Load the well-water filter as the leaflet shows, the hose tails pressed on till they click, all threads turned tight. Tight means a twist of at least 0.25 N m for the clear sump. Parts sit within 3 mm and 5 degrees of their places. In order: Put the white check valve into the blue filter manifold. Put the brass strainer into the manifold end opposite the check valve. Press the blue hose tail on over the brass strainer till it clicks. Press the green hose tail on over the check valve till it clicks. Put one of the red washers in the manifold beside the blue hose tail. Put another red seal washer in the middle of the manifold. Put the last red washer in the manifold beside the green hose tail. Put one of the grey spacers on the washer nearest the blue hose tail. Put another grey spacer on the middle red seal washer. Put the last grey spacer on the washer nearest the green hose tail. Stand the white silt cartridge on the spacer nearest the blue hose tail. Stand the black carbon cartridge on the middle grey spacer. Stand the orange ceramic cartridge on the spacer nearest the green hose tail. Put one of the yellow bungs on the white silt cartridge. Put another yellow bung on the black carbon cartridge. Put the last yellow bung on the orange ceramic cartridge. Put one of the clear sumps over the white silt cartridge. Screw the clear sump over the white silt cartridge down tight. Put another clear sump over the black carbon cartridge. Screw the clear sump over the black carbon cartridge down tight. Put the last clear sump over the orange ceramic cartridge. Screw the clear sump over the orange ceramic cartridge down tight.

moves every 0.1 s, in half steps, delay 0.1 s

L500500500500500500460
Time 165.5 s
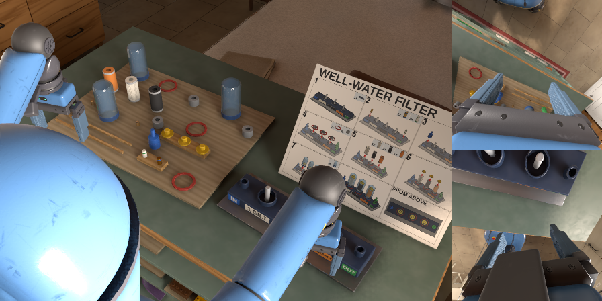C545 R541709385500600500596500473094e494661321 L409680450500600500404500527094e386646378

R494500492 L498500497506500498460
R484498482 L494502495514500495460
R470498465 L483512483514488492460
R457496447 L469520468505470489460
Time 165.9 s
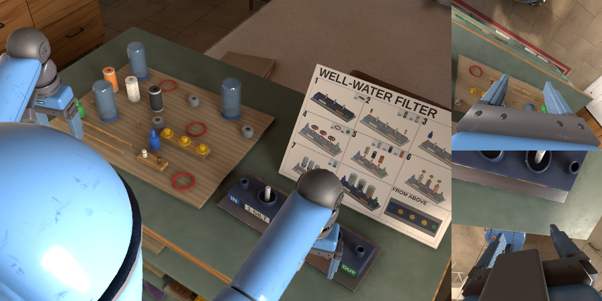C545 R538709382500600500596500473094e491663317 L407681449503600507403501523058e384651372

R444498432 L459528453497454485472
R437498427 L451534446493442483500
R435498424 L448538441490436483500
R436498421 L448536441487434482500
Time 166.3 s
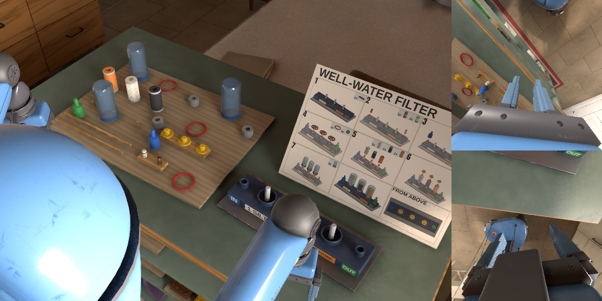C545 R524708366500600500596500473094e480668302 L397689437513599506403514481030e376659360

R436500421 L450536440484436484500
R437500422 L450536440481436484500
R439500426 L449536443481436484500
R440498427 L449536443481438484500
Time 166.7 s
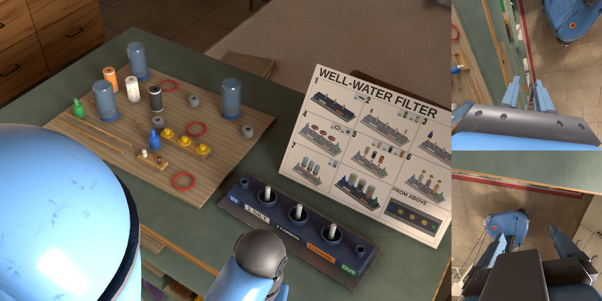C545 R510708349500600500596500473094e467668284 L386697424523597502426519435030e370665347

R446498435 L449536443482438486500
R455500448 L449536443484436484500
R469500463 L449538443483436483500
R480500475 L450538445483436483500
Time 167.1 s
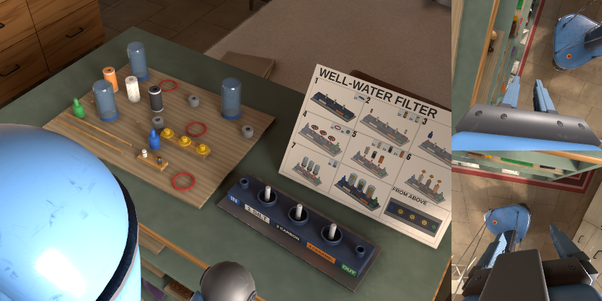C545 R500708337500600500596500473094e459665270 L374705412535594504468515406030e367668333

R489500485 L451536446484438484500
L453534448484442484500
L458530456485450486500
L466524463488460487500
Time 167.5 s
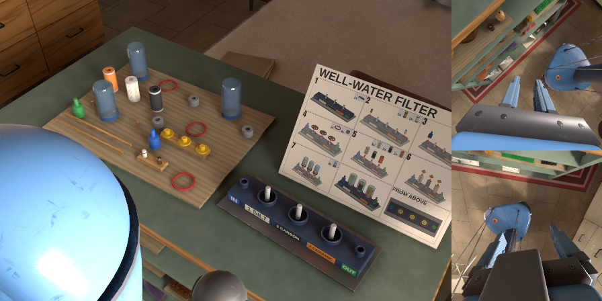C545 R499708335500600500596500473094e458664268 L364712400543590510513505401030e369669321

L473518473491476491500
L482512481496490498500
L490506490
L496502495
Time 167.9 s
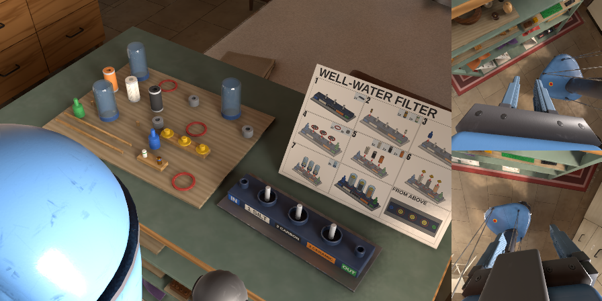C545 R499708335500600500596500473094e458664268 L360715396546588512525500403030e370669318

hold
hold
hold
B502501497
B506505489
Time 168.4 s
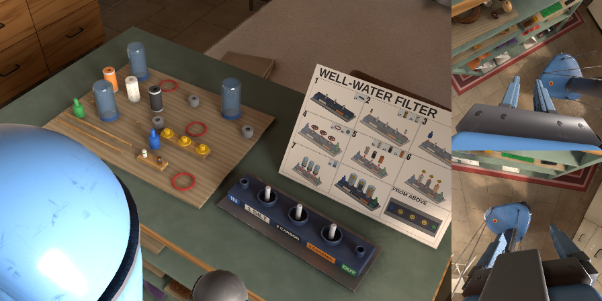C545 R499708335500600500596500473094e458664268 L360715396545588512524500403030e370669319

B512510477
B518515466
B524518456
B529522447
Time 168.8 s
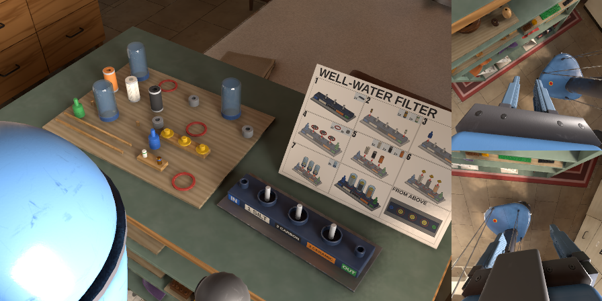C545 R500708335500600500593500463094e452664273 L368715410546588507515501401030e370669332

B533525439
B537527433
L501500501 B539528428
B541530424
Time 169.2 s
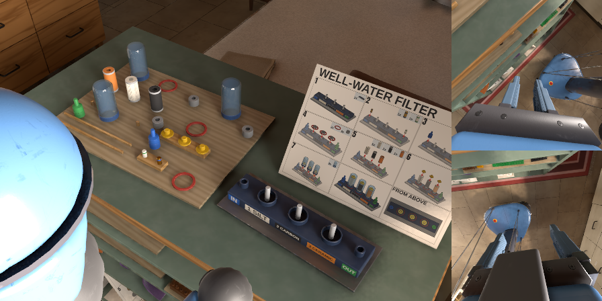C545 R501708336500600500585500448094e445664281 L384715433547588499497500400030e372669351

B542530423
B542530424
B540529427
B538528430
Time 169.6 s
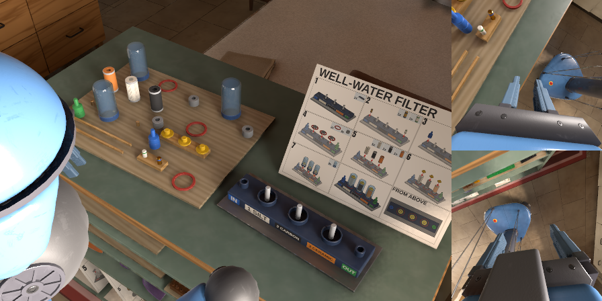C545 R504708337500600500569500427094e434664300 L416715461545588487471500404030e384669388

B535526435
B531523442
B526520451
B521516461
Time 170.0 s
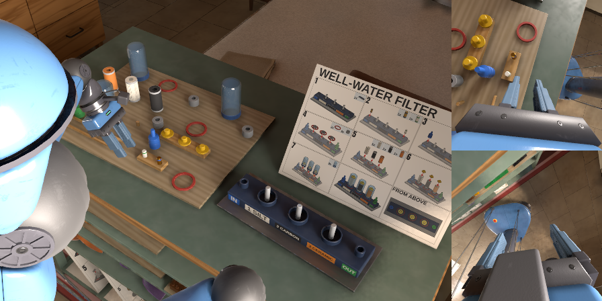C545 R506708336500600500554500416094e430664313 L441715474542588479454500411030e398669409

B515512472
B509508483
B503503493
hold
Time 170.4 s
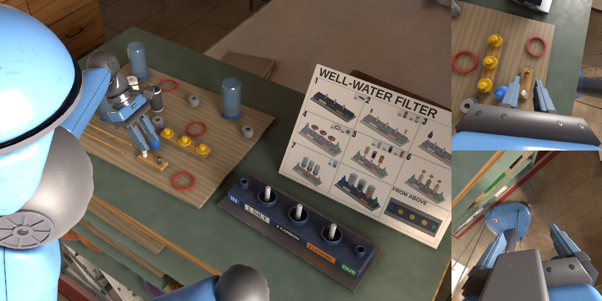C545 R506708336500600500549500413094e430664317 L450715478540588476449500414030e403669415

hold
hold
hold
hold
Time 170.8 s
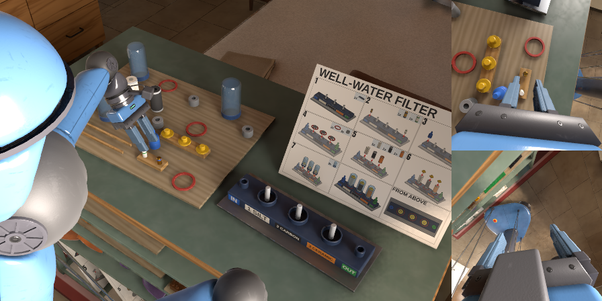C545 R506708335500600500549500413094e430664317 L450715477540588477449500414030e403669415

E503500
E519500
E548500
E582500
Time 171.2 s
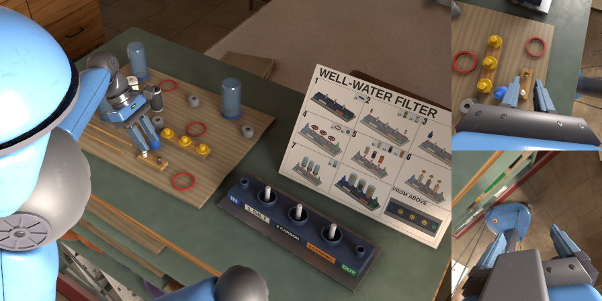C545 R506708336500600500549500413094e430664317 L450715477540588476449500414030e403669415

E611500
E628500
E630500
E618500
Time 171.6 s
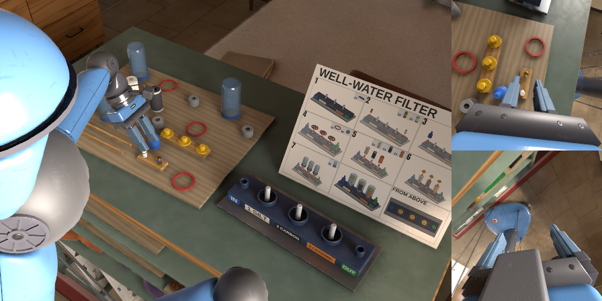C545 R506708336500600500549500413094e430664317 L450715477540588476449500414030e403669415

E592500
E557500
hold
hold
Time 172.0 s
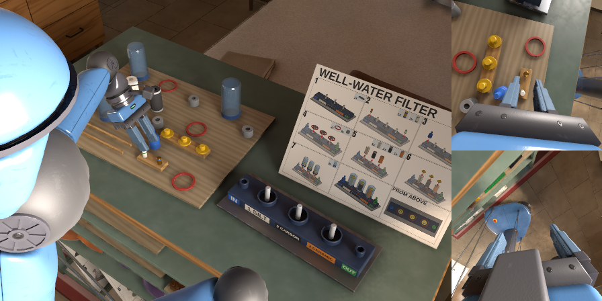C545 R506708336500600500549500413094e430664317 L450715477540588476449500414030e403669415

hold
hold
hold
hold
L496498502498498496500
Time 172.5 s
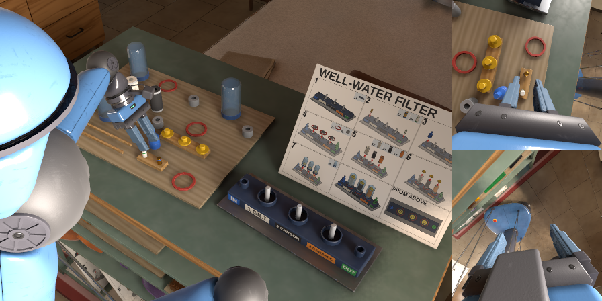C545 R506708336500600500549500413094e430664317 L450715477540588476449500414030e403669415

L494496505497496495500
L492500506495492491500
L489504510494490488500
L489508510494492488500
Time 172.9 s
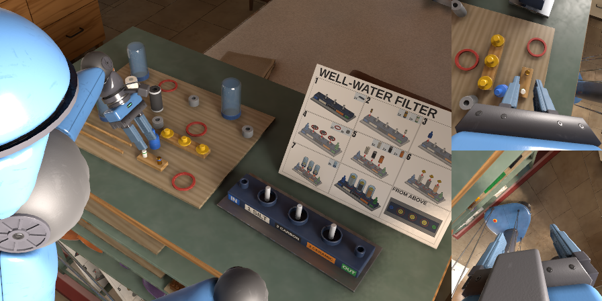C545 R506708336500600500549500413094e430664317 L448715479548585476454500411030e403669415

L491508509494492489500
L493510504496494493500
L496512502
hold
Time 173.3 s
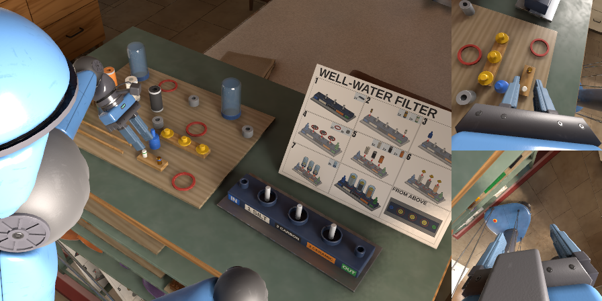C545 R506708336500600500549500413094e430664317 L447718480553581475458500409030e403669415

hold
hold
L500510500
L500520500
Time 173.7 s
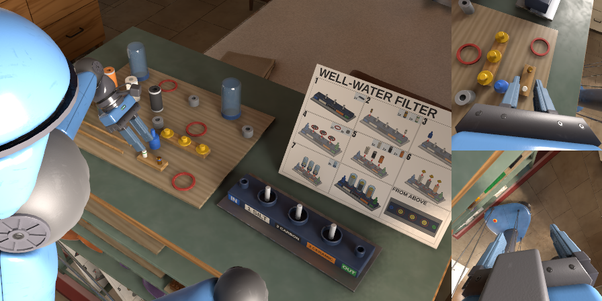C545 R506708336500600500549500413094e430664317 L447718480553581475458500409030e403669416

L500524500
L498524501
L500520500
L500512500500500500500
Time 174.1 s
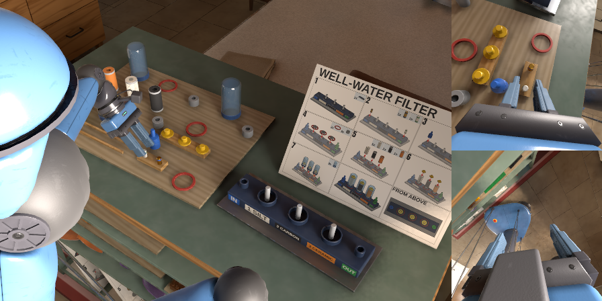C545 R506708336500600500549500413094e430664317 L447724480553581475458500409030e403669416

hold
hold
L500500500500500500470
hold
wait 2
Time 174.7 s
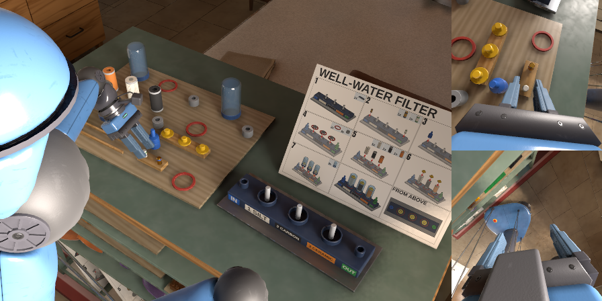C545 R506708336500600500549500413094e430664317 L447725480553581475457500410030e403669416

hold
hold
hold
hold
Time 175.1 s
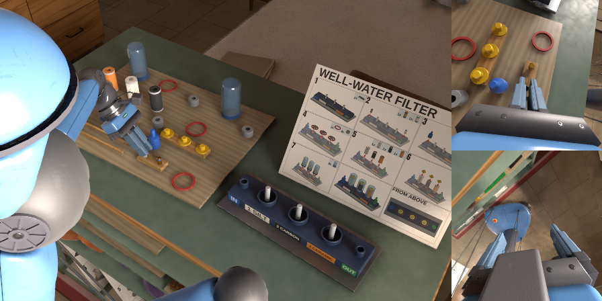C545 R506708336500600500549500413094e430664317 L447725480553581475457500410010e403669416

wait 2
L500484500
L502464499
L513446491
L530438480
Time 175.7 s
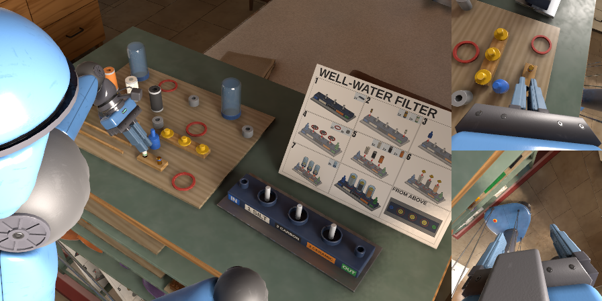C545 R506708336500600500549500413094e430664317 L447719480553581475458500409010e403669416

L554446465499500503500
L573460455499498507500
L583474448499498507500
L588484445501498506500
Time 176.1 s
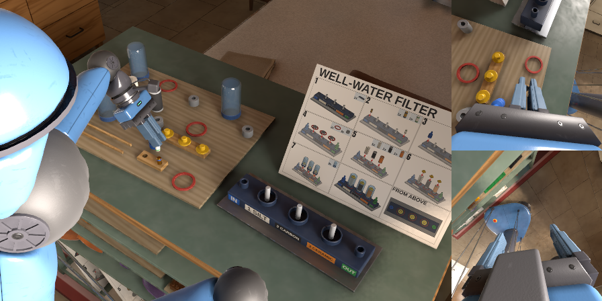C545 R506708336500600500549500413094e430664317 L463708470549584476458498409010e401668412

L590488444503496505500
L590490444502496504500
L591490446502496504500
L591488446502496504500
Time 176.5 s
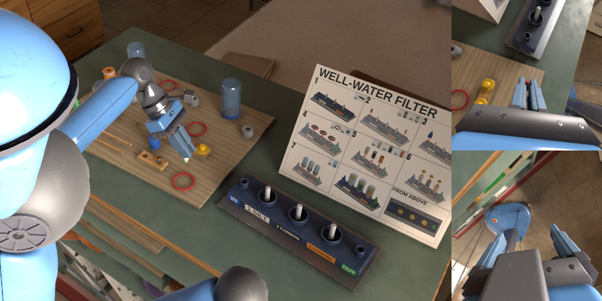C545 R506708336500600500550500413094e430664317 L483706458546586479461498408010e400668414

L590488444501496502500
L593488445503496501500
L593488445503494501500
L593488445502494499500
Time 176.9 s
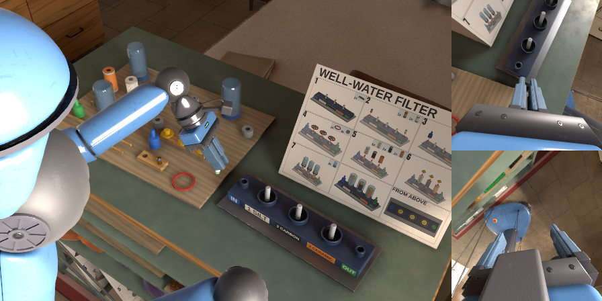C545 R506708336500600500549500413094e430664317 L503703445544588482464499407010e407668419

L591488446501496497500
L591488446501496497500
L593488445501496497500
L595488444501496497500
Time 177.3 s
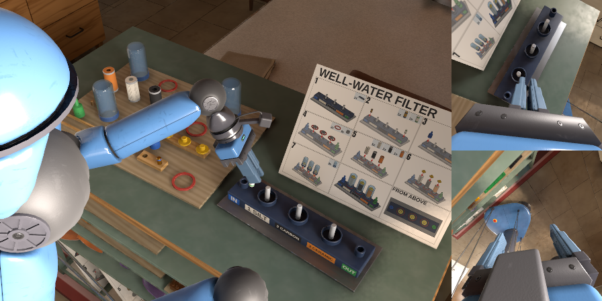C545 R506708336500600500549500413094e430664317 L523701433546587485467501405010e420667422

L593488445500496496500
L592488443499496494500
L592492443499496494500
L593496445499496494500
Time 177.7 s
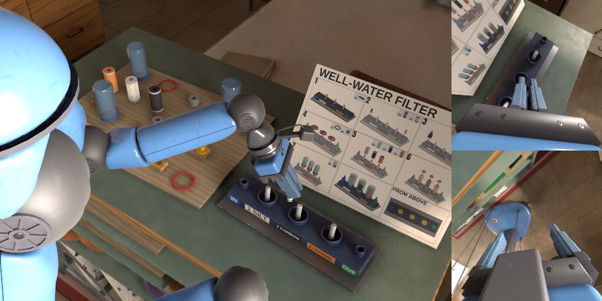C545 R506708336500600500549500413094e430664317 L541699422549586486470501405010e432664421

L593498445498496492500
L595502444497496490500
L589514447495498491500
L581526451496498493500
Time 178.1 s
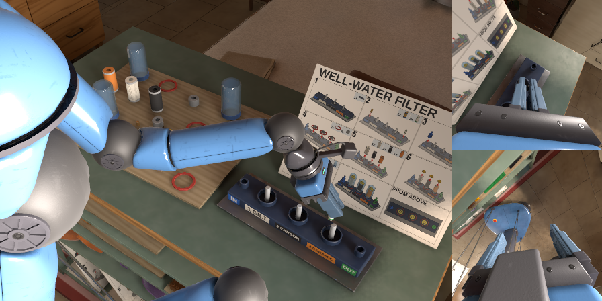C545 R506708336500600500549500413094e430664317 L564700408554583485473501404010e452655417

L564536462497498495500
L547538473
L527534486499500498500
L512524494
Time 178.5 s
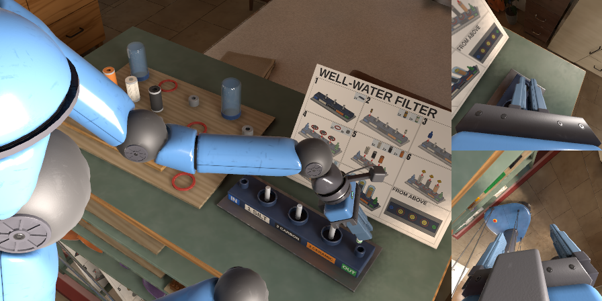C545 R506708336500600500549500413094e430664317 L575708401556581484474500404010e463646414

L504514500
hold
hold
L498500501
hold
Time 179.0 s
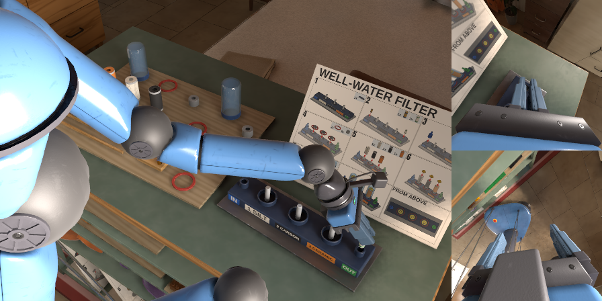C545 R506708336500600500549500413094e430664317 L575709401557581484474500404010e464646414

L500502500
L500504500
L500506500
L498508501
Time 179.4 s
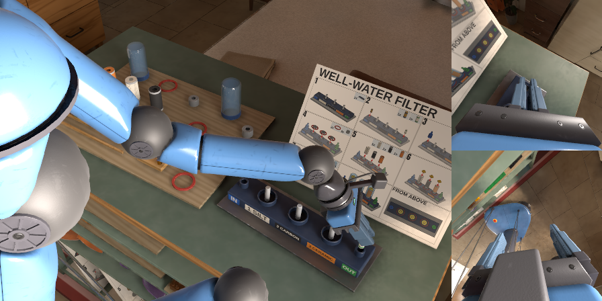C545 R506708336500600500549500413094e430664317 L575710401557581484474500404010e464645414

L498510501
L500510500
L500508500
L499510498
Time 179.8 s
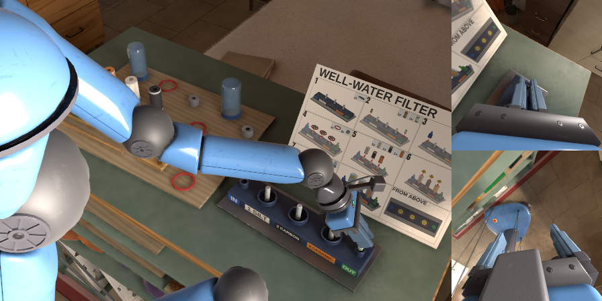C545 R506708336500600500549500413094e430664317 L575713401557581484474500404010e465645414

L500510500
L500510500
L500508500
L500508500
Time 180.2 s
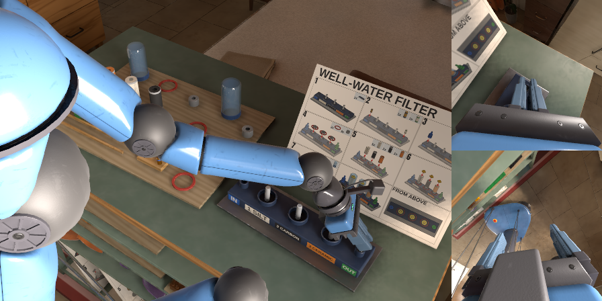C545 R506708336500600500549500413094e430664317 L575715401557581484474500404010e466644414

L500510500
L498510501
hold
hold
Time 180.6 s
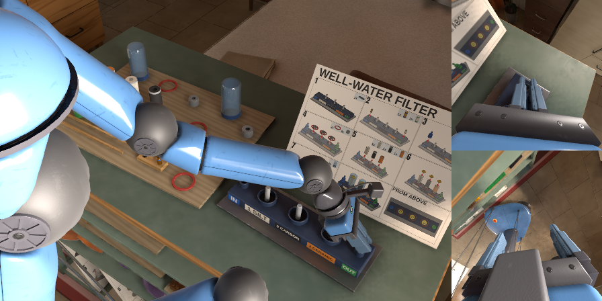C545 R506708336500600500549500413094e430664317 L575717401557581484474500404010e466643414

hold
hold
L500502500500500500512
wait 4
L500498500
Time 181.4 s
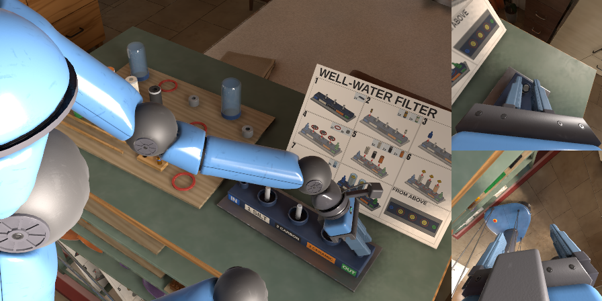C545 R506708336500600500549500413094e430664317 L575717401557581484474500404022e466643414

L498490501
L498476501
L491464505500500500508
L478456514
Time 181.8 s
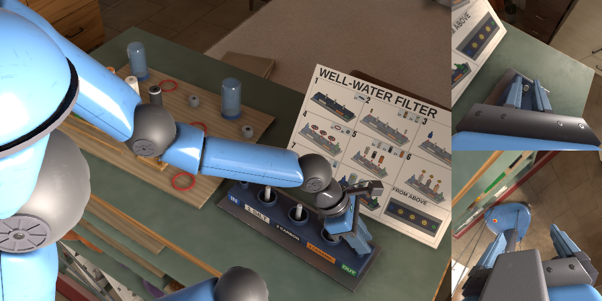C545 R506708336500600500550500413094e430664317 L575715401557581484474500404022e465644414

L456460528501498502500
L435470543502494504500
L419482552505492506500
L412492557505492506500
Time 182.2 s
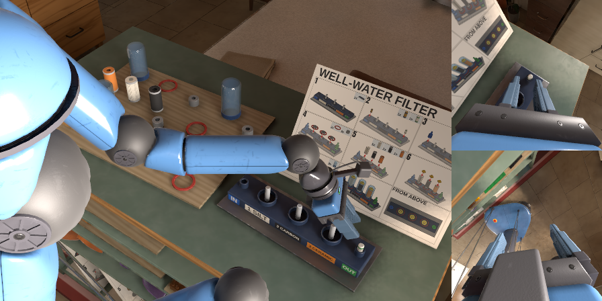C545 R506708336500600500549500413094e430664317 L566706407556582486476500403030e453654416

L410500556504490507500
L411502558505490509500
L412502557505492509500
L411504558502492508500
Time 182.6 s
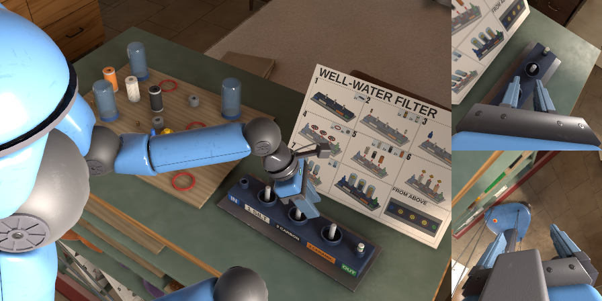C545 R506708336500600500549500413094e430664317 L544705421552585494483503401030e432664420

L410504556502490508500
L410504556502490508500
L410506556502492508500
L410510556501492506500
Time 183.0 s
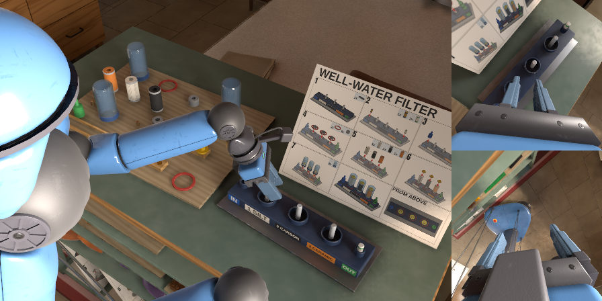C545 R506708336500600500549500413094e430664317 L524706433547588498490504401030e417668420

L411514558501492506500
L412516557500492509500
L412514555500492509500
L412514555499492507500
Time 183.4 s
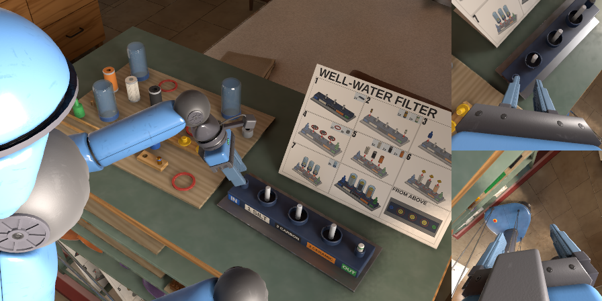C545 R506708336500600500549500413094e430664317 L504708446543590501495503400030e404669417

L412516555499492507500
L412516555499492507500
L410516556498492505500
L412516555498492505500
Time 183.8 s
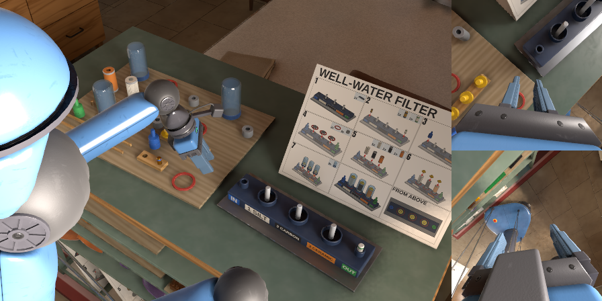C545 R506708336500600500549500413094e430664317 L484711458538592502501502400030e395668412

L413516554498492505500
L415516553498492505500
L426518548498494505500
L441520538500496504500
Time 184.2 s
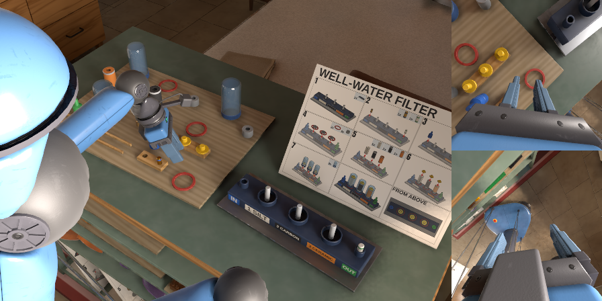C545 R506708336500600500549500413094e430664317 L465715470535593502507500400030e395667406

L458520527
L474520516
L490514507
L497506504
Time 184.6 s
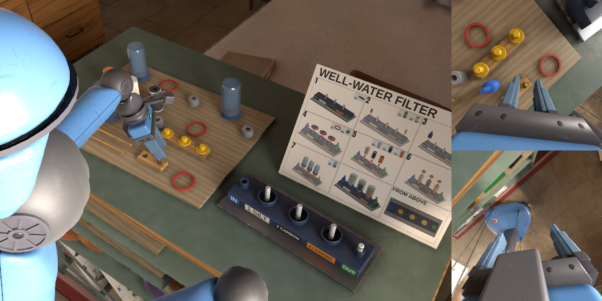C545 R506708336500600500549500413094e430664317 L457719474534594503508500400030e396667405

hold
hold
hold
L500508500498498501500
L502518499
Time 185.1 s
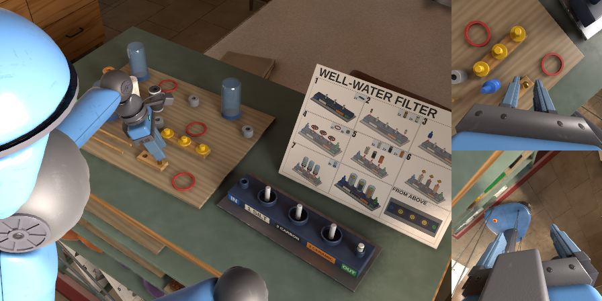C545 R506708336500600500550500413094e430664317 L457719475534594503508500400030e396667405

L502522499499500498500
L500522500
L500518500500500500500
L500512500
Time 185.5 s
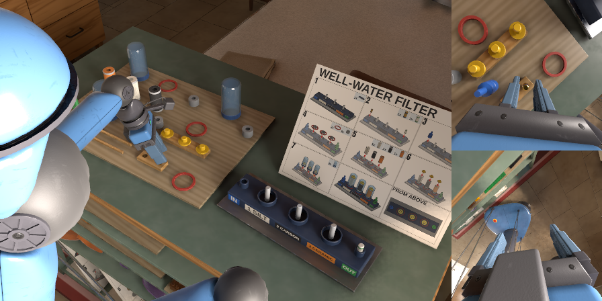C545 R506708336500600500549500413094e430664317 L458724475534594502509499400030e396667405

hold
hold
L499500498500500500470
hold
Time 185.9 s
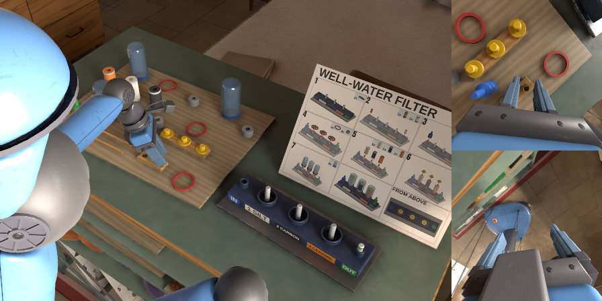C545 R506708336500600500549500413094e430664317 L457725475534594502509499400030e396667405

L500500500
hold
hold
hold
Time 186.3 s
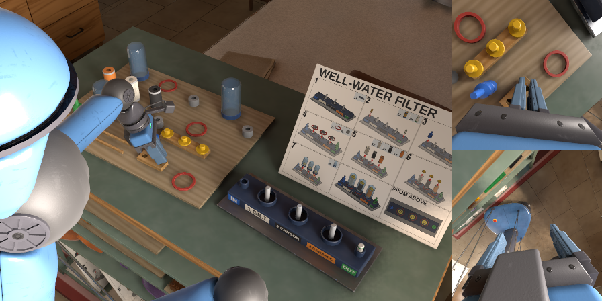C545 R506708336500600500549500413094e430664317 L457725475534594502509499400011e396667405

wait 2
L500486500
L502470499
L509458495
L524454490
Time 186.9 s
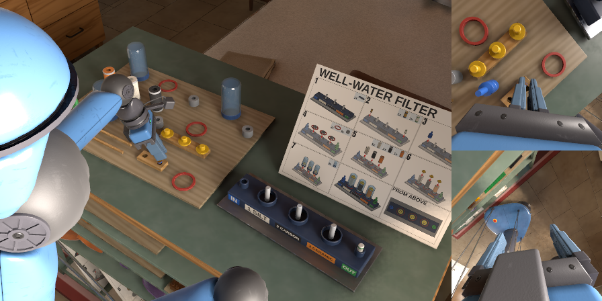C545 R506708336500600500549500413094e430664317 L458720474534594502509499400011e396667405

L548460479500504500500
L567466469500508500500
L581474465500508500500
L589480463500508500500
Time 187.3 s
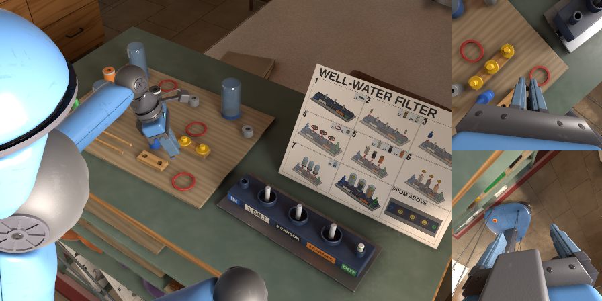C545 R506708336500600500549500413094e430664317 L470712469534594502505500400011e396668409

L590482460498510501500
L590482460498510501500
L590484460499508498500
L590484460499508498500
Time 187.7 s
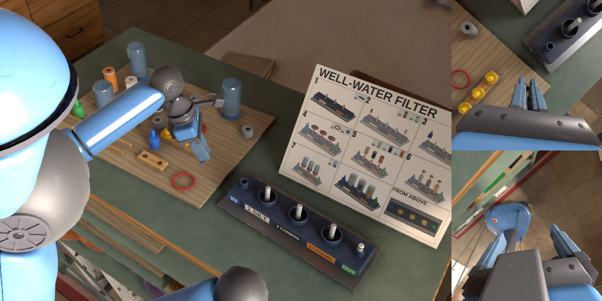C545 R506708336500600500550500413094e430664317 L492708459533594499498500400011e406669419

L588488461499510498500
L581494465499508498500
L567504472499506498500
L551514478
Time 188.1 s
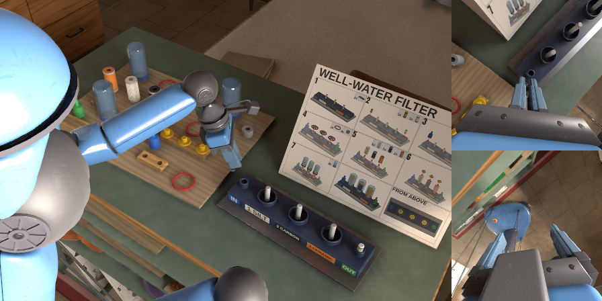C545 R506708336500600500549500413094e430664317 L510707452533594497492500400011e417667423

L528518488501502497500
L509518495
hold
L498502501
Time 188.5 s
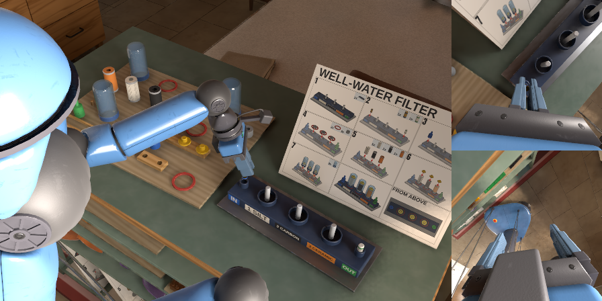C545 R506708336500600500549500413094e430664317 L513711450534594497491500400011e419667423

hold
hold
L500500500
L500502500
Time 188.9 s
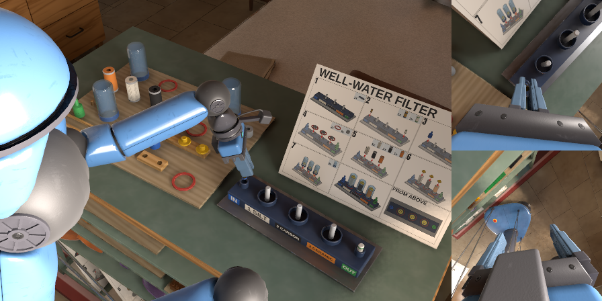C545 R506708336500600500549500413094e430664317 L513711450534594497491500400011e419667423

L499504498
L499506498
L500508500
L500508500
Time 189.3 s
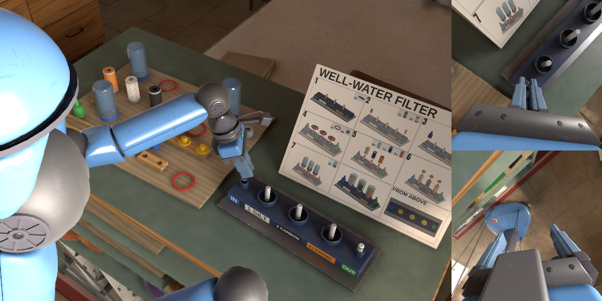C545 R506708336500600500549500413094e430664317 L513712450534594497491500400011e419667423

L500508500
L500510500
L500510500
L500508500
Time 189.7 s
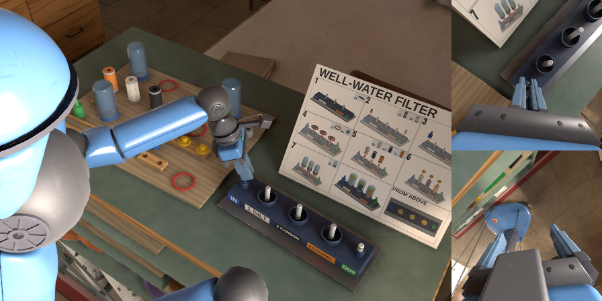C545 R506708336500600500549500413094e430664317 L513715450534594497491500400011e419667423

L500508500
L500508500
L500510500
L500510500
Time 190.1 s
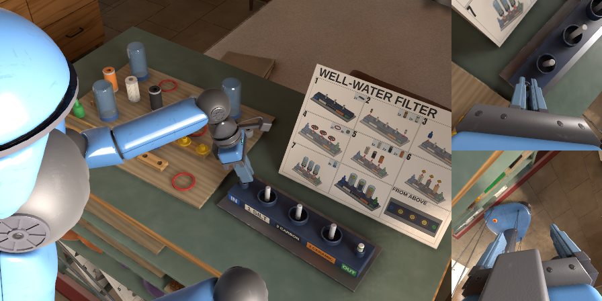C545 R506708336500600500549500413094e430664317 L513717450534594497491500400011e419667423

L500508500
hold
hold
L498502501501500502511
hold
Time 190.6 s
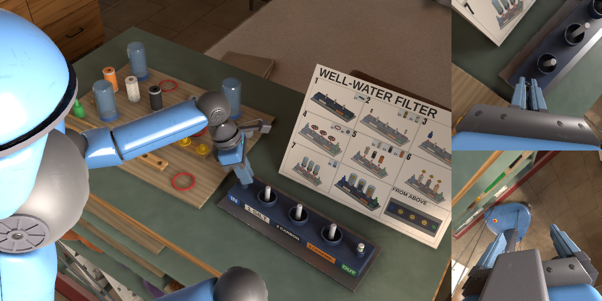C545 R506708336500600500549500413094e430664317 L513717450534594497491500400011e419667423

L500502500
hold
hold
hold
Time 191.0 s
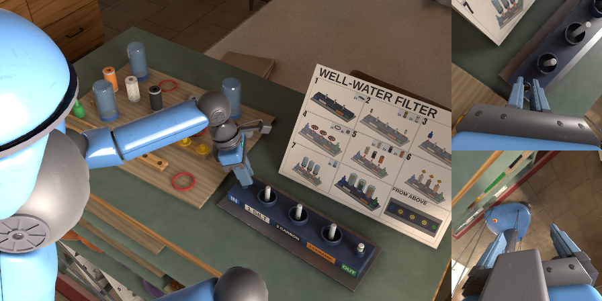C545 R506708336500600500549500413094e430664317 L513718450534594497491501400022e419667423

L500492500
L500478500
L494468505
L480466513
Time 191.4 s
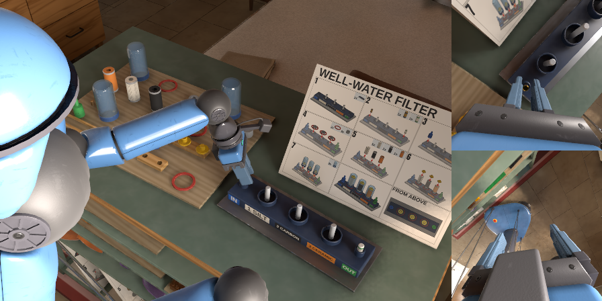C545 R506708336500600500549500413094e430664317 L513715450534594498491501400022e419667423

L462472527498498501508
L443480541498496501500
L427490550501494502500
L420496555501494502500
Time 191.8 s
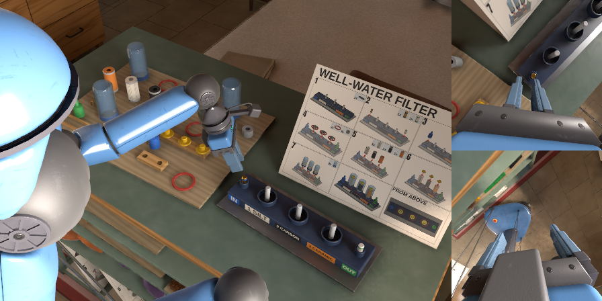C545 R506708336500600500550500413094e430664317 L503709457534594498493500400030e412668422

L420498558501494502500
L417498557499492503500
L417500557499492503500
L418500559500492500500
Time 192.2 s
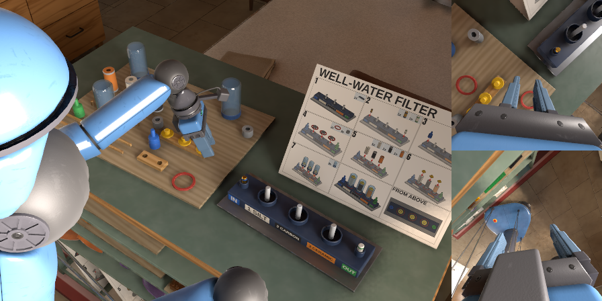C545 R506708336500600500549500413094e430664317 L485708470533595499499500400030e405669419

L420498558500492500500
L418498559501494502500
L420500558500494500500
L423502556502494499500
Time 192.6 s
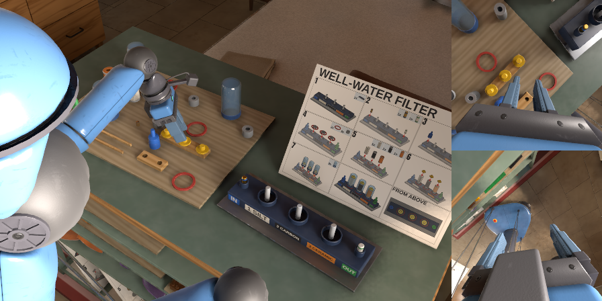C545 R506708336500600500549500413094e430664317 L467708483533594501504499400030e403669417

L433506549502494499500
L444508540501494502500
L460510528501496502500
L479514516
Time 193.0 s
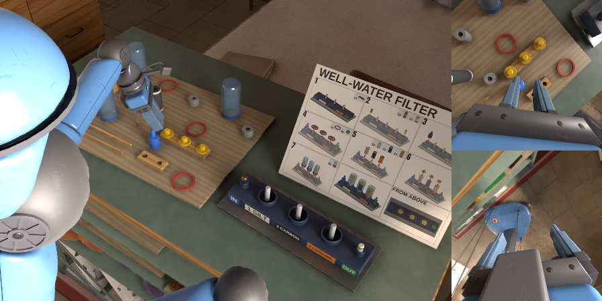C545 R506708336500600500549500413094e430664317 L453709492534594502508500400030e404669418

L492512506
L498506501
hold
L500500500
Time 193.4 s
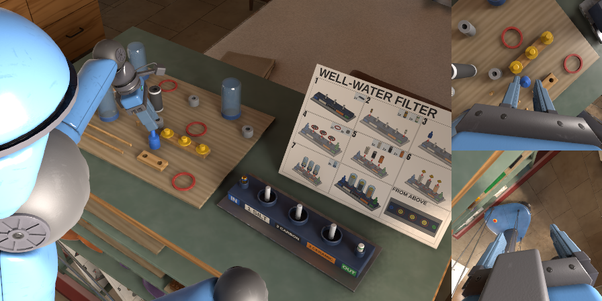C545 R506708336500600500549500413094e430664317 L451712494534594503508500400030e404669418

hold
L500506500
L499518498
L499528498
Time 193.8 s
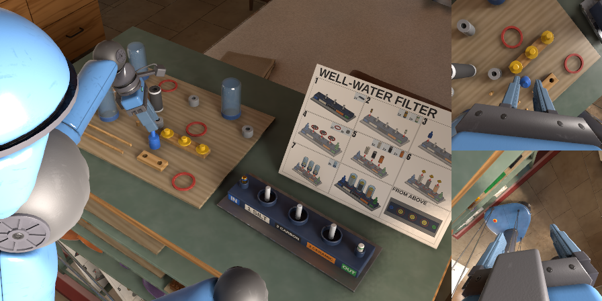C545 R506708336500600500549500413094e430664317 L451713494533594503508500400030e404669418

L498532501
L498530501
L500522500
L500512500
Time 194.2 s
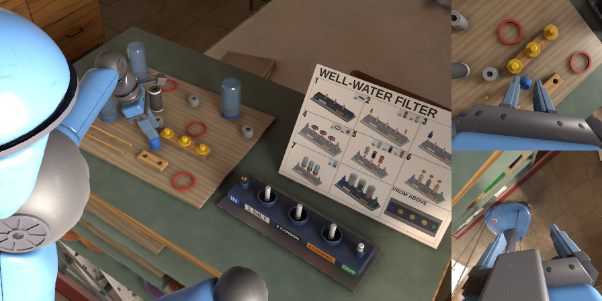C545 R506708336500600500549500413094e430664317 L451720494534594503508500400030e403669417

hold
hold
L500498500502500499470
hold
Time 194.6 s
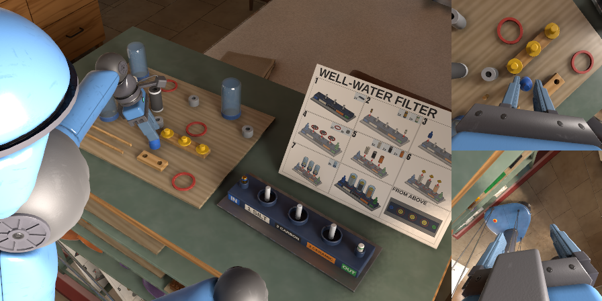C545 R506708336500600500549500413094e430664317 L451720494534594503508500400030e403669417

hold
hold
hold
hold
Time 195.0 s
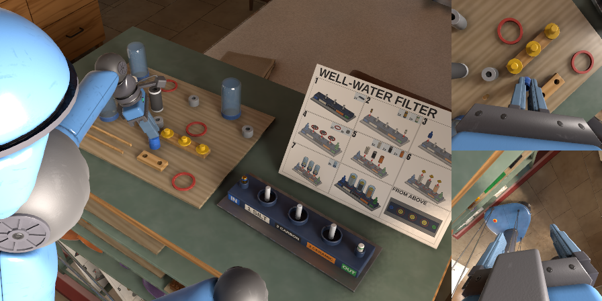C545 R506708336500600500549500413094e430664317 L451720494534594503508501400010e403669417

hold
hold
L500484500
L504466498
L514452488
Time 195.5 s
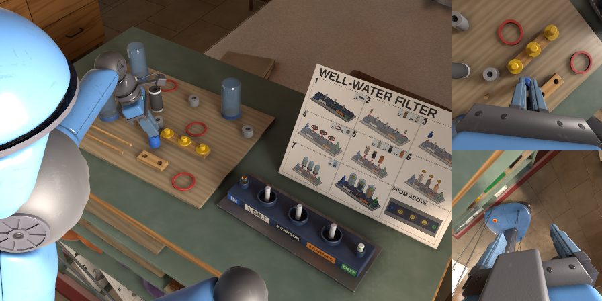C545 R506708336500600500549500413094e430664317 L451717494534594504509501400010e403669417

L529444478498502501500
L552452461498504501500
L572466449498506501500
L582474441498508501500
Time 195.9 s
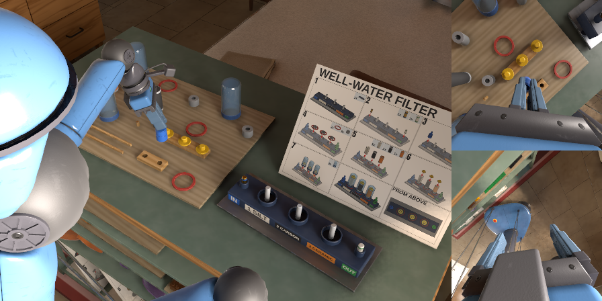C545 R506708336500600500549500413094e430664317 L462707486533594502506500400010e403669417

L586480439500508500500
L587482438499508498500
L586482439499508498500
L586482439499508498500
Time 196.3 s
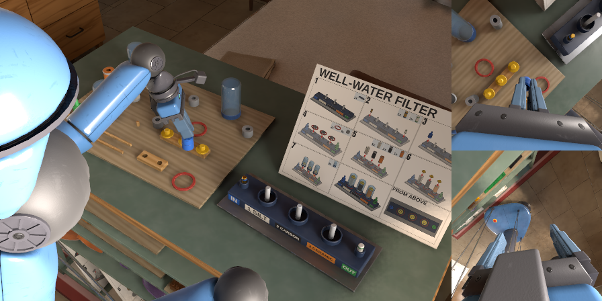C545 R506708336500600500550500413094e430664317 L481702472532595501500501400010e406669420

L587482438497508499500
L587484438497508499500
L586486439499508498500
L579494443498508496500
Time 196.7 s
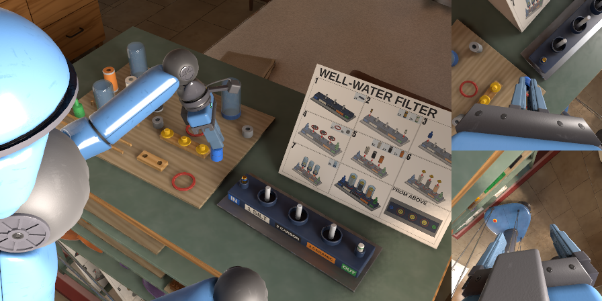C545 R506708336500600500549500413094e430664317 L498699460533595498495500400010e412668423

L569504450498506496500
L551518464499504498500
L531528477
L513530491
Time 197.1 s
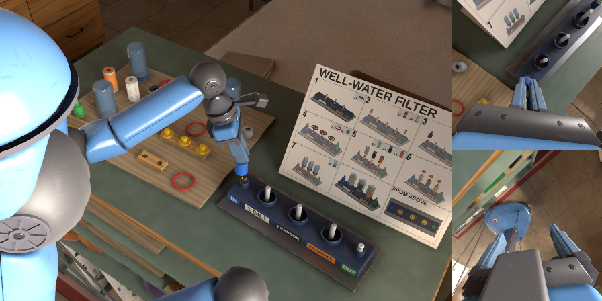C545 R506708336500600500550500413094e430664317 L512702450533594496491499400010e420667424

L502524499
L498514501
hold
hold
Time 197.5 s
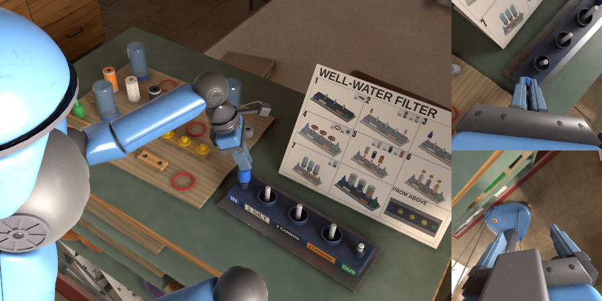C545 R506708336500600500549500413094e430664317 L512706450534594496491499400010e419667424

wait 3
L499500498
L501502497
L502504499
L500506500
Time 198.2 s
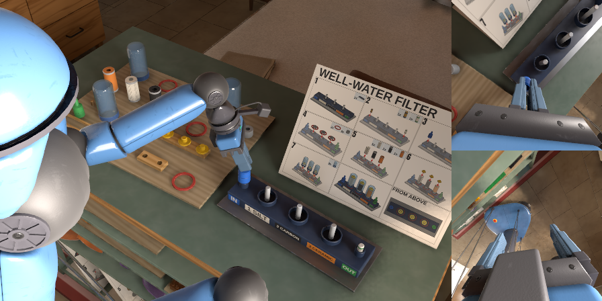C545 R506708336500600500549500413094e430664317 L512706450534594496491499400010e419667424

L500506500
L500506500
L501504502
L499504503
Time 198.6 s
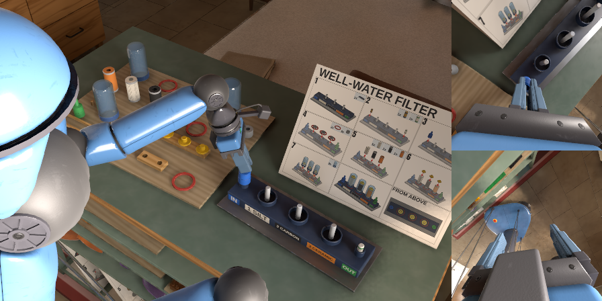C545 R506708336500600500549500413094e430664317 L512708450534594496491499400010e419667424

L499504503
L496502500
L496502497
L497502495
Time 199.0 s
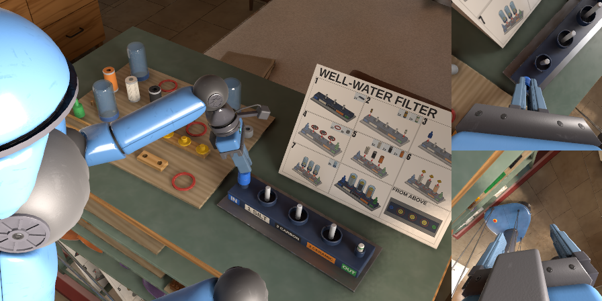C545 R506708336500600500549500413094e430664317 L512708450534594496491499400010e419667423

L500502496
hold
L503500496
L504500498
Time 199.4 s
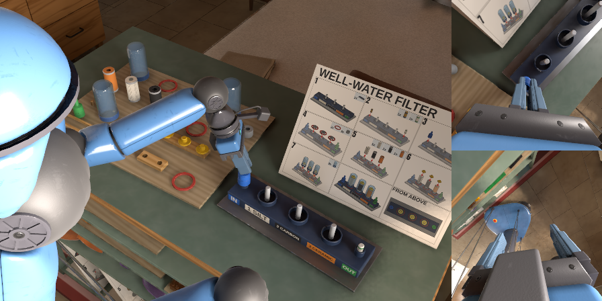C545 R506708336500600500550500413094e430664317 L512709450534594497491500400010e419667423

L504500500
L503500501
L501502502
L498504501
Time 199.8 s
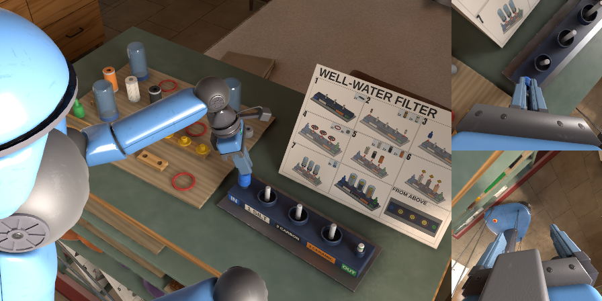C545 R506708336500600500550500413094e430664317 L512709450534594496491499400010e419667424

L497508499
L500508500
L500510500
L500508500
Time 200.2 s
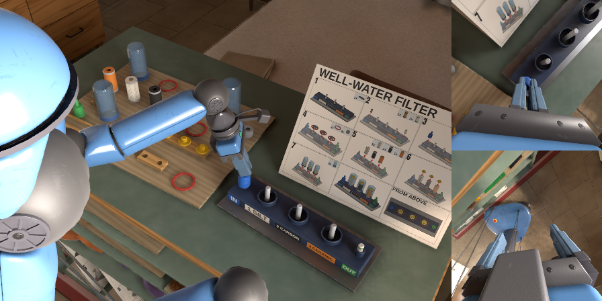C545 R506708336500600500549500413094e430664317 L512711450534594496491499400010e419667423

L499508498
L500506500
L500504500
hold
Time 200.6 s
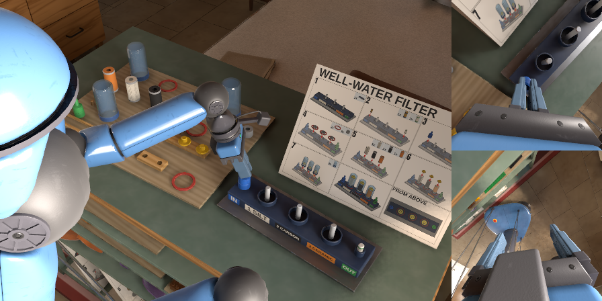C545 R506708336500600500549500413094e430664317 L512712450534594496491499400010e419667423

hold
L500504500
L500508500
L500512500
L500516500
L500520500
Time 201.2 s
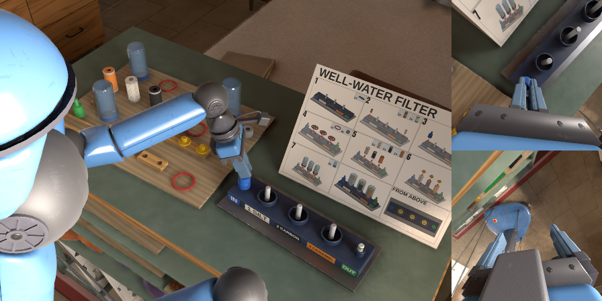C545 R506708336500600500550500413094e430664317 L512712450534594497491500400010e418667423

L500524500
L500526500
L500530500
L500534500
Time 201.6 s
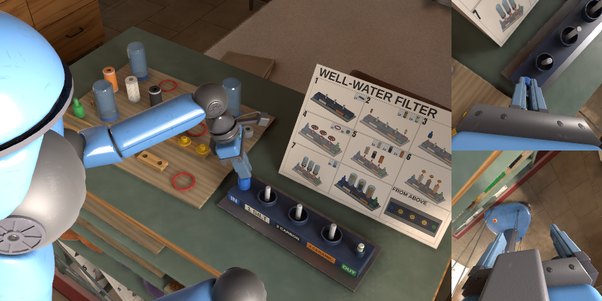C545 R505708336500600500550500413094e430664317 L512712450535594497491500400010e419667423

L503502501
hold
hold
L502502499500500500500
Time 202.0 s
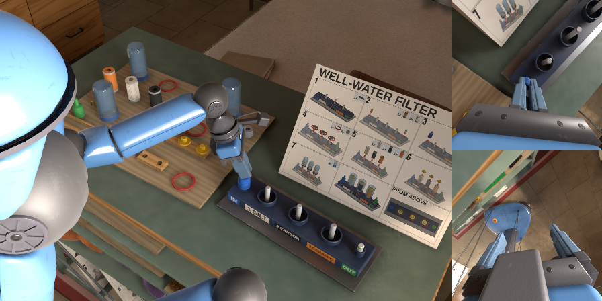C545 R506708336500600500550500413094e430664317 L512712450534594496491500400010e418667423

hold
hold
L502498499
L499494498
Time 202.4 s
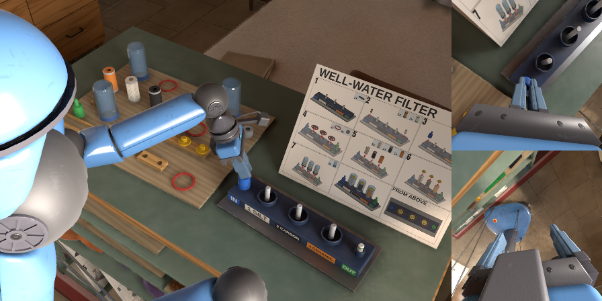C545 R506708336500600500550500413094e430664317 L512712450534594497491500400010e418667423

L499492498
hold
hold
L499498498
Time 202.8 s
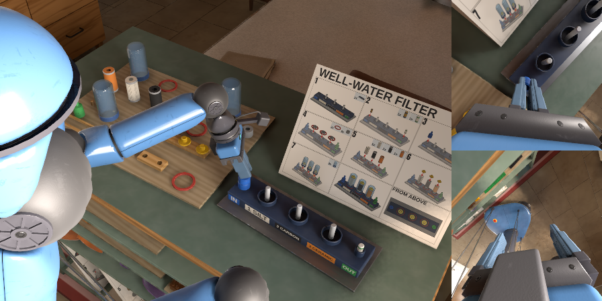C545 R506708336500600500549500413094e430664317 L512712450534594497491500400010e418667423

hold
hold
hold
L500500500
hold
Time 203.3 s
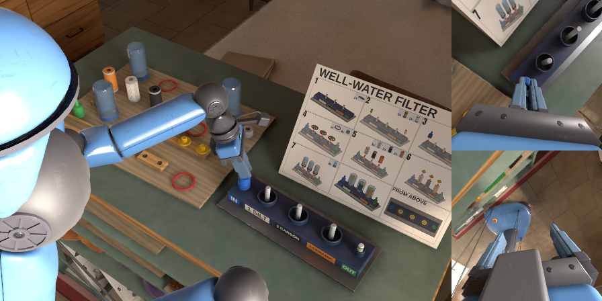C545 R506708336500600500549500413094e430664317 L512712450534594497491500400010e418667423

hold
hold
L500500500500500500512
hold
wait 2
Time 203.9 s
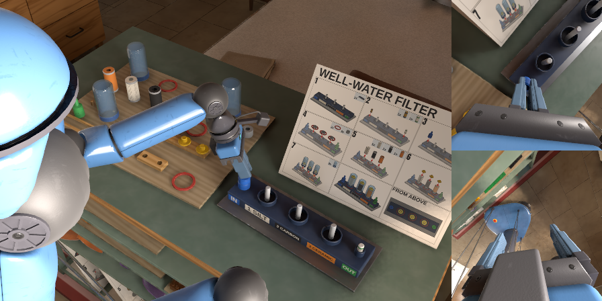C545 R506708336500600500549500413094e430664317 L512712450534594497491500400010e418667423

hold
hold
R500500500
L499488498
L499468498
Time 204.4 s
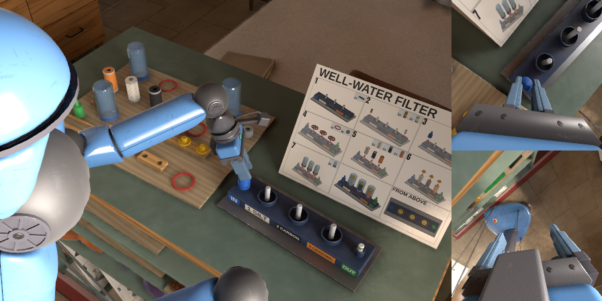C545 R506708336500600500549500413094e430664317 L512712450534594497491500400022e418667423

L493458504
L481458512498500501508
L461466525499500503500
L439476539
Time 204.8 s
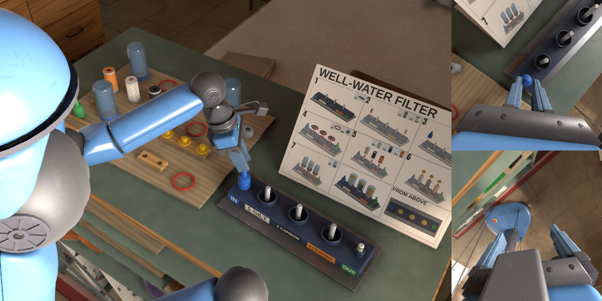C545 R506708336500600500549500413094e430664317 L509703452534594496491499400022e417667423

L421486548499498503500
L413492554499496503500
L412494555499496503500
L409496554499496503500
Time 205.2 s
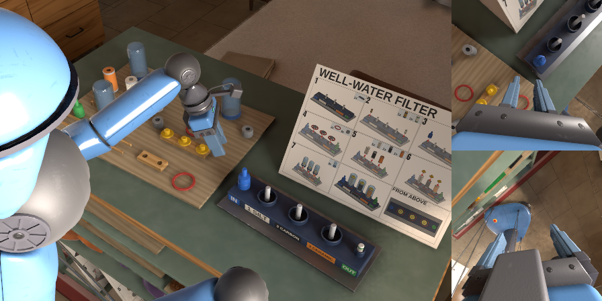C545 R506708336500600500549500413094e430664317 L492700463533594496493499400030e409668421

L410496556499496503500
L412496555499496503500
L412496555498496501500
L411494558497496499500
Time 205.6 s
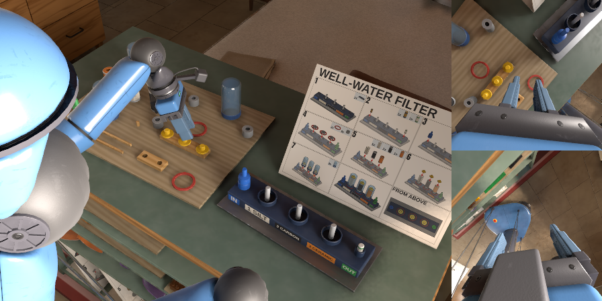C545 R506708336500600500549500413094e430664317 L472699475532595496496497400030e404669418

L410494556
L410496556499496498500
L411496558
L412494557501496497500
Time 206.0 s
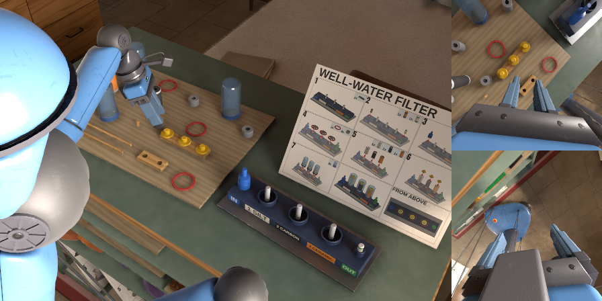C545 R506708336500600500549500413094e430664317 L452698487534594495499496400030e404669420

L413494559503496496500
L412496560506496495500
L412496560508496494500
L412494560511496494500
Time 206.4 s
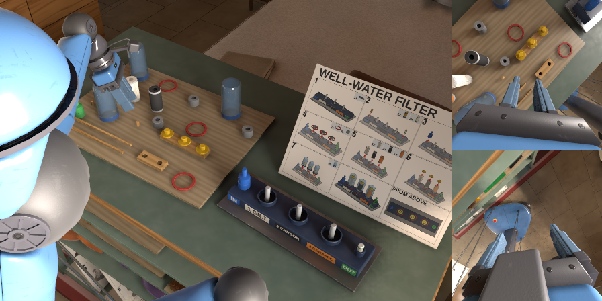C545 R506708336500600500549500413094e430664317 L435697498538593498501498400030e404668424

L412494560509496495500
L411496558507496496500
L412502560504494495500
L412508560502494495500
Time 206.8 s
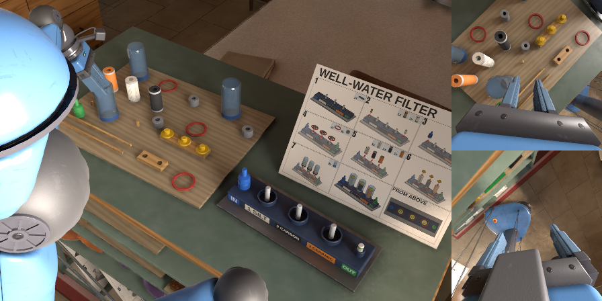C545 R506708336500600500549500413094e430664317 L413695512543590506504504400030e400667436

L417522552498496496500
L428542544494496497500
L444552536494496497500
L459552526
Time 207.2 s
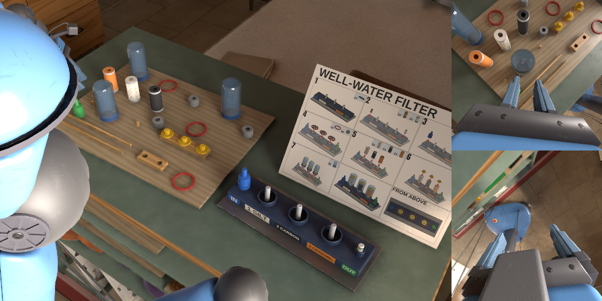C545 R506708336500600500549500413094e430664317 L396702523546588504508501400030e393663447

L474542516500500500500
L487530509
L495516503
L498508501
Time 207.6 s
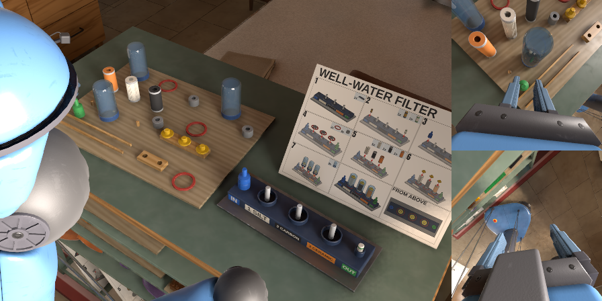C545 R506708336500600500549500413094e430664317 L391710526547588504508500400030e391662449

L500502500
hold
hold
L500508500
L501518502
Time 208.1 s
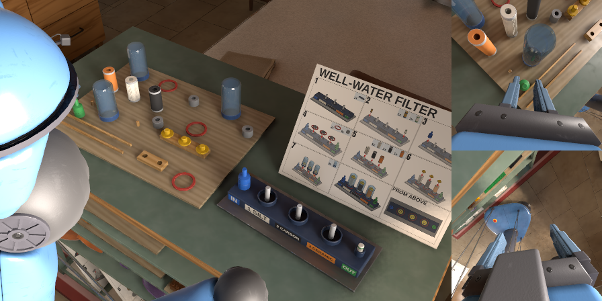C545 R506708336500600500550500413094e430664317 L391711527547588504508500400030e391662449

L499528503500498500500
L499532503
L500530500
L500520500
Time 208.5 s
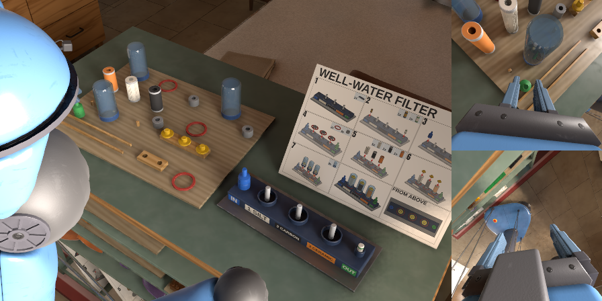C545 R506708336500600500549500413094e430664317 L391718527547588504509500400030e391662450

L500510500
L500504500
hold
L500500500500500500470
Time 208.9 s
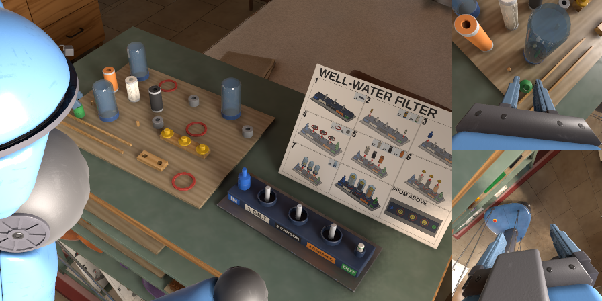C545 R506708336500600500549500413094e430664317 L391720527547588504509500400030e391662450

L500498500
hold
hold
hold
hold
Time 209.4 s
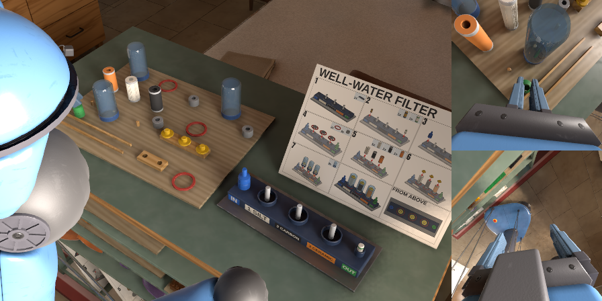C545 R506708336500600500549500413094e430664317 L391720527547588504509500400011e391662450

hold
hold
L500484500
L503464496
L512444485
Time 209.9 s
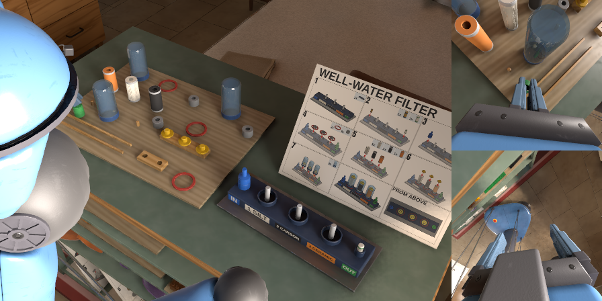C545 R506708336500600500549500413094e430664317 L391717527547588504509500400010e392662449

L524430472
L532424458504502503500
L541428449508504503500
L553450438507506501500
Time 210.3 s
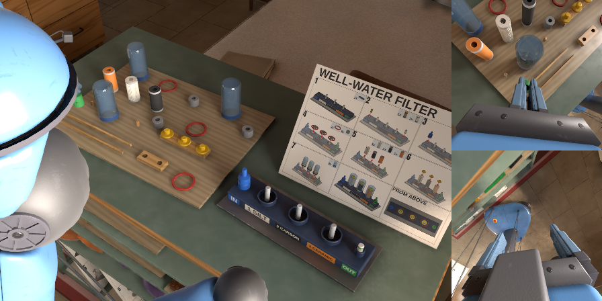C545 R506708336500600500549500413094e430664317 L397702520545589506508503400010e396665440

L562476429505508502500
L568492424502508504500
L571496420499508503500
L573498419496508502500
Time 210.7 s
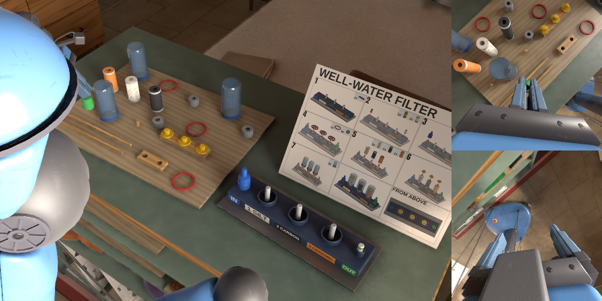C545 R506708336500600500549500413094e430664317 L411697504543590507503507400010e402668423

L574498421494508501500
L575498423492508502500
L576498422492508502500
L562500438494506501500
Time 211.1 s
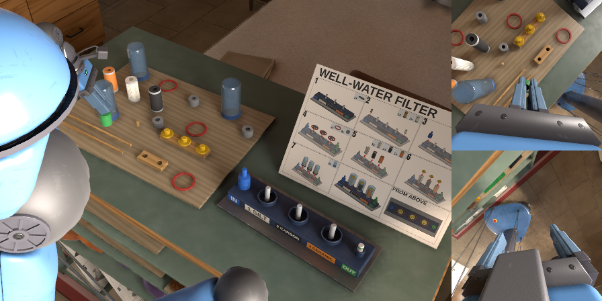C545 R506708336500600500549500413094e430664317 L425697489542591502498503400010e404668412

L532500470496504500500
hold
hold
hold
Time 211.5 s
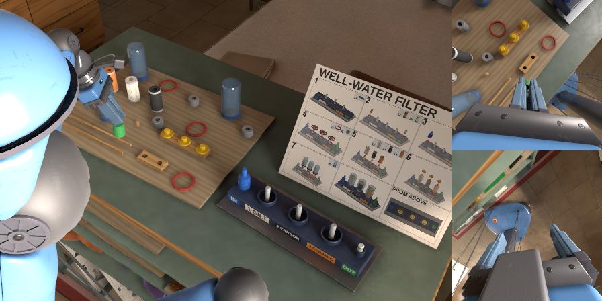C545 R506708336500600500550500413094e430664317 L433696481541591498495500400010e402668407

hold
L504486498503500501500
L514472497504500500500
L537470492
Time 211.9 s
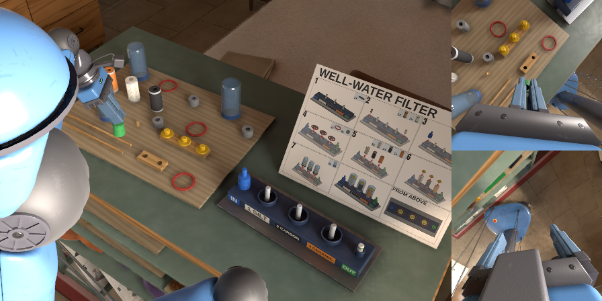C545 R506708336500600500549500413094e430664317 L434694481541591499495501400010e402668407

L562476485500502500500
L584486479498506501500
L597492474496508502500
L602496471498508501500
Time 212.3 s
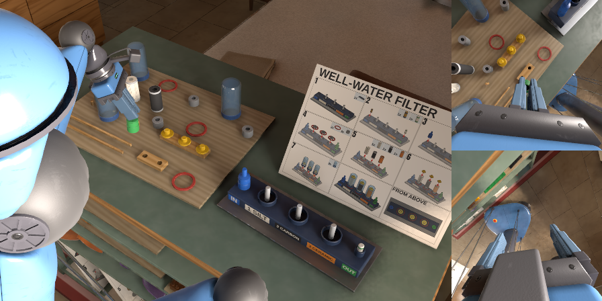C545 R506708336500600500549500413094e430664317 L449690477539592498492501400010e400668411

L603498469499508498500
L602498467499508498500
L600498463500508500500
L600498462502506499500
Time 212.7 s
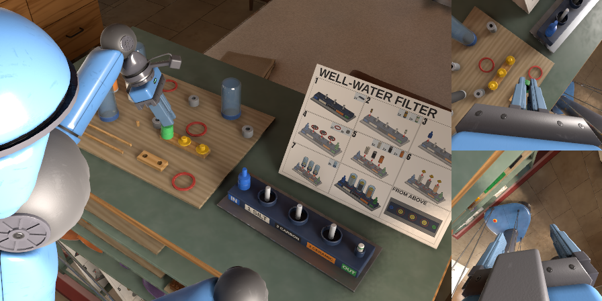C545 R506708336500600500550500413094e430664317 L469690471538592495486500401010e402669416

L600498459501506497500
L599498457501508497500
L598498455499508498500
L598496454499508498500
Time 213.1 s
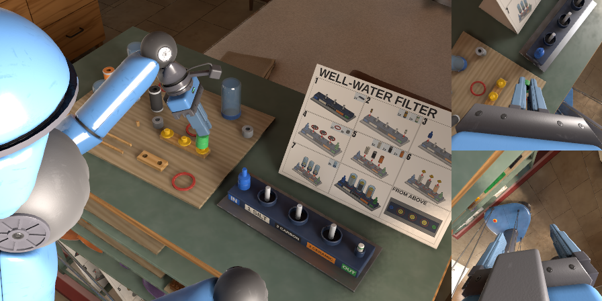C545 R506708336500600500549500413094e430664317 L493690461538592494481502402010e412668423

L597498452499508498500
L595500448500508496500
L593502445500508496500
L590504444499508498500
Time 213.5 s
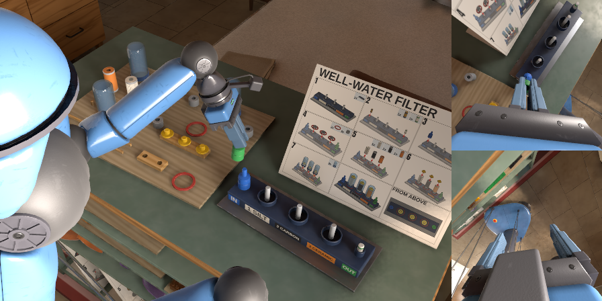C545 R506708336500600500550500413094e430664317 L514690449539592491475502403010e425666426

L590504444499508498500
L591506441500508496500
L587506438500508496500
L587506437498508496500
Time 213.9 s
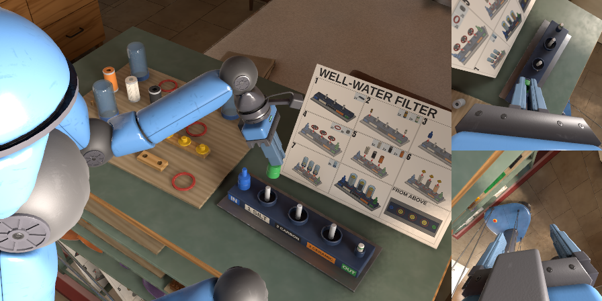C545 R506708336500600500549500413094e430664317 L534691436540591489469502405010e439661425

L586506435498508496500
L584506431497508495500
L581506431497508495500
L580506429498508496500
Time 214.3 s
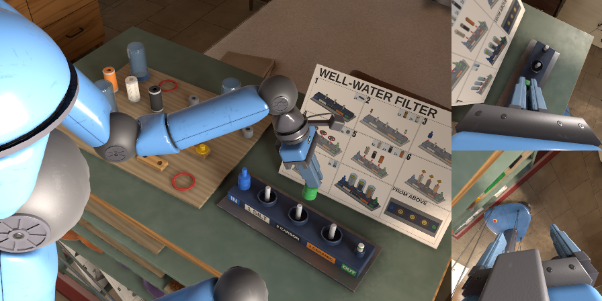C545 R506708336500600500549500413094e430664317 L553693421541590485463501407010e452654422

L577508428498508496500
L572516431495506496500
L562528438496504497500
L545538456499504498500
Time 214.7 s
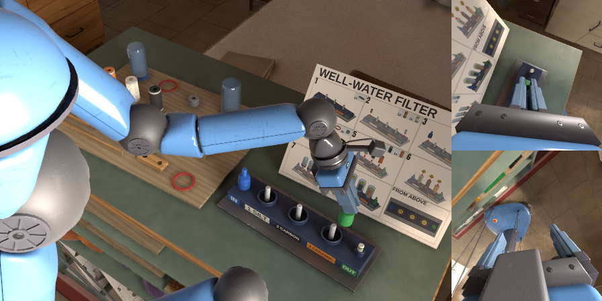C545 R506708336500600500549500413094e430664317 L569696406542589481458500409010e466643417

L527540474
L511536490
L502526499
L499514503
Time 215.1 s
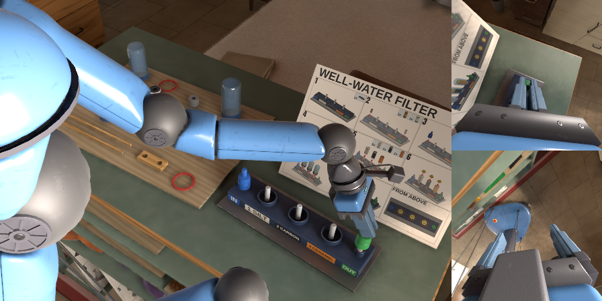C545 R506708336500600500550500413094e430664317 L574704400542589480457500410010e471638415

hold
hold
hold
hold
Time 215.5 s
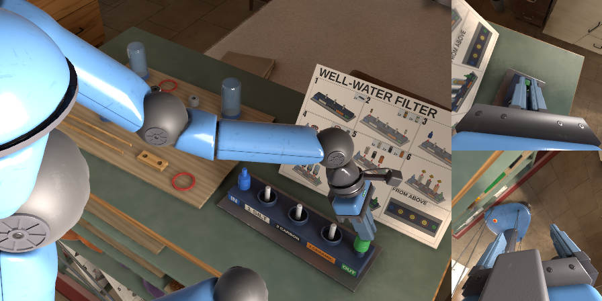C545 R506708336500600500549500413094e430664317 L575705401542589480457500410010e471638415

L501502497
L501506497
L500508500
L501508502
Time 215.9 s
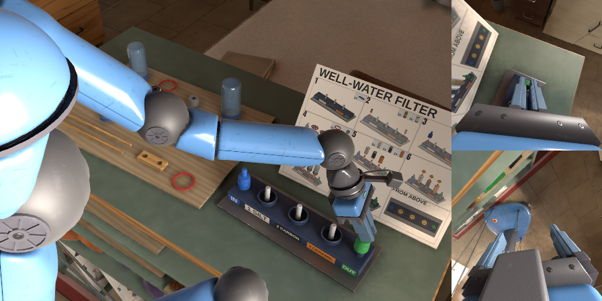C545 R506708336500600500549500413094e430664317 L575706400542589480457500410010e472637415

L500508504
hold
L496502500
L495504498
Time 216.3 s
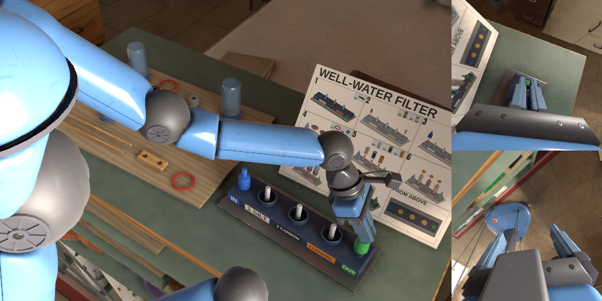C545 R506708336500600500549500413094e430664317 L575707401543588480457500410010e472638415

L495504496
L497504495
L500504496
L503504496
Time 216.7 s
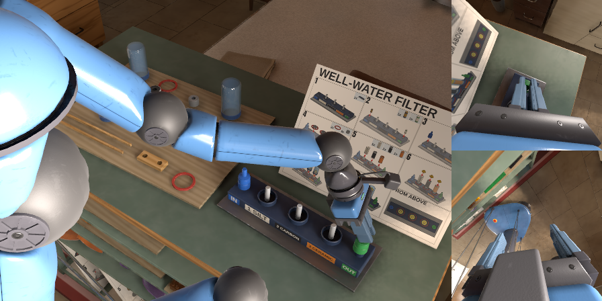C545 R506708336500600500550500413094e430664317 L574707400543588481457501410010e472638415

L503506496
L504506500
L504506503
L502508504
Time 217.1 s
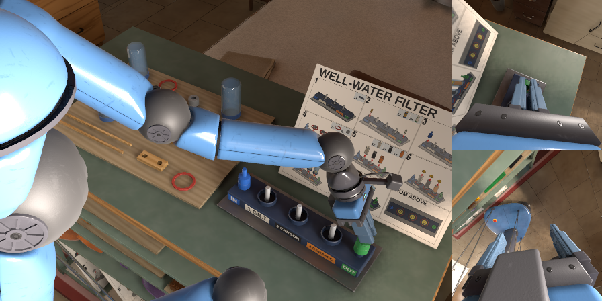C545 R506708336500600500549500413094e430664317 L575707400542589480457500410010e473636415

L499510503
L498514501
L498518501
L498522501
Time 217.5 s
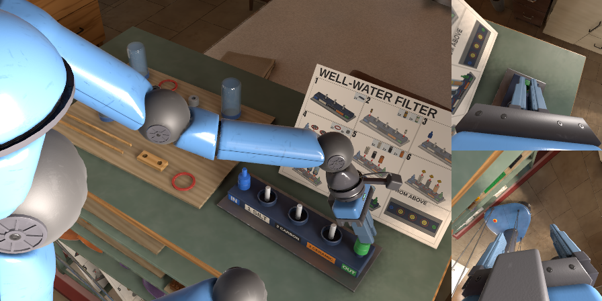C545 R505708336500600500549500413094e430664317 L575707400542588480457501410010e473636415

L499526503
L499530503
L505504502
hold
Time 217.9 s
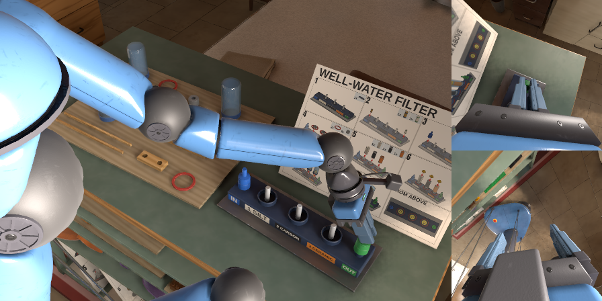C545 R505708336500600500549500413094e430664317 L575707400543588480457501410010e473636415

hold
hold
hold
L500502500501500497500
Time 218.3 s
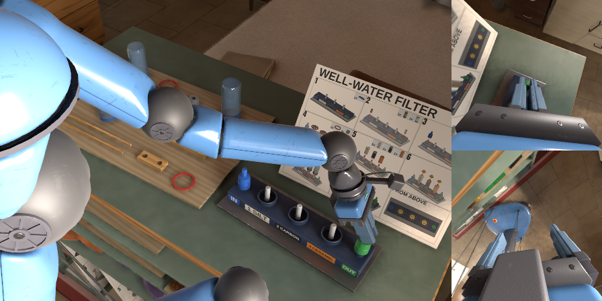C545 R506708336500600500549500413094e430664317 L575707400542589480457500410010e474635415

hold
L502504504
L503506505
L501506506
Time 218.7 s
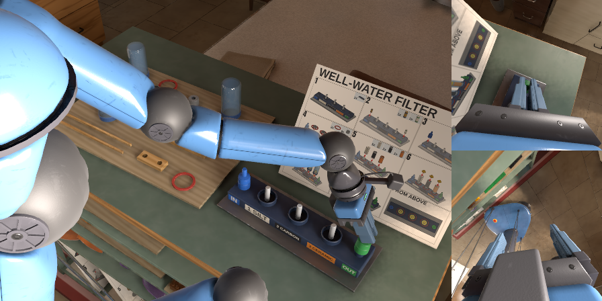C545 R506708336500600500549500413094e430664317 L575707400542589480457500410010e474635415

L498506505
hold
L497506504
L496506502
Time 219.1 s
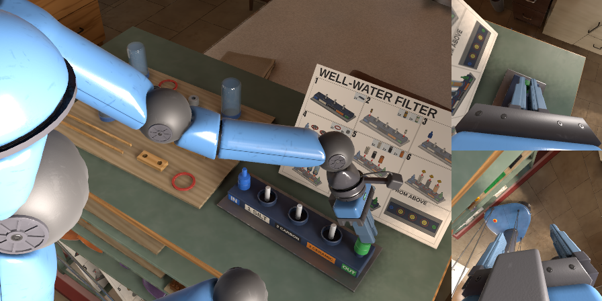C545 R506708336500600500549500413094e430664317 L575707400543588480457500410010e473636415

L496506500
L496506497
hold
L498506496
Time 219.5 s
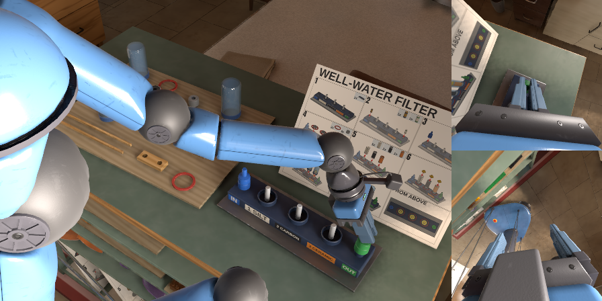C545 R506708336500600500550500413094e430664317 L575707400543588480457501410010e473637415

L500506496
L502506495
L503506496
L504506498
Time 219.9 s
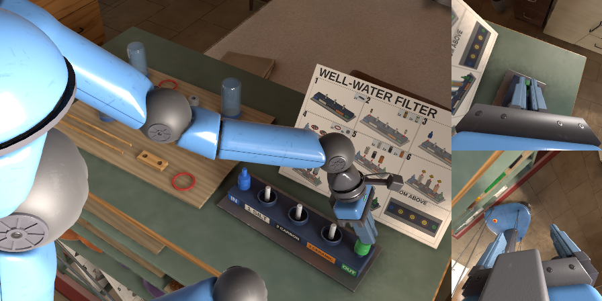C545 R506708336500600500550500413094e430664317 L576707400542589481457501410010e474635414

L504506500
L504508503
L505508504
L503508505
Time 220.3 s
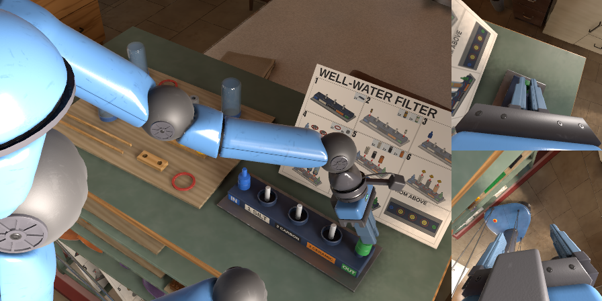C545 R506708336500600500549500413094e430664317 L576707400542589480457500410010e475634415

L501508506
L499508507
L497508508
L496510505
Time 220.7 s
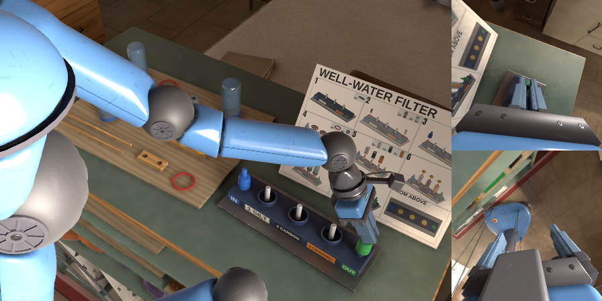C545 R506708336500600500549500413094e430664317 L576707400542588479457500410010e474634415

L496512500
L496516500
L496520500
L496524500
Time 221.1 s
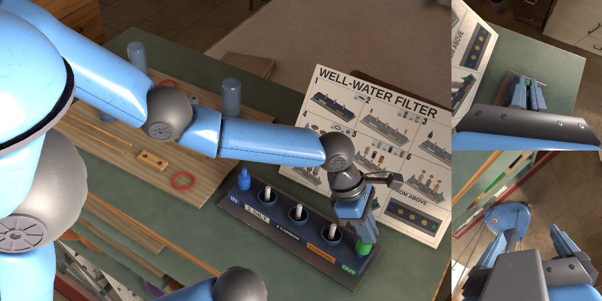C545 R505708336500600500550500413094e430664317 L576707400543588480457500410010e474635415

L503502501500500500500
hold
hold
hold
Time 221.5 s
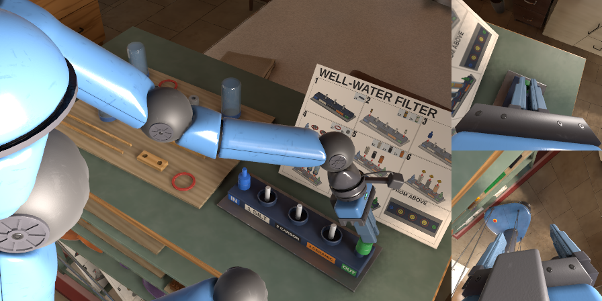C545 R506708336500600500550500413094e430664317 L576707400543588479457500410010e474635415

hold
hold
L501502502
L501504506
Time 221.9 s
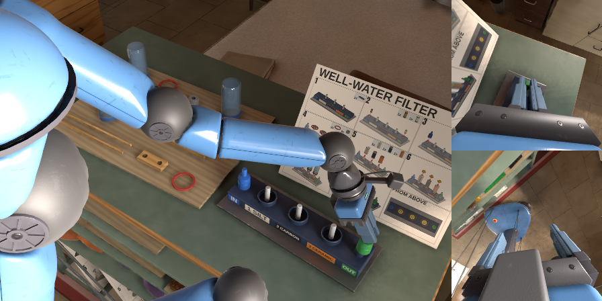C545 R506708336500600500549500413094e430664317 L576707400544588480457500410010e474635415

L502504508
L499504507
L496506505
L495506503
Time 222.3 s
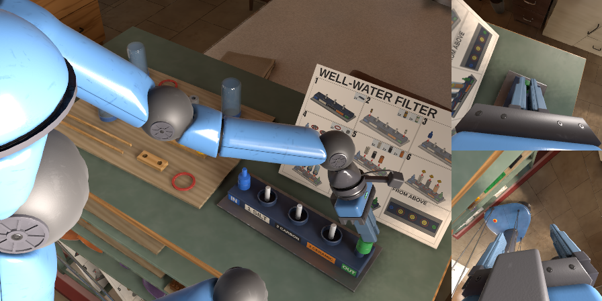C545 R506708336500600500549500413094e430664317 L576707401544587479457500410010e473636415

L494506501
L493506499
L495506498
L495506496
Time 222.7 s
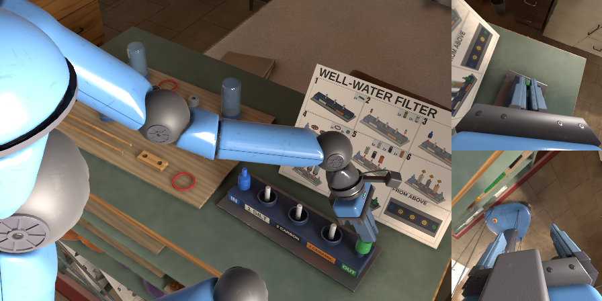C545 R506708336500600500550500413094e430664317 L576707401544587480457501410010e472637415

L495506494
L496506493
hold
L499506494
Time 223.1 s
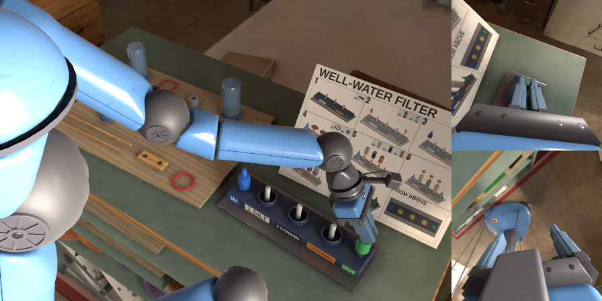C545 R506708336500600500550500413094e430664317 L576707400544588480457501410010e472637415

L501506493
hold
L503506494
L504506495
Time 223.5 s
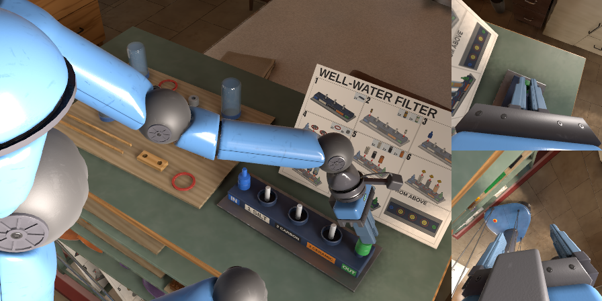C545 R506708336500600500550500413094e430664317 L576707400543588480457501410010e473636414

L505506497
L506506499
L507506501
hold
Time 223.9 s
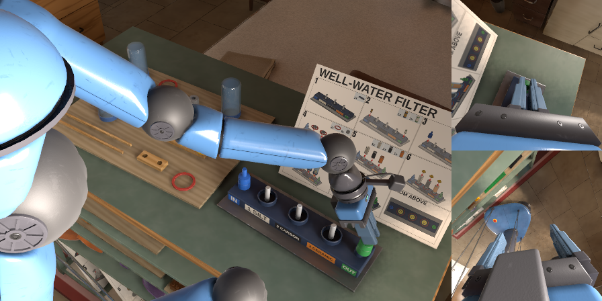C545 R506708336500600500549500413094e430664317 L576707399543588480457500410010e475634414

L506506503
L507506505
L508506507
L506506508
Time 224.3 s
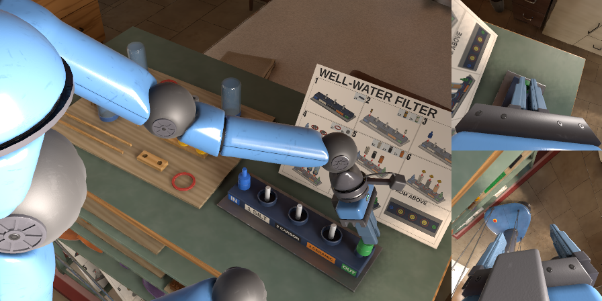C545 R506708336500600500549500413094e430664317 L577707400543588479457500410010e476632415

L504506507
L502506508
L500506509
hold
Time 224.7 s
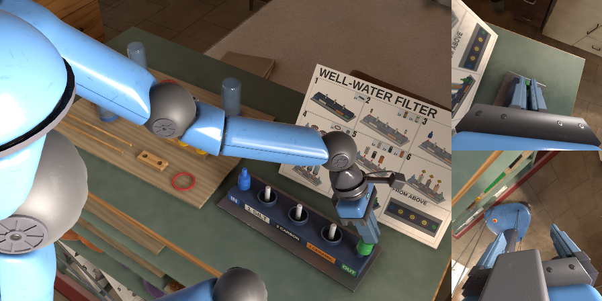C545 R506708336500600500549500413094e430664317 L577707400543588479457499410010e475634415

L498508505
L498510501
L497514499
L498518501
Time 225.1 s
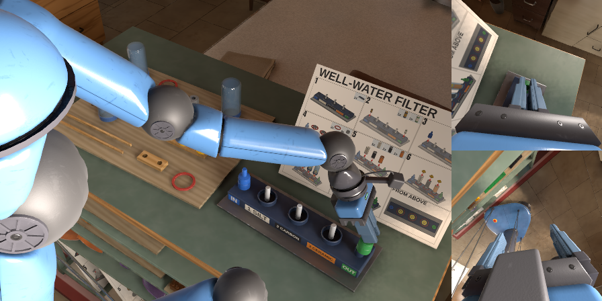C545 R506708336500600500550500413094e430664317 L577707400544587479457500410010e474635415

L498522501
L501502502
L500502500
hold
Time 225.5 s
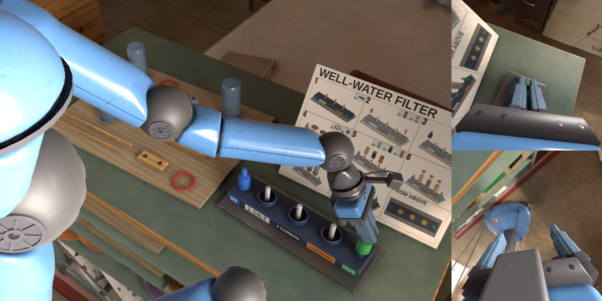C545 R506708336500600500550500413094e430664317 L576707400543588480457500410010e474635415

hold
hold
hold
L498502501
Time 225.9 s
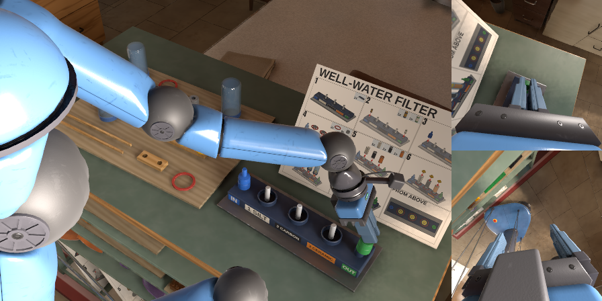C545 R506708336500600500549500413094e430664317 L577707400544588480457500410010e474635415

L499504503
L500504504
L497506504
L496506502
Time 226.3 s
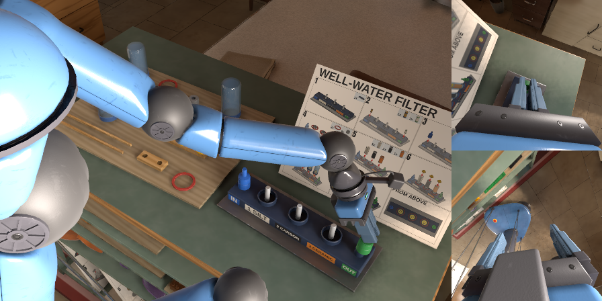C545 R506708336500600500549500413094e430664317 L577707400544587479457500410010e474635415

L496506500
hold
L496506497
L498506496
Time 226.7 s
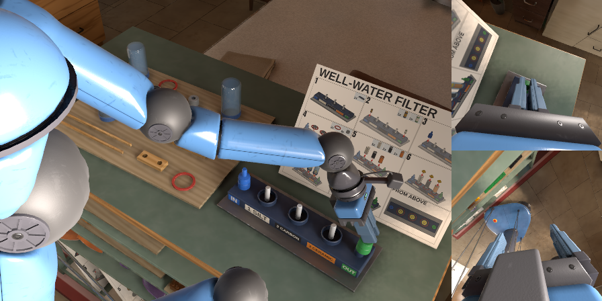C545 R506708336500600500550500413094e430664317 L576707400544587480457500410010e473636415

L500506496
L501506497
L502506499
L503506501
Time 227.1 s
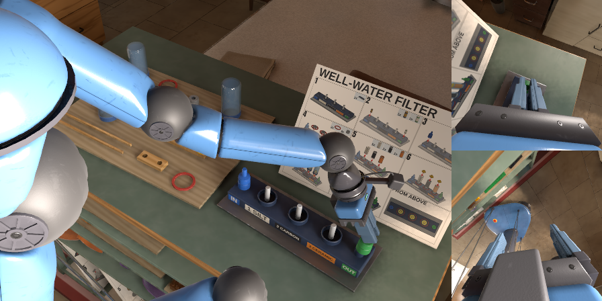C545 R506708336500600500550500413094e430664317 L577707400544588480457500410010e474635415

hold
L502506504
L500506504
L499508503
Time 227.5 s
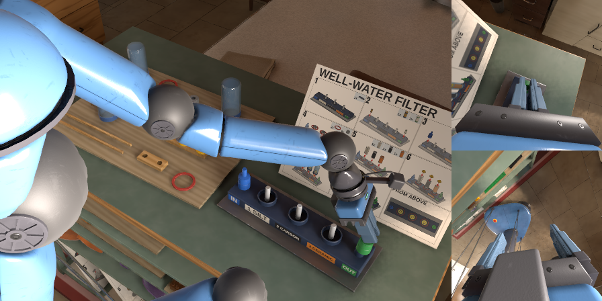C545 R506708336500600500549500413094e430664317 L577707400543588479457500410010e474634415

L498510501
L500512500
L500516500
L500522500
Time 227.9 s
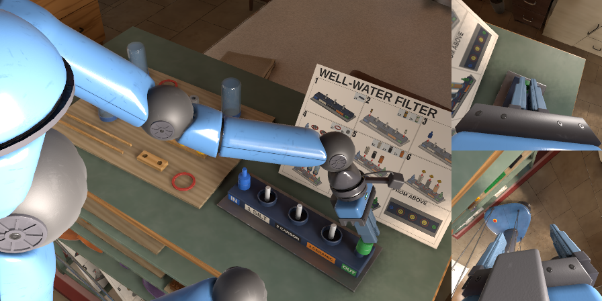C545 R505708336500600500550500413094e430664317 L577707400544587479457500410010e475634415

L504502500500500500500
L501502502501500502500
hold
L500502500
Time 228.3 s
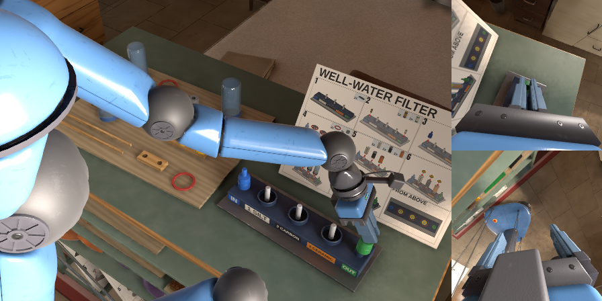C545 R506708336500600500549500413094e430664317 L577707400543588479457499410010e474635415

hold
hold
hold
L498500501
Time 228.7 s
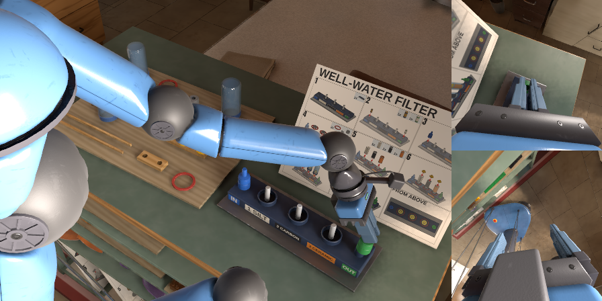C545 R506708336500600500549500413094e430664317 L577707400543588479457500410010e474635415

L498498501
L496496500
L492496502
L489496501
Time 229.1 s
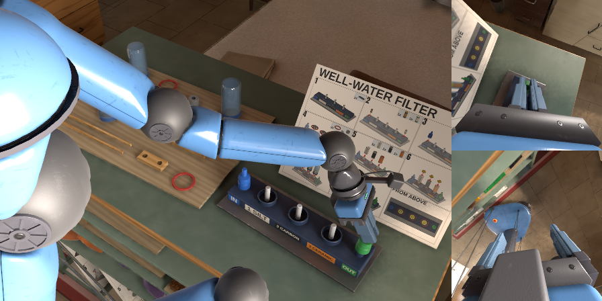C545 R506708336500600500549500413094e430664317 L576707400543588479457500410010e473636415

hold
hold
hold
hold
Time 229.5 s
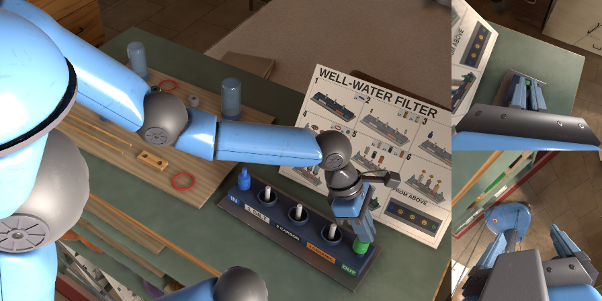C545 R506708336500600500549500413094e430664317 L575707401543588479457500410010e471638415

hold
hold
L502498499
L504498500
hold
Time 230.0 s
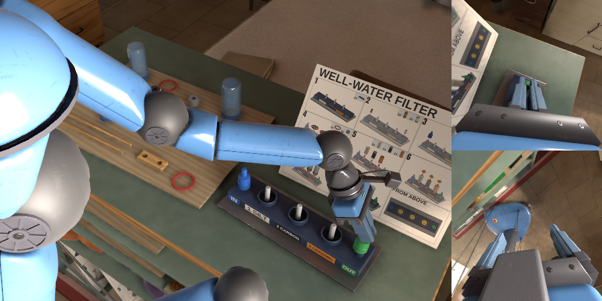C545 R506708336500600500549500413094e430664317 L575707400543588479457500410010e472637415

hold
L501504502
L499506503
hold
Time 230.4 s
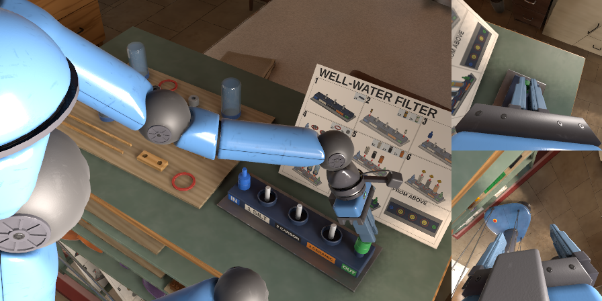C545 R506708336500600500549500413094e430664317 L576707401543588479457500410010e473637415

L496502500
hold
L496504497
L497504495
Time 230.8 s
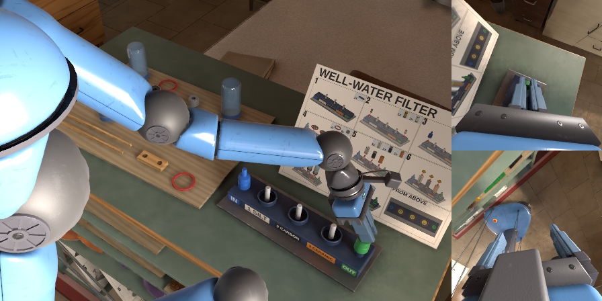C545 R506708336500600500549500413094e430664317 L575707401544588479457500410010e472637415

L499504494
L503504496
L506502499
L505500502
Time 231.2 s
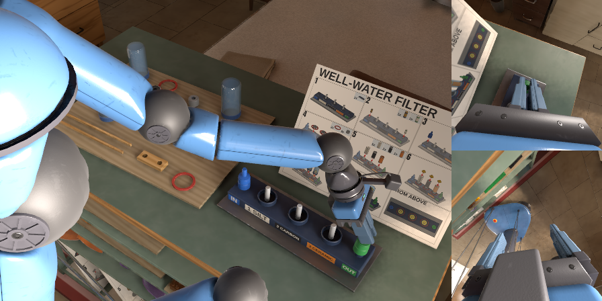C545 R506708336500600500550500413094e430664317 L575708400543588480457500410010e473636415

L504498503
L504500503
L501504502
L500506500
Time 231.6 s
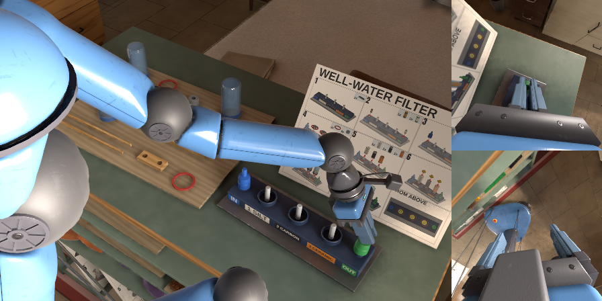C545 R506708336500600500549500413094e430664317 L575708400543588479457499410010e473636415

L500508500
L500508500
L500512500
L501516502
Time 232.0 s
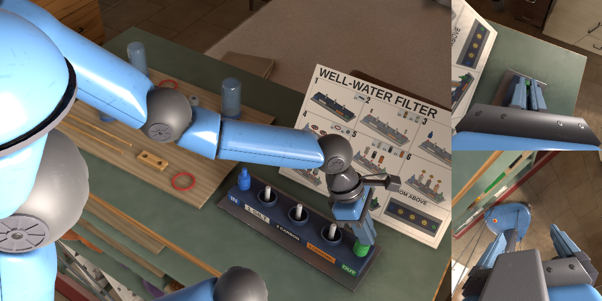C545 R506708336500600500549500413094e430664317 L575709400543588479457500410010e473636415

L501518502
L503510501
hold
hold
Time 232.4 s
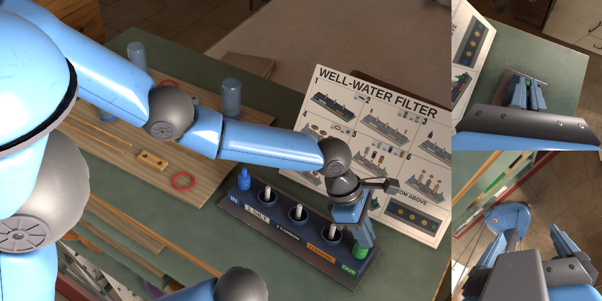C545 R506708336500600500549500413094e430664317 L575711400543588479457499410010e474635415

L503504501
L503508501
L503512501
L503516501
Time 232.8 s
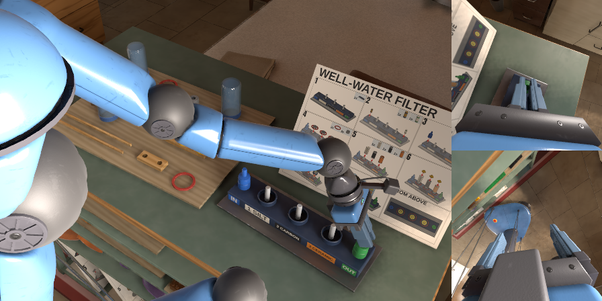C545 R505708336500600500550500413094e430664317 L575712400543588479457500410010e475633415

L503520501
L503524501
L503528501
L503532501
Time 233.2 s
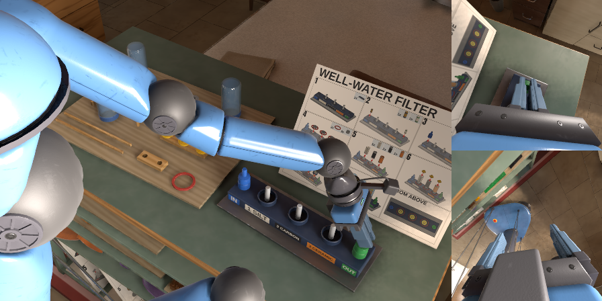C545 R505708336500600500550500413094e430664317 L575712400544587479457500410010e477631415

L501536502
L510508502501500502500
hold
hold
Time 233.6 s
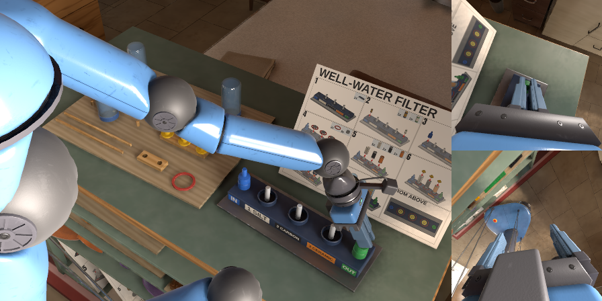C545 R505708336500600500549500413094e430664317 L575712400543588479457499410010e476633415

L512508501
hold
hold
L512502501
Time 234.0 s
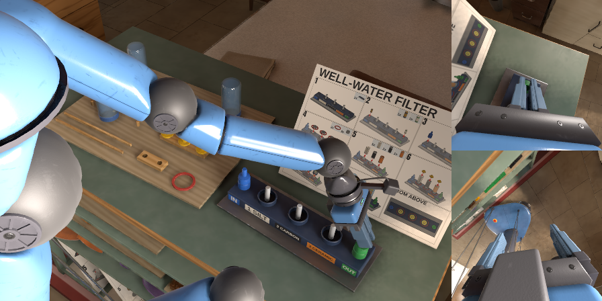C545 R505708336500600500549500413094e430664317 L575712400543588479456499410010e477631415

L512498501
hold
hold
hold
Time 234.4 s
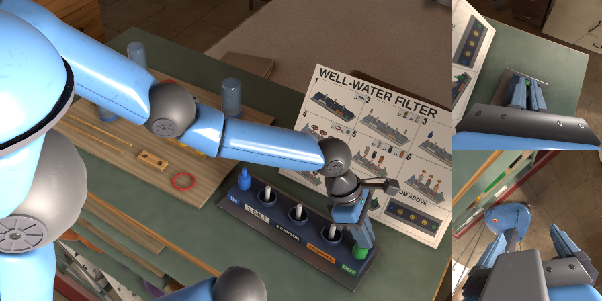C545 R505708336500600500549500413094e430664317 L575712400542588479456499410010e476633415

hold
L512494501
L512490501
hold
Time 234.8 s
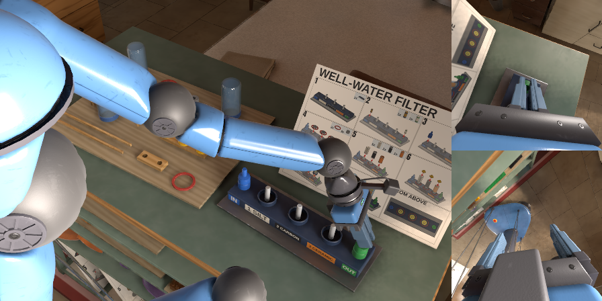C545 R506708336500600500549500413094e430664317 L575712400542588479456499410010e475634415

hold
hold
L500500500500500500500
hold
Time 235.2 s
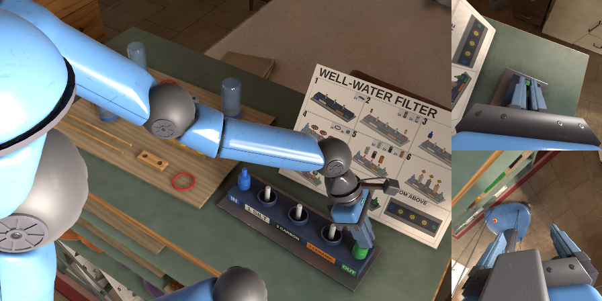C545 R506708336500600500549500413094e430664317 L575712400542588479456499410010e474634415

hold
hold
L500500500500500500500
hold
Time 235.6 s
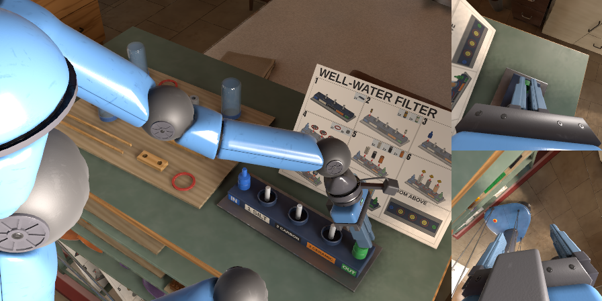C545 R506708336500600500549500413094e430664317 L575712400543588479456499410010e474635415

hold
hold
L502500499501500502512
hold
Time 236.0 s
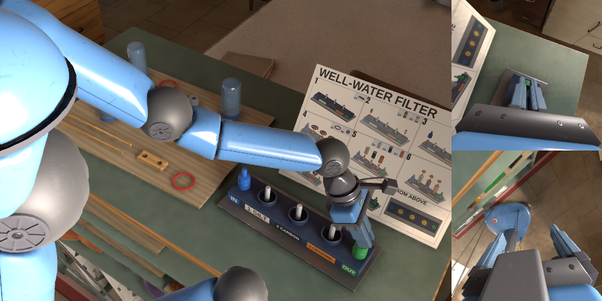C545 R506708336500600500549500413094e430664317 L575712400543588478456499410010e474635415

hold
hold
hold
hold
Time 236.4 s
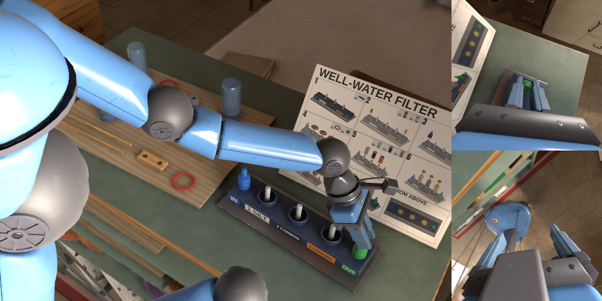C545 R506708336500600500549500413094e430664317 L575712400543588479456500410022e474635415

L500494500
L503478501499498498500
L505464504
L492462511
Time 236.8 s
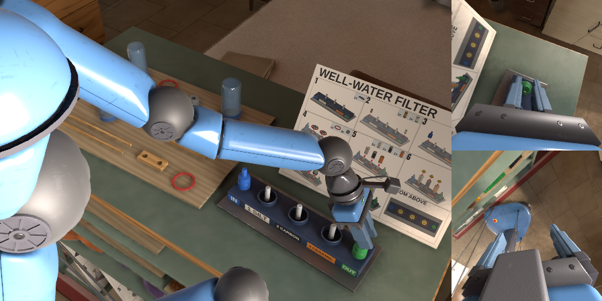C545 R506708336500600500549500413094e430664317 L576710400543588479457499410022e473636415

L473466518501498502540
L446480530502496504540
L427488542503492505540
L416496551504492507540
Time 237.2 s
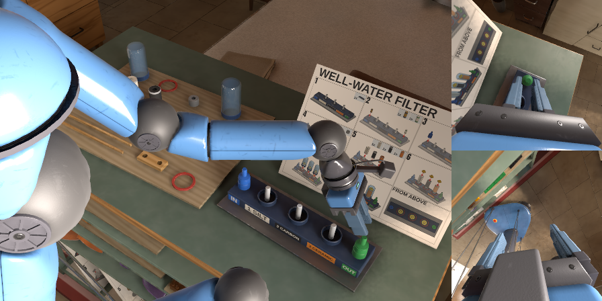C545 R506708336500600500550500413094e430664317 L568703406543588481459500409029e461648418

L411500553505490506540
L411504553504490507529
L411504553505490509500
L411502553505490509500
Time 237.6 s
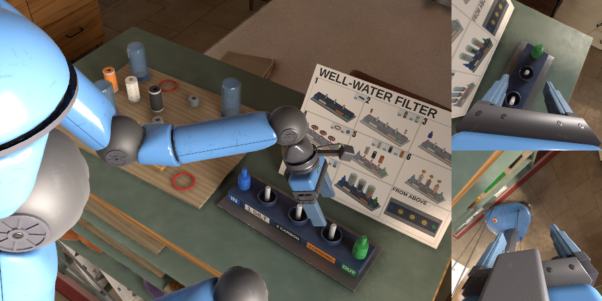C545 R506708336500600500549500413094e430664317 L548702417540591486466501406080e444659420

L410502552502490508500
L410504552502492508500
L409504554503492510500
L411502553503490510500
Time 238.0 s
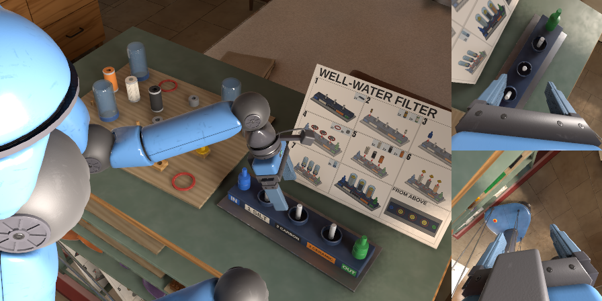C545 R506708336500600500549500413094e430664317 L529702429535593491473501404080e429665422

L411504553502490508500
L411508553502490508500
L411514551503490510500
L413528550500492509500
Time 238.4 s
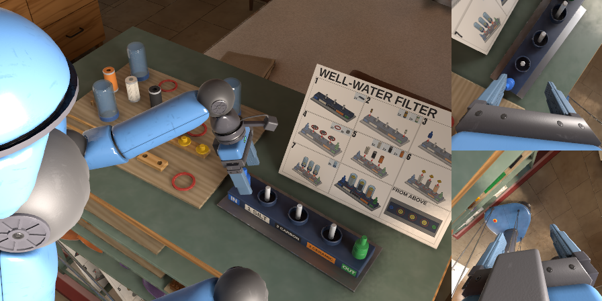C545 R506708336500600500549500413094e430664317 L509703441530595495480501402080e415668421

L417540548499492507500
L420546546502492508500
R500500500 L422548545502492508500
L426550543499492507500
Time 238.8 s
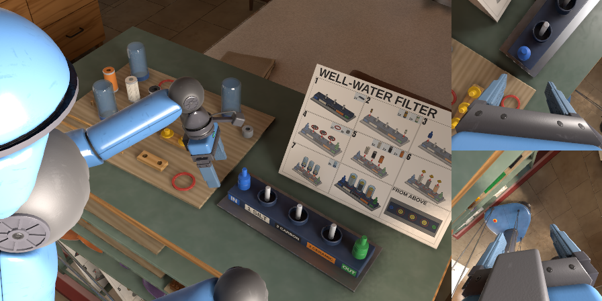C545 R506708336500600500549500413094e430664317 L491712451525597497486500401080e404669418

L432548538499492507500
L444542531
L460536523501498502500
L478528514
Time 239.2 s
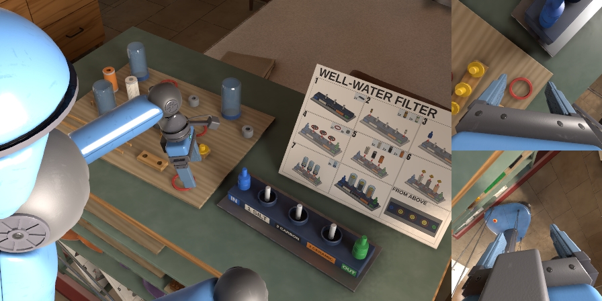C545 R506708336500600500549500413094e430664317 L477722459522598497490499400080e399668414

L489520506
hold
hold
L500500500
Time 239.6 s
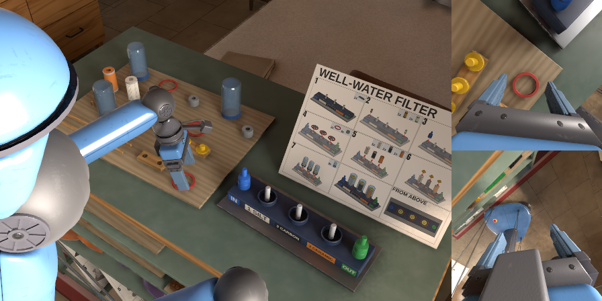C545 R506708336500600500549500413094e430664317 L475726460522598497491499400080e398668414

hold
L498502501
L496512500501500502500
L492524497502498504500
L495524498
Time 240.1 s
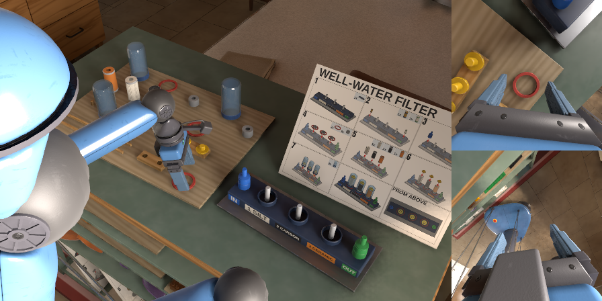C545 R506708336500600500549500413094e430664317 L474728460521598498491500400080e398668413

L498518501
L500510500
hold
L500500500500500500460
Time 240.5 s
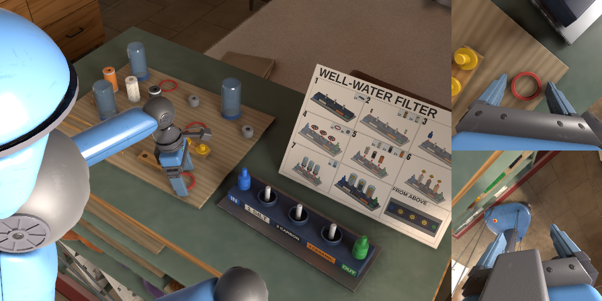C545 R506708336500600500549500413094e430664317 L474731460520598498492500400080e398668413

L500500500500500500460
L500500500500500500460
L500500500500500500460
L500500500500500500460
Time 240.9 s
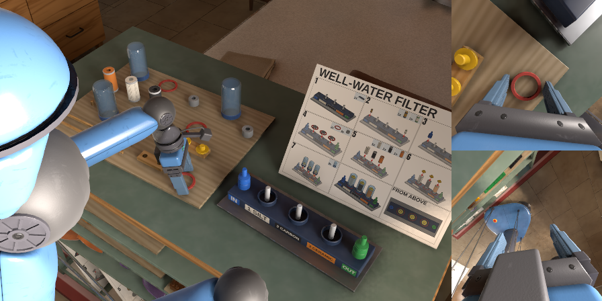C545 R506708336500600500549500413094e430664317 L474731460520598498492500400060e398668413

L500500500500500500490
L500500500500500500490
L500500500500500500490
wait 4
L500486500
L504468498
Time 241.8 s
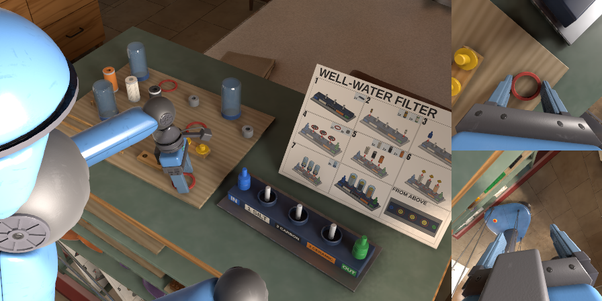C545 R506708336500600500549500413094e430664317 L474730460520598498492500400059e398668413

L519452493
L536442486
L552434479
L564434476
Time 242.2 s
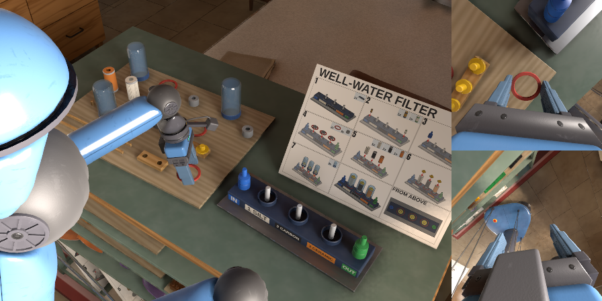C545 R506708336500600500549500413094e430664317 L481718457520598499492500400059e401669416

L569434473
L571438472
L575444470
L576454469
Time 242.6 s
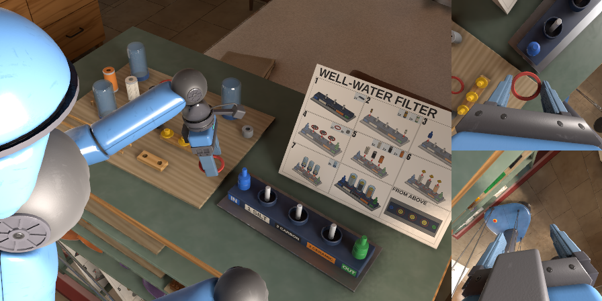C545 R506708336500600500549500413094e430664317 L497704451520598499492500400059e414668422

L583472468500502500500
L591490466
L588506465
L583516468
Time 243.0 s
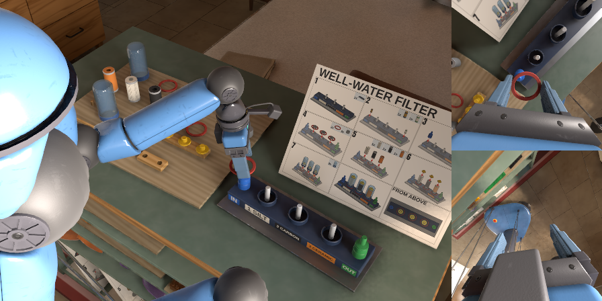C545 R506708336500600500549500413094e430664317 L516701443519598499491500400059e430664424

L563534474
L543550482
L520556492
L504554500
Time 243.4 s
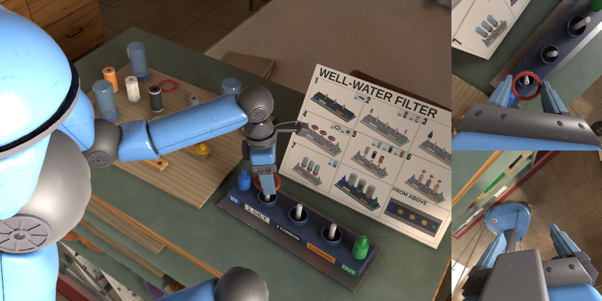C545 R506708336500600500549500413094e430664317 L527711439519598498491500400059e437662424

L496542502
L498526501499500498500
L498512501
hold
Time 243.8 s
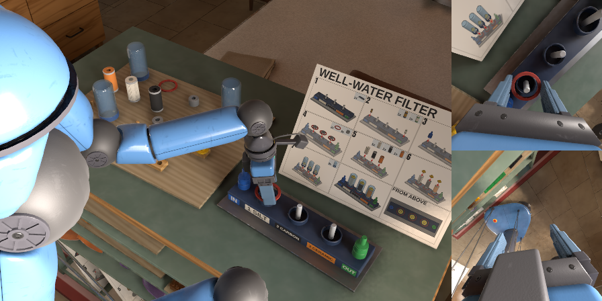C545 R506708336500600500549500413094e430664317 L527717439520598498491500400059e437662424

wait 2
L500500500
L501502497
L501506497
L500508500
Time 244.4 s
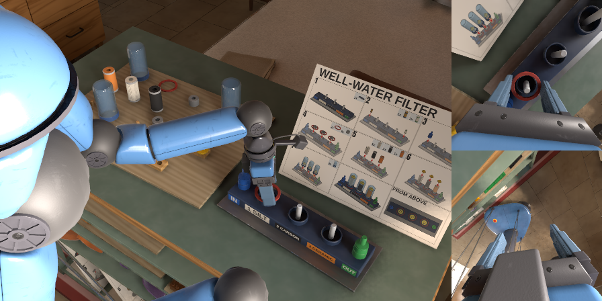C545 R506708336500600500549500413094e430664317 L526718439520598498491500400059e436662424

L500508500
L500508500
L500510500
L500510500
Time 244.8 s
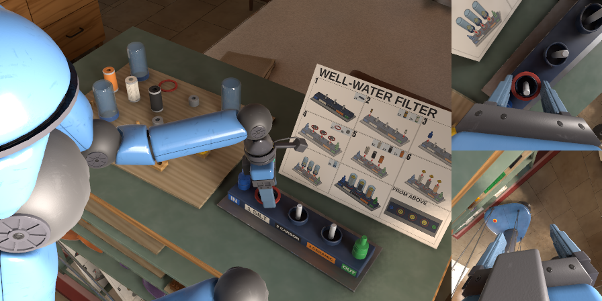C545 R506708336500600500549500413094e430664317 L527720439520598498491500400059e436662424

L500508500
L500508500
L500510500
L498510501
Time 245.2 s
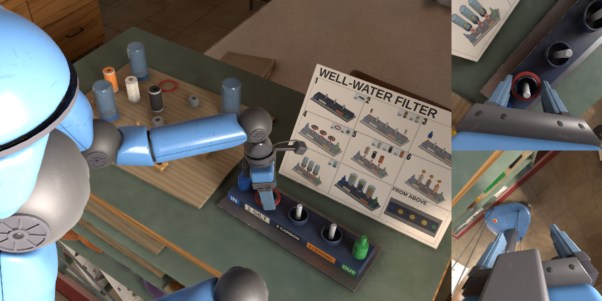C545 R506708336500600500549500413094e430664317 L527722439520598498491500400059e436662424

L498506501
hold
hold
L500502500500500500513
hold
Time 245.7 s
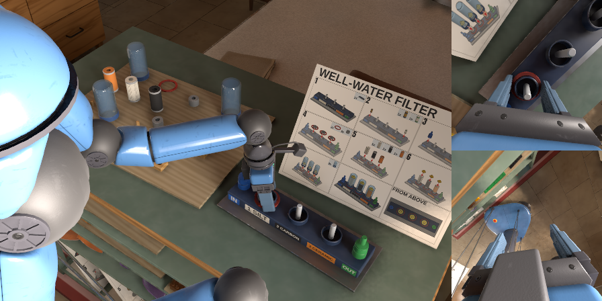C545 R506708336500600500549500413094e430664317 L526723439520598498491500400059e436662424

hold
hold
hold
hold
L501492497
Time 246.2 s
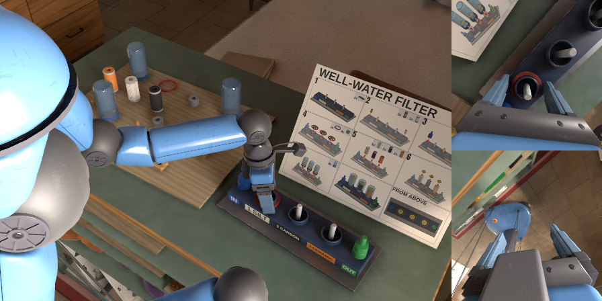C545 R506708336500600500550500413094e430664317 L526723439520598498491500400072e436662424

L501478497
L497456506500500500508
L489436517
L477430534500496500500
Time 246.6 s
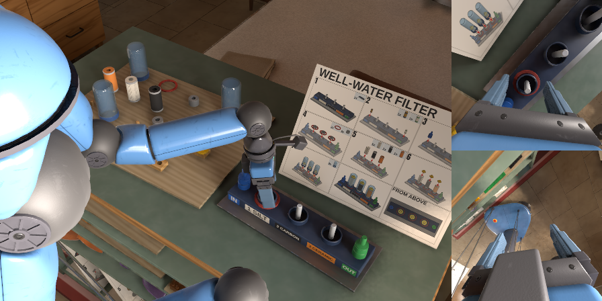C545 R506708336500600500549500413094e430664317 L525714441520598498491500400072e436662425

L463436555500492500500
L454448572500490500500
L447466580500488500500
L445480585501488502500
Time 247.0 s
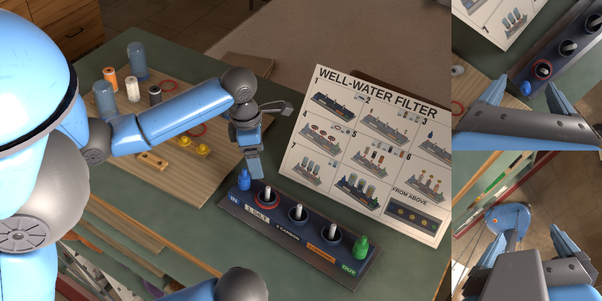C545 R506708336500600500549500413094e430664317 L517703453521598499497500400080e432663427

L443486586501488502500
L442490587500486500500
L443492589500486500500
L444490588501488502500
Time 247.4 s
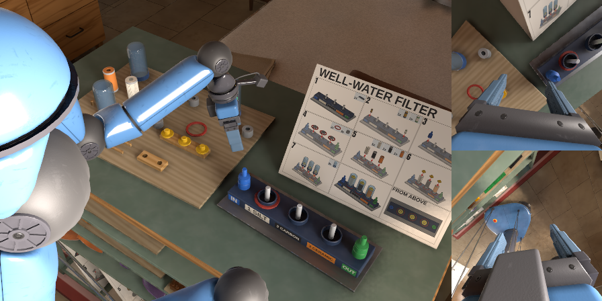C545 R506708336500600500549500413094e430664317 L503700475521598501508500400080e426664432

L443490586501488502500
L444494583500486500500
L449502579502488499500
L456524571503490501500
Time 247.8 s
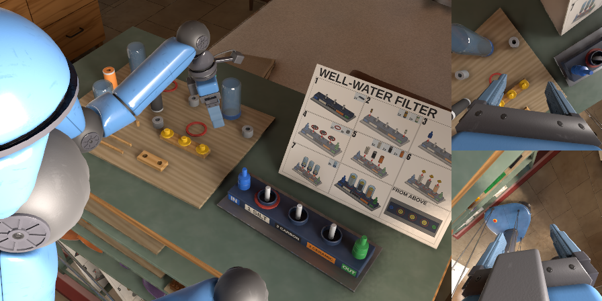C545 R506708336500600500549500413094e430664317 L491699493521598503517500402080e424664437

L461552559501490502500
L466570552500492500500
L469576548502494499500
L472572542502494499500
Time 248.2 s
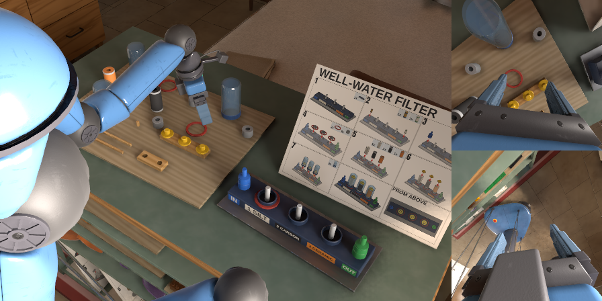C545 R506708336500600500549500413094e430664317 L483713505520598505523500403080e422664440

L478562532
L486546521
L492530511
L497518504
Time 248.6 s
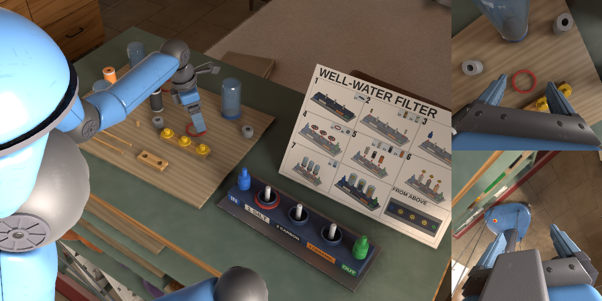C545 R506708336500600500549500413094e430664317 L480724511521598505525500403080e421663442

hold
L500500500
L500498500500498500500
hold
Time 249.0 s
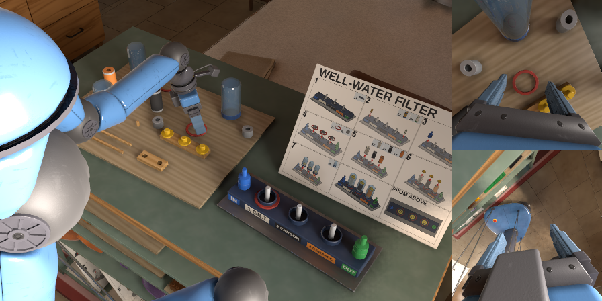C545 R506708336500600500549500413094e430664317 L479725511521598505525500403080e421663442

L500500500
L500504500
L500512500501500502500
L500520500
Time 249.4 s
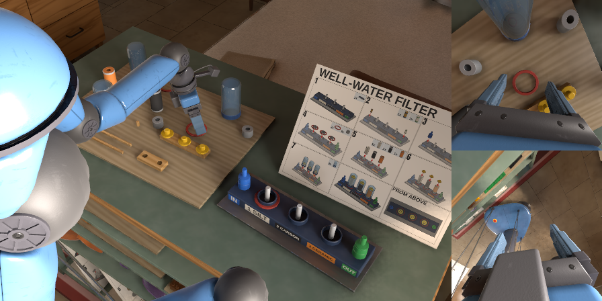C545 R506708336500600500549500413094e430664317 L479726511520598506526500403080e421663443

L500524500
L500520500
L498516501
L500510500
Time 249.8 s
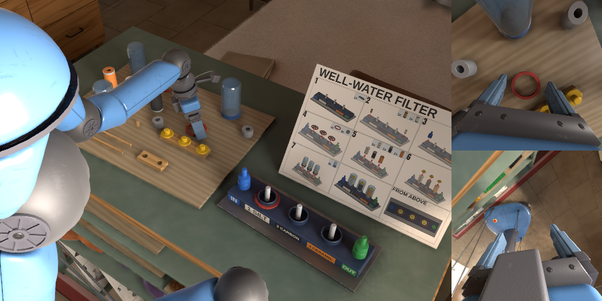C545 R506708336500600500549500413094e430664317 L479731511520598506526501403080e422663443

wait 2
L500500500500500500460
L500500500500500500460
L500500500500500500460
hold
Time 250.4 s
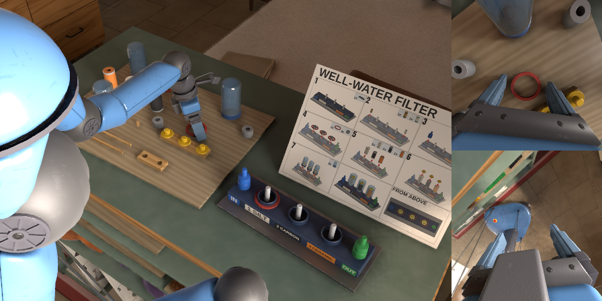C545 R506708336500600500549500413094e430664317 L480731511520598506526500403076e422663443

L500500500500500500460
L498498501500500500460
L498498501500500500490
L500500500500500500490
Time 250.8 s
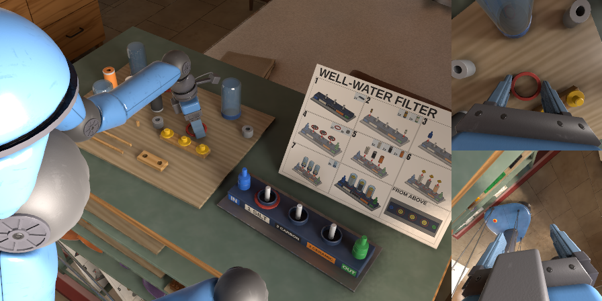C545 R506708336500600500549500413094e430664317 L479731511520598505526500403060e422663443

L500500500500500500490
hold
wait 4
L502484499
L506466495
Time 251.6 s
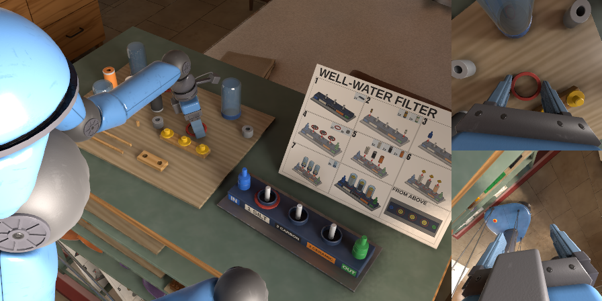C545 R506708336500600500549500413094e430664317 L480730511520598506526500403060e422663443

L527456479500504500500
L548452462500506500500
L567456447500510500500
L576466438498514501500
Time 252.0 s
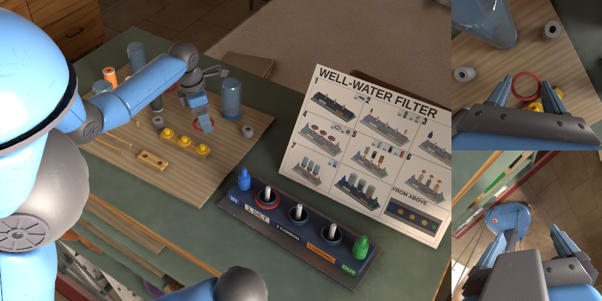C545 R506708336500600500549500413094e430664317 L487721505520598505523501403060e423663441

L579472431498516501500
L577476428500516500500
L574476425499516498500
L572476422499516498500
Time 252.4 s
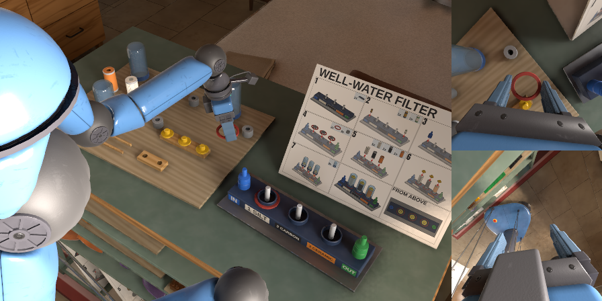C545 R506708336500600500549500413094e430664317 L506714488520598502509501400060e431662438

L568476419500516500500
L567478417500516500500
L564478415497516499500
L560478412497516499500
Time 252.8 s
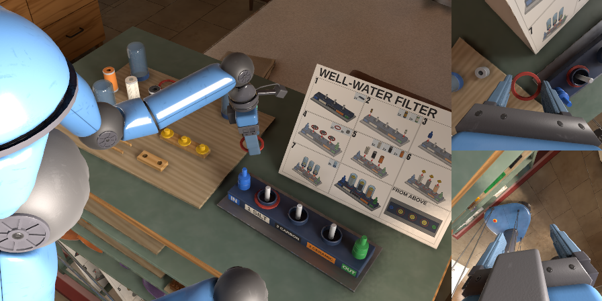C545 R506708336500600500549500413094e430664317 L521709469520598500497500400060e438660434

L557476411499516498500
L554478409500516500500
L551486408500516500500
L548494405500516500500
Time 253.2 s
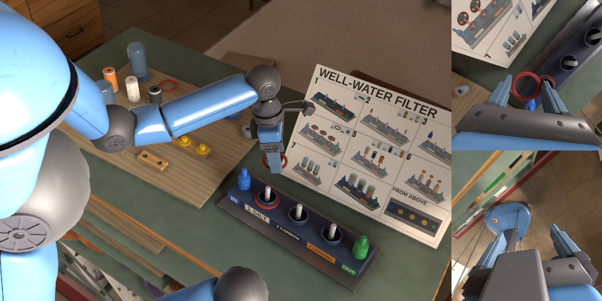C545 R506708336500600500549500413094e430664317 L534705449520598497484501401060e446657429

L543498405499514498500
L539504410499514498500
L531514425499510498500
L522524443498506501500
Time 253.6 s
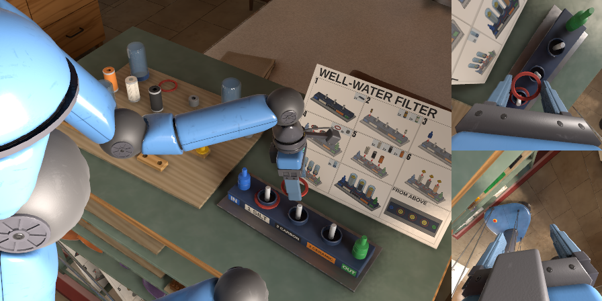C545 R506708336500600500549500413094e430664317 L542706429520598496475501403060e451655423

L511538469
L503548492499500498500
L497544499
L498530501
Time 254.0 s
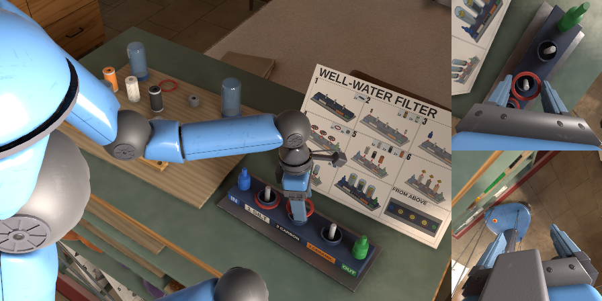C545 R506708336500600500550500413094e430664317 L544716425520598495474500403060e452654422

L500514500
hold
hold
hold
hold
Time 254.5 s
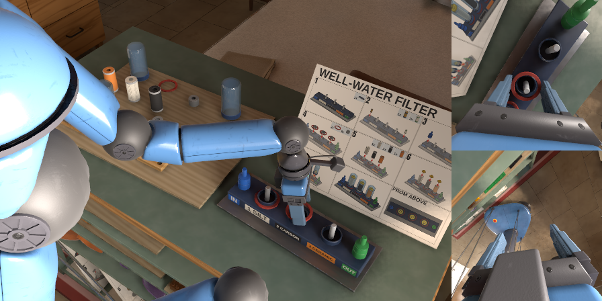C545 R506708336500600500549500413094e430664317 L544718425520598495474500403060e452654422

L498502501
L498504501
L500506500
L500508500
L500508500
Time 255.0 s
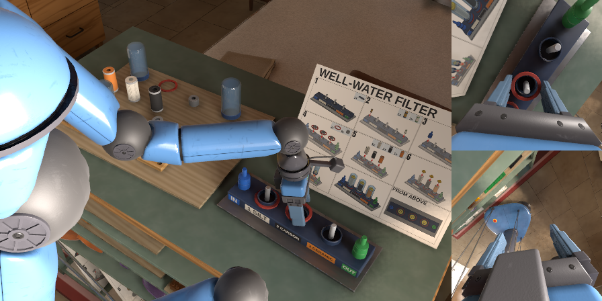C545 R506708336500600500549500413094e430664317 L544719425520598495474500403060e453654422

L500508500
L500508500
L500508500
L500508500
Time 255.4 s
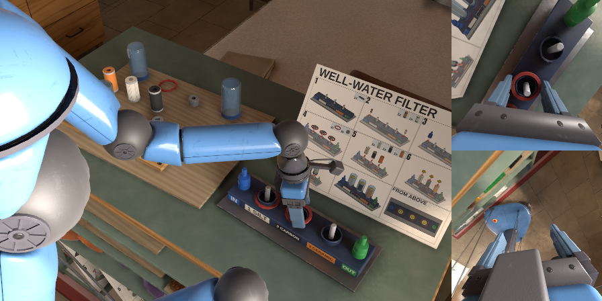C545 R506708336500600500549500413094e430664317 L544721425520598495474500403060e453654422

L500508500
L500510500
L500508500
hold
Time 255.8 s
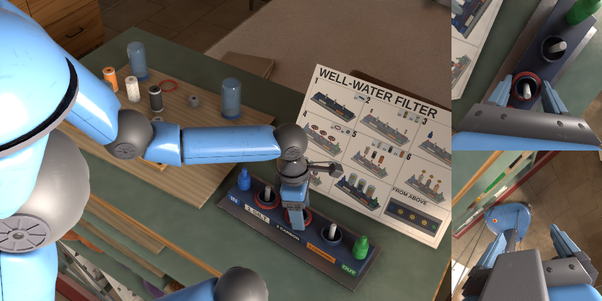C545 R506708336500600500549500413094e430664317 L544723425520598495474500403060e453654422

hold
hold
L500500500500500500512
hold
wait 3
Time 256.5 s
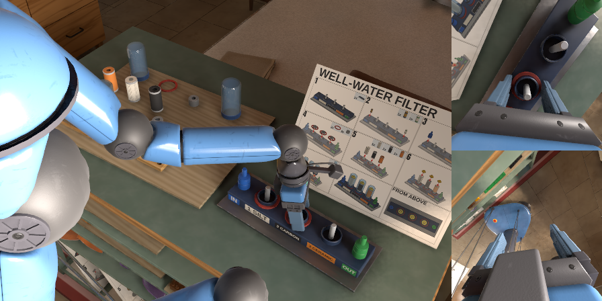C545 R506708336500600500549500413094e430664317 L544723425520598495474500403067e453654422

hold
L497492499
L498476501
L495456507500500500508
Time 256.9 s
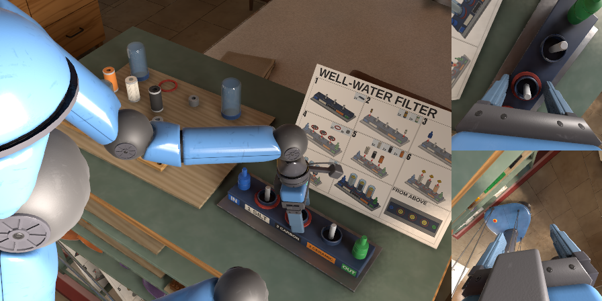C545 R506708336500600500549500413094e430664317 L544722425520598495474500403072e453654422

L487436518
L475434538500496500500
L460448562500488500500
L449466579499482498500
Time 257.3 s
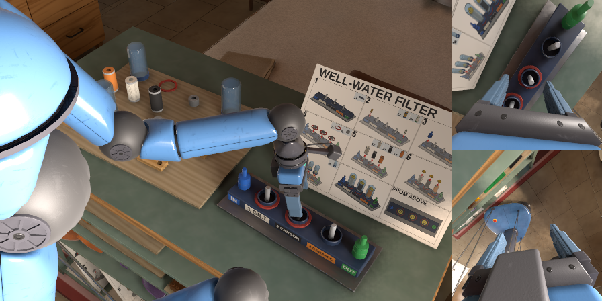C545 R506708336500600500549500413094e430664317 L540709431521598495476500403080e447657424

L444478588499478498500
L443484590499476498500
L443486590501476497500
L443486589501476497500
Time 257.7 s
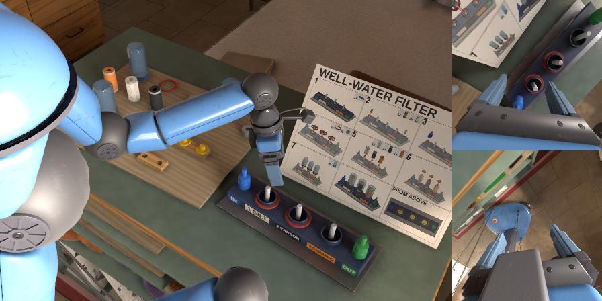C545 R506708336500600500549500413094e430664317 L527704451523597498493500400080e437661429

L441486590502474499500
L441486590502474499500
L443486589501476497500
L443488589501476497500
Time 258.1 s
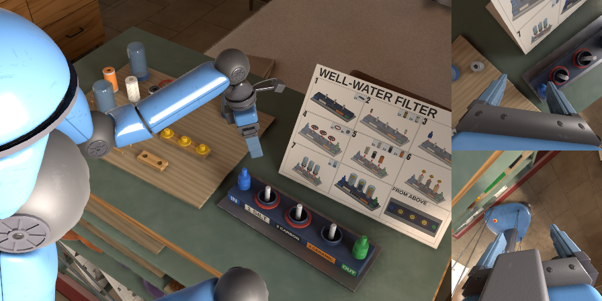C545 R506708336500600500549500413094e430664317 L514701470525597503512500401080e430663433

L443488590502476499500
L443488590502476499500
L443490589501476497500
L441494590501476497500
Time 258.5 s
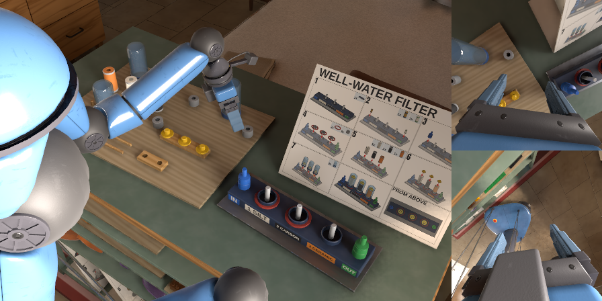C545 R506708336500600500549500413094e430664317 L502698490526596508530500405080e426663437

L442498591502476499500
L442500591502476499500
L441500590502476499500
L441498590504476498500
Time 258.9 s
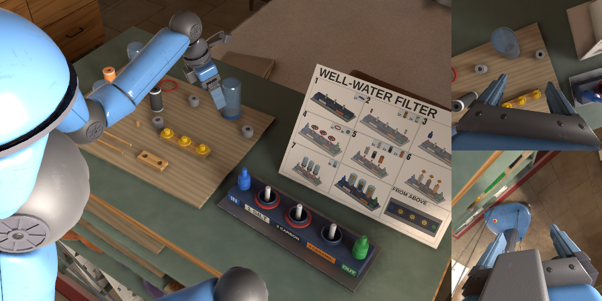C545 R506708336500600500549500413094e430664317 L489698511526596513547499412080e424662444

L441498590504476498500
L441500590502476499500
L441498590502476499500
L441502590504476498500
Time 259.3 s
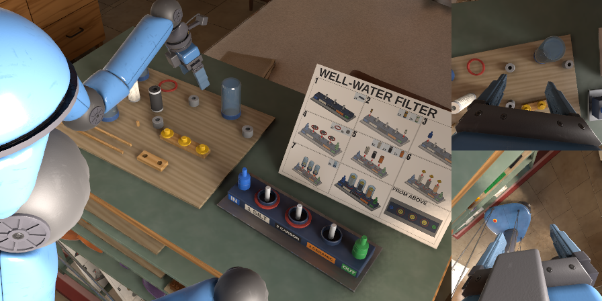C545 R506708336500600500549500413094e430664317 L475698531524595519563500422080e423659453

L441510590504476498500
L444526583504476498500
L450546573504478498500
L456564563502482499500
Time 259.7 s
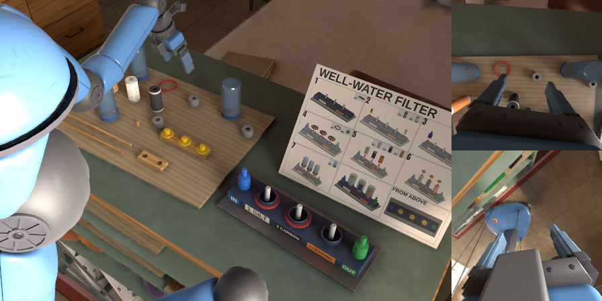C545 R506708336500600500549500413094e430664317 L463702550522594525576500435080e420655462

L463574555502486499500
L471572544502490499500
L479562533
L487548523
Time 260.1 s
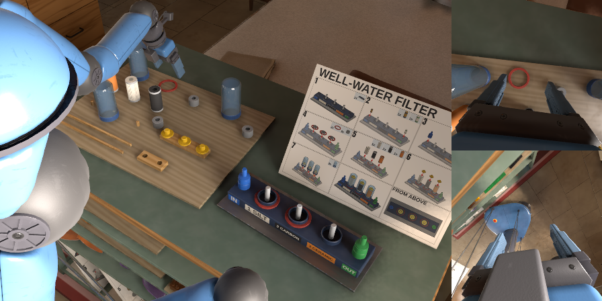C545 R506708336500600500549500413094e430664317 L455718561520594527582499442080e420649471

L492534511
L496518502
L500506500
hold
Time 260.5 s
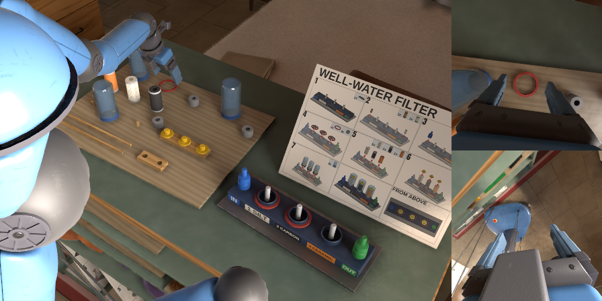C545 R506708336500600500549500413094e430664317 L453724564520594527582499442080e420647474

hold
hold
hold
L502508499
L504518498501500502500
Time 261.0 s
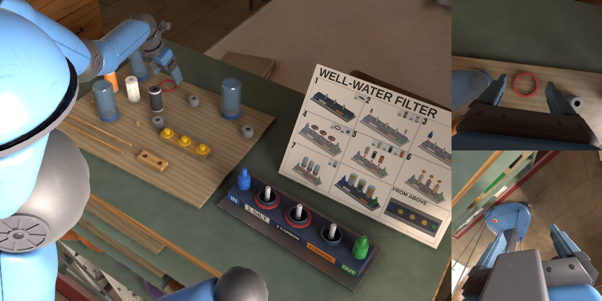C545 R506708336500600500550500413094e430664317 L453724564520594528582500442080e420647474

L504522500
L503522501
L500518500
L499514498
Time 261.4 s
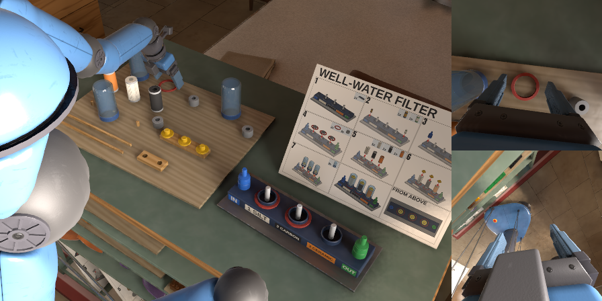C545 R506708336500600500549500413094e430664317 L454729564519594528581500442080e421645476

hold
hold
L500500500500500500460
L500500500500500500460
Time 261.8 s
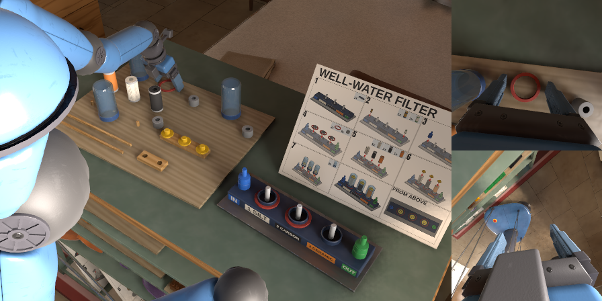C545 R506708336500600500549500413094e430664317 L454731564519594528581500442080e421644477

L500498500500500500460
L500500500500500500460
L500500500502500499460
L500500500500500500490
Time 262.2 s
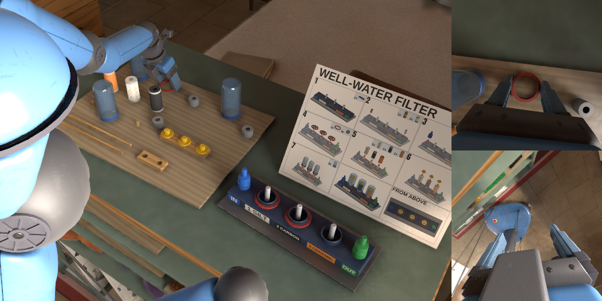C545 R506708336500600500549500413094e430664317 L454731564519594528581500442059e421644477

L500500500500500500490
L500500500500500500490
hold
hold
hold
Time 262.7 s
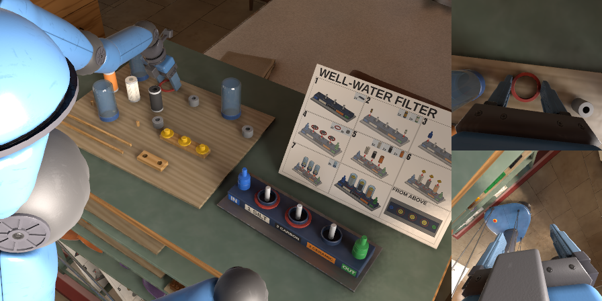C545 R506708336500600500549500413094e430664317 L454731564519594528581500442058e421644477

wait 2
L499484498
L503468494
L517456477
L533450456500504500500
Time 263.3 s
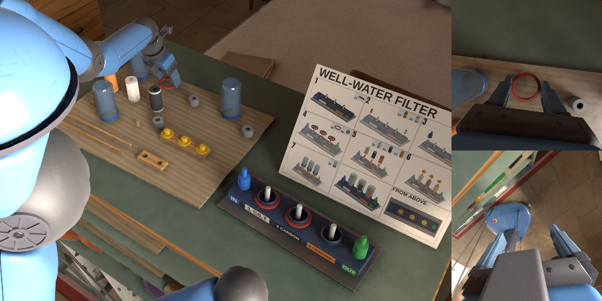C545 R506708336500600500549500413094e430664317 L456725562520594528581500442058e421649471

L545456436500512500500
L554468422500518500500
L560478417500520500500
L564486415499520498500
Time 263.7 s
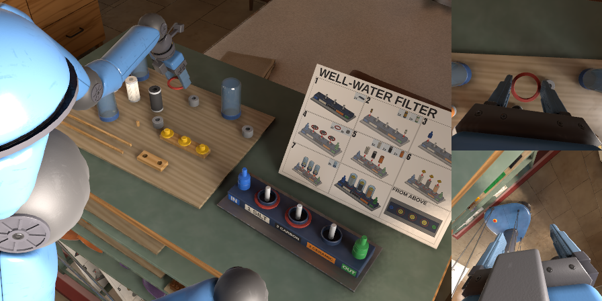C545 R506708336500600500549500413094e430664317 L467717546522594526574501433058e421657457

L563490413497522499500
L561492414498522501500
L561490414500522500500
L561490414499522498500
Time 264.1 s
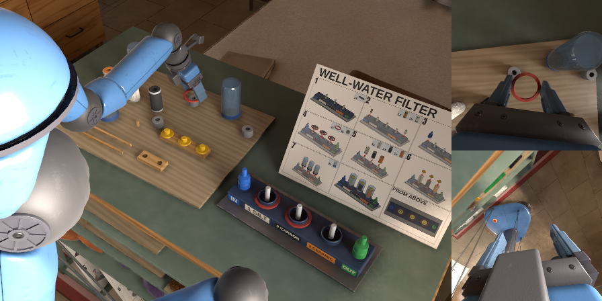C545 R506708336500600500549500413094e430664317 L479715529526594522564501423058e422661449

L561490414499520498500
L561490414498520501500
L561490414498522501500
L562488416499522498500
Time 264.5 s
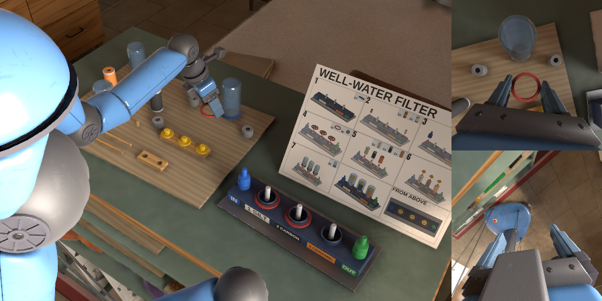C545 R506708336500600500549500413094e430664317 L494712507529594517549501413058e423664439

L562490416499520498500
L559490415500520500500
L559488415500522500500
L559488415497522499500
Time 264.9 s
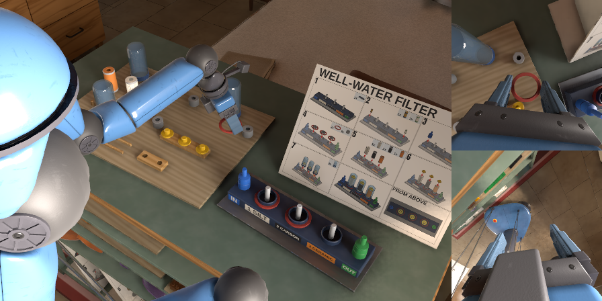C545 R506708336500600500549500413094e430664317 L508710488532594513534501406058e425664434

L562488416497522499500
L561488414500520500500
L559488415500520500500
L559490415500522500500
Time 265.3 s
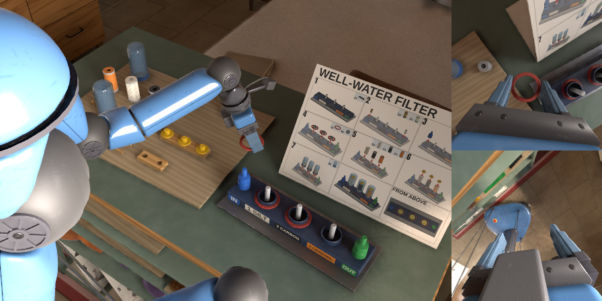C545 R506708336500600500549500413094e430664317 L520707472533594508521501402058e429664431

L559490415497522499500
L559488415497520499500
L559488415500520500500
L559490415500522500500
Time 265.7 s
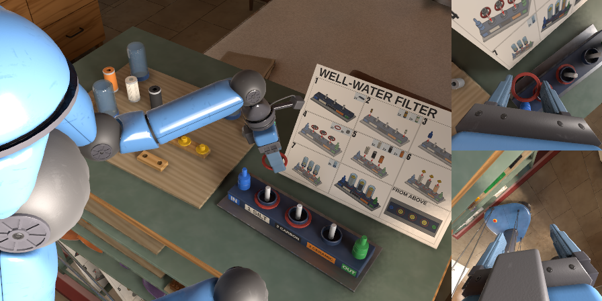C545 R506708336500600500549500413094e430664317 L535705450533594501503500400058e439661428

L559494415499522498500
L558496413499520498500
L560498412500520500500
L559498415500522500500
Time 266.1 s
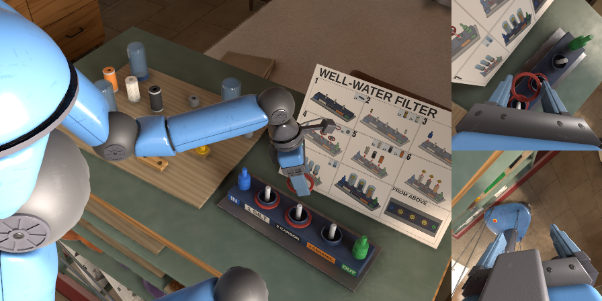C545 R506708336500600500549500413094e430664317 L548704431533594496487500401058e449656423

L557502418499520498500
L551508426499518498500
L541516440
L531524456500504500500
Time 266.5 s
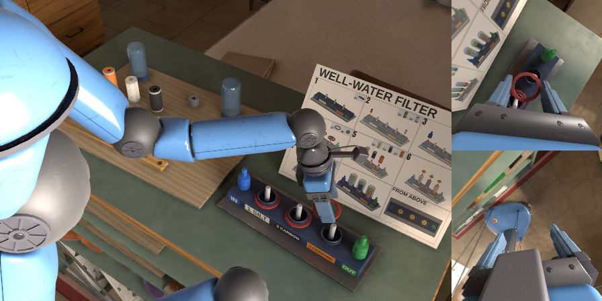C545 R506708336500600500549500413094e430664317 L559706414533594492475500403058e460649418

L516538478
L503548494
L498542501
L498526501
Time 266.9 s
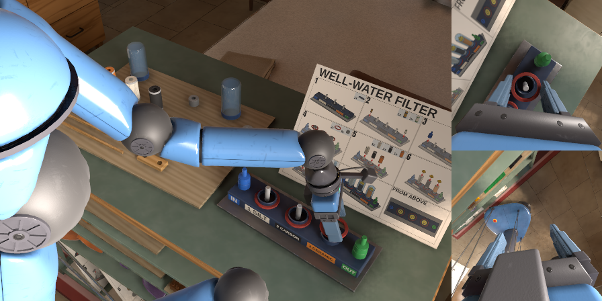C545 R506708336500600500550500413094e430664317 L561716411532594492474500403058e464646417

L498512501
hold
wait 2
L500500500
L500504500
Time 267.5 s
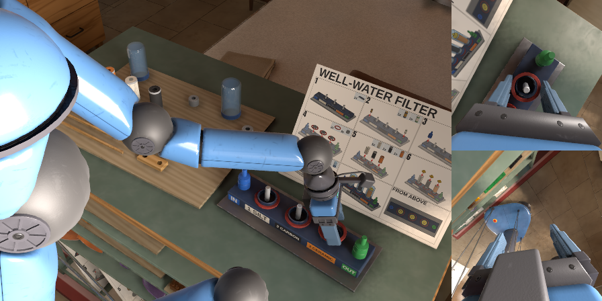C545 R506708336500600500549500413094e430664317 L561717411533594492474500403058e464646417

L500506500
L498508501
L498508501
L500508500
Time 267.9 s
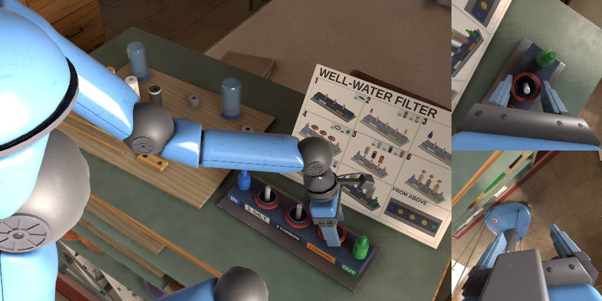C545 R506708336500600500549500413094e430664317 L561719412533594492474500403058e464645417

L500508500
L500510500
L500508500
L500506500
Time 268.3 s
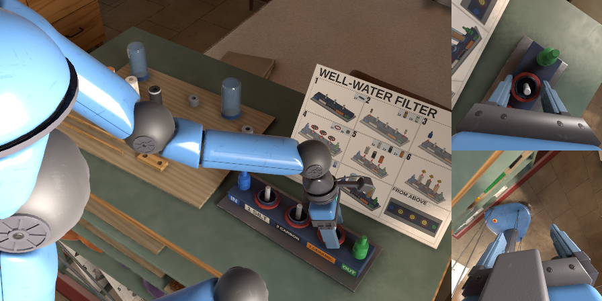C545 R506708336500600500549500413094e430664317 L561721412533594492474500403058e465645417

L500508500
L500508500
L500504500
hold
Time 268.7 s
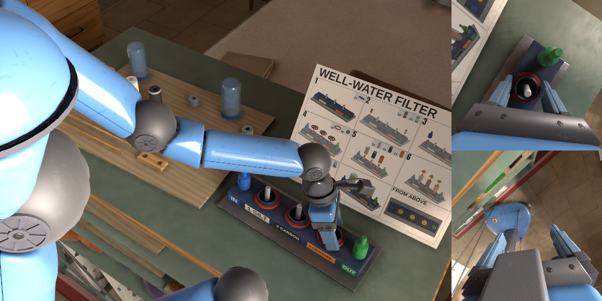C545 R506708336500600500549500413094e430664317 L561723412533594492474500403058e466644417

hold
L500502500500500500513
hold
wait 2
L499500498
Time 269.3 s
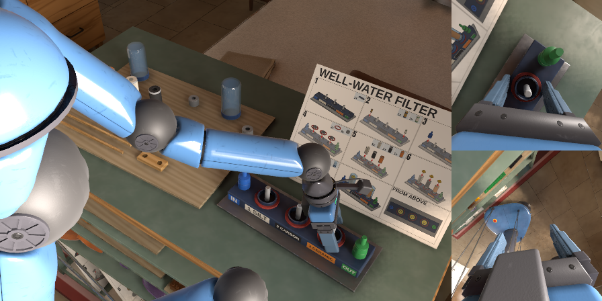C545 R506708336500600500550500413094e430664317 L561723412533594491474500403071e466644417

hold
L499492498
L500478500
L499456503500500500478
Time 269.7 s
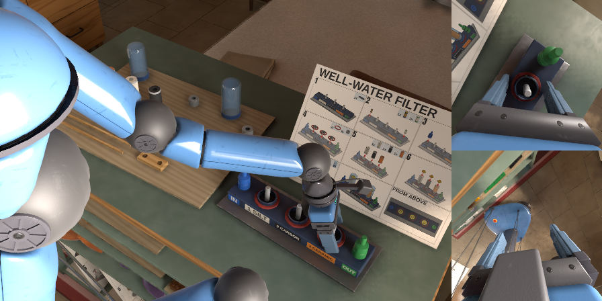C545 R506708336500600500549500413094e430664317 L561721411533594491474500403071e465645417

L495438507
L484436522
L472448542500498500500
L460464562500496500500
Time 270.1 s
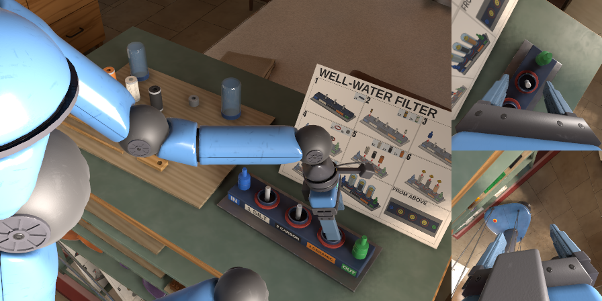C545 R506708336500600500549500413094e430664317 L559709415533594492474500403060e459650419

L450478578499494503500
L444488588499492503500
L443492589501492502500
L443492586501494502500
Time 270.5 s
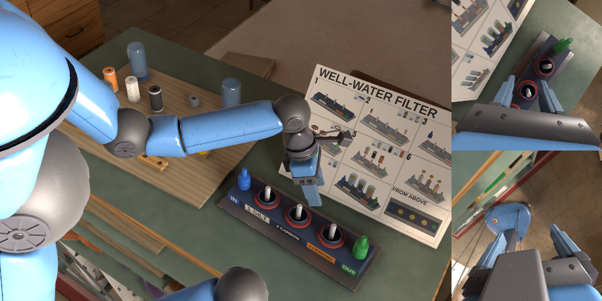C545 R506708336500600500549500413094e430664317 L548704432533594493479500402049e449656425

L443490586501494502500
L443490586501492502500
L443490586501492502500
L443492586501494502500
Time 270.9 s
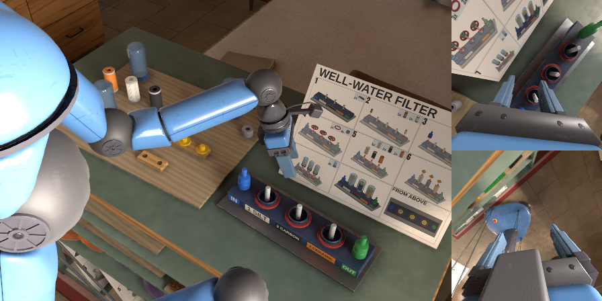C545 R506708336500600500549500413094e430664317 L535702451532595495484500401049e440660430

L443492586499494503500
L443490586498492501500
L443490586500492500500
L443490586501494502500
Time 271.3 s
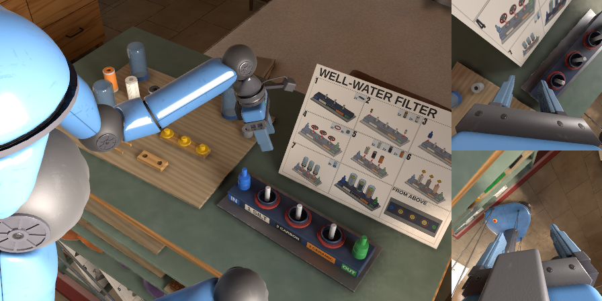C545 R506708336500600500549500413094e430664317 L522700470532595496490499401049e435661436

L445490585501494502500
L445490585500492500500
L445492585502492499500
L443492586502492499500
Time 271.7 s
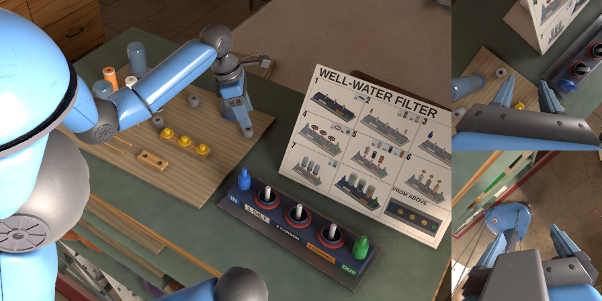C545 R506708336500600500549500413094e430664317 L510698490532595498495499400049e431661442

L443494586500492500500
L443496586500494500500
L443500586500494500500
L443504586500492500500
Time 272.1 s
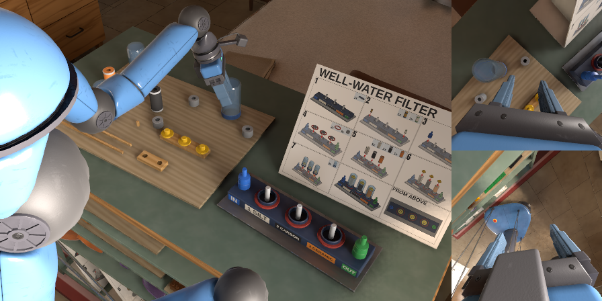C545 R506708336500600500549500413094e430664317 L497697509533594499500499400049e429659450

L445508585502492499500
L449522579502494499500
L455544569502494499500
L461562559502494499500
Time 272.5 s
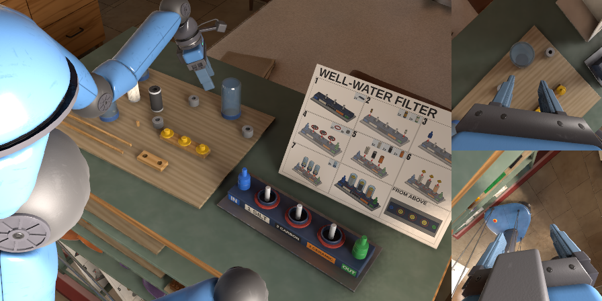C545 R506708336500600500549500413094e430664317 L486701527534594501505499400049e426656458

L467570553502496499500
L471568544502496499500
L477558534
L485544524
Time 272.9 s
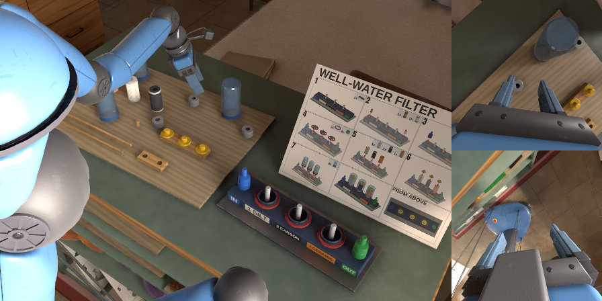C545 R506708336500600500549500413094e430664317 L478716538534594502508499400049e425652465

L490530512
L497516504
L500506500
hold
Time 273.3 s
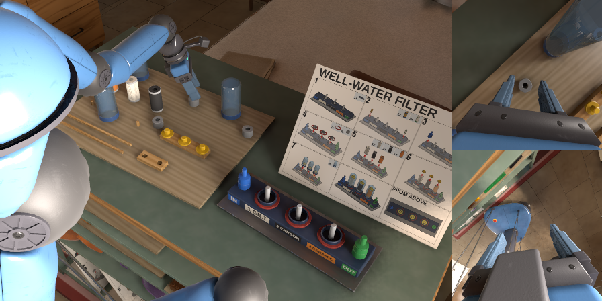C545 R506708336500600500549500413094e430664317 L477721541534594503509500400049e425651467

hold
hold
L500512500
L502524499
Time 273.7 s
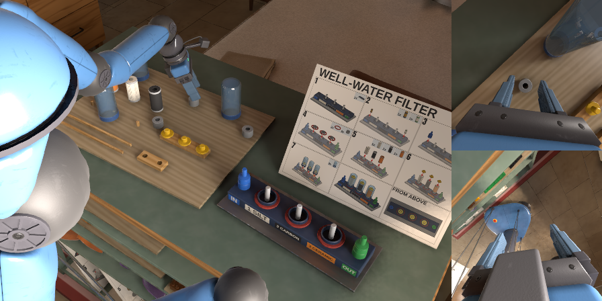C545 R506708336500600500550500413094e430664317 L477722540534594503509500400049e425651467

L502524499
L500518500
hold
hold
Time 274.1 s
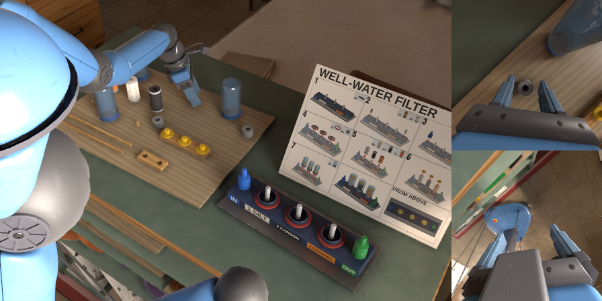C545 R506708336500600500549500413094e430664317 L477727540534594503509500400049e426650468

hold
L500500500498500501460
L500500500498500501460
L500500500500500500460
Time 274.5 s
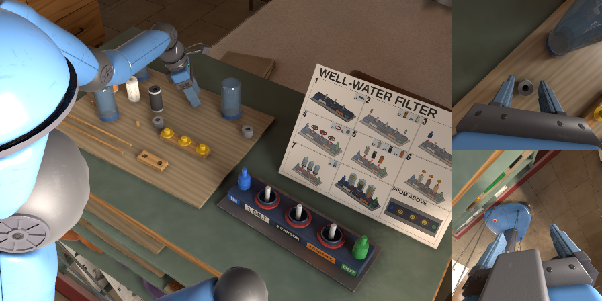C545 R506708336500600500549500413094e430664317 L477727540534594502509499400049e426649469

hold
L500500500500500500460
hold
hold
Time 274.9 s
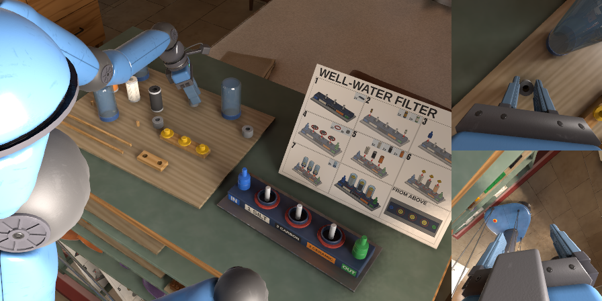C545 R506708336500600500549500413094e430664317 L477727540534594502509499400030e426649469

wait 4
L501484497
L503468494
L515460472500502500500
L525458449
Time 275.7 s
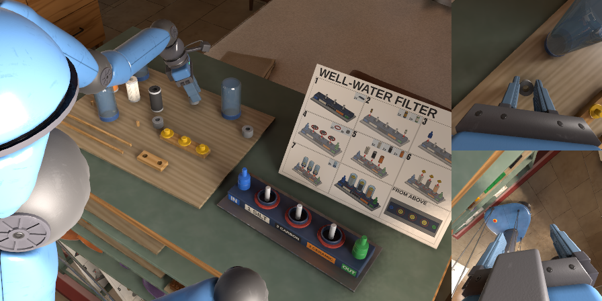C545 R506708336500600500549500413094e430664317 L478722539534594503508500400030e425652465

L534462428501504502500
L542468412499504503500
L544472407499504503500
L545474409498506501500
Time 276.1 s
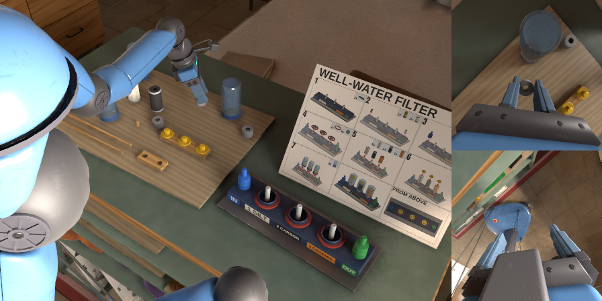C545 R506708336500600500549500413094e430664317 L486714523533594502506500400030e425659451

L545476409498506501500
L545476409498506501500
L545476409
L546476411500504500500
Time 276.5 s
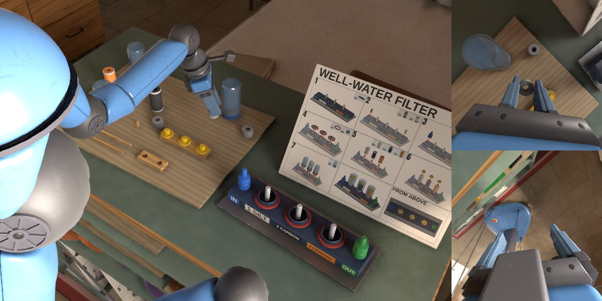C545 R506708336500600500549500413094e430664317 L496709502532595501502500400030e425663441

L545476409500506500500
L545476409500506500500
L545476409500506500500
L546474411
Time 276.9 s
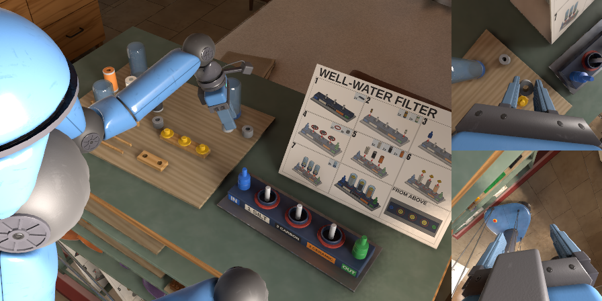C545 R506708336500600500549500413094e430664317 L506703482531595500498501400030e425664434

L546474411499504498500
L546476411499506498500
L546478411499506498500
L545484409499506498500
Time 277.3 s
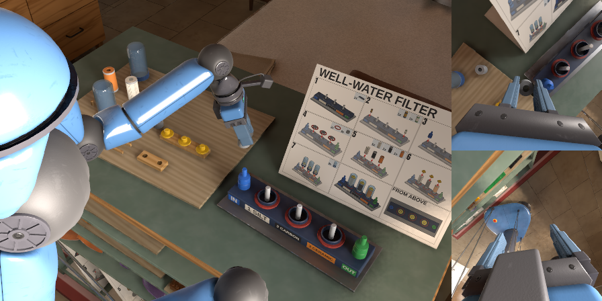C545 R506708336500600500549500413094e430664317 L516698462532595499495501400030e428664429

L542500412499504498500
L540518421499504498500
L533530438
L522534457499502498500
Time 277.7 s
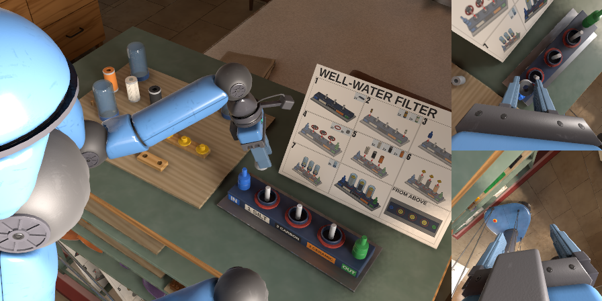C545 R506708336500600500549500413094e430664317 L525700444533594498491501400030e431664424

L510530477
L503524492
L499512498
hold
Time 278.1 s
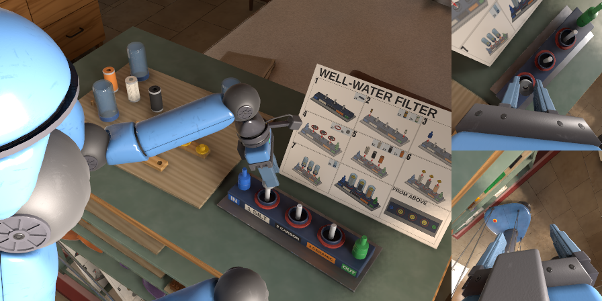C545 R506708336500600500550500413094e430664317 L527706439533594498491501400030e431664423

hold
hold
L500500500
L500502500
L500504500
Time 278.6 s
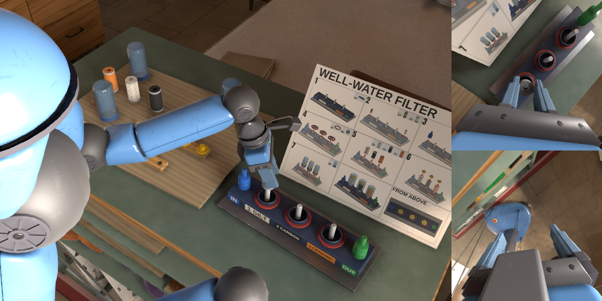C545 R506708336500600500549500413094e430664317 L527706439533594498491501400030e431664423

L499506498
L499508498
L500510500
L500510500
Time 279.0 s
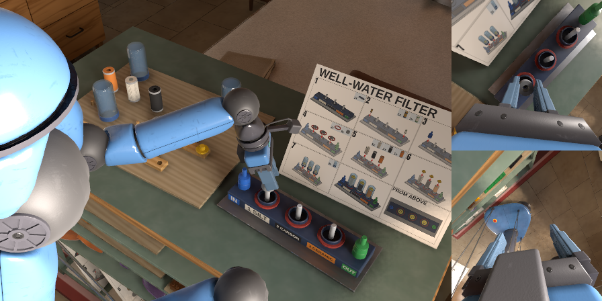C545 R506708336500600500549500413094e430664317 L527708439533594498491501400030e430664423

L500510500
L500510500
L498508501
L498508501
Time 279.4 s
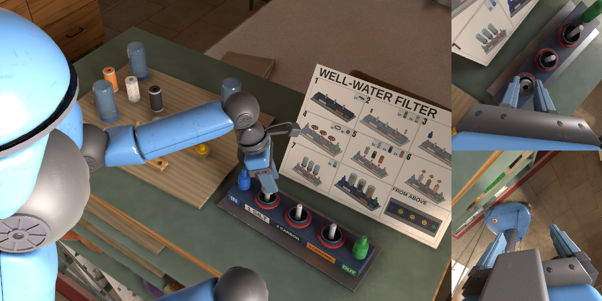C545 R506708336500600500549500413094e430664317 L527710439533594498491501400030e430664423

L500510500
L500510500
L500510500
L500510500
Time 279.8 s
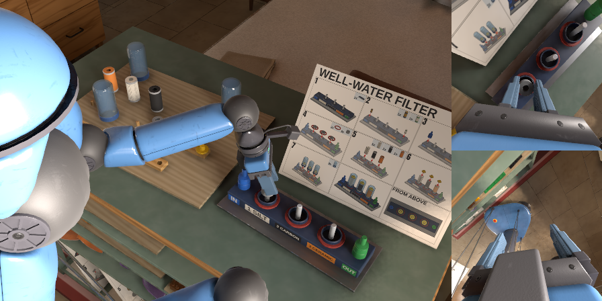C545 R506708336500600500549500413094e430664317 L527713439533594498491501400030e430664423

L500510500
L500510500
L500508500
L500508500
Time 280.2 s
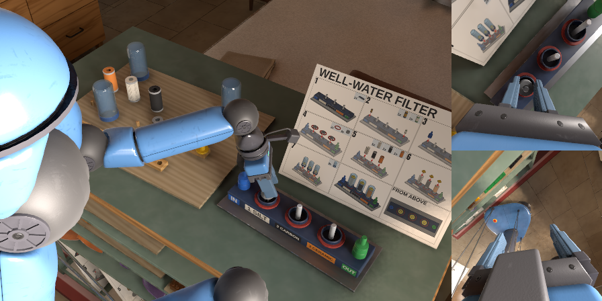C545 R506708336500600500549500413094e430664317 L527715439533594498491501400030e430664423

L500510500
L500510500
L500510500
L500510500
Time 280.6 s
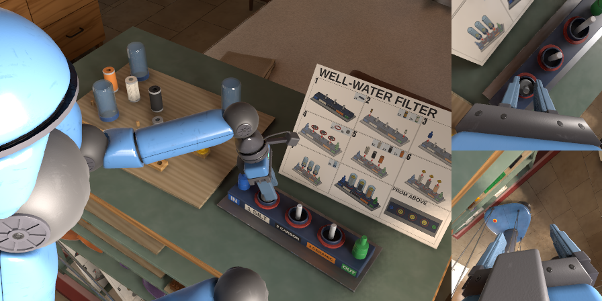C545 R506708336500600500549500413094e430664317 L527717439534594498491501400030e430665423

L500510500
L500508500
L500504500
L500502500
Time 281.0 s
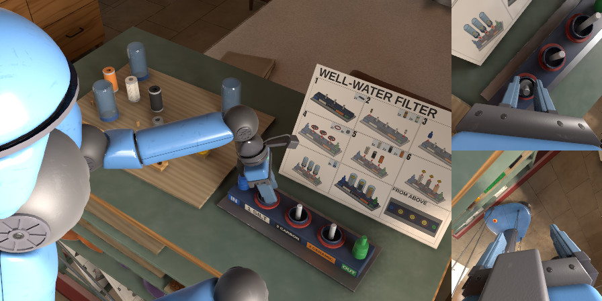C545 R506708336500600500549500413094e430664317 L527719439533594498491501400030e430665423

hold
hold
L500500500500500500511
hold
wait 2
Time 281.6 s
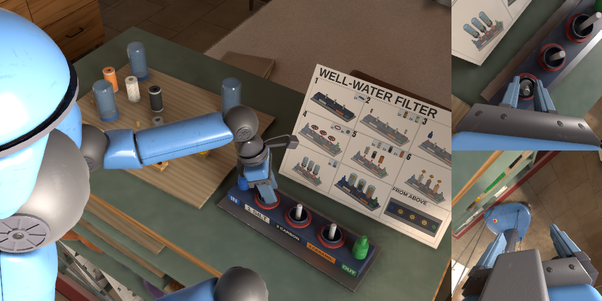C545 R506708336500600500549500413094e430664317 L527719439534594498491501400037e430665423

hold
hold
L500492500
L499476498
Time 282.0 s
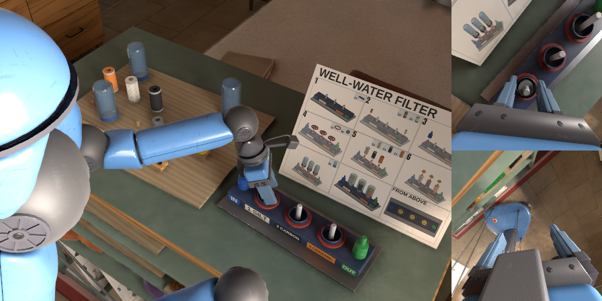C545 R506708336500600500549500413094e430664317 L527718439533594498491501400041e430665423

L499460503500500500508
L497446511
L496448531500498500500
L492466558500496500500
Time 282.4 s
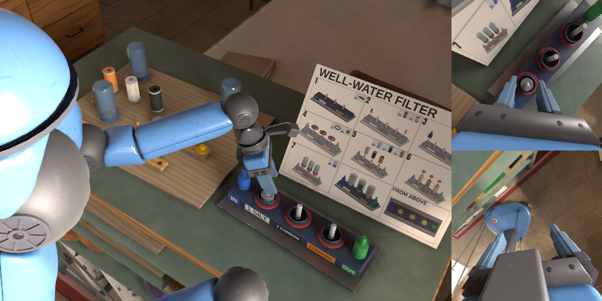C545 R506708336500600500549500413094e430664317 L527708442534594498491501400049e430664424

L488482581498494501500
L486492595498492501500
L485498600500492500500
L484500603500492500500
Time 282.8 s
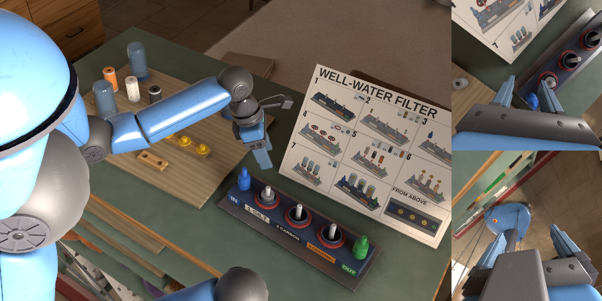C545 R506708336500600500549500413094e430664317 L524706459534594498496500400049e432663429

L484498603500492500500
L485498600502492499500
L485502600502492499500
L484506599500492500500
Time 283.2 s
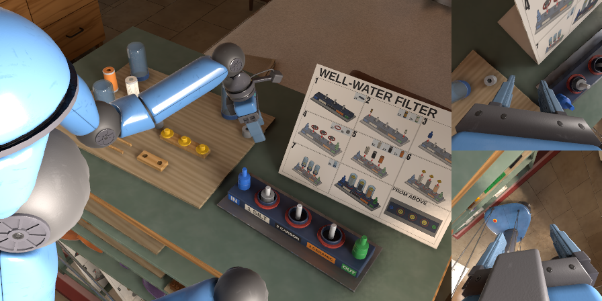C545 R506708336500600500549500413094e430664317 L520706485534594501503500400049e435660439

L485520592500492500500
L488542581502492499500
L490554564502494499500
L493552542
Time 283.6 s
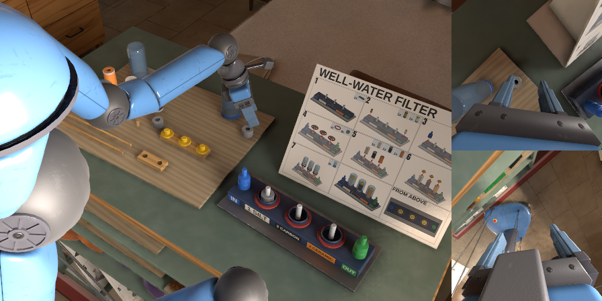C545 R506708336500600500549500413094e430664317 L518714503534594502508499400049e438656448

L497542524
L499530507
L500518500
hold
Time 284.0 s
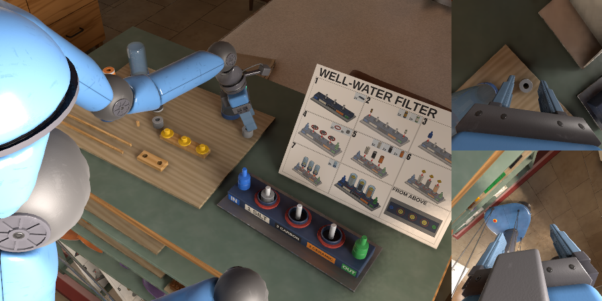C545 R506708336500600500549500413094e430664317 L517721506534594502508500400049e439654451

hold
hold
L500500500
L500506500
L500518500
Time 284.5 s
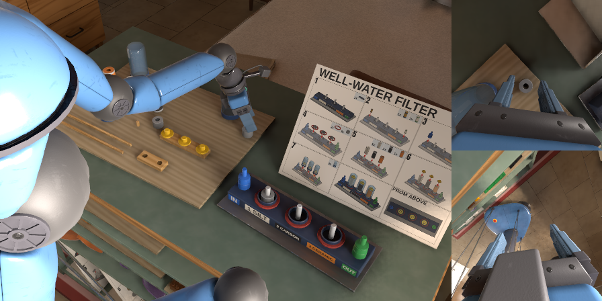C545 R506708336500600500549500413094e430664317 L517722506534594503508500400049e439654451

L501524497
L501522497
L500514500
hold
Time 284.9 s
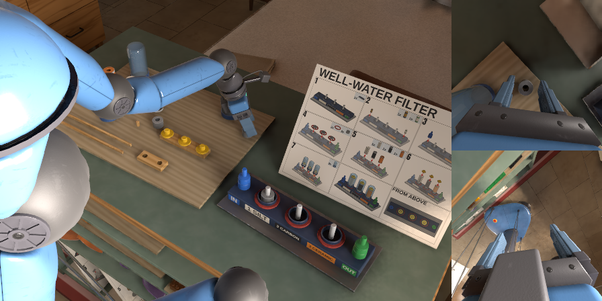C545 R506708336500600500549500413094e430664317 L517726506534594503508500400049e440654451

hold
L499500498500498500460
L499500498500498500460
L500500500500500500460
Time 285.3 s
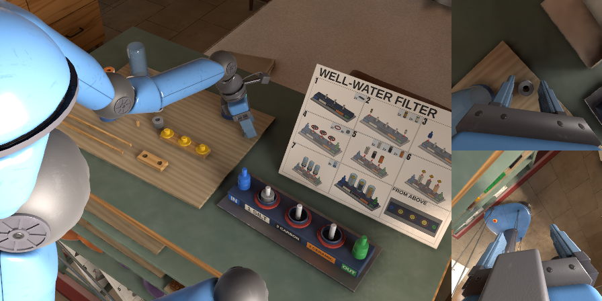C545 R506708336500600500549500413094e430664317 L517727506534594503509500400049e440654451

hold
L500498500500500500460
L500498500500500500468
hold
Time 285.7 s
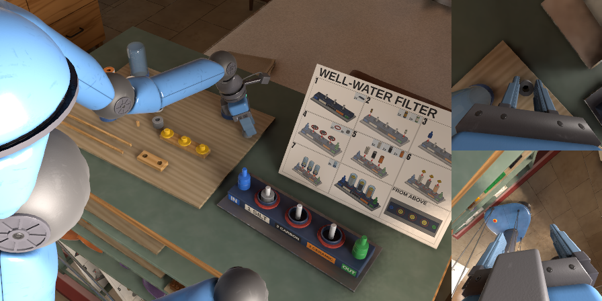C545 R506708336500600500549500413094e430664317 L517727506534594503509500400031e440654451

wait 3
L500484500
L499468498
L502452490
L507440478
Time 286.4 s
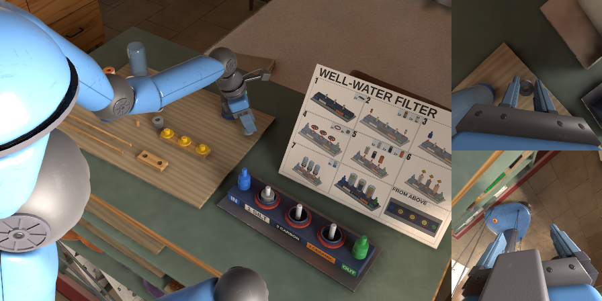C545 R506708336500600500549500413094e430664317 L517722506534594503509500400031e439655450

L516446453500506500500
L524460429501510502500
L529472413499512503500
L531480405498512501500
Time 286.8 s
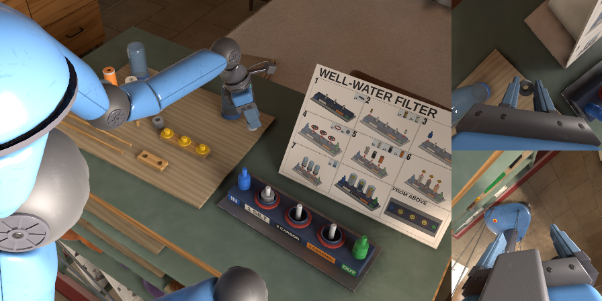C545 R506708336500600500549500413094e430664317 L521711494534594502504501400031e438658443

L533482404499512498500
L533482404500514500500
L533482404498514501500
L531484405498512501500
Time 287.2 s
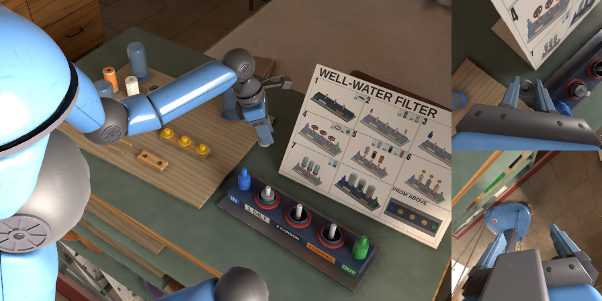C545 R506708336500600500549500413094e430664317 L529707472534594499494501400031e439660435

L531484405500512500500
L533482404499514498500
L532484402499514498500
L531484405500514500500
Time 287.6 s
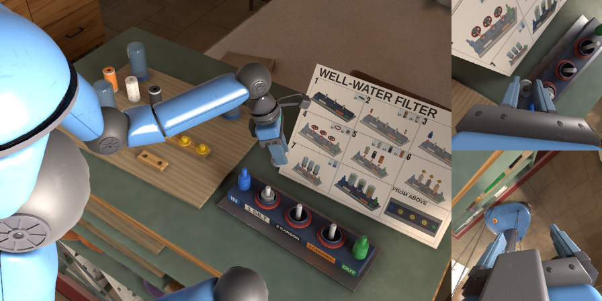C545 R506708336500600500550500413094e430664317 L536704451534594495484500401031e441660429

L531488407500512500500
L529494413500512500500
L526504428497508499500
L519514445497506499500
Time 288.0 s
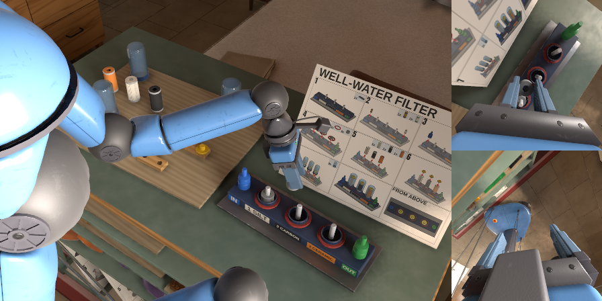C545 R506708336500600500549500413094e430664317 L543702431533594492475501403031e445658423

L509520470
L502518490
L500512500
hold
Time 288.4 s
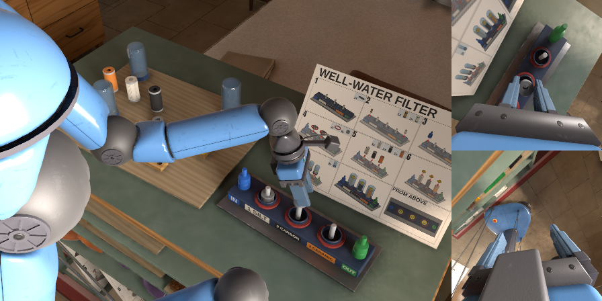C545 R506708336500600500550500413094e430664317 L544706425533594491473500404031e446658422

hold
hold
hold
L500500500
L499504498
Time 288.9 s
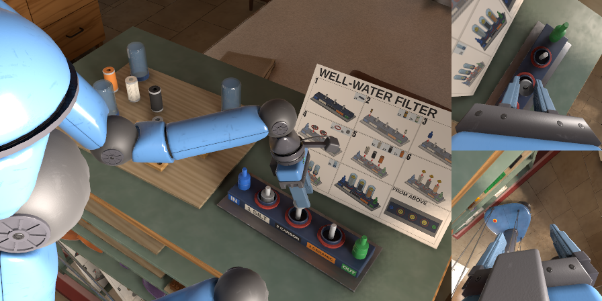C545 R506708336500600500549500413094e430664317 L545706425533594491473500404031e446658422

L499506498
L498510501
L498512501
L500512500
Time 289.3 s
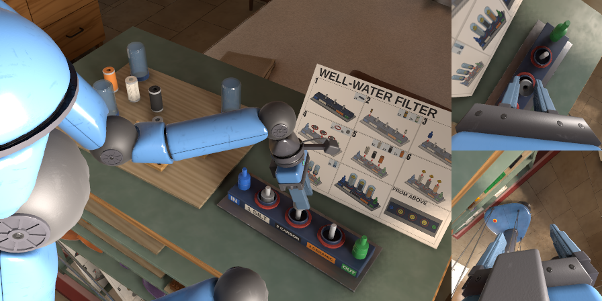C545 R506708336500600500549500413094e430664317 L544708425533594491473500404031e446658422

L500510500
L500508500
L500510500
L500512500
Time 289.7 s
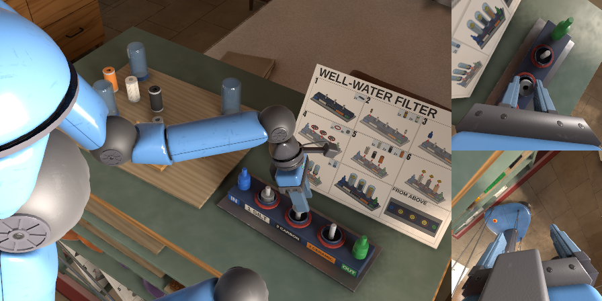C545 R506708336500600500549500413094e430664317 L544711425533594491473500404031e446658422

L500510500
L500510500
L498510501
L497510499
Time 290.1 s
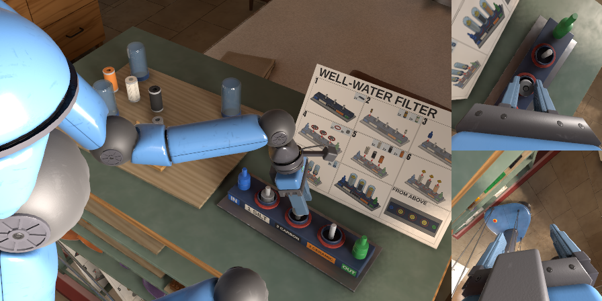C545 R506708336500600500549500413094e430664317 L545713425533594491473500404031e446658422

L499510498
L500512500
L500510500
L500510500
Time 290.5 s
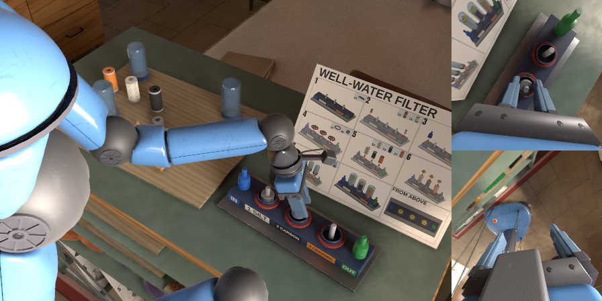C545 R506708336500600500549500413094e430664317 L544716425533594491473500404031e446658422

L500510500
L500510500
L500510500
L500510500
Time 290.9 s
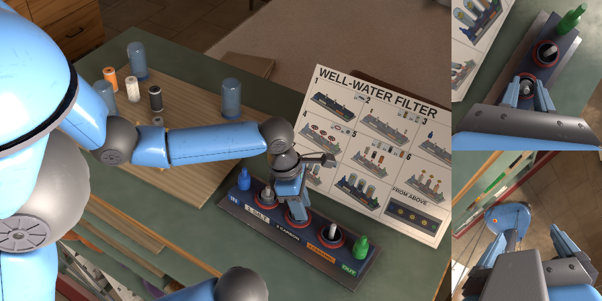C545 R506708336500600500549500413094e430664317 L544718425533594491473500404031e446658422

hold
L500500500
hold
hold
L500500500500500500511
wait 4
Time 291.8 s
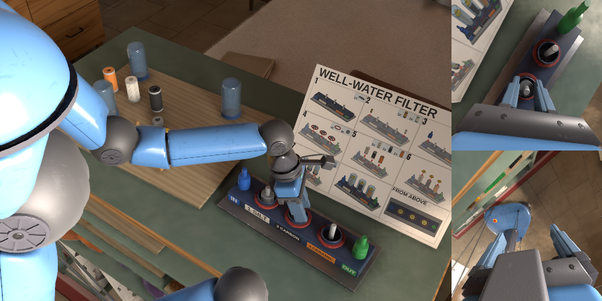C545 R506708336500600500549500413094e430664317 L544719425533594491473500404034e446658422

hold
L498492501
L498476501
L496460502500500500508
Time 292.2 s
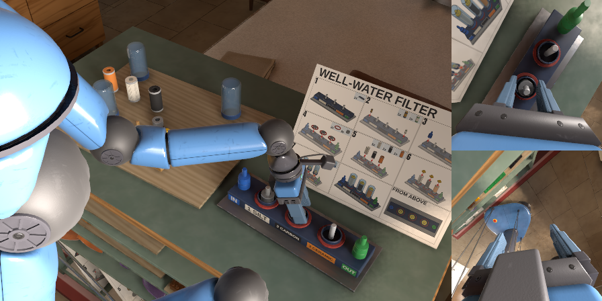C545 R506708336500600500549500413094e430664317 L544718425533594491473500404042e445658422

L492446506
L477446521
L458458540501498502500
L442472557501496502500
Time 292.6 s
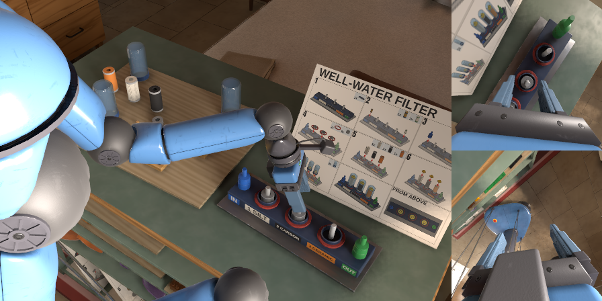C545 R506708336500600500550500413094e430664317 L541707428533594491474500404050e441660423

L431482567501496502500
L427488572502496504500
L425488573502496504500
L426492570502496504500
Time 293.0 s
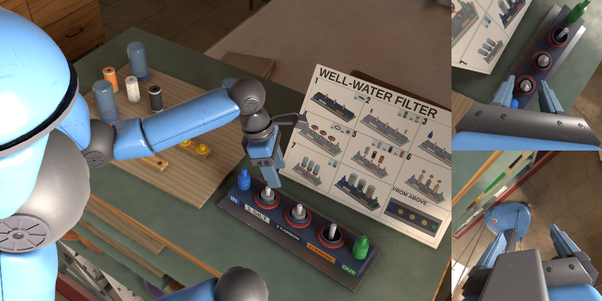C545 R506708336500600500549500413094e430664317 L526703443532594493477501403050e430664426

L426498570501496502500
L427504572499496503500
L427510572499496503500
L429516571501496502500
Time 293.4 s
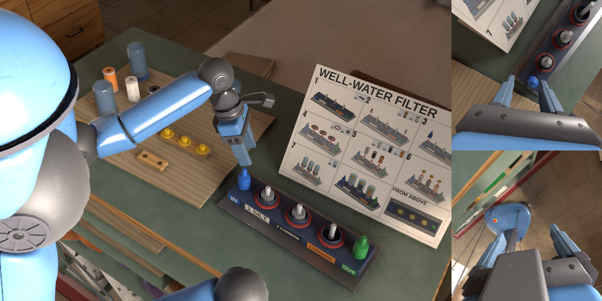C545 R506708336500600500549500413094e430664317 L509702459531595494480500402050e421666427

L426520570501496502500
L428520569501494502500
L428520569
L431520570500496500500
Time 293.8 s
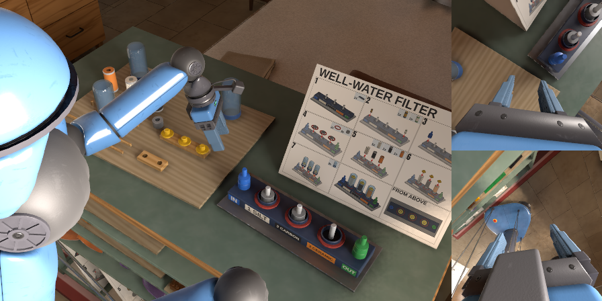C545 R506708336500600500549500413094e430664317 L493706475531595495483500401050e415667428

L429520571500496500500
L428520569500496500500
L428520569500494500500
L431520570502494499500
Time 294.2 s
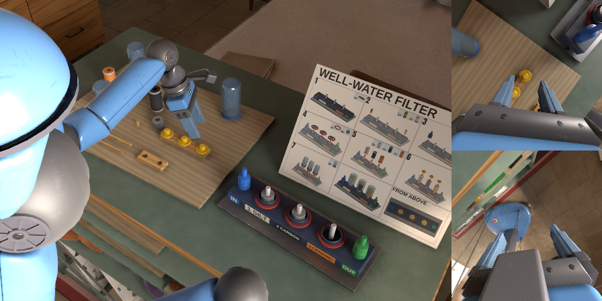C545 R506708336500600500549500413094e430664317 L477711490532595495486499401050e412667430

L429520571502496499500
L430520568502496499500
L433520567501496497500
L443520559
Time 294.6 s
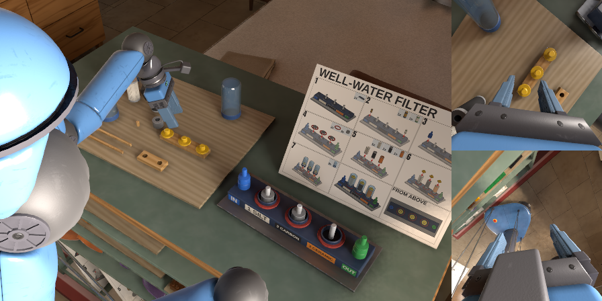C545 R506708336500600500549500413094e430664317 L462716506533594497490500401050e410667435

L453520547500498500500
L467520533
L484518517503498501500
L494512505
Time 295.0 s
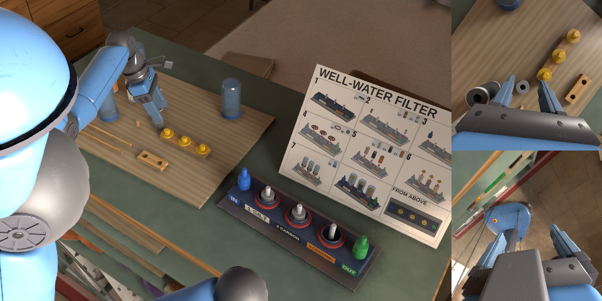C545 R506708336500600500549500413094e430664317 L453720514534594496491500400050e410666440

L497506499
hold
hold
L501512502
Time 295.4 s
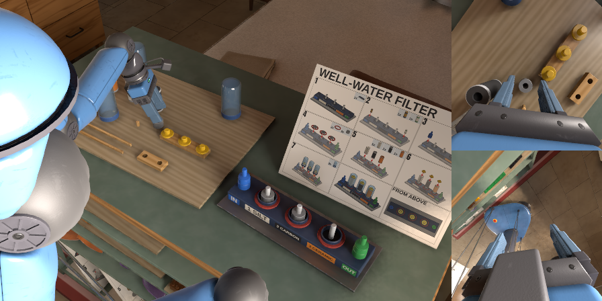C545 R506708336500600500549500413094e430664317 L452721515534594498491501400050e410666440

L501524502498500501500
L502524499
L502518499
L499510498
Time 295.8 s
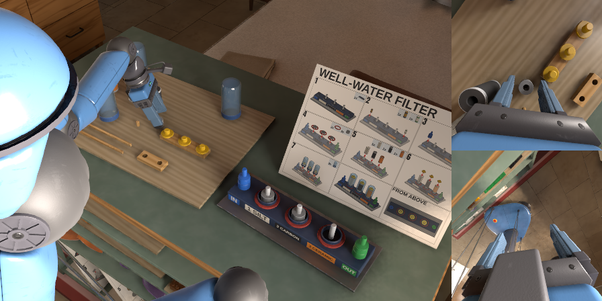C545 R506708336500600500549500413094e430664317 L452726515534594497491500400050e410665441

hold
hold
L500500500500500500460
L500500500500500500460
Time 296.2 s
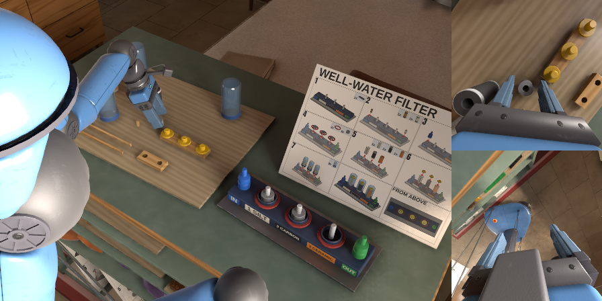C545 R506708336500600500549500413094e430664317 L452727515534594497491500400050e410665440

L500500500500500500460
hold
L500500500500500500460
L500498500500500500471
hold
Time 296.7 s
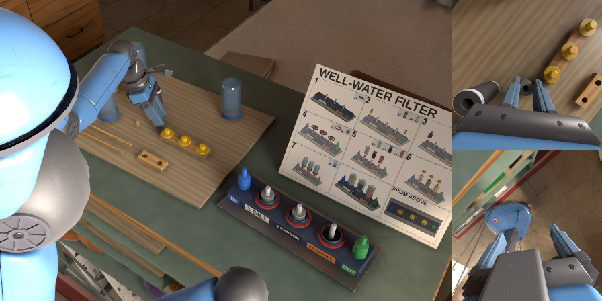C545 R506708336500600500549500413094e430664317 L452727515534594497491500400028e410665440

hold
L500500500
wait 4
L500484500
L503464496
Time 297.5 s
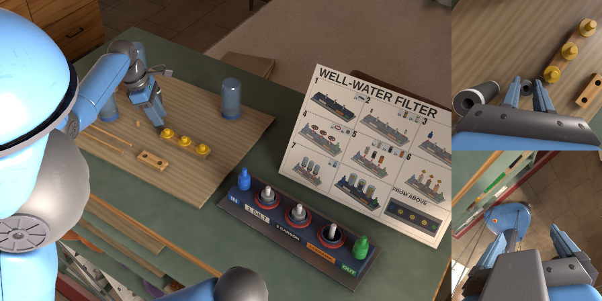C545 R506708336500600500549500413094e430664317 L452726515534594497491500400028e410665440

L517446484
L532436470
L549442452498502501500
L562454438498504501500
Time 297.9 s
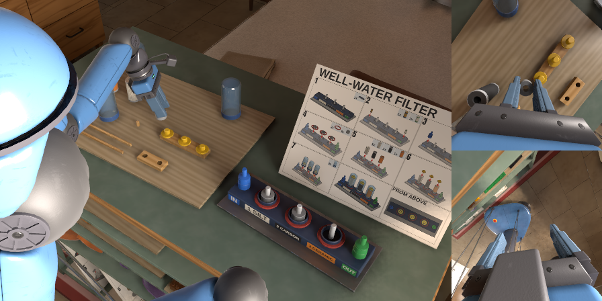C545 R506708336500600500549500413094e430664317 L459713509533594497491500400028e411666437

L572468431499504503500
L576476429499504503500
L576478429498504501500
L574478430500504500500
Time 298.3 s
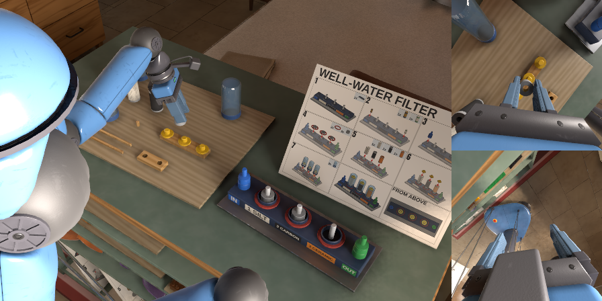C545 R506708336500600500549500413094e430664317 L473707495531595496488500401028e412667432

L576478429500504500500
L576478429500504500500
L576478429500504500500
L576478429500504500500
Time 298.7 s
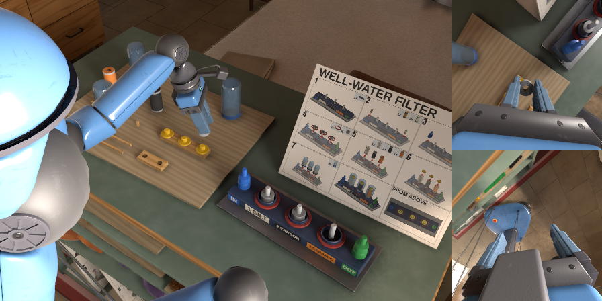C545 R506708336500600500550500413094e430664317 L492702477530595496485500401028e416667429

L576478429500504500500
L576478429497504499500
L576480429499504498500
L576484429499504498500
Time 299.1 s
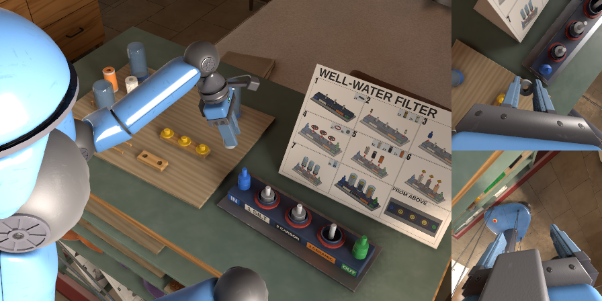C545 R506708336500600500549500413094e430664317 L509698462530595495482500402028e424666428

L577490428499504498500
L577498428499504498500
L577504428499504498500
L577506426499504498500
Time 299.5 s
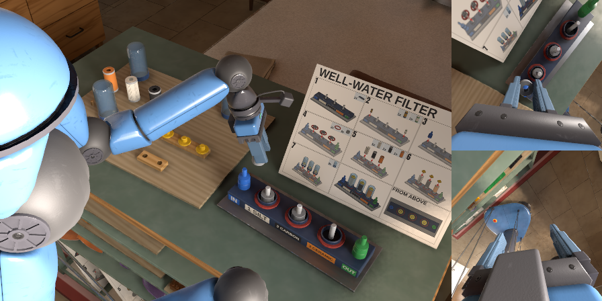C545 R506708336500600500549500413094e430664317 L526697445530595494479500402028e435663427

L577506426501504497500
L577506428500504496500
L577504428498504496500
L576506429498504496500
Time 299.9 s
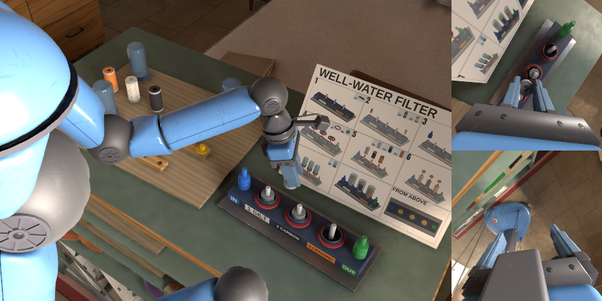C545 R506708336500600500549500413094e430664317 L541698431531595493477500403028e444659424

L577508431498504496500
L572512435498504496500
L560518446
L542524460
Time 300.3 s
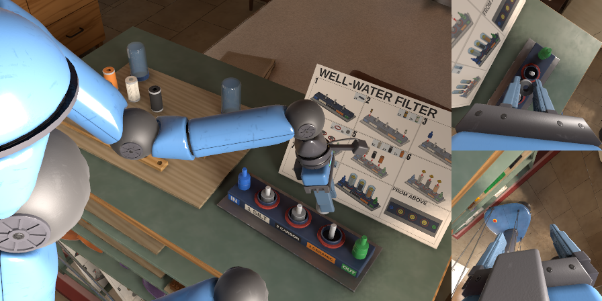C545 R506708336500600500549500413094e430664317 L557701416532594491474500403028e457651419

L523524479
L509520495
L500512500
hold
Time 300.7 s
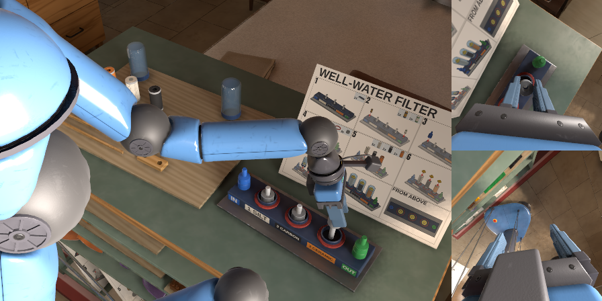C545 R506708336500600500550500413094e430664317 L562706411533594491474500403028e463647417

hold
hold
hold
L498502501
L498504501
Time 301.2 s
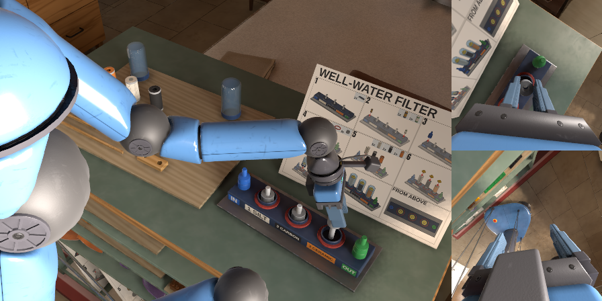C545 R506708336500600500549500413094e430664317 L562706411533594491474500403028e462647417

L499508503
L501508502
L500508500
L499508498
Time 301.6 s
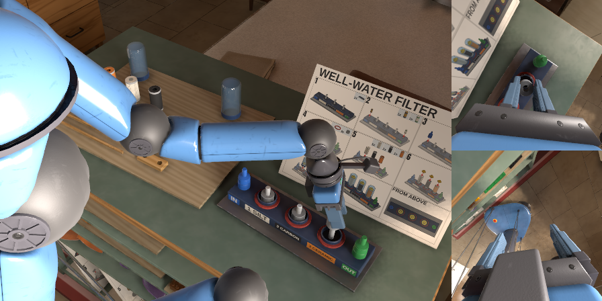C545 R506708336500600500549500413094e430664317 L562708412533594491474500403028e463647417

L499510498
L500512500
L500510500
L500508500
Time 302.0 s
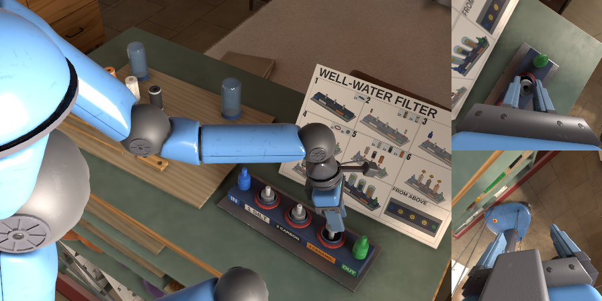C545 R506708336500600500549500413094e430664317 L562710411533594491474500403028e463646417

L500508500
L500510500
L500510500
L500508500
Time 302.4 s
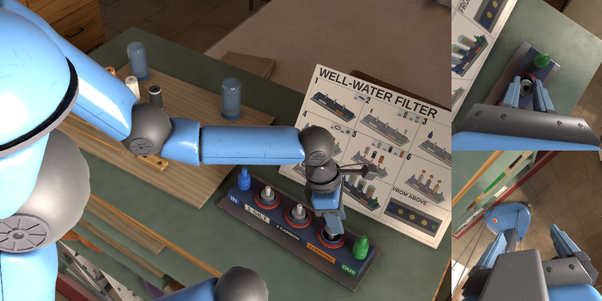C545 R506708336500600500549500413094e430664317 L562713411533594491474500403028e463646417

L500508500
L500510500
L500510500
L498510501
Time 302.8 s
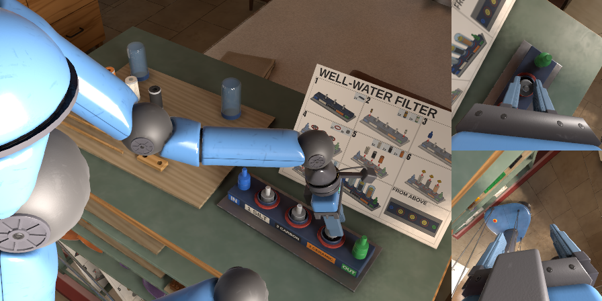C545 R506708336500600500549500413094e430664317 L562715412533594491474500403028e464646417

L498508501
L500510500
L500510500
L500510500
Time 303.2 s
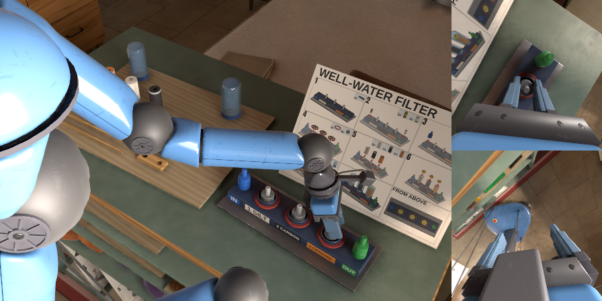C545 R506708336500600500549500413094e430664317 L562717412533594491474500403028e464645417

L498510501
L498508501
L500504500
L500502500
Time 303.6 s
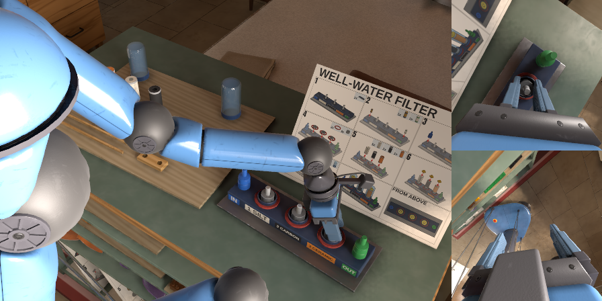C545 R506708336500600500549500413094e430664317 L562719412533594491474500403028e465645417

hold
hold
L498502501500502500514
hold
hold
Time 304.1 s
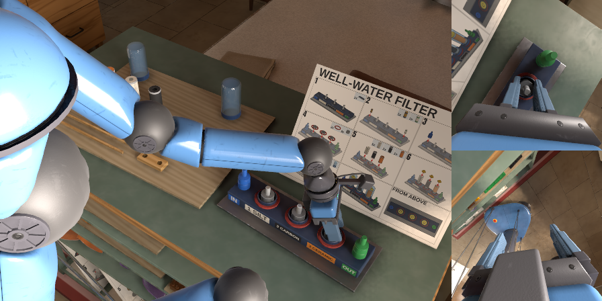C545 R506708336500600500549500413094e430664317 L562719412533594491473500404028e465645417

hold
hold
hold
L502492499
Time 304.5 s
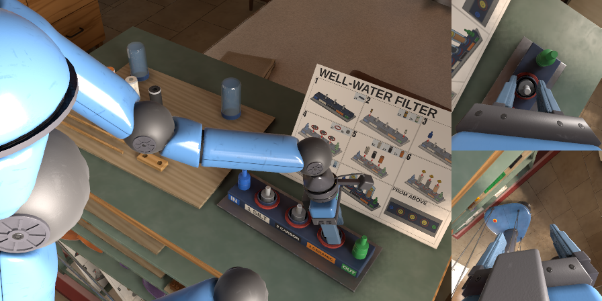C545 R506708336500600500549500413094e430664317 L561719412533594491473500404042e464645417

L502476499
L496458502500500500511
L489446508
L474446525500498500500
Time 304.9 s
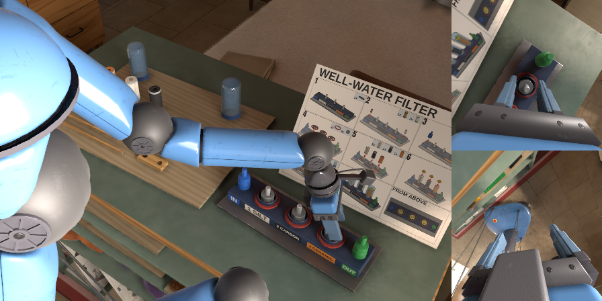C545 R506708336500600500549500413094e430664317 L561714412533594491473500404042e463646417

L456462546
L440478563501498502500
L431488570502498504500
L426492575502498504500
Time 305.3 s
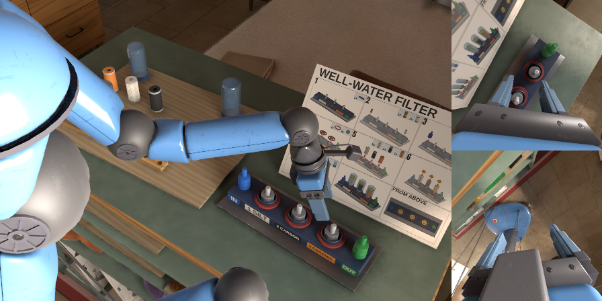C545 R506708336500600500550500413094e430664317 L550705423533594492475500403053e450656422

L425494577502496504500
L426494575502496504500
L428494574502498504500
L426494575502498504500
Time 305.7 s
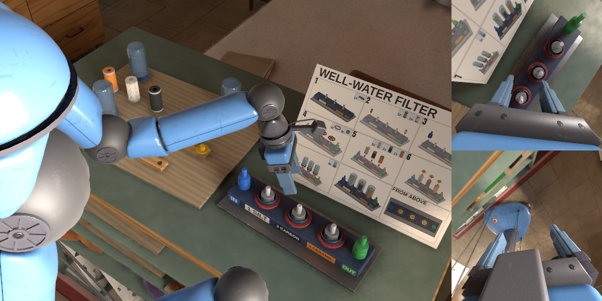C545 R506708336500600500549500413094e430664317 L536703437531595493477501403053e441660425

L426494575500496504500
L426494575
L426496575502498504500
L426496575502498504500
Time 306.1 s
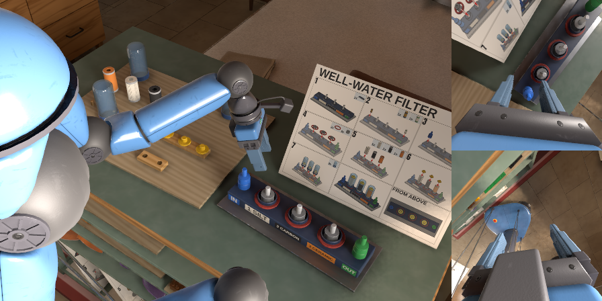C545 R506708336500600500549500413094e430664317 L518702456529595494479500402053e428664429

L426496575499496503500
L428498574
L428498574501498502500
L426496575501496502500
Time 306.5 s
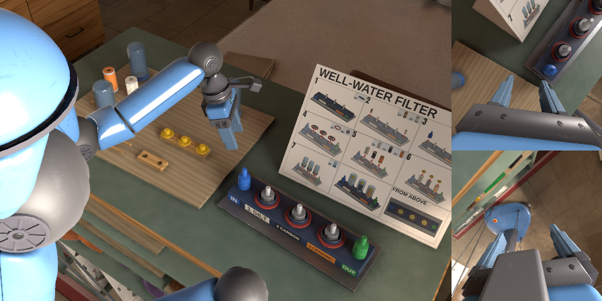C545 R506708336500600500549500413094e430664317 L502701472528596494481500402053e421666431

L428496574
L428496574500498500500
L428496574500496500500
L428496574
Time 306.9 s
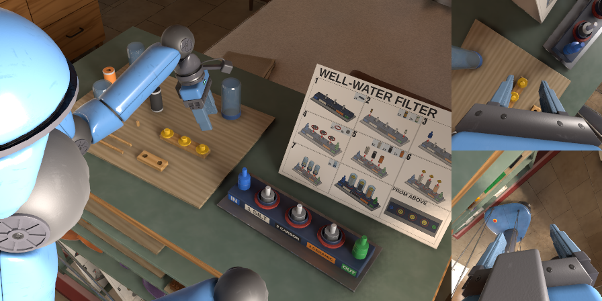C545 R506708336500600500549500413094e430664317 L485700488528596495483500401053e417666434

L428496574500498500500
L428496574500496500500
L428496574
L428494574499498498500
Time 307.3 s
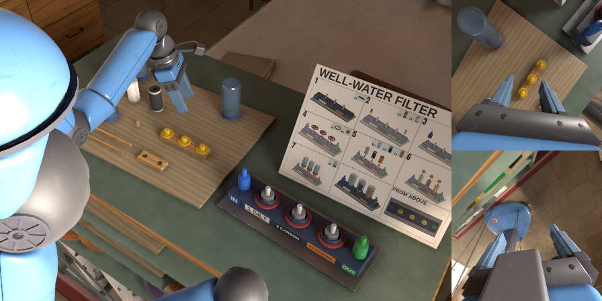C545 R506708336500600500549500413094e430664317 L469699505529596495485499401053e415665441

L428496574499496498500
L428496574
L430496573501498497500
L430498573501496497500
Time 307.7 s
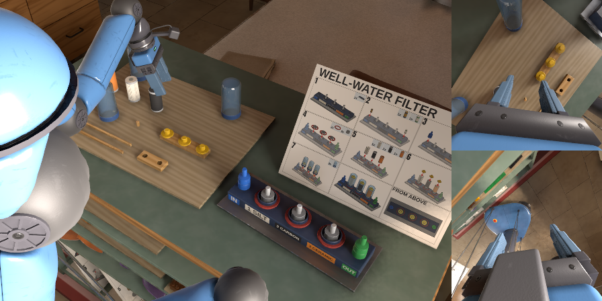C545 R506708336500600500549500413094e430664317 L453698521531595495487499401053e412662451

L428502574501496497500
L431510570
L437524565502498499500
L446532556504496498500
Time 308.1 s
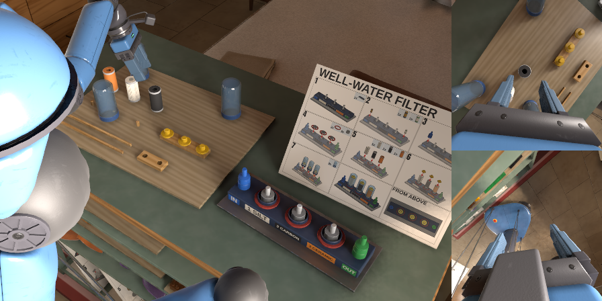C545 R506708336500600500549500413094e430664317 L438700537533594496489499401053e408656463

L456532546
L469528532
L484522517
L494516505
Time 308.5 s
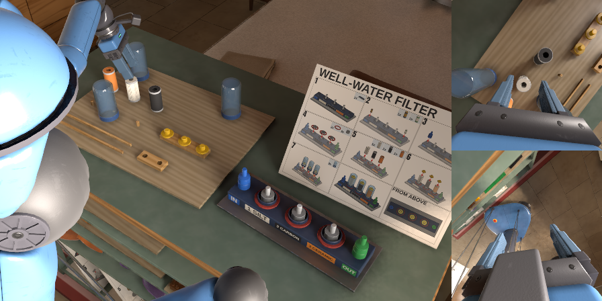C545 R506708336500600500549500413094e430664317 L429707546534594497491500400053e405653468

L498506501500500500500
hold
hold
hold
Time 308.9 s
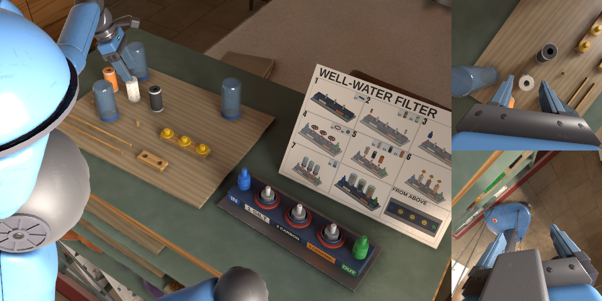C545 R506708336500600500549500413094e430664317 L428708546534594497491500400053e405653468

L502514499
L501526497
L501534497
L500536500
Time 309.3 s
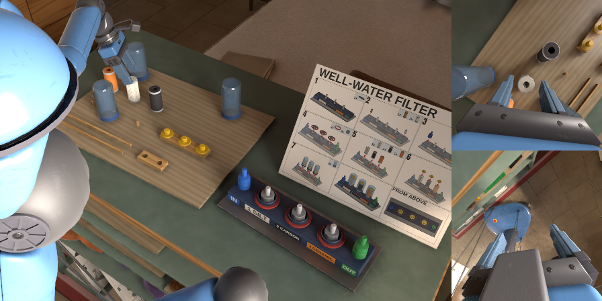C545 R506708336500600500550500413094e430664317 L429713546534594497490500400053e405653468

L500530500
L500518500
L500508500
hold
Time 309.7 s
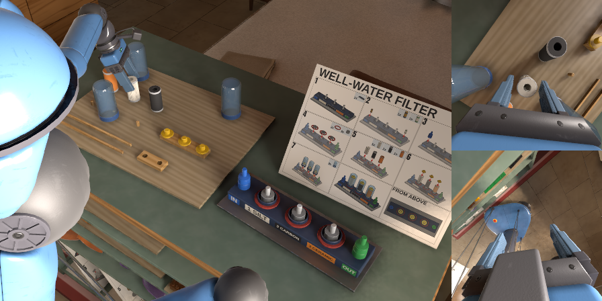C545 R506708336500600500549500413094e430664317 L429718546534594497491500400053e405653469

hold
L499500498500498500460
L500500500500498500460
L500500500500500500460
L500498500500500500460
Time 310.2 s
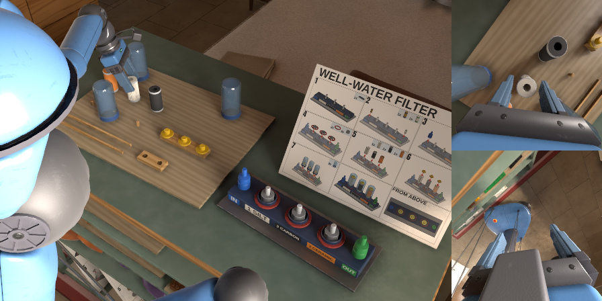C545 R506708336500600500549500413094e430664317 L429718546534594497491500400044e405653469

L500498500500500500463
hold
hold
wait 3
L500484500
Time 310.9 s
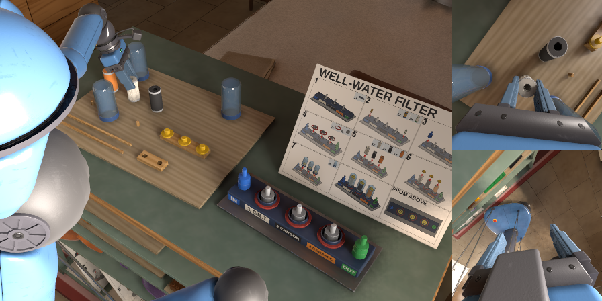C545 R506708336500600500549500413094e430664317 L429718546534594497491500400033e405653469

L501464497
L508442489
L517424480
L529416469498500501500
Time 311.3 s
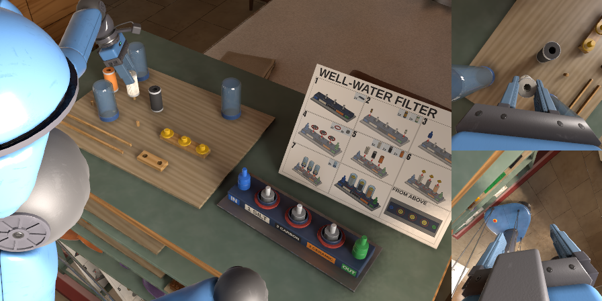C545 R506708336500600500549500413094e430664317 L430708545534594498491501400033e406655466

L539418457497502504500
L548438445497502504500
L557462436497500504500
L566482427
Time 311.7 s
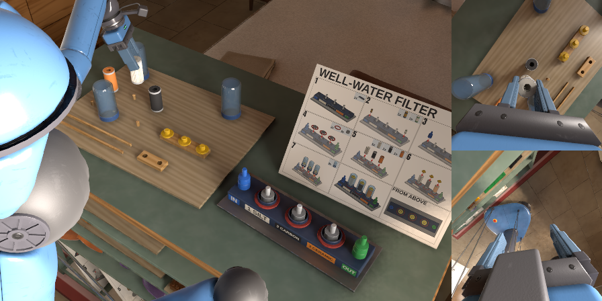C545 R506708336500600500549500413094e430664317 L439693535532595497491500400033e410658459

L569492421499500503500
L570496418499500503500
L573496419499500503500
L573496419
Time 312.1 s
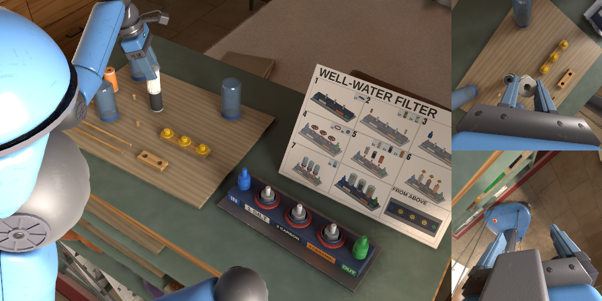C545 R506708336500600500549500413094e430664317 L454691517529596497491499400033e414663447

L571496420
L572496422500500500500
L572494422
L571494420500502500500
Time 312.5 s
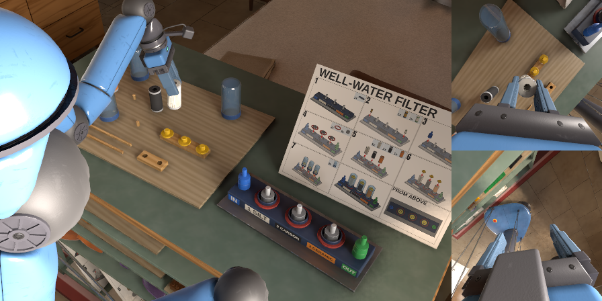C545 R506708336500600500549500413094e430664317 L471690500528596497491500400033e416665437

L572496422
L572496422
L574494421501500497500
L574494421
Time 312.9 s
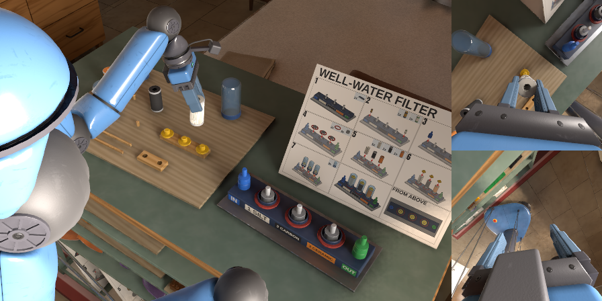C545 R506708336500600500549500413094e430664317 L485689484528596497491500400033e418666433

L574494421500500496500
L572494422
L572494422498500496500
L574496421497500495500
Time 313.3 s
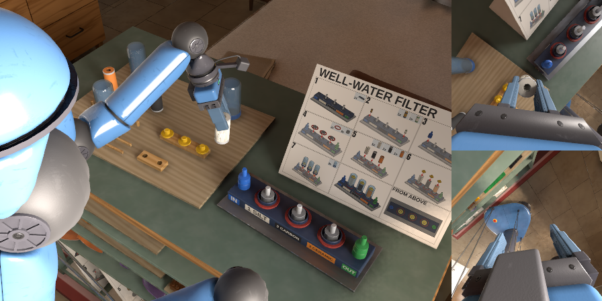C545 R506708336500600500550500413094e430664317 L501688466530595498491501400033e422666429

L574500421
L570508423497500495500
L567518429
L552530444498500496500
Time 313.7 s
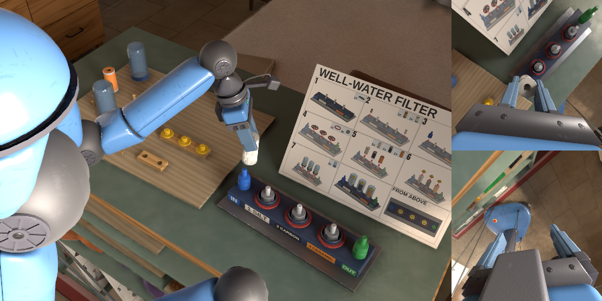C545 R506708336500600500550500413094e430664317 L519689447533594497491500400033e430664425

L536536461
L518534479
L506526495
hold
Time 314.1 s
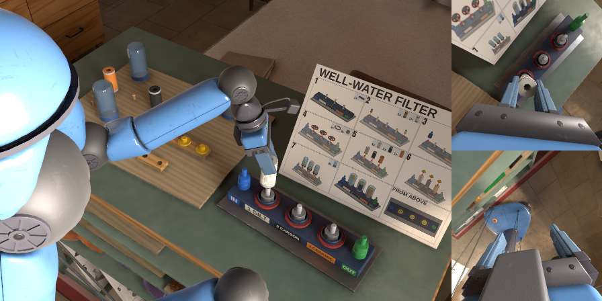C545 R506708336500600500549500413094e430664317 L526696439534594496491499400033e431664424

L498504501
hold
L500500500
hold
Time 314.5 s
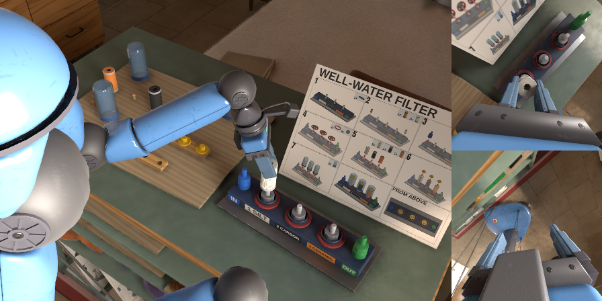C545 R506708336500600500549500413094e430664317 L526697439534594496491499400033e431664424

L501500502
L500502504
L499506503
L500510500
L500510500
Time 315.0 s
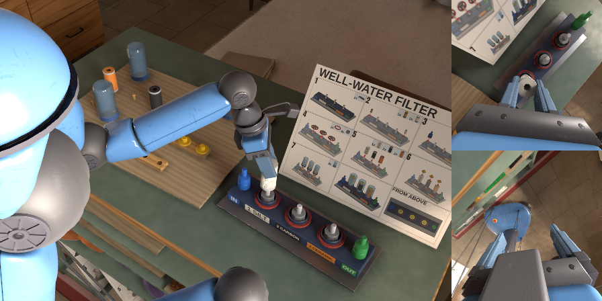C545 R506708336500600500549500413094e430664317 L526698440534594496491499400033e431664424

L500510500
L498512501
L501512502
L501510502
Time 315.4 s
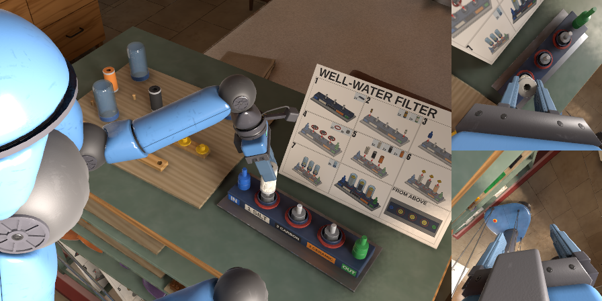C545 R506708336500600500549500413094e430664317 L526701440534594496491499400033e430664424

L501508502
L499510503
L499510503
L499510503502500499500
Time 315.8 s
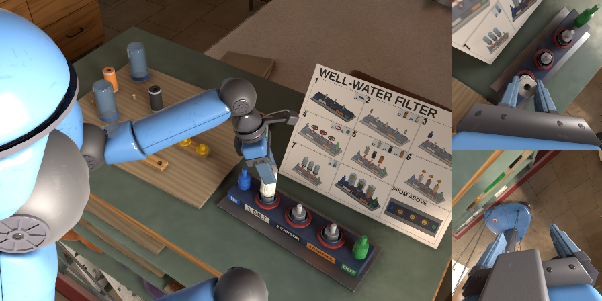C545 R506708336500600500549500413094e430664317 L526703440534594496491499400033e430664424

L501510502
hold
L499502503
hold
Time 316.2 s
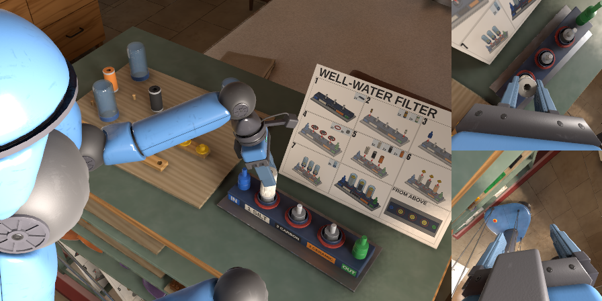C545 R506708336500600500549500413094e430664317 L526705439534594496491499400033e429665424

hold
L500500500500500500500
hold
hold
hold
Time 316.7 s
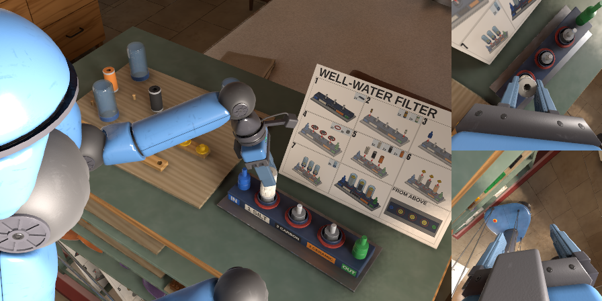C545 R506708336500600500550500413094e430664317 L526705439534594496491499400033e429665424

hold
hold
hold
hold
L500500500500500500513
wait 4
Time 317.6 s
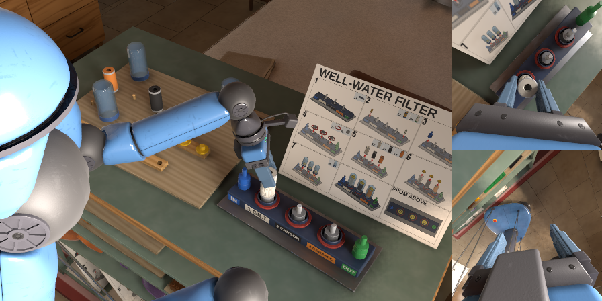C545 R506708336500600500549500413094e430664317 L526705439534594496491499400046e429665424

hold
L500496500
L501482502
L499468503
L495458507
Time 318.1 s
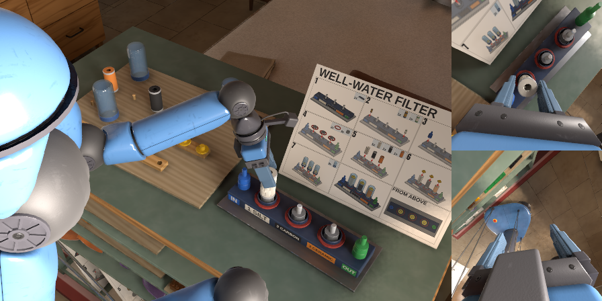C545 R506708336500600500549500413094e430664317 L526702440534594496491499400046e430664424

L488454515501500502508
L472466533
L455482553501500502500
L441496569501500502500
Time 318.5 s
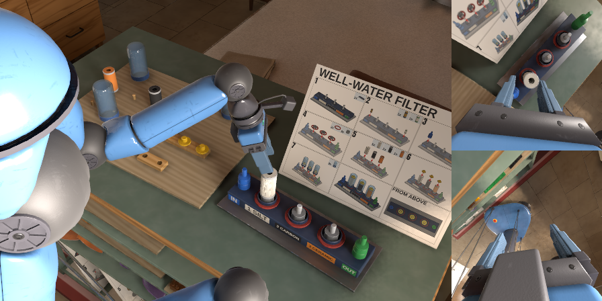C545 R506708336500600500550500413094e430664317 L521694445534594496491500400046e428665426

L435506579502500504500
L433510583
L432510581502500504500
L432512581500500504500
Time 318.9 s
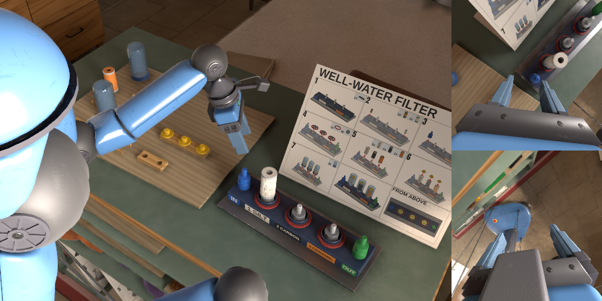C545 R506708336500600500549500413094e430664317 L509695460532595497491500400054e423666427

L433512580
L433512580
L432510581501500502500
L433510583
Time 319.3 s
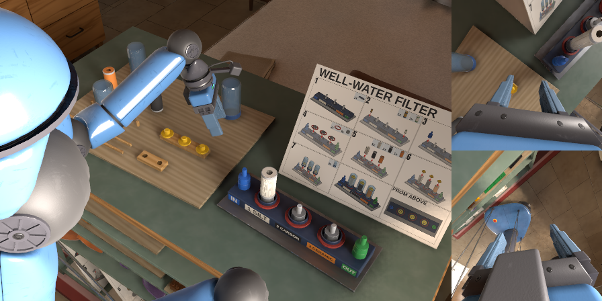C545 R506708336500600500549500413094e430664317 L492698480531595497491499400054e418666431

L434510582
L434510582
L434510582500500500500
L434510582
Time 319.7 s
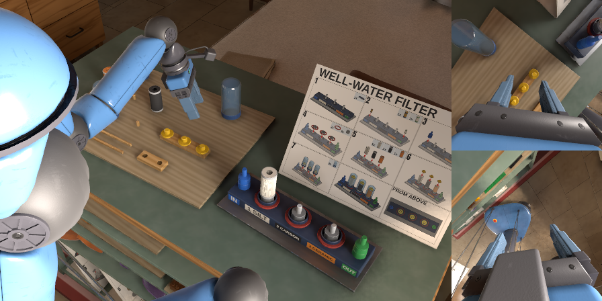C545 R506708336500600500549500413094e430664317 L477700499531595496490499400054e416665438

L433510580500500500500
L433510580501500497500
L433510580
L437510578501498497500
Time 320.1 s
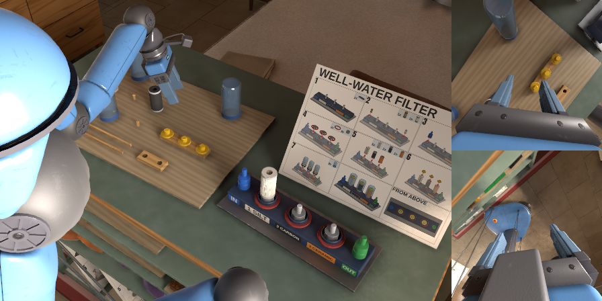C545 R506708336500600500549500413094e430664317 L462703517532594496490499401054e414663448

L441512574
L449514563502500499500
L461516547504500498500
L476516528
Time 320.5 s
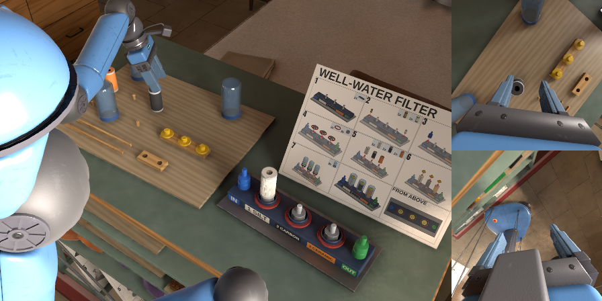C545 R506708336500600500549500413094e430664317 L450705532534594496490500400054e412659457

L489514513
L497508504
L500502500
hold
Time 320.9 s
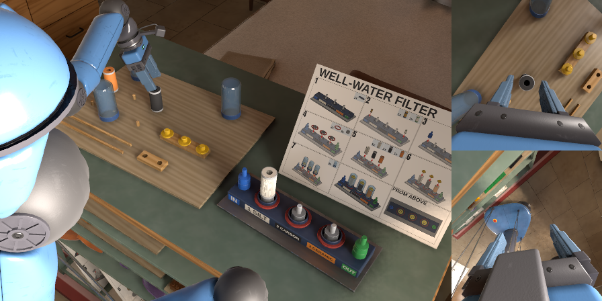C545 R506708336500600500549500413094e430664317 L447708535535594497491500400054e412659458

hold
L502512499498500501500
L501528497
L501536497
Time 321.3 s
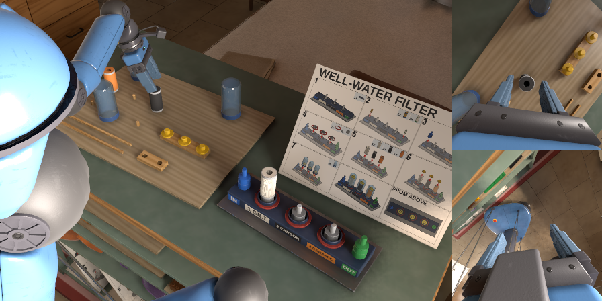C545 R506708336500600500550500413094e430664317 L448711534534594497491500400054e412659458

L499538498
L500530500
L500518500
L500508500
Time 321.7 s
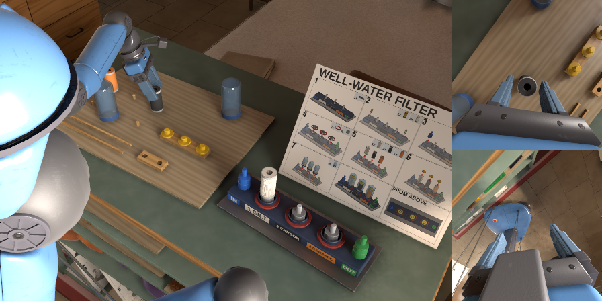C545 R506708336500600500549500413094e430664317 L448718534534594496491500400054e412659458

hold
hold
L500498500500500500460
L500498500500500500460
L500500500500500500460
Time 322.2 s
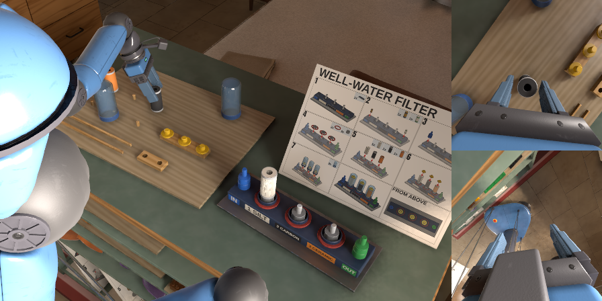C545 R506708336500600500549500413094e430664317 L448718534534594497491500400045e412659458

L500500500500500500460
L500500500500500500466
hold
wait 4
L500484500
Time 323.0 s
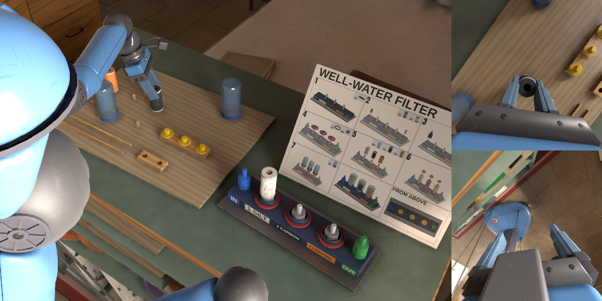C545 R506708336500600500549500413094e430664317 L448718534534594497491500400033e412658458

L501468497
L507456492
L518448479
L535450459
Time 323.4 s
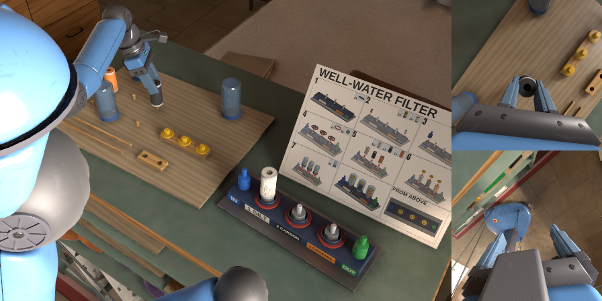C545 R506708336500600500549500413094e430664317 L450709532534594497491500400033e412659456

L550458440499502503500
L560466430499504503500
L567472425499504503500
L566476423499504503500
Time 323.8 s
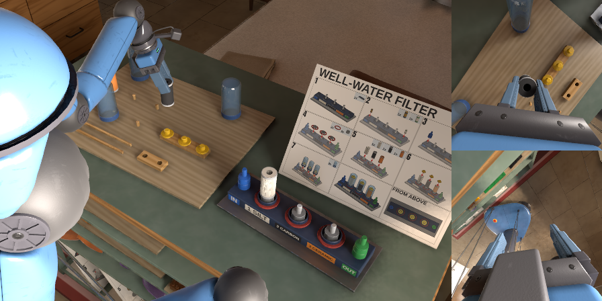C545 R506708336500600500549500413094e430664317 L460702520532595496489500401033e414662450

L565476425498504501500
L565474425498504501500
L566474423500504500500
L567474425500504500500
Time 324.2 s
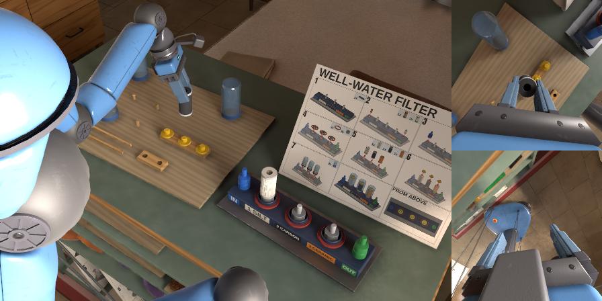C545 R506708336500600500549500413094e430664317 L477695501530595496486500401033e418665440

L567474425500504500500
L567474425500504500500
L567474425500504500500
L567474425499504498500
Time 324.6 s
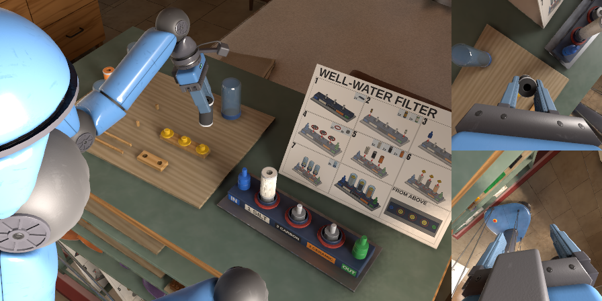C545 R506708336500600500549500413094e430664317 L492690484529595495483500401033e422665435

L567474425499504498500
L565474425499504498500
L565474425499504498500
L567474425499504498500
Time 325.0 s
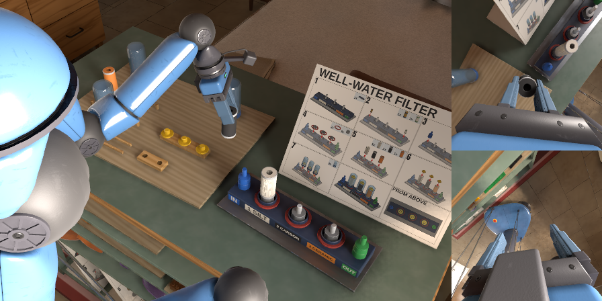C545 R506708336500600500549500413094e430664317 L506684467530595494480501402033e428664433

L567474425499504498500
L567476425499504498500
L567480425498504496500
L567488422498504496500
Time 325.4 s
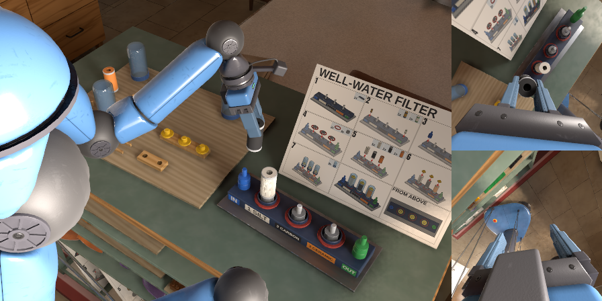C545 R506708336500600500549500413094e430664317 L521679450531595493478500403033e437661430

L567496422498504496500
L564506428498504496500
L558516434498504496500
L548540445
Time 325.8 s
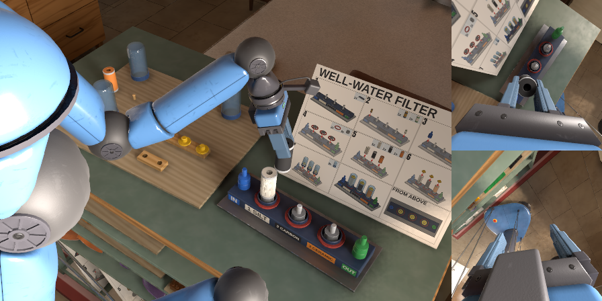C545 R506708336500600500550500413094e430664317 L536681434533594491475500403033e445658425

L537562458498502496500
L527564470
L518554479
L509540491
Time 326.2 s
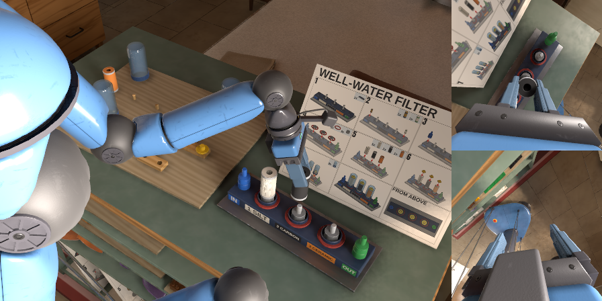C545 R506708336500600500549500413094e430664317 L543694426534594490474499404033e446658422

L501528497
L497514499
hold
hold
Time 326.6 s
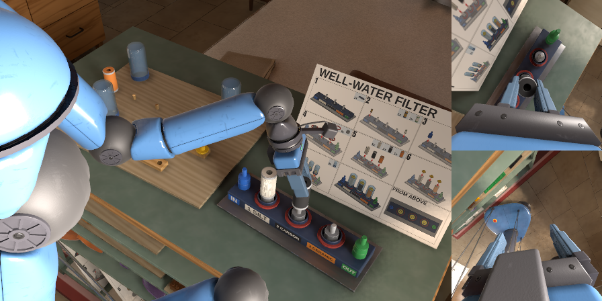C545 R506708336500600500549500413094e430664317 L543697426534594490474499404033e445658422

hold
L501500502
L501502502
L500504500
L500508500
L500510500
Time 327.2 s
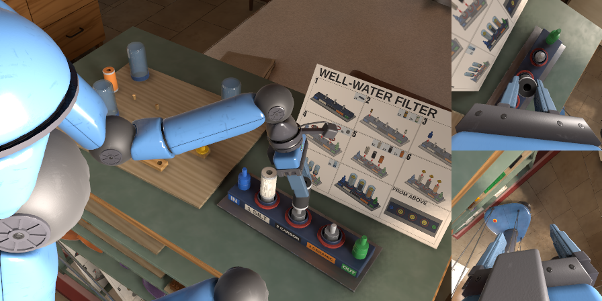C545 R506708336500600500549500413094e430664317 L543698426534594490474499403033e445658422

L498510501
L498510501
L500508500
L500508500
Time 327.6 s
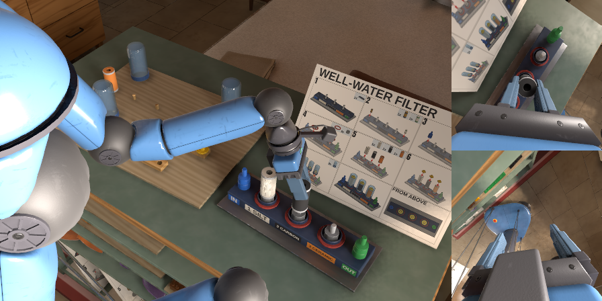C545 R506708336500600500549500413094e430664317 L543701426534594490474499404033e444659422

L500510500
L500510500
L500508500
L500508500
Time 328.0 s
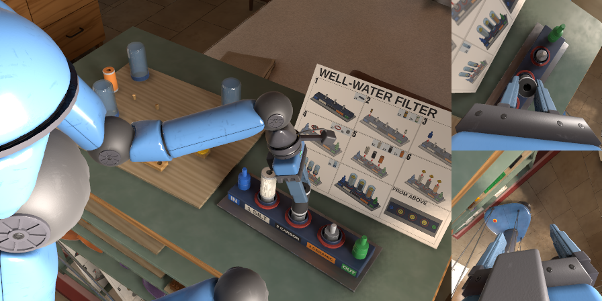C545 R506708336500600500549500413094e430664317 L543703426534594490474499404033e444659422

L500510500
L500508500
hold
hold
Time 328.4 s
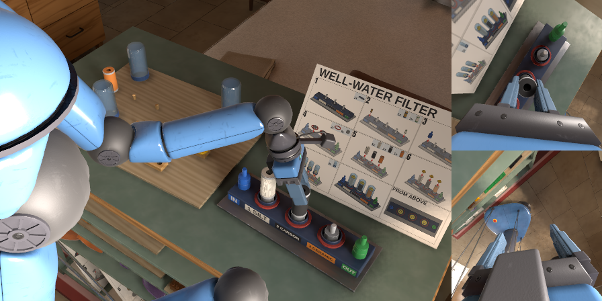C545 R506708336500600500549500413094e430664317 L543704426534594490474499404033e444659422

L500502500500500500513
hold
hold
hold
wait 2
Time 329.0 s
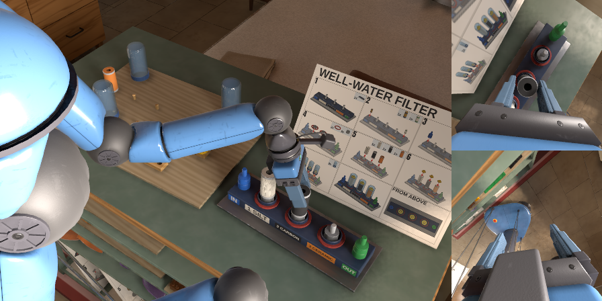C545 R506708336500600500549500413094e430664317 L543705426534594490474499404046e444659422

L500490500
L498476501
L496462502
L494454505
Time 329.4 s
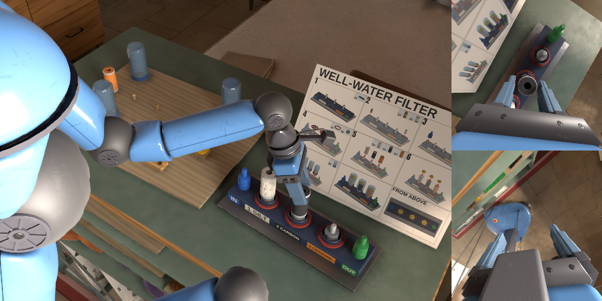C545 R506708336500600500549500413094e430664317 L542700426534594490474499404046e444659422

L482458518501500502508
L463470537
L445484554501498502500
L431494567502496504500
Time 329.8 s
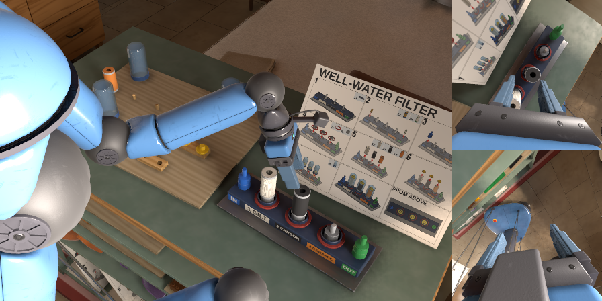C545 R506708336500600500550500413094e430664317 L535693433533594491474500403054e440661424

L425498573502496504500
L425500573502498504500
L425502573502498504500
L426504575503496505500
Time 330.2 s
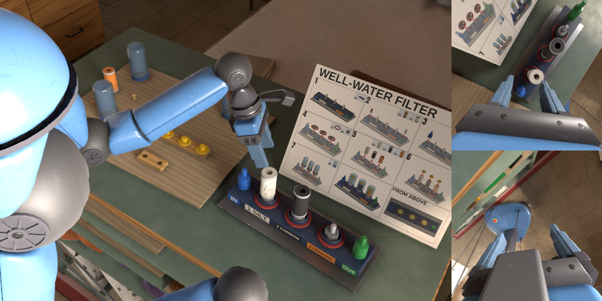C545 R506708336500600500549500413094e430664317 L518693450532595493477501403054e429664427

L425506573
L427504572502498504500
L426504575502496504500
L426504575
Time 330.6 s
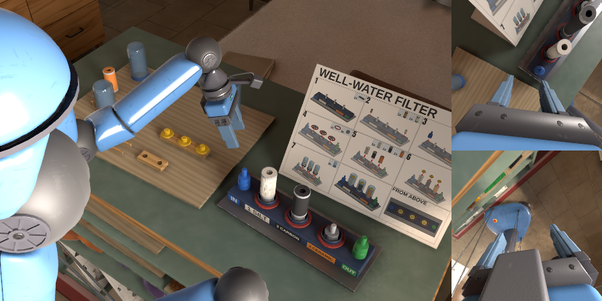C545 R506708336500600500549500413094e430664317 L502694466529595495479501402054e422666429

L425504573501498502500
L427504572499496503500
L427502572
L428502574501498502500
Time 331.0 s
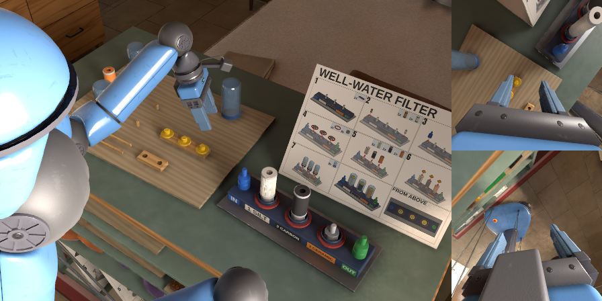C545 R506708336500600500549500413094e430664317 L485695482529596495481500402054e417667431

L426504575501496502500
L426504575
L428502574501498502500
L427502572499498503500
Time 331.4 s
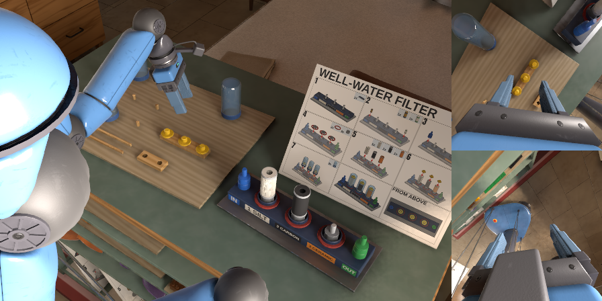C545 R506708336500600500549500413094e430664317 L469695499528596495483500401054e414666436

L425504573498496501500
L428504574500496500500
L428502574
L427502572500496500500
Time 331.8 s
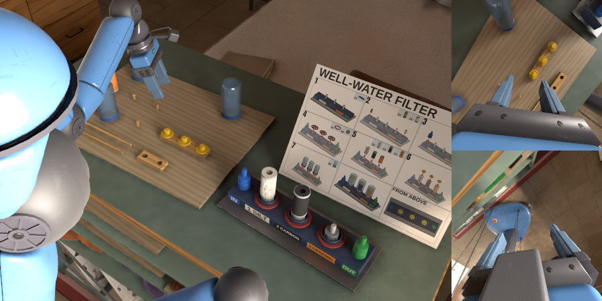C545 R506708336500600500549500413094e430664317 L453696515529596495485499401054e412664445

L427502572
L428502574501498497500
L428502574501496497500
L425502573
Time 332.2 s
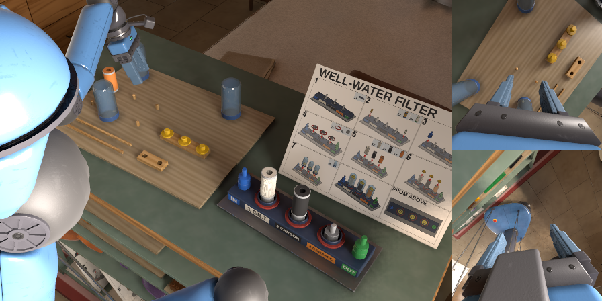C545 R506708336500600500549500413094e430664317 L436697531531595495488499401054e408660457

L427504572502496499500
L428506574501496497500
L431514570501496497500
L435526566503498496500
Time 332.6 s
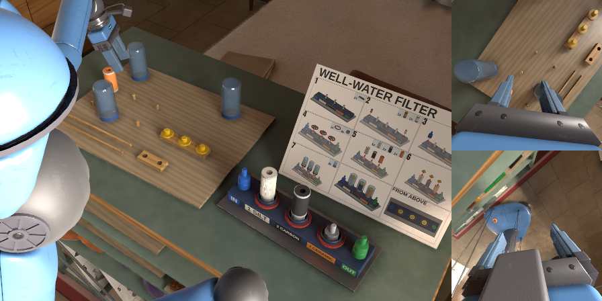C545 R506708336500600500549500413094e430664317 L420699547533594496490499400054e402652470

L444534556
L456534546502498499500
L471528531
L486522516
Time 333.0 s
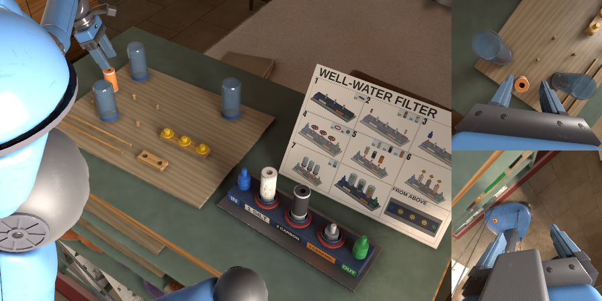C545 R506708336500600500550500413094e430664317 L410706557534594497491500400054e397644480

L494514505
L498506501
hold
hold
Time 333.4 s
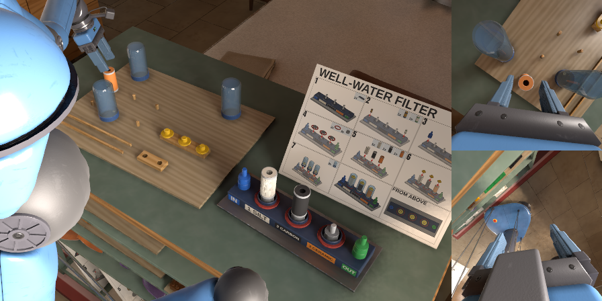C545 R506708336500600500549500413094e430664317 L409708558534594497491500400054e397643481

hold
L502514499
L502528499
L500536500
L500536500
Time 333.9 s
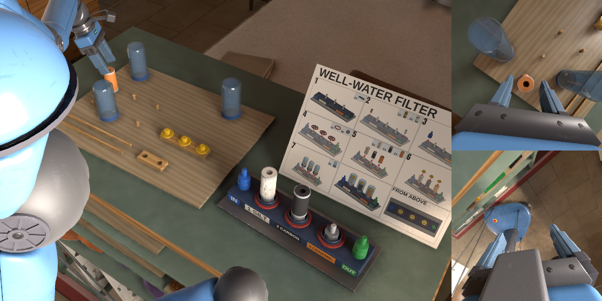C545 R506708336500600500550500413094e430664317 L410711558534594497491500400054e397642481

L500530500
L500518500
L500508500
hold
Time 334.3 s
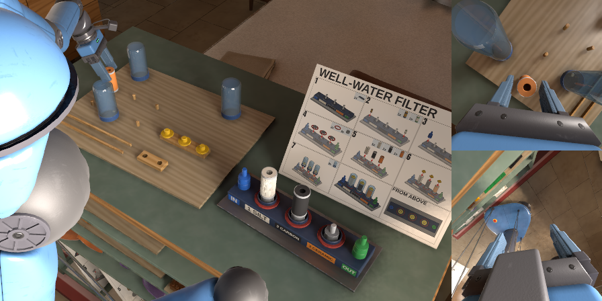C545 R506708336500600500549500413094e430664317 L410718558534594497491500400054e397640483

hold
L499498498500500500460
L499500498500500500460
L500500500500500500460
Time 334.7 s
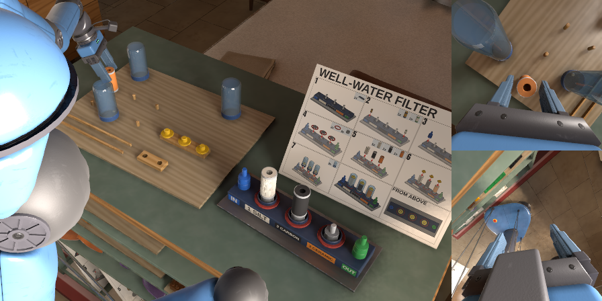C545 R506708336500600500549500413094e430664317 L409718558534594497491500400054e397640483

hold
L500498500500500500460
hold
hold
hold
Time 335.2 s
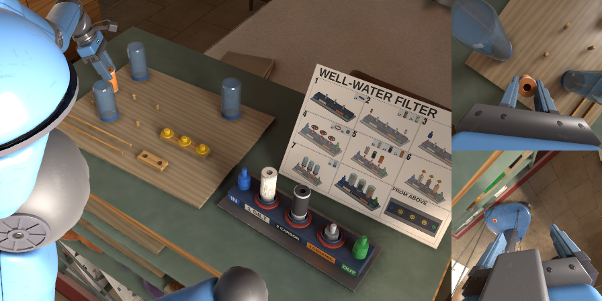C545 R506708336500600500549500413094e430664317 L410718558534594497491500400033e397640483

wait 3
L500484500
L502466499
L511452490
L522448477
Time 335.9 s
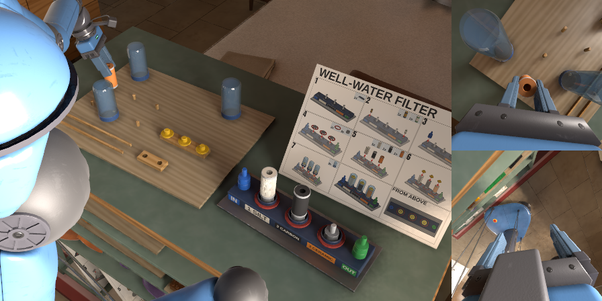C545 R506708336500600500549500413094e430664317 L410712557534594497491501400033e398643480

L541452458498502501500
L560460442
L570468432497502504500
L575474427497504504500
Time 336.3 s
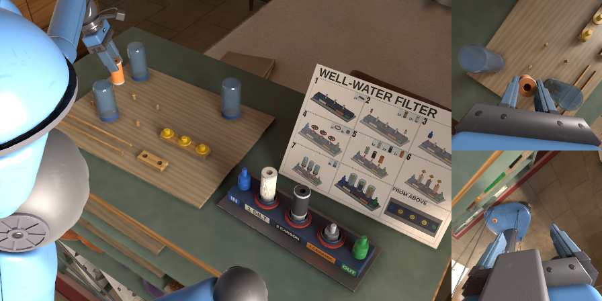C545 R506708336500600500549500413094e430664317 L420703548533594497490500400033e401651471

L576480424497504504500
L576482424
L576482426499502503500
L575482427499504503500
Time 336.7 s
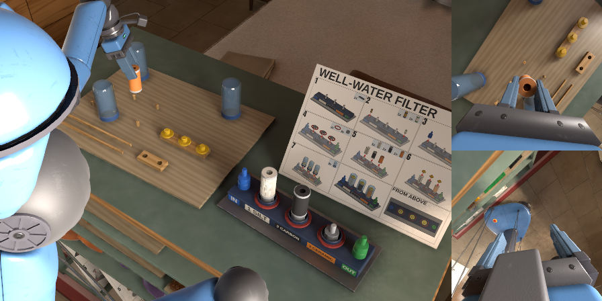C545 R506708336500600500550500413094e430664317 L439698530529596496488499401033e409660455

L577484426499504503500
L577484426
L574482425498502501500
L574482425501504502500
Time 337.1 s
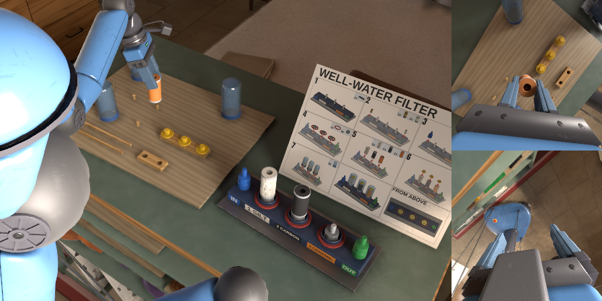C545 R506708336500600500549500413094e430664317 L455694513527596495486499401033e413664445

L575482427
L575482427500502500500
L576482429500504500500
L577482428
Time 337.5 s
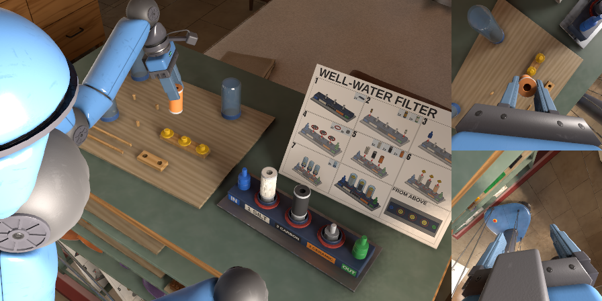C545 R506708336500600500549500413094e430664317 L472690497526596496484500401033e417665438

L577482426
L575482427499504498500
L575482427
L577480428
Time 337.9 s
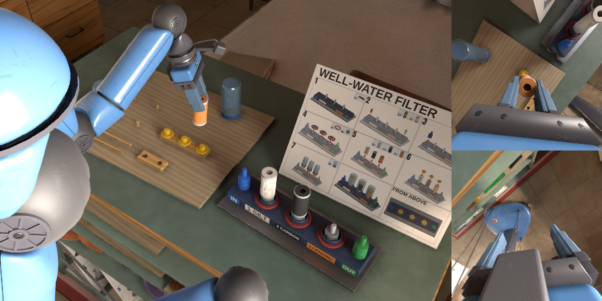C545 R506708336500600500549500413094e430664317 L489687481526596495482500402033e421665434

L576480429502502499500
L577482428501504497500
L577482426
L575480427499504498500
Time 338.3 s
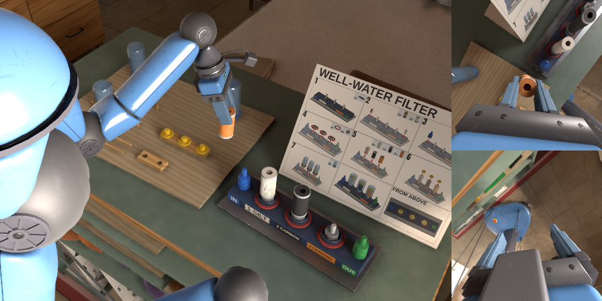C545 R506708336500600500550500413094e430664317 L504683466526596496480501402033e427664432

L576480429500504496500
L577482428
L577486426498502496500
L577492426498504496500
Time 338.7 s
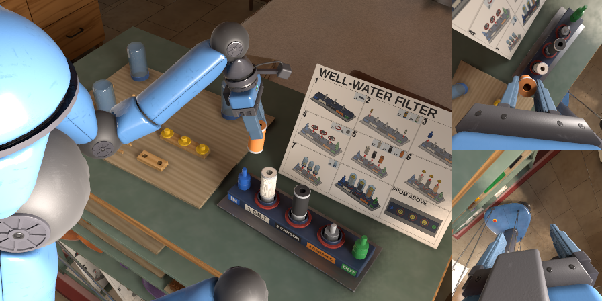C545 R506708336500600500549500413094e430664317 L523679448528596495478501402033e439660429

L577496426
L577498426498502496500
L577498426497504495500
L576500429497504495500
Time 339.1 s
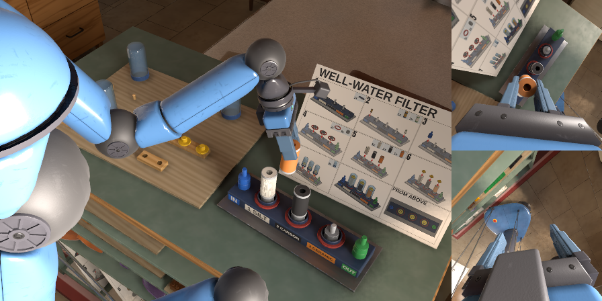C545 R506708336500600500549500413094e430664317 L540679431530595493476501403033e450655424

L572504431497502495500
L568514435497502495500
L556538448
L545558461
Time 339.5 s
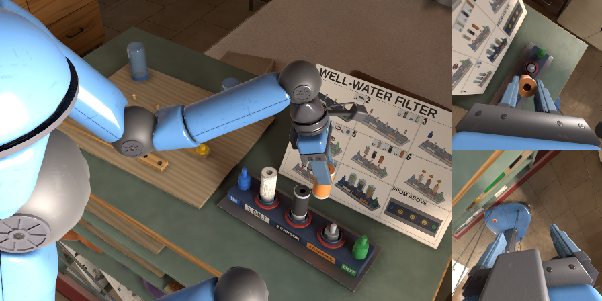C545 R506708336500600500549500413094e430664317 L555683417532594491474500403033e459650419

L531564473
L521556480
L511542490
L502528499
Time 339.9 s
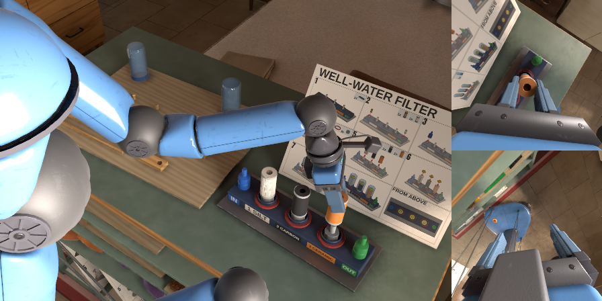C545 R506708336500600500549500413094e430664317 L560696412533594491474500403033e461648417

L499514503
hold
hold
hold
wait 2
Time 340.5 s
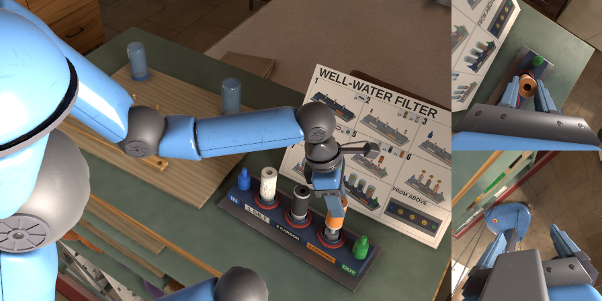C545 R506708336500600500549500413094e430664317 L560698412533594491474500403033e461648417

L502500499
L501504497
L501506497
L500508500
L500508500
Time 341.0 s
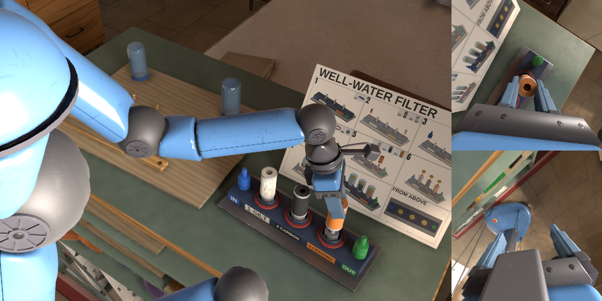C545 R506708336500600500549500413094e430664317 L560699412533594491474500403033e461648417

L498510501
L498510501
L500510500
L500508500
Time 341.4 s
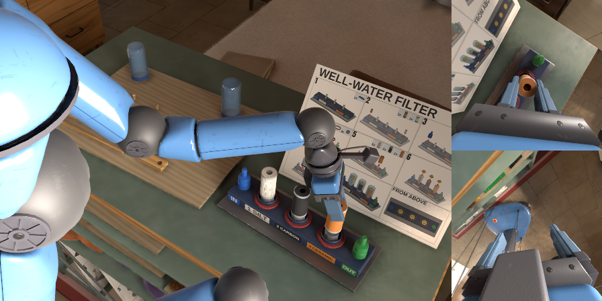C545 R506708336500600500549500413094e430664317 L560701412533594491474500403033e461648417

L500508500
L500510500
L500510500
L500508500
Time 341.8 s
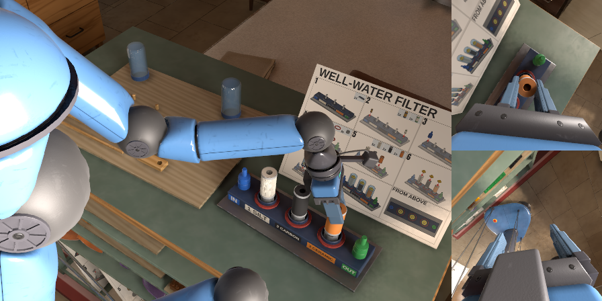C545 R506708336500600500549500413094e430664317 L560704412533594491474500403033e461648417

L500508500
hold
hold
hold
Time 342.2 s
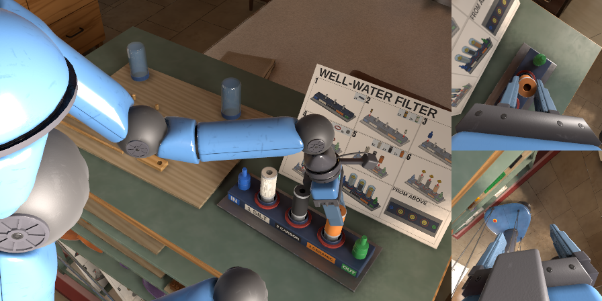C545 R506708336500600500550500413094e430664317 L560705412533594491474500403033e461648417

L500504500500502500513
hold
hold
hold
hold
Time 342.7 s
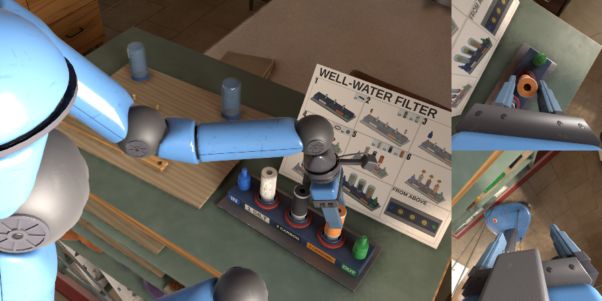C545 R506708336500600500549500413094e430664317 L560705412533594491473500404046e461648417

hold
L497490499
L497474499
L496462502
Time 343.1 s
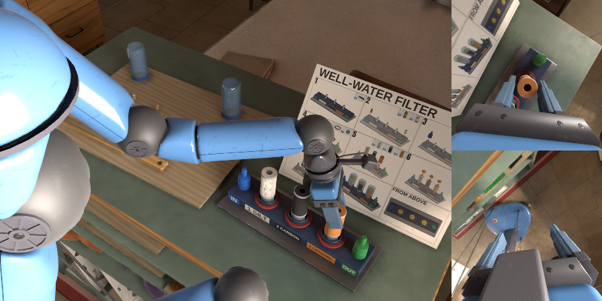C545 R506708336500600500549500413094e430664317 L560704412533594491473500404046e461648417

L493454508
L477460521500498500488
L455472539500496500500
L437484556501494502500
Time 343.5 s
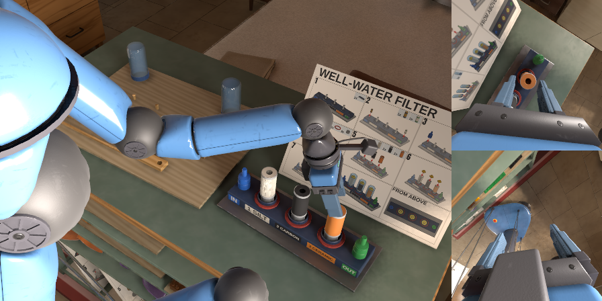C545 R506708336500600500549500413094e430664317 L558695414533594491474500403046e459650418

L425494568501492502500
L421500573499492503500
L419502574499492503500
L421502573501492502500
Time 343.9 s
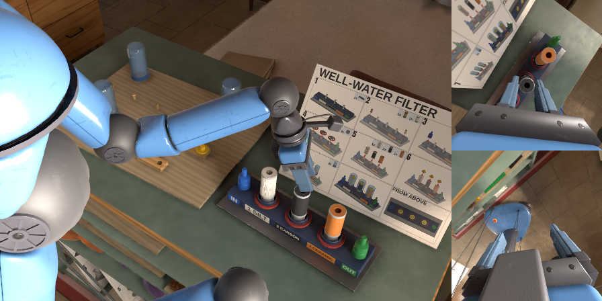C545 R506708336500600500549500413094e430664317 L540693430533594493480500402034e443659424

L420502571501492502500
L418506572501492502500
L418512572501492502500
L421520573501490502500
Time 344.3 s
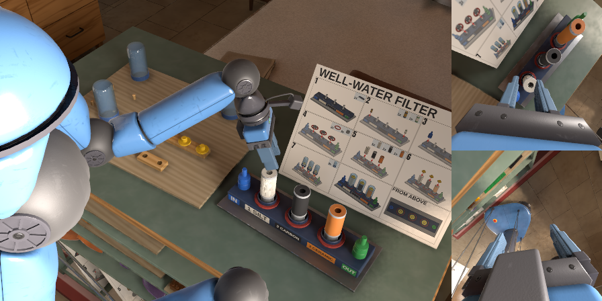C545 R506708336500600500549500413094e430664317 L522694446533594495486500401034e429664426

L423526572501490502500
L422528570501492502500
L423528569500492500500
L423530569500492500500
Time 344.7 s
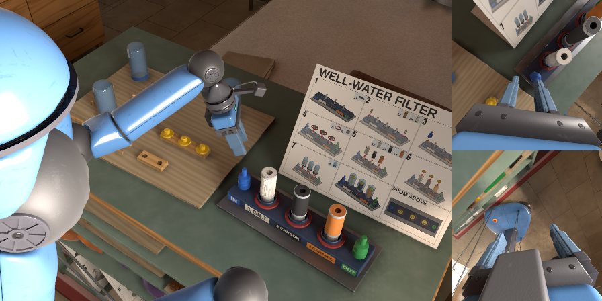C545 R506708336500600500549500413094e430664317 L505699462533594497492500400034e418667426

L423530569500492500500
L423530569500492500500
L423528569500492500500
L423528569503492501500
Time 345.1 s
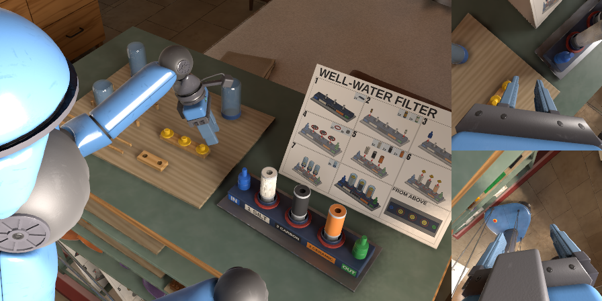C545 R506708336500600500549500413094e430664317 L488706477534594498498499400034e411668425

L423530569503490501500
L424530567500492500500
L427530568502492499500
L435530561502492499500
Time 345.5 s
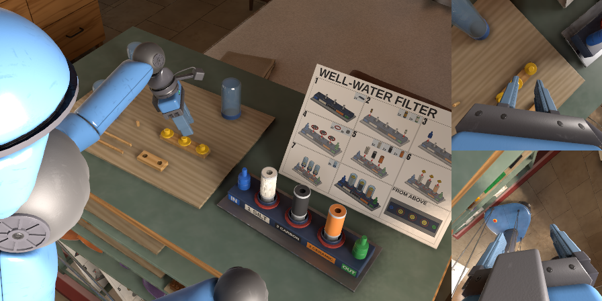C545 R506708336500600500549500413094e430664317 L471713493534594501505499400034e408668425

L448528547
L463526533501498502500
L481522519
L493514508
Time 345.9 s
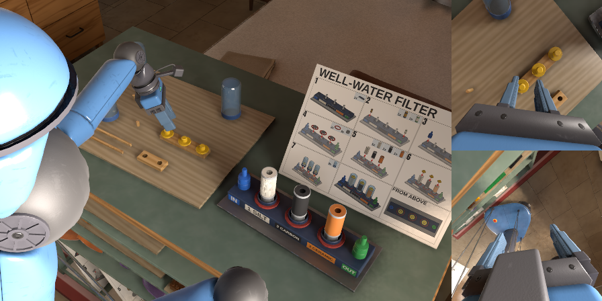C545 R506708336500600500549500413094e430664317 L461718501535594502507499400034e408668427

hold
L500500500
hold
hold
L500514500
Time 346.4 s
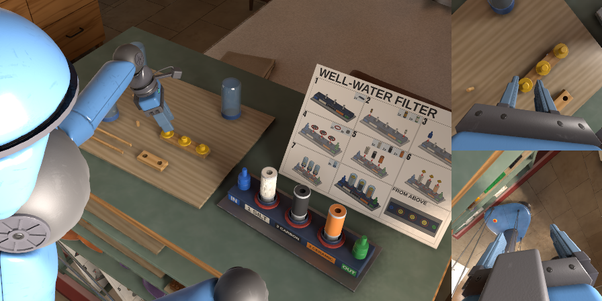C545 R506708336500600500550500413094e430664317 L460720503534594503508500400034e408668428

L500526500500498500500
L500526500
L499520498
hold
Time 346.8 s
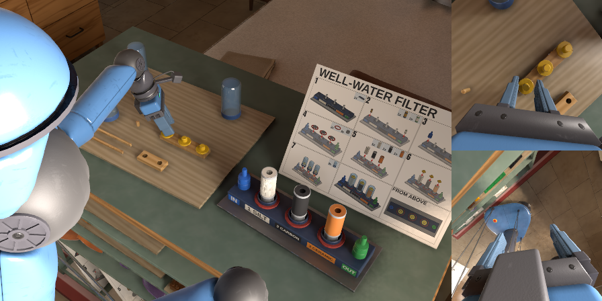C545 R506708336500600500549500413094e430664317 L460724503534594503509500400034e408668428

L500502500
L500500500500500500466
hold
hold
hold
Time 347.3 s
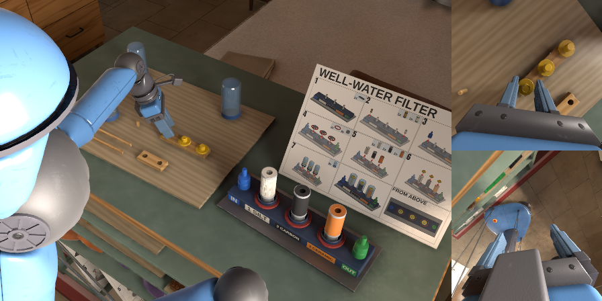C545 R506708336500600500549500413094e430664317 L460726502534594503509500400034e408668428

hold
hold
hold
hold
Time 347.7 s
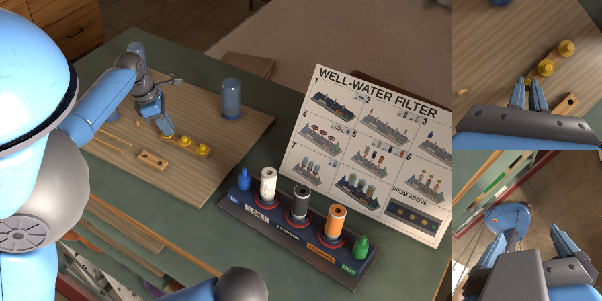C545 R506708336500600500549500413094e430664317 L460726502534594503509500400014e408668428

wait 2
L500484500
L502468499
L509456491
L521448480
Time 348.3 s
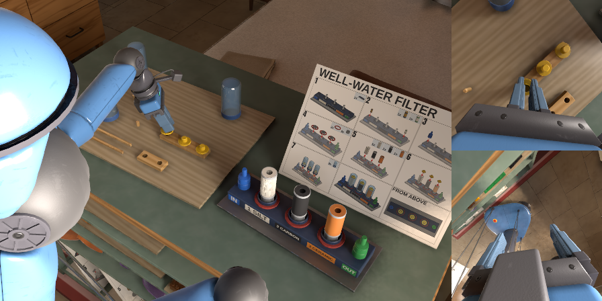C545 R506708336500600500549500413094e430664317 L461720502534594503509500400014e408668427

L540446464500502500500
L555452449501504502500
L564460437499506503500
L568464435498506501500
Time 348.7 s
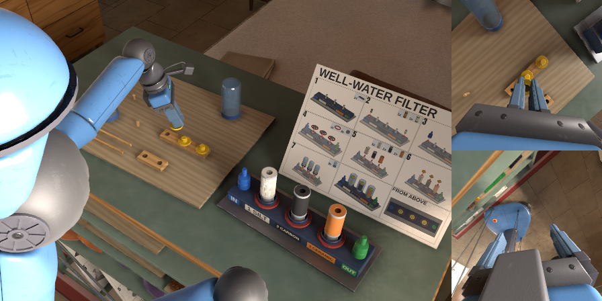C545 R506708336500600500549500413094e430664317 L472709491533594503506501400014e408668425

L568468435497506499500
L569468434499506498500
L569468434500506500500
L569468434500506500500
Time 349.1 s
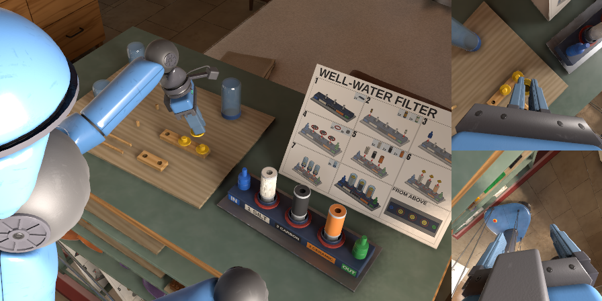C545 R506708336500600500550500413094e430664317 L487702477532595501502501400014e411668424

L570468436499506498500
L570466436499506498500
L569466434499506498500
L568468435499506498500
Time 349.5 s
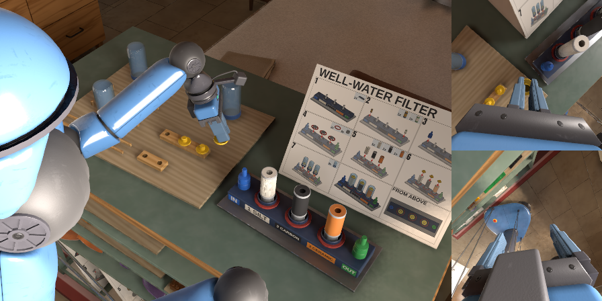C545 R506708336500600500549500413094e430664317 L503695462533594500497501400014e418667426

L568468435499506498500
L569470437499506498500
L569478437499506498500
L565486439499506498500
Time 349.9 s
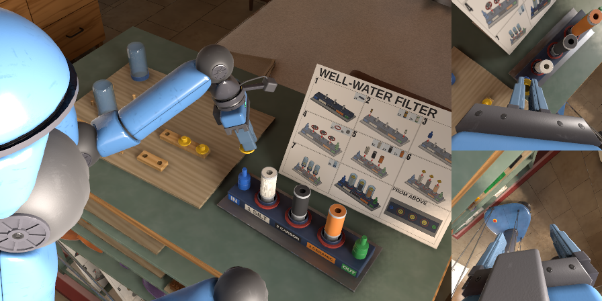C545 R506708336500600500549500413094e430664317 L518689448534594498493501400014e429665426

L553502450
L538514464499502498500
L519520481
L505518493
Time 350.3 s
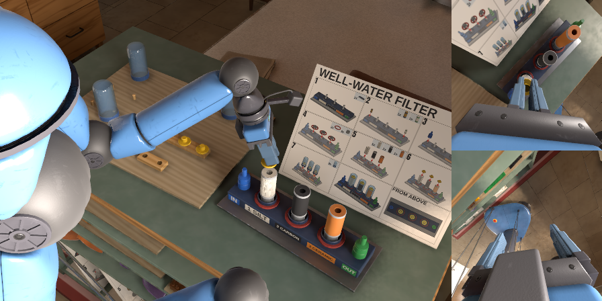C545 R506708336500600500549500413094e430664317 L527691439534594497491501400014e434663424

L499512498
hold
hold
hold
hold
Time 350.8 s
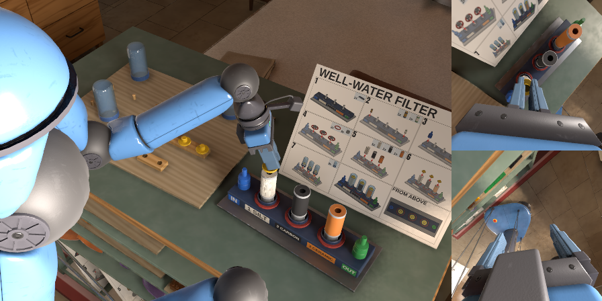C545 R506708336500600500549500413094e430664317 L527692439534594497491500400014e433663424

L498502501
L498504501
L498508501
L500508500
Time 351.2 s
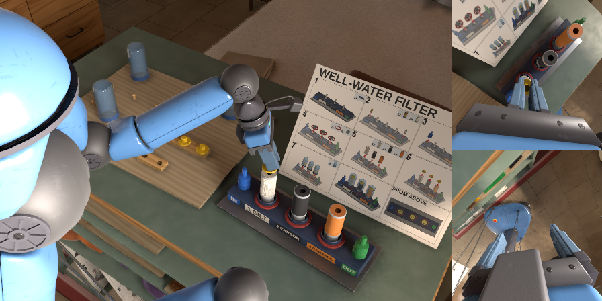C545 R506708336500600500549500413094e430664317 L527693439534594497491500400014e433663424

L500508500
L500508500
L500510500
L499510498
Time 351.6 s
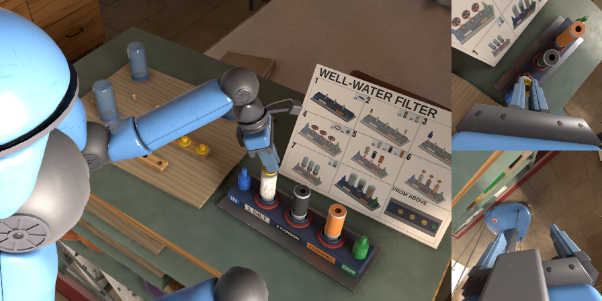C545 R506708336500600500549500413094e430664317 L527695439534594497491500400014e432664424

L499510498
L500506500
hold
hold
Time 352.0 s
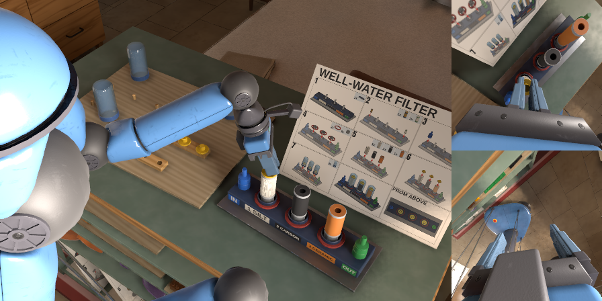C545 R506708336500600500549500413094e430664317 L527697439534594497491500400014e432664424

L500500500500500500512
hold
hold
hold
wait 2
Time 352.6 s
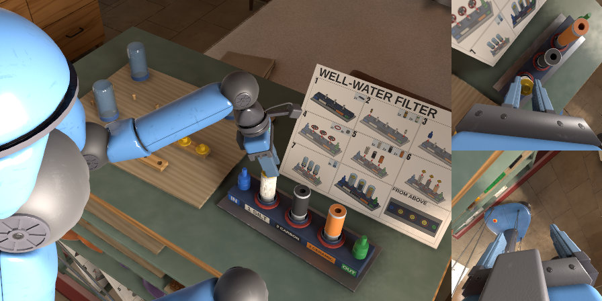C545 R506708336500600500549500413094e430664317 L527697439534594497491500400026e432664424

L500490500
L498476501
L492468506500500500508
L479468520500498500500
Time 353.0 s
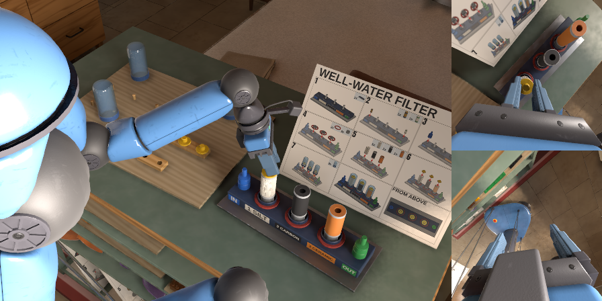C545 R506708336500600500549500413094e430664317 L527694439534594497491500400026e432664424

L462480540500496500500
L445502558499496503500
L432520569499494503500
L429532571500494500500
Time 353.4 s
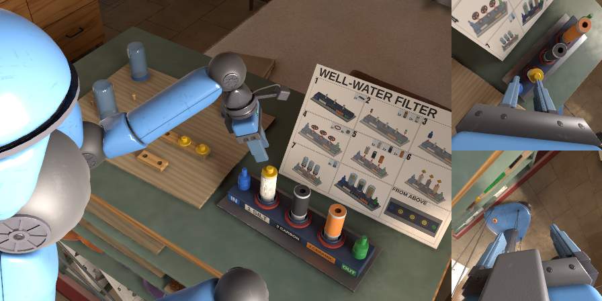C545 R506708336500600500550500413094e430664317 L517692449534594498494500400034e425665426

L431538570501494502500
L431538570501492502500
L432538572500492500500
L432538572500492500500
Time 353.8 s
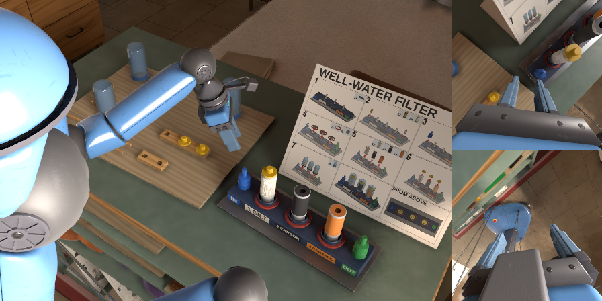C545 R506708336500600500549500413094e430664317 L501700465534594499499500400034e415667425

L431540570501494502500
L432540572503494501500
L432540569500492500500
L436538567500492500500
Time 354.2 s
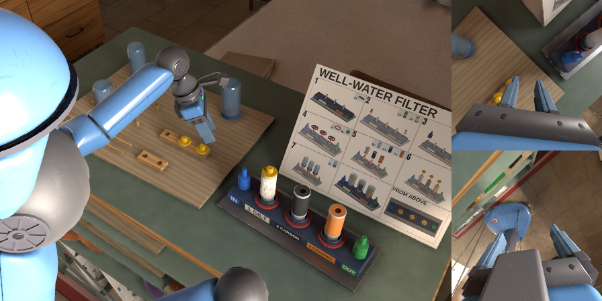C545 R506708336500600500549500413094e430664317 L486709481534594501504500400034e410668425

L443536559502494499500
L453534547
L467530533
L482524518501498502500
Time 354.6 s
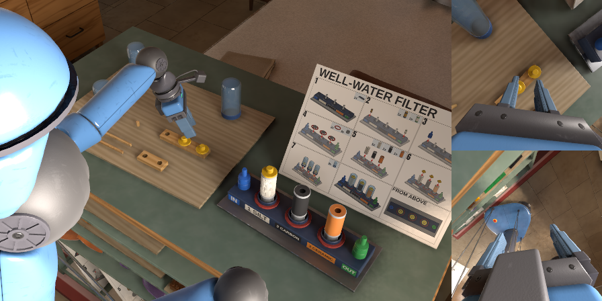C545 R506708336500600500549500413094e430664317 L474717493534594502508499400034e409668426

L493514508
L497506504
hold
hold
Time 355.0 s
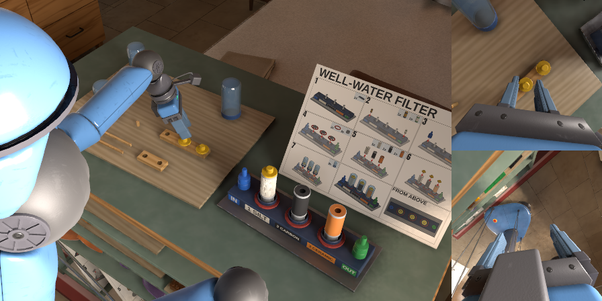C545 R506708336500600500549500413094e430664317 L473720495534594503508500400034e409668426

hold
L501508497
L501516497
L501522497502500499500
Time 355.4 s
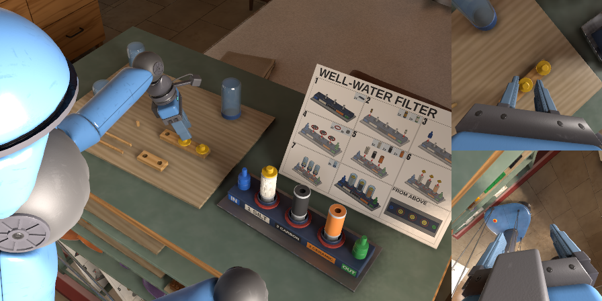C545 R506708336500600500550500413094e430664317 L473721495534594503508500400034e409668426

L502522499
L500518500
L500512500
hold
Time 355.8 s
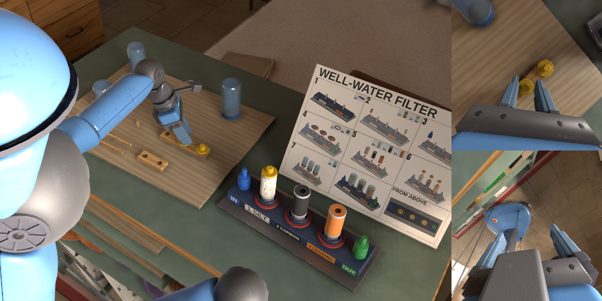C545 R506708336500600500549500413094e430664317 L473726495534594503508500400034e409668426

hold
L498500501500500500466
hold
L500498500
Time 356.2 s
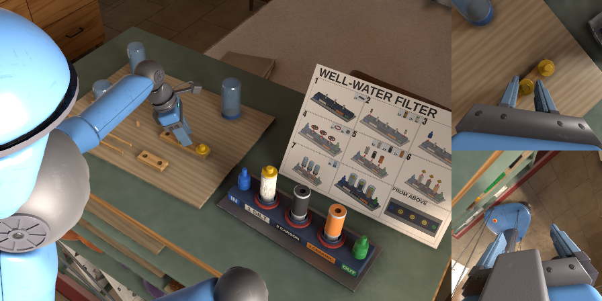C545 R506708336500600500549500413094e430664317 L473726495534594503508500400034e409668426

hold
hold
hold
hold
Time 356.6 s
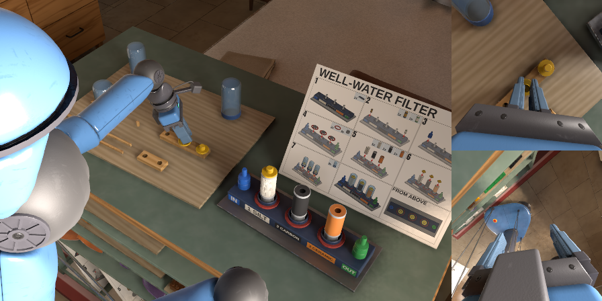C545 R506708336500600500549500413094e430664317 L473726495534594503508500400014e409668426

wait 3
L500484500
L501466497
L513450486
L526442473500502500500
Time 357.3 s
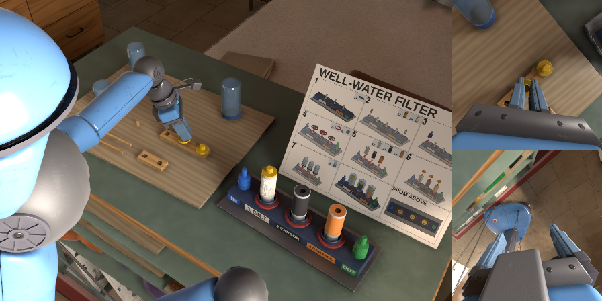C545 R506708336500600500549500413094e430664317 L473721494534594503508501400014e409668425

L547442455498506501500
L562446441498510501500
L569450434500510500500
L571452433499510498500
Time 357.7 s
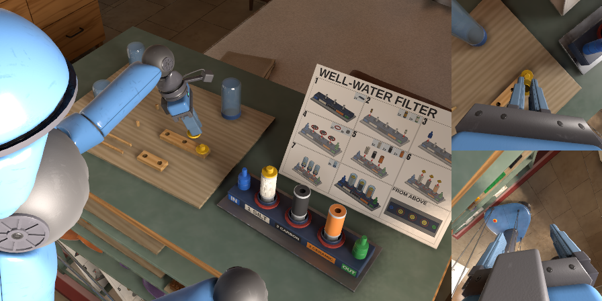C545 R506708336500600500549500413094e430664317 L484708483534594502504501400014e411668425

L572454431497512499500
L572456431498512501500
L572456431500510500500
L572456431499510498500
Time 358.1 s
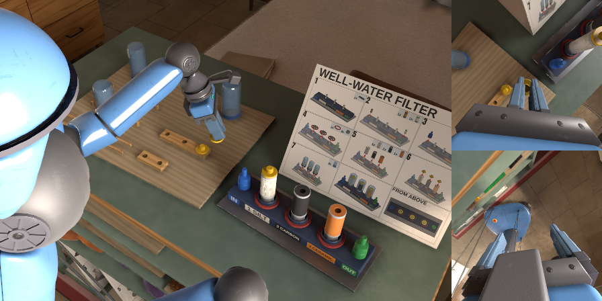C545 R506708336500600500549500413094e430664317 L500698468533594499495501400014e418667427

L572454431497512499500
L570454432498512501500
L570456432500510500500
L572460431499510498500
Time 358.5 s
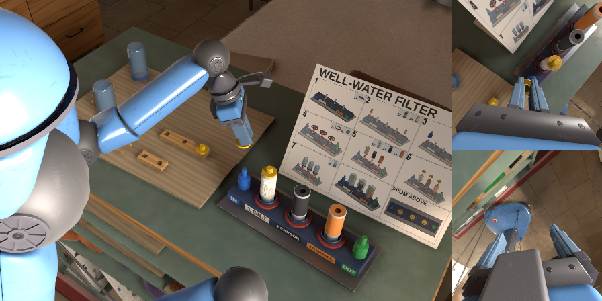C545 R506708336500600500549500413094e430664317 L516688453533594496487500401014e430664427

L575472427499512498500
L575486427499512498500
L574504430499510498500
L570518432499510498500
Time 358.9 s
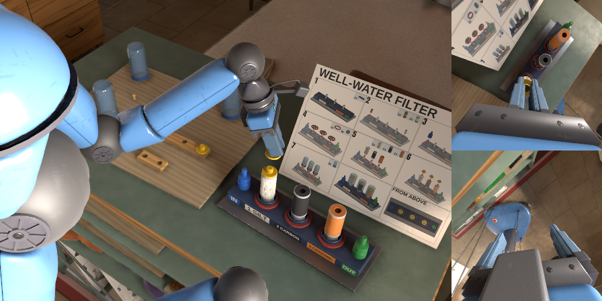C545 R506708336500600500549500413094e430664317 L531683438533594493480500402014e440660426

L557528445499508498500
L540532461499504498500
L523530479499502498500
L508524494
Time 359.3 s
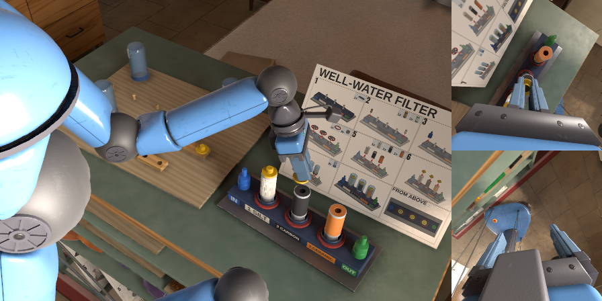C545 R506708336500600500549500413094e430664317 L544690425533594491474500403014e449656422

L500514500
hold
hold
hold
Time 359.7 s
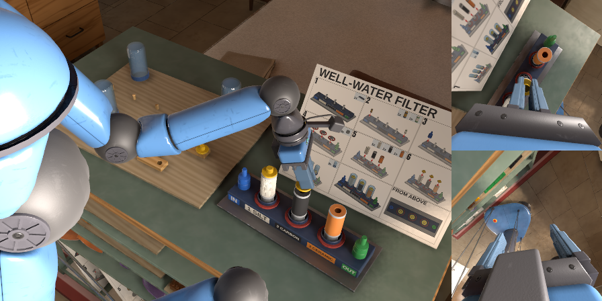C545 R506708336500600500549500413094e430664317 L545692425533594491474500403014e448657422

hold
L499502503
L499506503
L500508500
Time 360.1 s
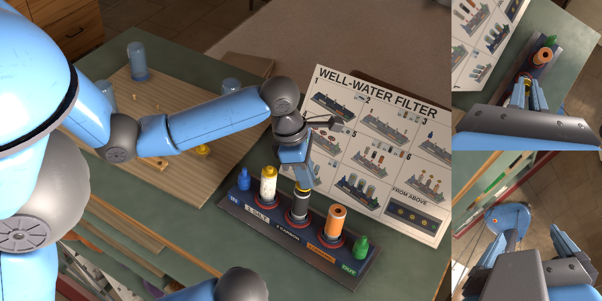C545 R506708336500600500549500413094e430664317 L545693425533594491474500403014e448657422

L499508498
L499508498
L500508500
L500508500
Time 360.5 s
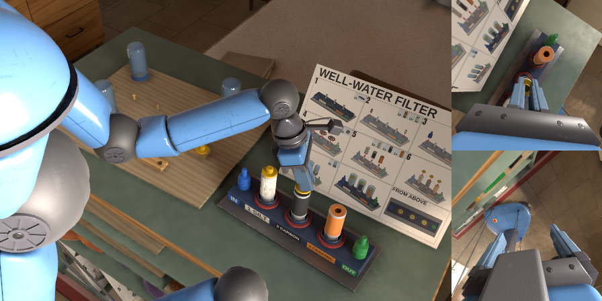C545 R506708336500600500549500413094e430664317 L545695425533594491474500403014e448657422

L498508501
L498508501
L500506500
hold
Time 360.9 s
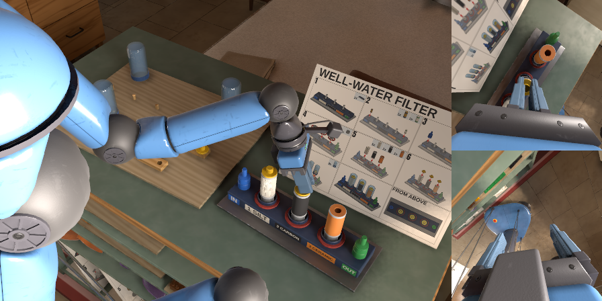C545 R506708336500600500549500413094e430664317 L544697425533594491474500403014e447657422

L500500500
hold
hold
L500500500500500500512
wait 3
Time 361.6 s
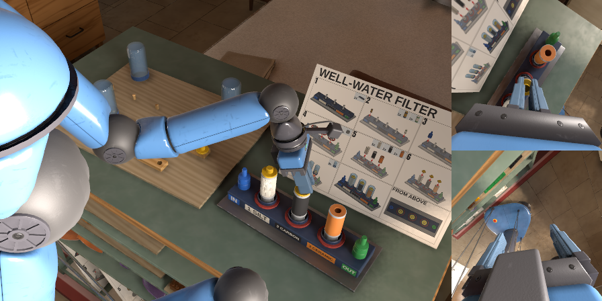C545 R506708336500600500549500413094e430664317 L545697425533594491474500403025e447657422

hold
hold
L500492500
L500476500
L492466506500500500508
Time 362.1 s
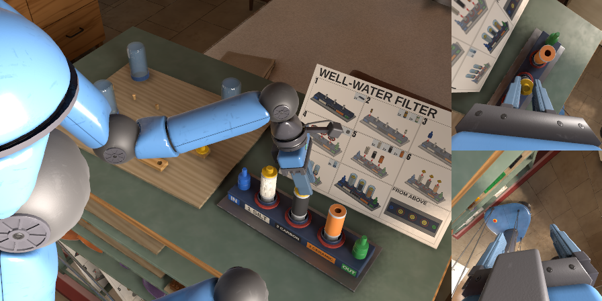C545 R506708336500600500549500413094e430664317 L545695425533594491474500403026e448657422

L479468520
L461476538500498500500
L446484557500496500500
L434492568501494502500
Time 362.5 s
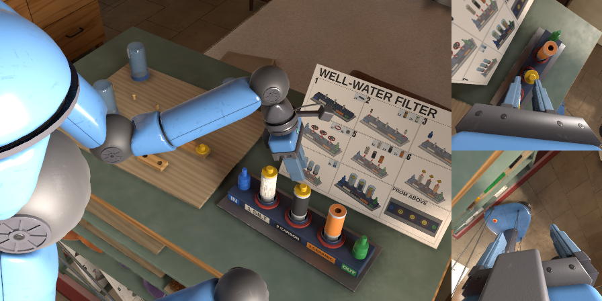C545 R506708336500600500550500413094e430664317 L537689433533594491475500403034e442659425

L428498574501492502500
L428508574501494502500
L432520572501494502500
L433534571500494500500
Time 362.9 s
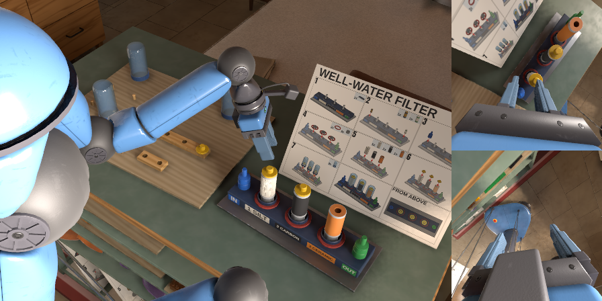C545 R506708336500600500549500413094e430664317 L521691450533594493480500402034e431664428

L434542568500494500500
L436546567501494502500
L436546567501494502500
L435546566500494500500
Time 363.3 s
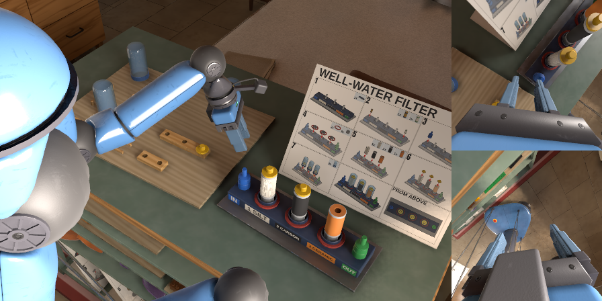C545 R506708336500600500549500413094e430664317 L508699463533594494484500401034e423666428

L437546565500494500500
L439548564502494499500
L440548563502494499500
L447544555
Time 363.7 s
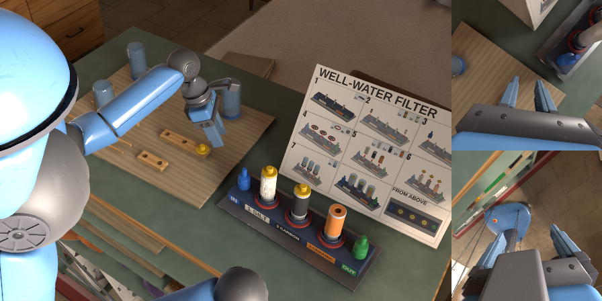C545 R506708336500600500549500413094e430664317 L493711479534594496489500401034e415667428

L457538543500496500500
L470532529
L486526516
L495516507
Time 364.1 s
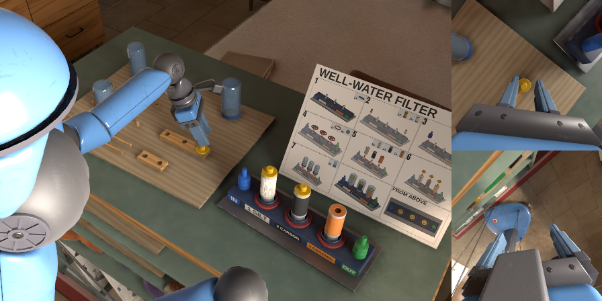C545 R506708336500600500549500413094e430664317 L486719486535594496491499400034e413667428

hold
hold
hold
L499508498503500501500
L499518498
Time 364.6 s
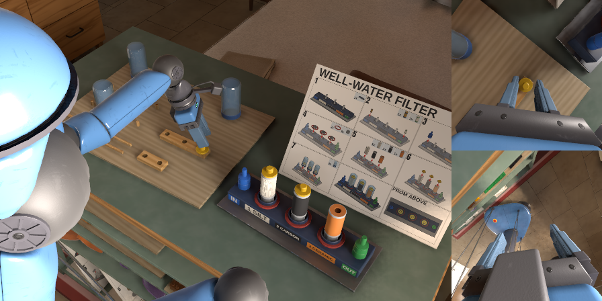C545 R506708336500600500549500413094e430664317 L486720486534594497491500400034e413667428

L499522498
L499522498
L500518500
L500512500
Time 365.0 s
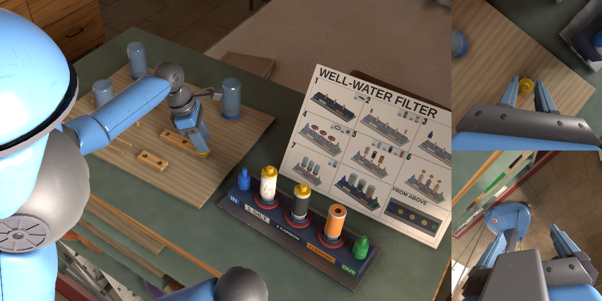C545 R506708336500600500549500413094e430664317 L485725486534594497491501400034e412668428

hold
L500502500
L500500500500500500466
hold
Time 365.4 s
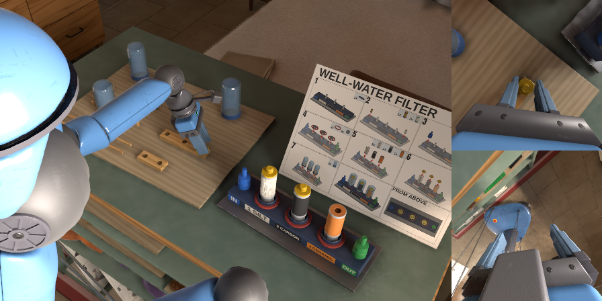C545 R506708336500600500549500413094e430664317 L486726486534594498491501400034e413668428

hold
hold
hold
hold
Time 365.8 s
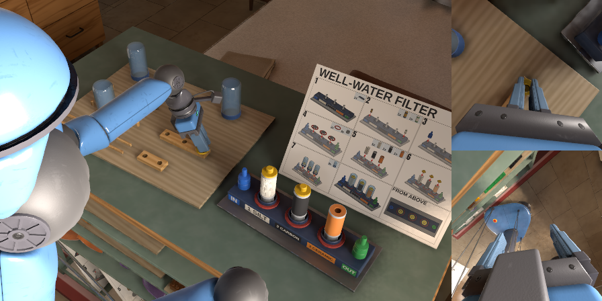C545 R506708336500600500549500413094e430664317 L486726486534594497491501400014e413668428

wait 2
L500484500
L502466499
L511450487
L526440475
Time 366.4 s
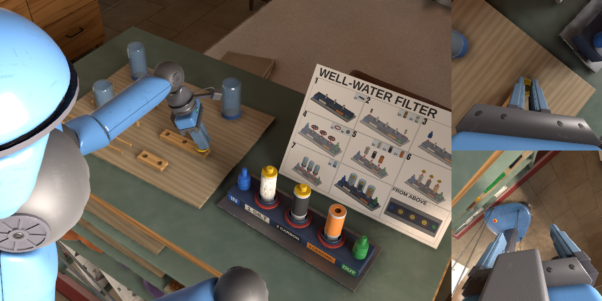C545 R506708336500600500549500413094e430664317 L486721486534594498491501400014e413668428

L542438460498502501500
L557440445498504501500
L562444438501506502500
L565448434500506500500
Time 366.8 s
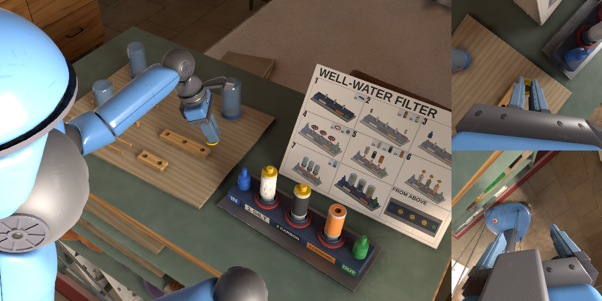C545 R506708336500600500549500413094e430664317 L494709478534594497490501401014e415667428

L568448435498504501500
L566448436498504501500
L566448436500506500500
L565450434
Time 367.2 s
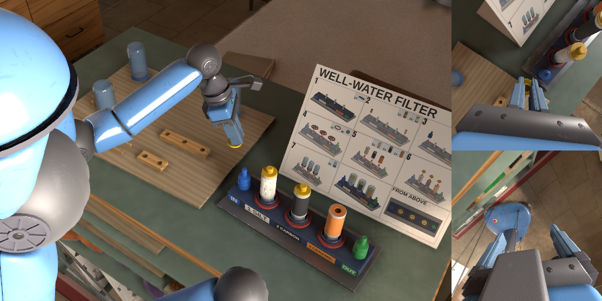C545 R506708336500600500549500413094e430664317 L509697463532595496486501401014e423666429

L565450434497504499500
L565450434497506499500
L569462433500506500500
L572476431500506500500
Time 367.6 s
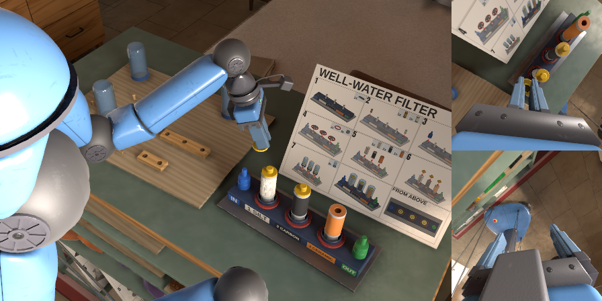C545 R506708336500600500549500413094e430664317 L524686449532594494482500402014e435662428

L575488427
L576494426499504498500
L575498427499506498500
L575502427499506498500
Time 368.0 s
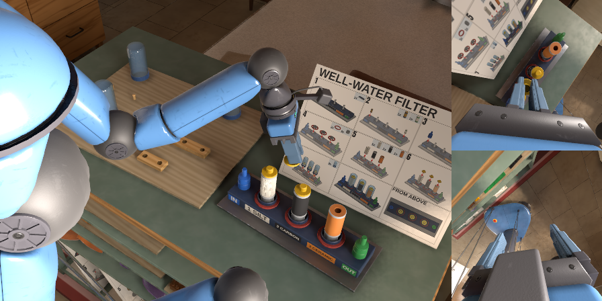C545 R506708336500600500549500413094e430664317 L542683431532595493478500402014e451655423

L571512429498506496500
L566522436
L555530449499502498500
L540532461
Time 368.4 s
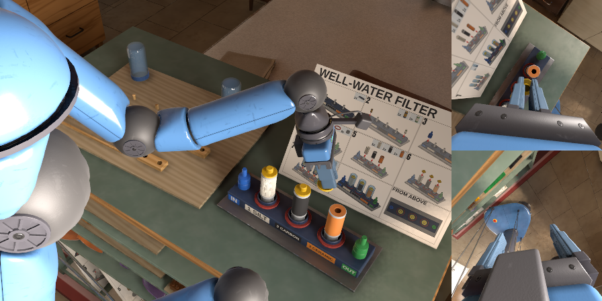C545 R506708336500600500549500413094e430664317 L558686415532594491475500403014e462647418

L521528480501502497500
L504524495
L498514501
hold
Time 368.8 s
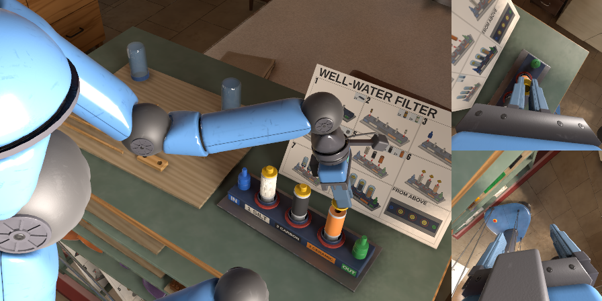C545 R506708336500600500550500413094e430664317 L562692411533594491474500404014e463646417

hold
hold
hold
L501502502
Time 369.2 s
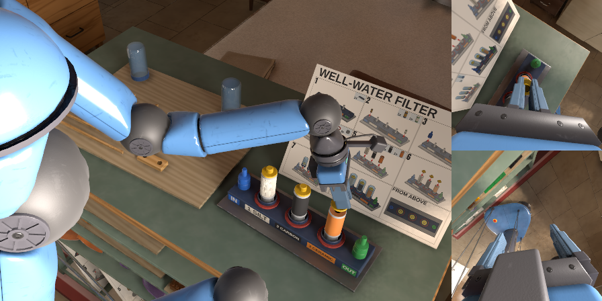C545 R506708336500600500549500413094e430664317 L562692411533594491474500404014e463646417

L501504502
L500506500
L500508500
L500510500
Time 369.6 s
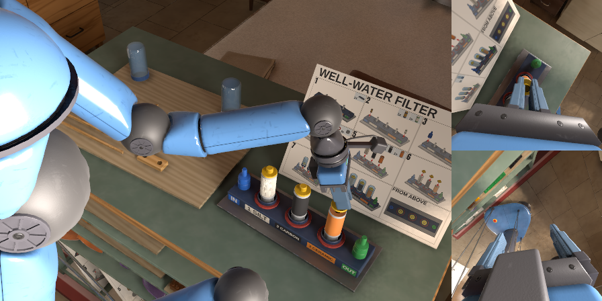C545 R506708336500600500549500413094e430664317 L562694412533594491474500404014e463646417

L500508500
L500510500
L500510500
L498510501
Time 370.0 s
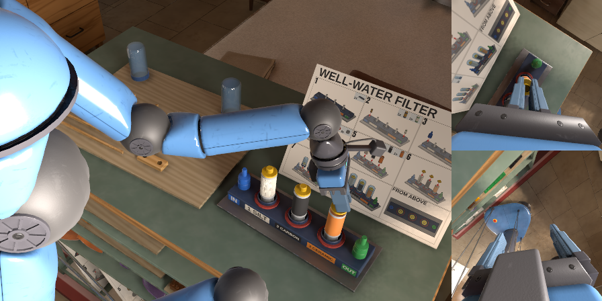C545 R506708336500600500549500413094e430664317 L562696412533594491474500404014e463646417

L498508501
L500504500
hold
hold
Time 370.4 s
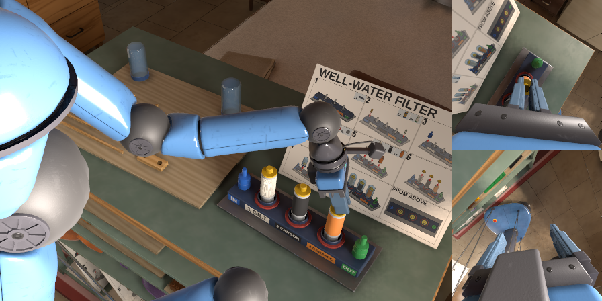C545 R506708336500600500549500413094e430664317 L562697412533594491474500404014e463647417

L500502500498500501512
hold
L500502500500500500500
hold
hold
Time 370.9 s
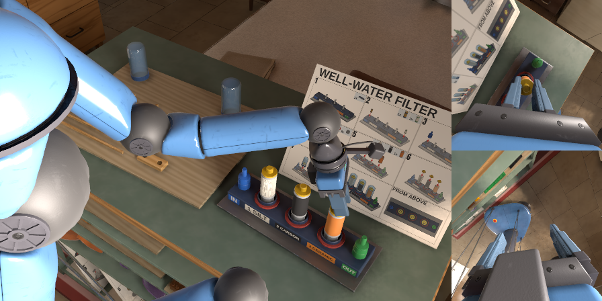C545 R506708336500600500549500413094e430664317 L562697412533594491474500404026e463647417

hold
L500490500
L500476500
L492468506500500500540
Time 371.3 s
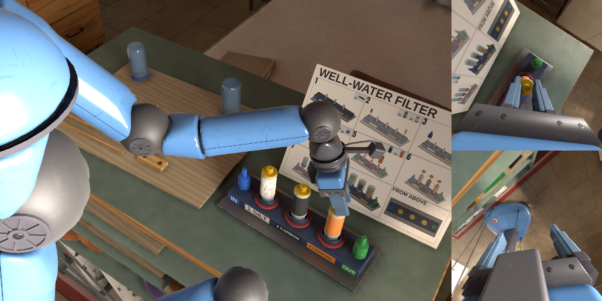C545 R506708336500600500549500413094e430664317 L562695412533594491474500404026e463646417

L475468517500500500540
L452474534500496500540
L434484550498492501540
L422494559498490501537
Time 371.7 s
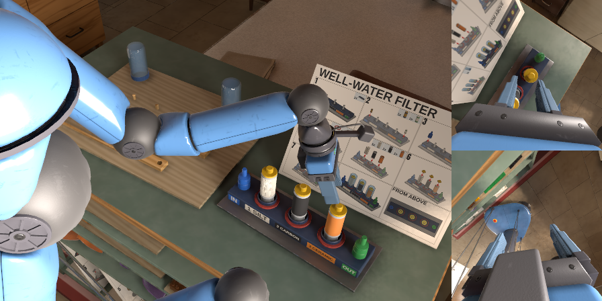C545 R506708336500600500550500413094e430664317 L553689419533594492477500403053e455652420

L416498564498490501500
L414500565498488501500
L416502564498488501500
L416502564500488500500
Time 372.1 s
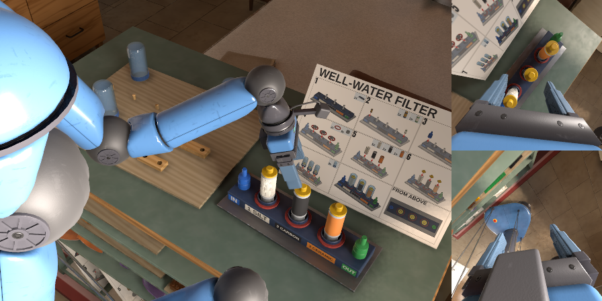C545 R506708336500600500549500413094e430664317 L534689433534594493485498401076e440661424

L417502566500488500500
L416504564498488501500
L416504564498488501500
L416506564500488500500
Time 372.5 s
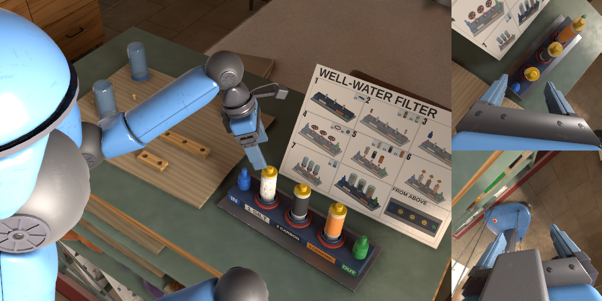C545 R506708336500600500549500413094e430664317 L515689447535594495494497400076e425666425

L417506566500488500500
L417504566500488500500
L416504564499488498500
L416506564499488498500
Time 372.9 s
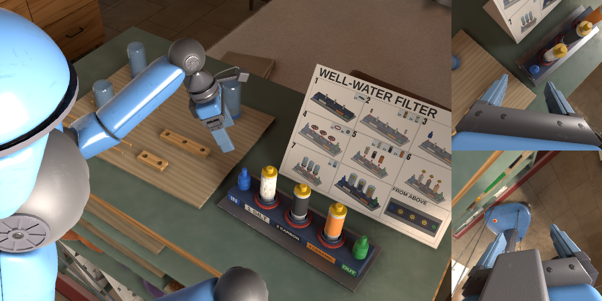C545 R506708336500600500549500413094e430664317 L499690460536593498502497400076e416667424

L417506566502488499500
L417504566502488499500
L417504566501488497500
L416506564501488497500
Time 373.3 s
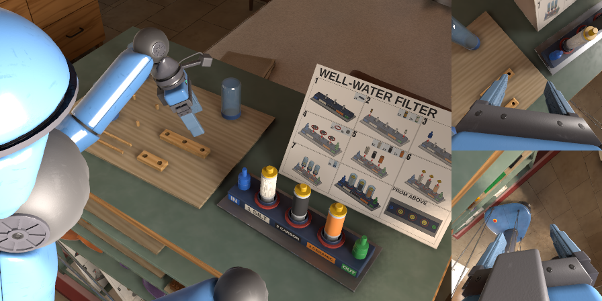C545 R506708336500600500549500413094e430664317 L478691476539592501512496401076e406668421

L417504566501488497500
L415504567502488499500
L417504566502488499500
L417506566501486497500
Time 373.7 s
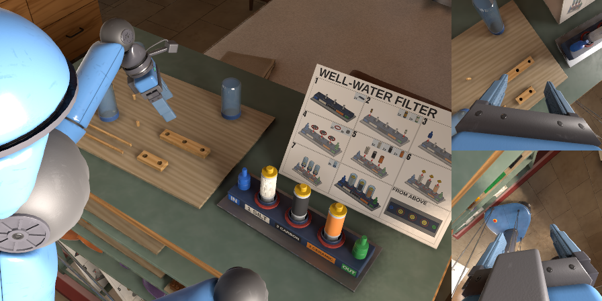C545 R506708336500600500549500413094e430664317 L460692490541591505521496402076e404669420

L416506569504486498500
L416504569504488498500
L417504566504488498500
L417504566504488498500
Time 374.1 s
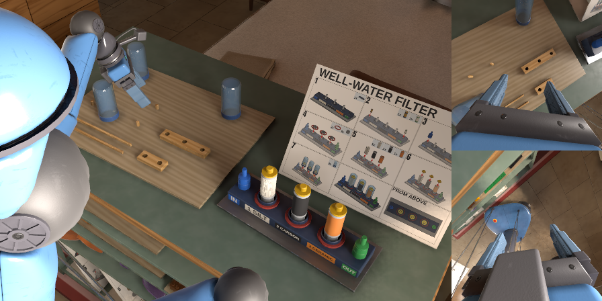C545 R506708336500600500549500413094e430664317 L444693503542590510529497404076e405668423

L415504567504486498500
L416504569504486498500
L419506565504488498500
L429508558504490498500
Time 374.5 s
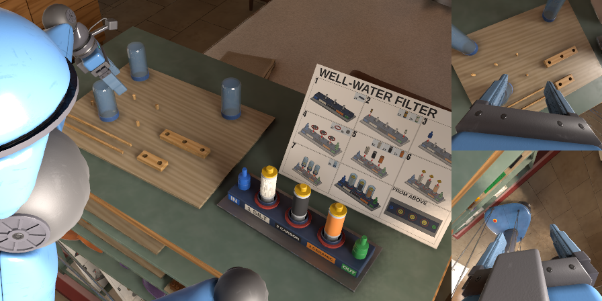C545 R506708336500600500549500413094e430664317 L423694519543589517539499408076e402667433

L442512548
L459514533501496502500
L477514517501498502500
L490512507
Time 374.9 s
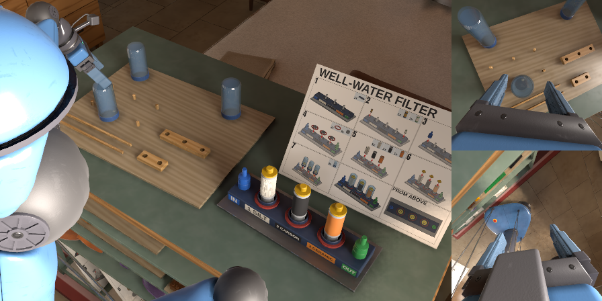C545 R506708336500600500549500413094e430664317 L414696526543588519542499409076e400666438

hold
hold
L500500500
hold
L500508500
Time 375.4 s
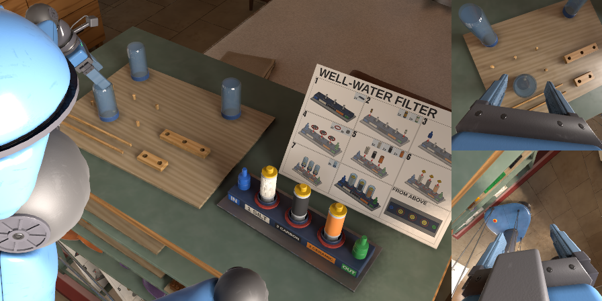C545 R506708336500600500550500413094e430664317 L413698527543588519542500409076e400666439

L498520501
L498530501
L500538500
L499536498
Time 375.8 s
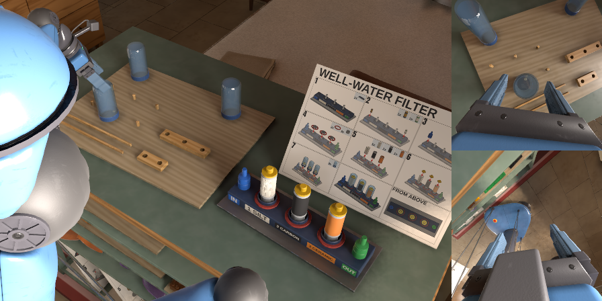C545 R506708336500600500549500413094e430664317 L413703527543588519542500409076e400666438

L499526498
L500514500
hold
hold
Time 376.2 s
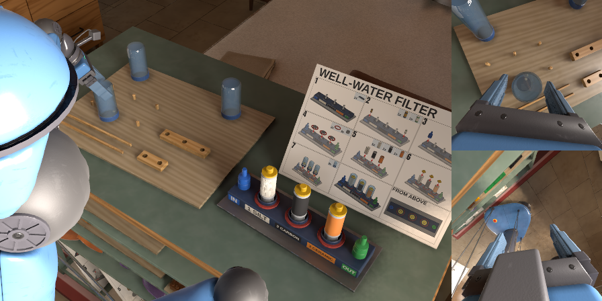C545 R506708336500600500549500413094e430664317 L413708527543588519542499409076e400666437

L500498500500498500460
L500500500500498500460
L500500500502500499460
L500498500500500500460
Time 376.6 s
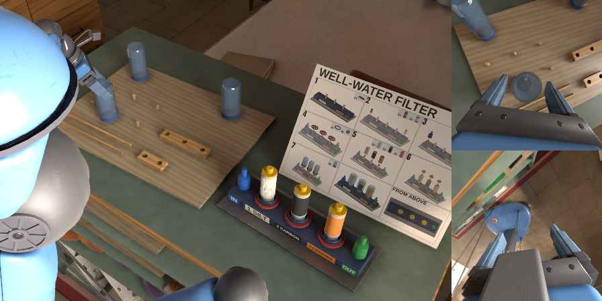C545 R506708336500600500549500413094e430664317 L413708527543588520543500410070e400666437

L500498500500500500460
L500498500500500500490
L498500501500500500490
L498498501500500500490
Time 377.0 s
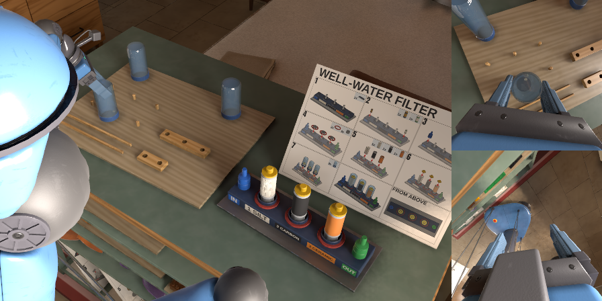C545 R506708336500600500549500413094e430664317 L413708527543588520542500409057e400666437

L500498500
hold
hold
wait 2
L500484500
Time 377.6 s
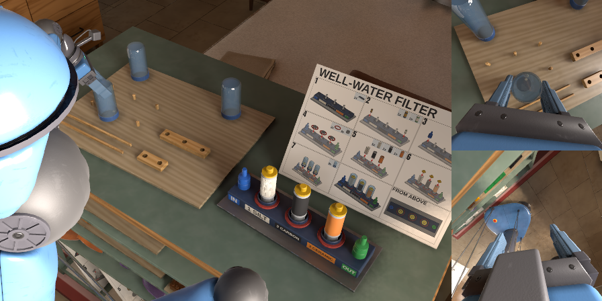C545 R506708336500600500549500413094e430664317 L413708527543588520542500409057e400666437

L501468497
L509454491
L521448484500502500500
L543452466500504500500
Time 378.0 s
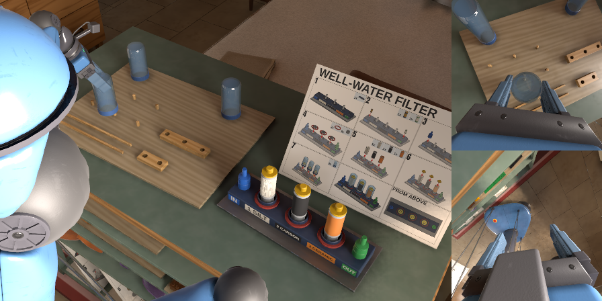C545 R506708336500600500549500413094e430664317 L414700526542588520543500410057e400666437

L563460451498508501500
L573468441499510503500
L579472439499512503500
L580474438498512501500
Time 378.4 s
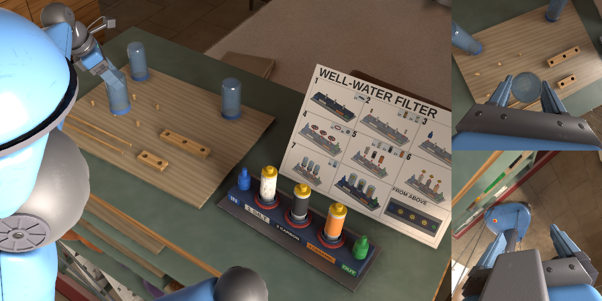C545 R506708336500600500549500413094e430664317 L428692515542589517537500407057e403668431

L580474438498512501500
L580476438498512501500
L580476438500512500500
L580474438500512500500
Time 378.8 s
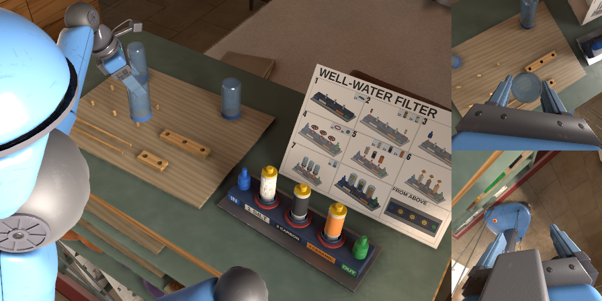C545 R506708336500600500550500413094e430664317 L448686499542590513527501404057e405668423

L582474437500512500500
L582474437499512498500
L580474438499512498500
L581474440499512498500
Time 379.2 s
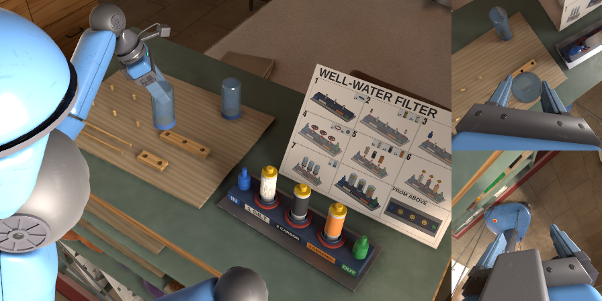C545 R506708336500600500549500413094e430664317 L466680485542590509519501402057e406668421

L581474440500512500500
L581474440500512500500
L582474437499512498500
L582474437498512496500
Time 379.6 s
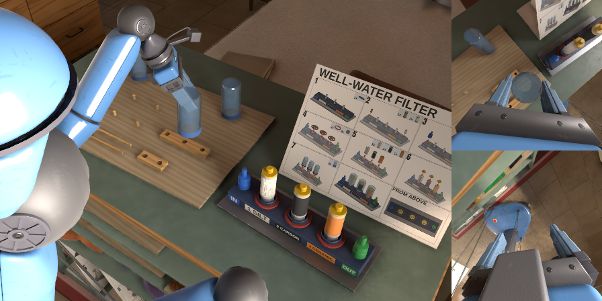C545 R506708336500600500549500413094e430664317 L484675471543590505510501401057e411668424

L583474439501512497500
L583474439501512497500
L581474440499512498500
L582472437498512496500
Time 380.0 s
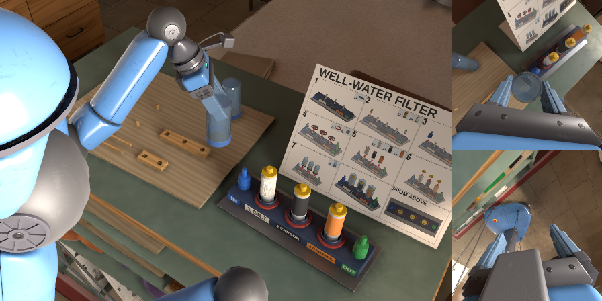C545 R506708336500600500549500413094e430664317 L502669458544590502501501400057e421666427

L582474437500512496500
L581480440500512496500
L574488443498512496500
L564502453
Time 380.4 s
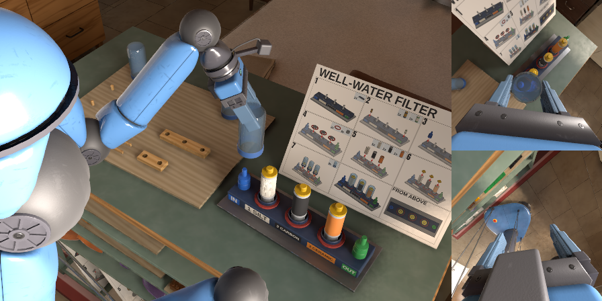C545 R506708336500600500549500413094e430664317 L519665444546589497492501400057e433663427

L548514466499504498500
L527520482
L508518494
L498512501
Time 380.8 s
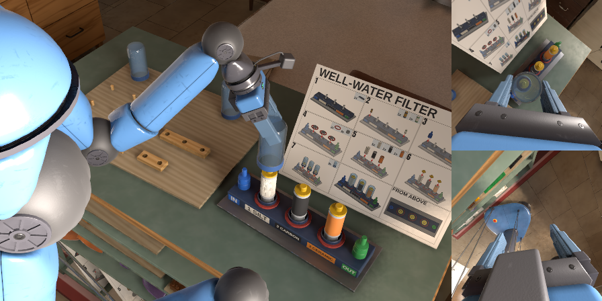C545 R506708336500600500550500413094e430664317 L526669439547588496491500400057e435663425

hold
hold
hold
L502512499
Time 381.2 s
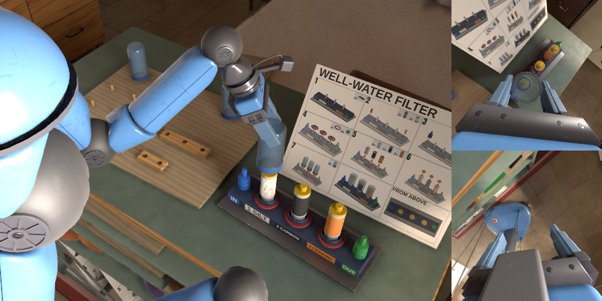C545 R506708336500600500549500413094e430664317 L526670439547588496491500400057e435663425

L502528499
L499542498
L499552498
L500556500
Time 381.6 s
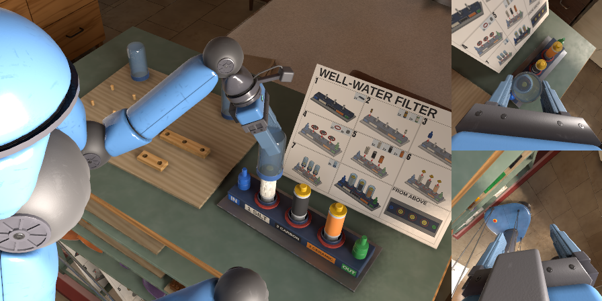C545 R506708336500600500549500413094e430664317 L526678439547588496491500400057e431664424

L498558501
L498554501
L499548498
L500540500
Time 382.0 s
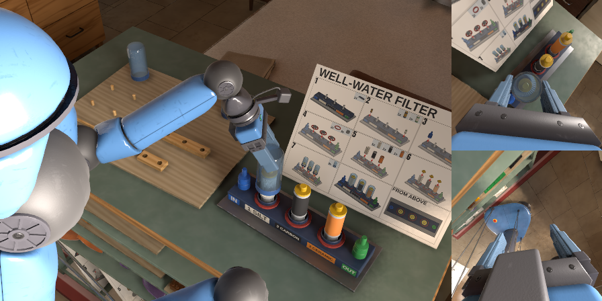C545 R506708336500600500549500413094e430664317 L526691439547588496491500400057e426666423

L498532501
L498520501
L499514498
L497506499
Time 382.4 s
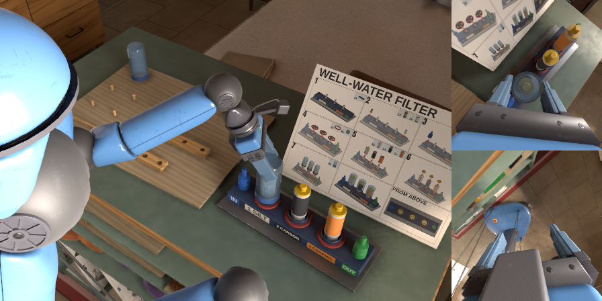C545 R506708336500600500549500413094e430664317 L526696439547588496491500400057e424666423

L496500500
L496500497
L500502496
L504502498
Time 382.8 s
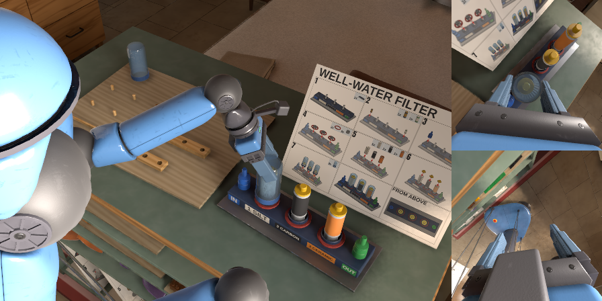C545 R506708336500600500550500413094e430664317 L526696439547588496491500400057e424666423

L504502500
L504502503
L500502504
L499502503
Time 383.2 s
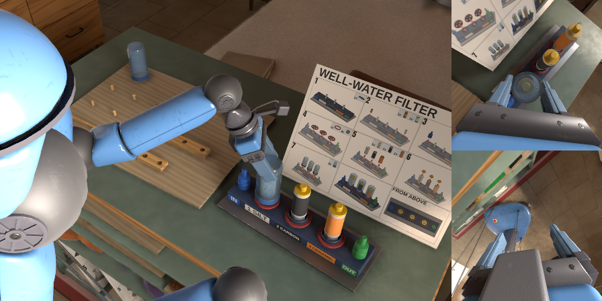C545 R506708336500600500549500413094e430664317 L526696439547588496491500400057e424666423

L500500500
hold
hold
hold
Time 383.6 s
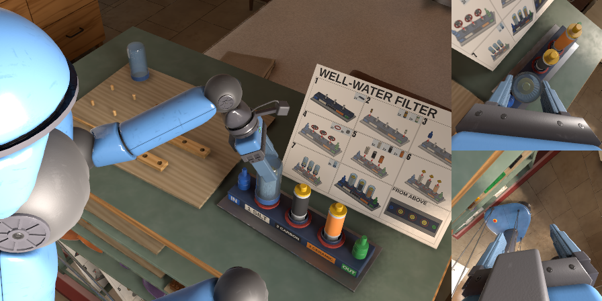C545 R506708336500600500549500413094e430664317 L526696439547588496491500400057e424666423

hold
L500502500500498500513
hold
hold
hold
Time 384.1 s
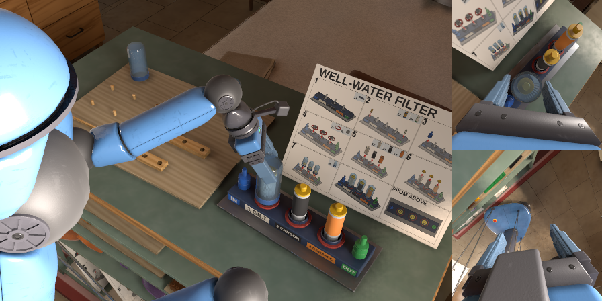C545 R506708336500600500549500413094e430664317 L526697439547588496491500400070e424666423

L500502500500500504500
L500504500501500511500
L500506500501500520500
L497510499502500526500
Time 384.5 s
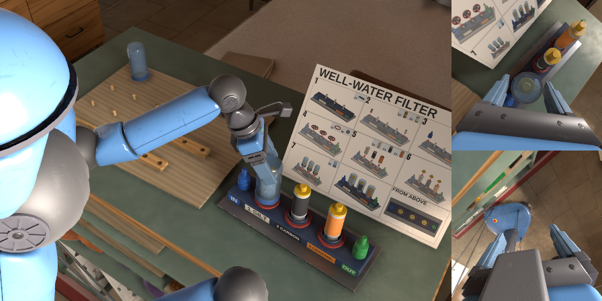C545 R506708336500600500549500413094e430664317 L526698439539592497491500400070e428665423

L496514500502500530500
L496514502503500532500
L498510501503500532500
L497510499503500532500
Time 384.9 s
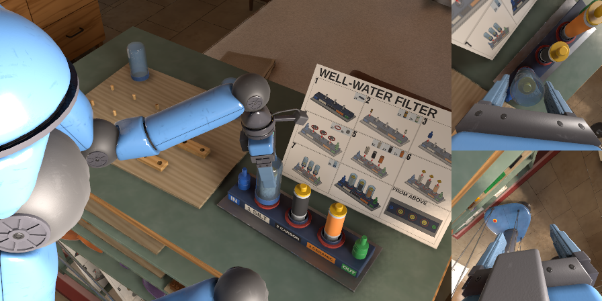C545 R506708336500600500549500413094e430664317 L526701439516599499491500400070e439661425

L496508500503500528483
L496504502501500520500
L498502501501502511500
L500500500500506504500
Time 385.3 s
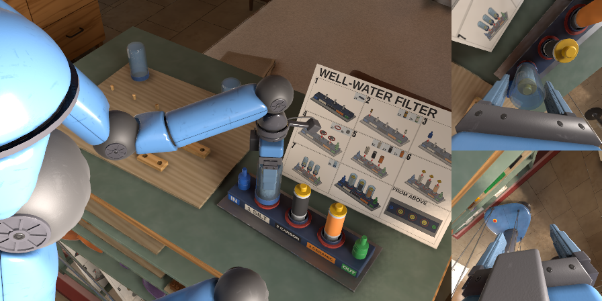C545 R506708336500600500550500413094e430664317 L525702439500600500491500400069e447657425

L500500500500530500500
L500500500499566498500
L500500500500592500500
L498500501500604500500
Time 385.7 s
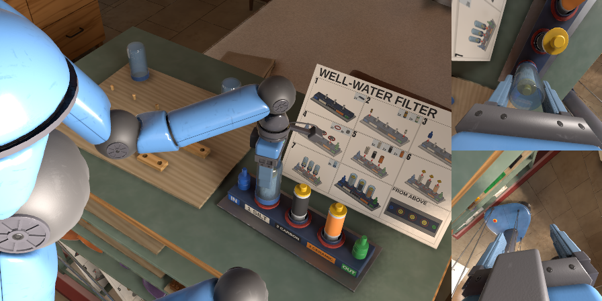C545 R506708336500600500549500413094e430664317 L525702439500600500449500414058e447657425

L498500501499606498500
L498500501500608500500
L500500500500608500500
L498500501500606500500
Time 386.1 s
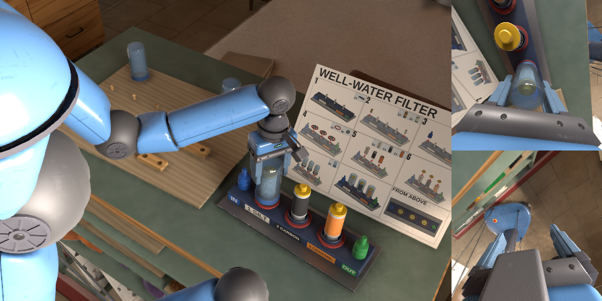C545 R506708336500600500549500413094e430664317 L525702439500600500402500479058e447657425

L499500503500606500500
L499500503500608500500
L501500502500608500500
L501500502500606500500
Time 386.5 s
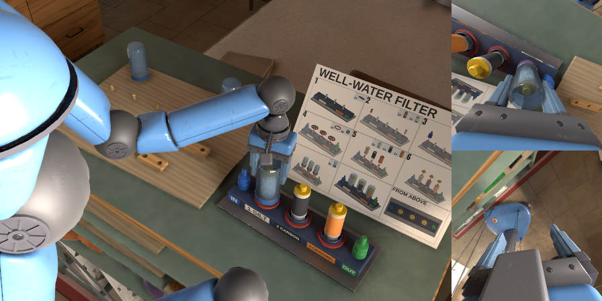C545 R506708336500600500549500413094e430664317 L525703439500600500418500558058e447657425

L501500502500606500500
L501500502500608500500
L501500502500608500500
L501500502500608500500
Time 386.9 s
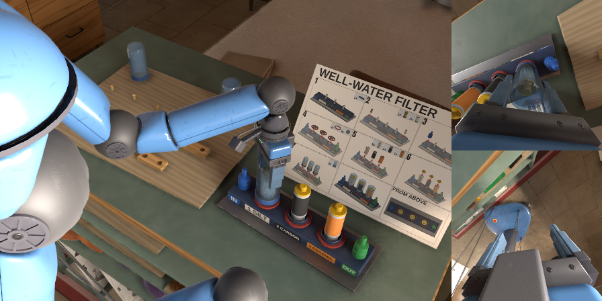C545 R506708336500600500550500413094e430664317 L525703439500600500487500599058e447657425

L501500502500608500500
L501500502500606500500
L501500502500606500500
L501500502500608500500
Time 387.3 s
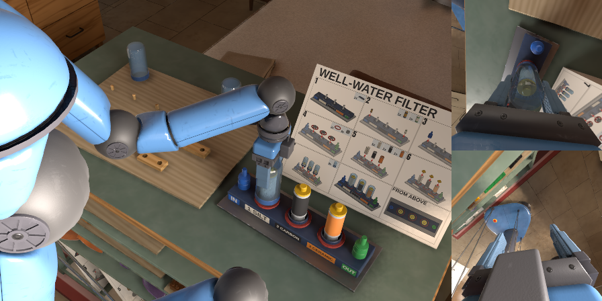C545 R506708336500600500550500413094e430664317 L525703439500600500563500577058e447657425

L501500502500608500500
L500500500500608500500
L500500500500608500500
L500500500500608500500
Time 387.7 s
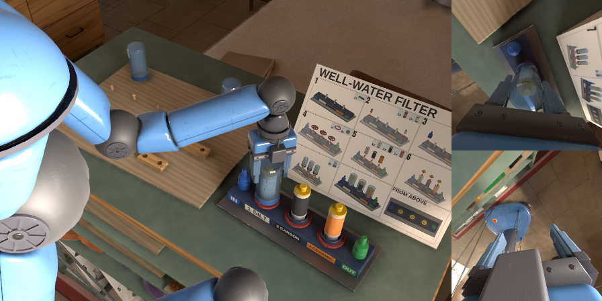C545 R506708336500600500549500413094e430664317 L525703439500600500600500505058e447657425

L500500500500606500500
L500500500500606500500
L500500500500608500500
L500500500500608500500
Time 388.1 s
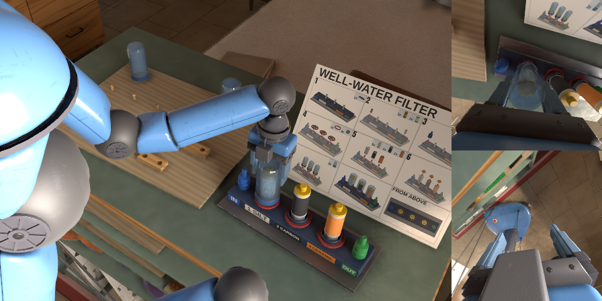C545 R506708336500600500549500413094e430664317 L525703439500600500572500431058e447657425

L500500500500582500500
L500500500500538500500
L500500500500510500500
hold
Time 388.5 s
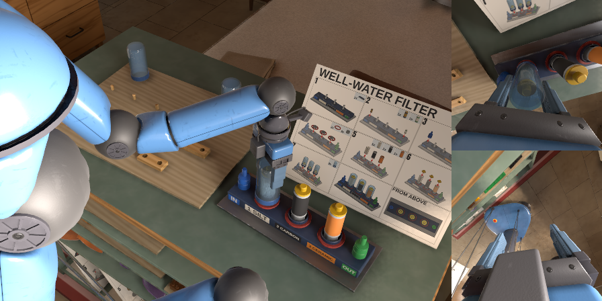C545 R506708336500600500549500413094e430664317 L525703439500600500541500409058e447657425

hold
L500500500500496500512
L500500500500486500500
L500500500500452500500
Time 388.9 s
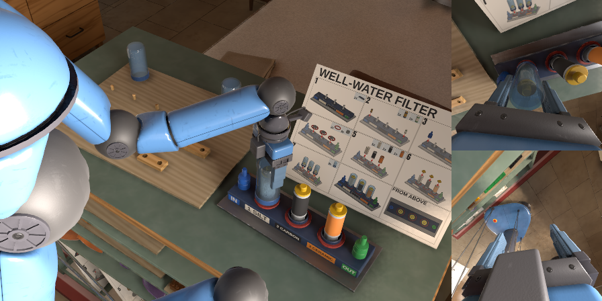C545 R506708336500600500549500413094e430664317 L525703439500600500546500411066e447657425

L500498500500418500500
L500498500502400499500
L498500501502394499500
L498500501500394500500
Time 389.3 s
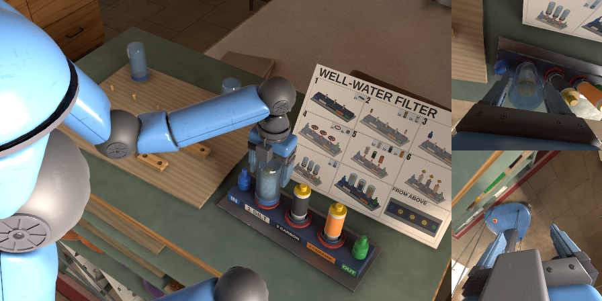C545 R506708336500600500549500413094e430664317 L525703439500600501593500462070e447657425

L500500500500392500500
L500500500500392500500
L500500500500392500500
L500498500500392500500
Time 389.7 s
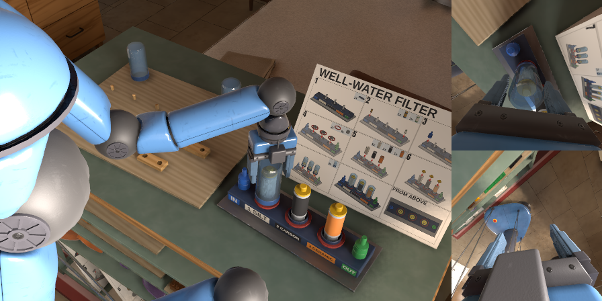C545 R506708336500600500549500413094e430664317 L525703439500600501590500543070e447657425

L499498498500392500500
L500500500500394500500
L500500500500392500500
L500498500500392500500
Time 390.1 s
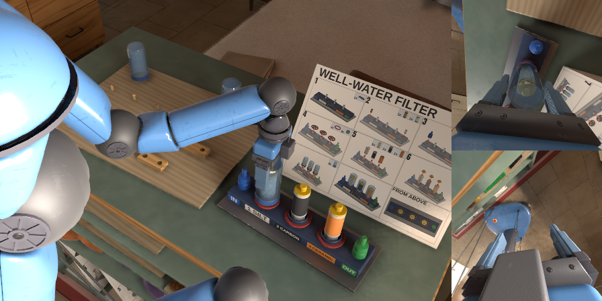C545 R506708336500600500549500413094e430664317 L525703439499600500530500595070e448657425

L500498500500392500500
L500500500500392500500
L500500500500394500500
L500500500500394500500
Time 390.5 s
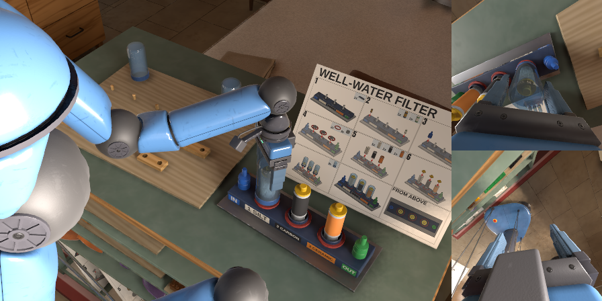C545 R506708336500600500549500413094e430664317 L525703439499600500450500587070e448657425

L499500498500392500500
L499500498500392500500
L500500500500392500500
L500498500500392500500
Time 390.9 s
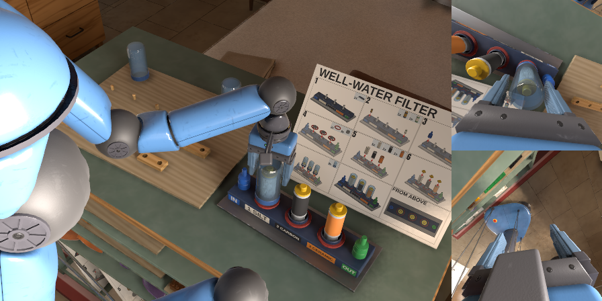C545 R506708336500600500549500413094e430664317 L525703439499600499402500521070e448657425

L500498500502394499500
L500500500502394499500
L500500500500392500500
L498500501500392500500
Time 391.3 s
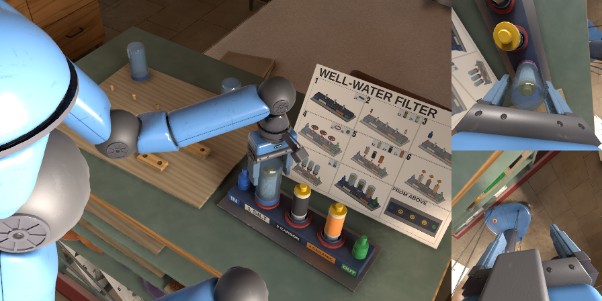C545 R506708336500600500549500413094e430664317 L525703439500600500418500443070e447657425

L498500501500392500483
L500500500499392498500
L500498500500402500500
L500500500500442500500
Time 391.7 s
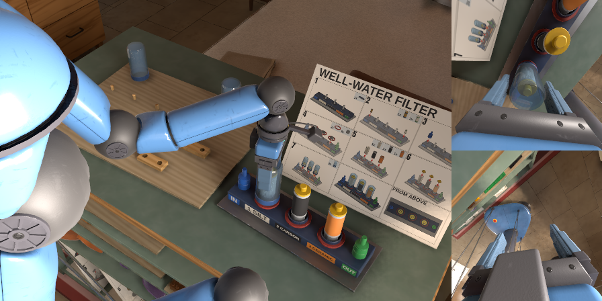C545 R506708336500600500549500413094e430664317 L525703439501600500476500403070e447657425

L500500500500492500500
L501500502502544499500
L500500500502582499500
L500500500500600500500
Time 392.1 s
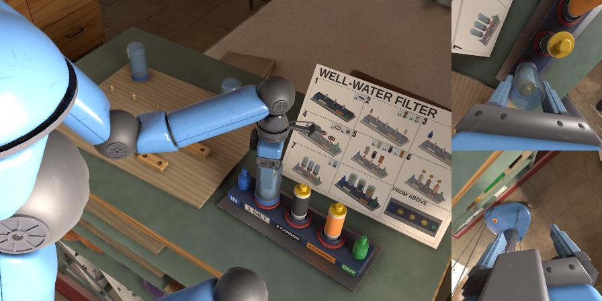C545 R506708336500600500549500413094e430664317 L525703439500600500468500405057e447657425

L500500500500606500500
L500500500500608500500
L500500500500608500500
L500500500500608500500
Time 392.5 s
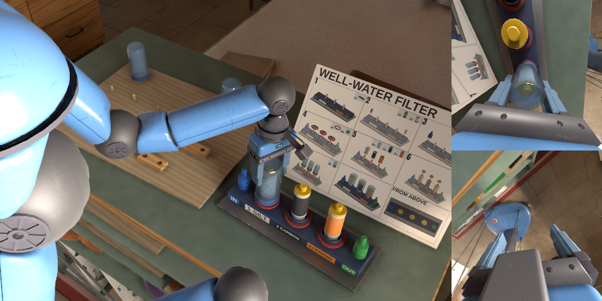C545 R506708336500600500550500413094e430664317 L525703439500600500406500467057e447657425

L501500502500608500500
L500500500500608500500
L500500500500608500500
L500500500500608500500
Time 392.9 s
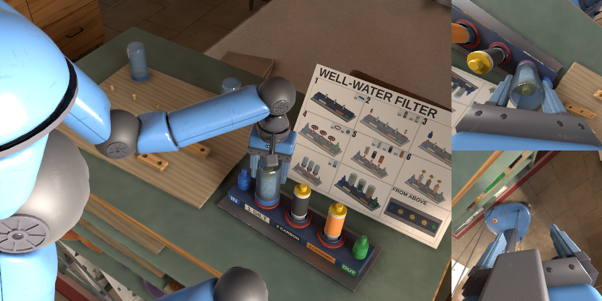C545 R506708336500600500549500413094e430664317 L525703439500600500412500548057e447657425

L500500500500608500500
L500500500500608500500
L500500500500606500500
L500500500500608500500
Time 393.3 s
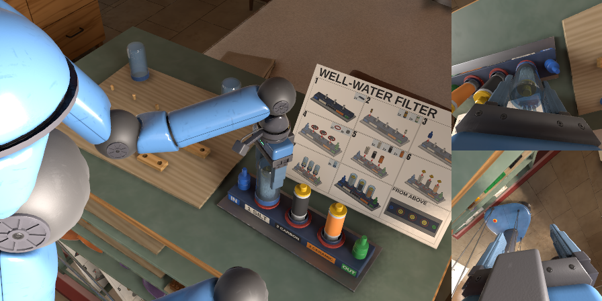C545 R506708336500600500549500413094e430664317 L525703439500600500466500594057e447657425

L500500500500608500500
L500500500500608500500
L500500500500608500500
L500500500500608500500
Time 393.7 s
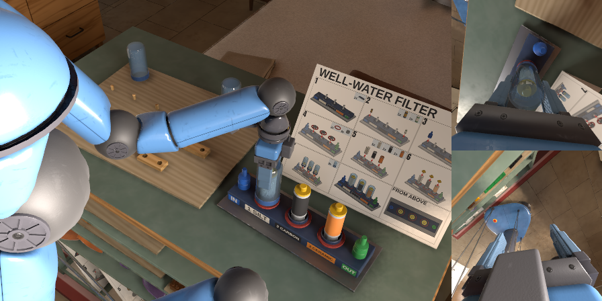C545 R506708336500600500549500413094e430664317 L525703439500600500555500584057e447657425

L500500500500608500500
L500500500500608500500
L500500500500608500500
L500500500500608500500
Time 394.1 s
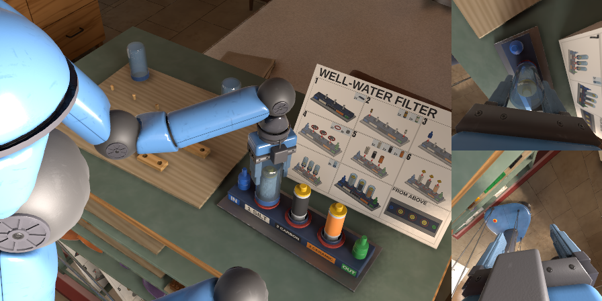C545 R506708336500600500549500413094e430664317 L525703439500600500599500516057e447657425

L500500500500608500500
L500500500500606500500
L500500500500608500500
L500500500500608500500
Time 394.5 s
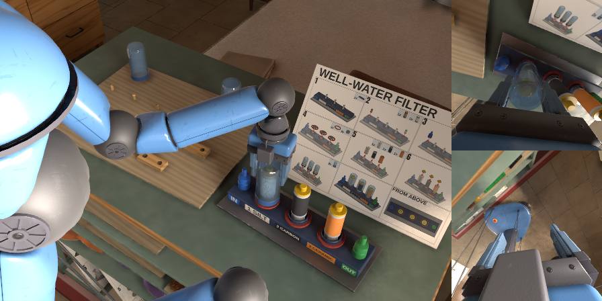C545 R506708336500600500549500413094e430664317 L525703439500600500585500447057e447657425

L500500500500600500500
L500500500500562500500
hold
L500500500500504500500
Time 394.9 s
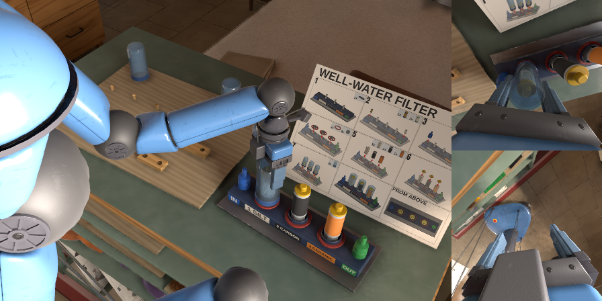C545 R506708336500600500549500413094e430664317 L525704439500600500542500409057e447657425

hold
hold
L500500500500496500512
L500500500501486502500
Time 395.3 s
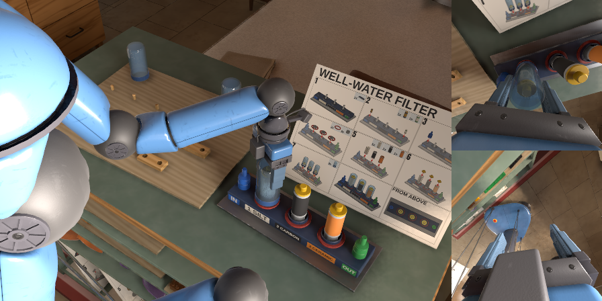C545 R506708336500600500549500413094e430664317 L525704439500600500542500409057e447657425

L500500500501452502500
L500500500500418500500
L498500501500400500500
L498500501500394500500
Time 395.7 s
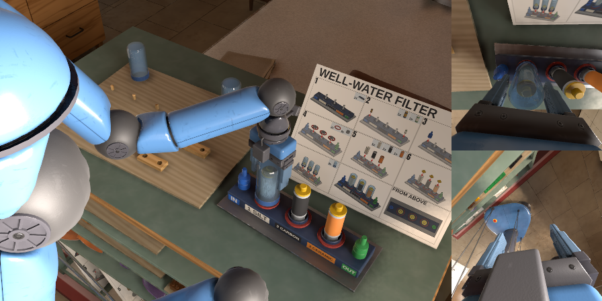C545 R506708336500600500549500413094e430664317 L525704439500600500583500444069e447657425

L500498500500392500500
L500498500500392500500
L500500500500392500500
L500500500500392500500
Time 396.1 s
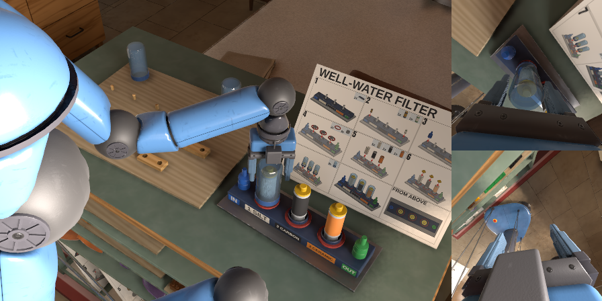C545 R506708336500600500549500413094e430664317 L525704439500600500597500523069e447657425

L500500500500392500500
L500500500500392500500
L500500500500394500500
L499498498500392500500
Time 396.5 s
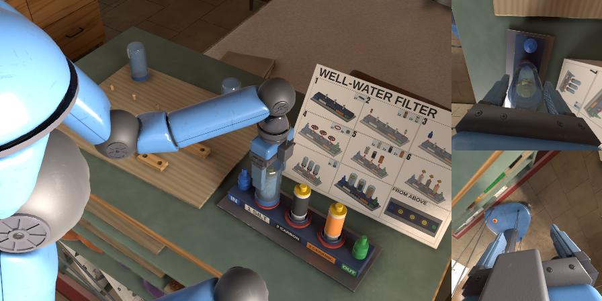C545 R506708336500600500549500413094e430664317 L525704439500600500549500587069e447657425

L499498498500392500500
L500500500498394501500
L500500500498392501500
L500500500500392500500
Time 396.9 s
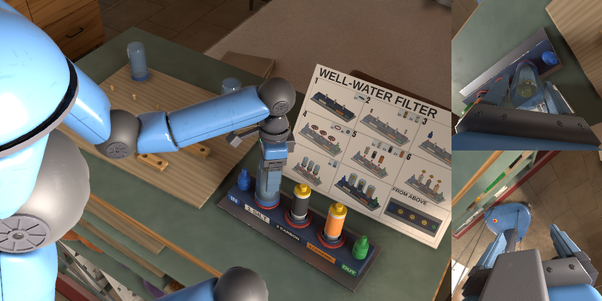C545 R506708336500600500549500413094e430664317 L525704439500600499469501595069e447657425

L500500500500392500500
L500500500500392500500
L500498500500392500500
L500498500500392500500
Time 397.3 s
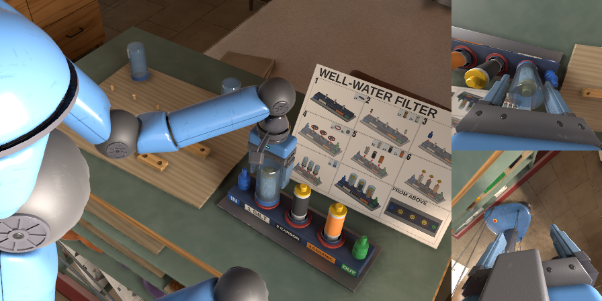C545 R506708336500600500549500413094e430664317 L525704439500600500414500550069e447657425

L498500501500392500500
L498500501500392500500
L500500500500394500500
L500500500500394500500
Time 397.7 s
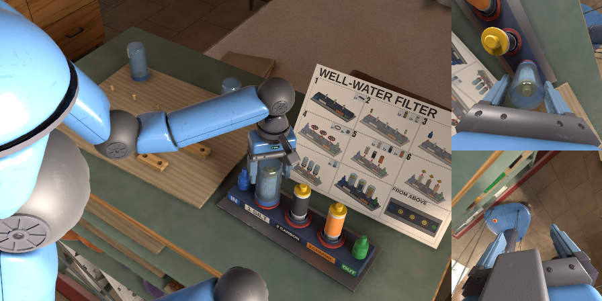C545 R506708336500600500549500413094e430664317 L525704439500600500408500461069e447657425

L500500500500392500500
L500498500500392500483
L500498500500392500500
L500500500500400500500
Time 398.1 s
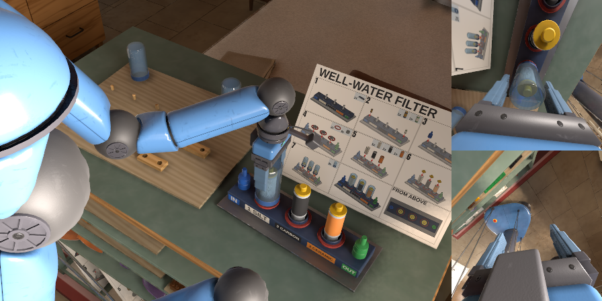C545 R506708336500600500549500413094e430664317 L525704439500600500467500406069e447657425

L500500500500442500500
L499500498500494500500
L500500500502544499500
L500500500502582499500
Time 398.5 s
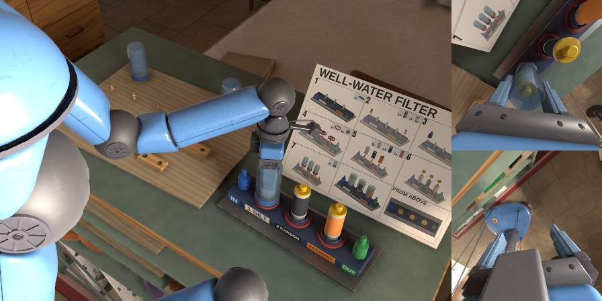C545 R506708336500600500549500413094e430664317 L525704439500600500477500403058e447657425

L498500501502600499500
L499500503502606499500
L501500502502608499500
L501500502502608499500
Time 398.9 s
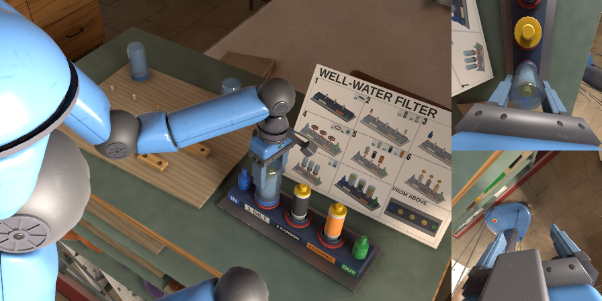C545 R506708336500600500549500413094e430664317 L525704439500600500420500440057e447657425

L501500502502608499500
L501500502500608500500
L501500502500608500500
L501500502499608498500
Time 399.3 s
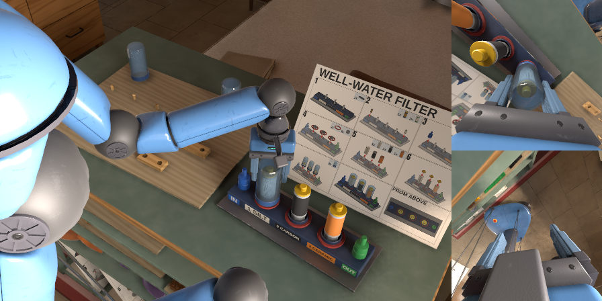C545 R506708336500600500549500413094e430664317 L525704439500600500404500529057e447657425

L501500502499606498500
L501500502499606498500
L501500502499608498500
L501500502499608498500
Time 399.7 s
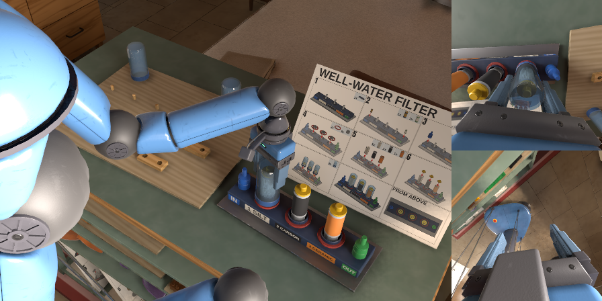C545 R506708336500600500549500413094e430664317 L525704439500600500447500584057e447657425

L501500502500608500500
L500500500500608500500
L500500500498608501500
L500500500498608501500
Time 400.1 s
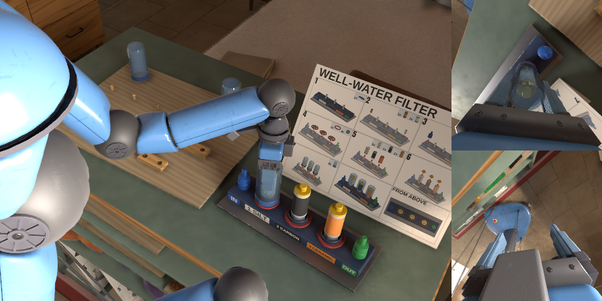C545 R506708336500600500550500413094e430664317 L525704439500600500536500593057e447657425

L500500500498608501500
L500500500498608501500
L500500500498608501500
L500500500498608501500
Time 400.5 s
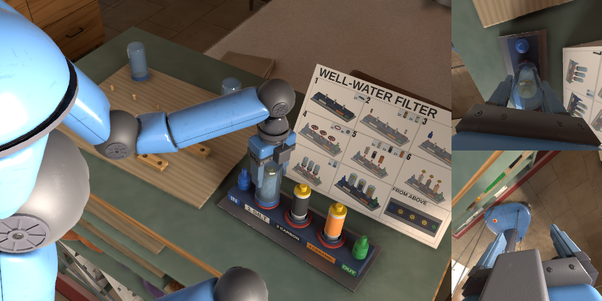C545 R506708336500600500550500413094e430664317 L525704439500600500593500536057e447657425

L500500500498608501500
L500500500500608500500
L500500500501606502500
L500500500501608502500
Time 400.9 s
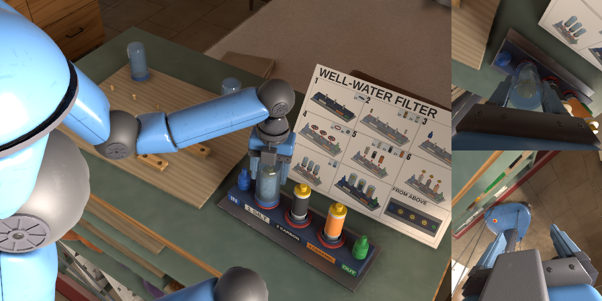C545 R506708336500600500549500413094e430664317 L525704439500600500590500456057e447657425

L500500500501608502500
L500500500501600502500
L500500500501562502500
hold
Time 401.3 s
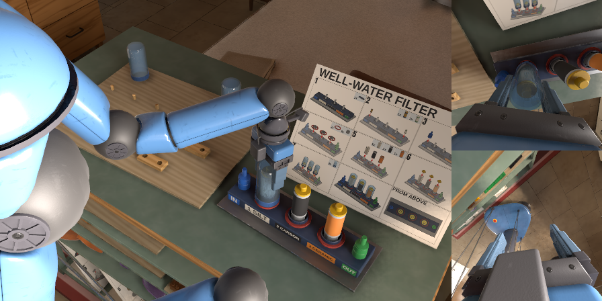C545 R506708336500600500549500413094e430664317 L525704439500600500543500410057e447657425

L498500501501504502500
hold
hold
hold
hold
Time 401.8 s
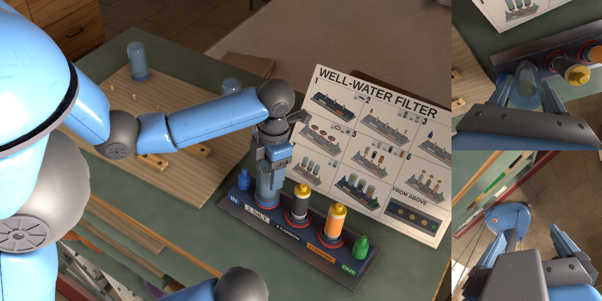C545 R506708336500600500549500413094e430664317 L525704439500600500541500409057e447657425

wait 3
L498500501501496502512
L498500501501486502500
L498500501501452502500
L498500501501416502500
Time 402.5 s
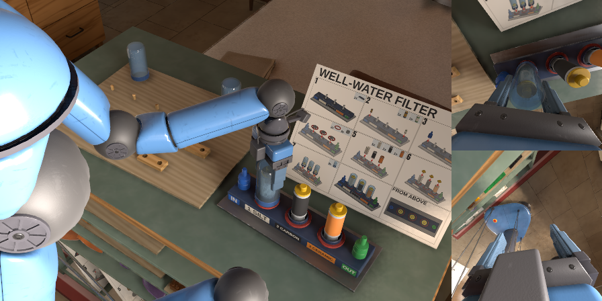C545 R506708336500600500549500413094e430664317 L525704439500600500550500413066e447657425

L500498500501400502500
L500498500500394500500
L500498500500392500500
L500500500500392500500
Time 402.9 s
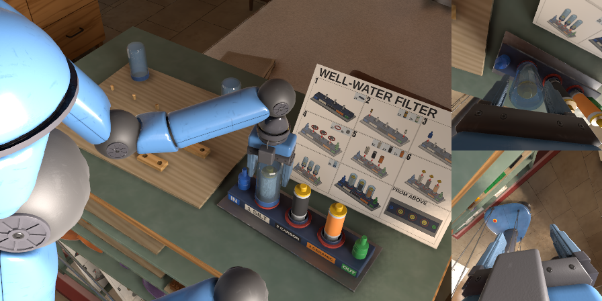C545 R506708336500600500550500413094e430664317 L525704440499600500598501482069e447657425

L500500500500390500500
L497500499500390500500
L500500500500392500500
L500500500500392500500
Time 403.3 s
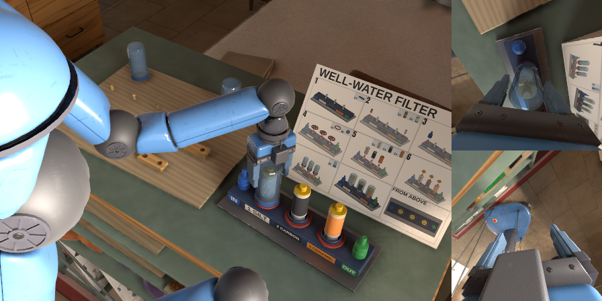C545 R506708336500600500549500413094e430664317 L525704439500600500579500561069e447657425

L500498500500392500500
L500498500500392500500
L500500500500392500500
L500500500500392500500
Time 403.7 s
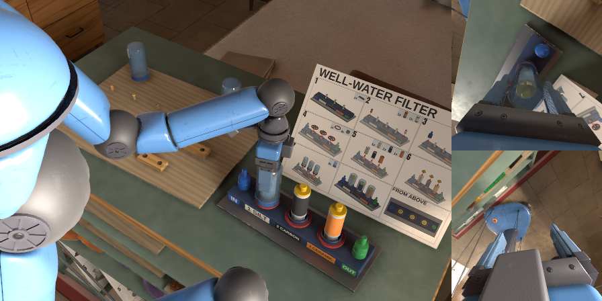C545 R506708336500600500549500413094e430664317 L525704440500600500508500600069e447657425

L500500500500392500500
L500498500500392500500
L500498500500392500500
L500500500499390498483
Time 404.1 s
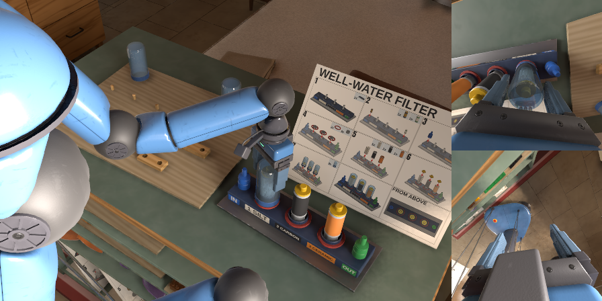C545 R506708336500600500549500413094e430664317 L525704440500600500432500573069e447657425

L500500500499392498500
L500500500500400500500
L500500500500438500500
L498500501500478500500
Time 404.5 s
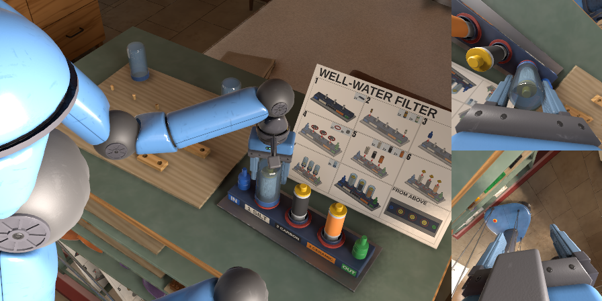C545 R506708336500600500549500413094e430664317 L525704439501600500401501513058e447657425

hold
hold
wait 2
L498500501500512500490
L498500501501526502500
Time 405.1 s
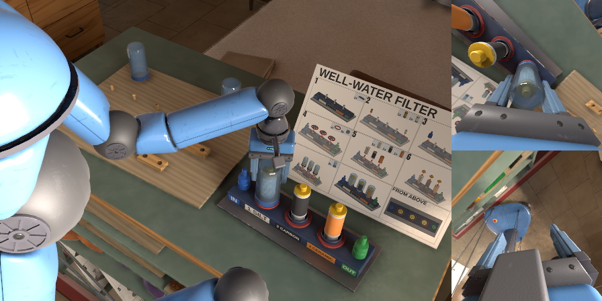C545 R506708336500600500549500413094e430664317 L525704439501600500401501513057e447657425

L498500501501542502500
L498500501501558502500
L498500501501574502500
L496500502501584502500
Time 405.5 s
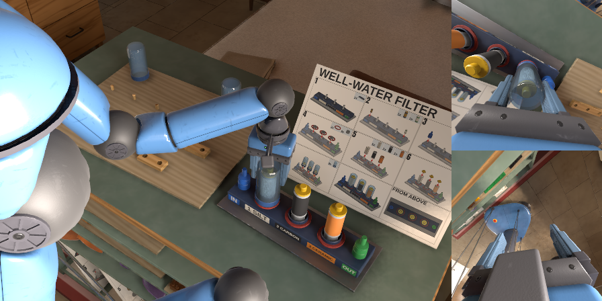C545 R506708336500600500549500413094e430664317 L525704439501600500412501548057e447657425

L496500502501588502500
L496500502501588502500
L496500502501588502500
L496500502501584502500
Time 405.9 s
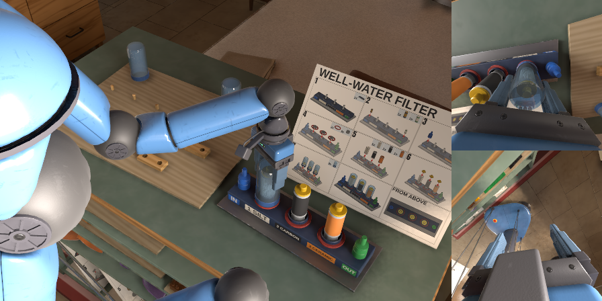C545 R506708336500600500549500413094e430664317 L525704439501600499461501592057e447657425

L496500502501562502500
L496500502501538502500
L496500502503528501500
L496500502503528501500
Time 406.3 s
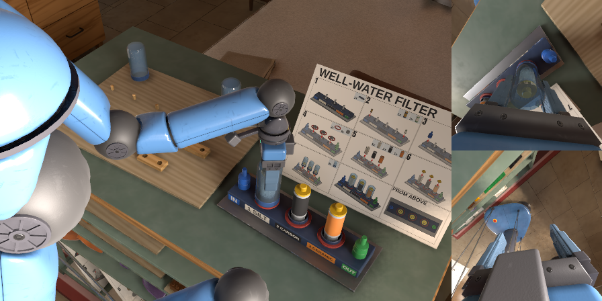C545 R506708336500600500549500413094e430664317 L525704439500600499503501600057e447657425

L496500502503528501500
L496500502502526499500
L497500504502526499500
L497500504502526499500
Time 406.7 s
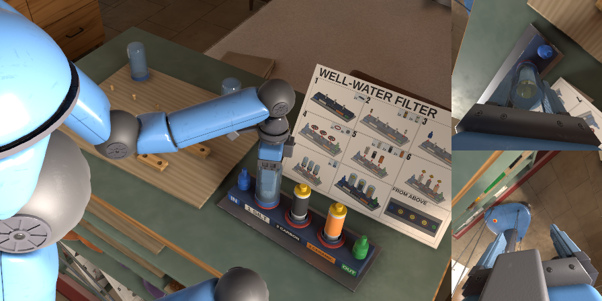C545 R506708336500600500549500413094e430664317 L525705439500600499524501597057e447657425

L497500504502526499500
L497500504502526499500
L497500504502526499500
L497500504502528499500
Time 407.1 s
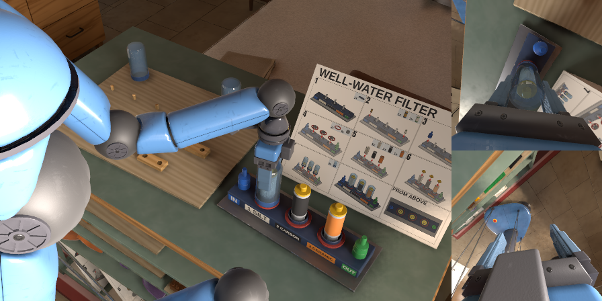C545 R506708336500600500549500413094e430664317 L525705439500600499541501591057e447657425

L497500504502530499500
L498500501500496500500
hold
hold
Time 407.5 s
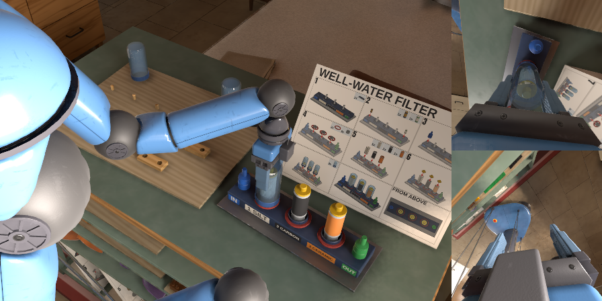C545 R506708336500600500550500413094e430664317 L525705439500600500550500587057e447657425

hold
hold
L498500501500502500500
L498500501500512500500
hold
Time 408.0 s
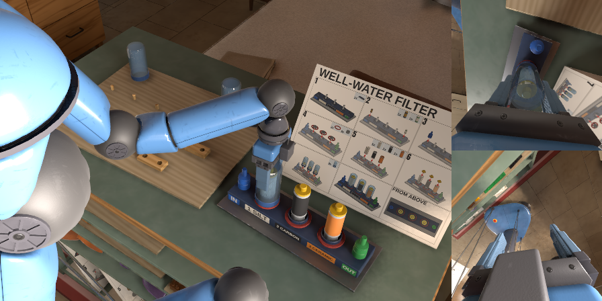C545 R506708336500600500550500413094e430664317 L525705439500600500551500586057e447657425

L498500501500510500500
hold
hold
L498500501500500500500
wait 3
L500500500500500500513
hold
hold
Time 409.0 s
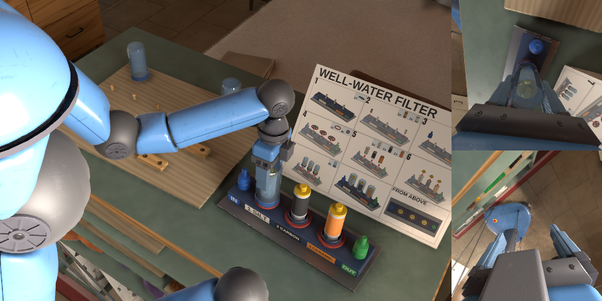C545 R506708336500600500550500413094e430664317 L525705439500600500551500586057e447657425

hold
L500494500500502500500
L500478500500508500500
L500462500
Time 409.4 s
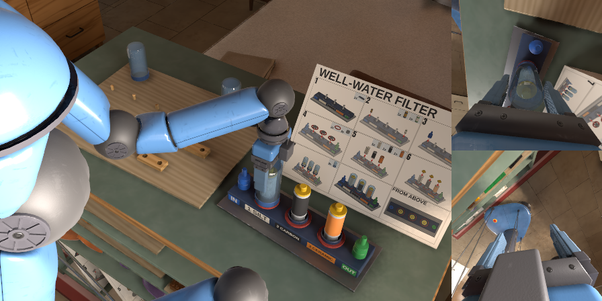C545 R506708336500600500550500413094e430664317 L525704439500600500553500585070e447657425

L500446500501502497500
L500440504500498496500
L497450515499496494500
L493466531499488494506
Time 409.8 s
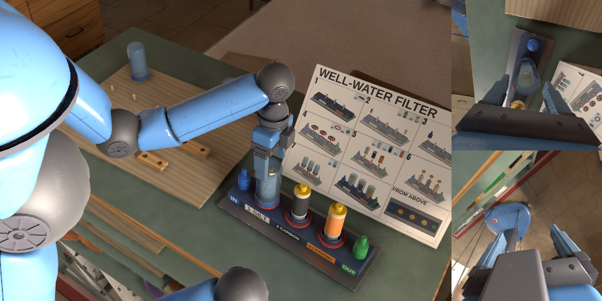C545 R506708336500600500549500413094e430664317 L525692440503600500554499584070e448657426

L489482544495466496500
L486492555492446497500
L485498562490436498500
L484500565489432501500
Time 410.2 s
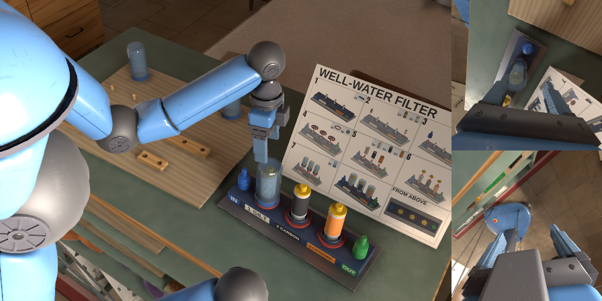C545 R506708336500600500549500413094e430664317 L522688450507600497526501597076e446657431

L482502566488430504500
L482504566488430504500
L482506566488432504500
L482504566488432504500
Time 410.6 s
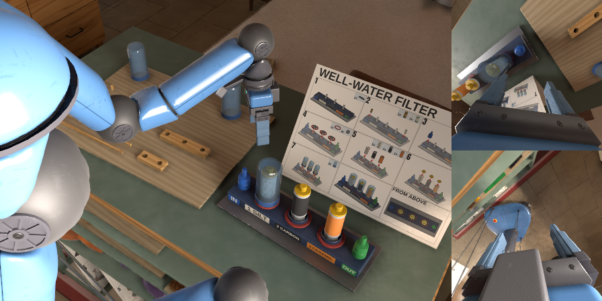C545 R506708336500600500549500413094e430664317 L519689465508599492473510596076e445656438

L482504566488430506500
L482506566488430506500
L484506565488432504500
L484504565488432504500
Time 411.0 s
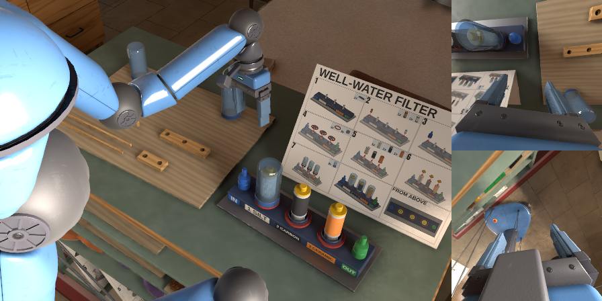C545 R506708336500600500549500413094e430664317 L515691480509599486427516567076e445653446

L484504565488432504500
L483504567488430504500
L483506567487430505500
L485504566486432503500
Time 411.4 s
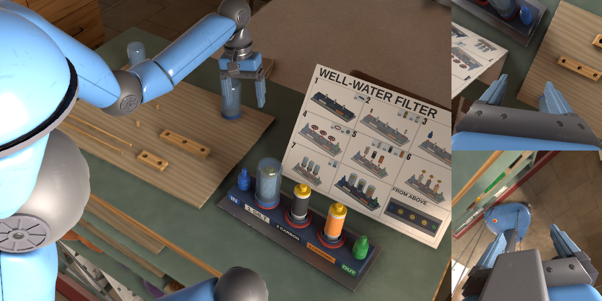C545 R506708336500600500549500413094e430664317 L511692495514598483403517519076e444650454

L483504567486432503500
L483504567486432503500
L483506567485432506500
L485506566485432506500
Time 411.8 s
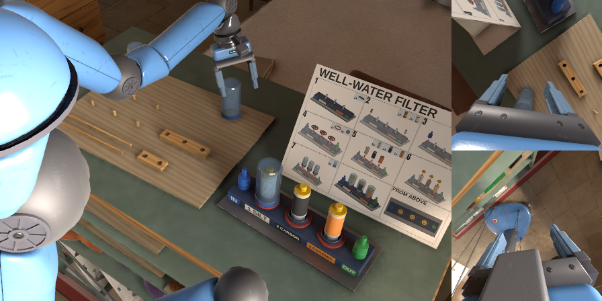C545 R506708336500600500549500413094e430664317 L508693510521596481407514465076e443646463

L486506564484434504500
L488508558484442504500
L488510551488458504500
L489512540494472501500
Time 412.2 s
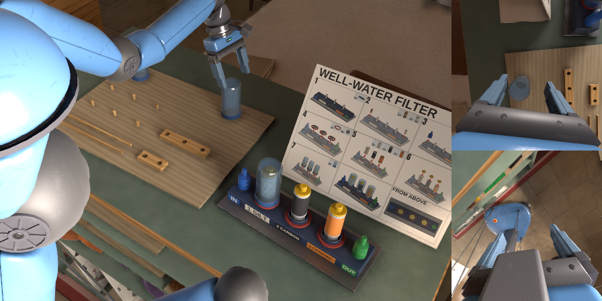C545 R506708336500600500549500413094e430664317 L505695523527594480433503426076e442640471

L494514523
L497514511500498500500
hold
hold
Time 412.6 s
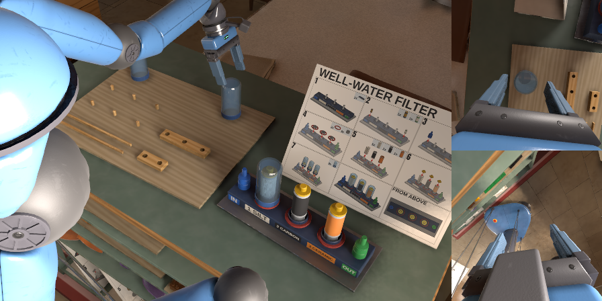C545 R506708336500600500549500413094e430664317 L503698528528594480440501420076e442638474

hold
hold
L500500500
L500504500500498500500
L502512499498494501500
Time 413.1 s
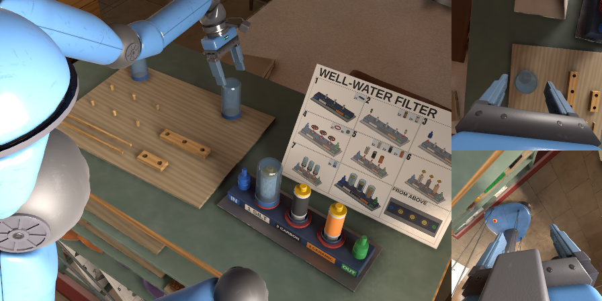C545 R506708336500600500549500413094e430664317 L503698528528594481440501420076e442638474

L501524497498494501500
L502536499
L499540498
L500530500
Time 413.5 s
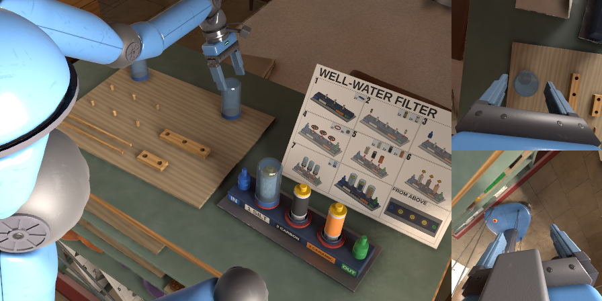C545 R506708336500600500549500413094e430664317 L504704528528594480442500418076e442637474

L500518500
L500506500500498500500
hold
hold
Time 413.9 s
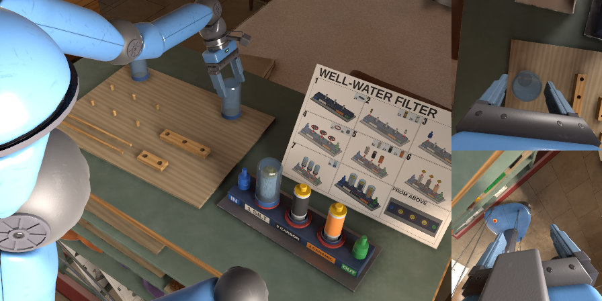C545 R506708336500600500549500413094e430664317 L504708528528594481443500418076e443636475

L500500500500500500460
L500500500500500500460
L500500500500500500460
hold
L500498500500500500460
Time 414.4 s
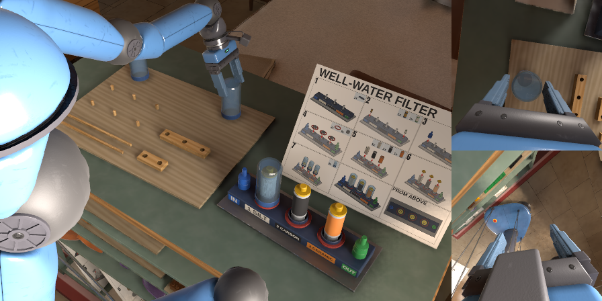C545 R506708336500600500549500413094e430664317 L504708528528594480443500418057e443636475

L500498500500500500490
L500498500500500500490
L500498500500500500490
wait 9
L501482497
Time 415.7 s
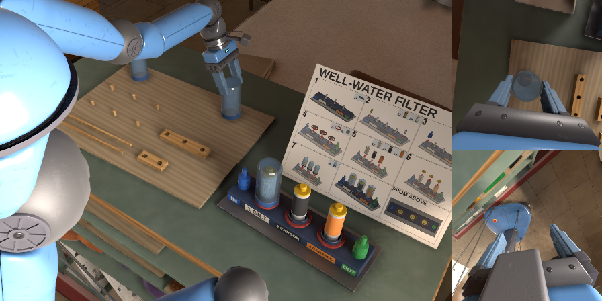C545 R506708336500600500549500413094e430664317 L504708528528594480443500418057e443636475

L503464492
L510452472
L518446448501498502500
L526444428502494504500
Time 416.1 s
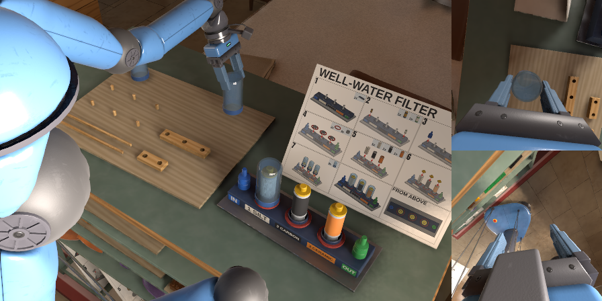C545 R506708336500600500549500413094e430664317 L506698522528594481443501418057e442642469

L531448416500492504500
L533452413500492504500
L532454411500492504500
L532454411501490502500
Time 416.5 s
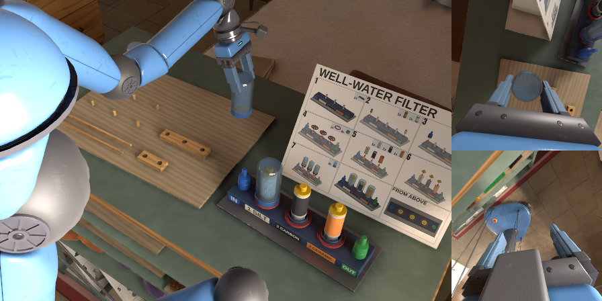C545 R506708336500600500549500413094e430664317 L513687503526595484449500414057e443649457

L533454413501490502500
L533452413501492502500
L534452410500492500500
L535454412501490497500
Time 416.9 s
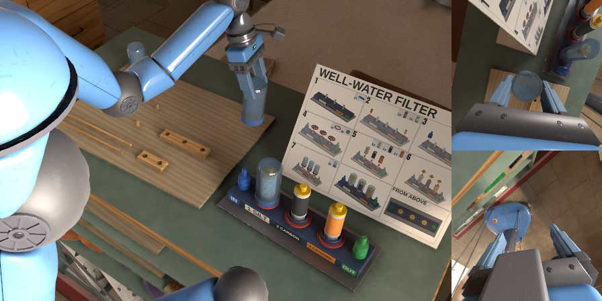C545 R506708336500600500549500413094e430664317 L519678486526596487454501411057e445652450

L534454414502490495500
L534452414502492490500
L535452412502492490500
L536460409500492491500
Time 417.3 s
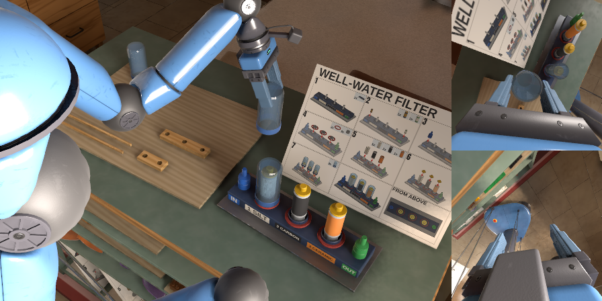C545 R506708336500600500549500413094e430664317 L528666464533594492462505408057e448654439

L537468406499492494500
L536482405496490500500
L536494405495490503500
L536504405495490503500
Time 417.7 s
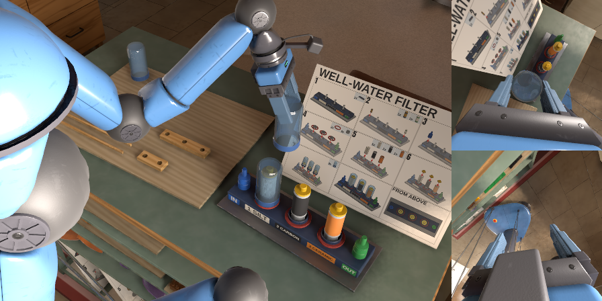C545 R506708336500600500549500413094e430664317 L536662443534594492469503405057e453653431

L532508411495492503500
L526518428496494502500
L520524447
L509526470
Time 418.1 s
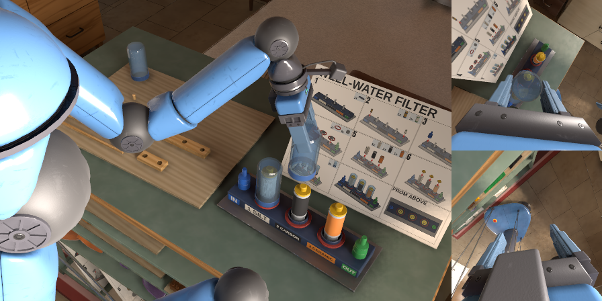C545 R506708336500600500550500413094e430664317 L543666427533594492474501404057e455652424

L502522490
L498512501
L498502501
hold
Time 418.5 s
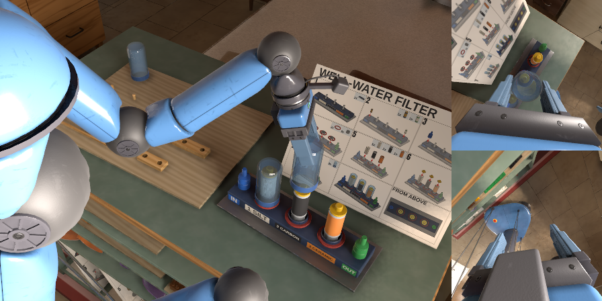C545 R506708336500600500550500413094e430664317 L543669426533594491474501404057e454653423

hold
L498512501
L496526502499500498500
L496542502
L497554499
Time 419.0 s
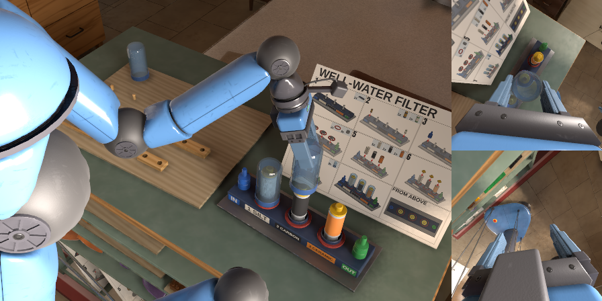C545 R506708336500600500549500413094e430664317 L543672426534594491474500404057e452654423

L499558498
L499558498
L500554500
L498548501
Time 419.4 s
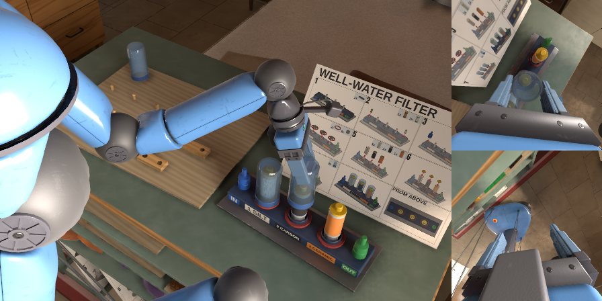C545 R506708336500600500549500413094e430664317 L542685426534594491474500404057e448657422

L498540501
L500532500
L500522500
L497514499
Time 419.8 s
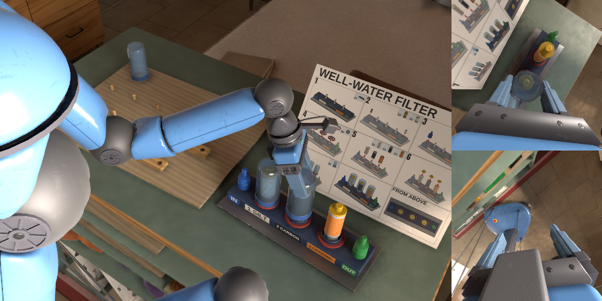C545 R506708336500600500549500413094e430664317 L542695426534594491474500404057e445658422

L496506500
hold
L495500498
L496500497
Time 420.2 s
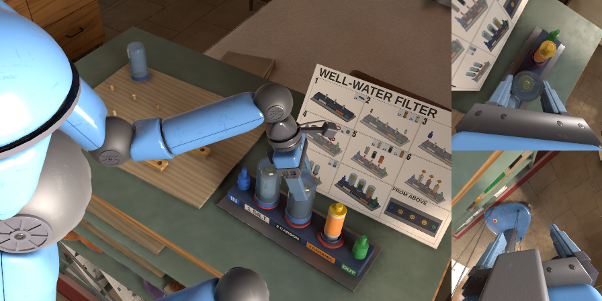C545 R506708336500600500549500413094e430664317 L543697425534593491474500404057e445659422

L499500498
L502500499
L501500502
L498500505
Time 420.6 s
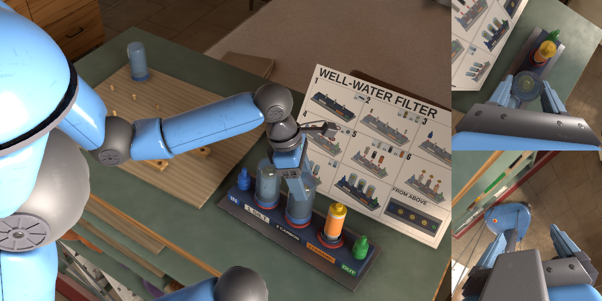C545 R506708336500600500550500413094e430664317 L543697425534593491474500404057e445658422

L497500504
L496500502
hold
hold
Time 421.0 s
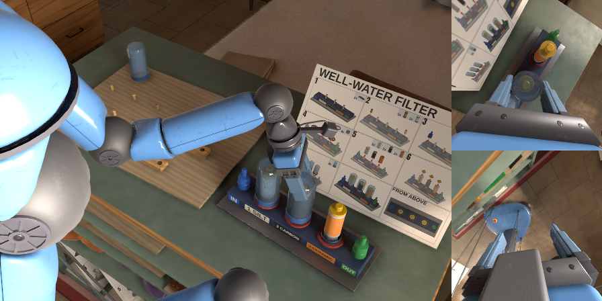C545 R506708336500600500549500413094e430664317 L543697425534593491474500404057e445659422

L498500501
hold
L498500501500500500513
hold
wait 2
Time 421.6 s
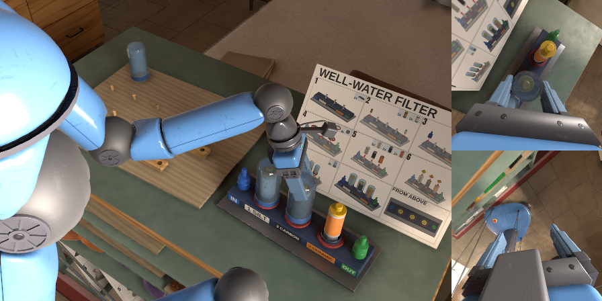C545 R506708336500600500550500413094e430664317 L543697426534593491474500404062e445659422

hold
hold
L499500498499500503500
L499504498502500508500
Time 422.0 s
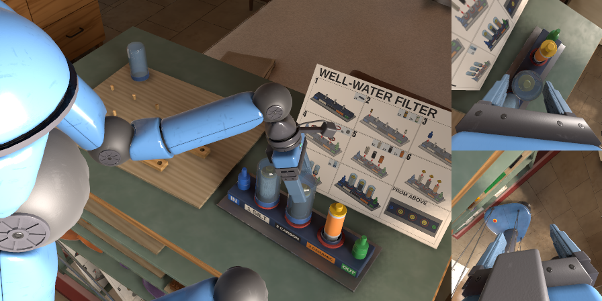C545 R506708336500600500550500413094e430664317 L542697426534594491474500404070e445658422

L500508500504500516500
L500512500506500524500
L499514503508500528500
L498516501509500529500
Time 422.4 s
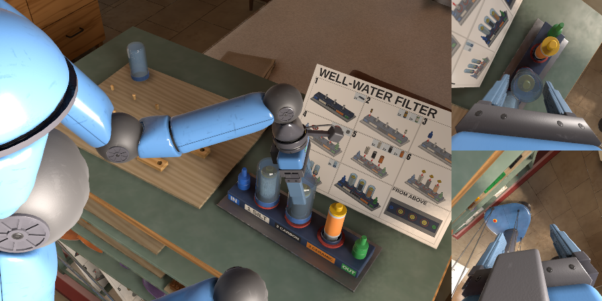C545 R506708336500600500549500413094e430664317 L542699426520598494473499404070e453654422

L498514501509500529483
L498508501508500523500
L498504501505500513500
L497502499501504506500
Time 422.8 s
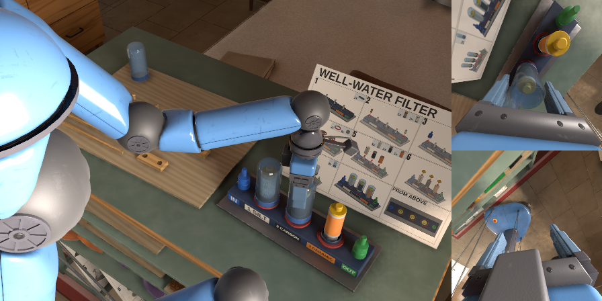C545 R506708336500600500549500413094e430664317 L542702426501600500474500404070e462647421

L497500499501514502500
L498500501500546500500
L498500501500580500500
L498500501500598500500
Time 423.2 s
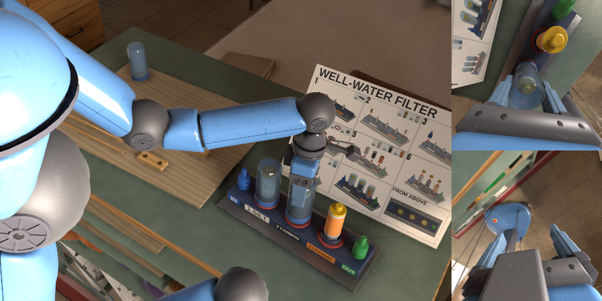C545 R506708336500600500549500413094e430664317 L542702426500600500450500413058e462647421

L498500501500604500500
L498500501500606500500
L498500501500606500500
L498500501500606500500
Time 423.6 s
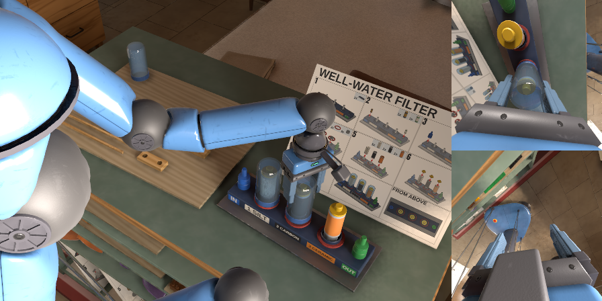C545 R506708336500600500549500413094e430664317 L542702426500600500403500475058e462647421

L498500501500606500500
L498500501500606500500
L498500501500606500500
L498500501500606500500
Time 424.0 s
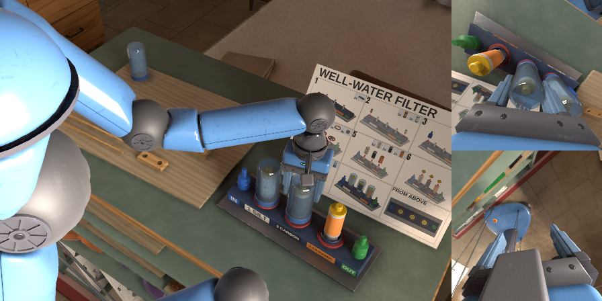C545 R506708336500600500549500413094e430664317 L542702426500600500415500553058e462647421

L496500502500606500500
L496500502500606500500
L496500502500606500500
L496500502500606500500
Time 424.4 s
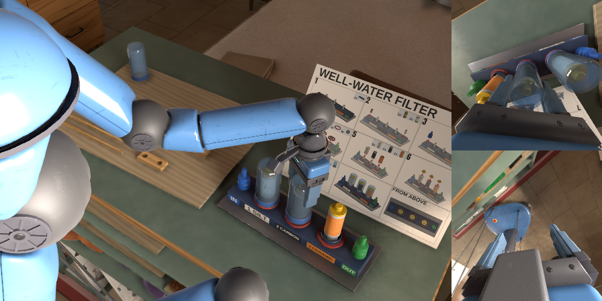C545 R506708336500600500549500413094e430664317 L542702426500600500480500598058e462647421

L496500502500606500500
L496500502500606500500
L496500502500608500500
L496500502500606500500
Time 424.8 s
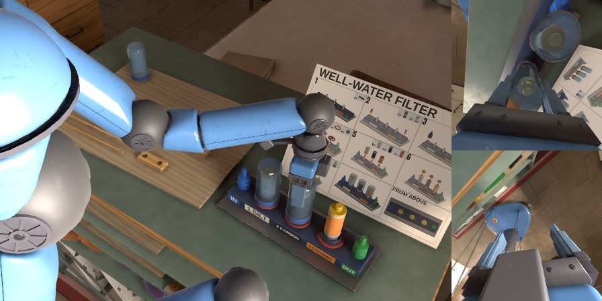C545 R506708336500600500549500413094e430664317 L542702426500600500549500587058e462647421

L496500502500606500500
L496500502500606500500
L497500504500606500500
L497500504500606500500
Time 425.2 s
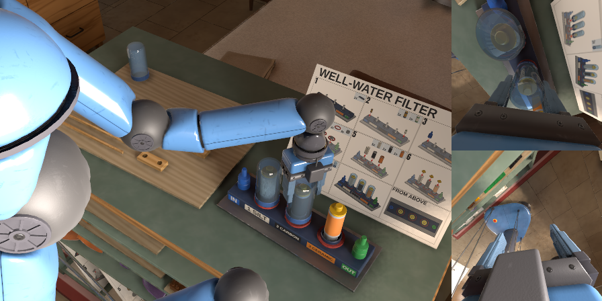C545 R506708336500600500549500413094e430664317 L542703425500600500599500513058e462647421

L497500504500606500500
L499500503500606500500
L499500503500606500500
L499500503500606500500
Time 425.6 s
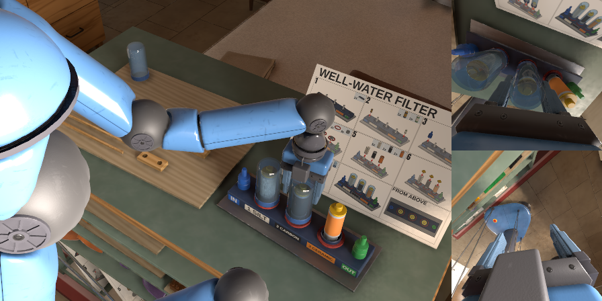C545 R506708336500600500550500413094e430664317 L542703426500600500578500437058e462647421

L499500503500600500500
L498500501500560500500
L498500501500520500500
hold
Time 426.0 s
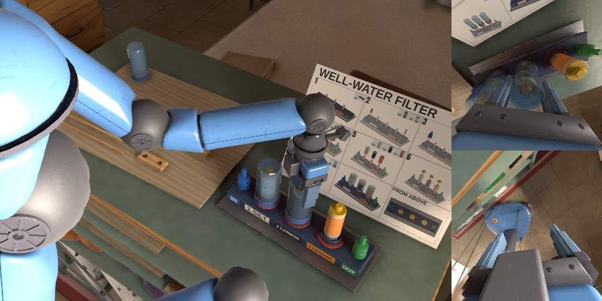C545 R506708336500600500550500413094e430664317 L542703426500600500531500405058e462647421

hold
L498500501500496500512
L499500503500486500500
L499500503500452500500
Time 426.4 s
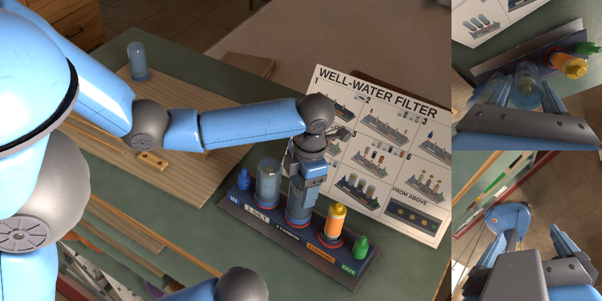C545 R506708336500600500549500413094e430664317 L542703426500600500533500406058e462647421

L498500501500418500500
L498500501500400500500
L500498500500394500500
L500498500500392500500
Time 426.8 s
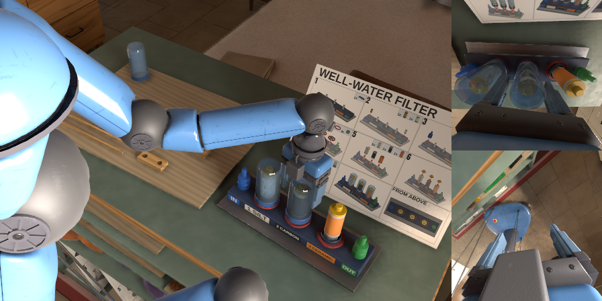C545 R506708336500600500550500413094e430664317 L542703426500600500582500443070e462647421

L500498500500392500500
L500500500500392500500
L500500500500392500500
L500500500500392500500
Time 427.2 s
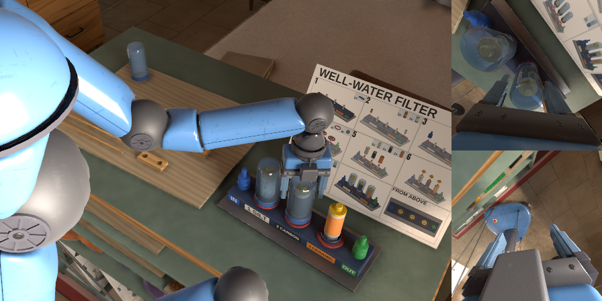C545 R506708336500600500550500413094e430664317 L542703426500600500599500512070e462647421

L500500500500394500500
L500498500500392500500
L500498500500392500500
L500500500500392500500
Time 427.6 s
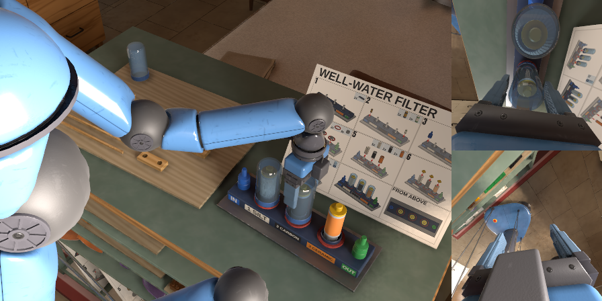C545 R506708336500600500549500413094e430664317 L542703426500600500558500581070e462647421

L500500500500394500500
L500498500500394500500
L500498500500392500500
L500500500500392500500
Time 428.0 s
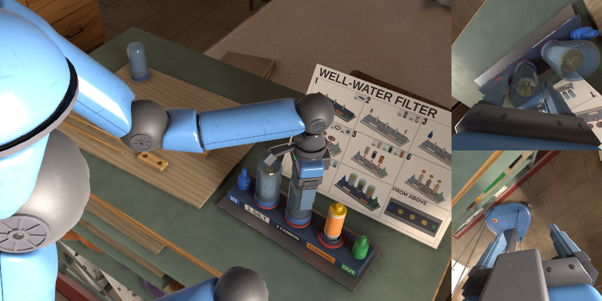C545 R506708336500600500549500413094e430664317 L542703426500600500470500595070e462647421

L500500500500392500500
L499500498500392500500
L499500498500392500500
L500500500500392500500
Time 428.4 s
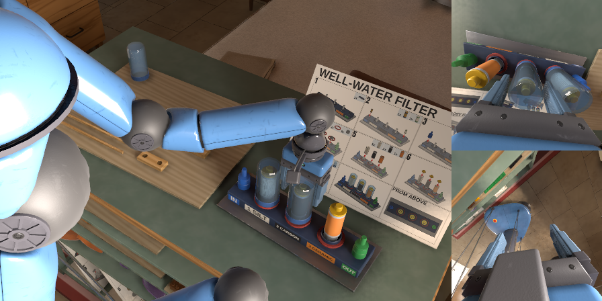C545 R506708336500600500549500413094e430664317 L542703426500600500409500543070e462647421

L500500500499392498500
L498500501499392498500
L498500501500394500500
L500498500500394500500
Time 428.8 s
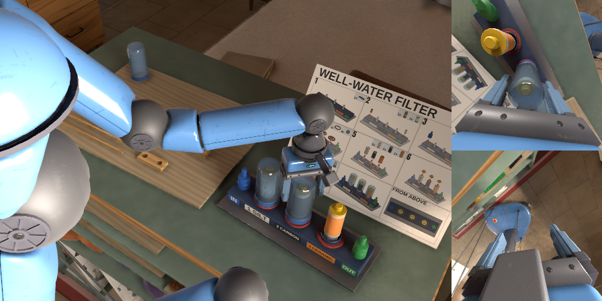C545 R506708336500600500549500413094e430664317 L542703426500600500404500472070e462647421

L500498500500392500483
L500500500500392500500
L500500500500400500500
L500500500500442500500
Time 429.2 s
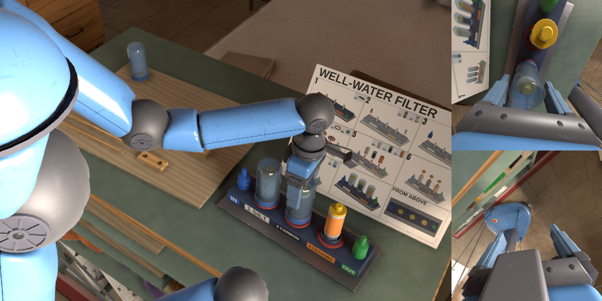C545 R506708336500600500549500413094e430664317 L542703426500600500456500410066e462647421

L500500500500494500500
L500500500500544500500
L500500500500582500500
L500500500500600500500
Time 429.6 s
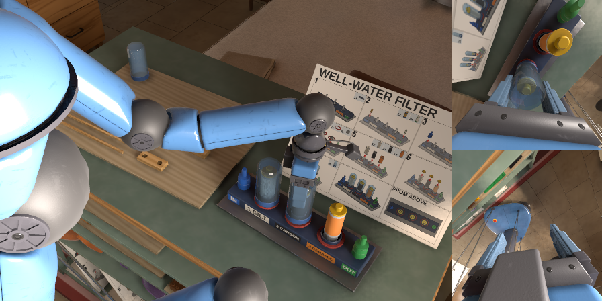C545 R506708336500600500549500413094e430664317 L542703426500600500457500410058e462647421

L500500500500606500500
L500500500500608500500
L500500500500608500500
L498500501500608500500
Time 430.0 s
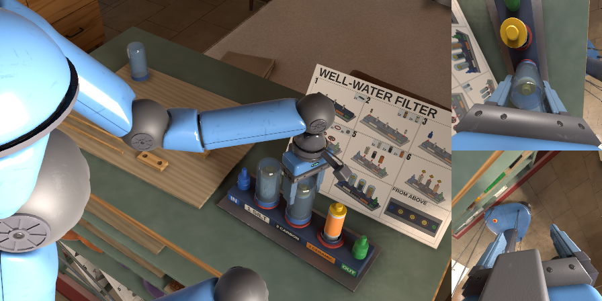C545 R506708336500600500550500413094e430664317 L542703426500600500405500469058e462647421

L497500499500608500500
L497500499500608500500
L497500499500606500500
L497500499500608500500
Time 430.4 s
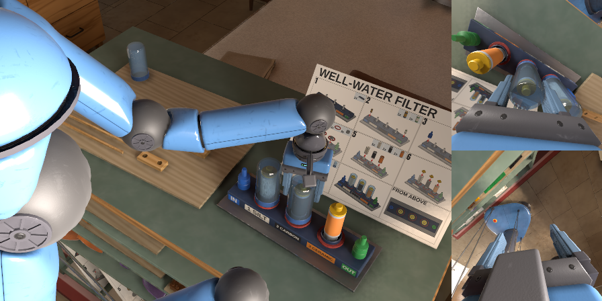C545 R506708336500600500549500413094e430664317 L542703426500600500413500549058e462647421

L497500499500608500500
L496500500500608500500
L496500500500608500500
L496500502500608500500
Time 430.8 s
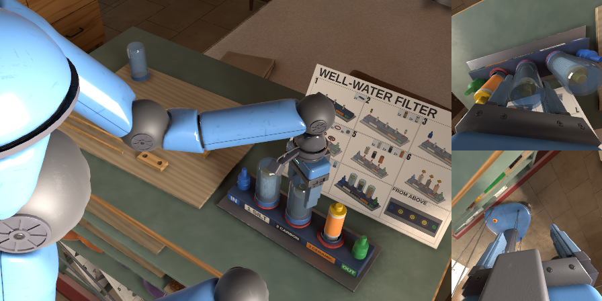C545 R506708336500600500549500413094e430664317 L542703426500600500477500597057e462647421

L496500502500608500500
L496500502500606500500
L496500502500608500500
L496500502500608500500
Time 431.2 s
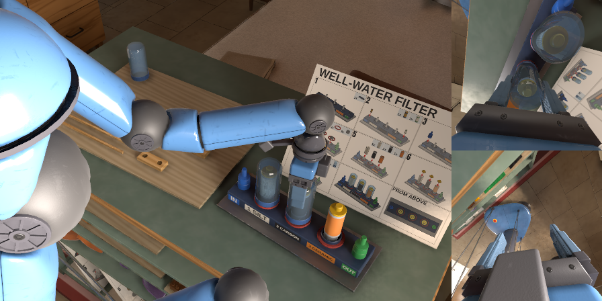C545 R506708336500600500549500413094e430664317 L542703426500600500556500583057e462647421

L496500502500608500500
L496500502500608500500
L496500502500608500500
L496500502500606500500
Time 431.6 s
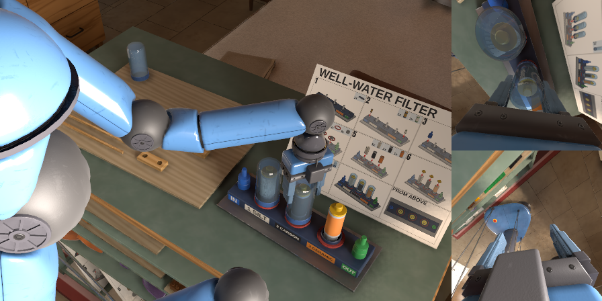C545 R506708336500600500549500413094e430664317 L542703426500600500599500515057e462647421

L496500502500608500500
L496500502500608500500
L497500504500608500500
L499500503500608500500
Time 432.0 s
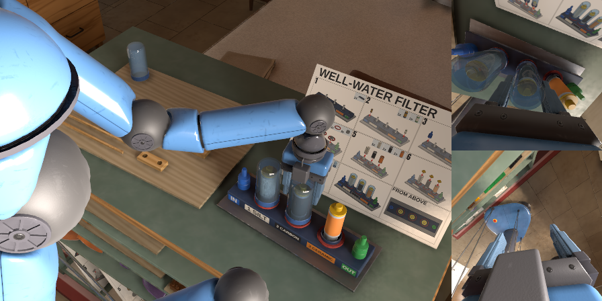C545 R506708336500600500549500413094e430664317 L542703426500600500578500437057e462647421

L499500503500600500500
L498500501500562500500
hold
hold
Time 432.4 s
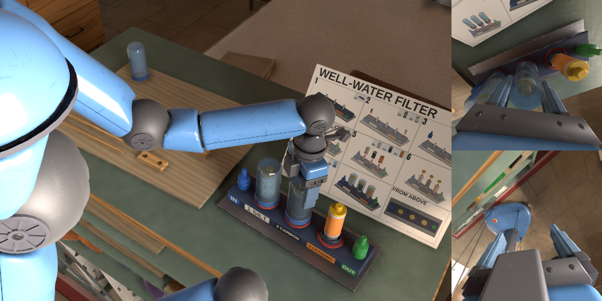C545 R506708336500600500550500413094e430664317 L542703426500600500530500405057e462647421

L498500501500500500500
L498500501500500500513
L499500503502496499500
L499500503502486499500
L499500503500452500500
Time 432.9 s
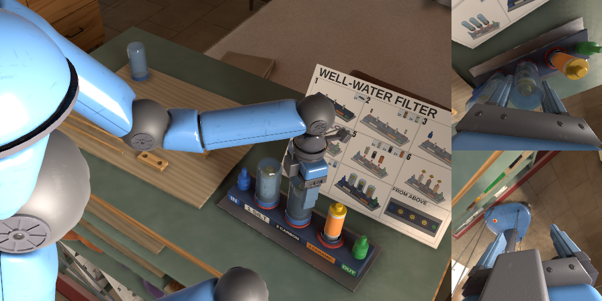C545 R506708336500600500549500413094e430664317 L542703426500600500531500405057e462647421

L498500501500418500500
L500498500502402499500
L500498500502396499500
L499500498500392500500
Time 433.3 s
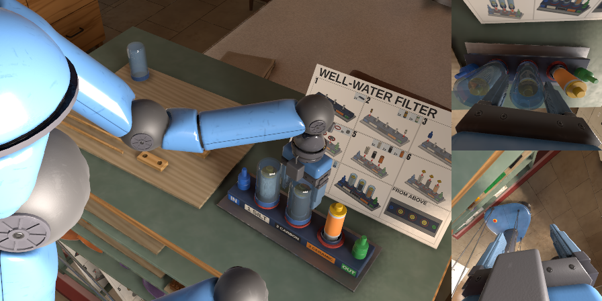C545 R506708336500600500550500413094e430664317 L542703426500600500582500442070e462647421

L499500498500392500500
L500498500500392500500
L500498500500392500500
L500500500500392500500
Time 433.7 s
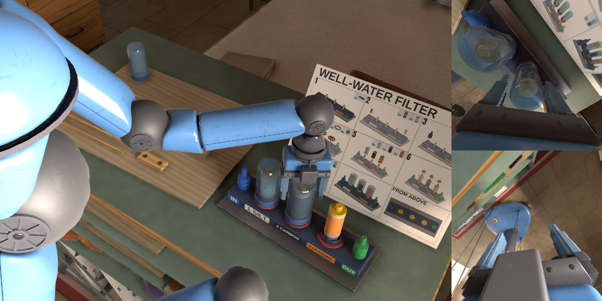C545 R506708336500600500549500413094e430664317 L542703426500600500598500522070e462647421

L500500500500392500500
L500500500500392500500
L500500500500392500500
L500500500500392500500
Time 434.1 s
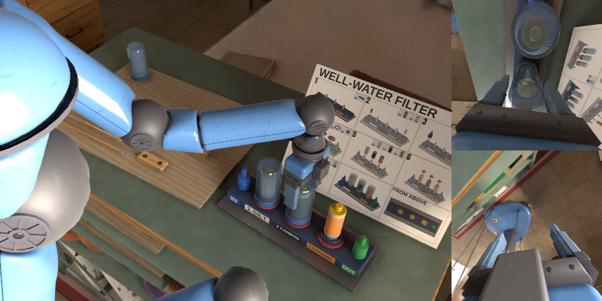C545 R506708336500600500549500413094e430664317 L542704426500600500550500587070e462647421

L500498500500394500500
L500498500500394500500
L500500500500392500500
L498500501499392498500
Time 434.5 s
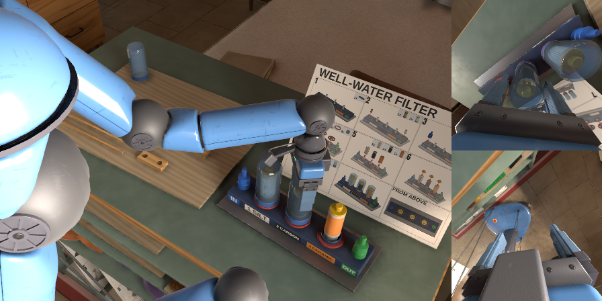C545 R506708336500600500549500413094e430664317 L542703426500600500470500596070e462647421

L500498500499392498500
L499500498500392500500
L500500500500394500500
L500500500500394500500
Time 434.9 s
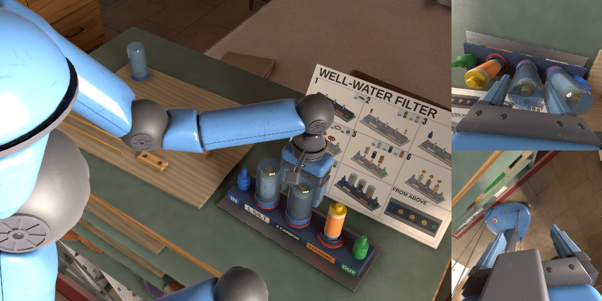C545 R506708336500600500549500413094e430664317 L542703426500600500410500543070e462647421

L500500500500392500500
L500500500500392500500
L498498501500392500500
L498498501500392500500
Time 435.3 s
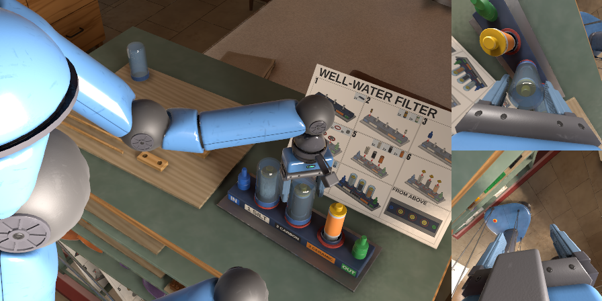C545 R506708336500600500549500413094e430664317 L542704426500600500407500462070e462647421

L500500500500392500483
L500500500500392500500
L500500500500402500500
L500500500500442500500
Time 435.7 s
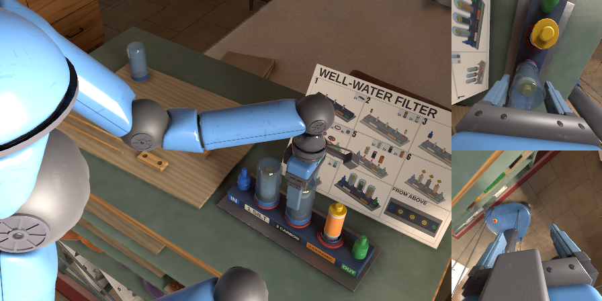C545 R506708336500600500549500413094e430664317 L542703426500600500464500407058e462647421

L500500500502492499500
L501500502502544499500
L500500500500582500500
L500500500500600500500
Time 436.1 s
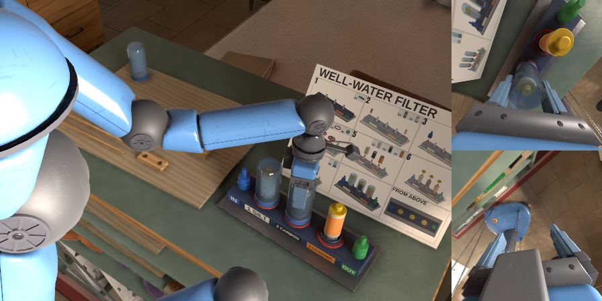C545 R506708336500600500549500413094e430664317 L542703426500600500458500409058e462647421

L500500500500608500500
L500500500500608500500
L498500501500608500500
L498500501500608500500
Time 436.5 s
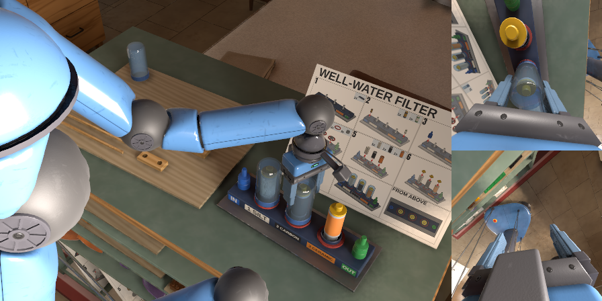C545 R506708336500600500550500413094e430664317 L542703426500600500405500469058e462647421

L497500499500608500500
L497500499500608500500
L497500499500608500500
L497500499500608500500
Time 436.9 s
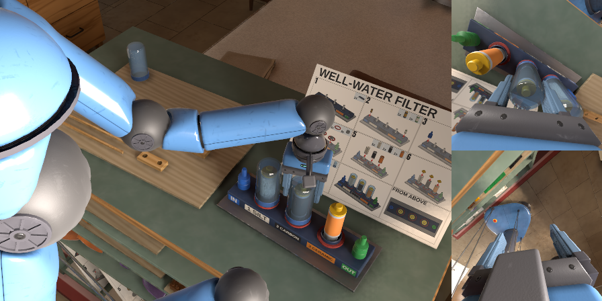C545 R506708336500600500549500413094e430664317 L542704426500600500413500549058e462647421

L497500499500608500500
L496500500500608500500
L496500500500606500500
L496500502500608500500
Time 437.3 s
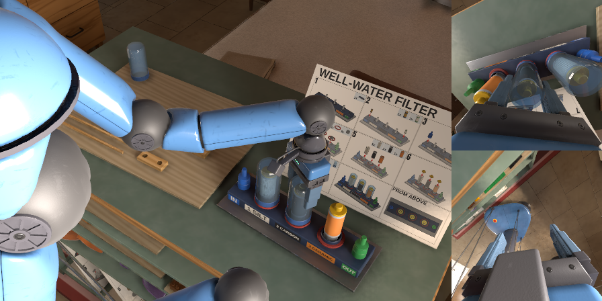C545 R506708336500600500549500413094e430664317 L542704426500600500477500597058e462647421

L496500502500608500500
L496500502500608500500
L496500502501608502500
L496500502501608502500
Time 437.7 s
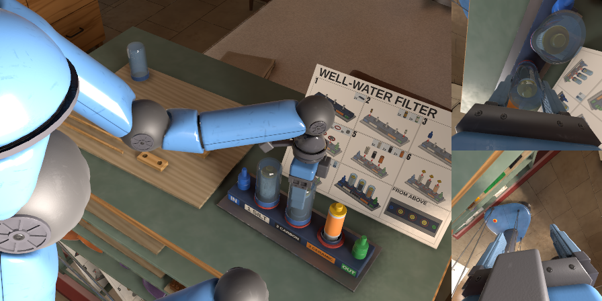C545 R506708336500600500549500413094e430664317 L542704426500600500547500588057e462647421

L496500502500606500500
L496500502500608500500
L496500502500608500500
L496500502500608500500
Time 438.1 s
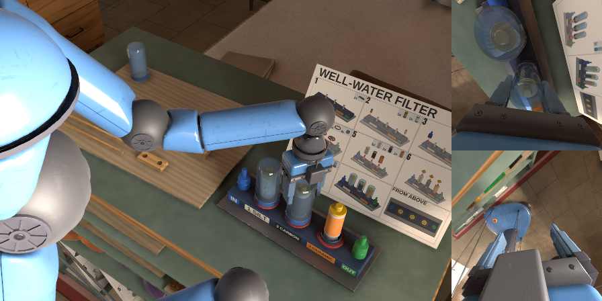C545 R506708336500600500549500413094e430664317 L542704426500600500599500515057e462647421

L496500502500608500500
L496500502500608500500
L498500501500608500500
L498500501500608500500
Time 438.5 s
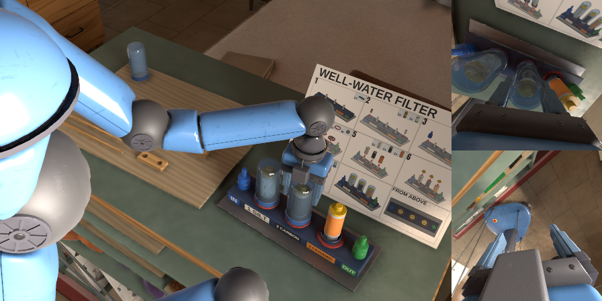C545 R506708336500600500549500413094e430664317 L542704426500600500578500437057e462647421

L498500501500600500500
L498500501500562500500
hold
hold
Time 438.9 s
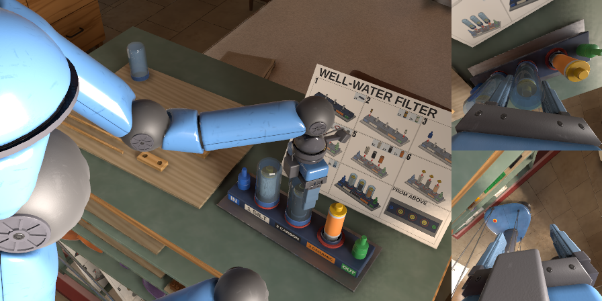C545 R506708336500600500550500413094e430664317 L542704426500600500530500405057e462647421

L498500501500500500500
hold
L498500501500500500513
L498500501500496500500
L498500501500486500500
L498500501500456500500
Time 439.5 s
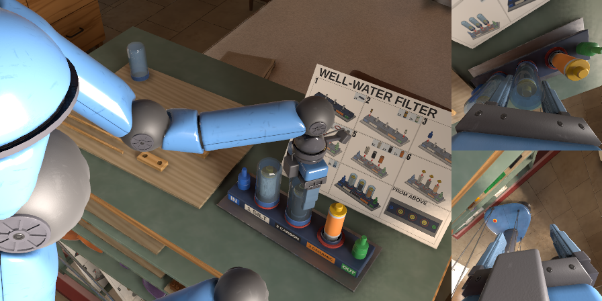C545 R506708336500600500549500413094e430664317 L542704426500600500534500406057e462647421

L498500501500424500500
L498498501500408500500
L500498500500402500500
L500500500500400500500
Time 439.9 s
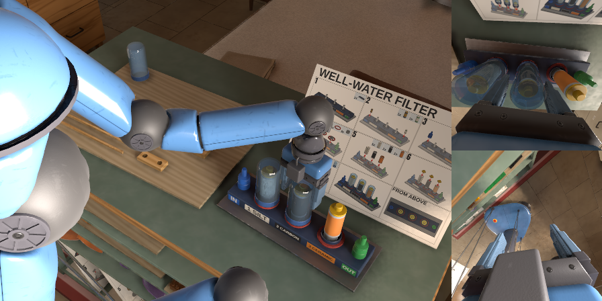C545 R506708336500600500550500413094e430664317 L542704426500600500585500447070e462647421

L500500500500400500500
L500500500500400500500
L500498500500400500500
L500498500500400500500
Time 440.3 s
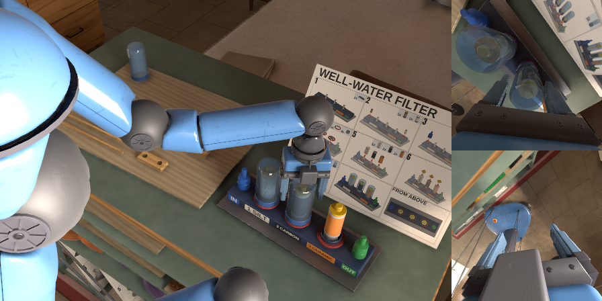C545 R506708336500600500549500413094e430664317 L542704426500600500599500511070e462647421

L500500500500400500500
L500500500500400500500
L500500500500400500500
L500500500500400500500
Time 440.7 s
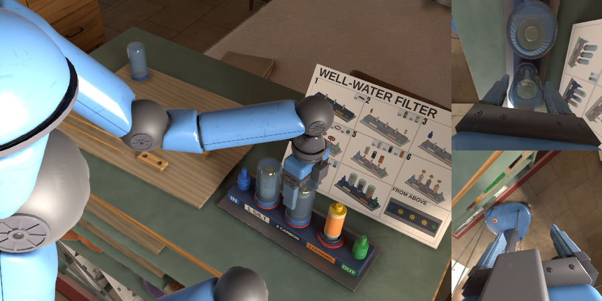C545 R506708336500600500549500413094e430664317 L542704426500600500556500583070e462647421

L500500500500400500500
L500498500500402500500
L499498498500400500500
L499500498500400500500
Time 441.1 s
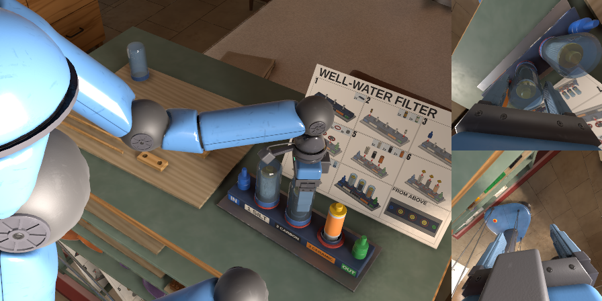C545 R506708336500600500549500413094e430664317 L542704426500600500482500598070e462647421

L500500500500400500500
L500500500500400500500
L500498500500400500483
L500500500500400500500
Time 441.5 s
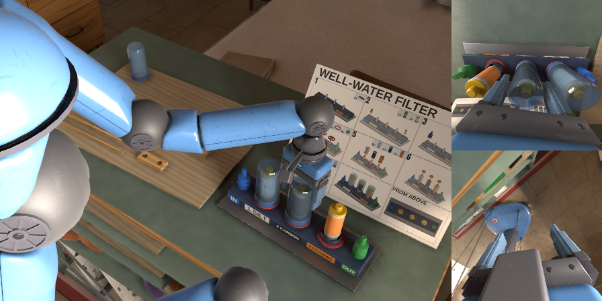C545 R506708336500600500549500413094e430664317 L542704426500600500425500566070e462647421

L500500500500408500500
L498500501500442500500
L498498501
hold
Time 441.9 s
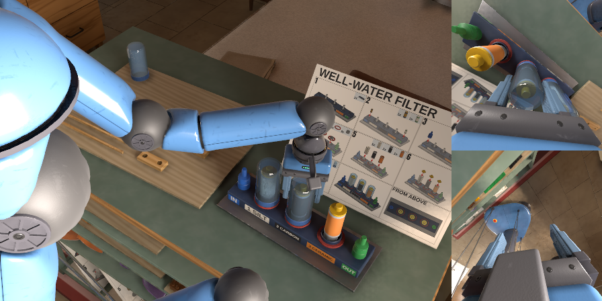C545 R506708336500600500549500413094e430664317 L542704426500600500402500518058e462647421

L498498501500500500500
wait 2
L499498503500510500490
L499496503499524498500
L499496503499544498500
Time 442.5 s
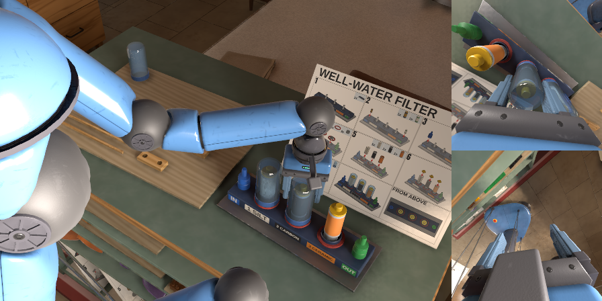C545 R506708336500600500549500413094e430664317 L542704426500600500403500522058e462647421

L499496503499564498500
L499496503499580498500
L499496503499590498500
L499496503499594498500
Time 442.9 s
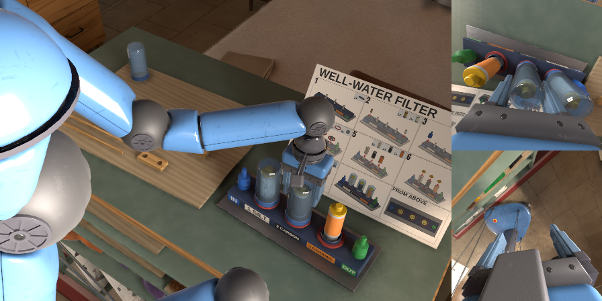C545 R506708336500600500549500413094e430664317 L542704426500600500420500560058e462647421

L499498503499594498500
L499498503500594500500
L499498503500590500500
L499498503500566500500
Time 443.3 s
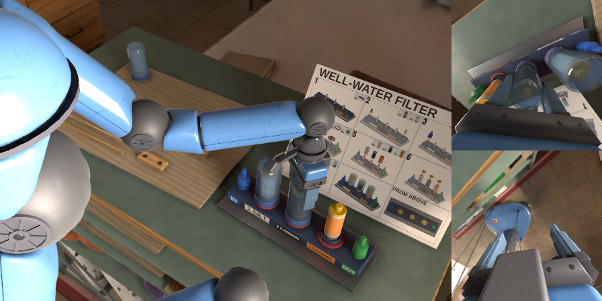C545 R506708336500600500549500413094e430664317 L542704426500600500487500599058e462647421

L499496503498542501500
L499496503498532501500
L499498503498528501500
L499498503498528501500
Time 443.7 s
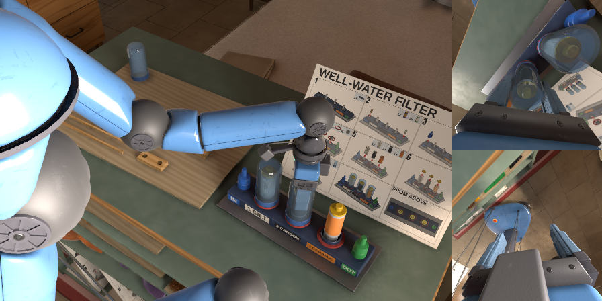C545 R506708336500600500549500413094e430664317 L542704426500600500519500598058e462647421

L499498503498530501500
L499498503498528501500
L499498503498528501500
L499498503498528501500
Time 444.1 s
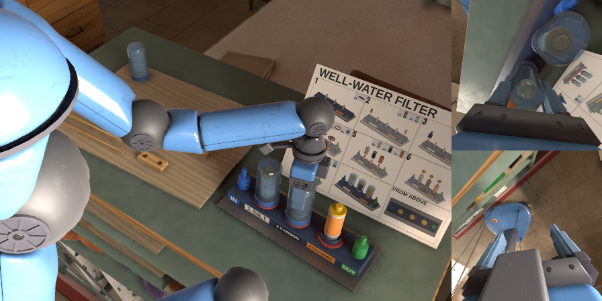C545 R506708336500600500549500413094e430664317 L542704426500600500539500592058e462647421

L499498503498528501500
L499498503498530501500
L499498503498530501500
L498498501498528501500
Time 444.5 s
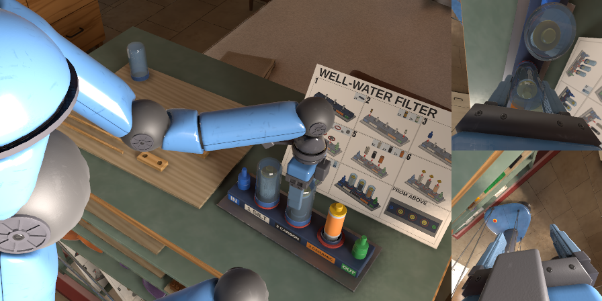C545 R506708336500600500549500413094e430664317 L542705426500600500557500582058e462647421

L498498501498528501500
L499498503498528501500
L497498504498528501500
L497498504500528500500
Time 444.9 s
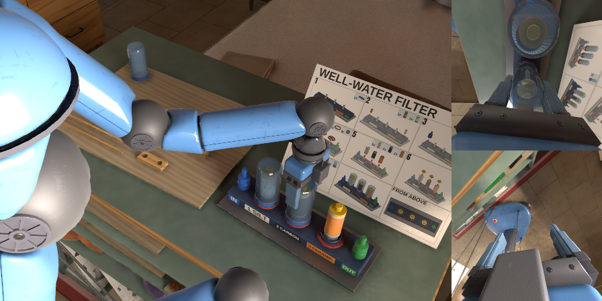C545 R506708336500600500549500413094e430664317 L542705426500600500573500569058e462647421

L498498501500528500500
L498498501500530500500
L499498503500530500500
L497498504500528500500
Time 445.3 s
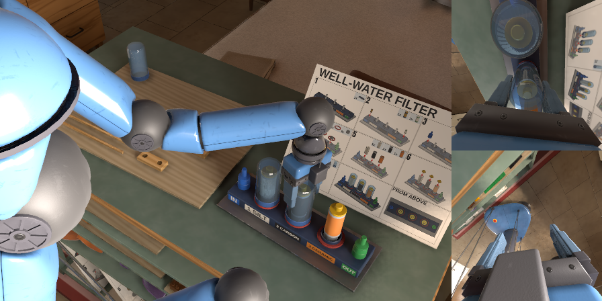C545 R506708336500600500549500413094e430664317 L542705426500600500586500551058e462647421

L497498504500528500500
L497498504500530500500
L497498504500530500500
L498498501500490500500
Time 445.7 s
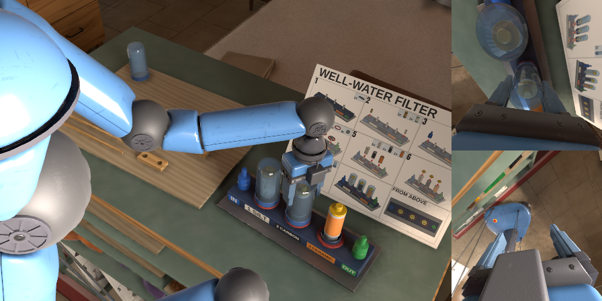C545 R506708336500600500549500413094e430664317 L542705426500600500594500535058e462647421

hold
hold
hold
hold
L498500501500508500500
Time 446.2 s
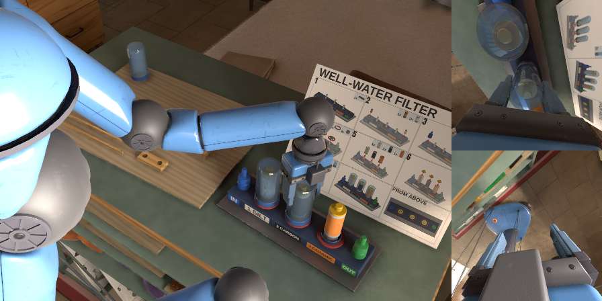C545 R506708336500600500550500413094e430664317 L542705426500600500592500540057e462647421

L498500501500516500500
L498500501500516500500
hold
hold
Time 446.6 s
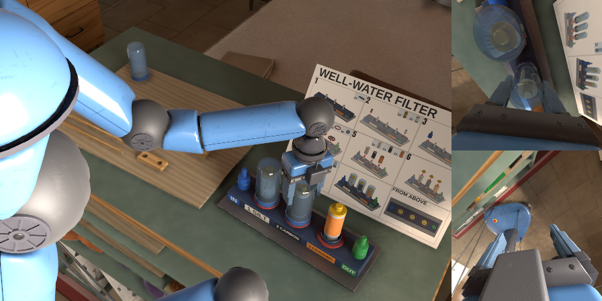C545 R506708336500600500550500413094e430664317 L542705426500600500594500535057e462647421

L498500501500500500500
hold
hold
hold
L500500500500500500512
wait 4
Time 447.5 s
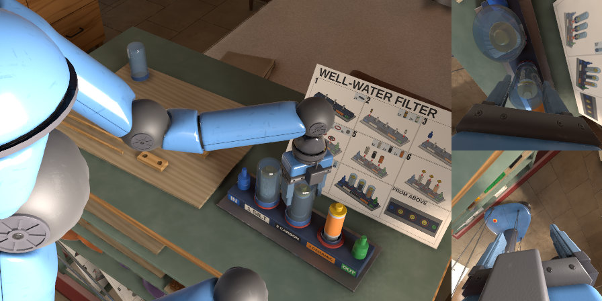C545 R506708336500600500550500413094e430664317 L542705426500600500594500535069e462647421

hold
L500498500
L498486501500504500500
L498468501500506500500
L498450501
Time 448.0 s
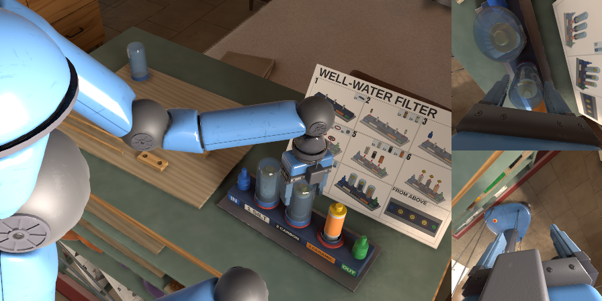C545 R506708336500600500550500413094e430664317 L542703426500600500594500533069e462647421

L498438501
L490444512
L480458526500498500506
L465474545497478499500
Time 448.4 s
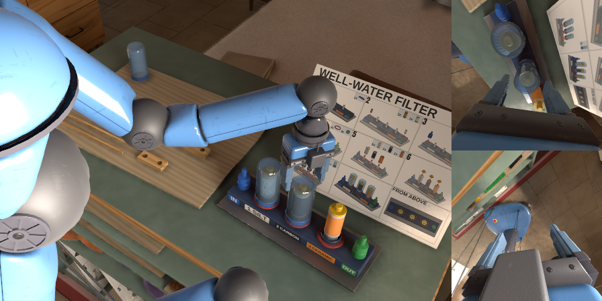C545 R506708336500600500549500413094e430664317 L540691428500600500594500533069e461648422

L452486563495450498500
L444494574493434495500
L442498575492428493500
L442500575492428493500
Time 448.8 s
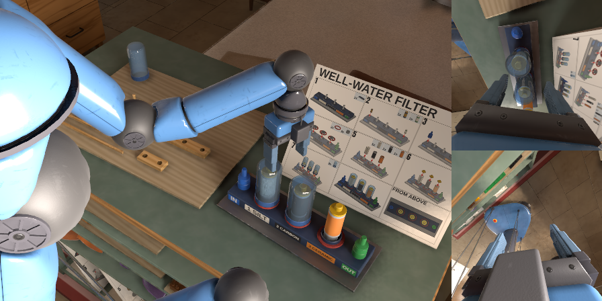C545 R506708336500600500550500413094e430664317 L530688442504600497575499567075e451654429

L442500575493428495500
L443500577491426496500
L443500577491426496500
L443500577489428497500
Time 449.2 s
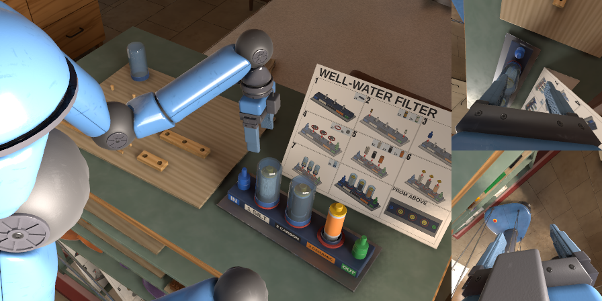C545 R506708336500600500549500413094e430664317 L517688459512599494527502596075e440659434

L441500578487428498500
L441500578487428498500
L441500578487428498500
L441500576486428498500
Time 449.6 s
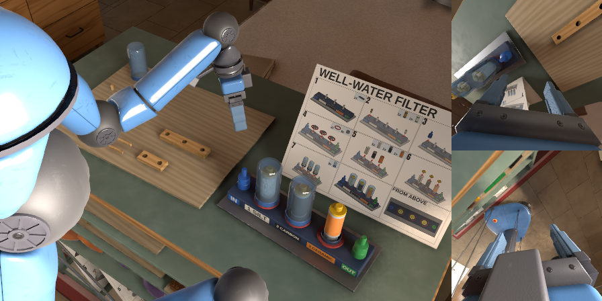C545 R506708336500600500549500413094e430664317 L504688476518598493472512595075e432661439

L441500578484428499500
L443500577484428499500
L443500577485428501500
L441500578483428502500
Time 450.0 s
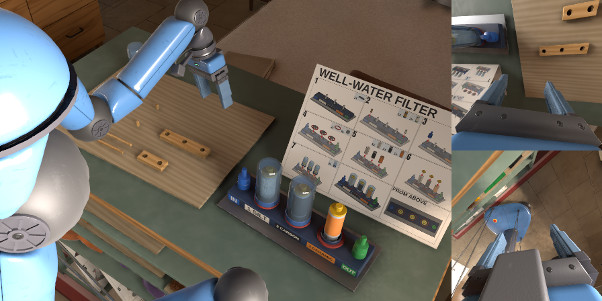C545 R506708336500600500549500413094e430664317 L491688494523597492426523563075e427661444

L441500578482430500500
L441500576482430500500
L441498576480430501500
L443498577481430499500
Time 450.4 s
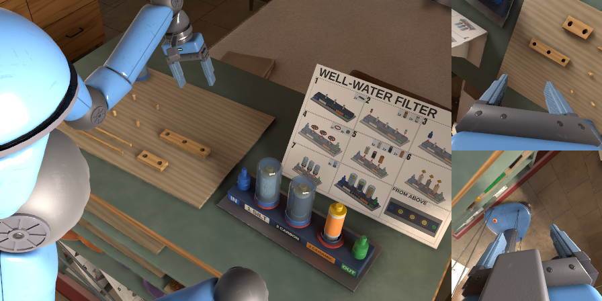C545 R506708336500600500549500413094e430664317 L479688509527596492406528519075e424660450

L442500580483428498500
L442498580482428496500
L441498578482428496500
L441500581484428495500
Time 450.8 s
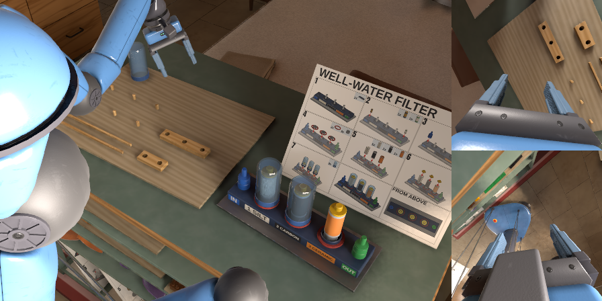C545 R506708336500600500549500413094e430664317 L467688526533594494412528463075e420657459

L441500581483430493500
L441498581481430494500
L441498581481430494500
L441498581480428492500
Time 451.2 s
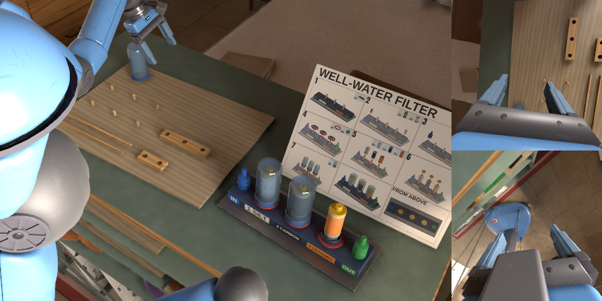C545 R506708336500600500549500413094e430664317 L452687547539592501452521415075e413650471

L442498580479430491500
L442498580481432490500
L443500577481434490500
L449504567485448492500
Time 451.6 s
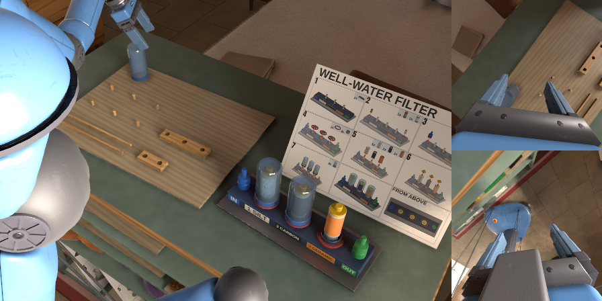C545 R506708336500600500549500413094e430664317 L440687562543590507498509400075e408644479

L459506555490466494500
L473508539496484497500
L483508524
L493506513
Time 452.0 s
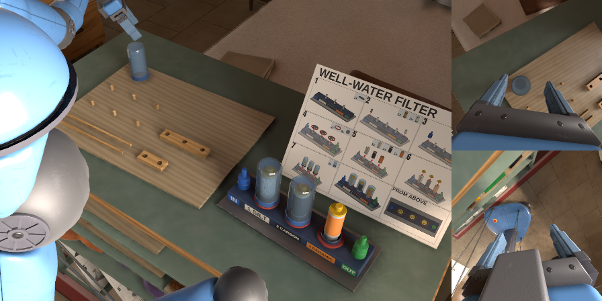C545 R506708336500600500549500413094e430664317 L430689575545588511526499403075e403634489

hold
hold
hold
hold
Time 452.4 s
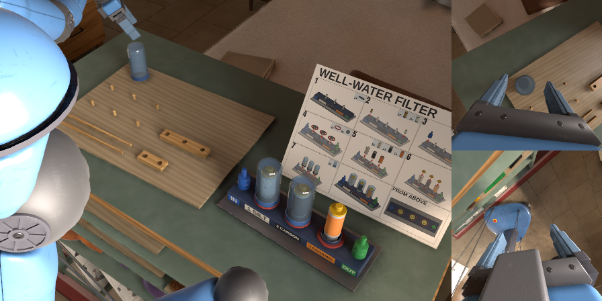C545 R506708336500600500549500413094e430664317 L430690576545588512526500403075e403633490

hold
L499502498
hold
hold
hold
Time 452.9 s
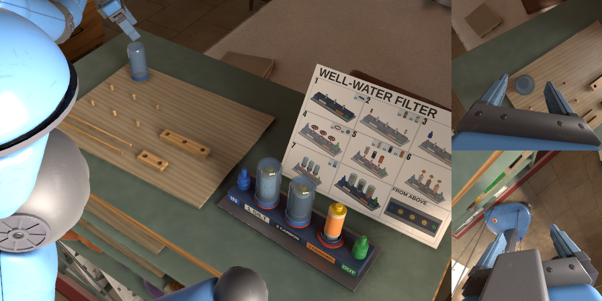C545 R506708336500600500549500413094e430664317 L430690576545589512526500403075e403633489

R500502500 L500502500
R500514500e500514500 L500512500e499516498
R500528500e500530500 L500528500e499532498
R500534500e500538500 L502536499e499540498
R500528500e500532500 L501528502e500532500
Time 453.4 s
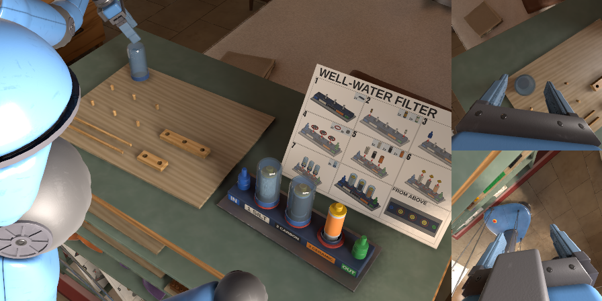C545 R506713336500600500550500413094e430670317 L430695576545589512526500403075e403639489

R500516500 L500514500
hold
hold
hold
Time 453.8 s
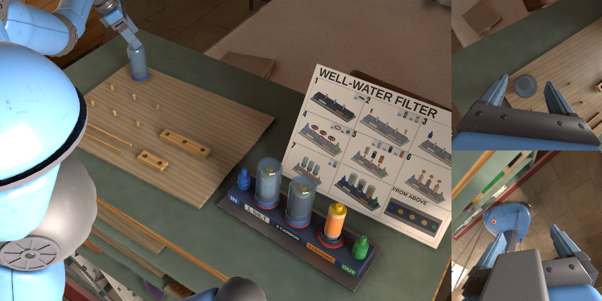C545 R506715336500600500549500413094e430672317 L430697576545589512526500403075e403641489

hold
L500514500
L499528498501500497500
L499536498
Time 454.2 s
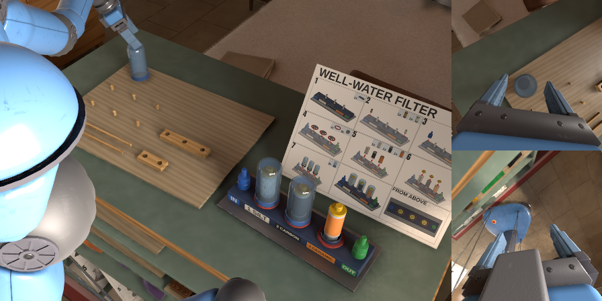C545 R506716336500600500549500413094e430672317 L430699576545588512526500403075e403640489

L499540498
L500530500
L500520500
L500508500
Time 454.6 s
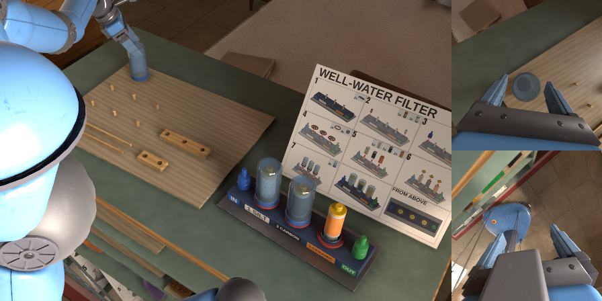C545 R506716336500600500549500413094e430672317 L430707576546588512526500403075e403639490

hold
L500500500501500502460
L500500500500500500460
L500498500500500500460
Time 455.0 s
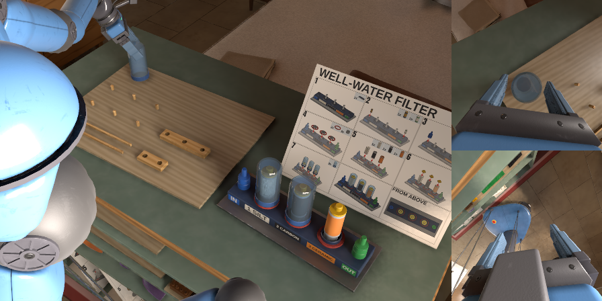C545 R506716336500600500549500413094e430672317 L430708576546588512526500403075e403639491

hold
L500500500500500500460
L499500498500500500490
L499500498500500500490
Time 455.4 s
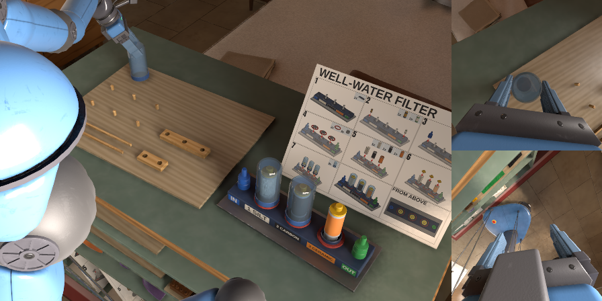C545 R506716336500600500550500413094e430672317 L430707576546588512526500403057e403639490

L500500500498500501490
hold
L500500500500500500500
hold
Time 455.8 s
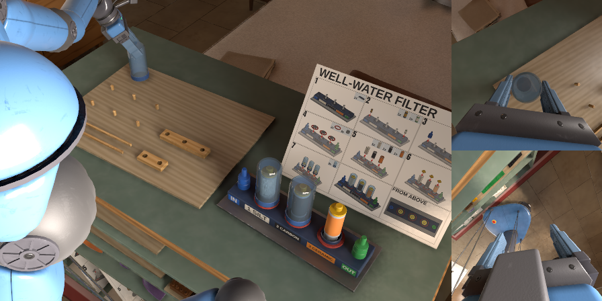C545 R506716336500600500549500413094e430672317 L430707576546588512526500403057e403639491

hold
hold
hold
L501486497
L505470493
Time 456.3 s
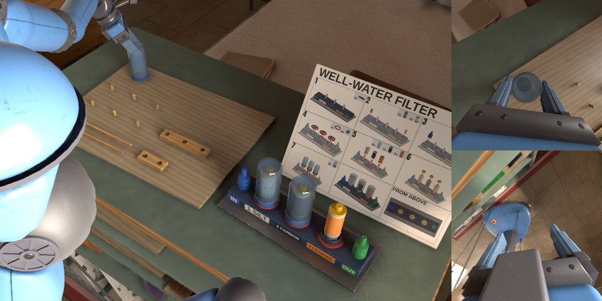C545 R506716336500600500549500413094e430672317 L430706576546588512526500403057e403640490

L521460475
L539456453500502500500
L553460434500506500500
L561466423498510501500
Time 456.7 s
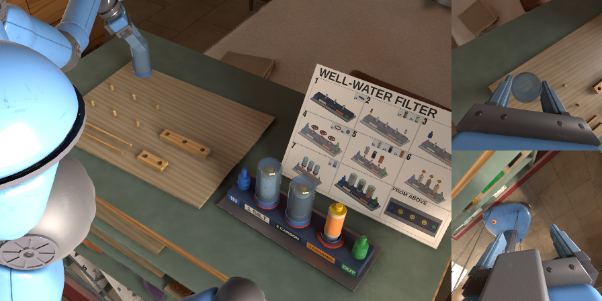C545 R506715336500600500549500413094e430672317 L437698567545588512524501403057e407651480

L566472418498512501500
L566474418498512501500
L566474418498510501500
L566474418498510501500
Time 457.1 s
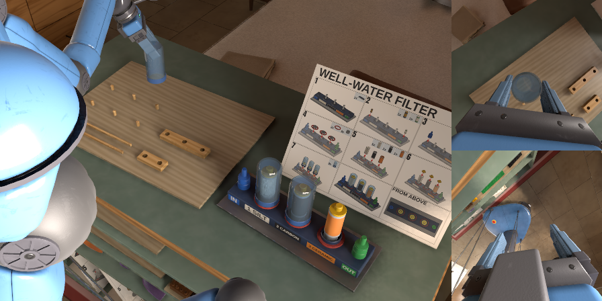C545 R506716336500600500549500413094e430672317 L451692549545589508517500401057e412660468

L565474417497512499500
L566474416497512499500
L567474417500512500500
L566474418500512500500
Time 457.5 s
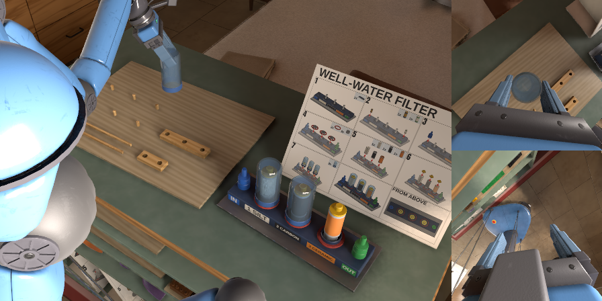C545 R506716336500600500549500413094e430672317 L466686531545589504508500400057e417665459

L566474418498512501500
L566474418498512501500
L566472418500510500500
L566474418501510497500
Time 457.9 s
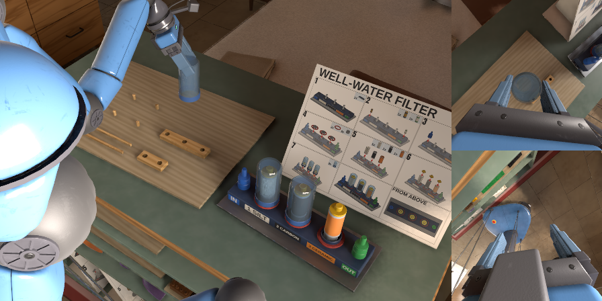C545 R506716336500600500549500413094e430672317 L480680513544590500500500400057e422667451

L567474420501512497500
L567472420503512496500
L564472419503512496500
L564472419502510495500
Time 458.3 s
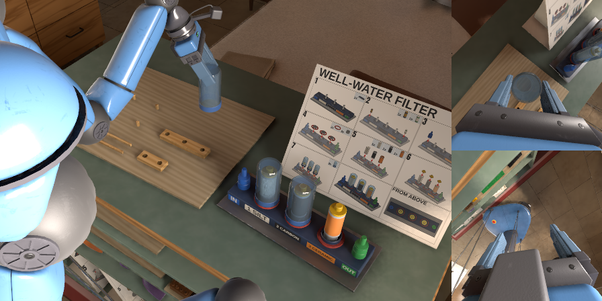C545 R506716336500600500549500413094e430672317 L494674495546589498492502400057e426668445

L567472420502510495500
L567474420503512496500
L564472419501512497500
L564472419498510496500
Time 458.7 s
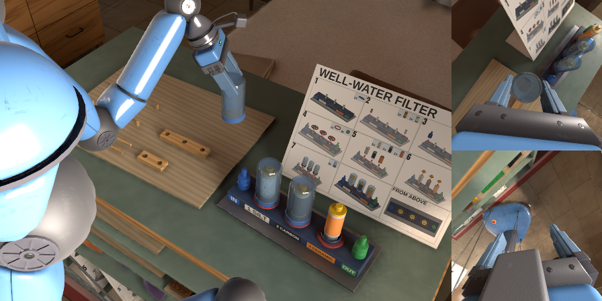C545 R506716336500600500549500413094e430672317 L509669477548588496484504401057e433668441

L564472419498510496500
L564474419499510498500
L564478419499512498500
L564482419498512501500
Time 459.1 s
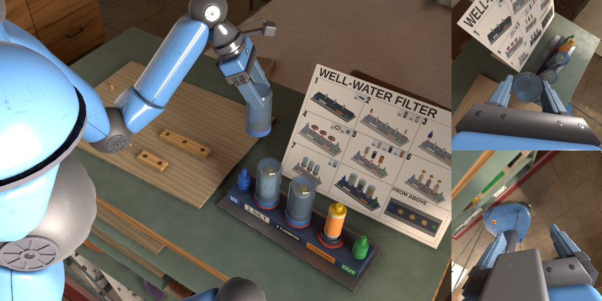C545 R506716336500600500549500413094e430672317 L522664461548587492477504403057e439666438

L563490417497510504500
L562496416497510506500
L563500417497512504500
L565498417498512501500
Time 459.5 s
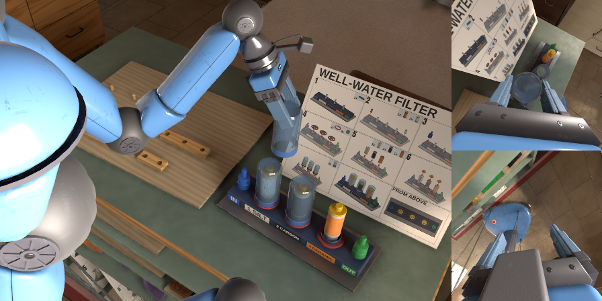C545 R506716336500600500549500413094e430672317 L538662440544589486468501405057e452660431

L565498417498510501500
L563500417497510499500
L562502420498510496500
L560506426498510496500
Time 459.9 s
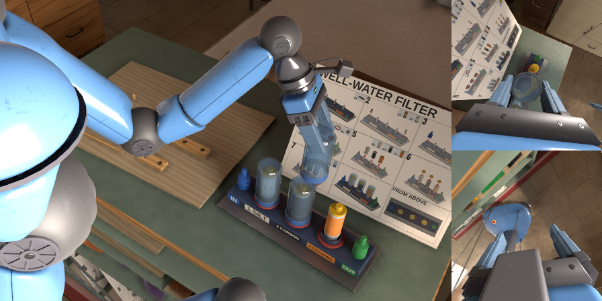C545 R506716336500600500549500413094e430672317 L552663422542589481460500408057e461655425

L549516438499506498500
L534526457
L518526479
L504522495
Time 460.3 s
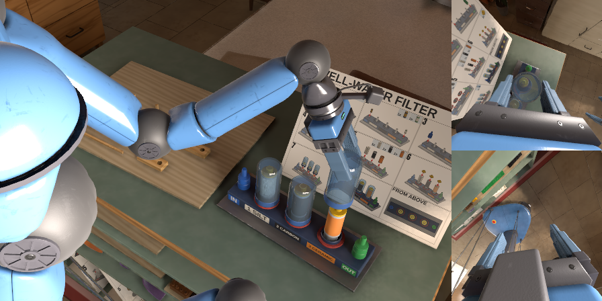C545 R506716336500600500549500413094e430672317 L560667412542588480458499409057e465652421

L498512501
hold
hold
L500500500
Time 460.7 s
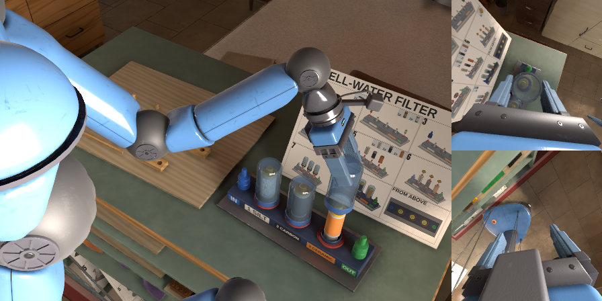C545 R506716336500600500549500413094e430672317 L560669412543588480458499409057e464653420

L500502500
L500512500
L500526500502502499500
L500540500
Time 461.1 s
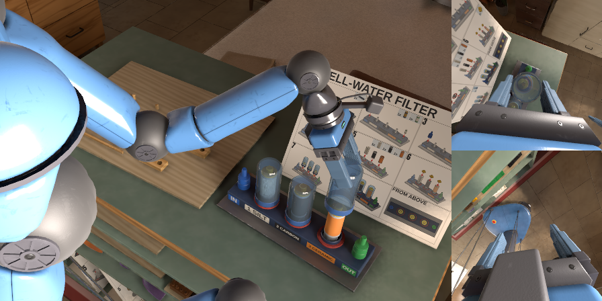C545 R506716336500600500549500413094e430672317 L561673411543588480457500410057e463654420

L500552500
L498558501
L498558501
L498552501
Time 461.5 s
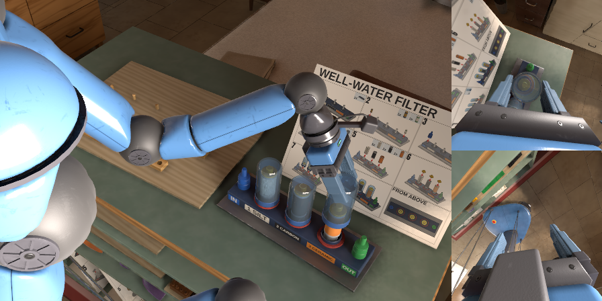C545 R506716336500600500549500413094e430672317 L561685411543588480457500410057e459657420

L498548501
L500540500
L499532498
L497522499
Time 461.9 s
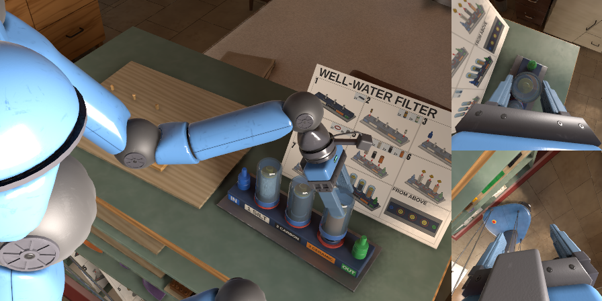C545 R506716336500600500549500413094e430672317 L561695411543588480457500410057e457658420

L498514501
L496506502
L495504503
L496504500
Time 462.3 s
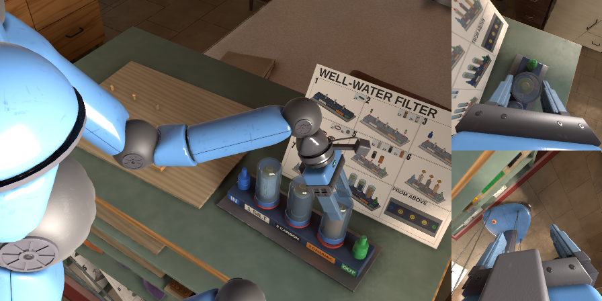C545 R506716336500600500549500413094e430672317 L561696411543588480457500410057e457659420

L498504496
L501504497
L504504498
L504504503
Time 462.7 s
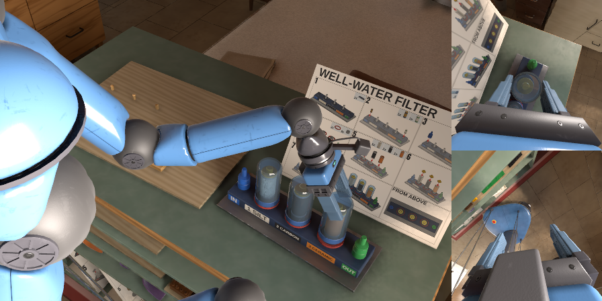C545 R506715336500600500550500413094e430672317 L561696411543588480457500410057e457658420

L502504504
hold
L498504501
hold
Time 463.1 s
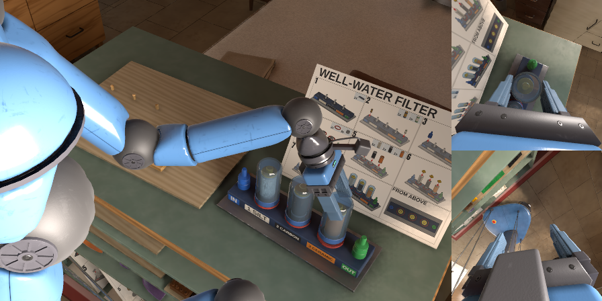C545 R506716336500600500549500413094e430672317 L561696411543588480457500410057e457658420

L500504500
hold
hold
L500500500
hold
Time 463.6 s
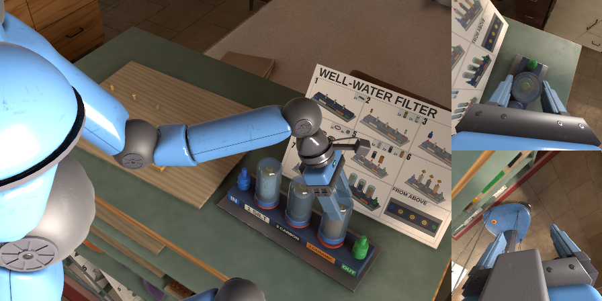C545 R506716336500600500550500413094e430672317 L561696411543588480457500410057e457658420

hold
hold
L500498500
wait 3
L500500500500500500513
hold
hold
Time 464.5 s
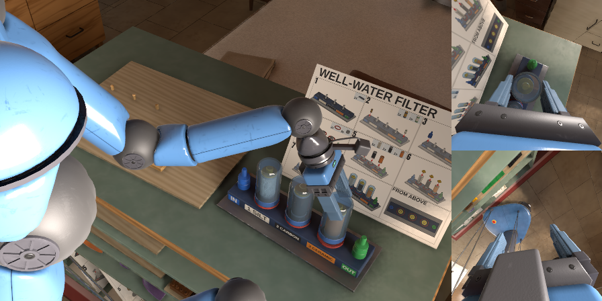C545 R506715336500600500549500413094e430672317 L561696411543588480457500410057e457658420

hold
hold
hold
L498500501501500502500
L498504501504500507500
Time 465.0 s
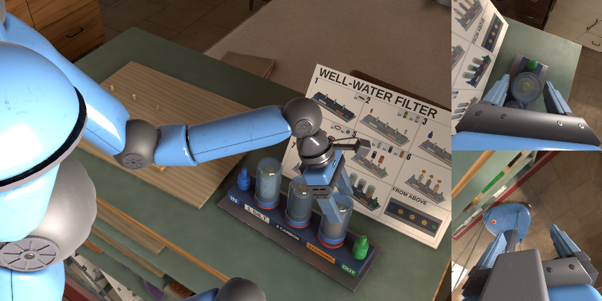C545 R506716336500600500549500413094e430672317 L561696411543588480457500410070e457658420

L498510501507500514500
L498514501509500522500
L498514501512500528500
L498512501516500530500
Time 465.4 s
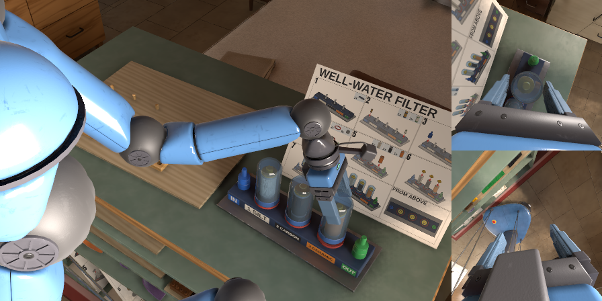C545 R506716336500600500549500413094e430672317 L560699412531594485457500410070e464652418

L498510501516500530500
L496510502513500529500
L496508500512500528483
L496506502510500519500
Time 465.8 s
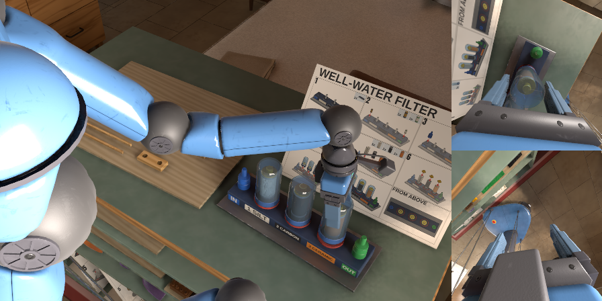C545 R506716336500600500550500413094e430672317 L560701412508600496457500410070e476639416

L498502501506500512500
L498500501503504505500
L500498500501516502500
L501498502500550500500
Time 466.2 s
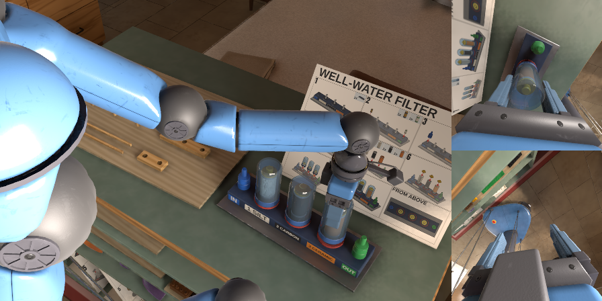C545 R506716336500600500549500413094e430672317 L559702412500600500454500411058e480634415

L500498500500582500500
L500498500500596500500
L500498500500602500500
L500498500500604500500
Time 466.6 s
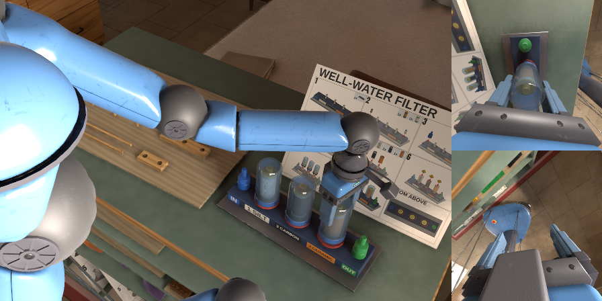C545 R506716336500600500549500413094e430672317 L559702412500600500411500454058e480634415

L500498500500606500500
L500498500500606500500
L500498500500604500500
L500498500500604500500
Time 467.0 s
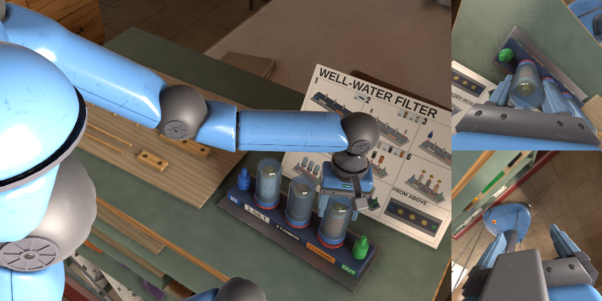C545 R506716336500600500549500413094e430672317 L559702412500600500406500533058e480634415

L500498500500606500500
L500498500500604500500
L500498500500604500500
L500498500500606500500
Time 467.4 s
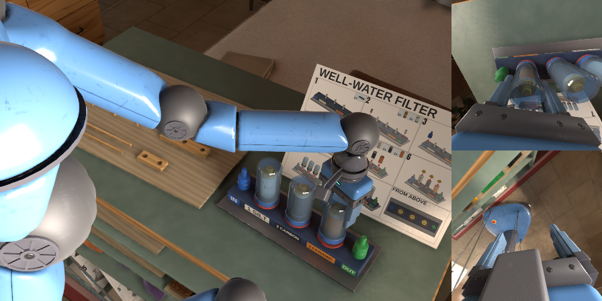C545 R506716336500600500549500413094e430672317 L559702412500600500449500586058e480634415

L500498500500604500500
L500498500500604500500
L500498500500604500500
L500498500500606500500
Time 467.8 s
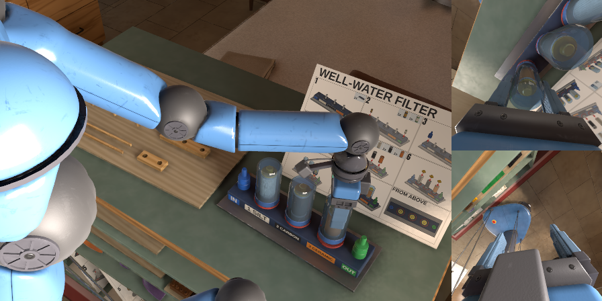C545 R506716336500600500549500413094e430672317 L559703412500600500527500596058e480634415

L500498500500606500500
L500498500500604500500
L500498500500604500500
L500498500500604500500
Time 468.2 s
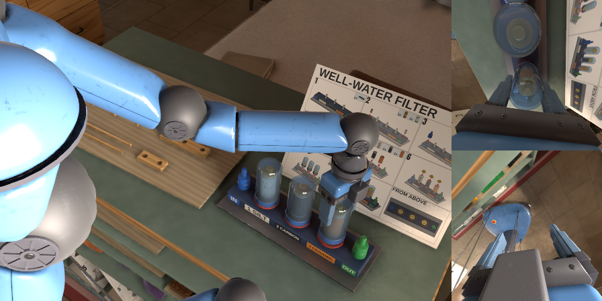C545 R506716336500600500549500413094e430672317 L559703412500600500592500538058e480634415

L500498500500604500500
L500498500500606500500
L500498500500606500500
L500498500500604500500
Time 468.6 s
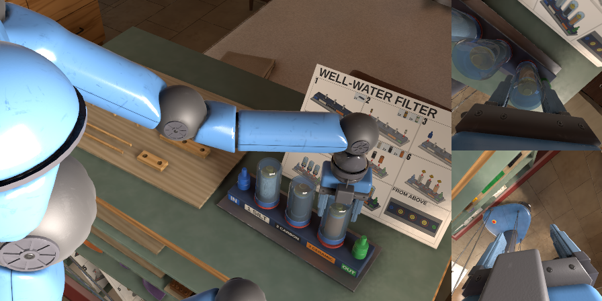C545 R506716336500600500549500413094e430672317 L559703412500600500592500460058e480634415

L500498500500604500500
L500498500500606500500
L500498500500594500500
L500498500500556500500
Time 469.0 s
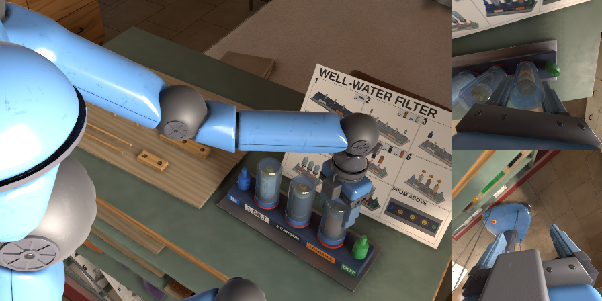C545 R506716336500600500549500413094e430672317 L559703412500600500536500407058e480634415

hold
hold
hold
hold
L501498502502496499512
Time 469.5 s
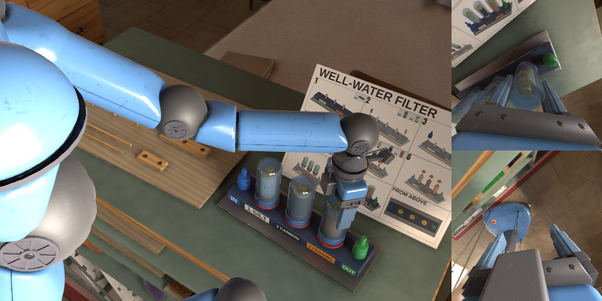C545 R506716336500600500549500413094e430672317 L559703412500600500521500402058e480634415

L501498502502486499500
L500498500500454500500
L500498500501418502500
L500498500501400502500
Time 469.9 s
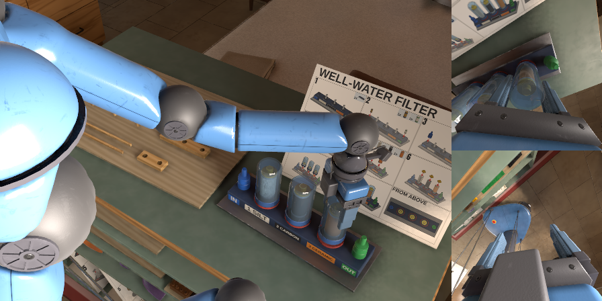C545 R506716336500600500549500413094e430672317 L559703412500600500545500411061e480634415

L498500501500394500500
L498502501500392500500
L497500499500392500500
L497498499500394500500
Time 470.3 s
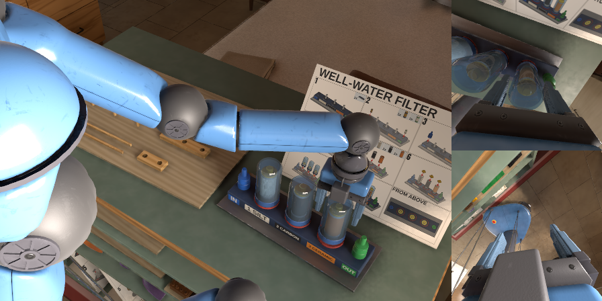C545 R506716336500600500549500413094e430672317 L560703412500600500596500471070e480634415

L497500499500394500500
L500500500500392500500
L500500500500392500500
L500500500500392500500
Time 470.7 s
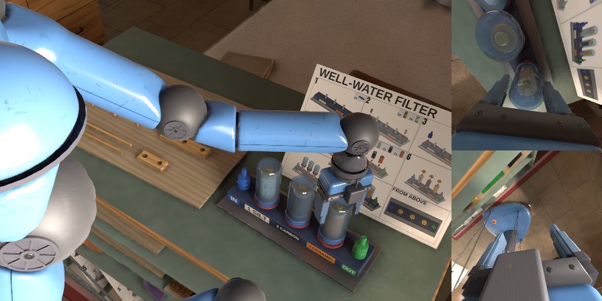C545 R506716336500600500549500413094e430672317 L559703412500600500591500542070e480634415

L500500500500392500500
L500498500500392500500
L500498500500392500500
L500500500500392500500
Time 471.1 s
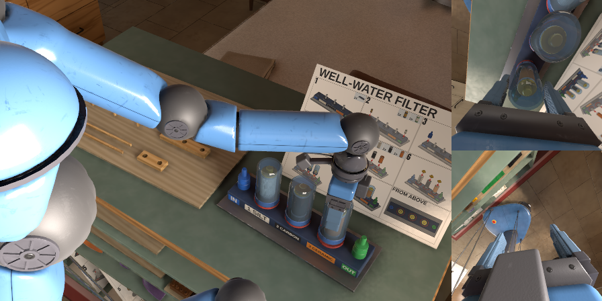C545 R506716336500600500549500413094e430672317 L559703412500600500521500598070e480634415

L500500500500392500500
L500500500500392500500
L500498500500394500500
L500498500499394498500
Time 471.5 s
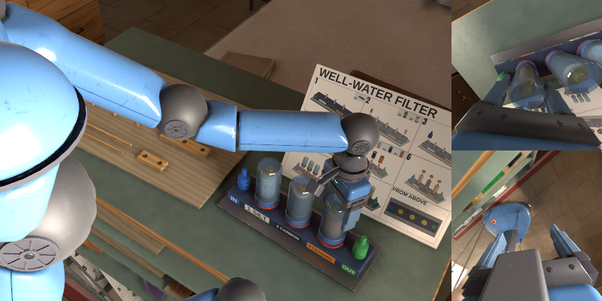C545 R506716336500600500549500413094e430672317 L559703412500600500450500587070e480634415

L500500500499392498500
L498500501500392500500
L500498500500392500500
L500500500500392500500
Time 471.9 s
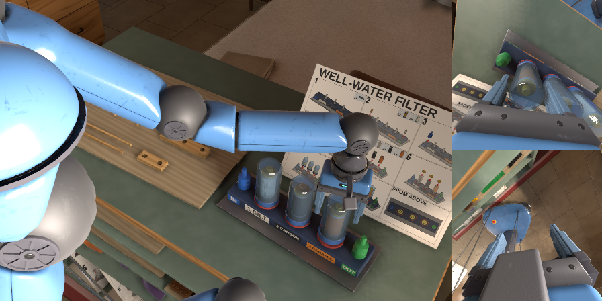C545 R506716336500600500549500413094e430672317 L559703412500600500401500513070e480634415

L500500500500392500500
L500498500500392500500
L500498500500392500483
L500500500500394500500
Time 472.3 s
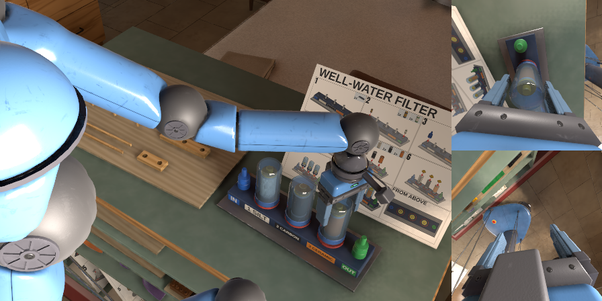C545 R506716336500600500549500413094e430672317 L559703412500600500424500435070e480634415

L500500500500400500500
L500500500500442500500
L501500502502492499500
L500500500502544499500
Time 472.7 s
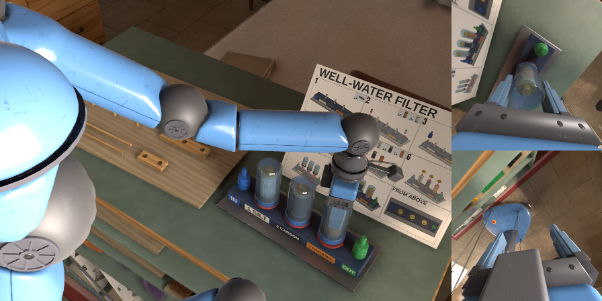C545 R506716336500600500549500413094e430672317 L559703412500600500469500405058e480634415

L500500500502582499500
L500500500502600499500
L501500502500606500500
L501500502500608500500
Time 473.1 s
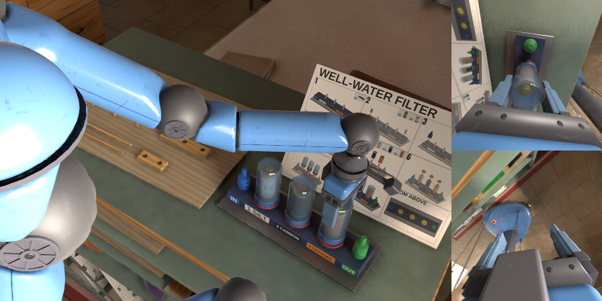C545 R506716336500600500549500413094e430672317 L559703412500600500420500440058e480634415

L501500502499608498500
L501500502499608498500
L501500502500608500500
L501500502499608498500
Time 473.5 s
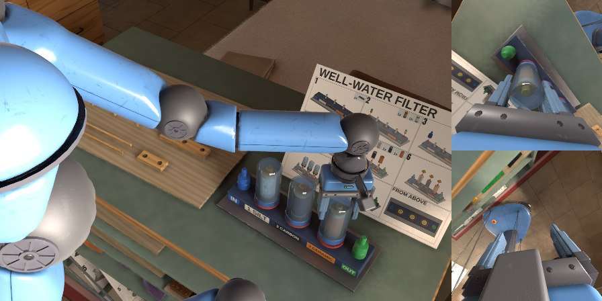C545 R506716336500600500549500413094e430672317 L559703412500600500402500519058e480634415

L501500502499608498500
L501500502500606500500
L501500502500606500500
L501500502500608500500
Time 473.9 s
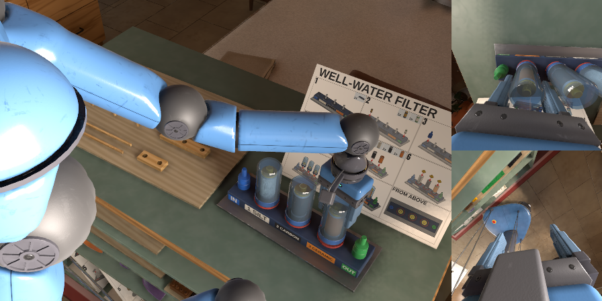C545 R506716336500600500549500413094e430672317 L559703412500600500447500585058e480634415

L501500502500610500500
L501500502498608501500
L501500502498608501500
L501500502500608500500
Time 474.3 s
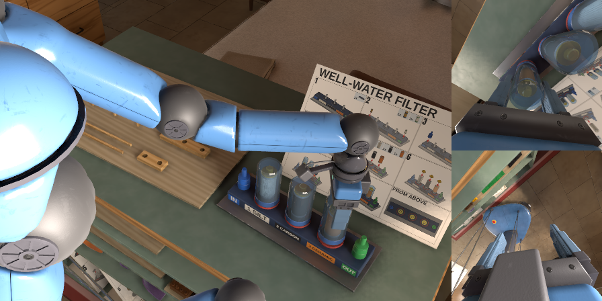C545 R506716336500600500550500413094e430672317 L559703412500600500527500596058e480634415

L500500500500606500500
L500500500500608500500
L500500500500608500500
L500500500500608500500
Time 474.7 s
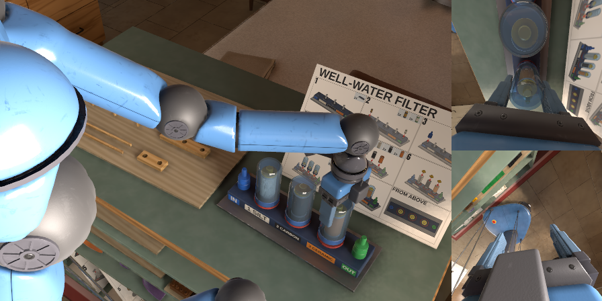C545 R506716336500600500550500413094e430672317 L559703412500600500589500545058e480634415

L500500500500608500500
L500500500500608500500
L500500500501608502500
L500500500501606502500
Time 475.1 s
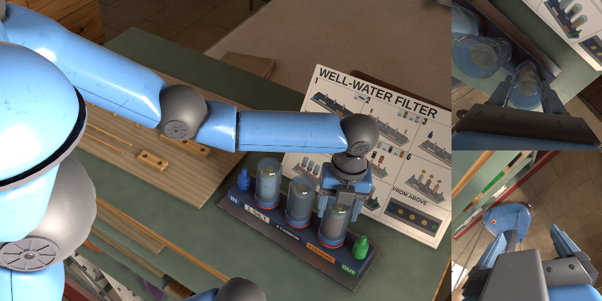C545 R506716336500600500550500413094e430672317 L559703412500600500594500465058e480634415

L500500500500608500500
L500500500500608500500
L500500500500600500500
L500500500500562500500
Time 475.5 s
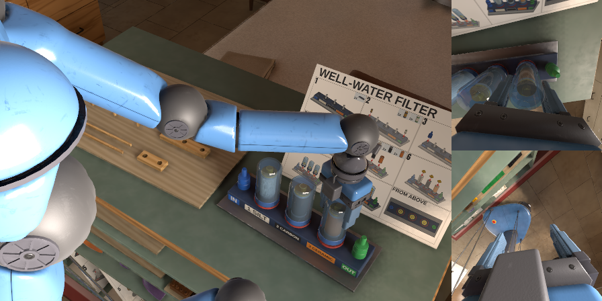C545 R506716336500600500549500413094e430672317 L559703412500600500547500412058e480634415

L500500500500522500500
hold
hold
L500500500500496500512
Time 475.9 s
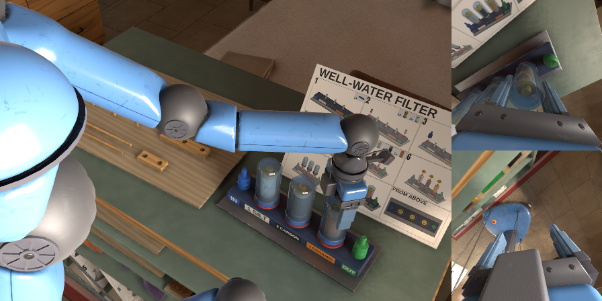C545 R506716336500600500549500413094e430672317 L559703412500600500520500402058e480634415

L500500500500484500500
L500500500500452500500
L500500500500418500500
L500500500500400500500
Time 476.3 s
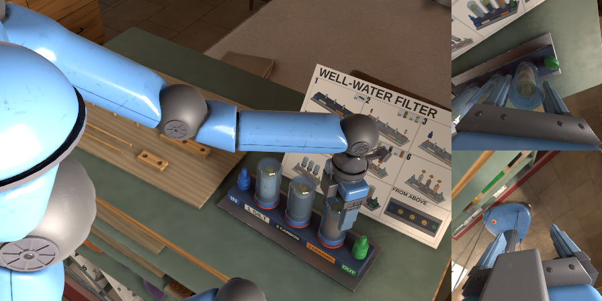C545 R506716336500600500549500413094e430672317 L559704412500600500545500411070e480634415

L498498501500394500500
L498498501500392500500
L500500500500392500500
L500500500500392500500
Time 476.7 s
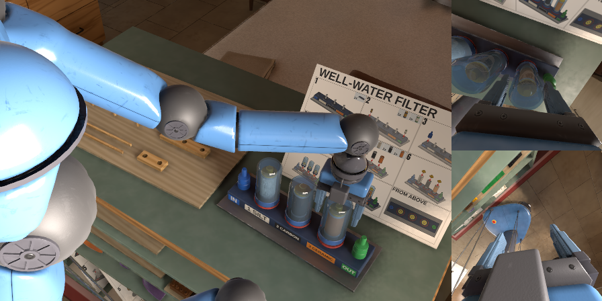C545 R506716336500600500549500413094e430672317 L559703412500600500596500471070e480634415

L500500500500392500500
L500500500500392500500
L500498500498392501500
L499498498498392501500
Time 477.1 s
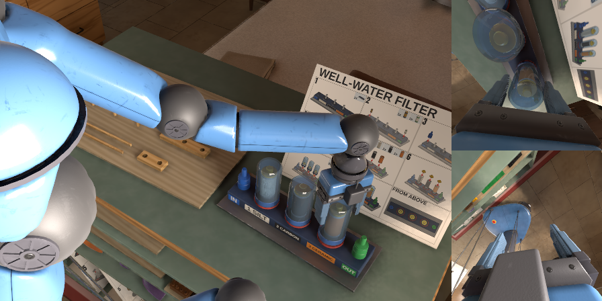C545 R506716336500600500549500413094e430672317 L559704412500600500586500551070e480634415

L500500500500392500500
L500500500500392500500
L498500501500394500500
L498498501500394500500
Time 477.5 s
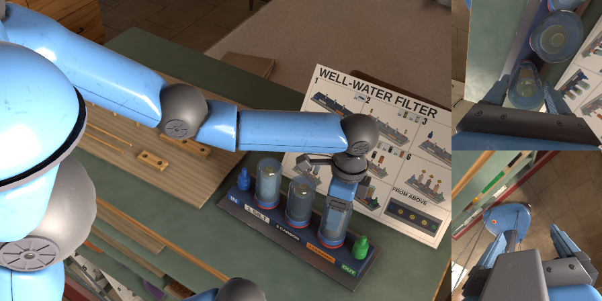C545 R506716336500600500549500413094e430672317 L559703412500600500520500598070e480634415

L499500498500392500500
L499500498500392500500
L500498500500392500500
L500498500500392500500
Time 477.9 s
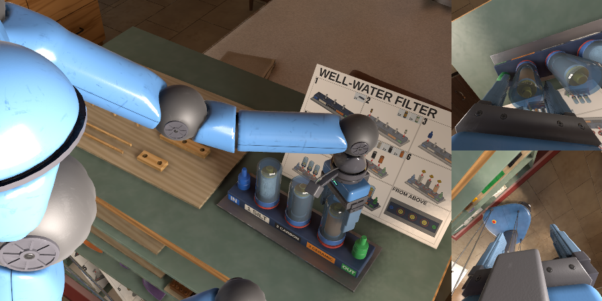C545 R506716336500600500549500413094e430672317 L559704412500600500441500581070e480634415

L500500500500394500500
L500500500500394500500
L500500500500392500500
L500500500500392500500
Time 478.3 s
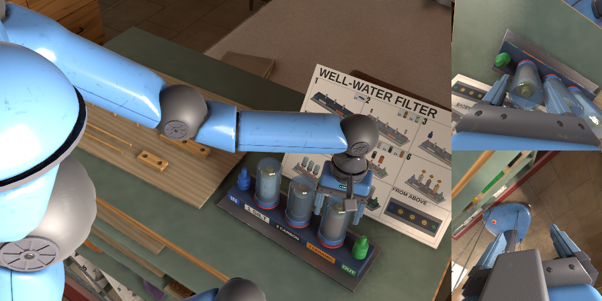C545 R506716336500600500549500413094e430672317 L559703412500600500401500512070e480634415

L500498500499392498500
L500498500499392498500
L498500501500392500483
L500500500500392500500
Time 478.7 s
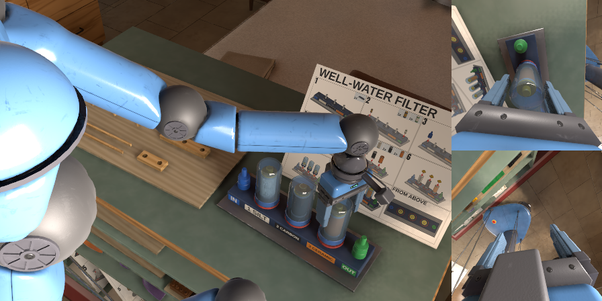C545 R506716336500600500549500413094e430672317 L559703412500600500424500435070e480634415

L500500500500400500500
L500500500500442500500
L500498500500494500500
L500498500500544500500
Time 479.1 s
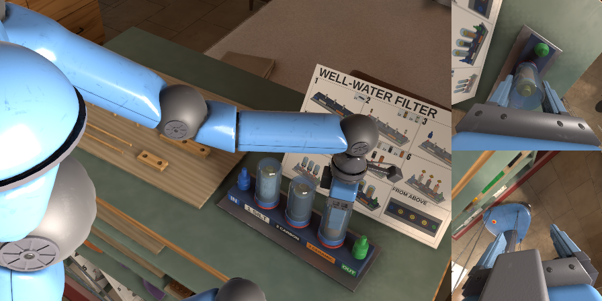C545 R506716336500600500549500413094e430672317 L559704412500600500471500404057e480634415

L500500500500582500500
L500500500500600500500
L500500500500606500500
L501500502500608500500
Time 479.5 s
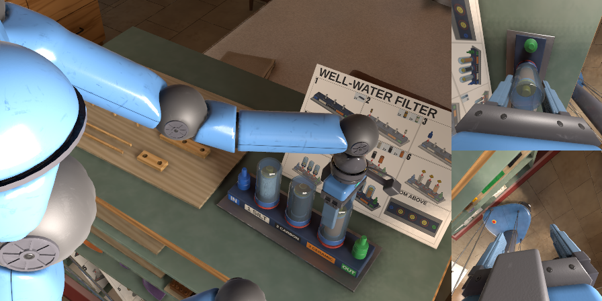C545 R506716336500600500549500413094e430672317 L559704412500600500427500432057e480634415

L501500502500608500500
L501500502500608500500
L501500502500608500500
L500500500500608500500
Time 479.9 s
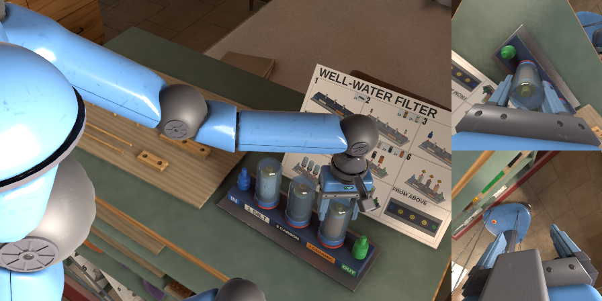C545 R506716336500600500549500413094e430672317 L559704412500600500402500518057e480634415

L500500500500608500500
L500500500500608500500
L501500502500608500500
L501500502500608500500
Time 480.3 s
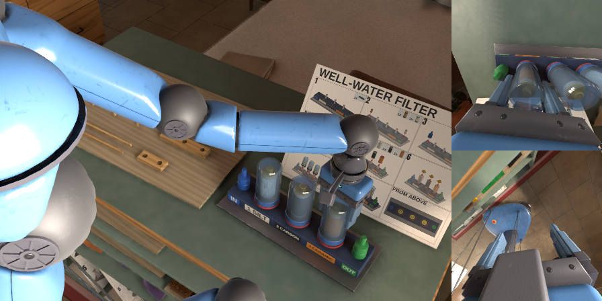C545 R506716336500600500549500413094e430672317 L559704412500600500447500585057e480634415

L501500502500608500500
L500500500500608500500
L500500500500608500500
L500500500500608500500
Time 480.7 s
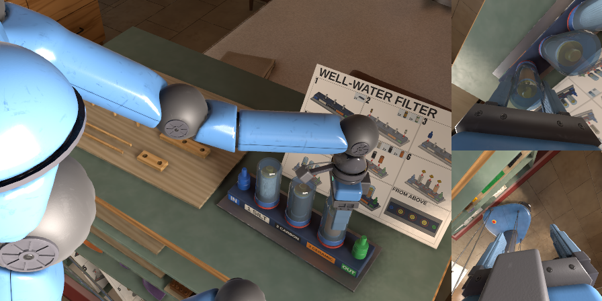C545 R506716336500600500549500413094e430672317 L559704412500600500526500596057e480634415

L500500500500608500500
L500500500500608500500
L500500500500608500500
L500500500500608500500
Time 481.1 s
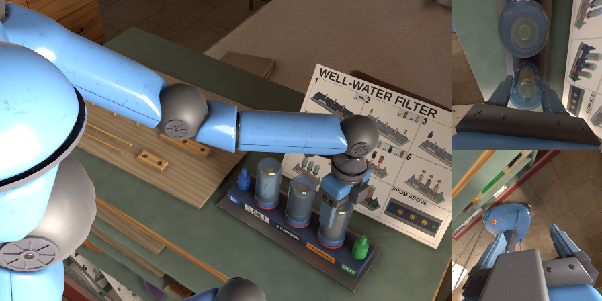C545 R506716336500600500550500413094e430672317 L559704412500600500589500546057e480634415

L500500500500608500500
L500500500500606500500
L500500500500608500500
L500500500500608500500
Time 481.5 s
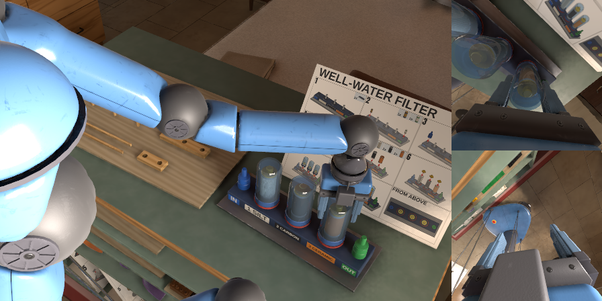C545 R506716336500600500549500413094e430672317 L559704412500600500594500466057e480634415

L500500500500608500500
L500500500500608500500
L500500500500600500500
L500500500500562500500
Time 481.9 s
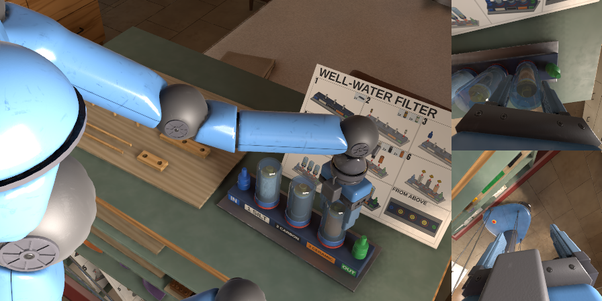C545 R506716336500600500549500413094e430672317 L559704412500600500539500408057e480634415

hold
hold
hold
L500498500500496500513
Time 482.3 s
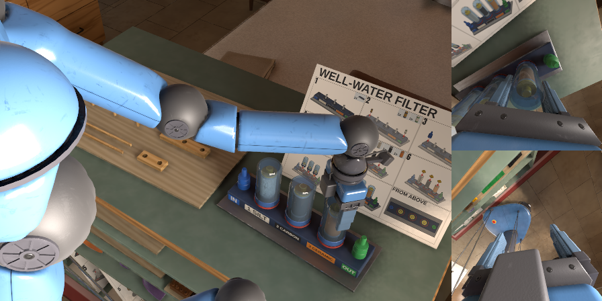C545 R506716336500600500549500413094e430672317 L559704412500600500522500402057e480634415

L500498500500486500500
L500498500500454500500
L500498500500420500500
L498500501500402500500
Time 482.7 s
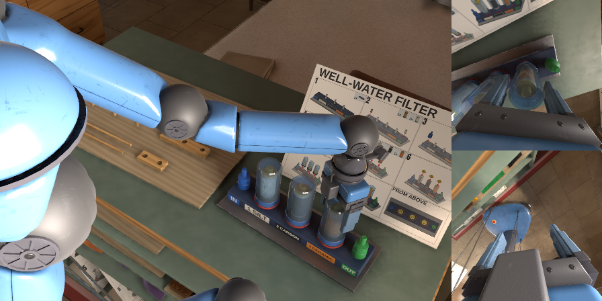C545 R506716336500600500549500413094e430672317 L559704412500600500553500415070e480634415

L498500501500398500500
L500500500500396500500
L500500500500396500500
L500500500500396500500
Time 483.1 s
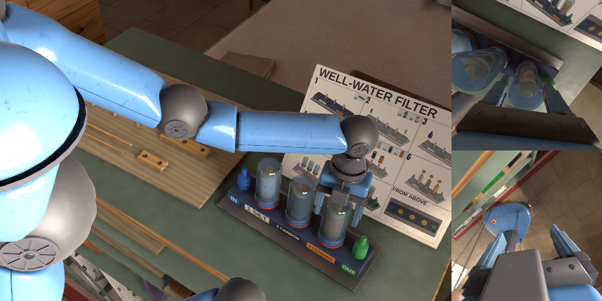C545 R506716336500600500549500413094e430672317 L559704412500600500598500479070e480634415

L500500500498396501500
L500498500500394500500
L500498500500394500500
L499500498500396500500
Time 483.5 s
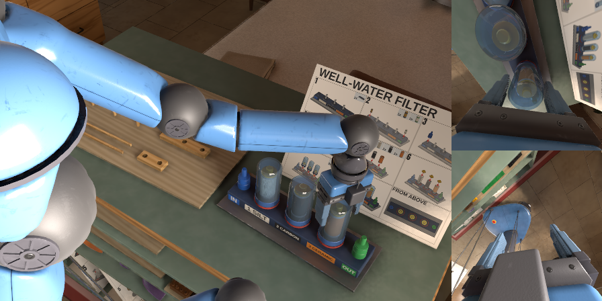C545 R506716336500600500549500413094e430672317 L559704412500600500583500556070e480633415

L500500500500396500500
L498500501500396500500
L498500501500396500500
L500500500500394500500
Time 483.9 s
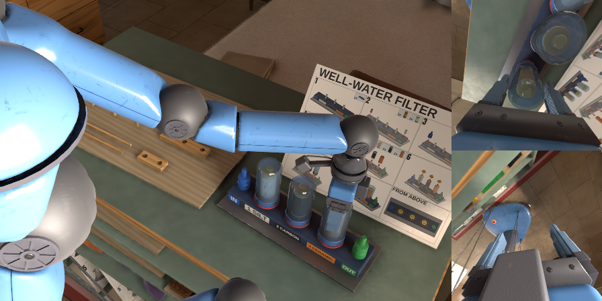C545 R506716336500600500549500413094e430672317 L559704412500600500517500599070e480634415

L500498500500394500483
L500498500500396500500
L500500500500404500500
L500500500500440500500
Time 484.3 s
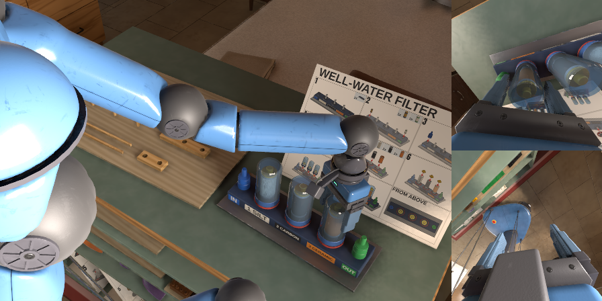C545 R506716336500600500549500413094e430672317 L559704412500600500443500582068e480633415

hold
hold
L499500498500500500500
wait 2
L497500499499510498490
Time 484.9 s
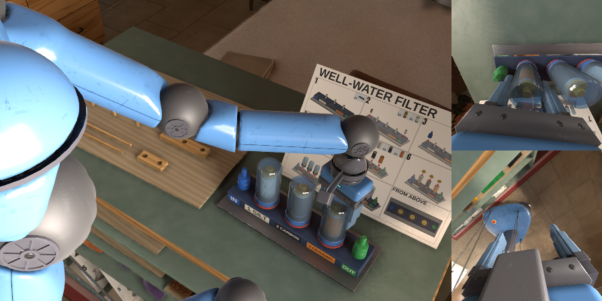C545 R506716336500600500550500413094e430672317 L559704412500600500435500576058e480633415

L497500499499524498500
L497500499498544501500
L497500499498566501500
L497500499500582500500
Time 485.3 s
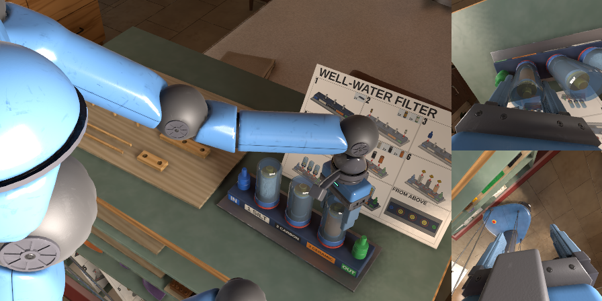C545 R506716336500600500549500413094e430672317 L559704412500600500457500590057e480634415

L497500499500592500500
L497500499500598500500
L497500499500598500500
L497500499500598500500
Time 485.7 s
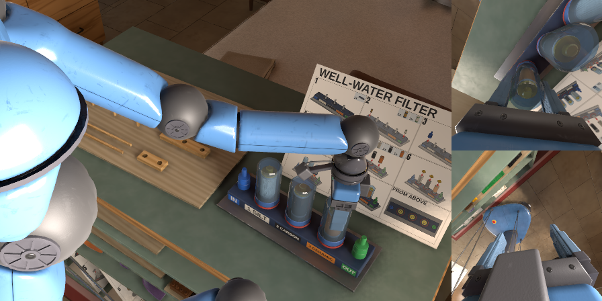C545 R506716336500600500549500413094e430672317 L559704412500600500534500594057e480634415

L498500501500592500500
L498500501500568500500
L498500501500542500500
L498500501500530500500
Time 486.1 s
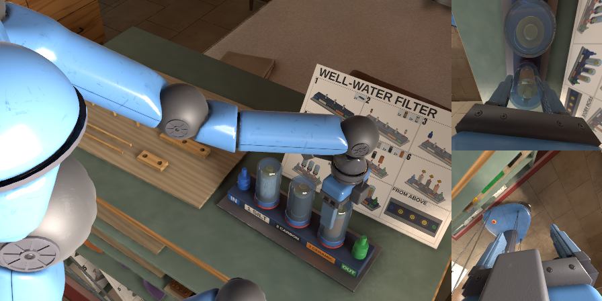C545 R506716336500600500549500413094e430672317 L559704412500600500577500564057e480633415

L498500501500526500500
L498500501500526500500
L498500501500526500500
L498500501500526500500
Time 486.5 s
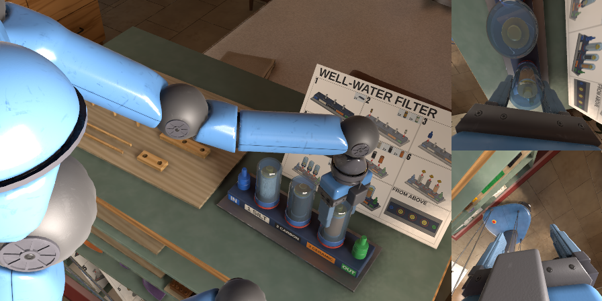C545 R506716336500600500549500413094e430672317 L559704412500600500588500547057e480633415

L498500501500528500500
L498500501500528500500
L498500501500526500500
L498500501500526500500
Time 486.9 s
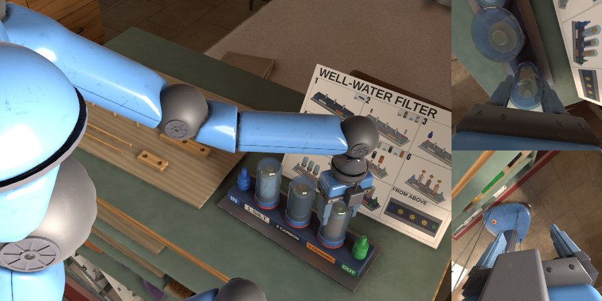C545 R506716336500600500549500413094e430672317 L559704412500600500596500528057e480634415

L498500501500528500500
L498500501500528500500
L498500501500526500500
L498500501500526500500
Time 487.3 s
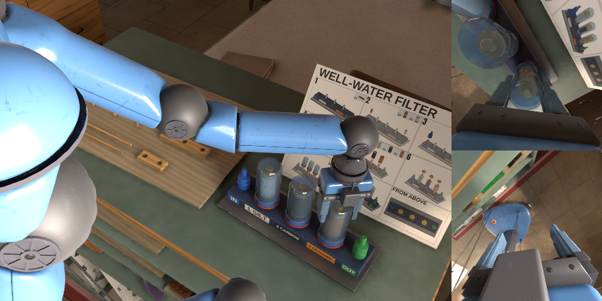C545 R506716336500600500549500413094e430672317 L559704412500600500600500507057e480634415

L498500501500528500500
L498500501500528500500
L498500501500528500500
L498500501500500500500
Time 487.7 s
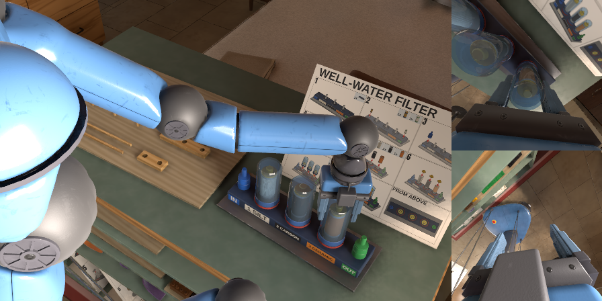C545 R506716336500600500550500413094e430672317 L559704412500600500599500488057e480634415

hold
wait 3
L500498500500496500500
L500498500500504500500
L498498501500514500500
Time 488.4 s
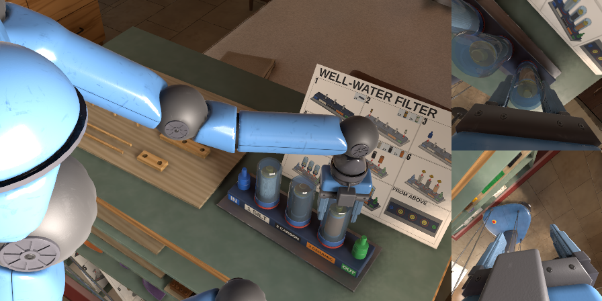C545 R506716336500600500549500413094e430672317 L559704412500600500600500490057e480634415

hold
L498498501500510500500
hold
hold
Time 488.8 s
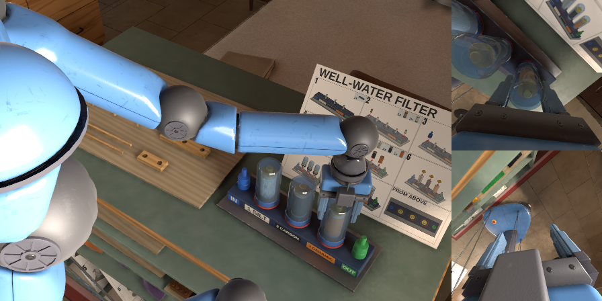C545 R506716336500600500549500413094e430672317 L559704412500600500599500486057e480634415

L498498501500500500500
hold
hold
hold
L498498501500500500513
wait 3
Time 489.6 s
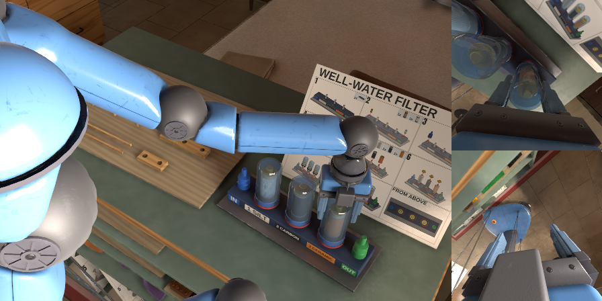C545 R506716336500600500550500413094e430672317 L559705412500600500599500486070e480634415

L502492499500502500500
L502478499500506500500
L502462499
L502444499
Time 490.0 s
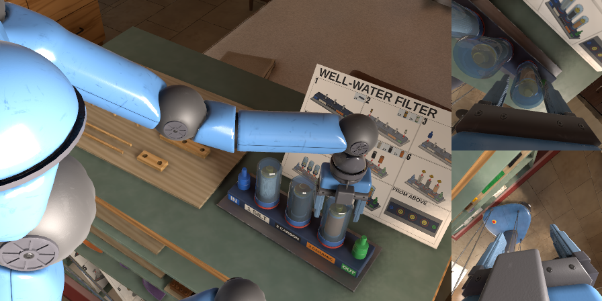C545 R506716336500600500550500413094e430672317 L559701412500600500599500484070e479635415

L493434499499500498500
L478436500500500496500
L460448501500500491500
L443462503500500487500
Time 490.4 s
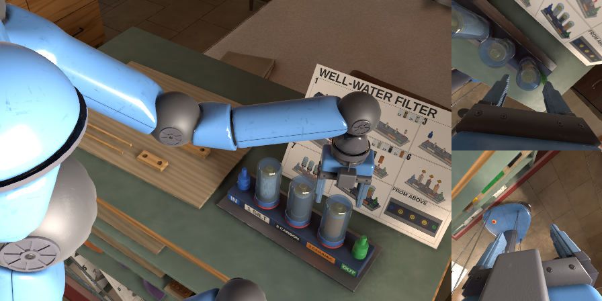C545 R506716336500600500549500413094e430672317 L556688412503600500599497484070e474643415

L431476502500500487500
L433488501500500487500
L443498503500500487500
L461506502
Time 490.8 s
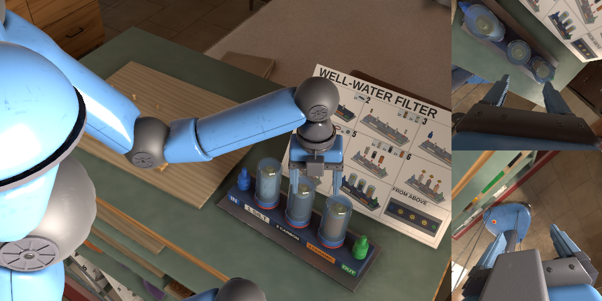C545 R506715336500600500549500413094e430672317 L542683413515599500598485484070e458657415

L478512500499500498500
L493508499499500498500
hold
L500500500
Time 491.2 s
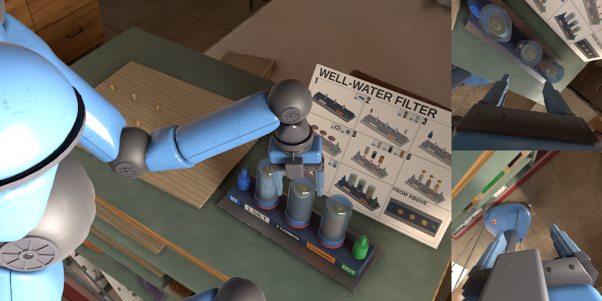C545 R506716336500600500549500413094e430672317 L538684413518598499597482484070e455660416

hold
hold
hold
hold
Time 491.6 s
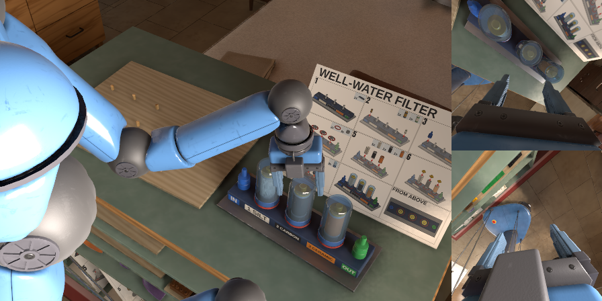C545 R506716336500600500550500413094e430672317 L538684413518598499597482484070e455660416

hold
hold
hold
hold
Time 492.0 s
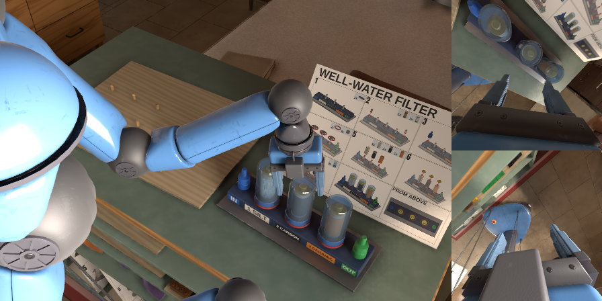C545 R506716336500600500549500413094e430672317 L538684413518598499597483484070e455660416

done
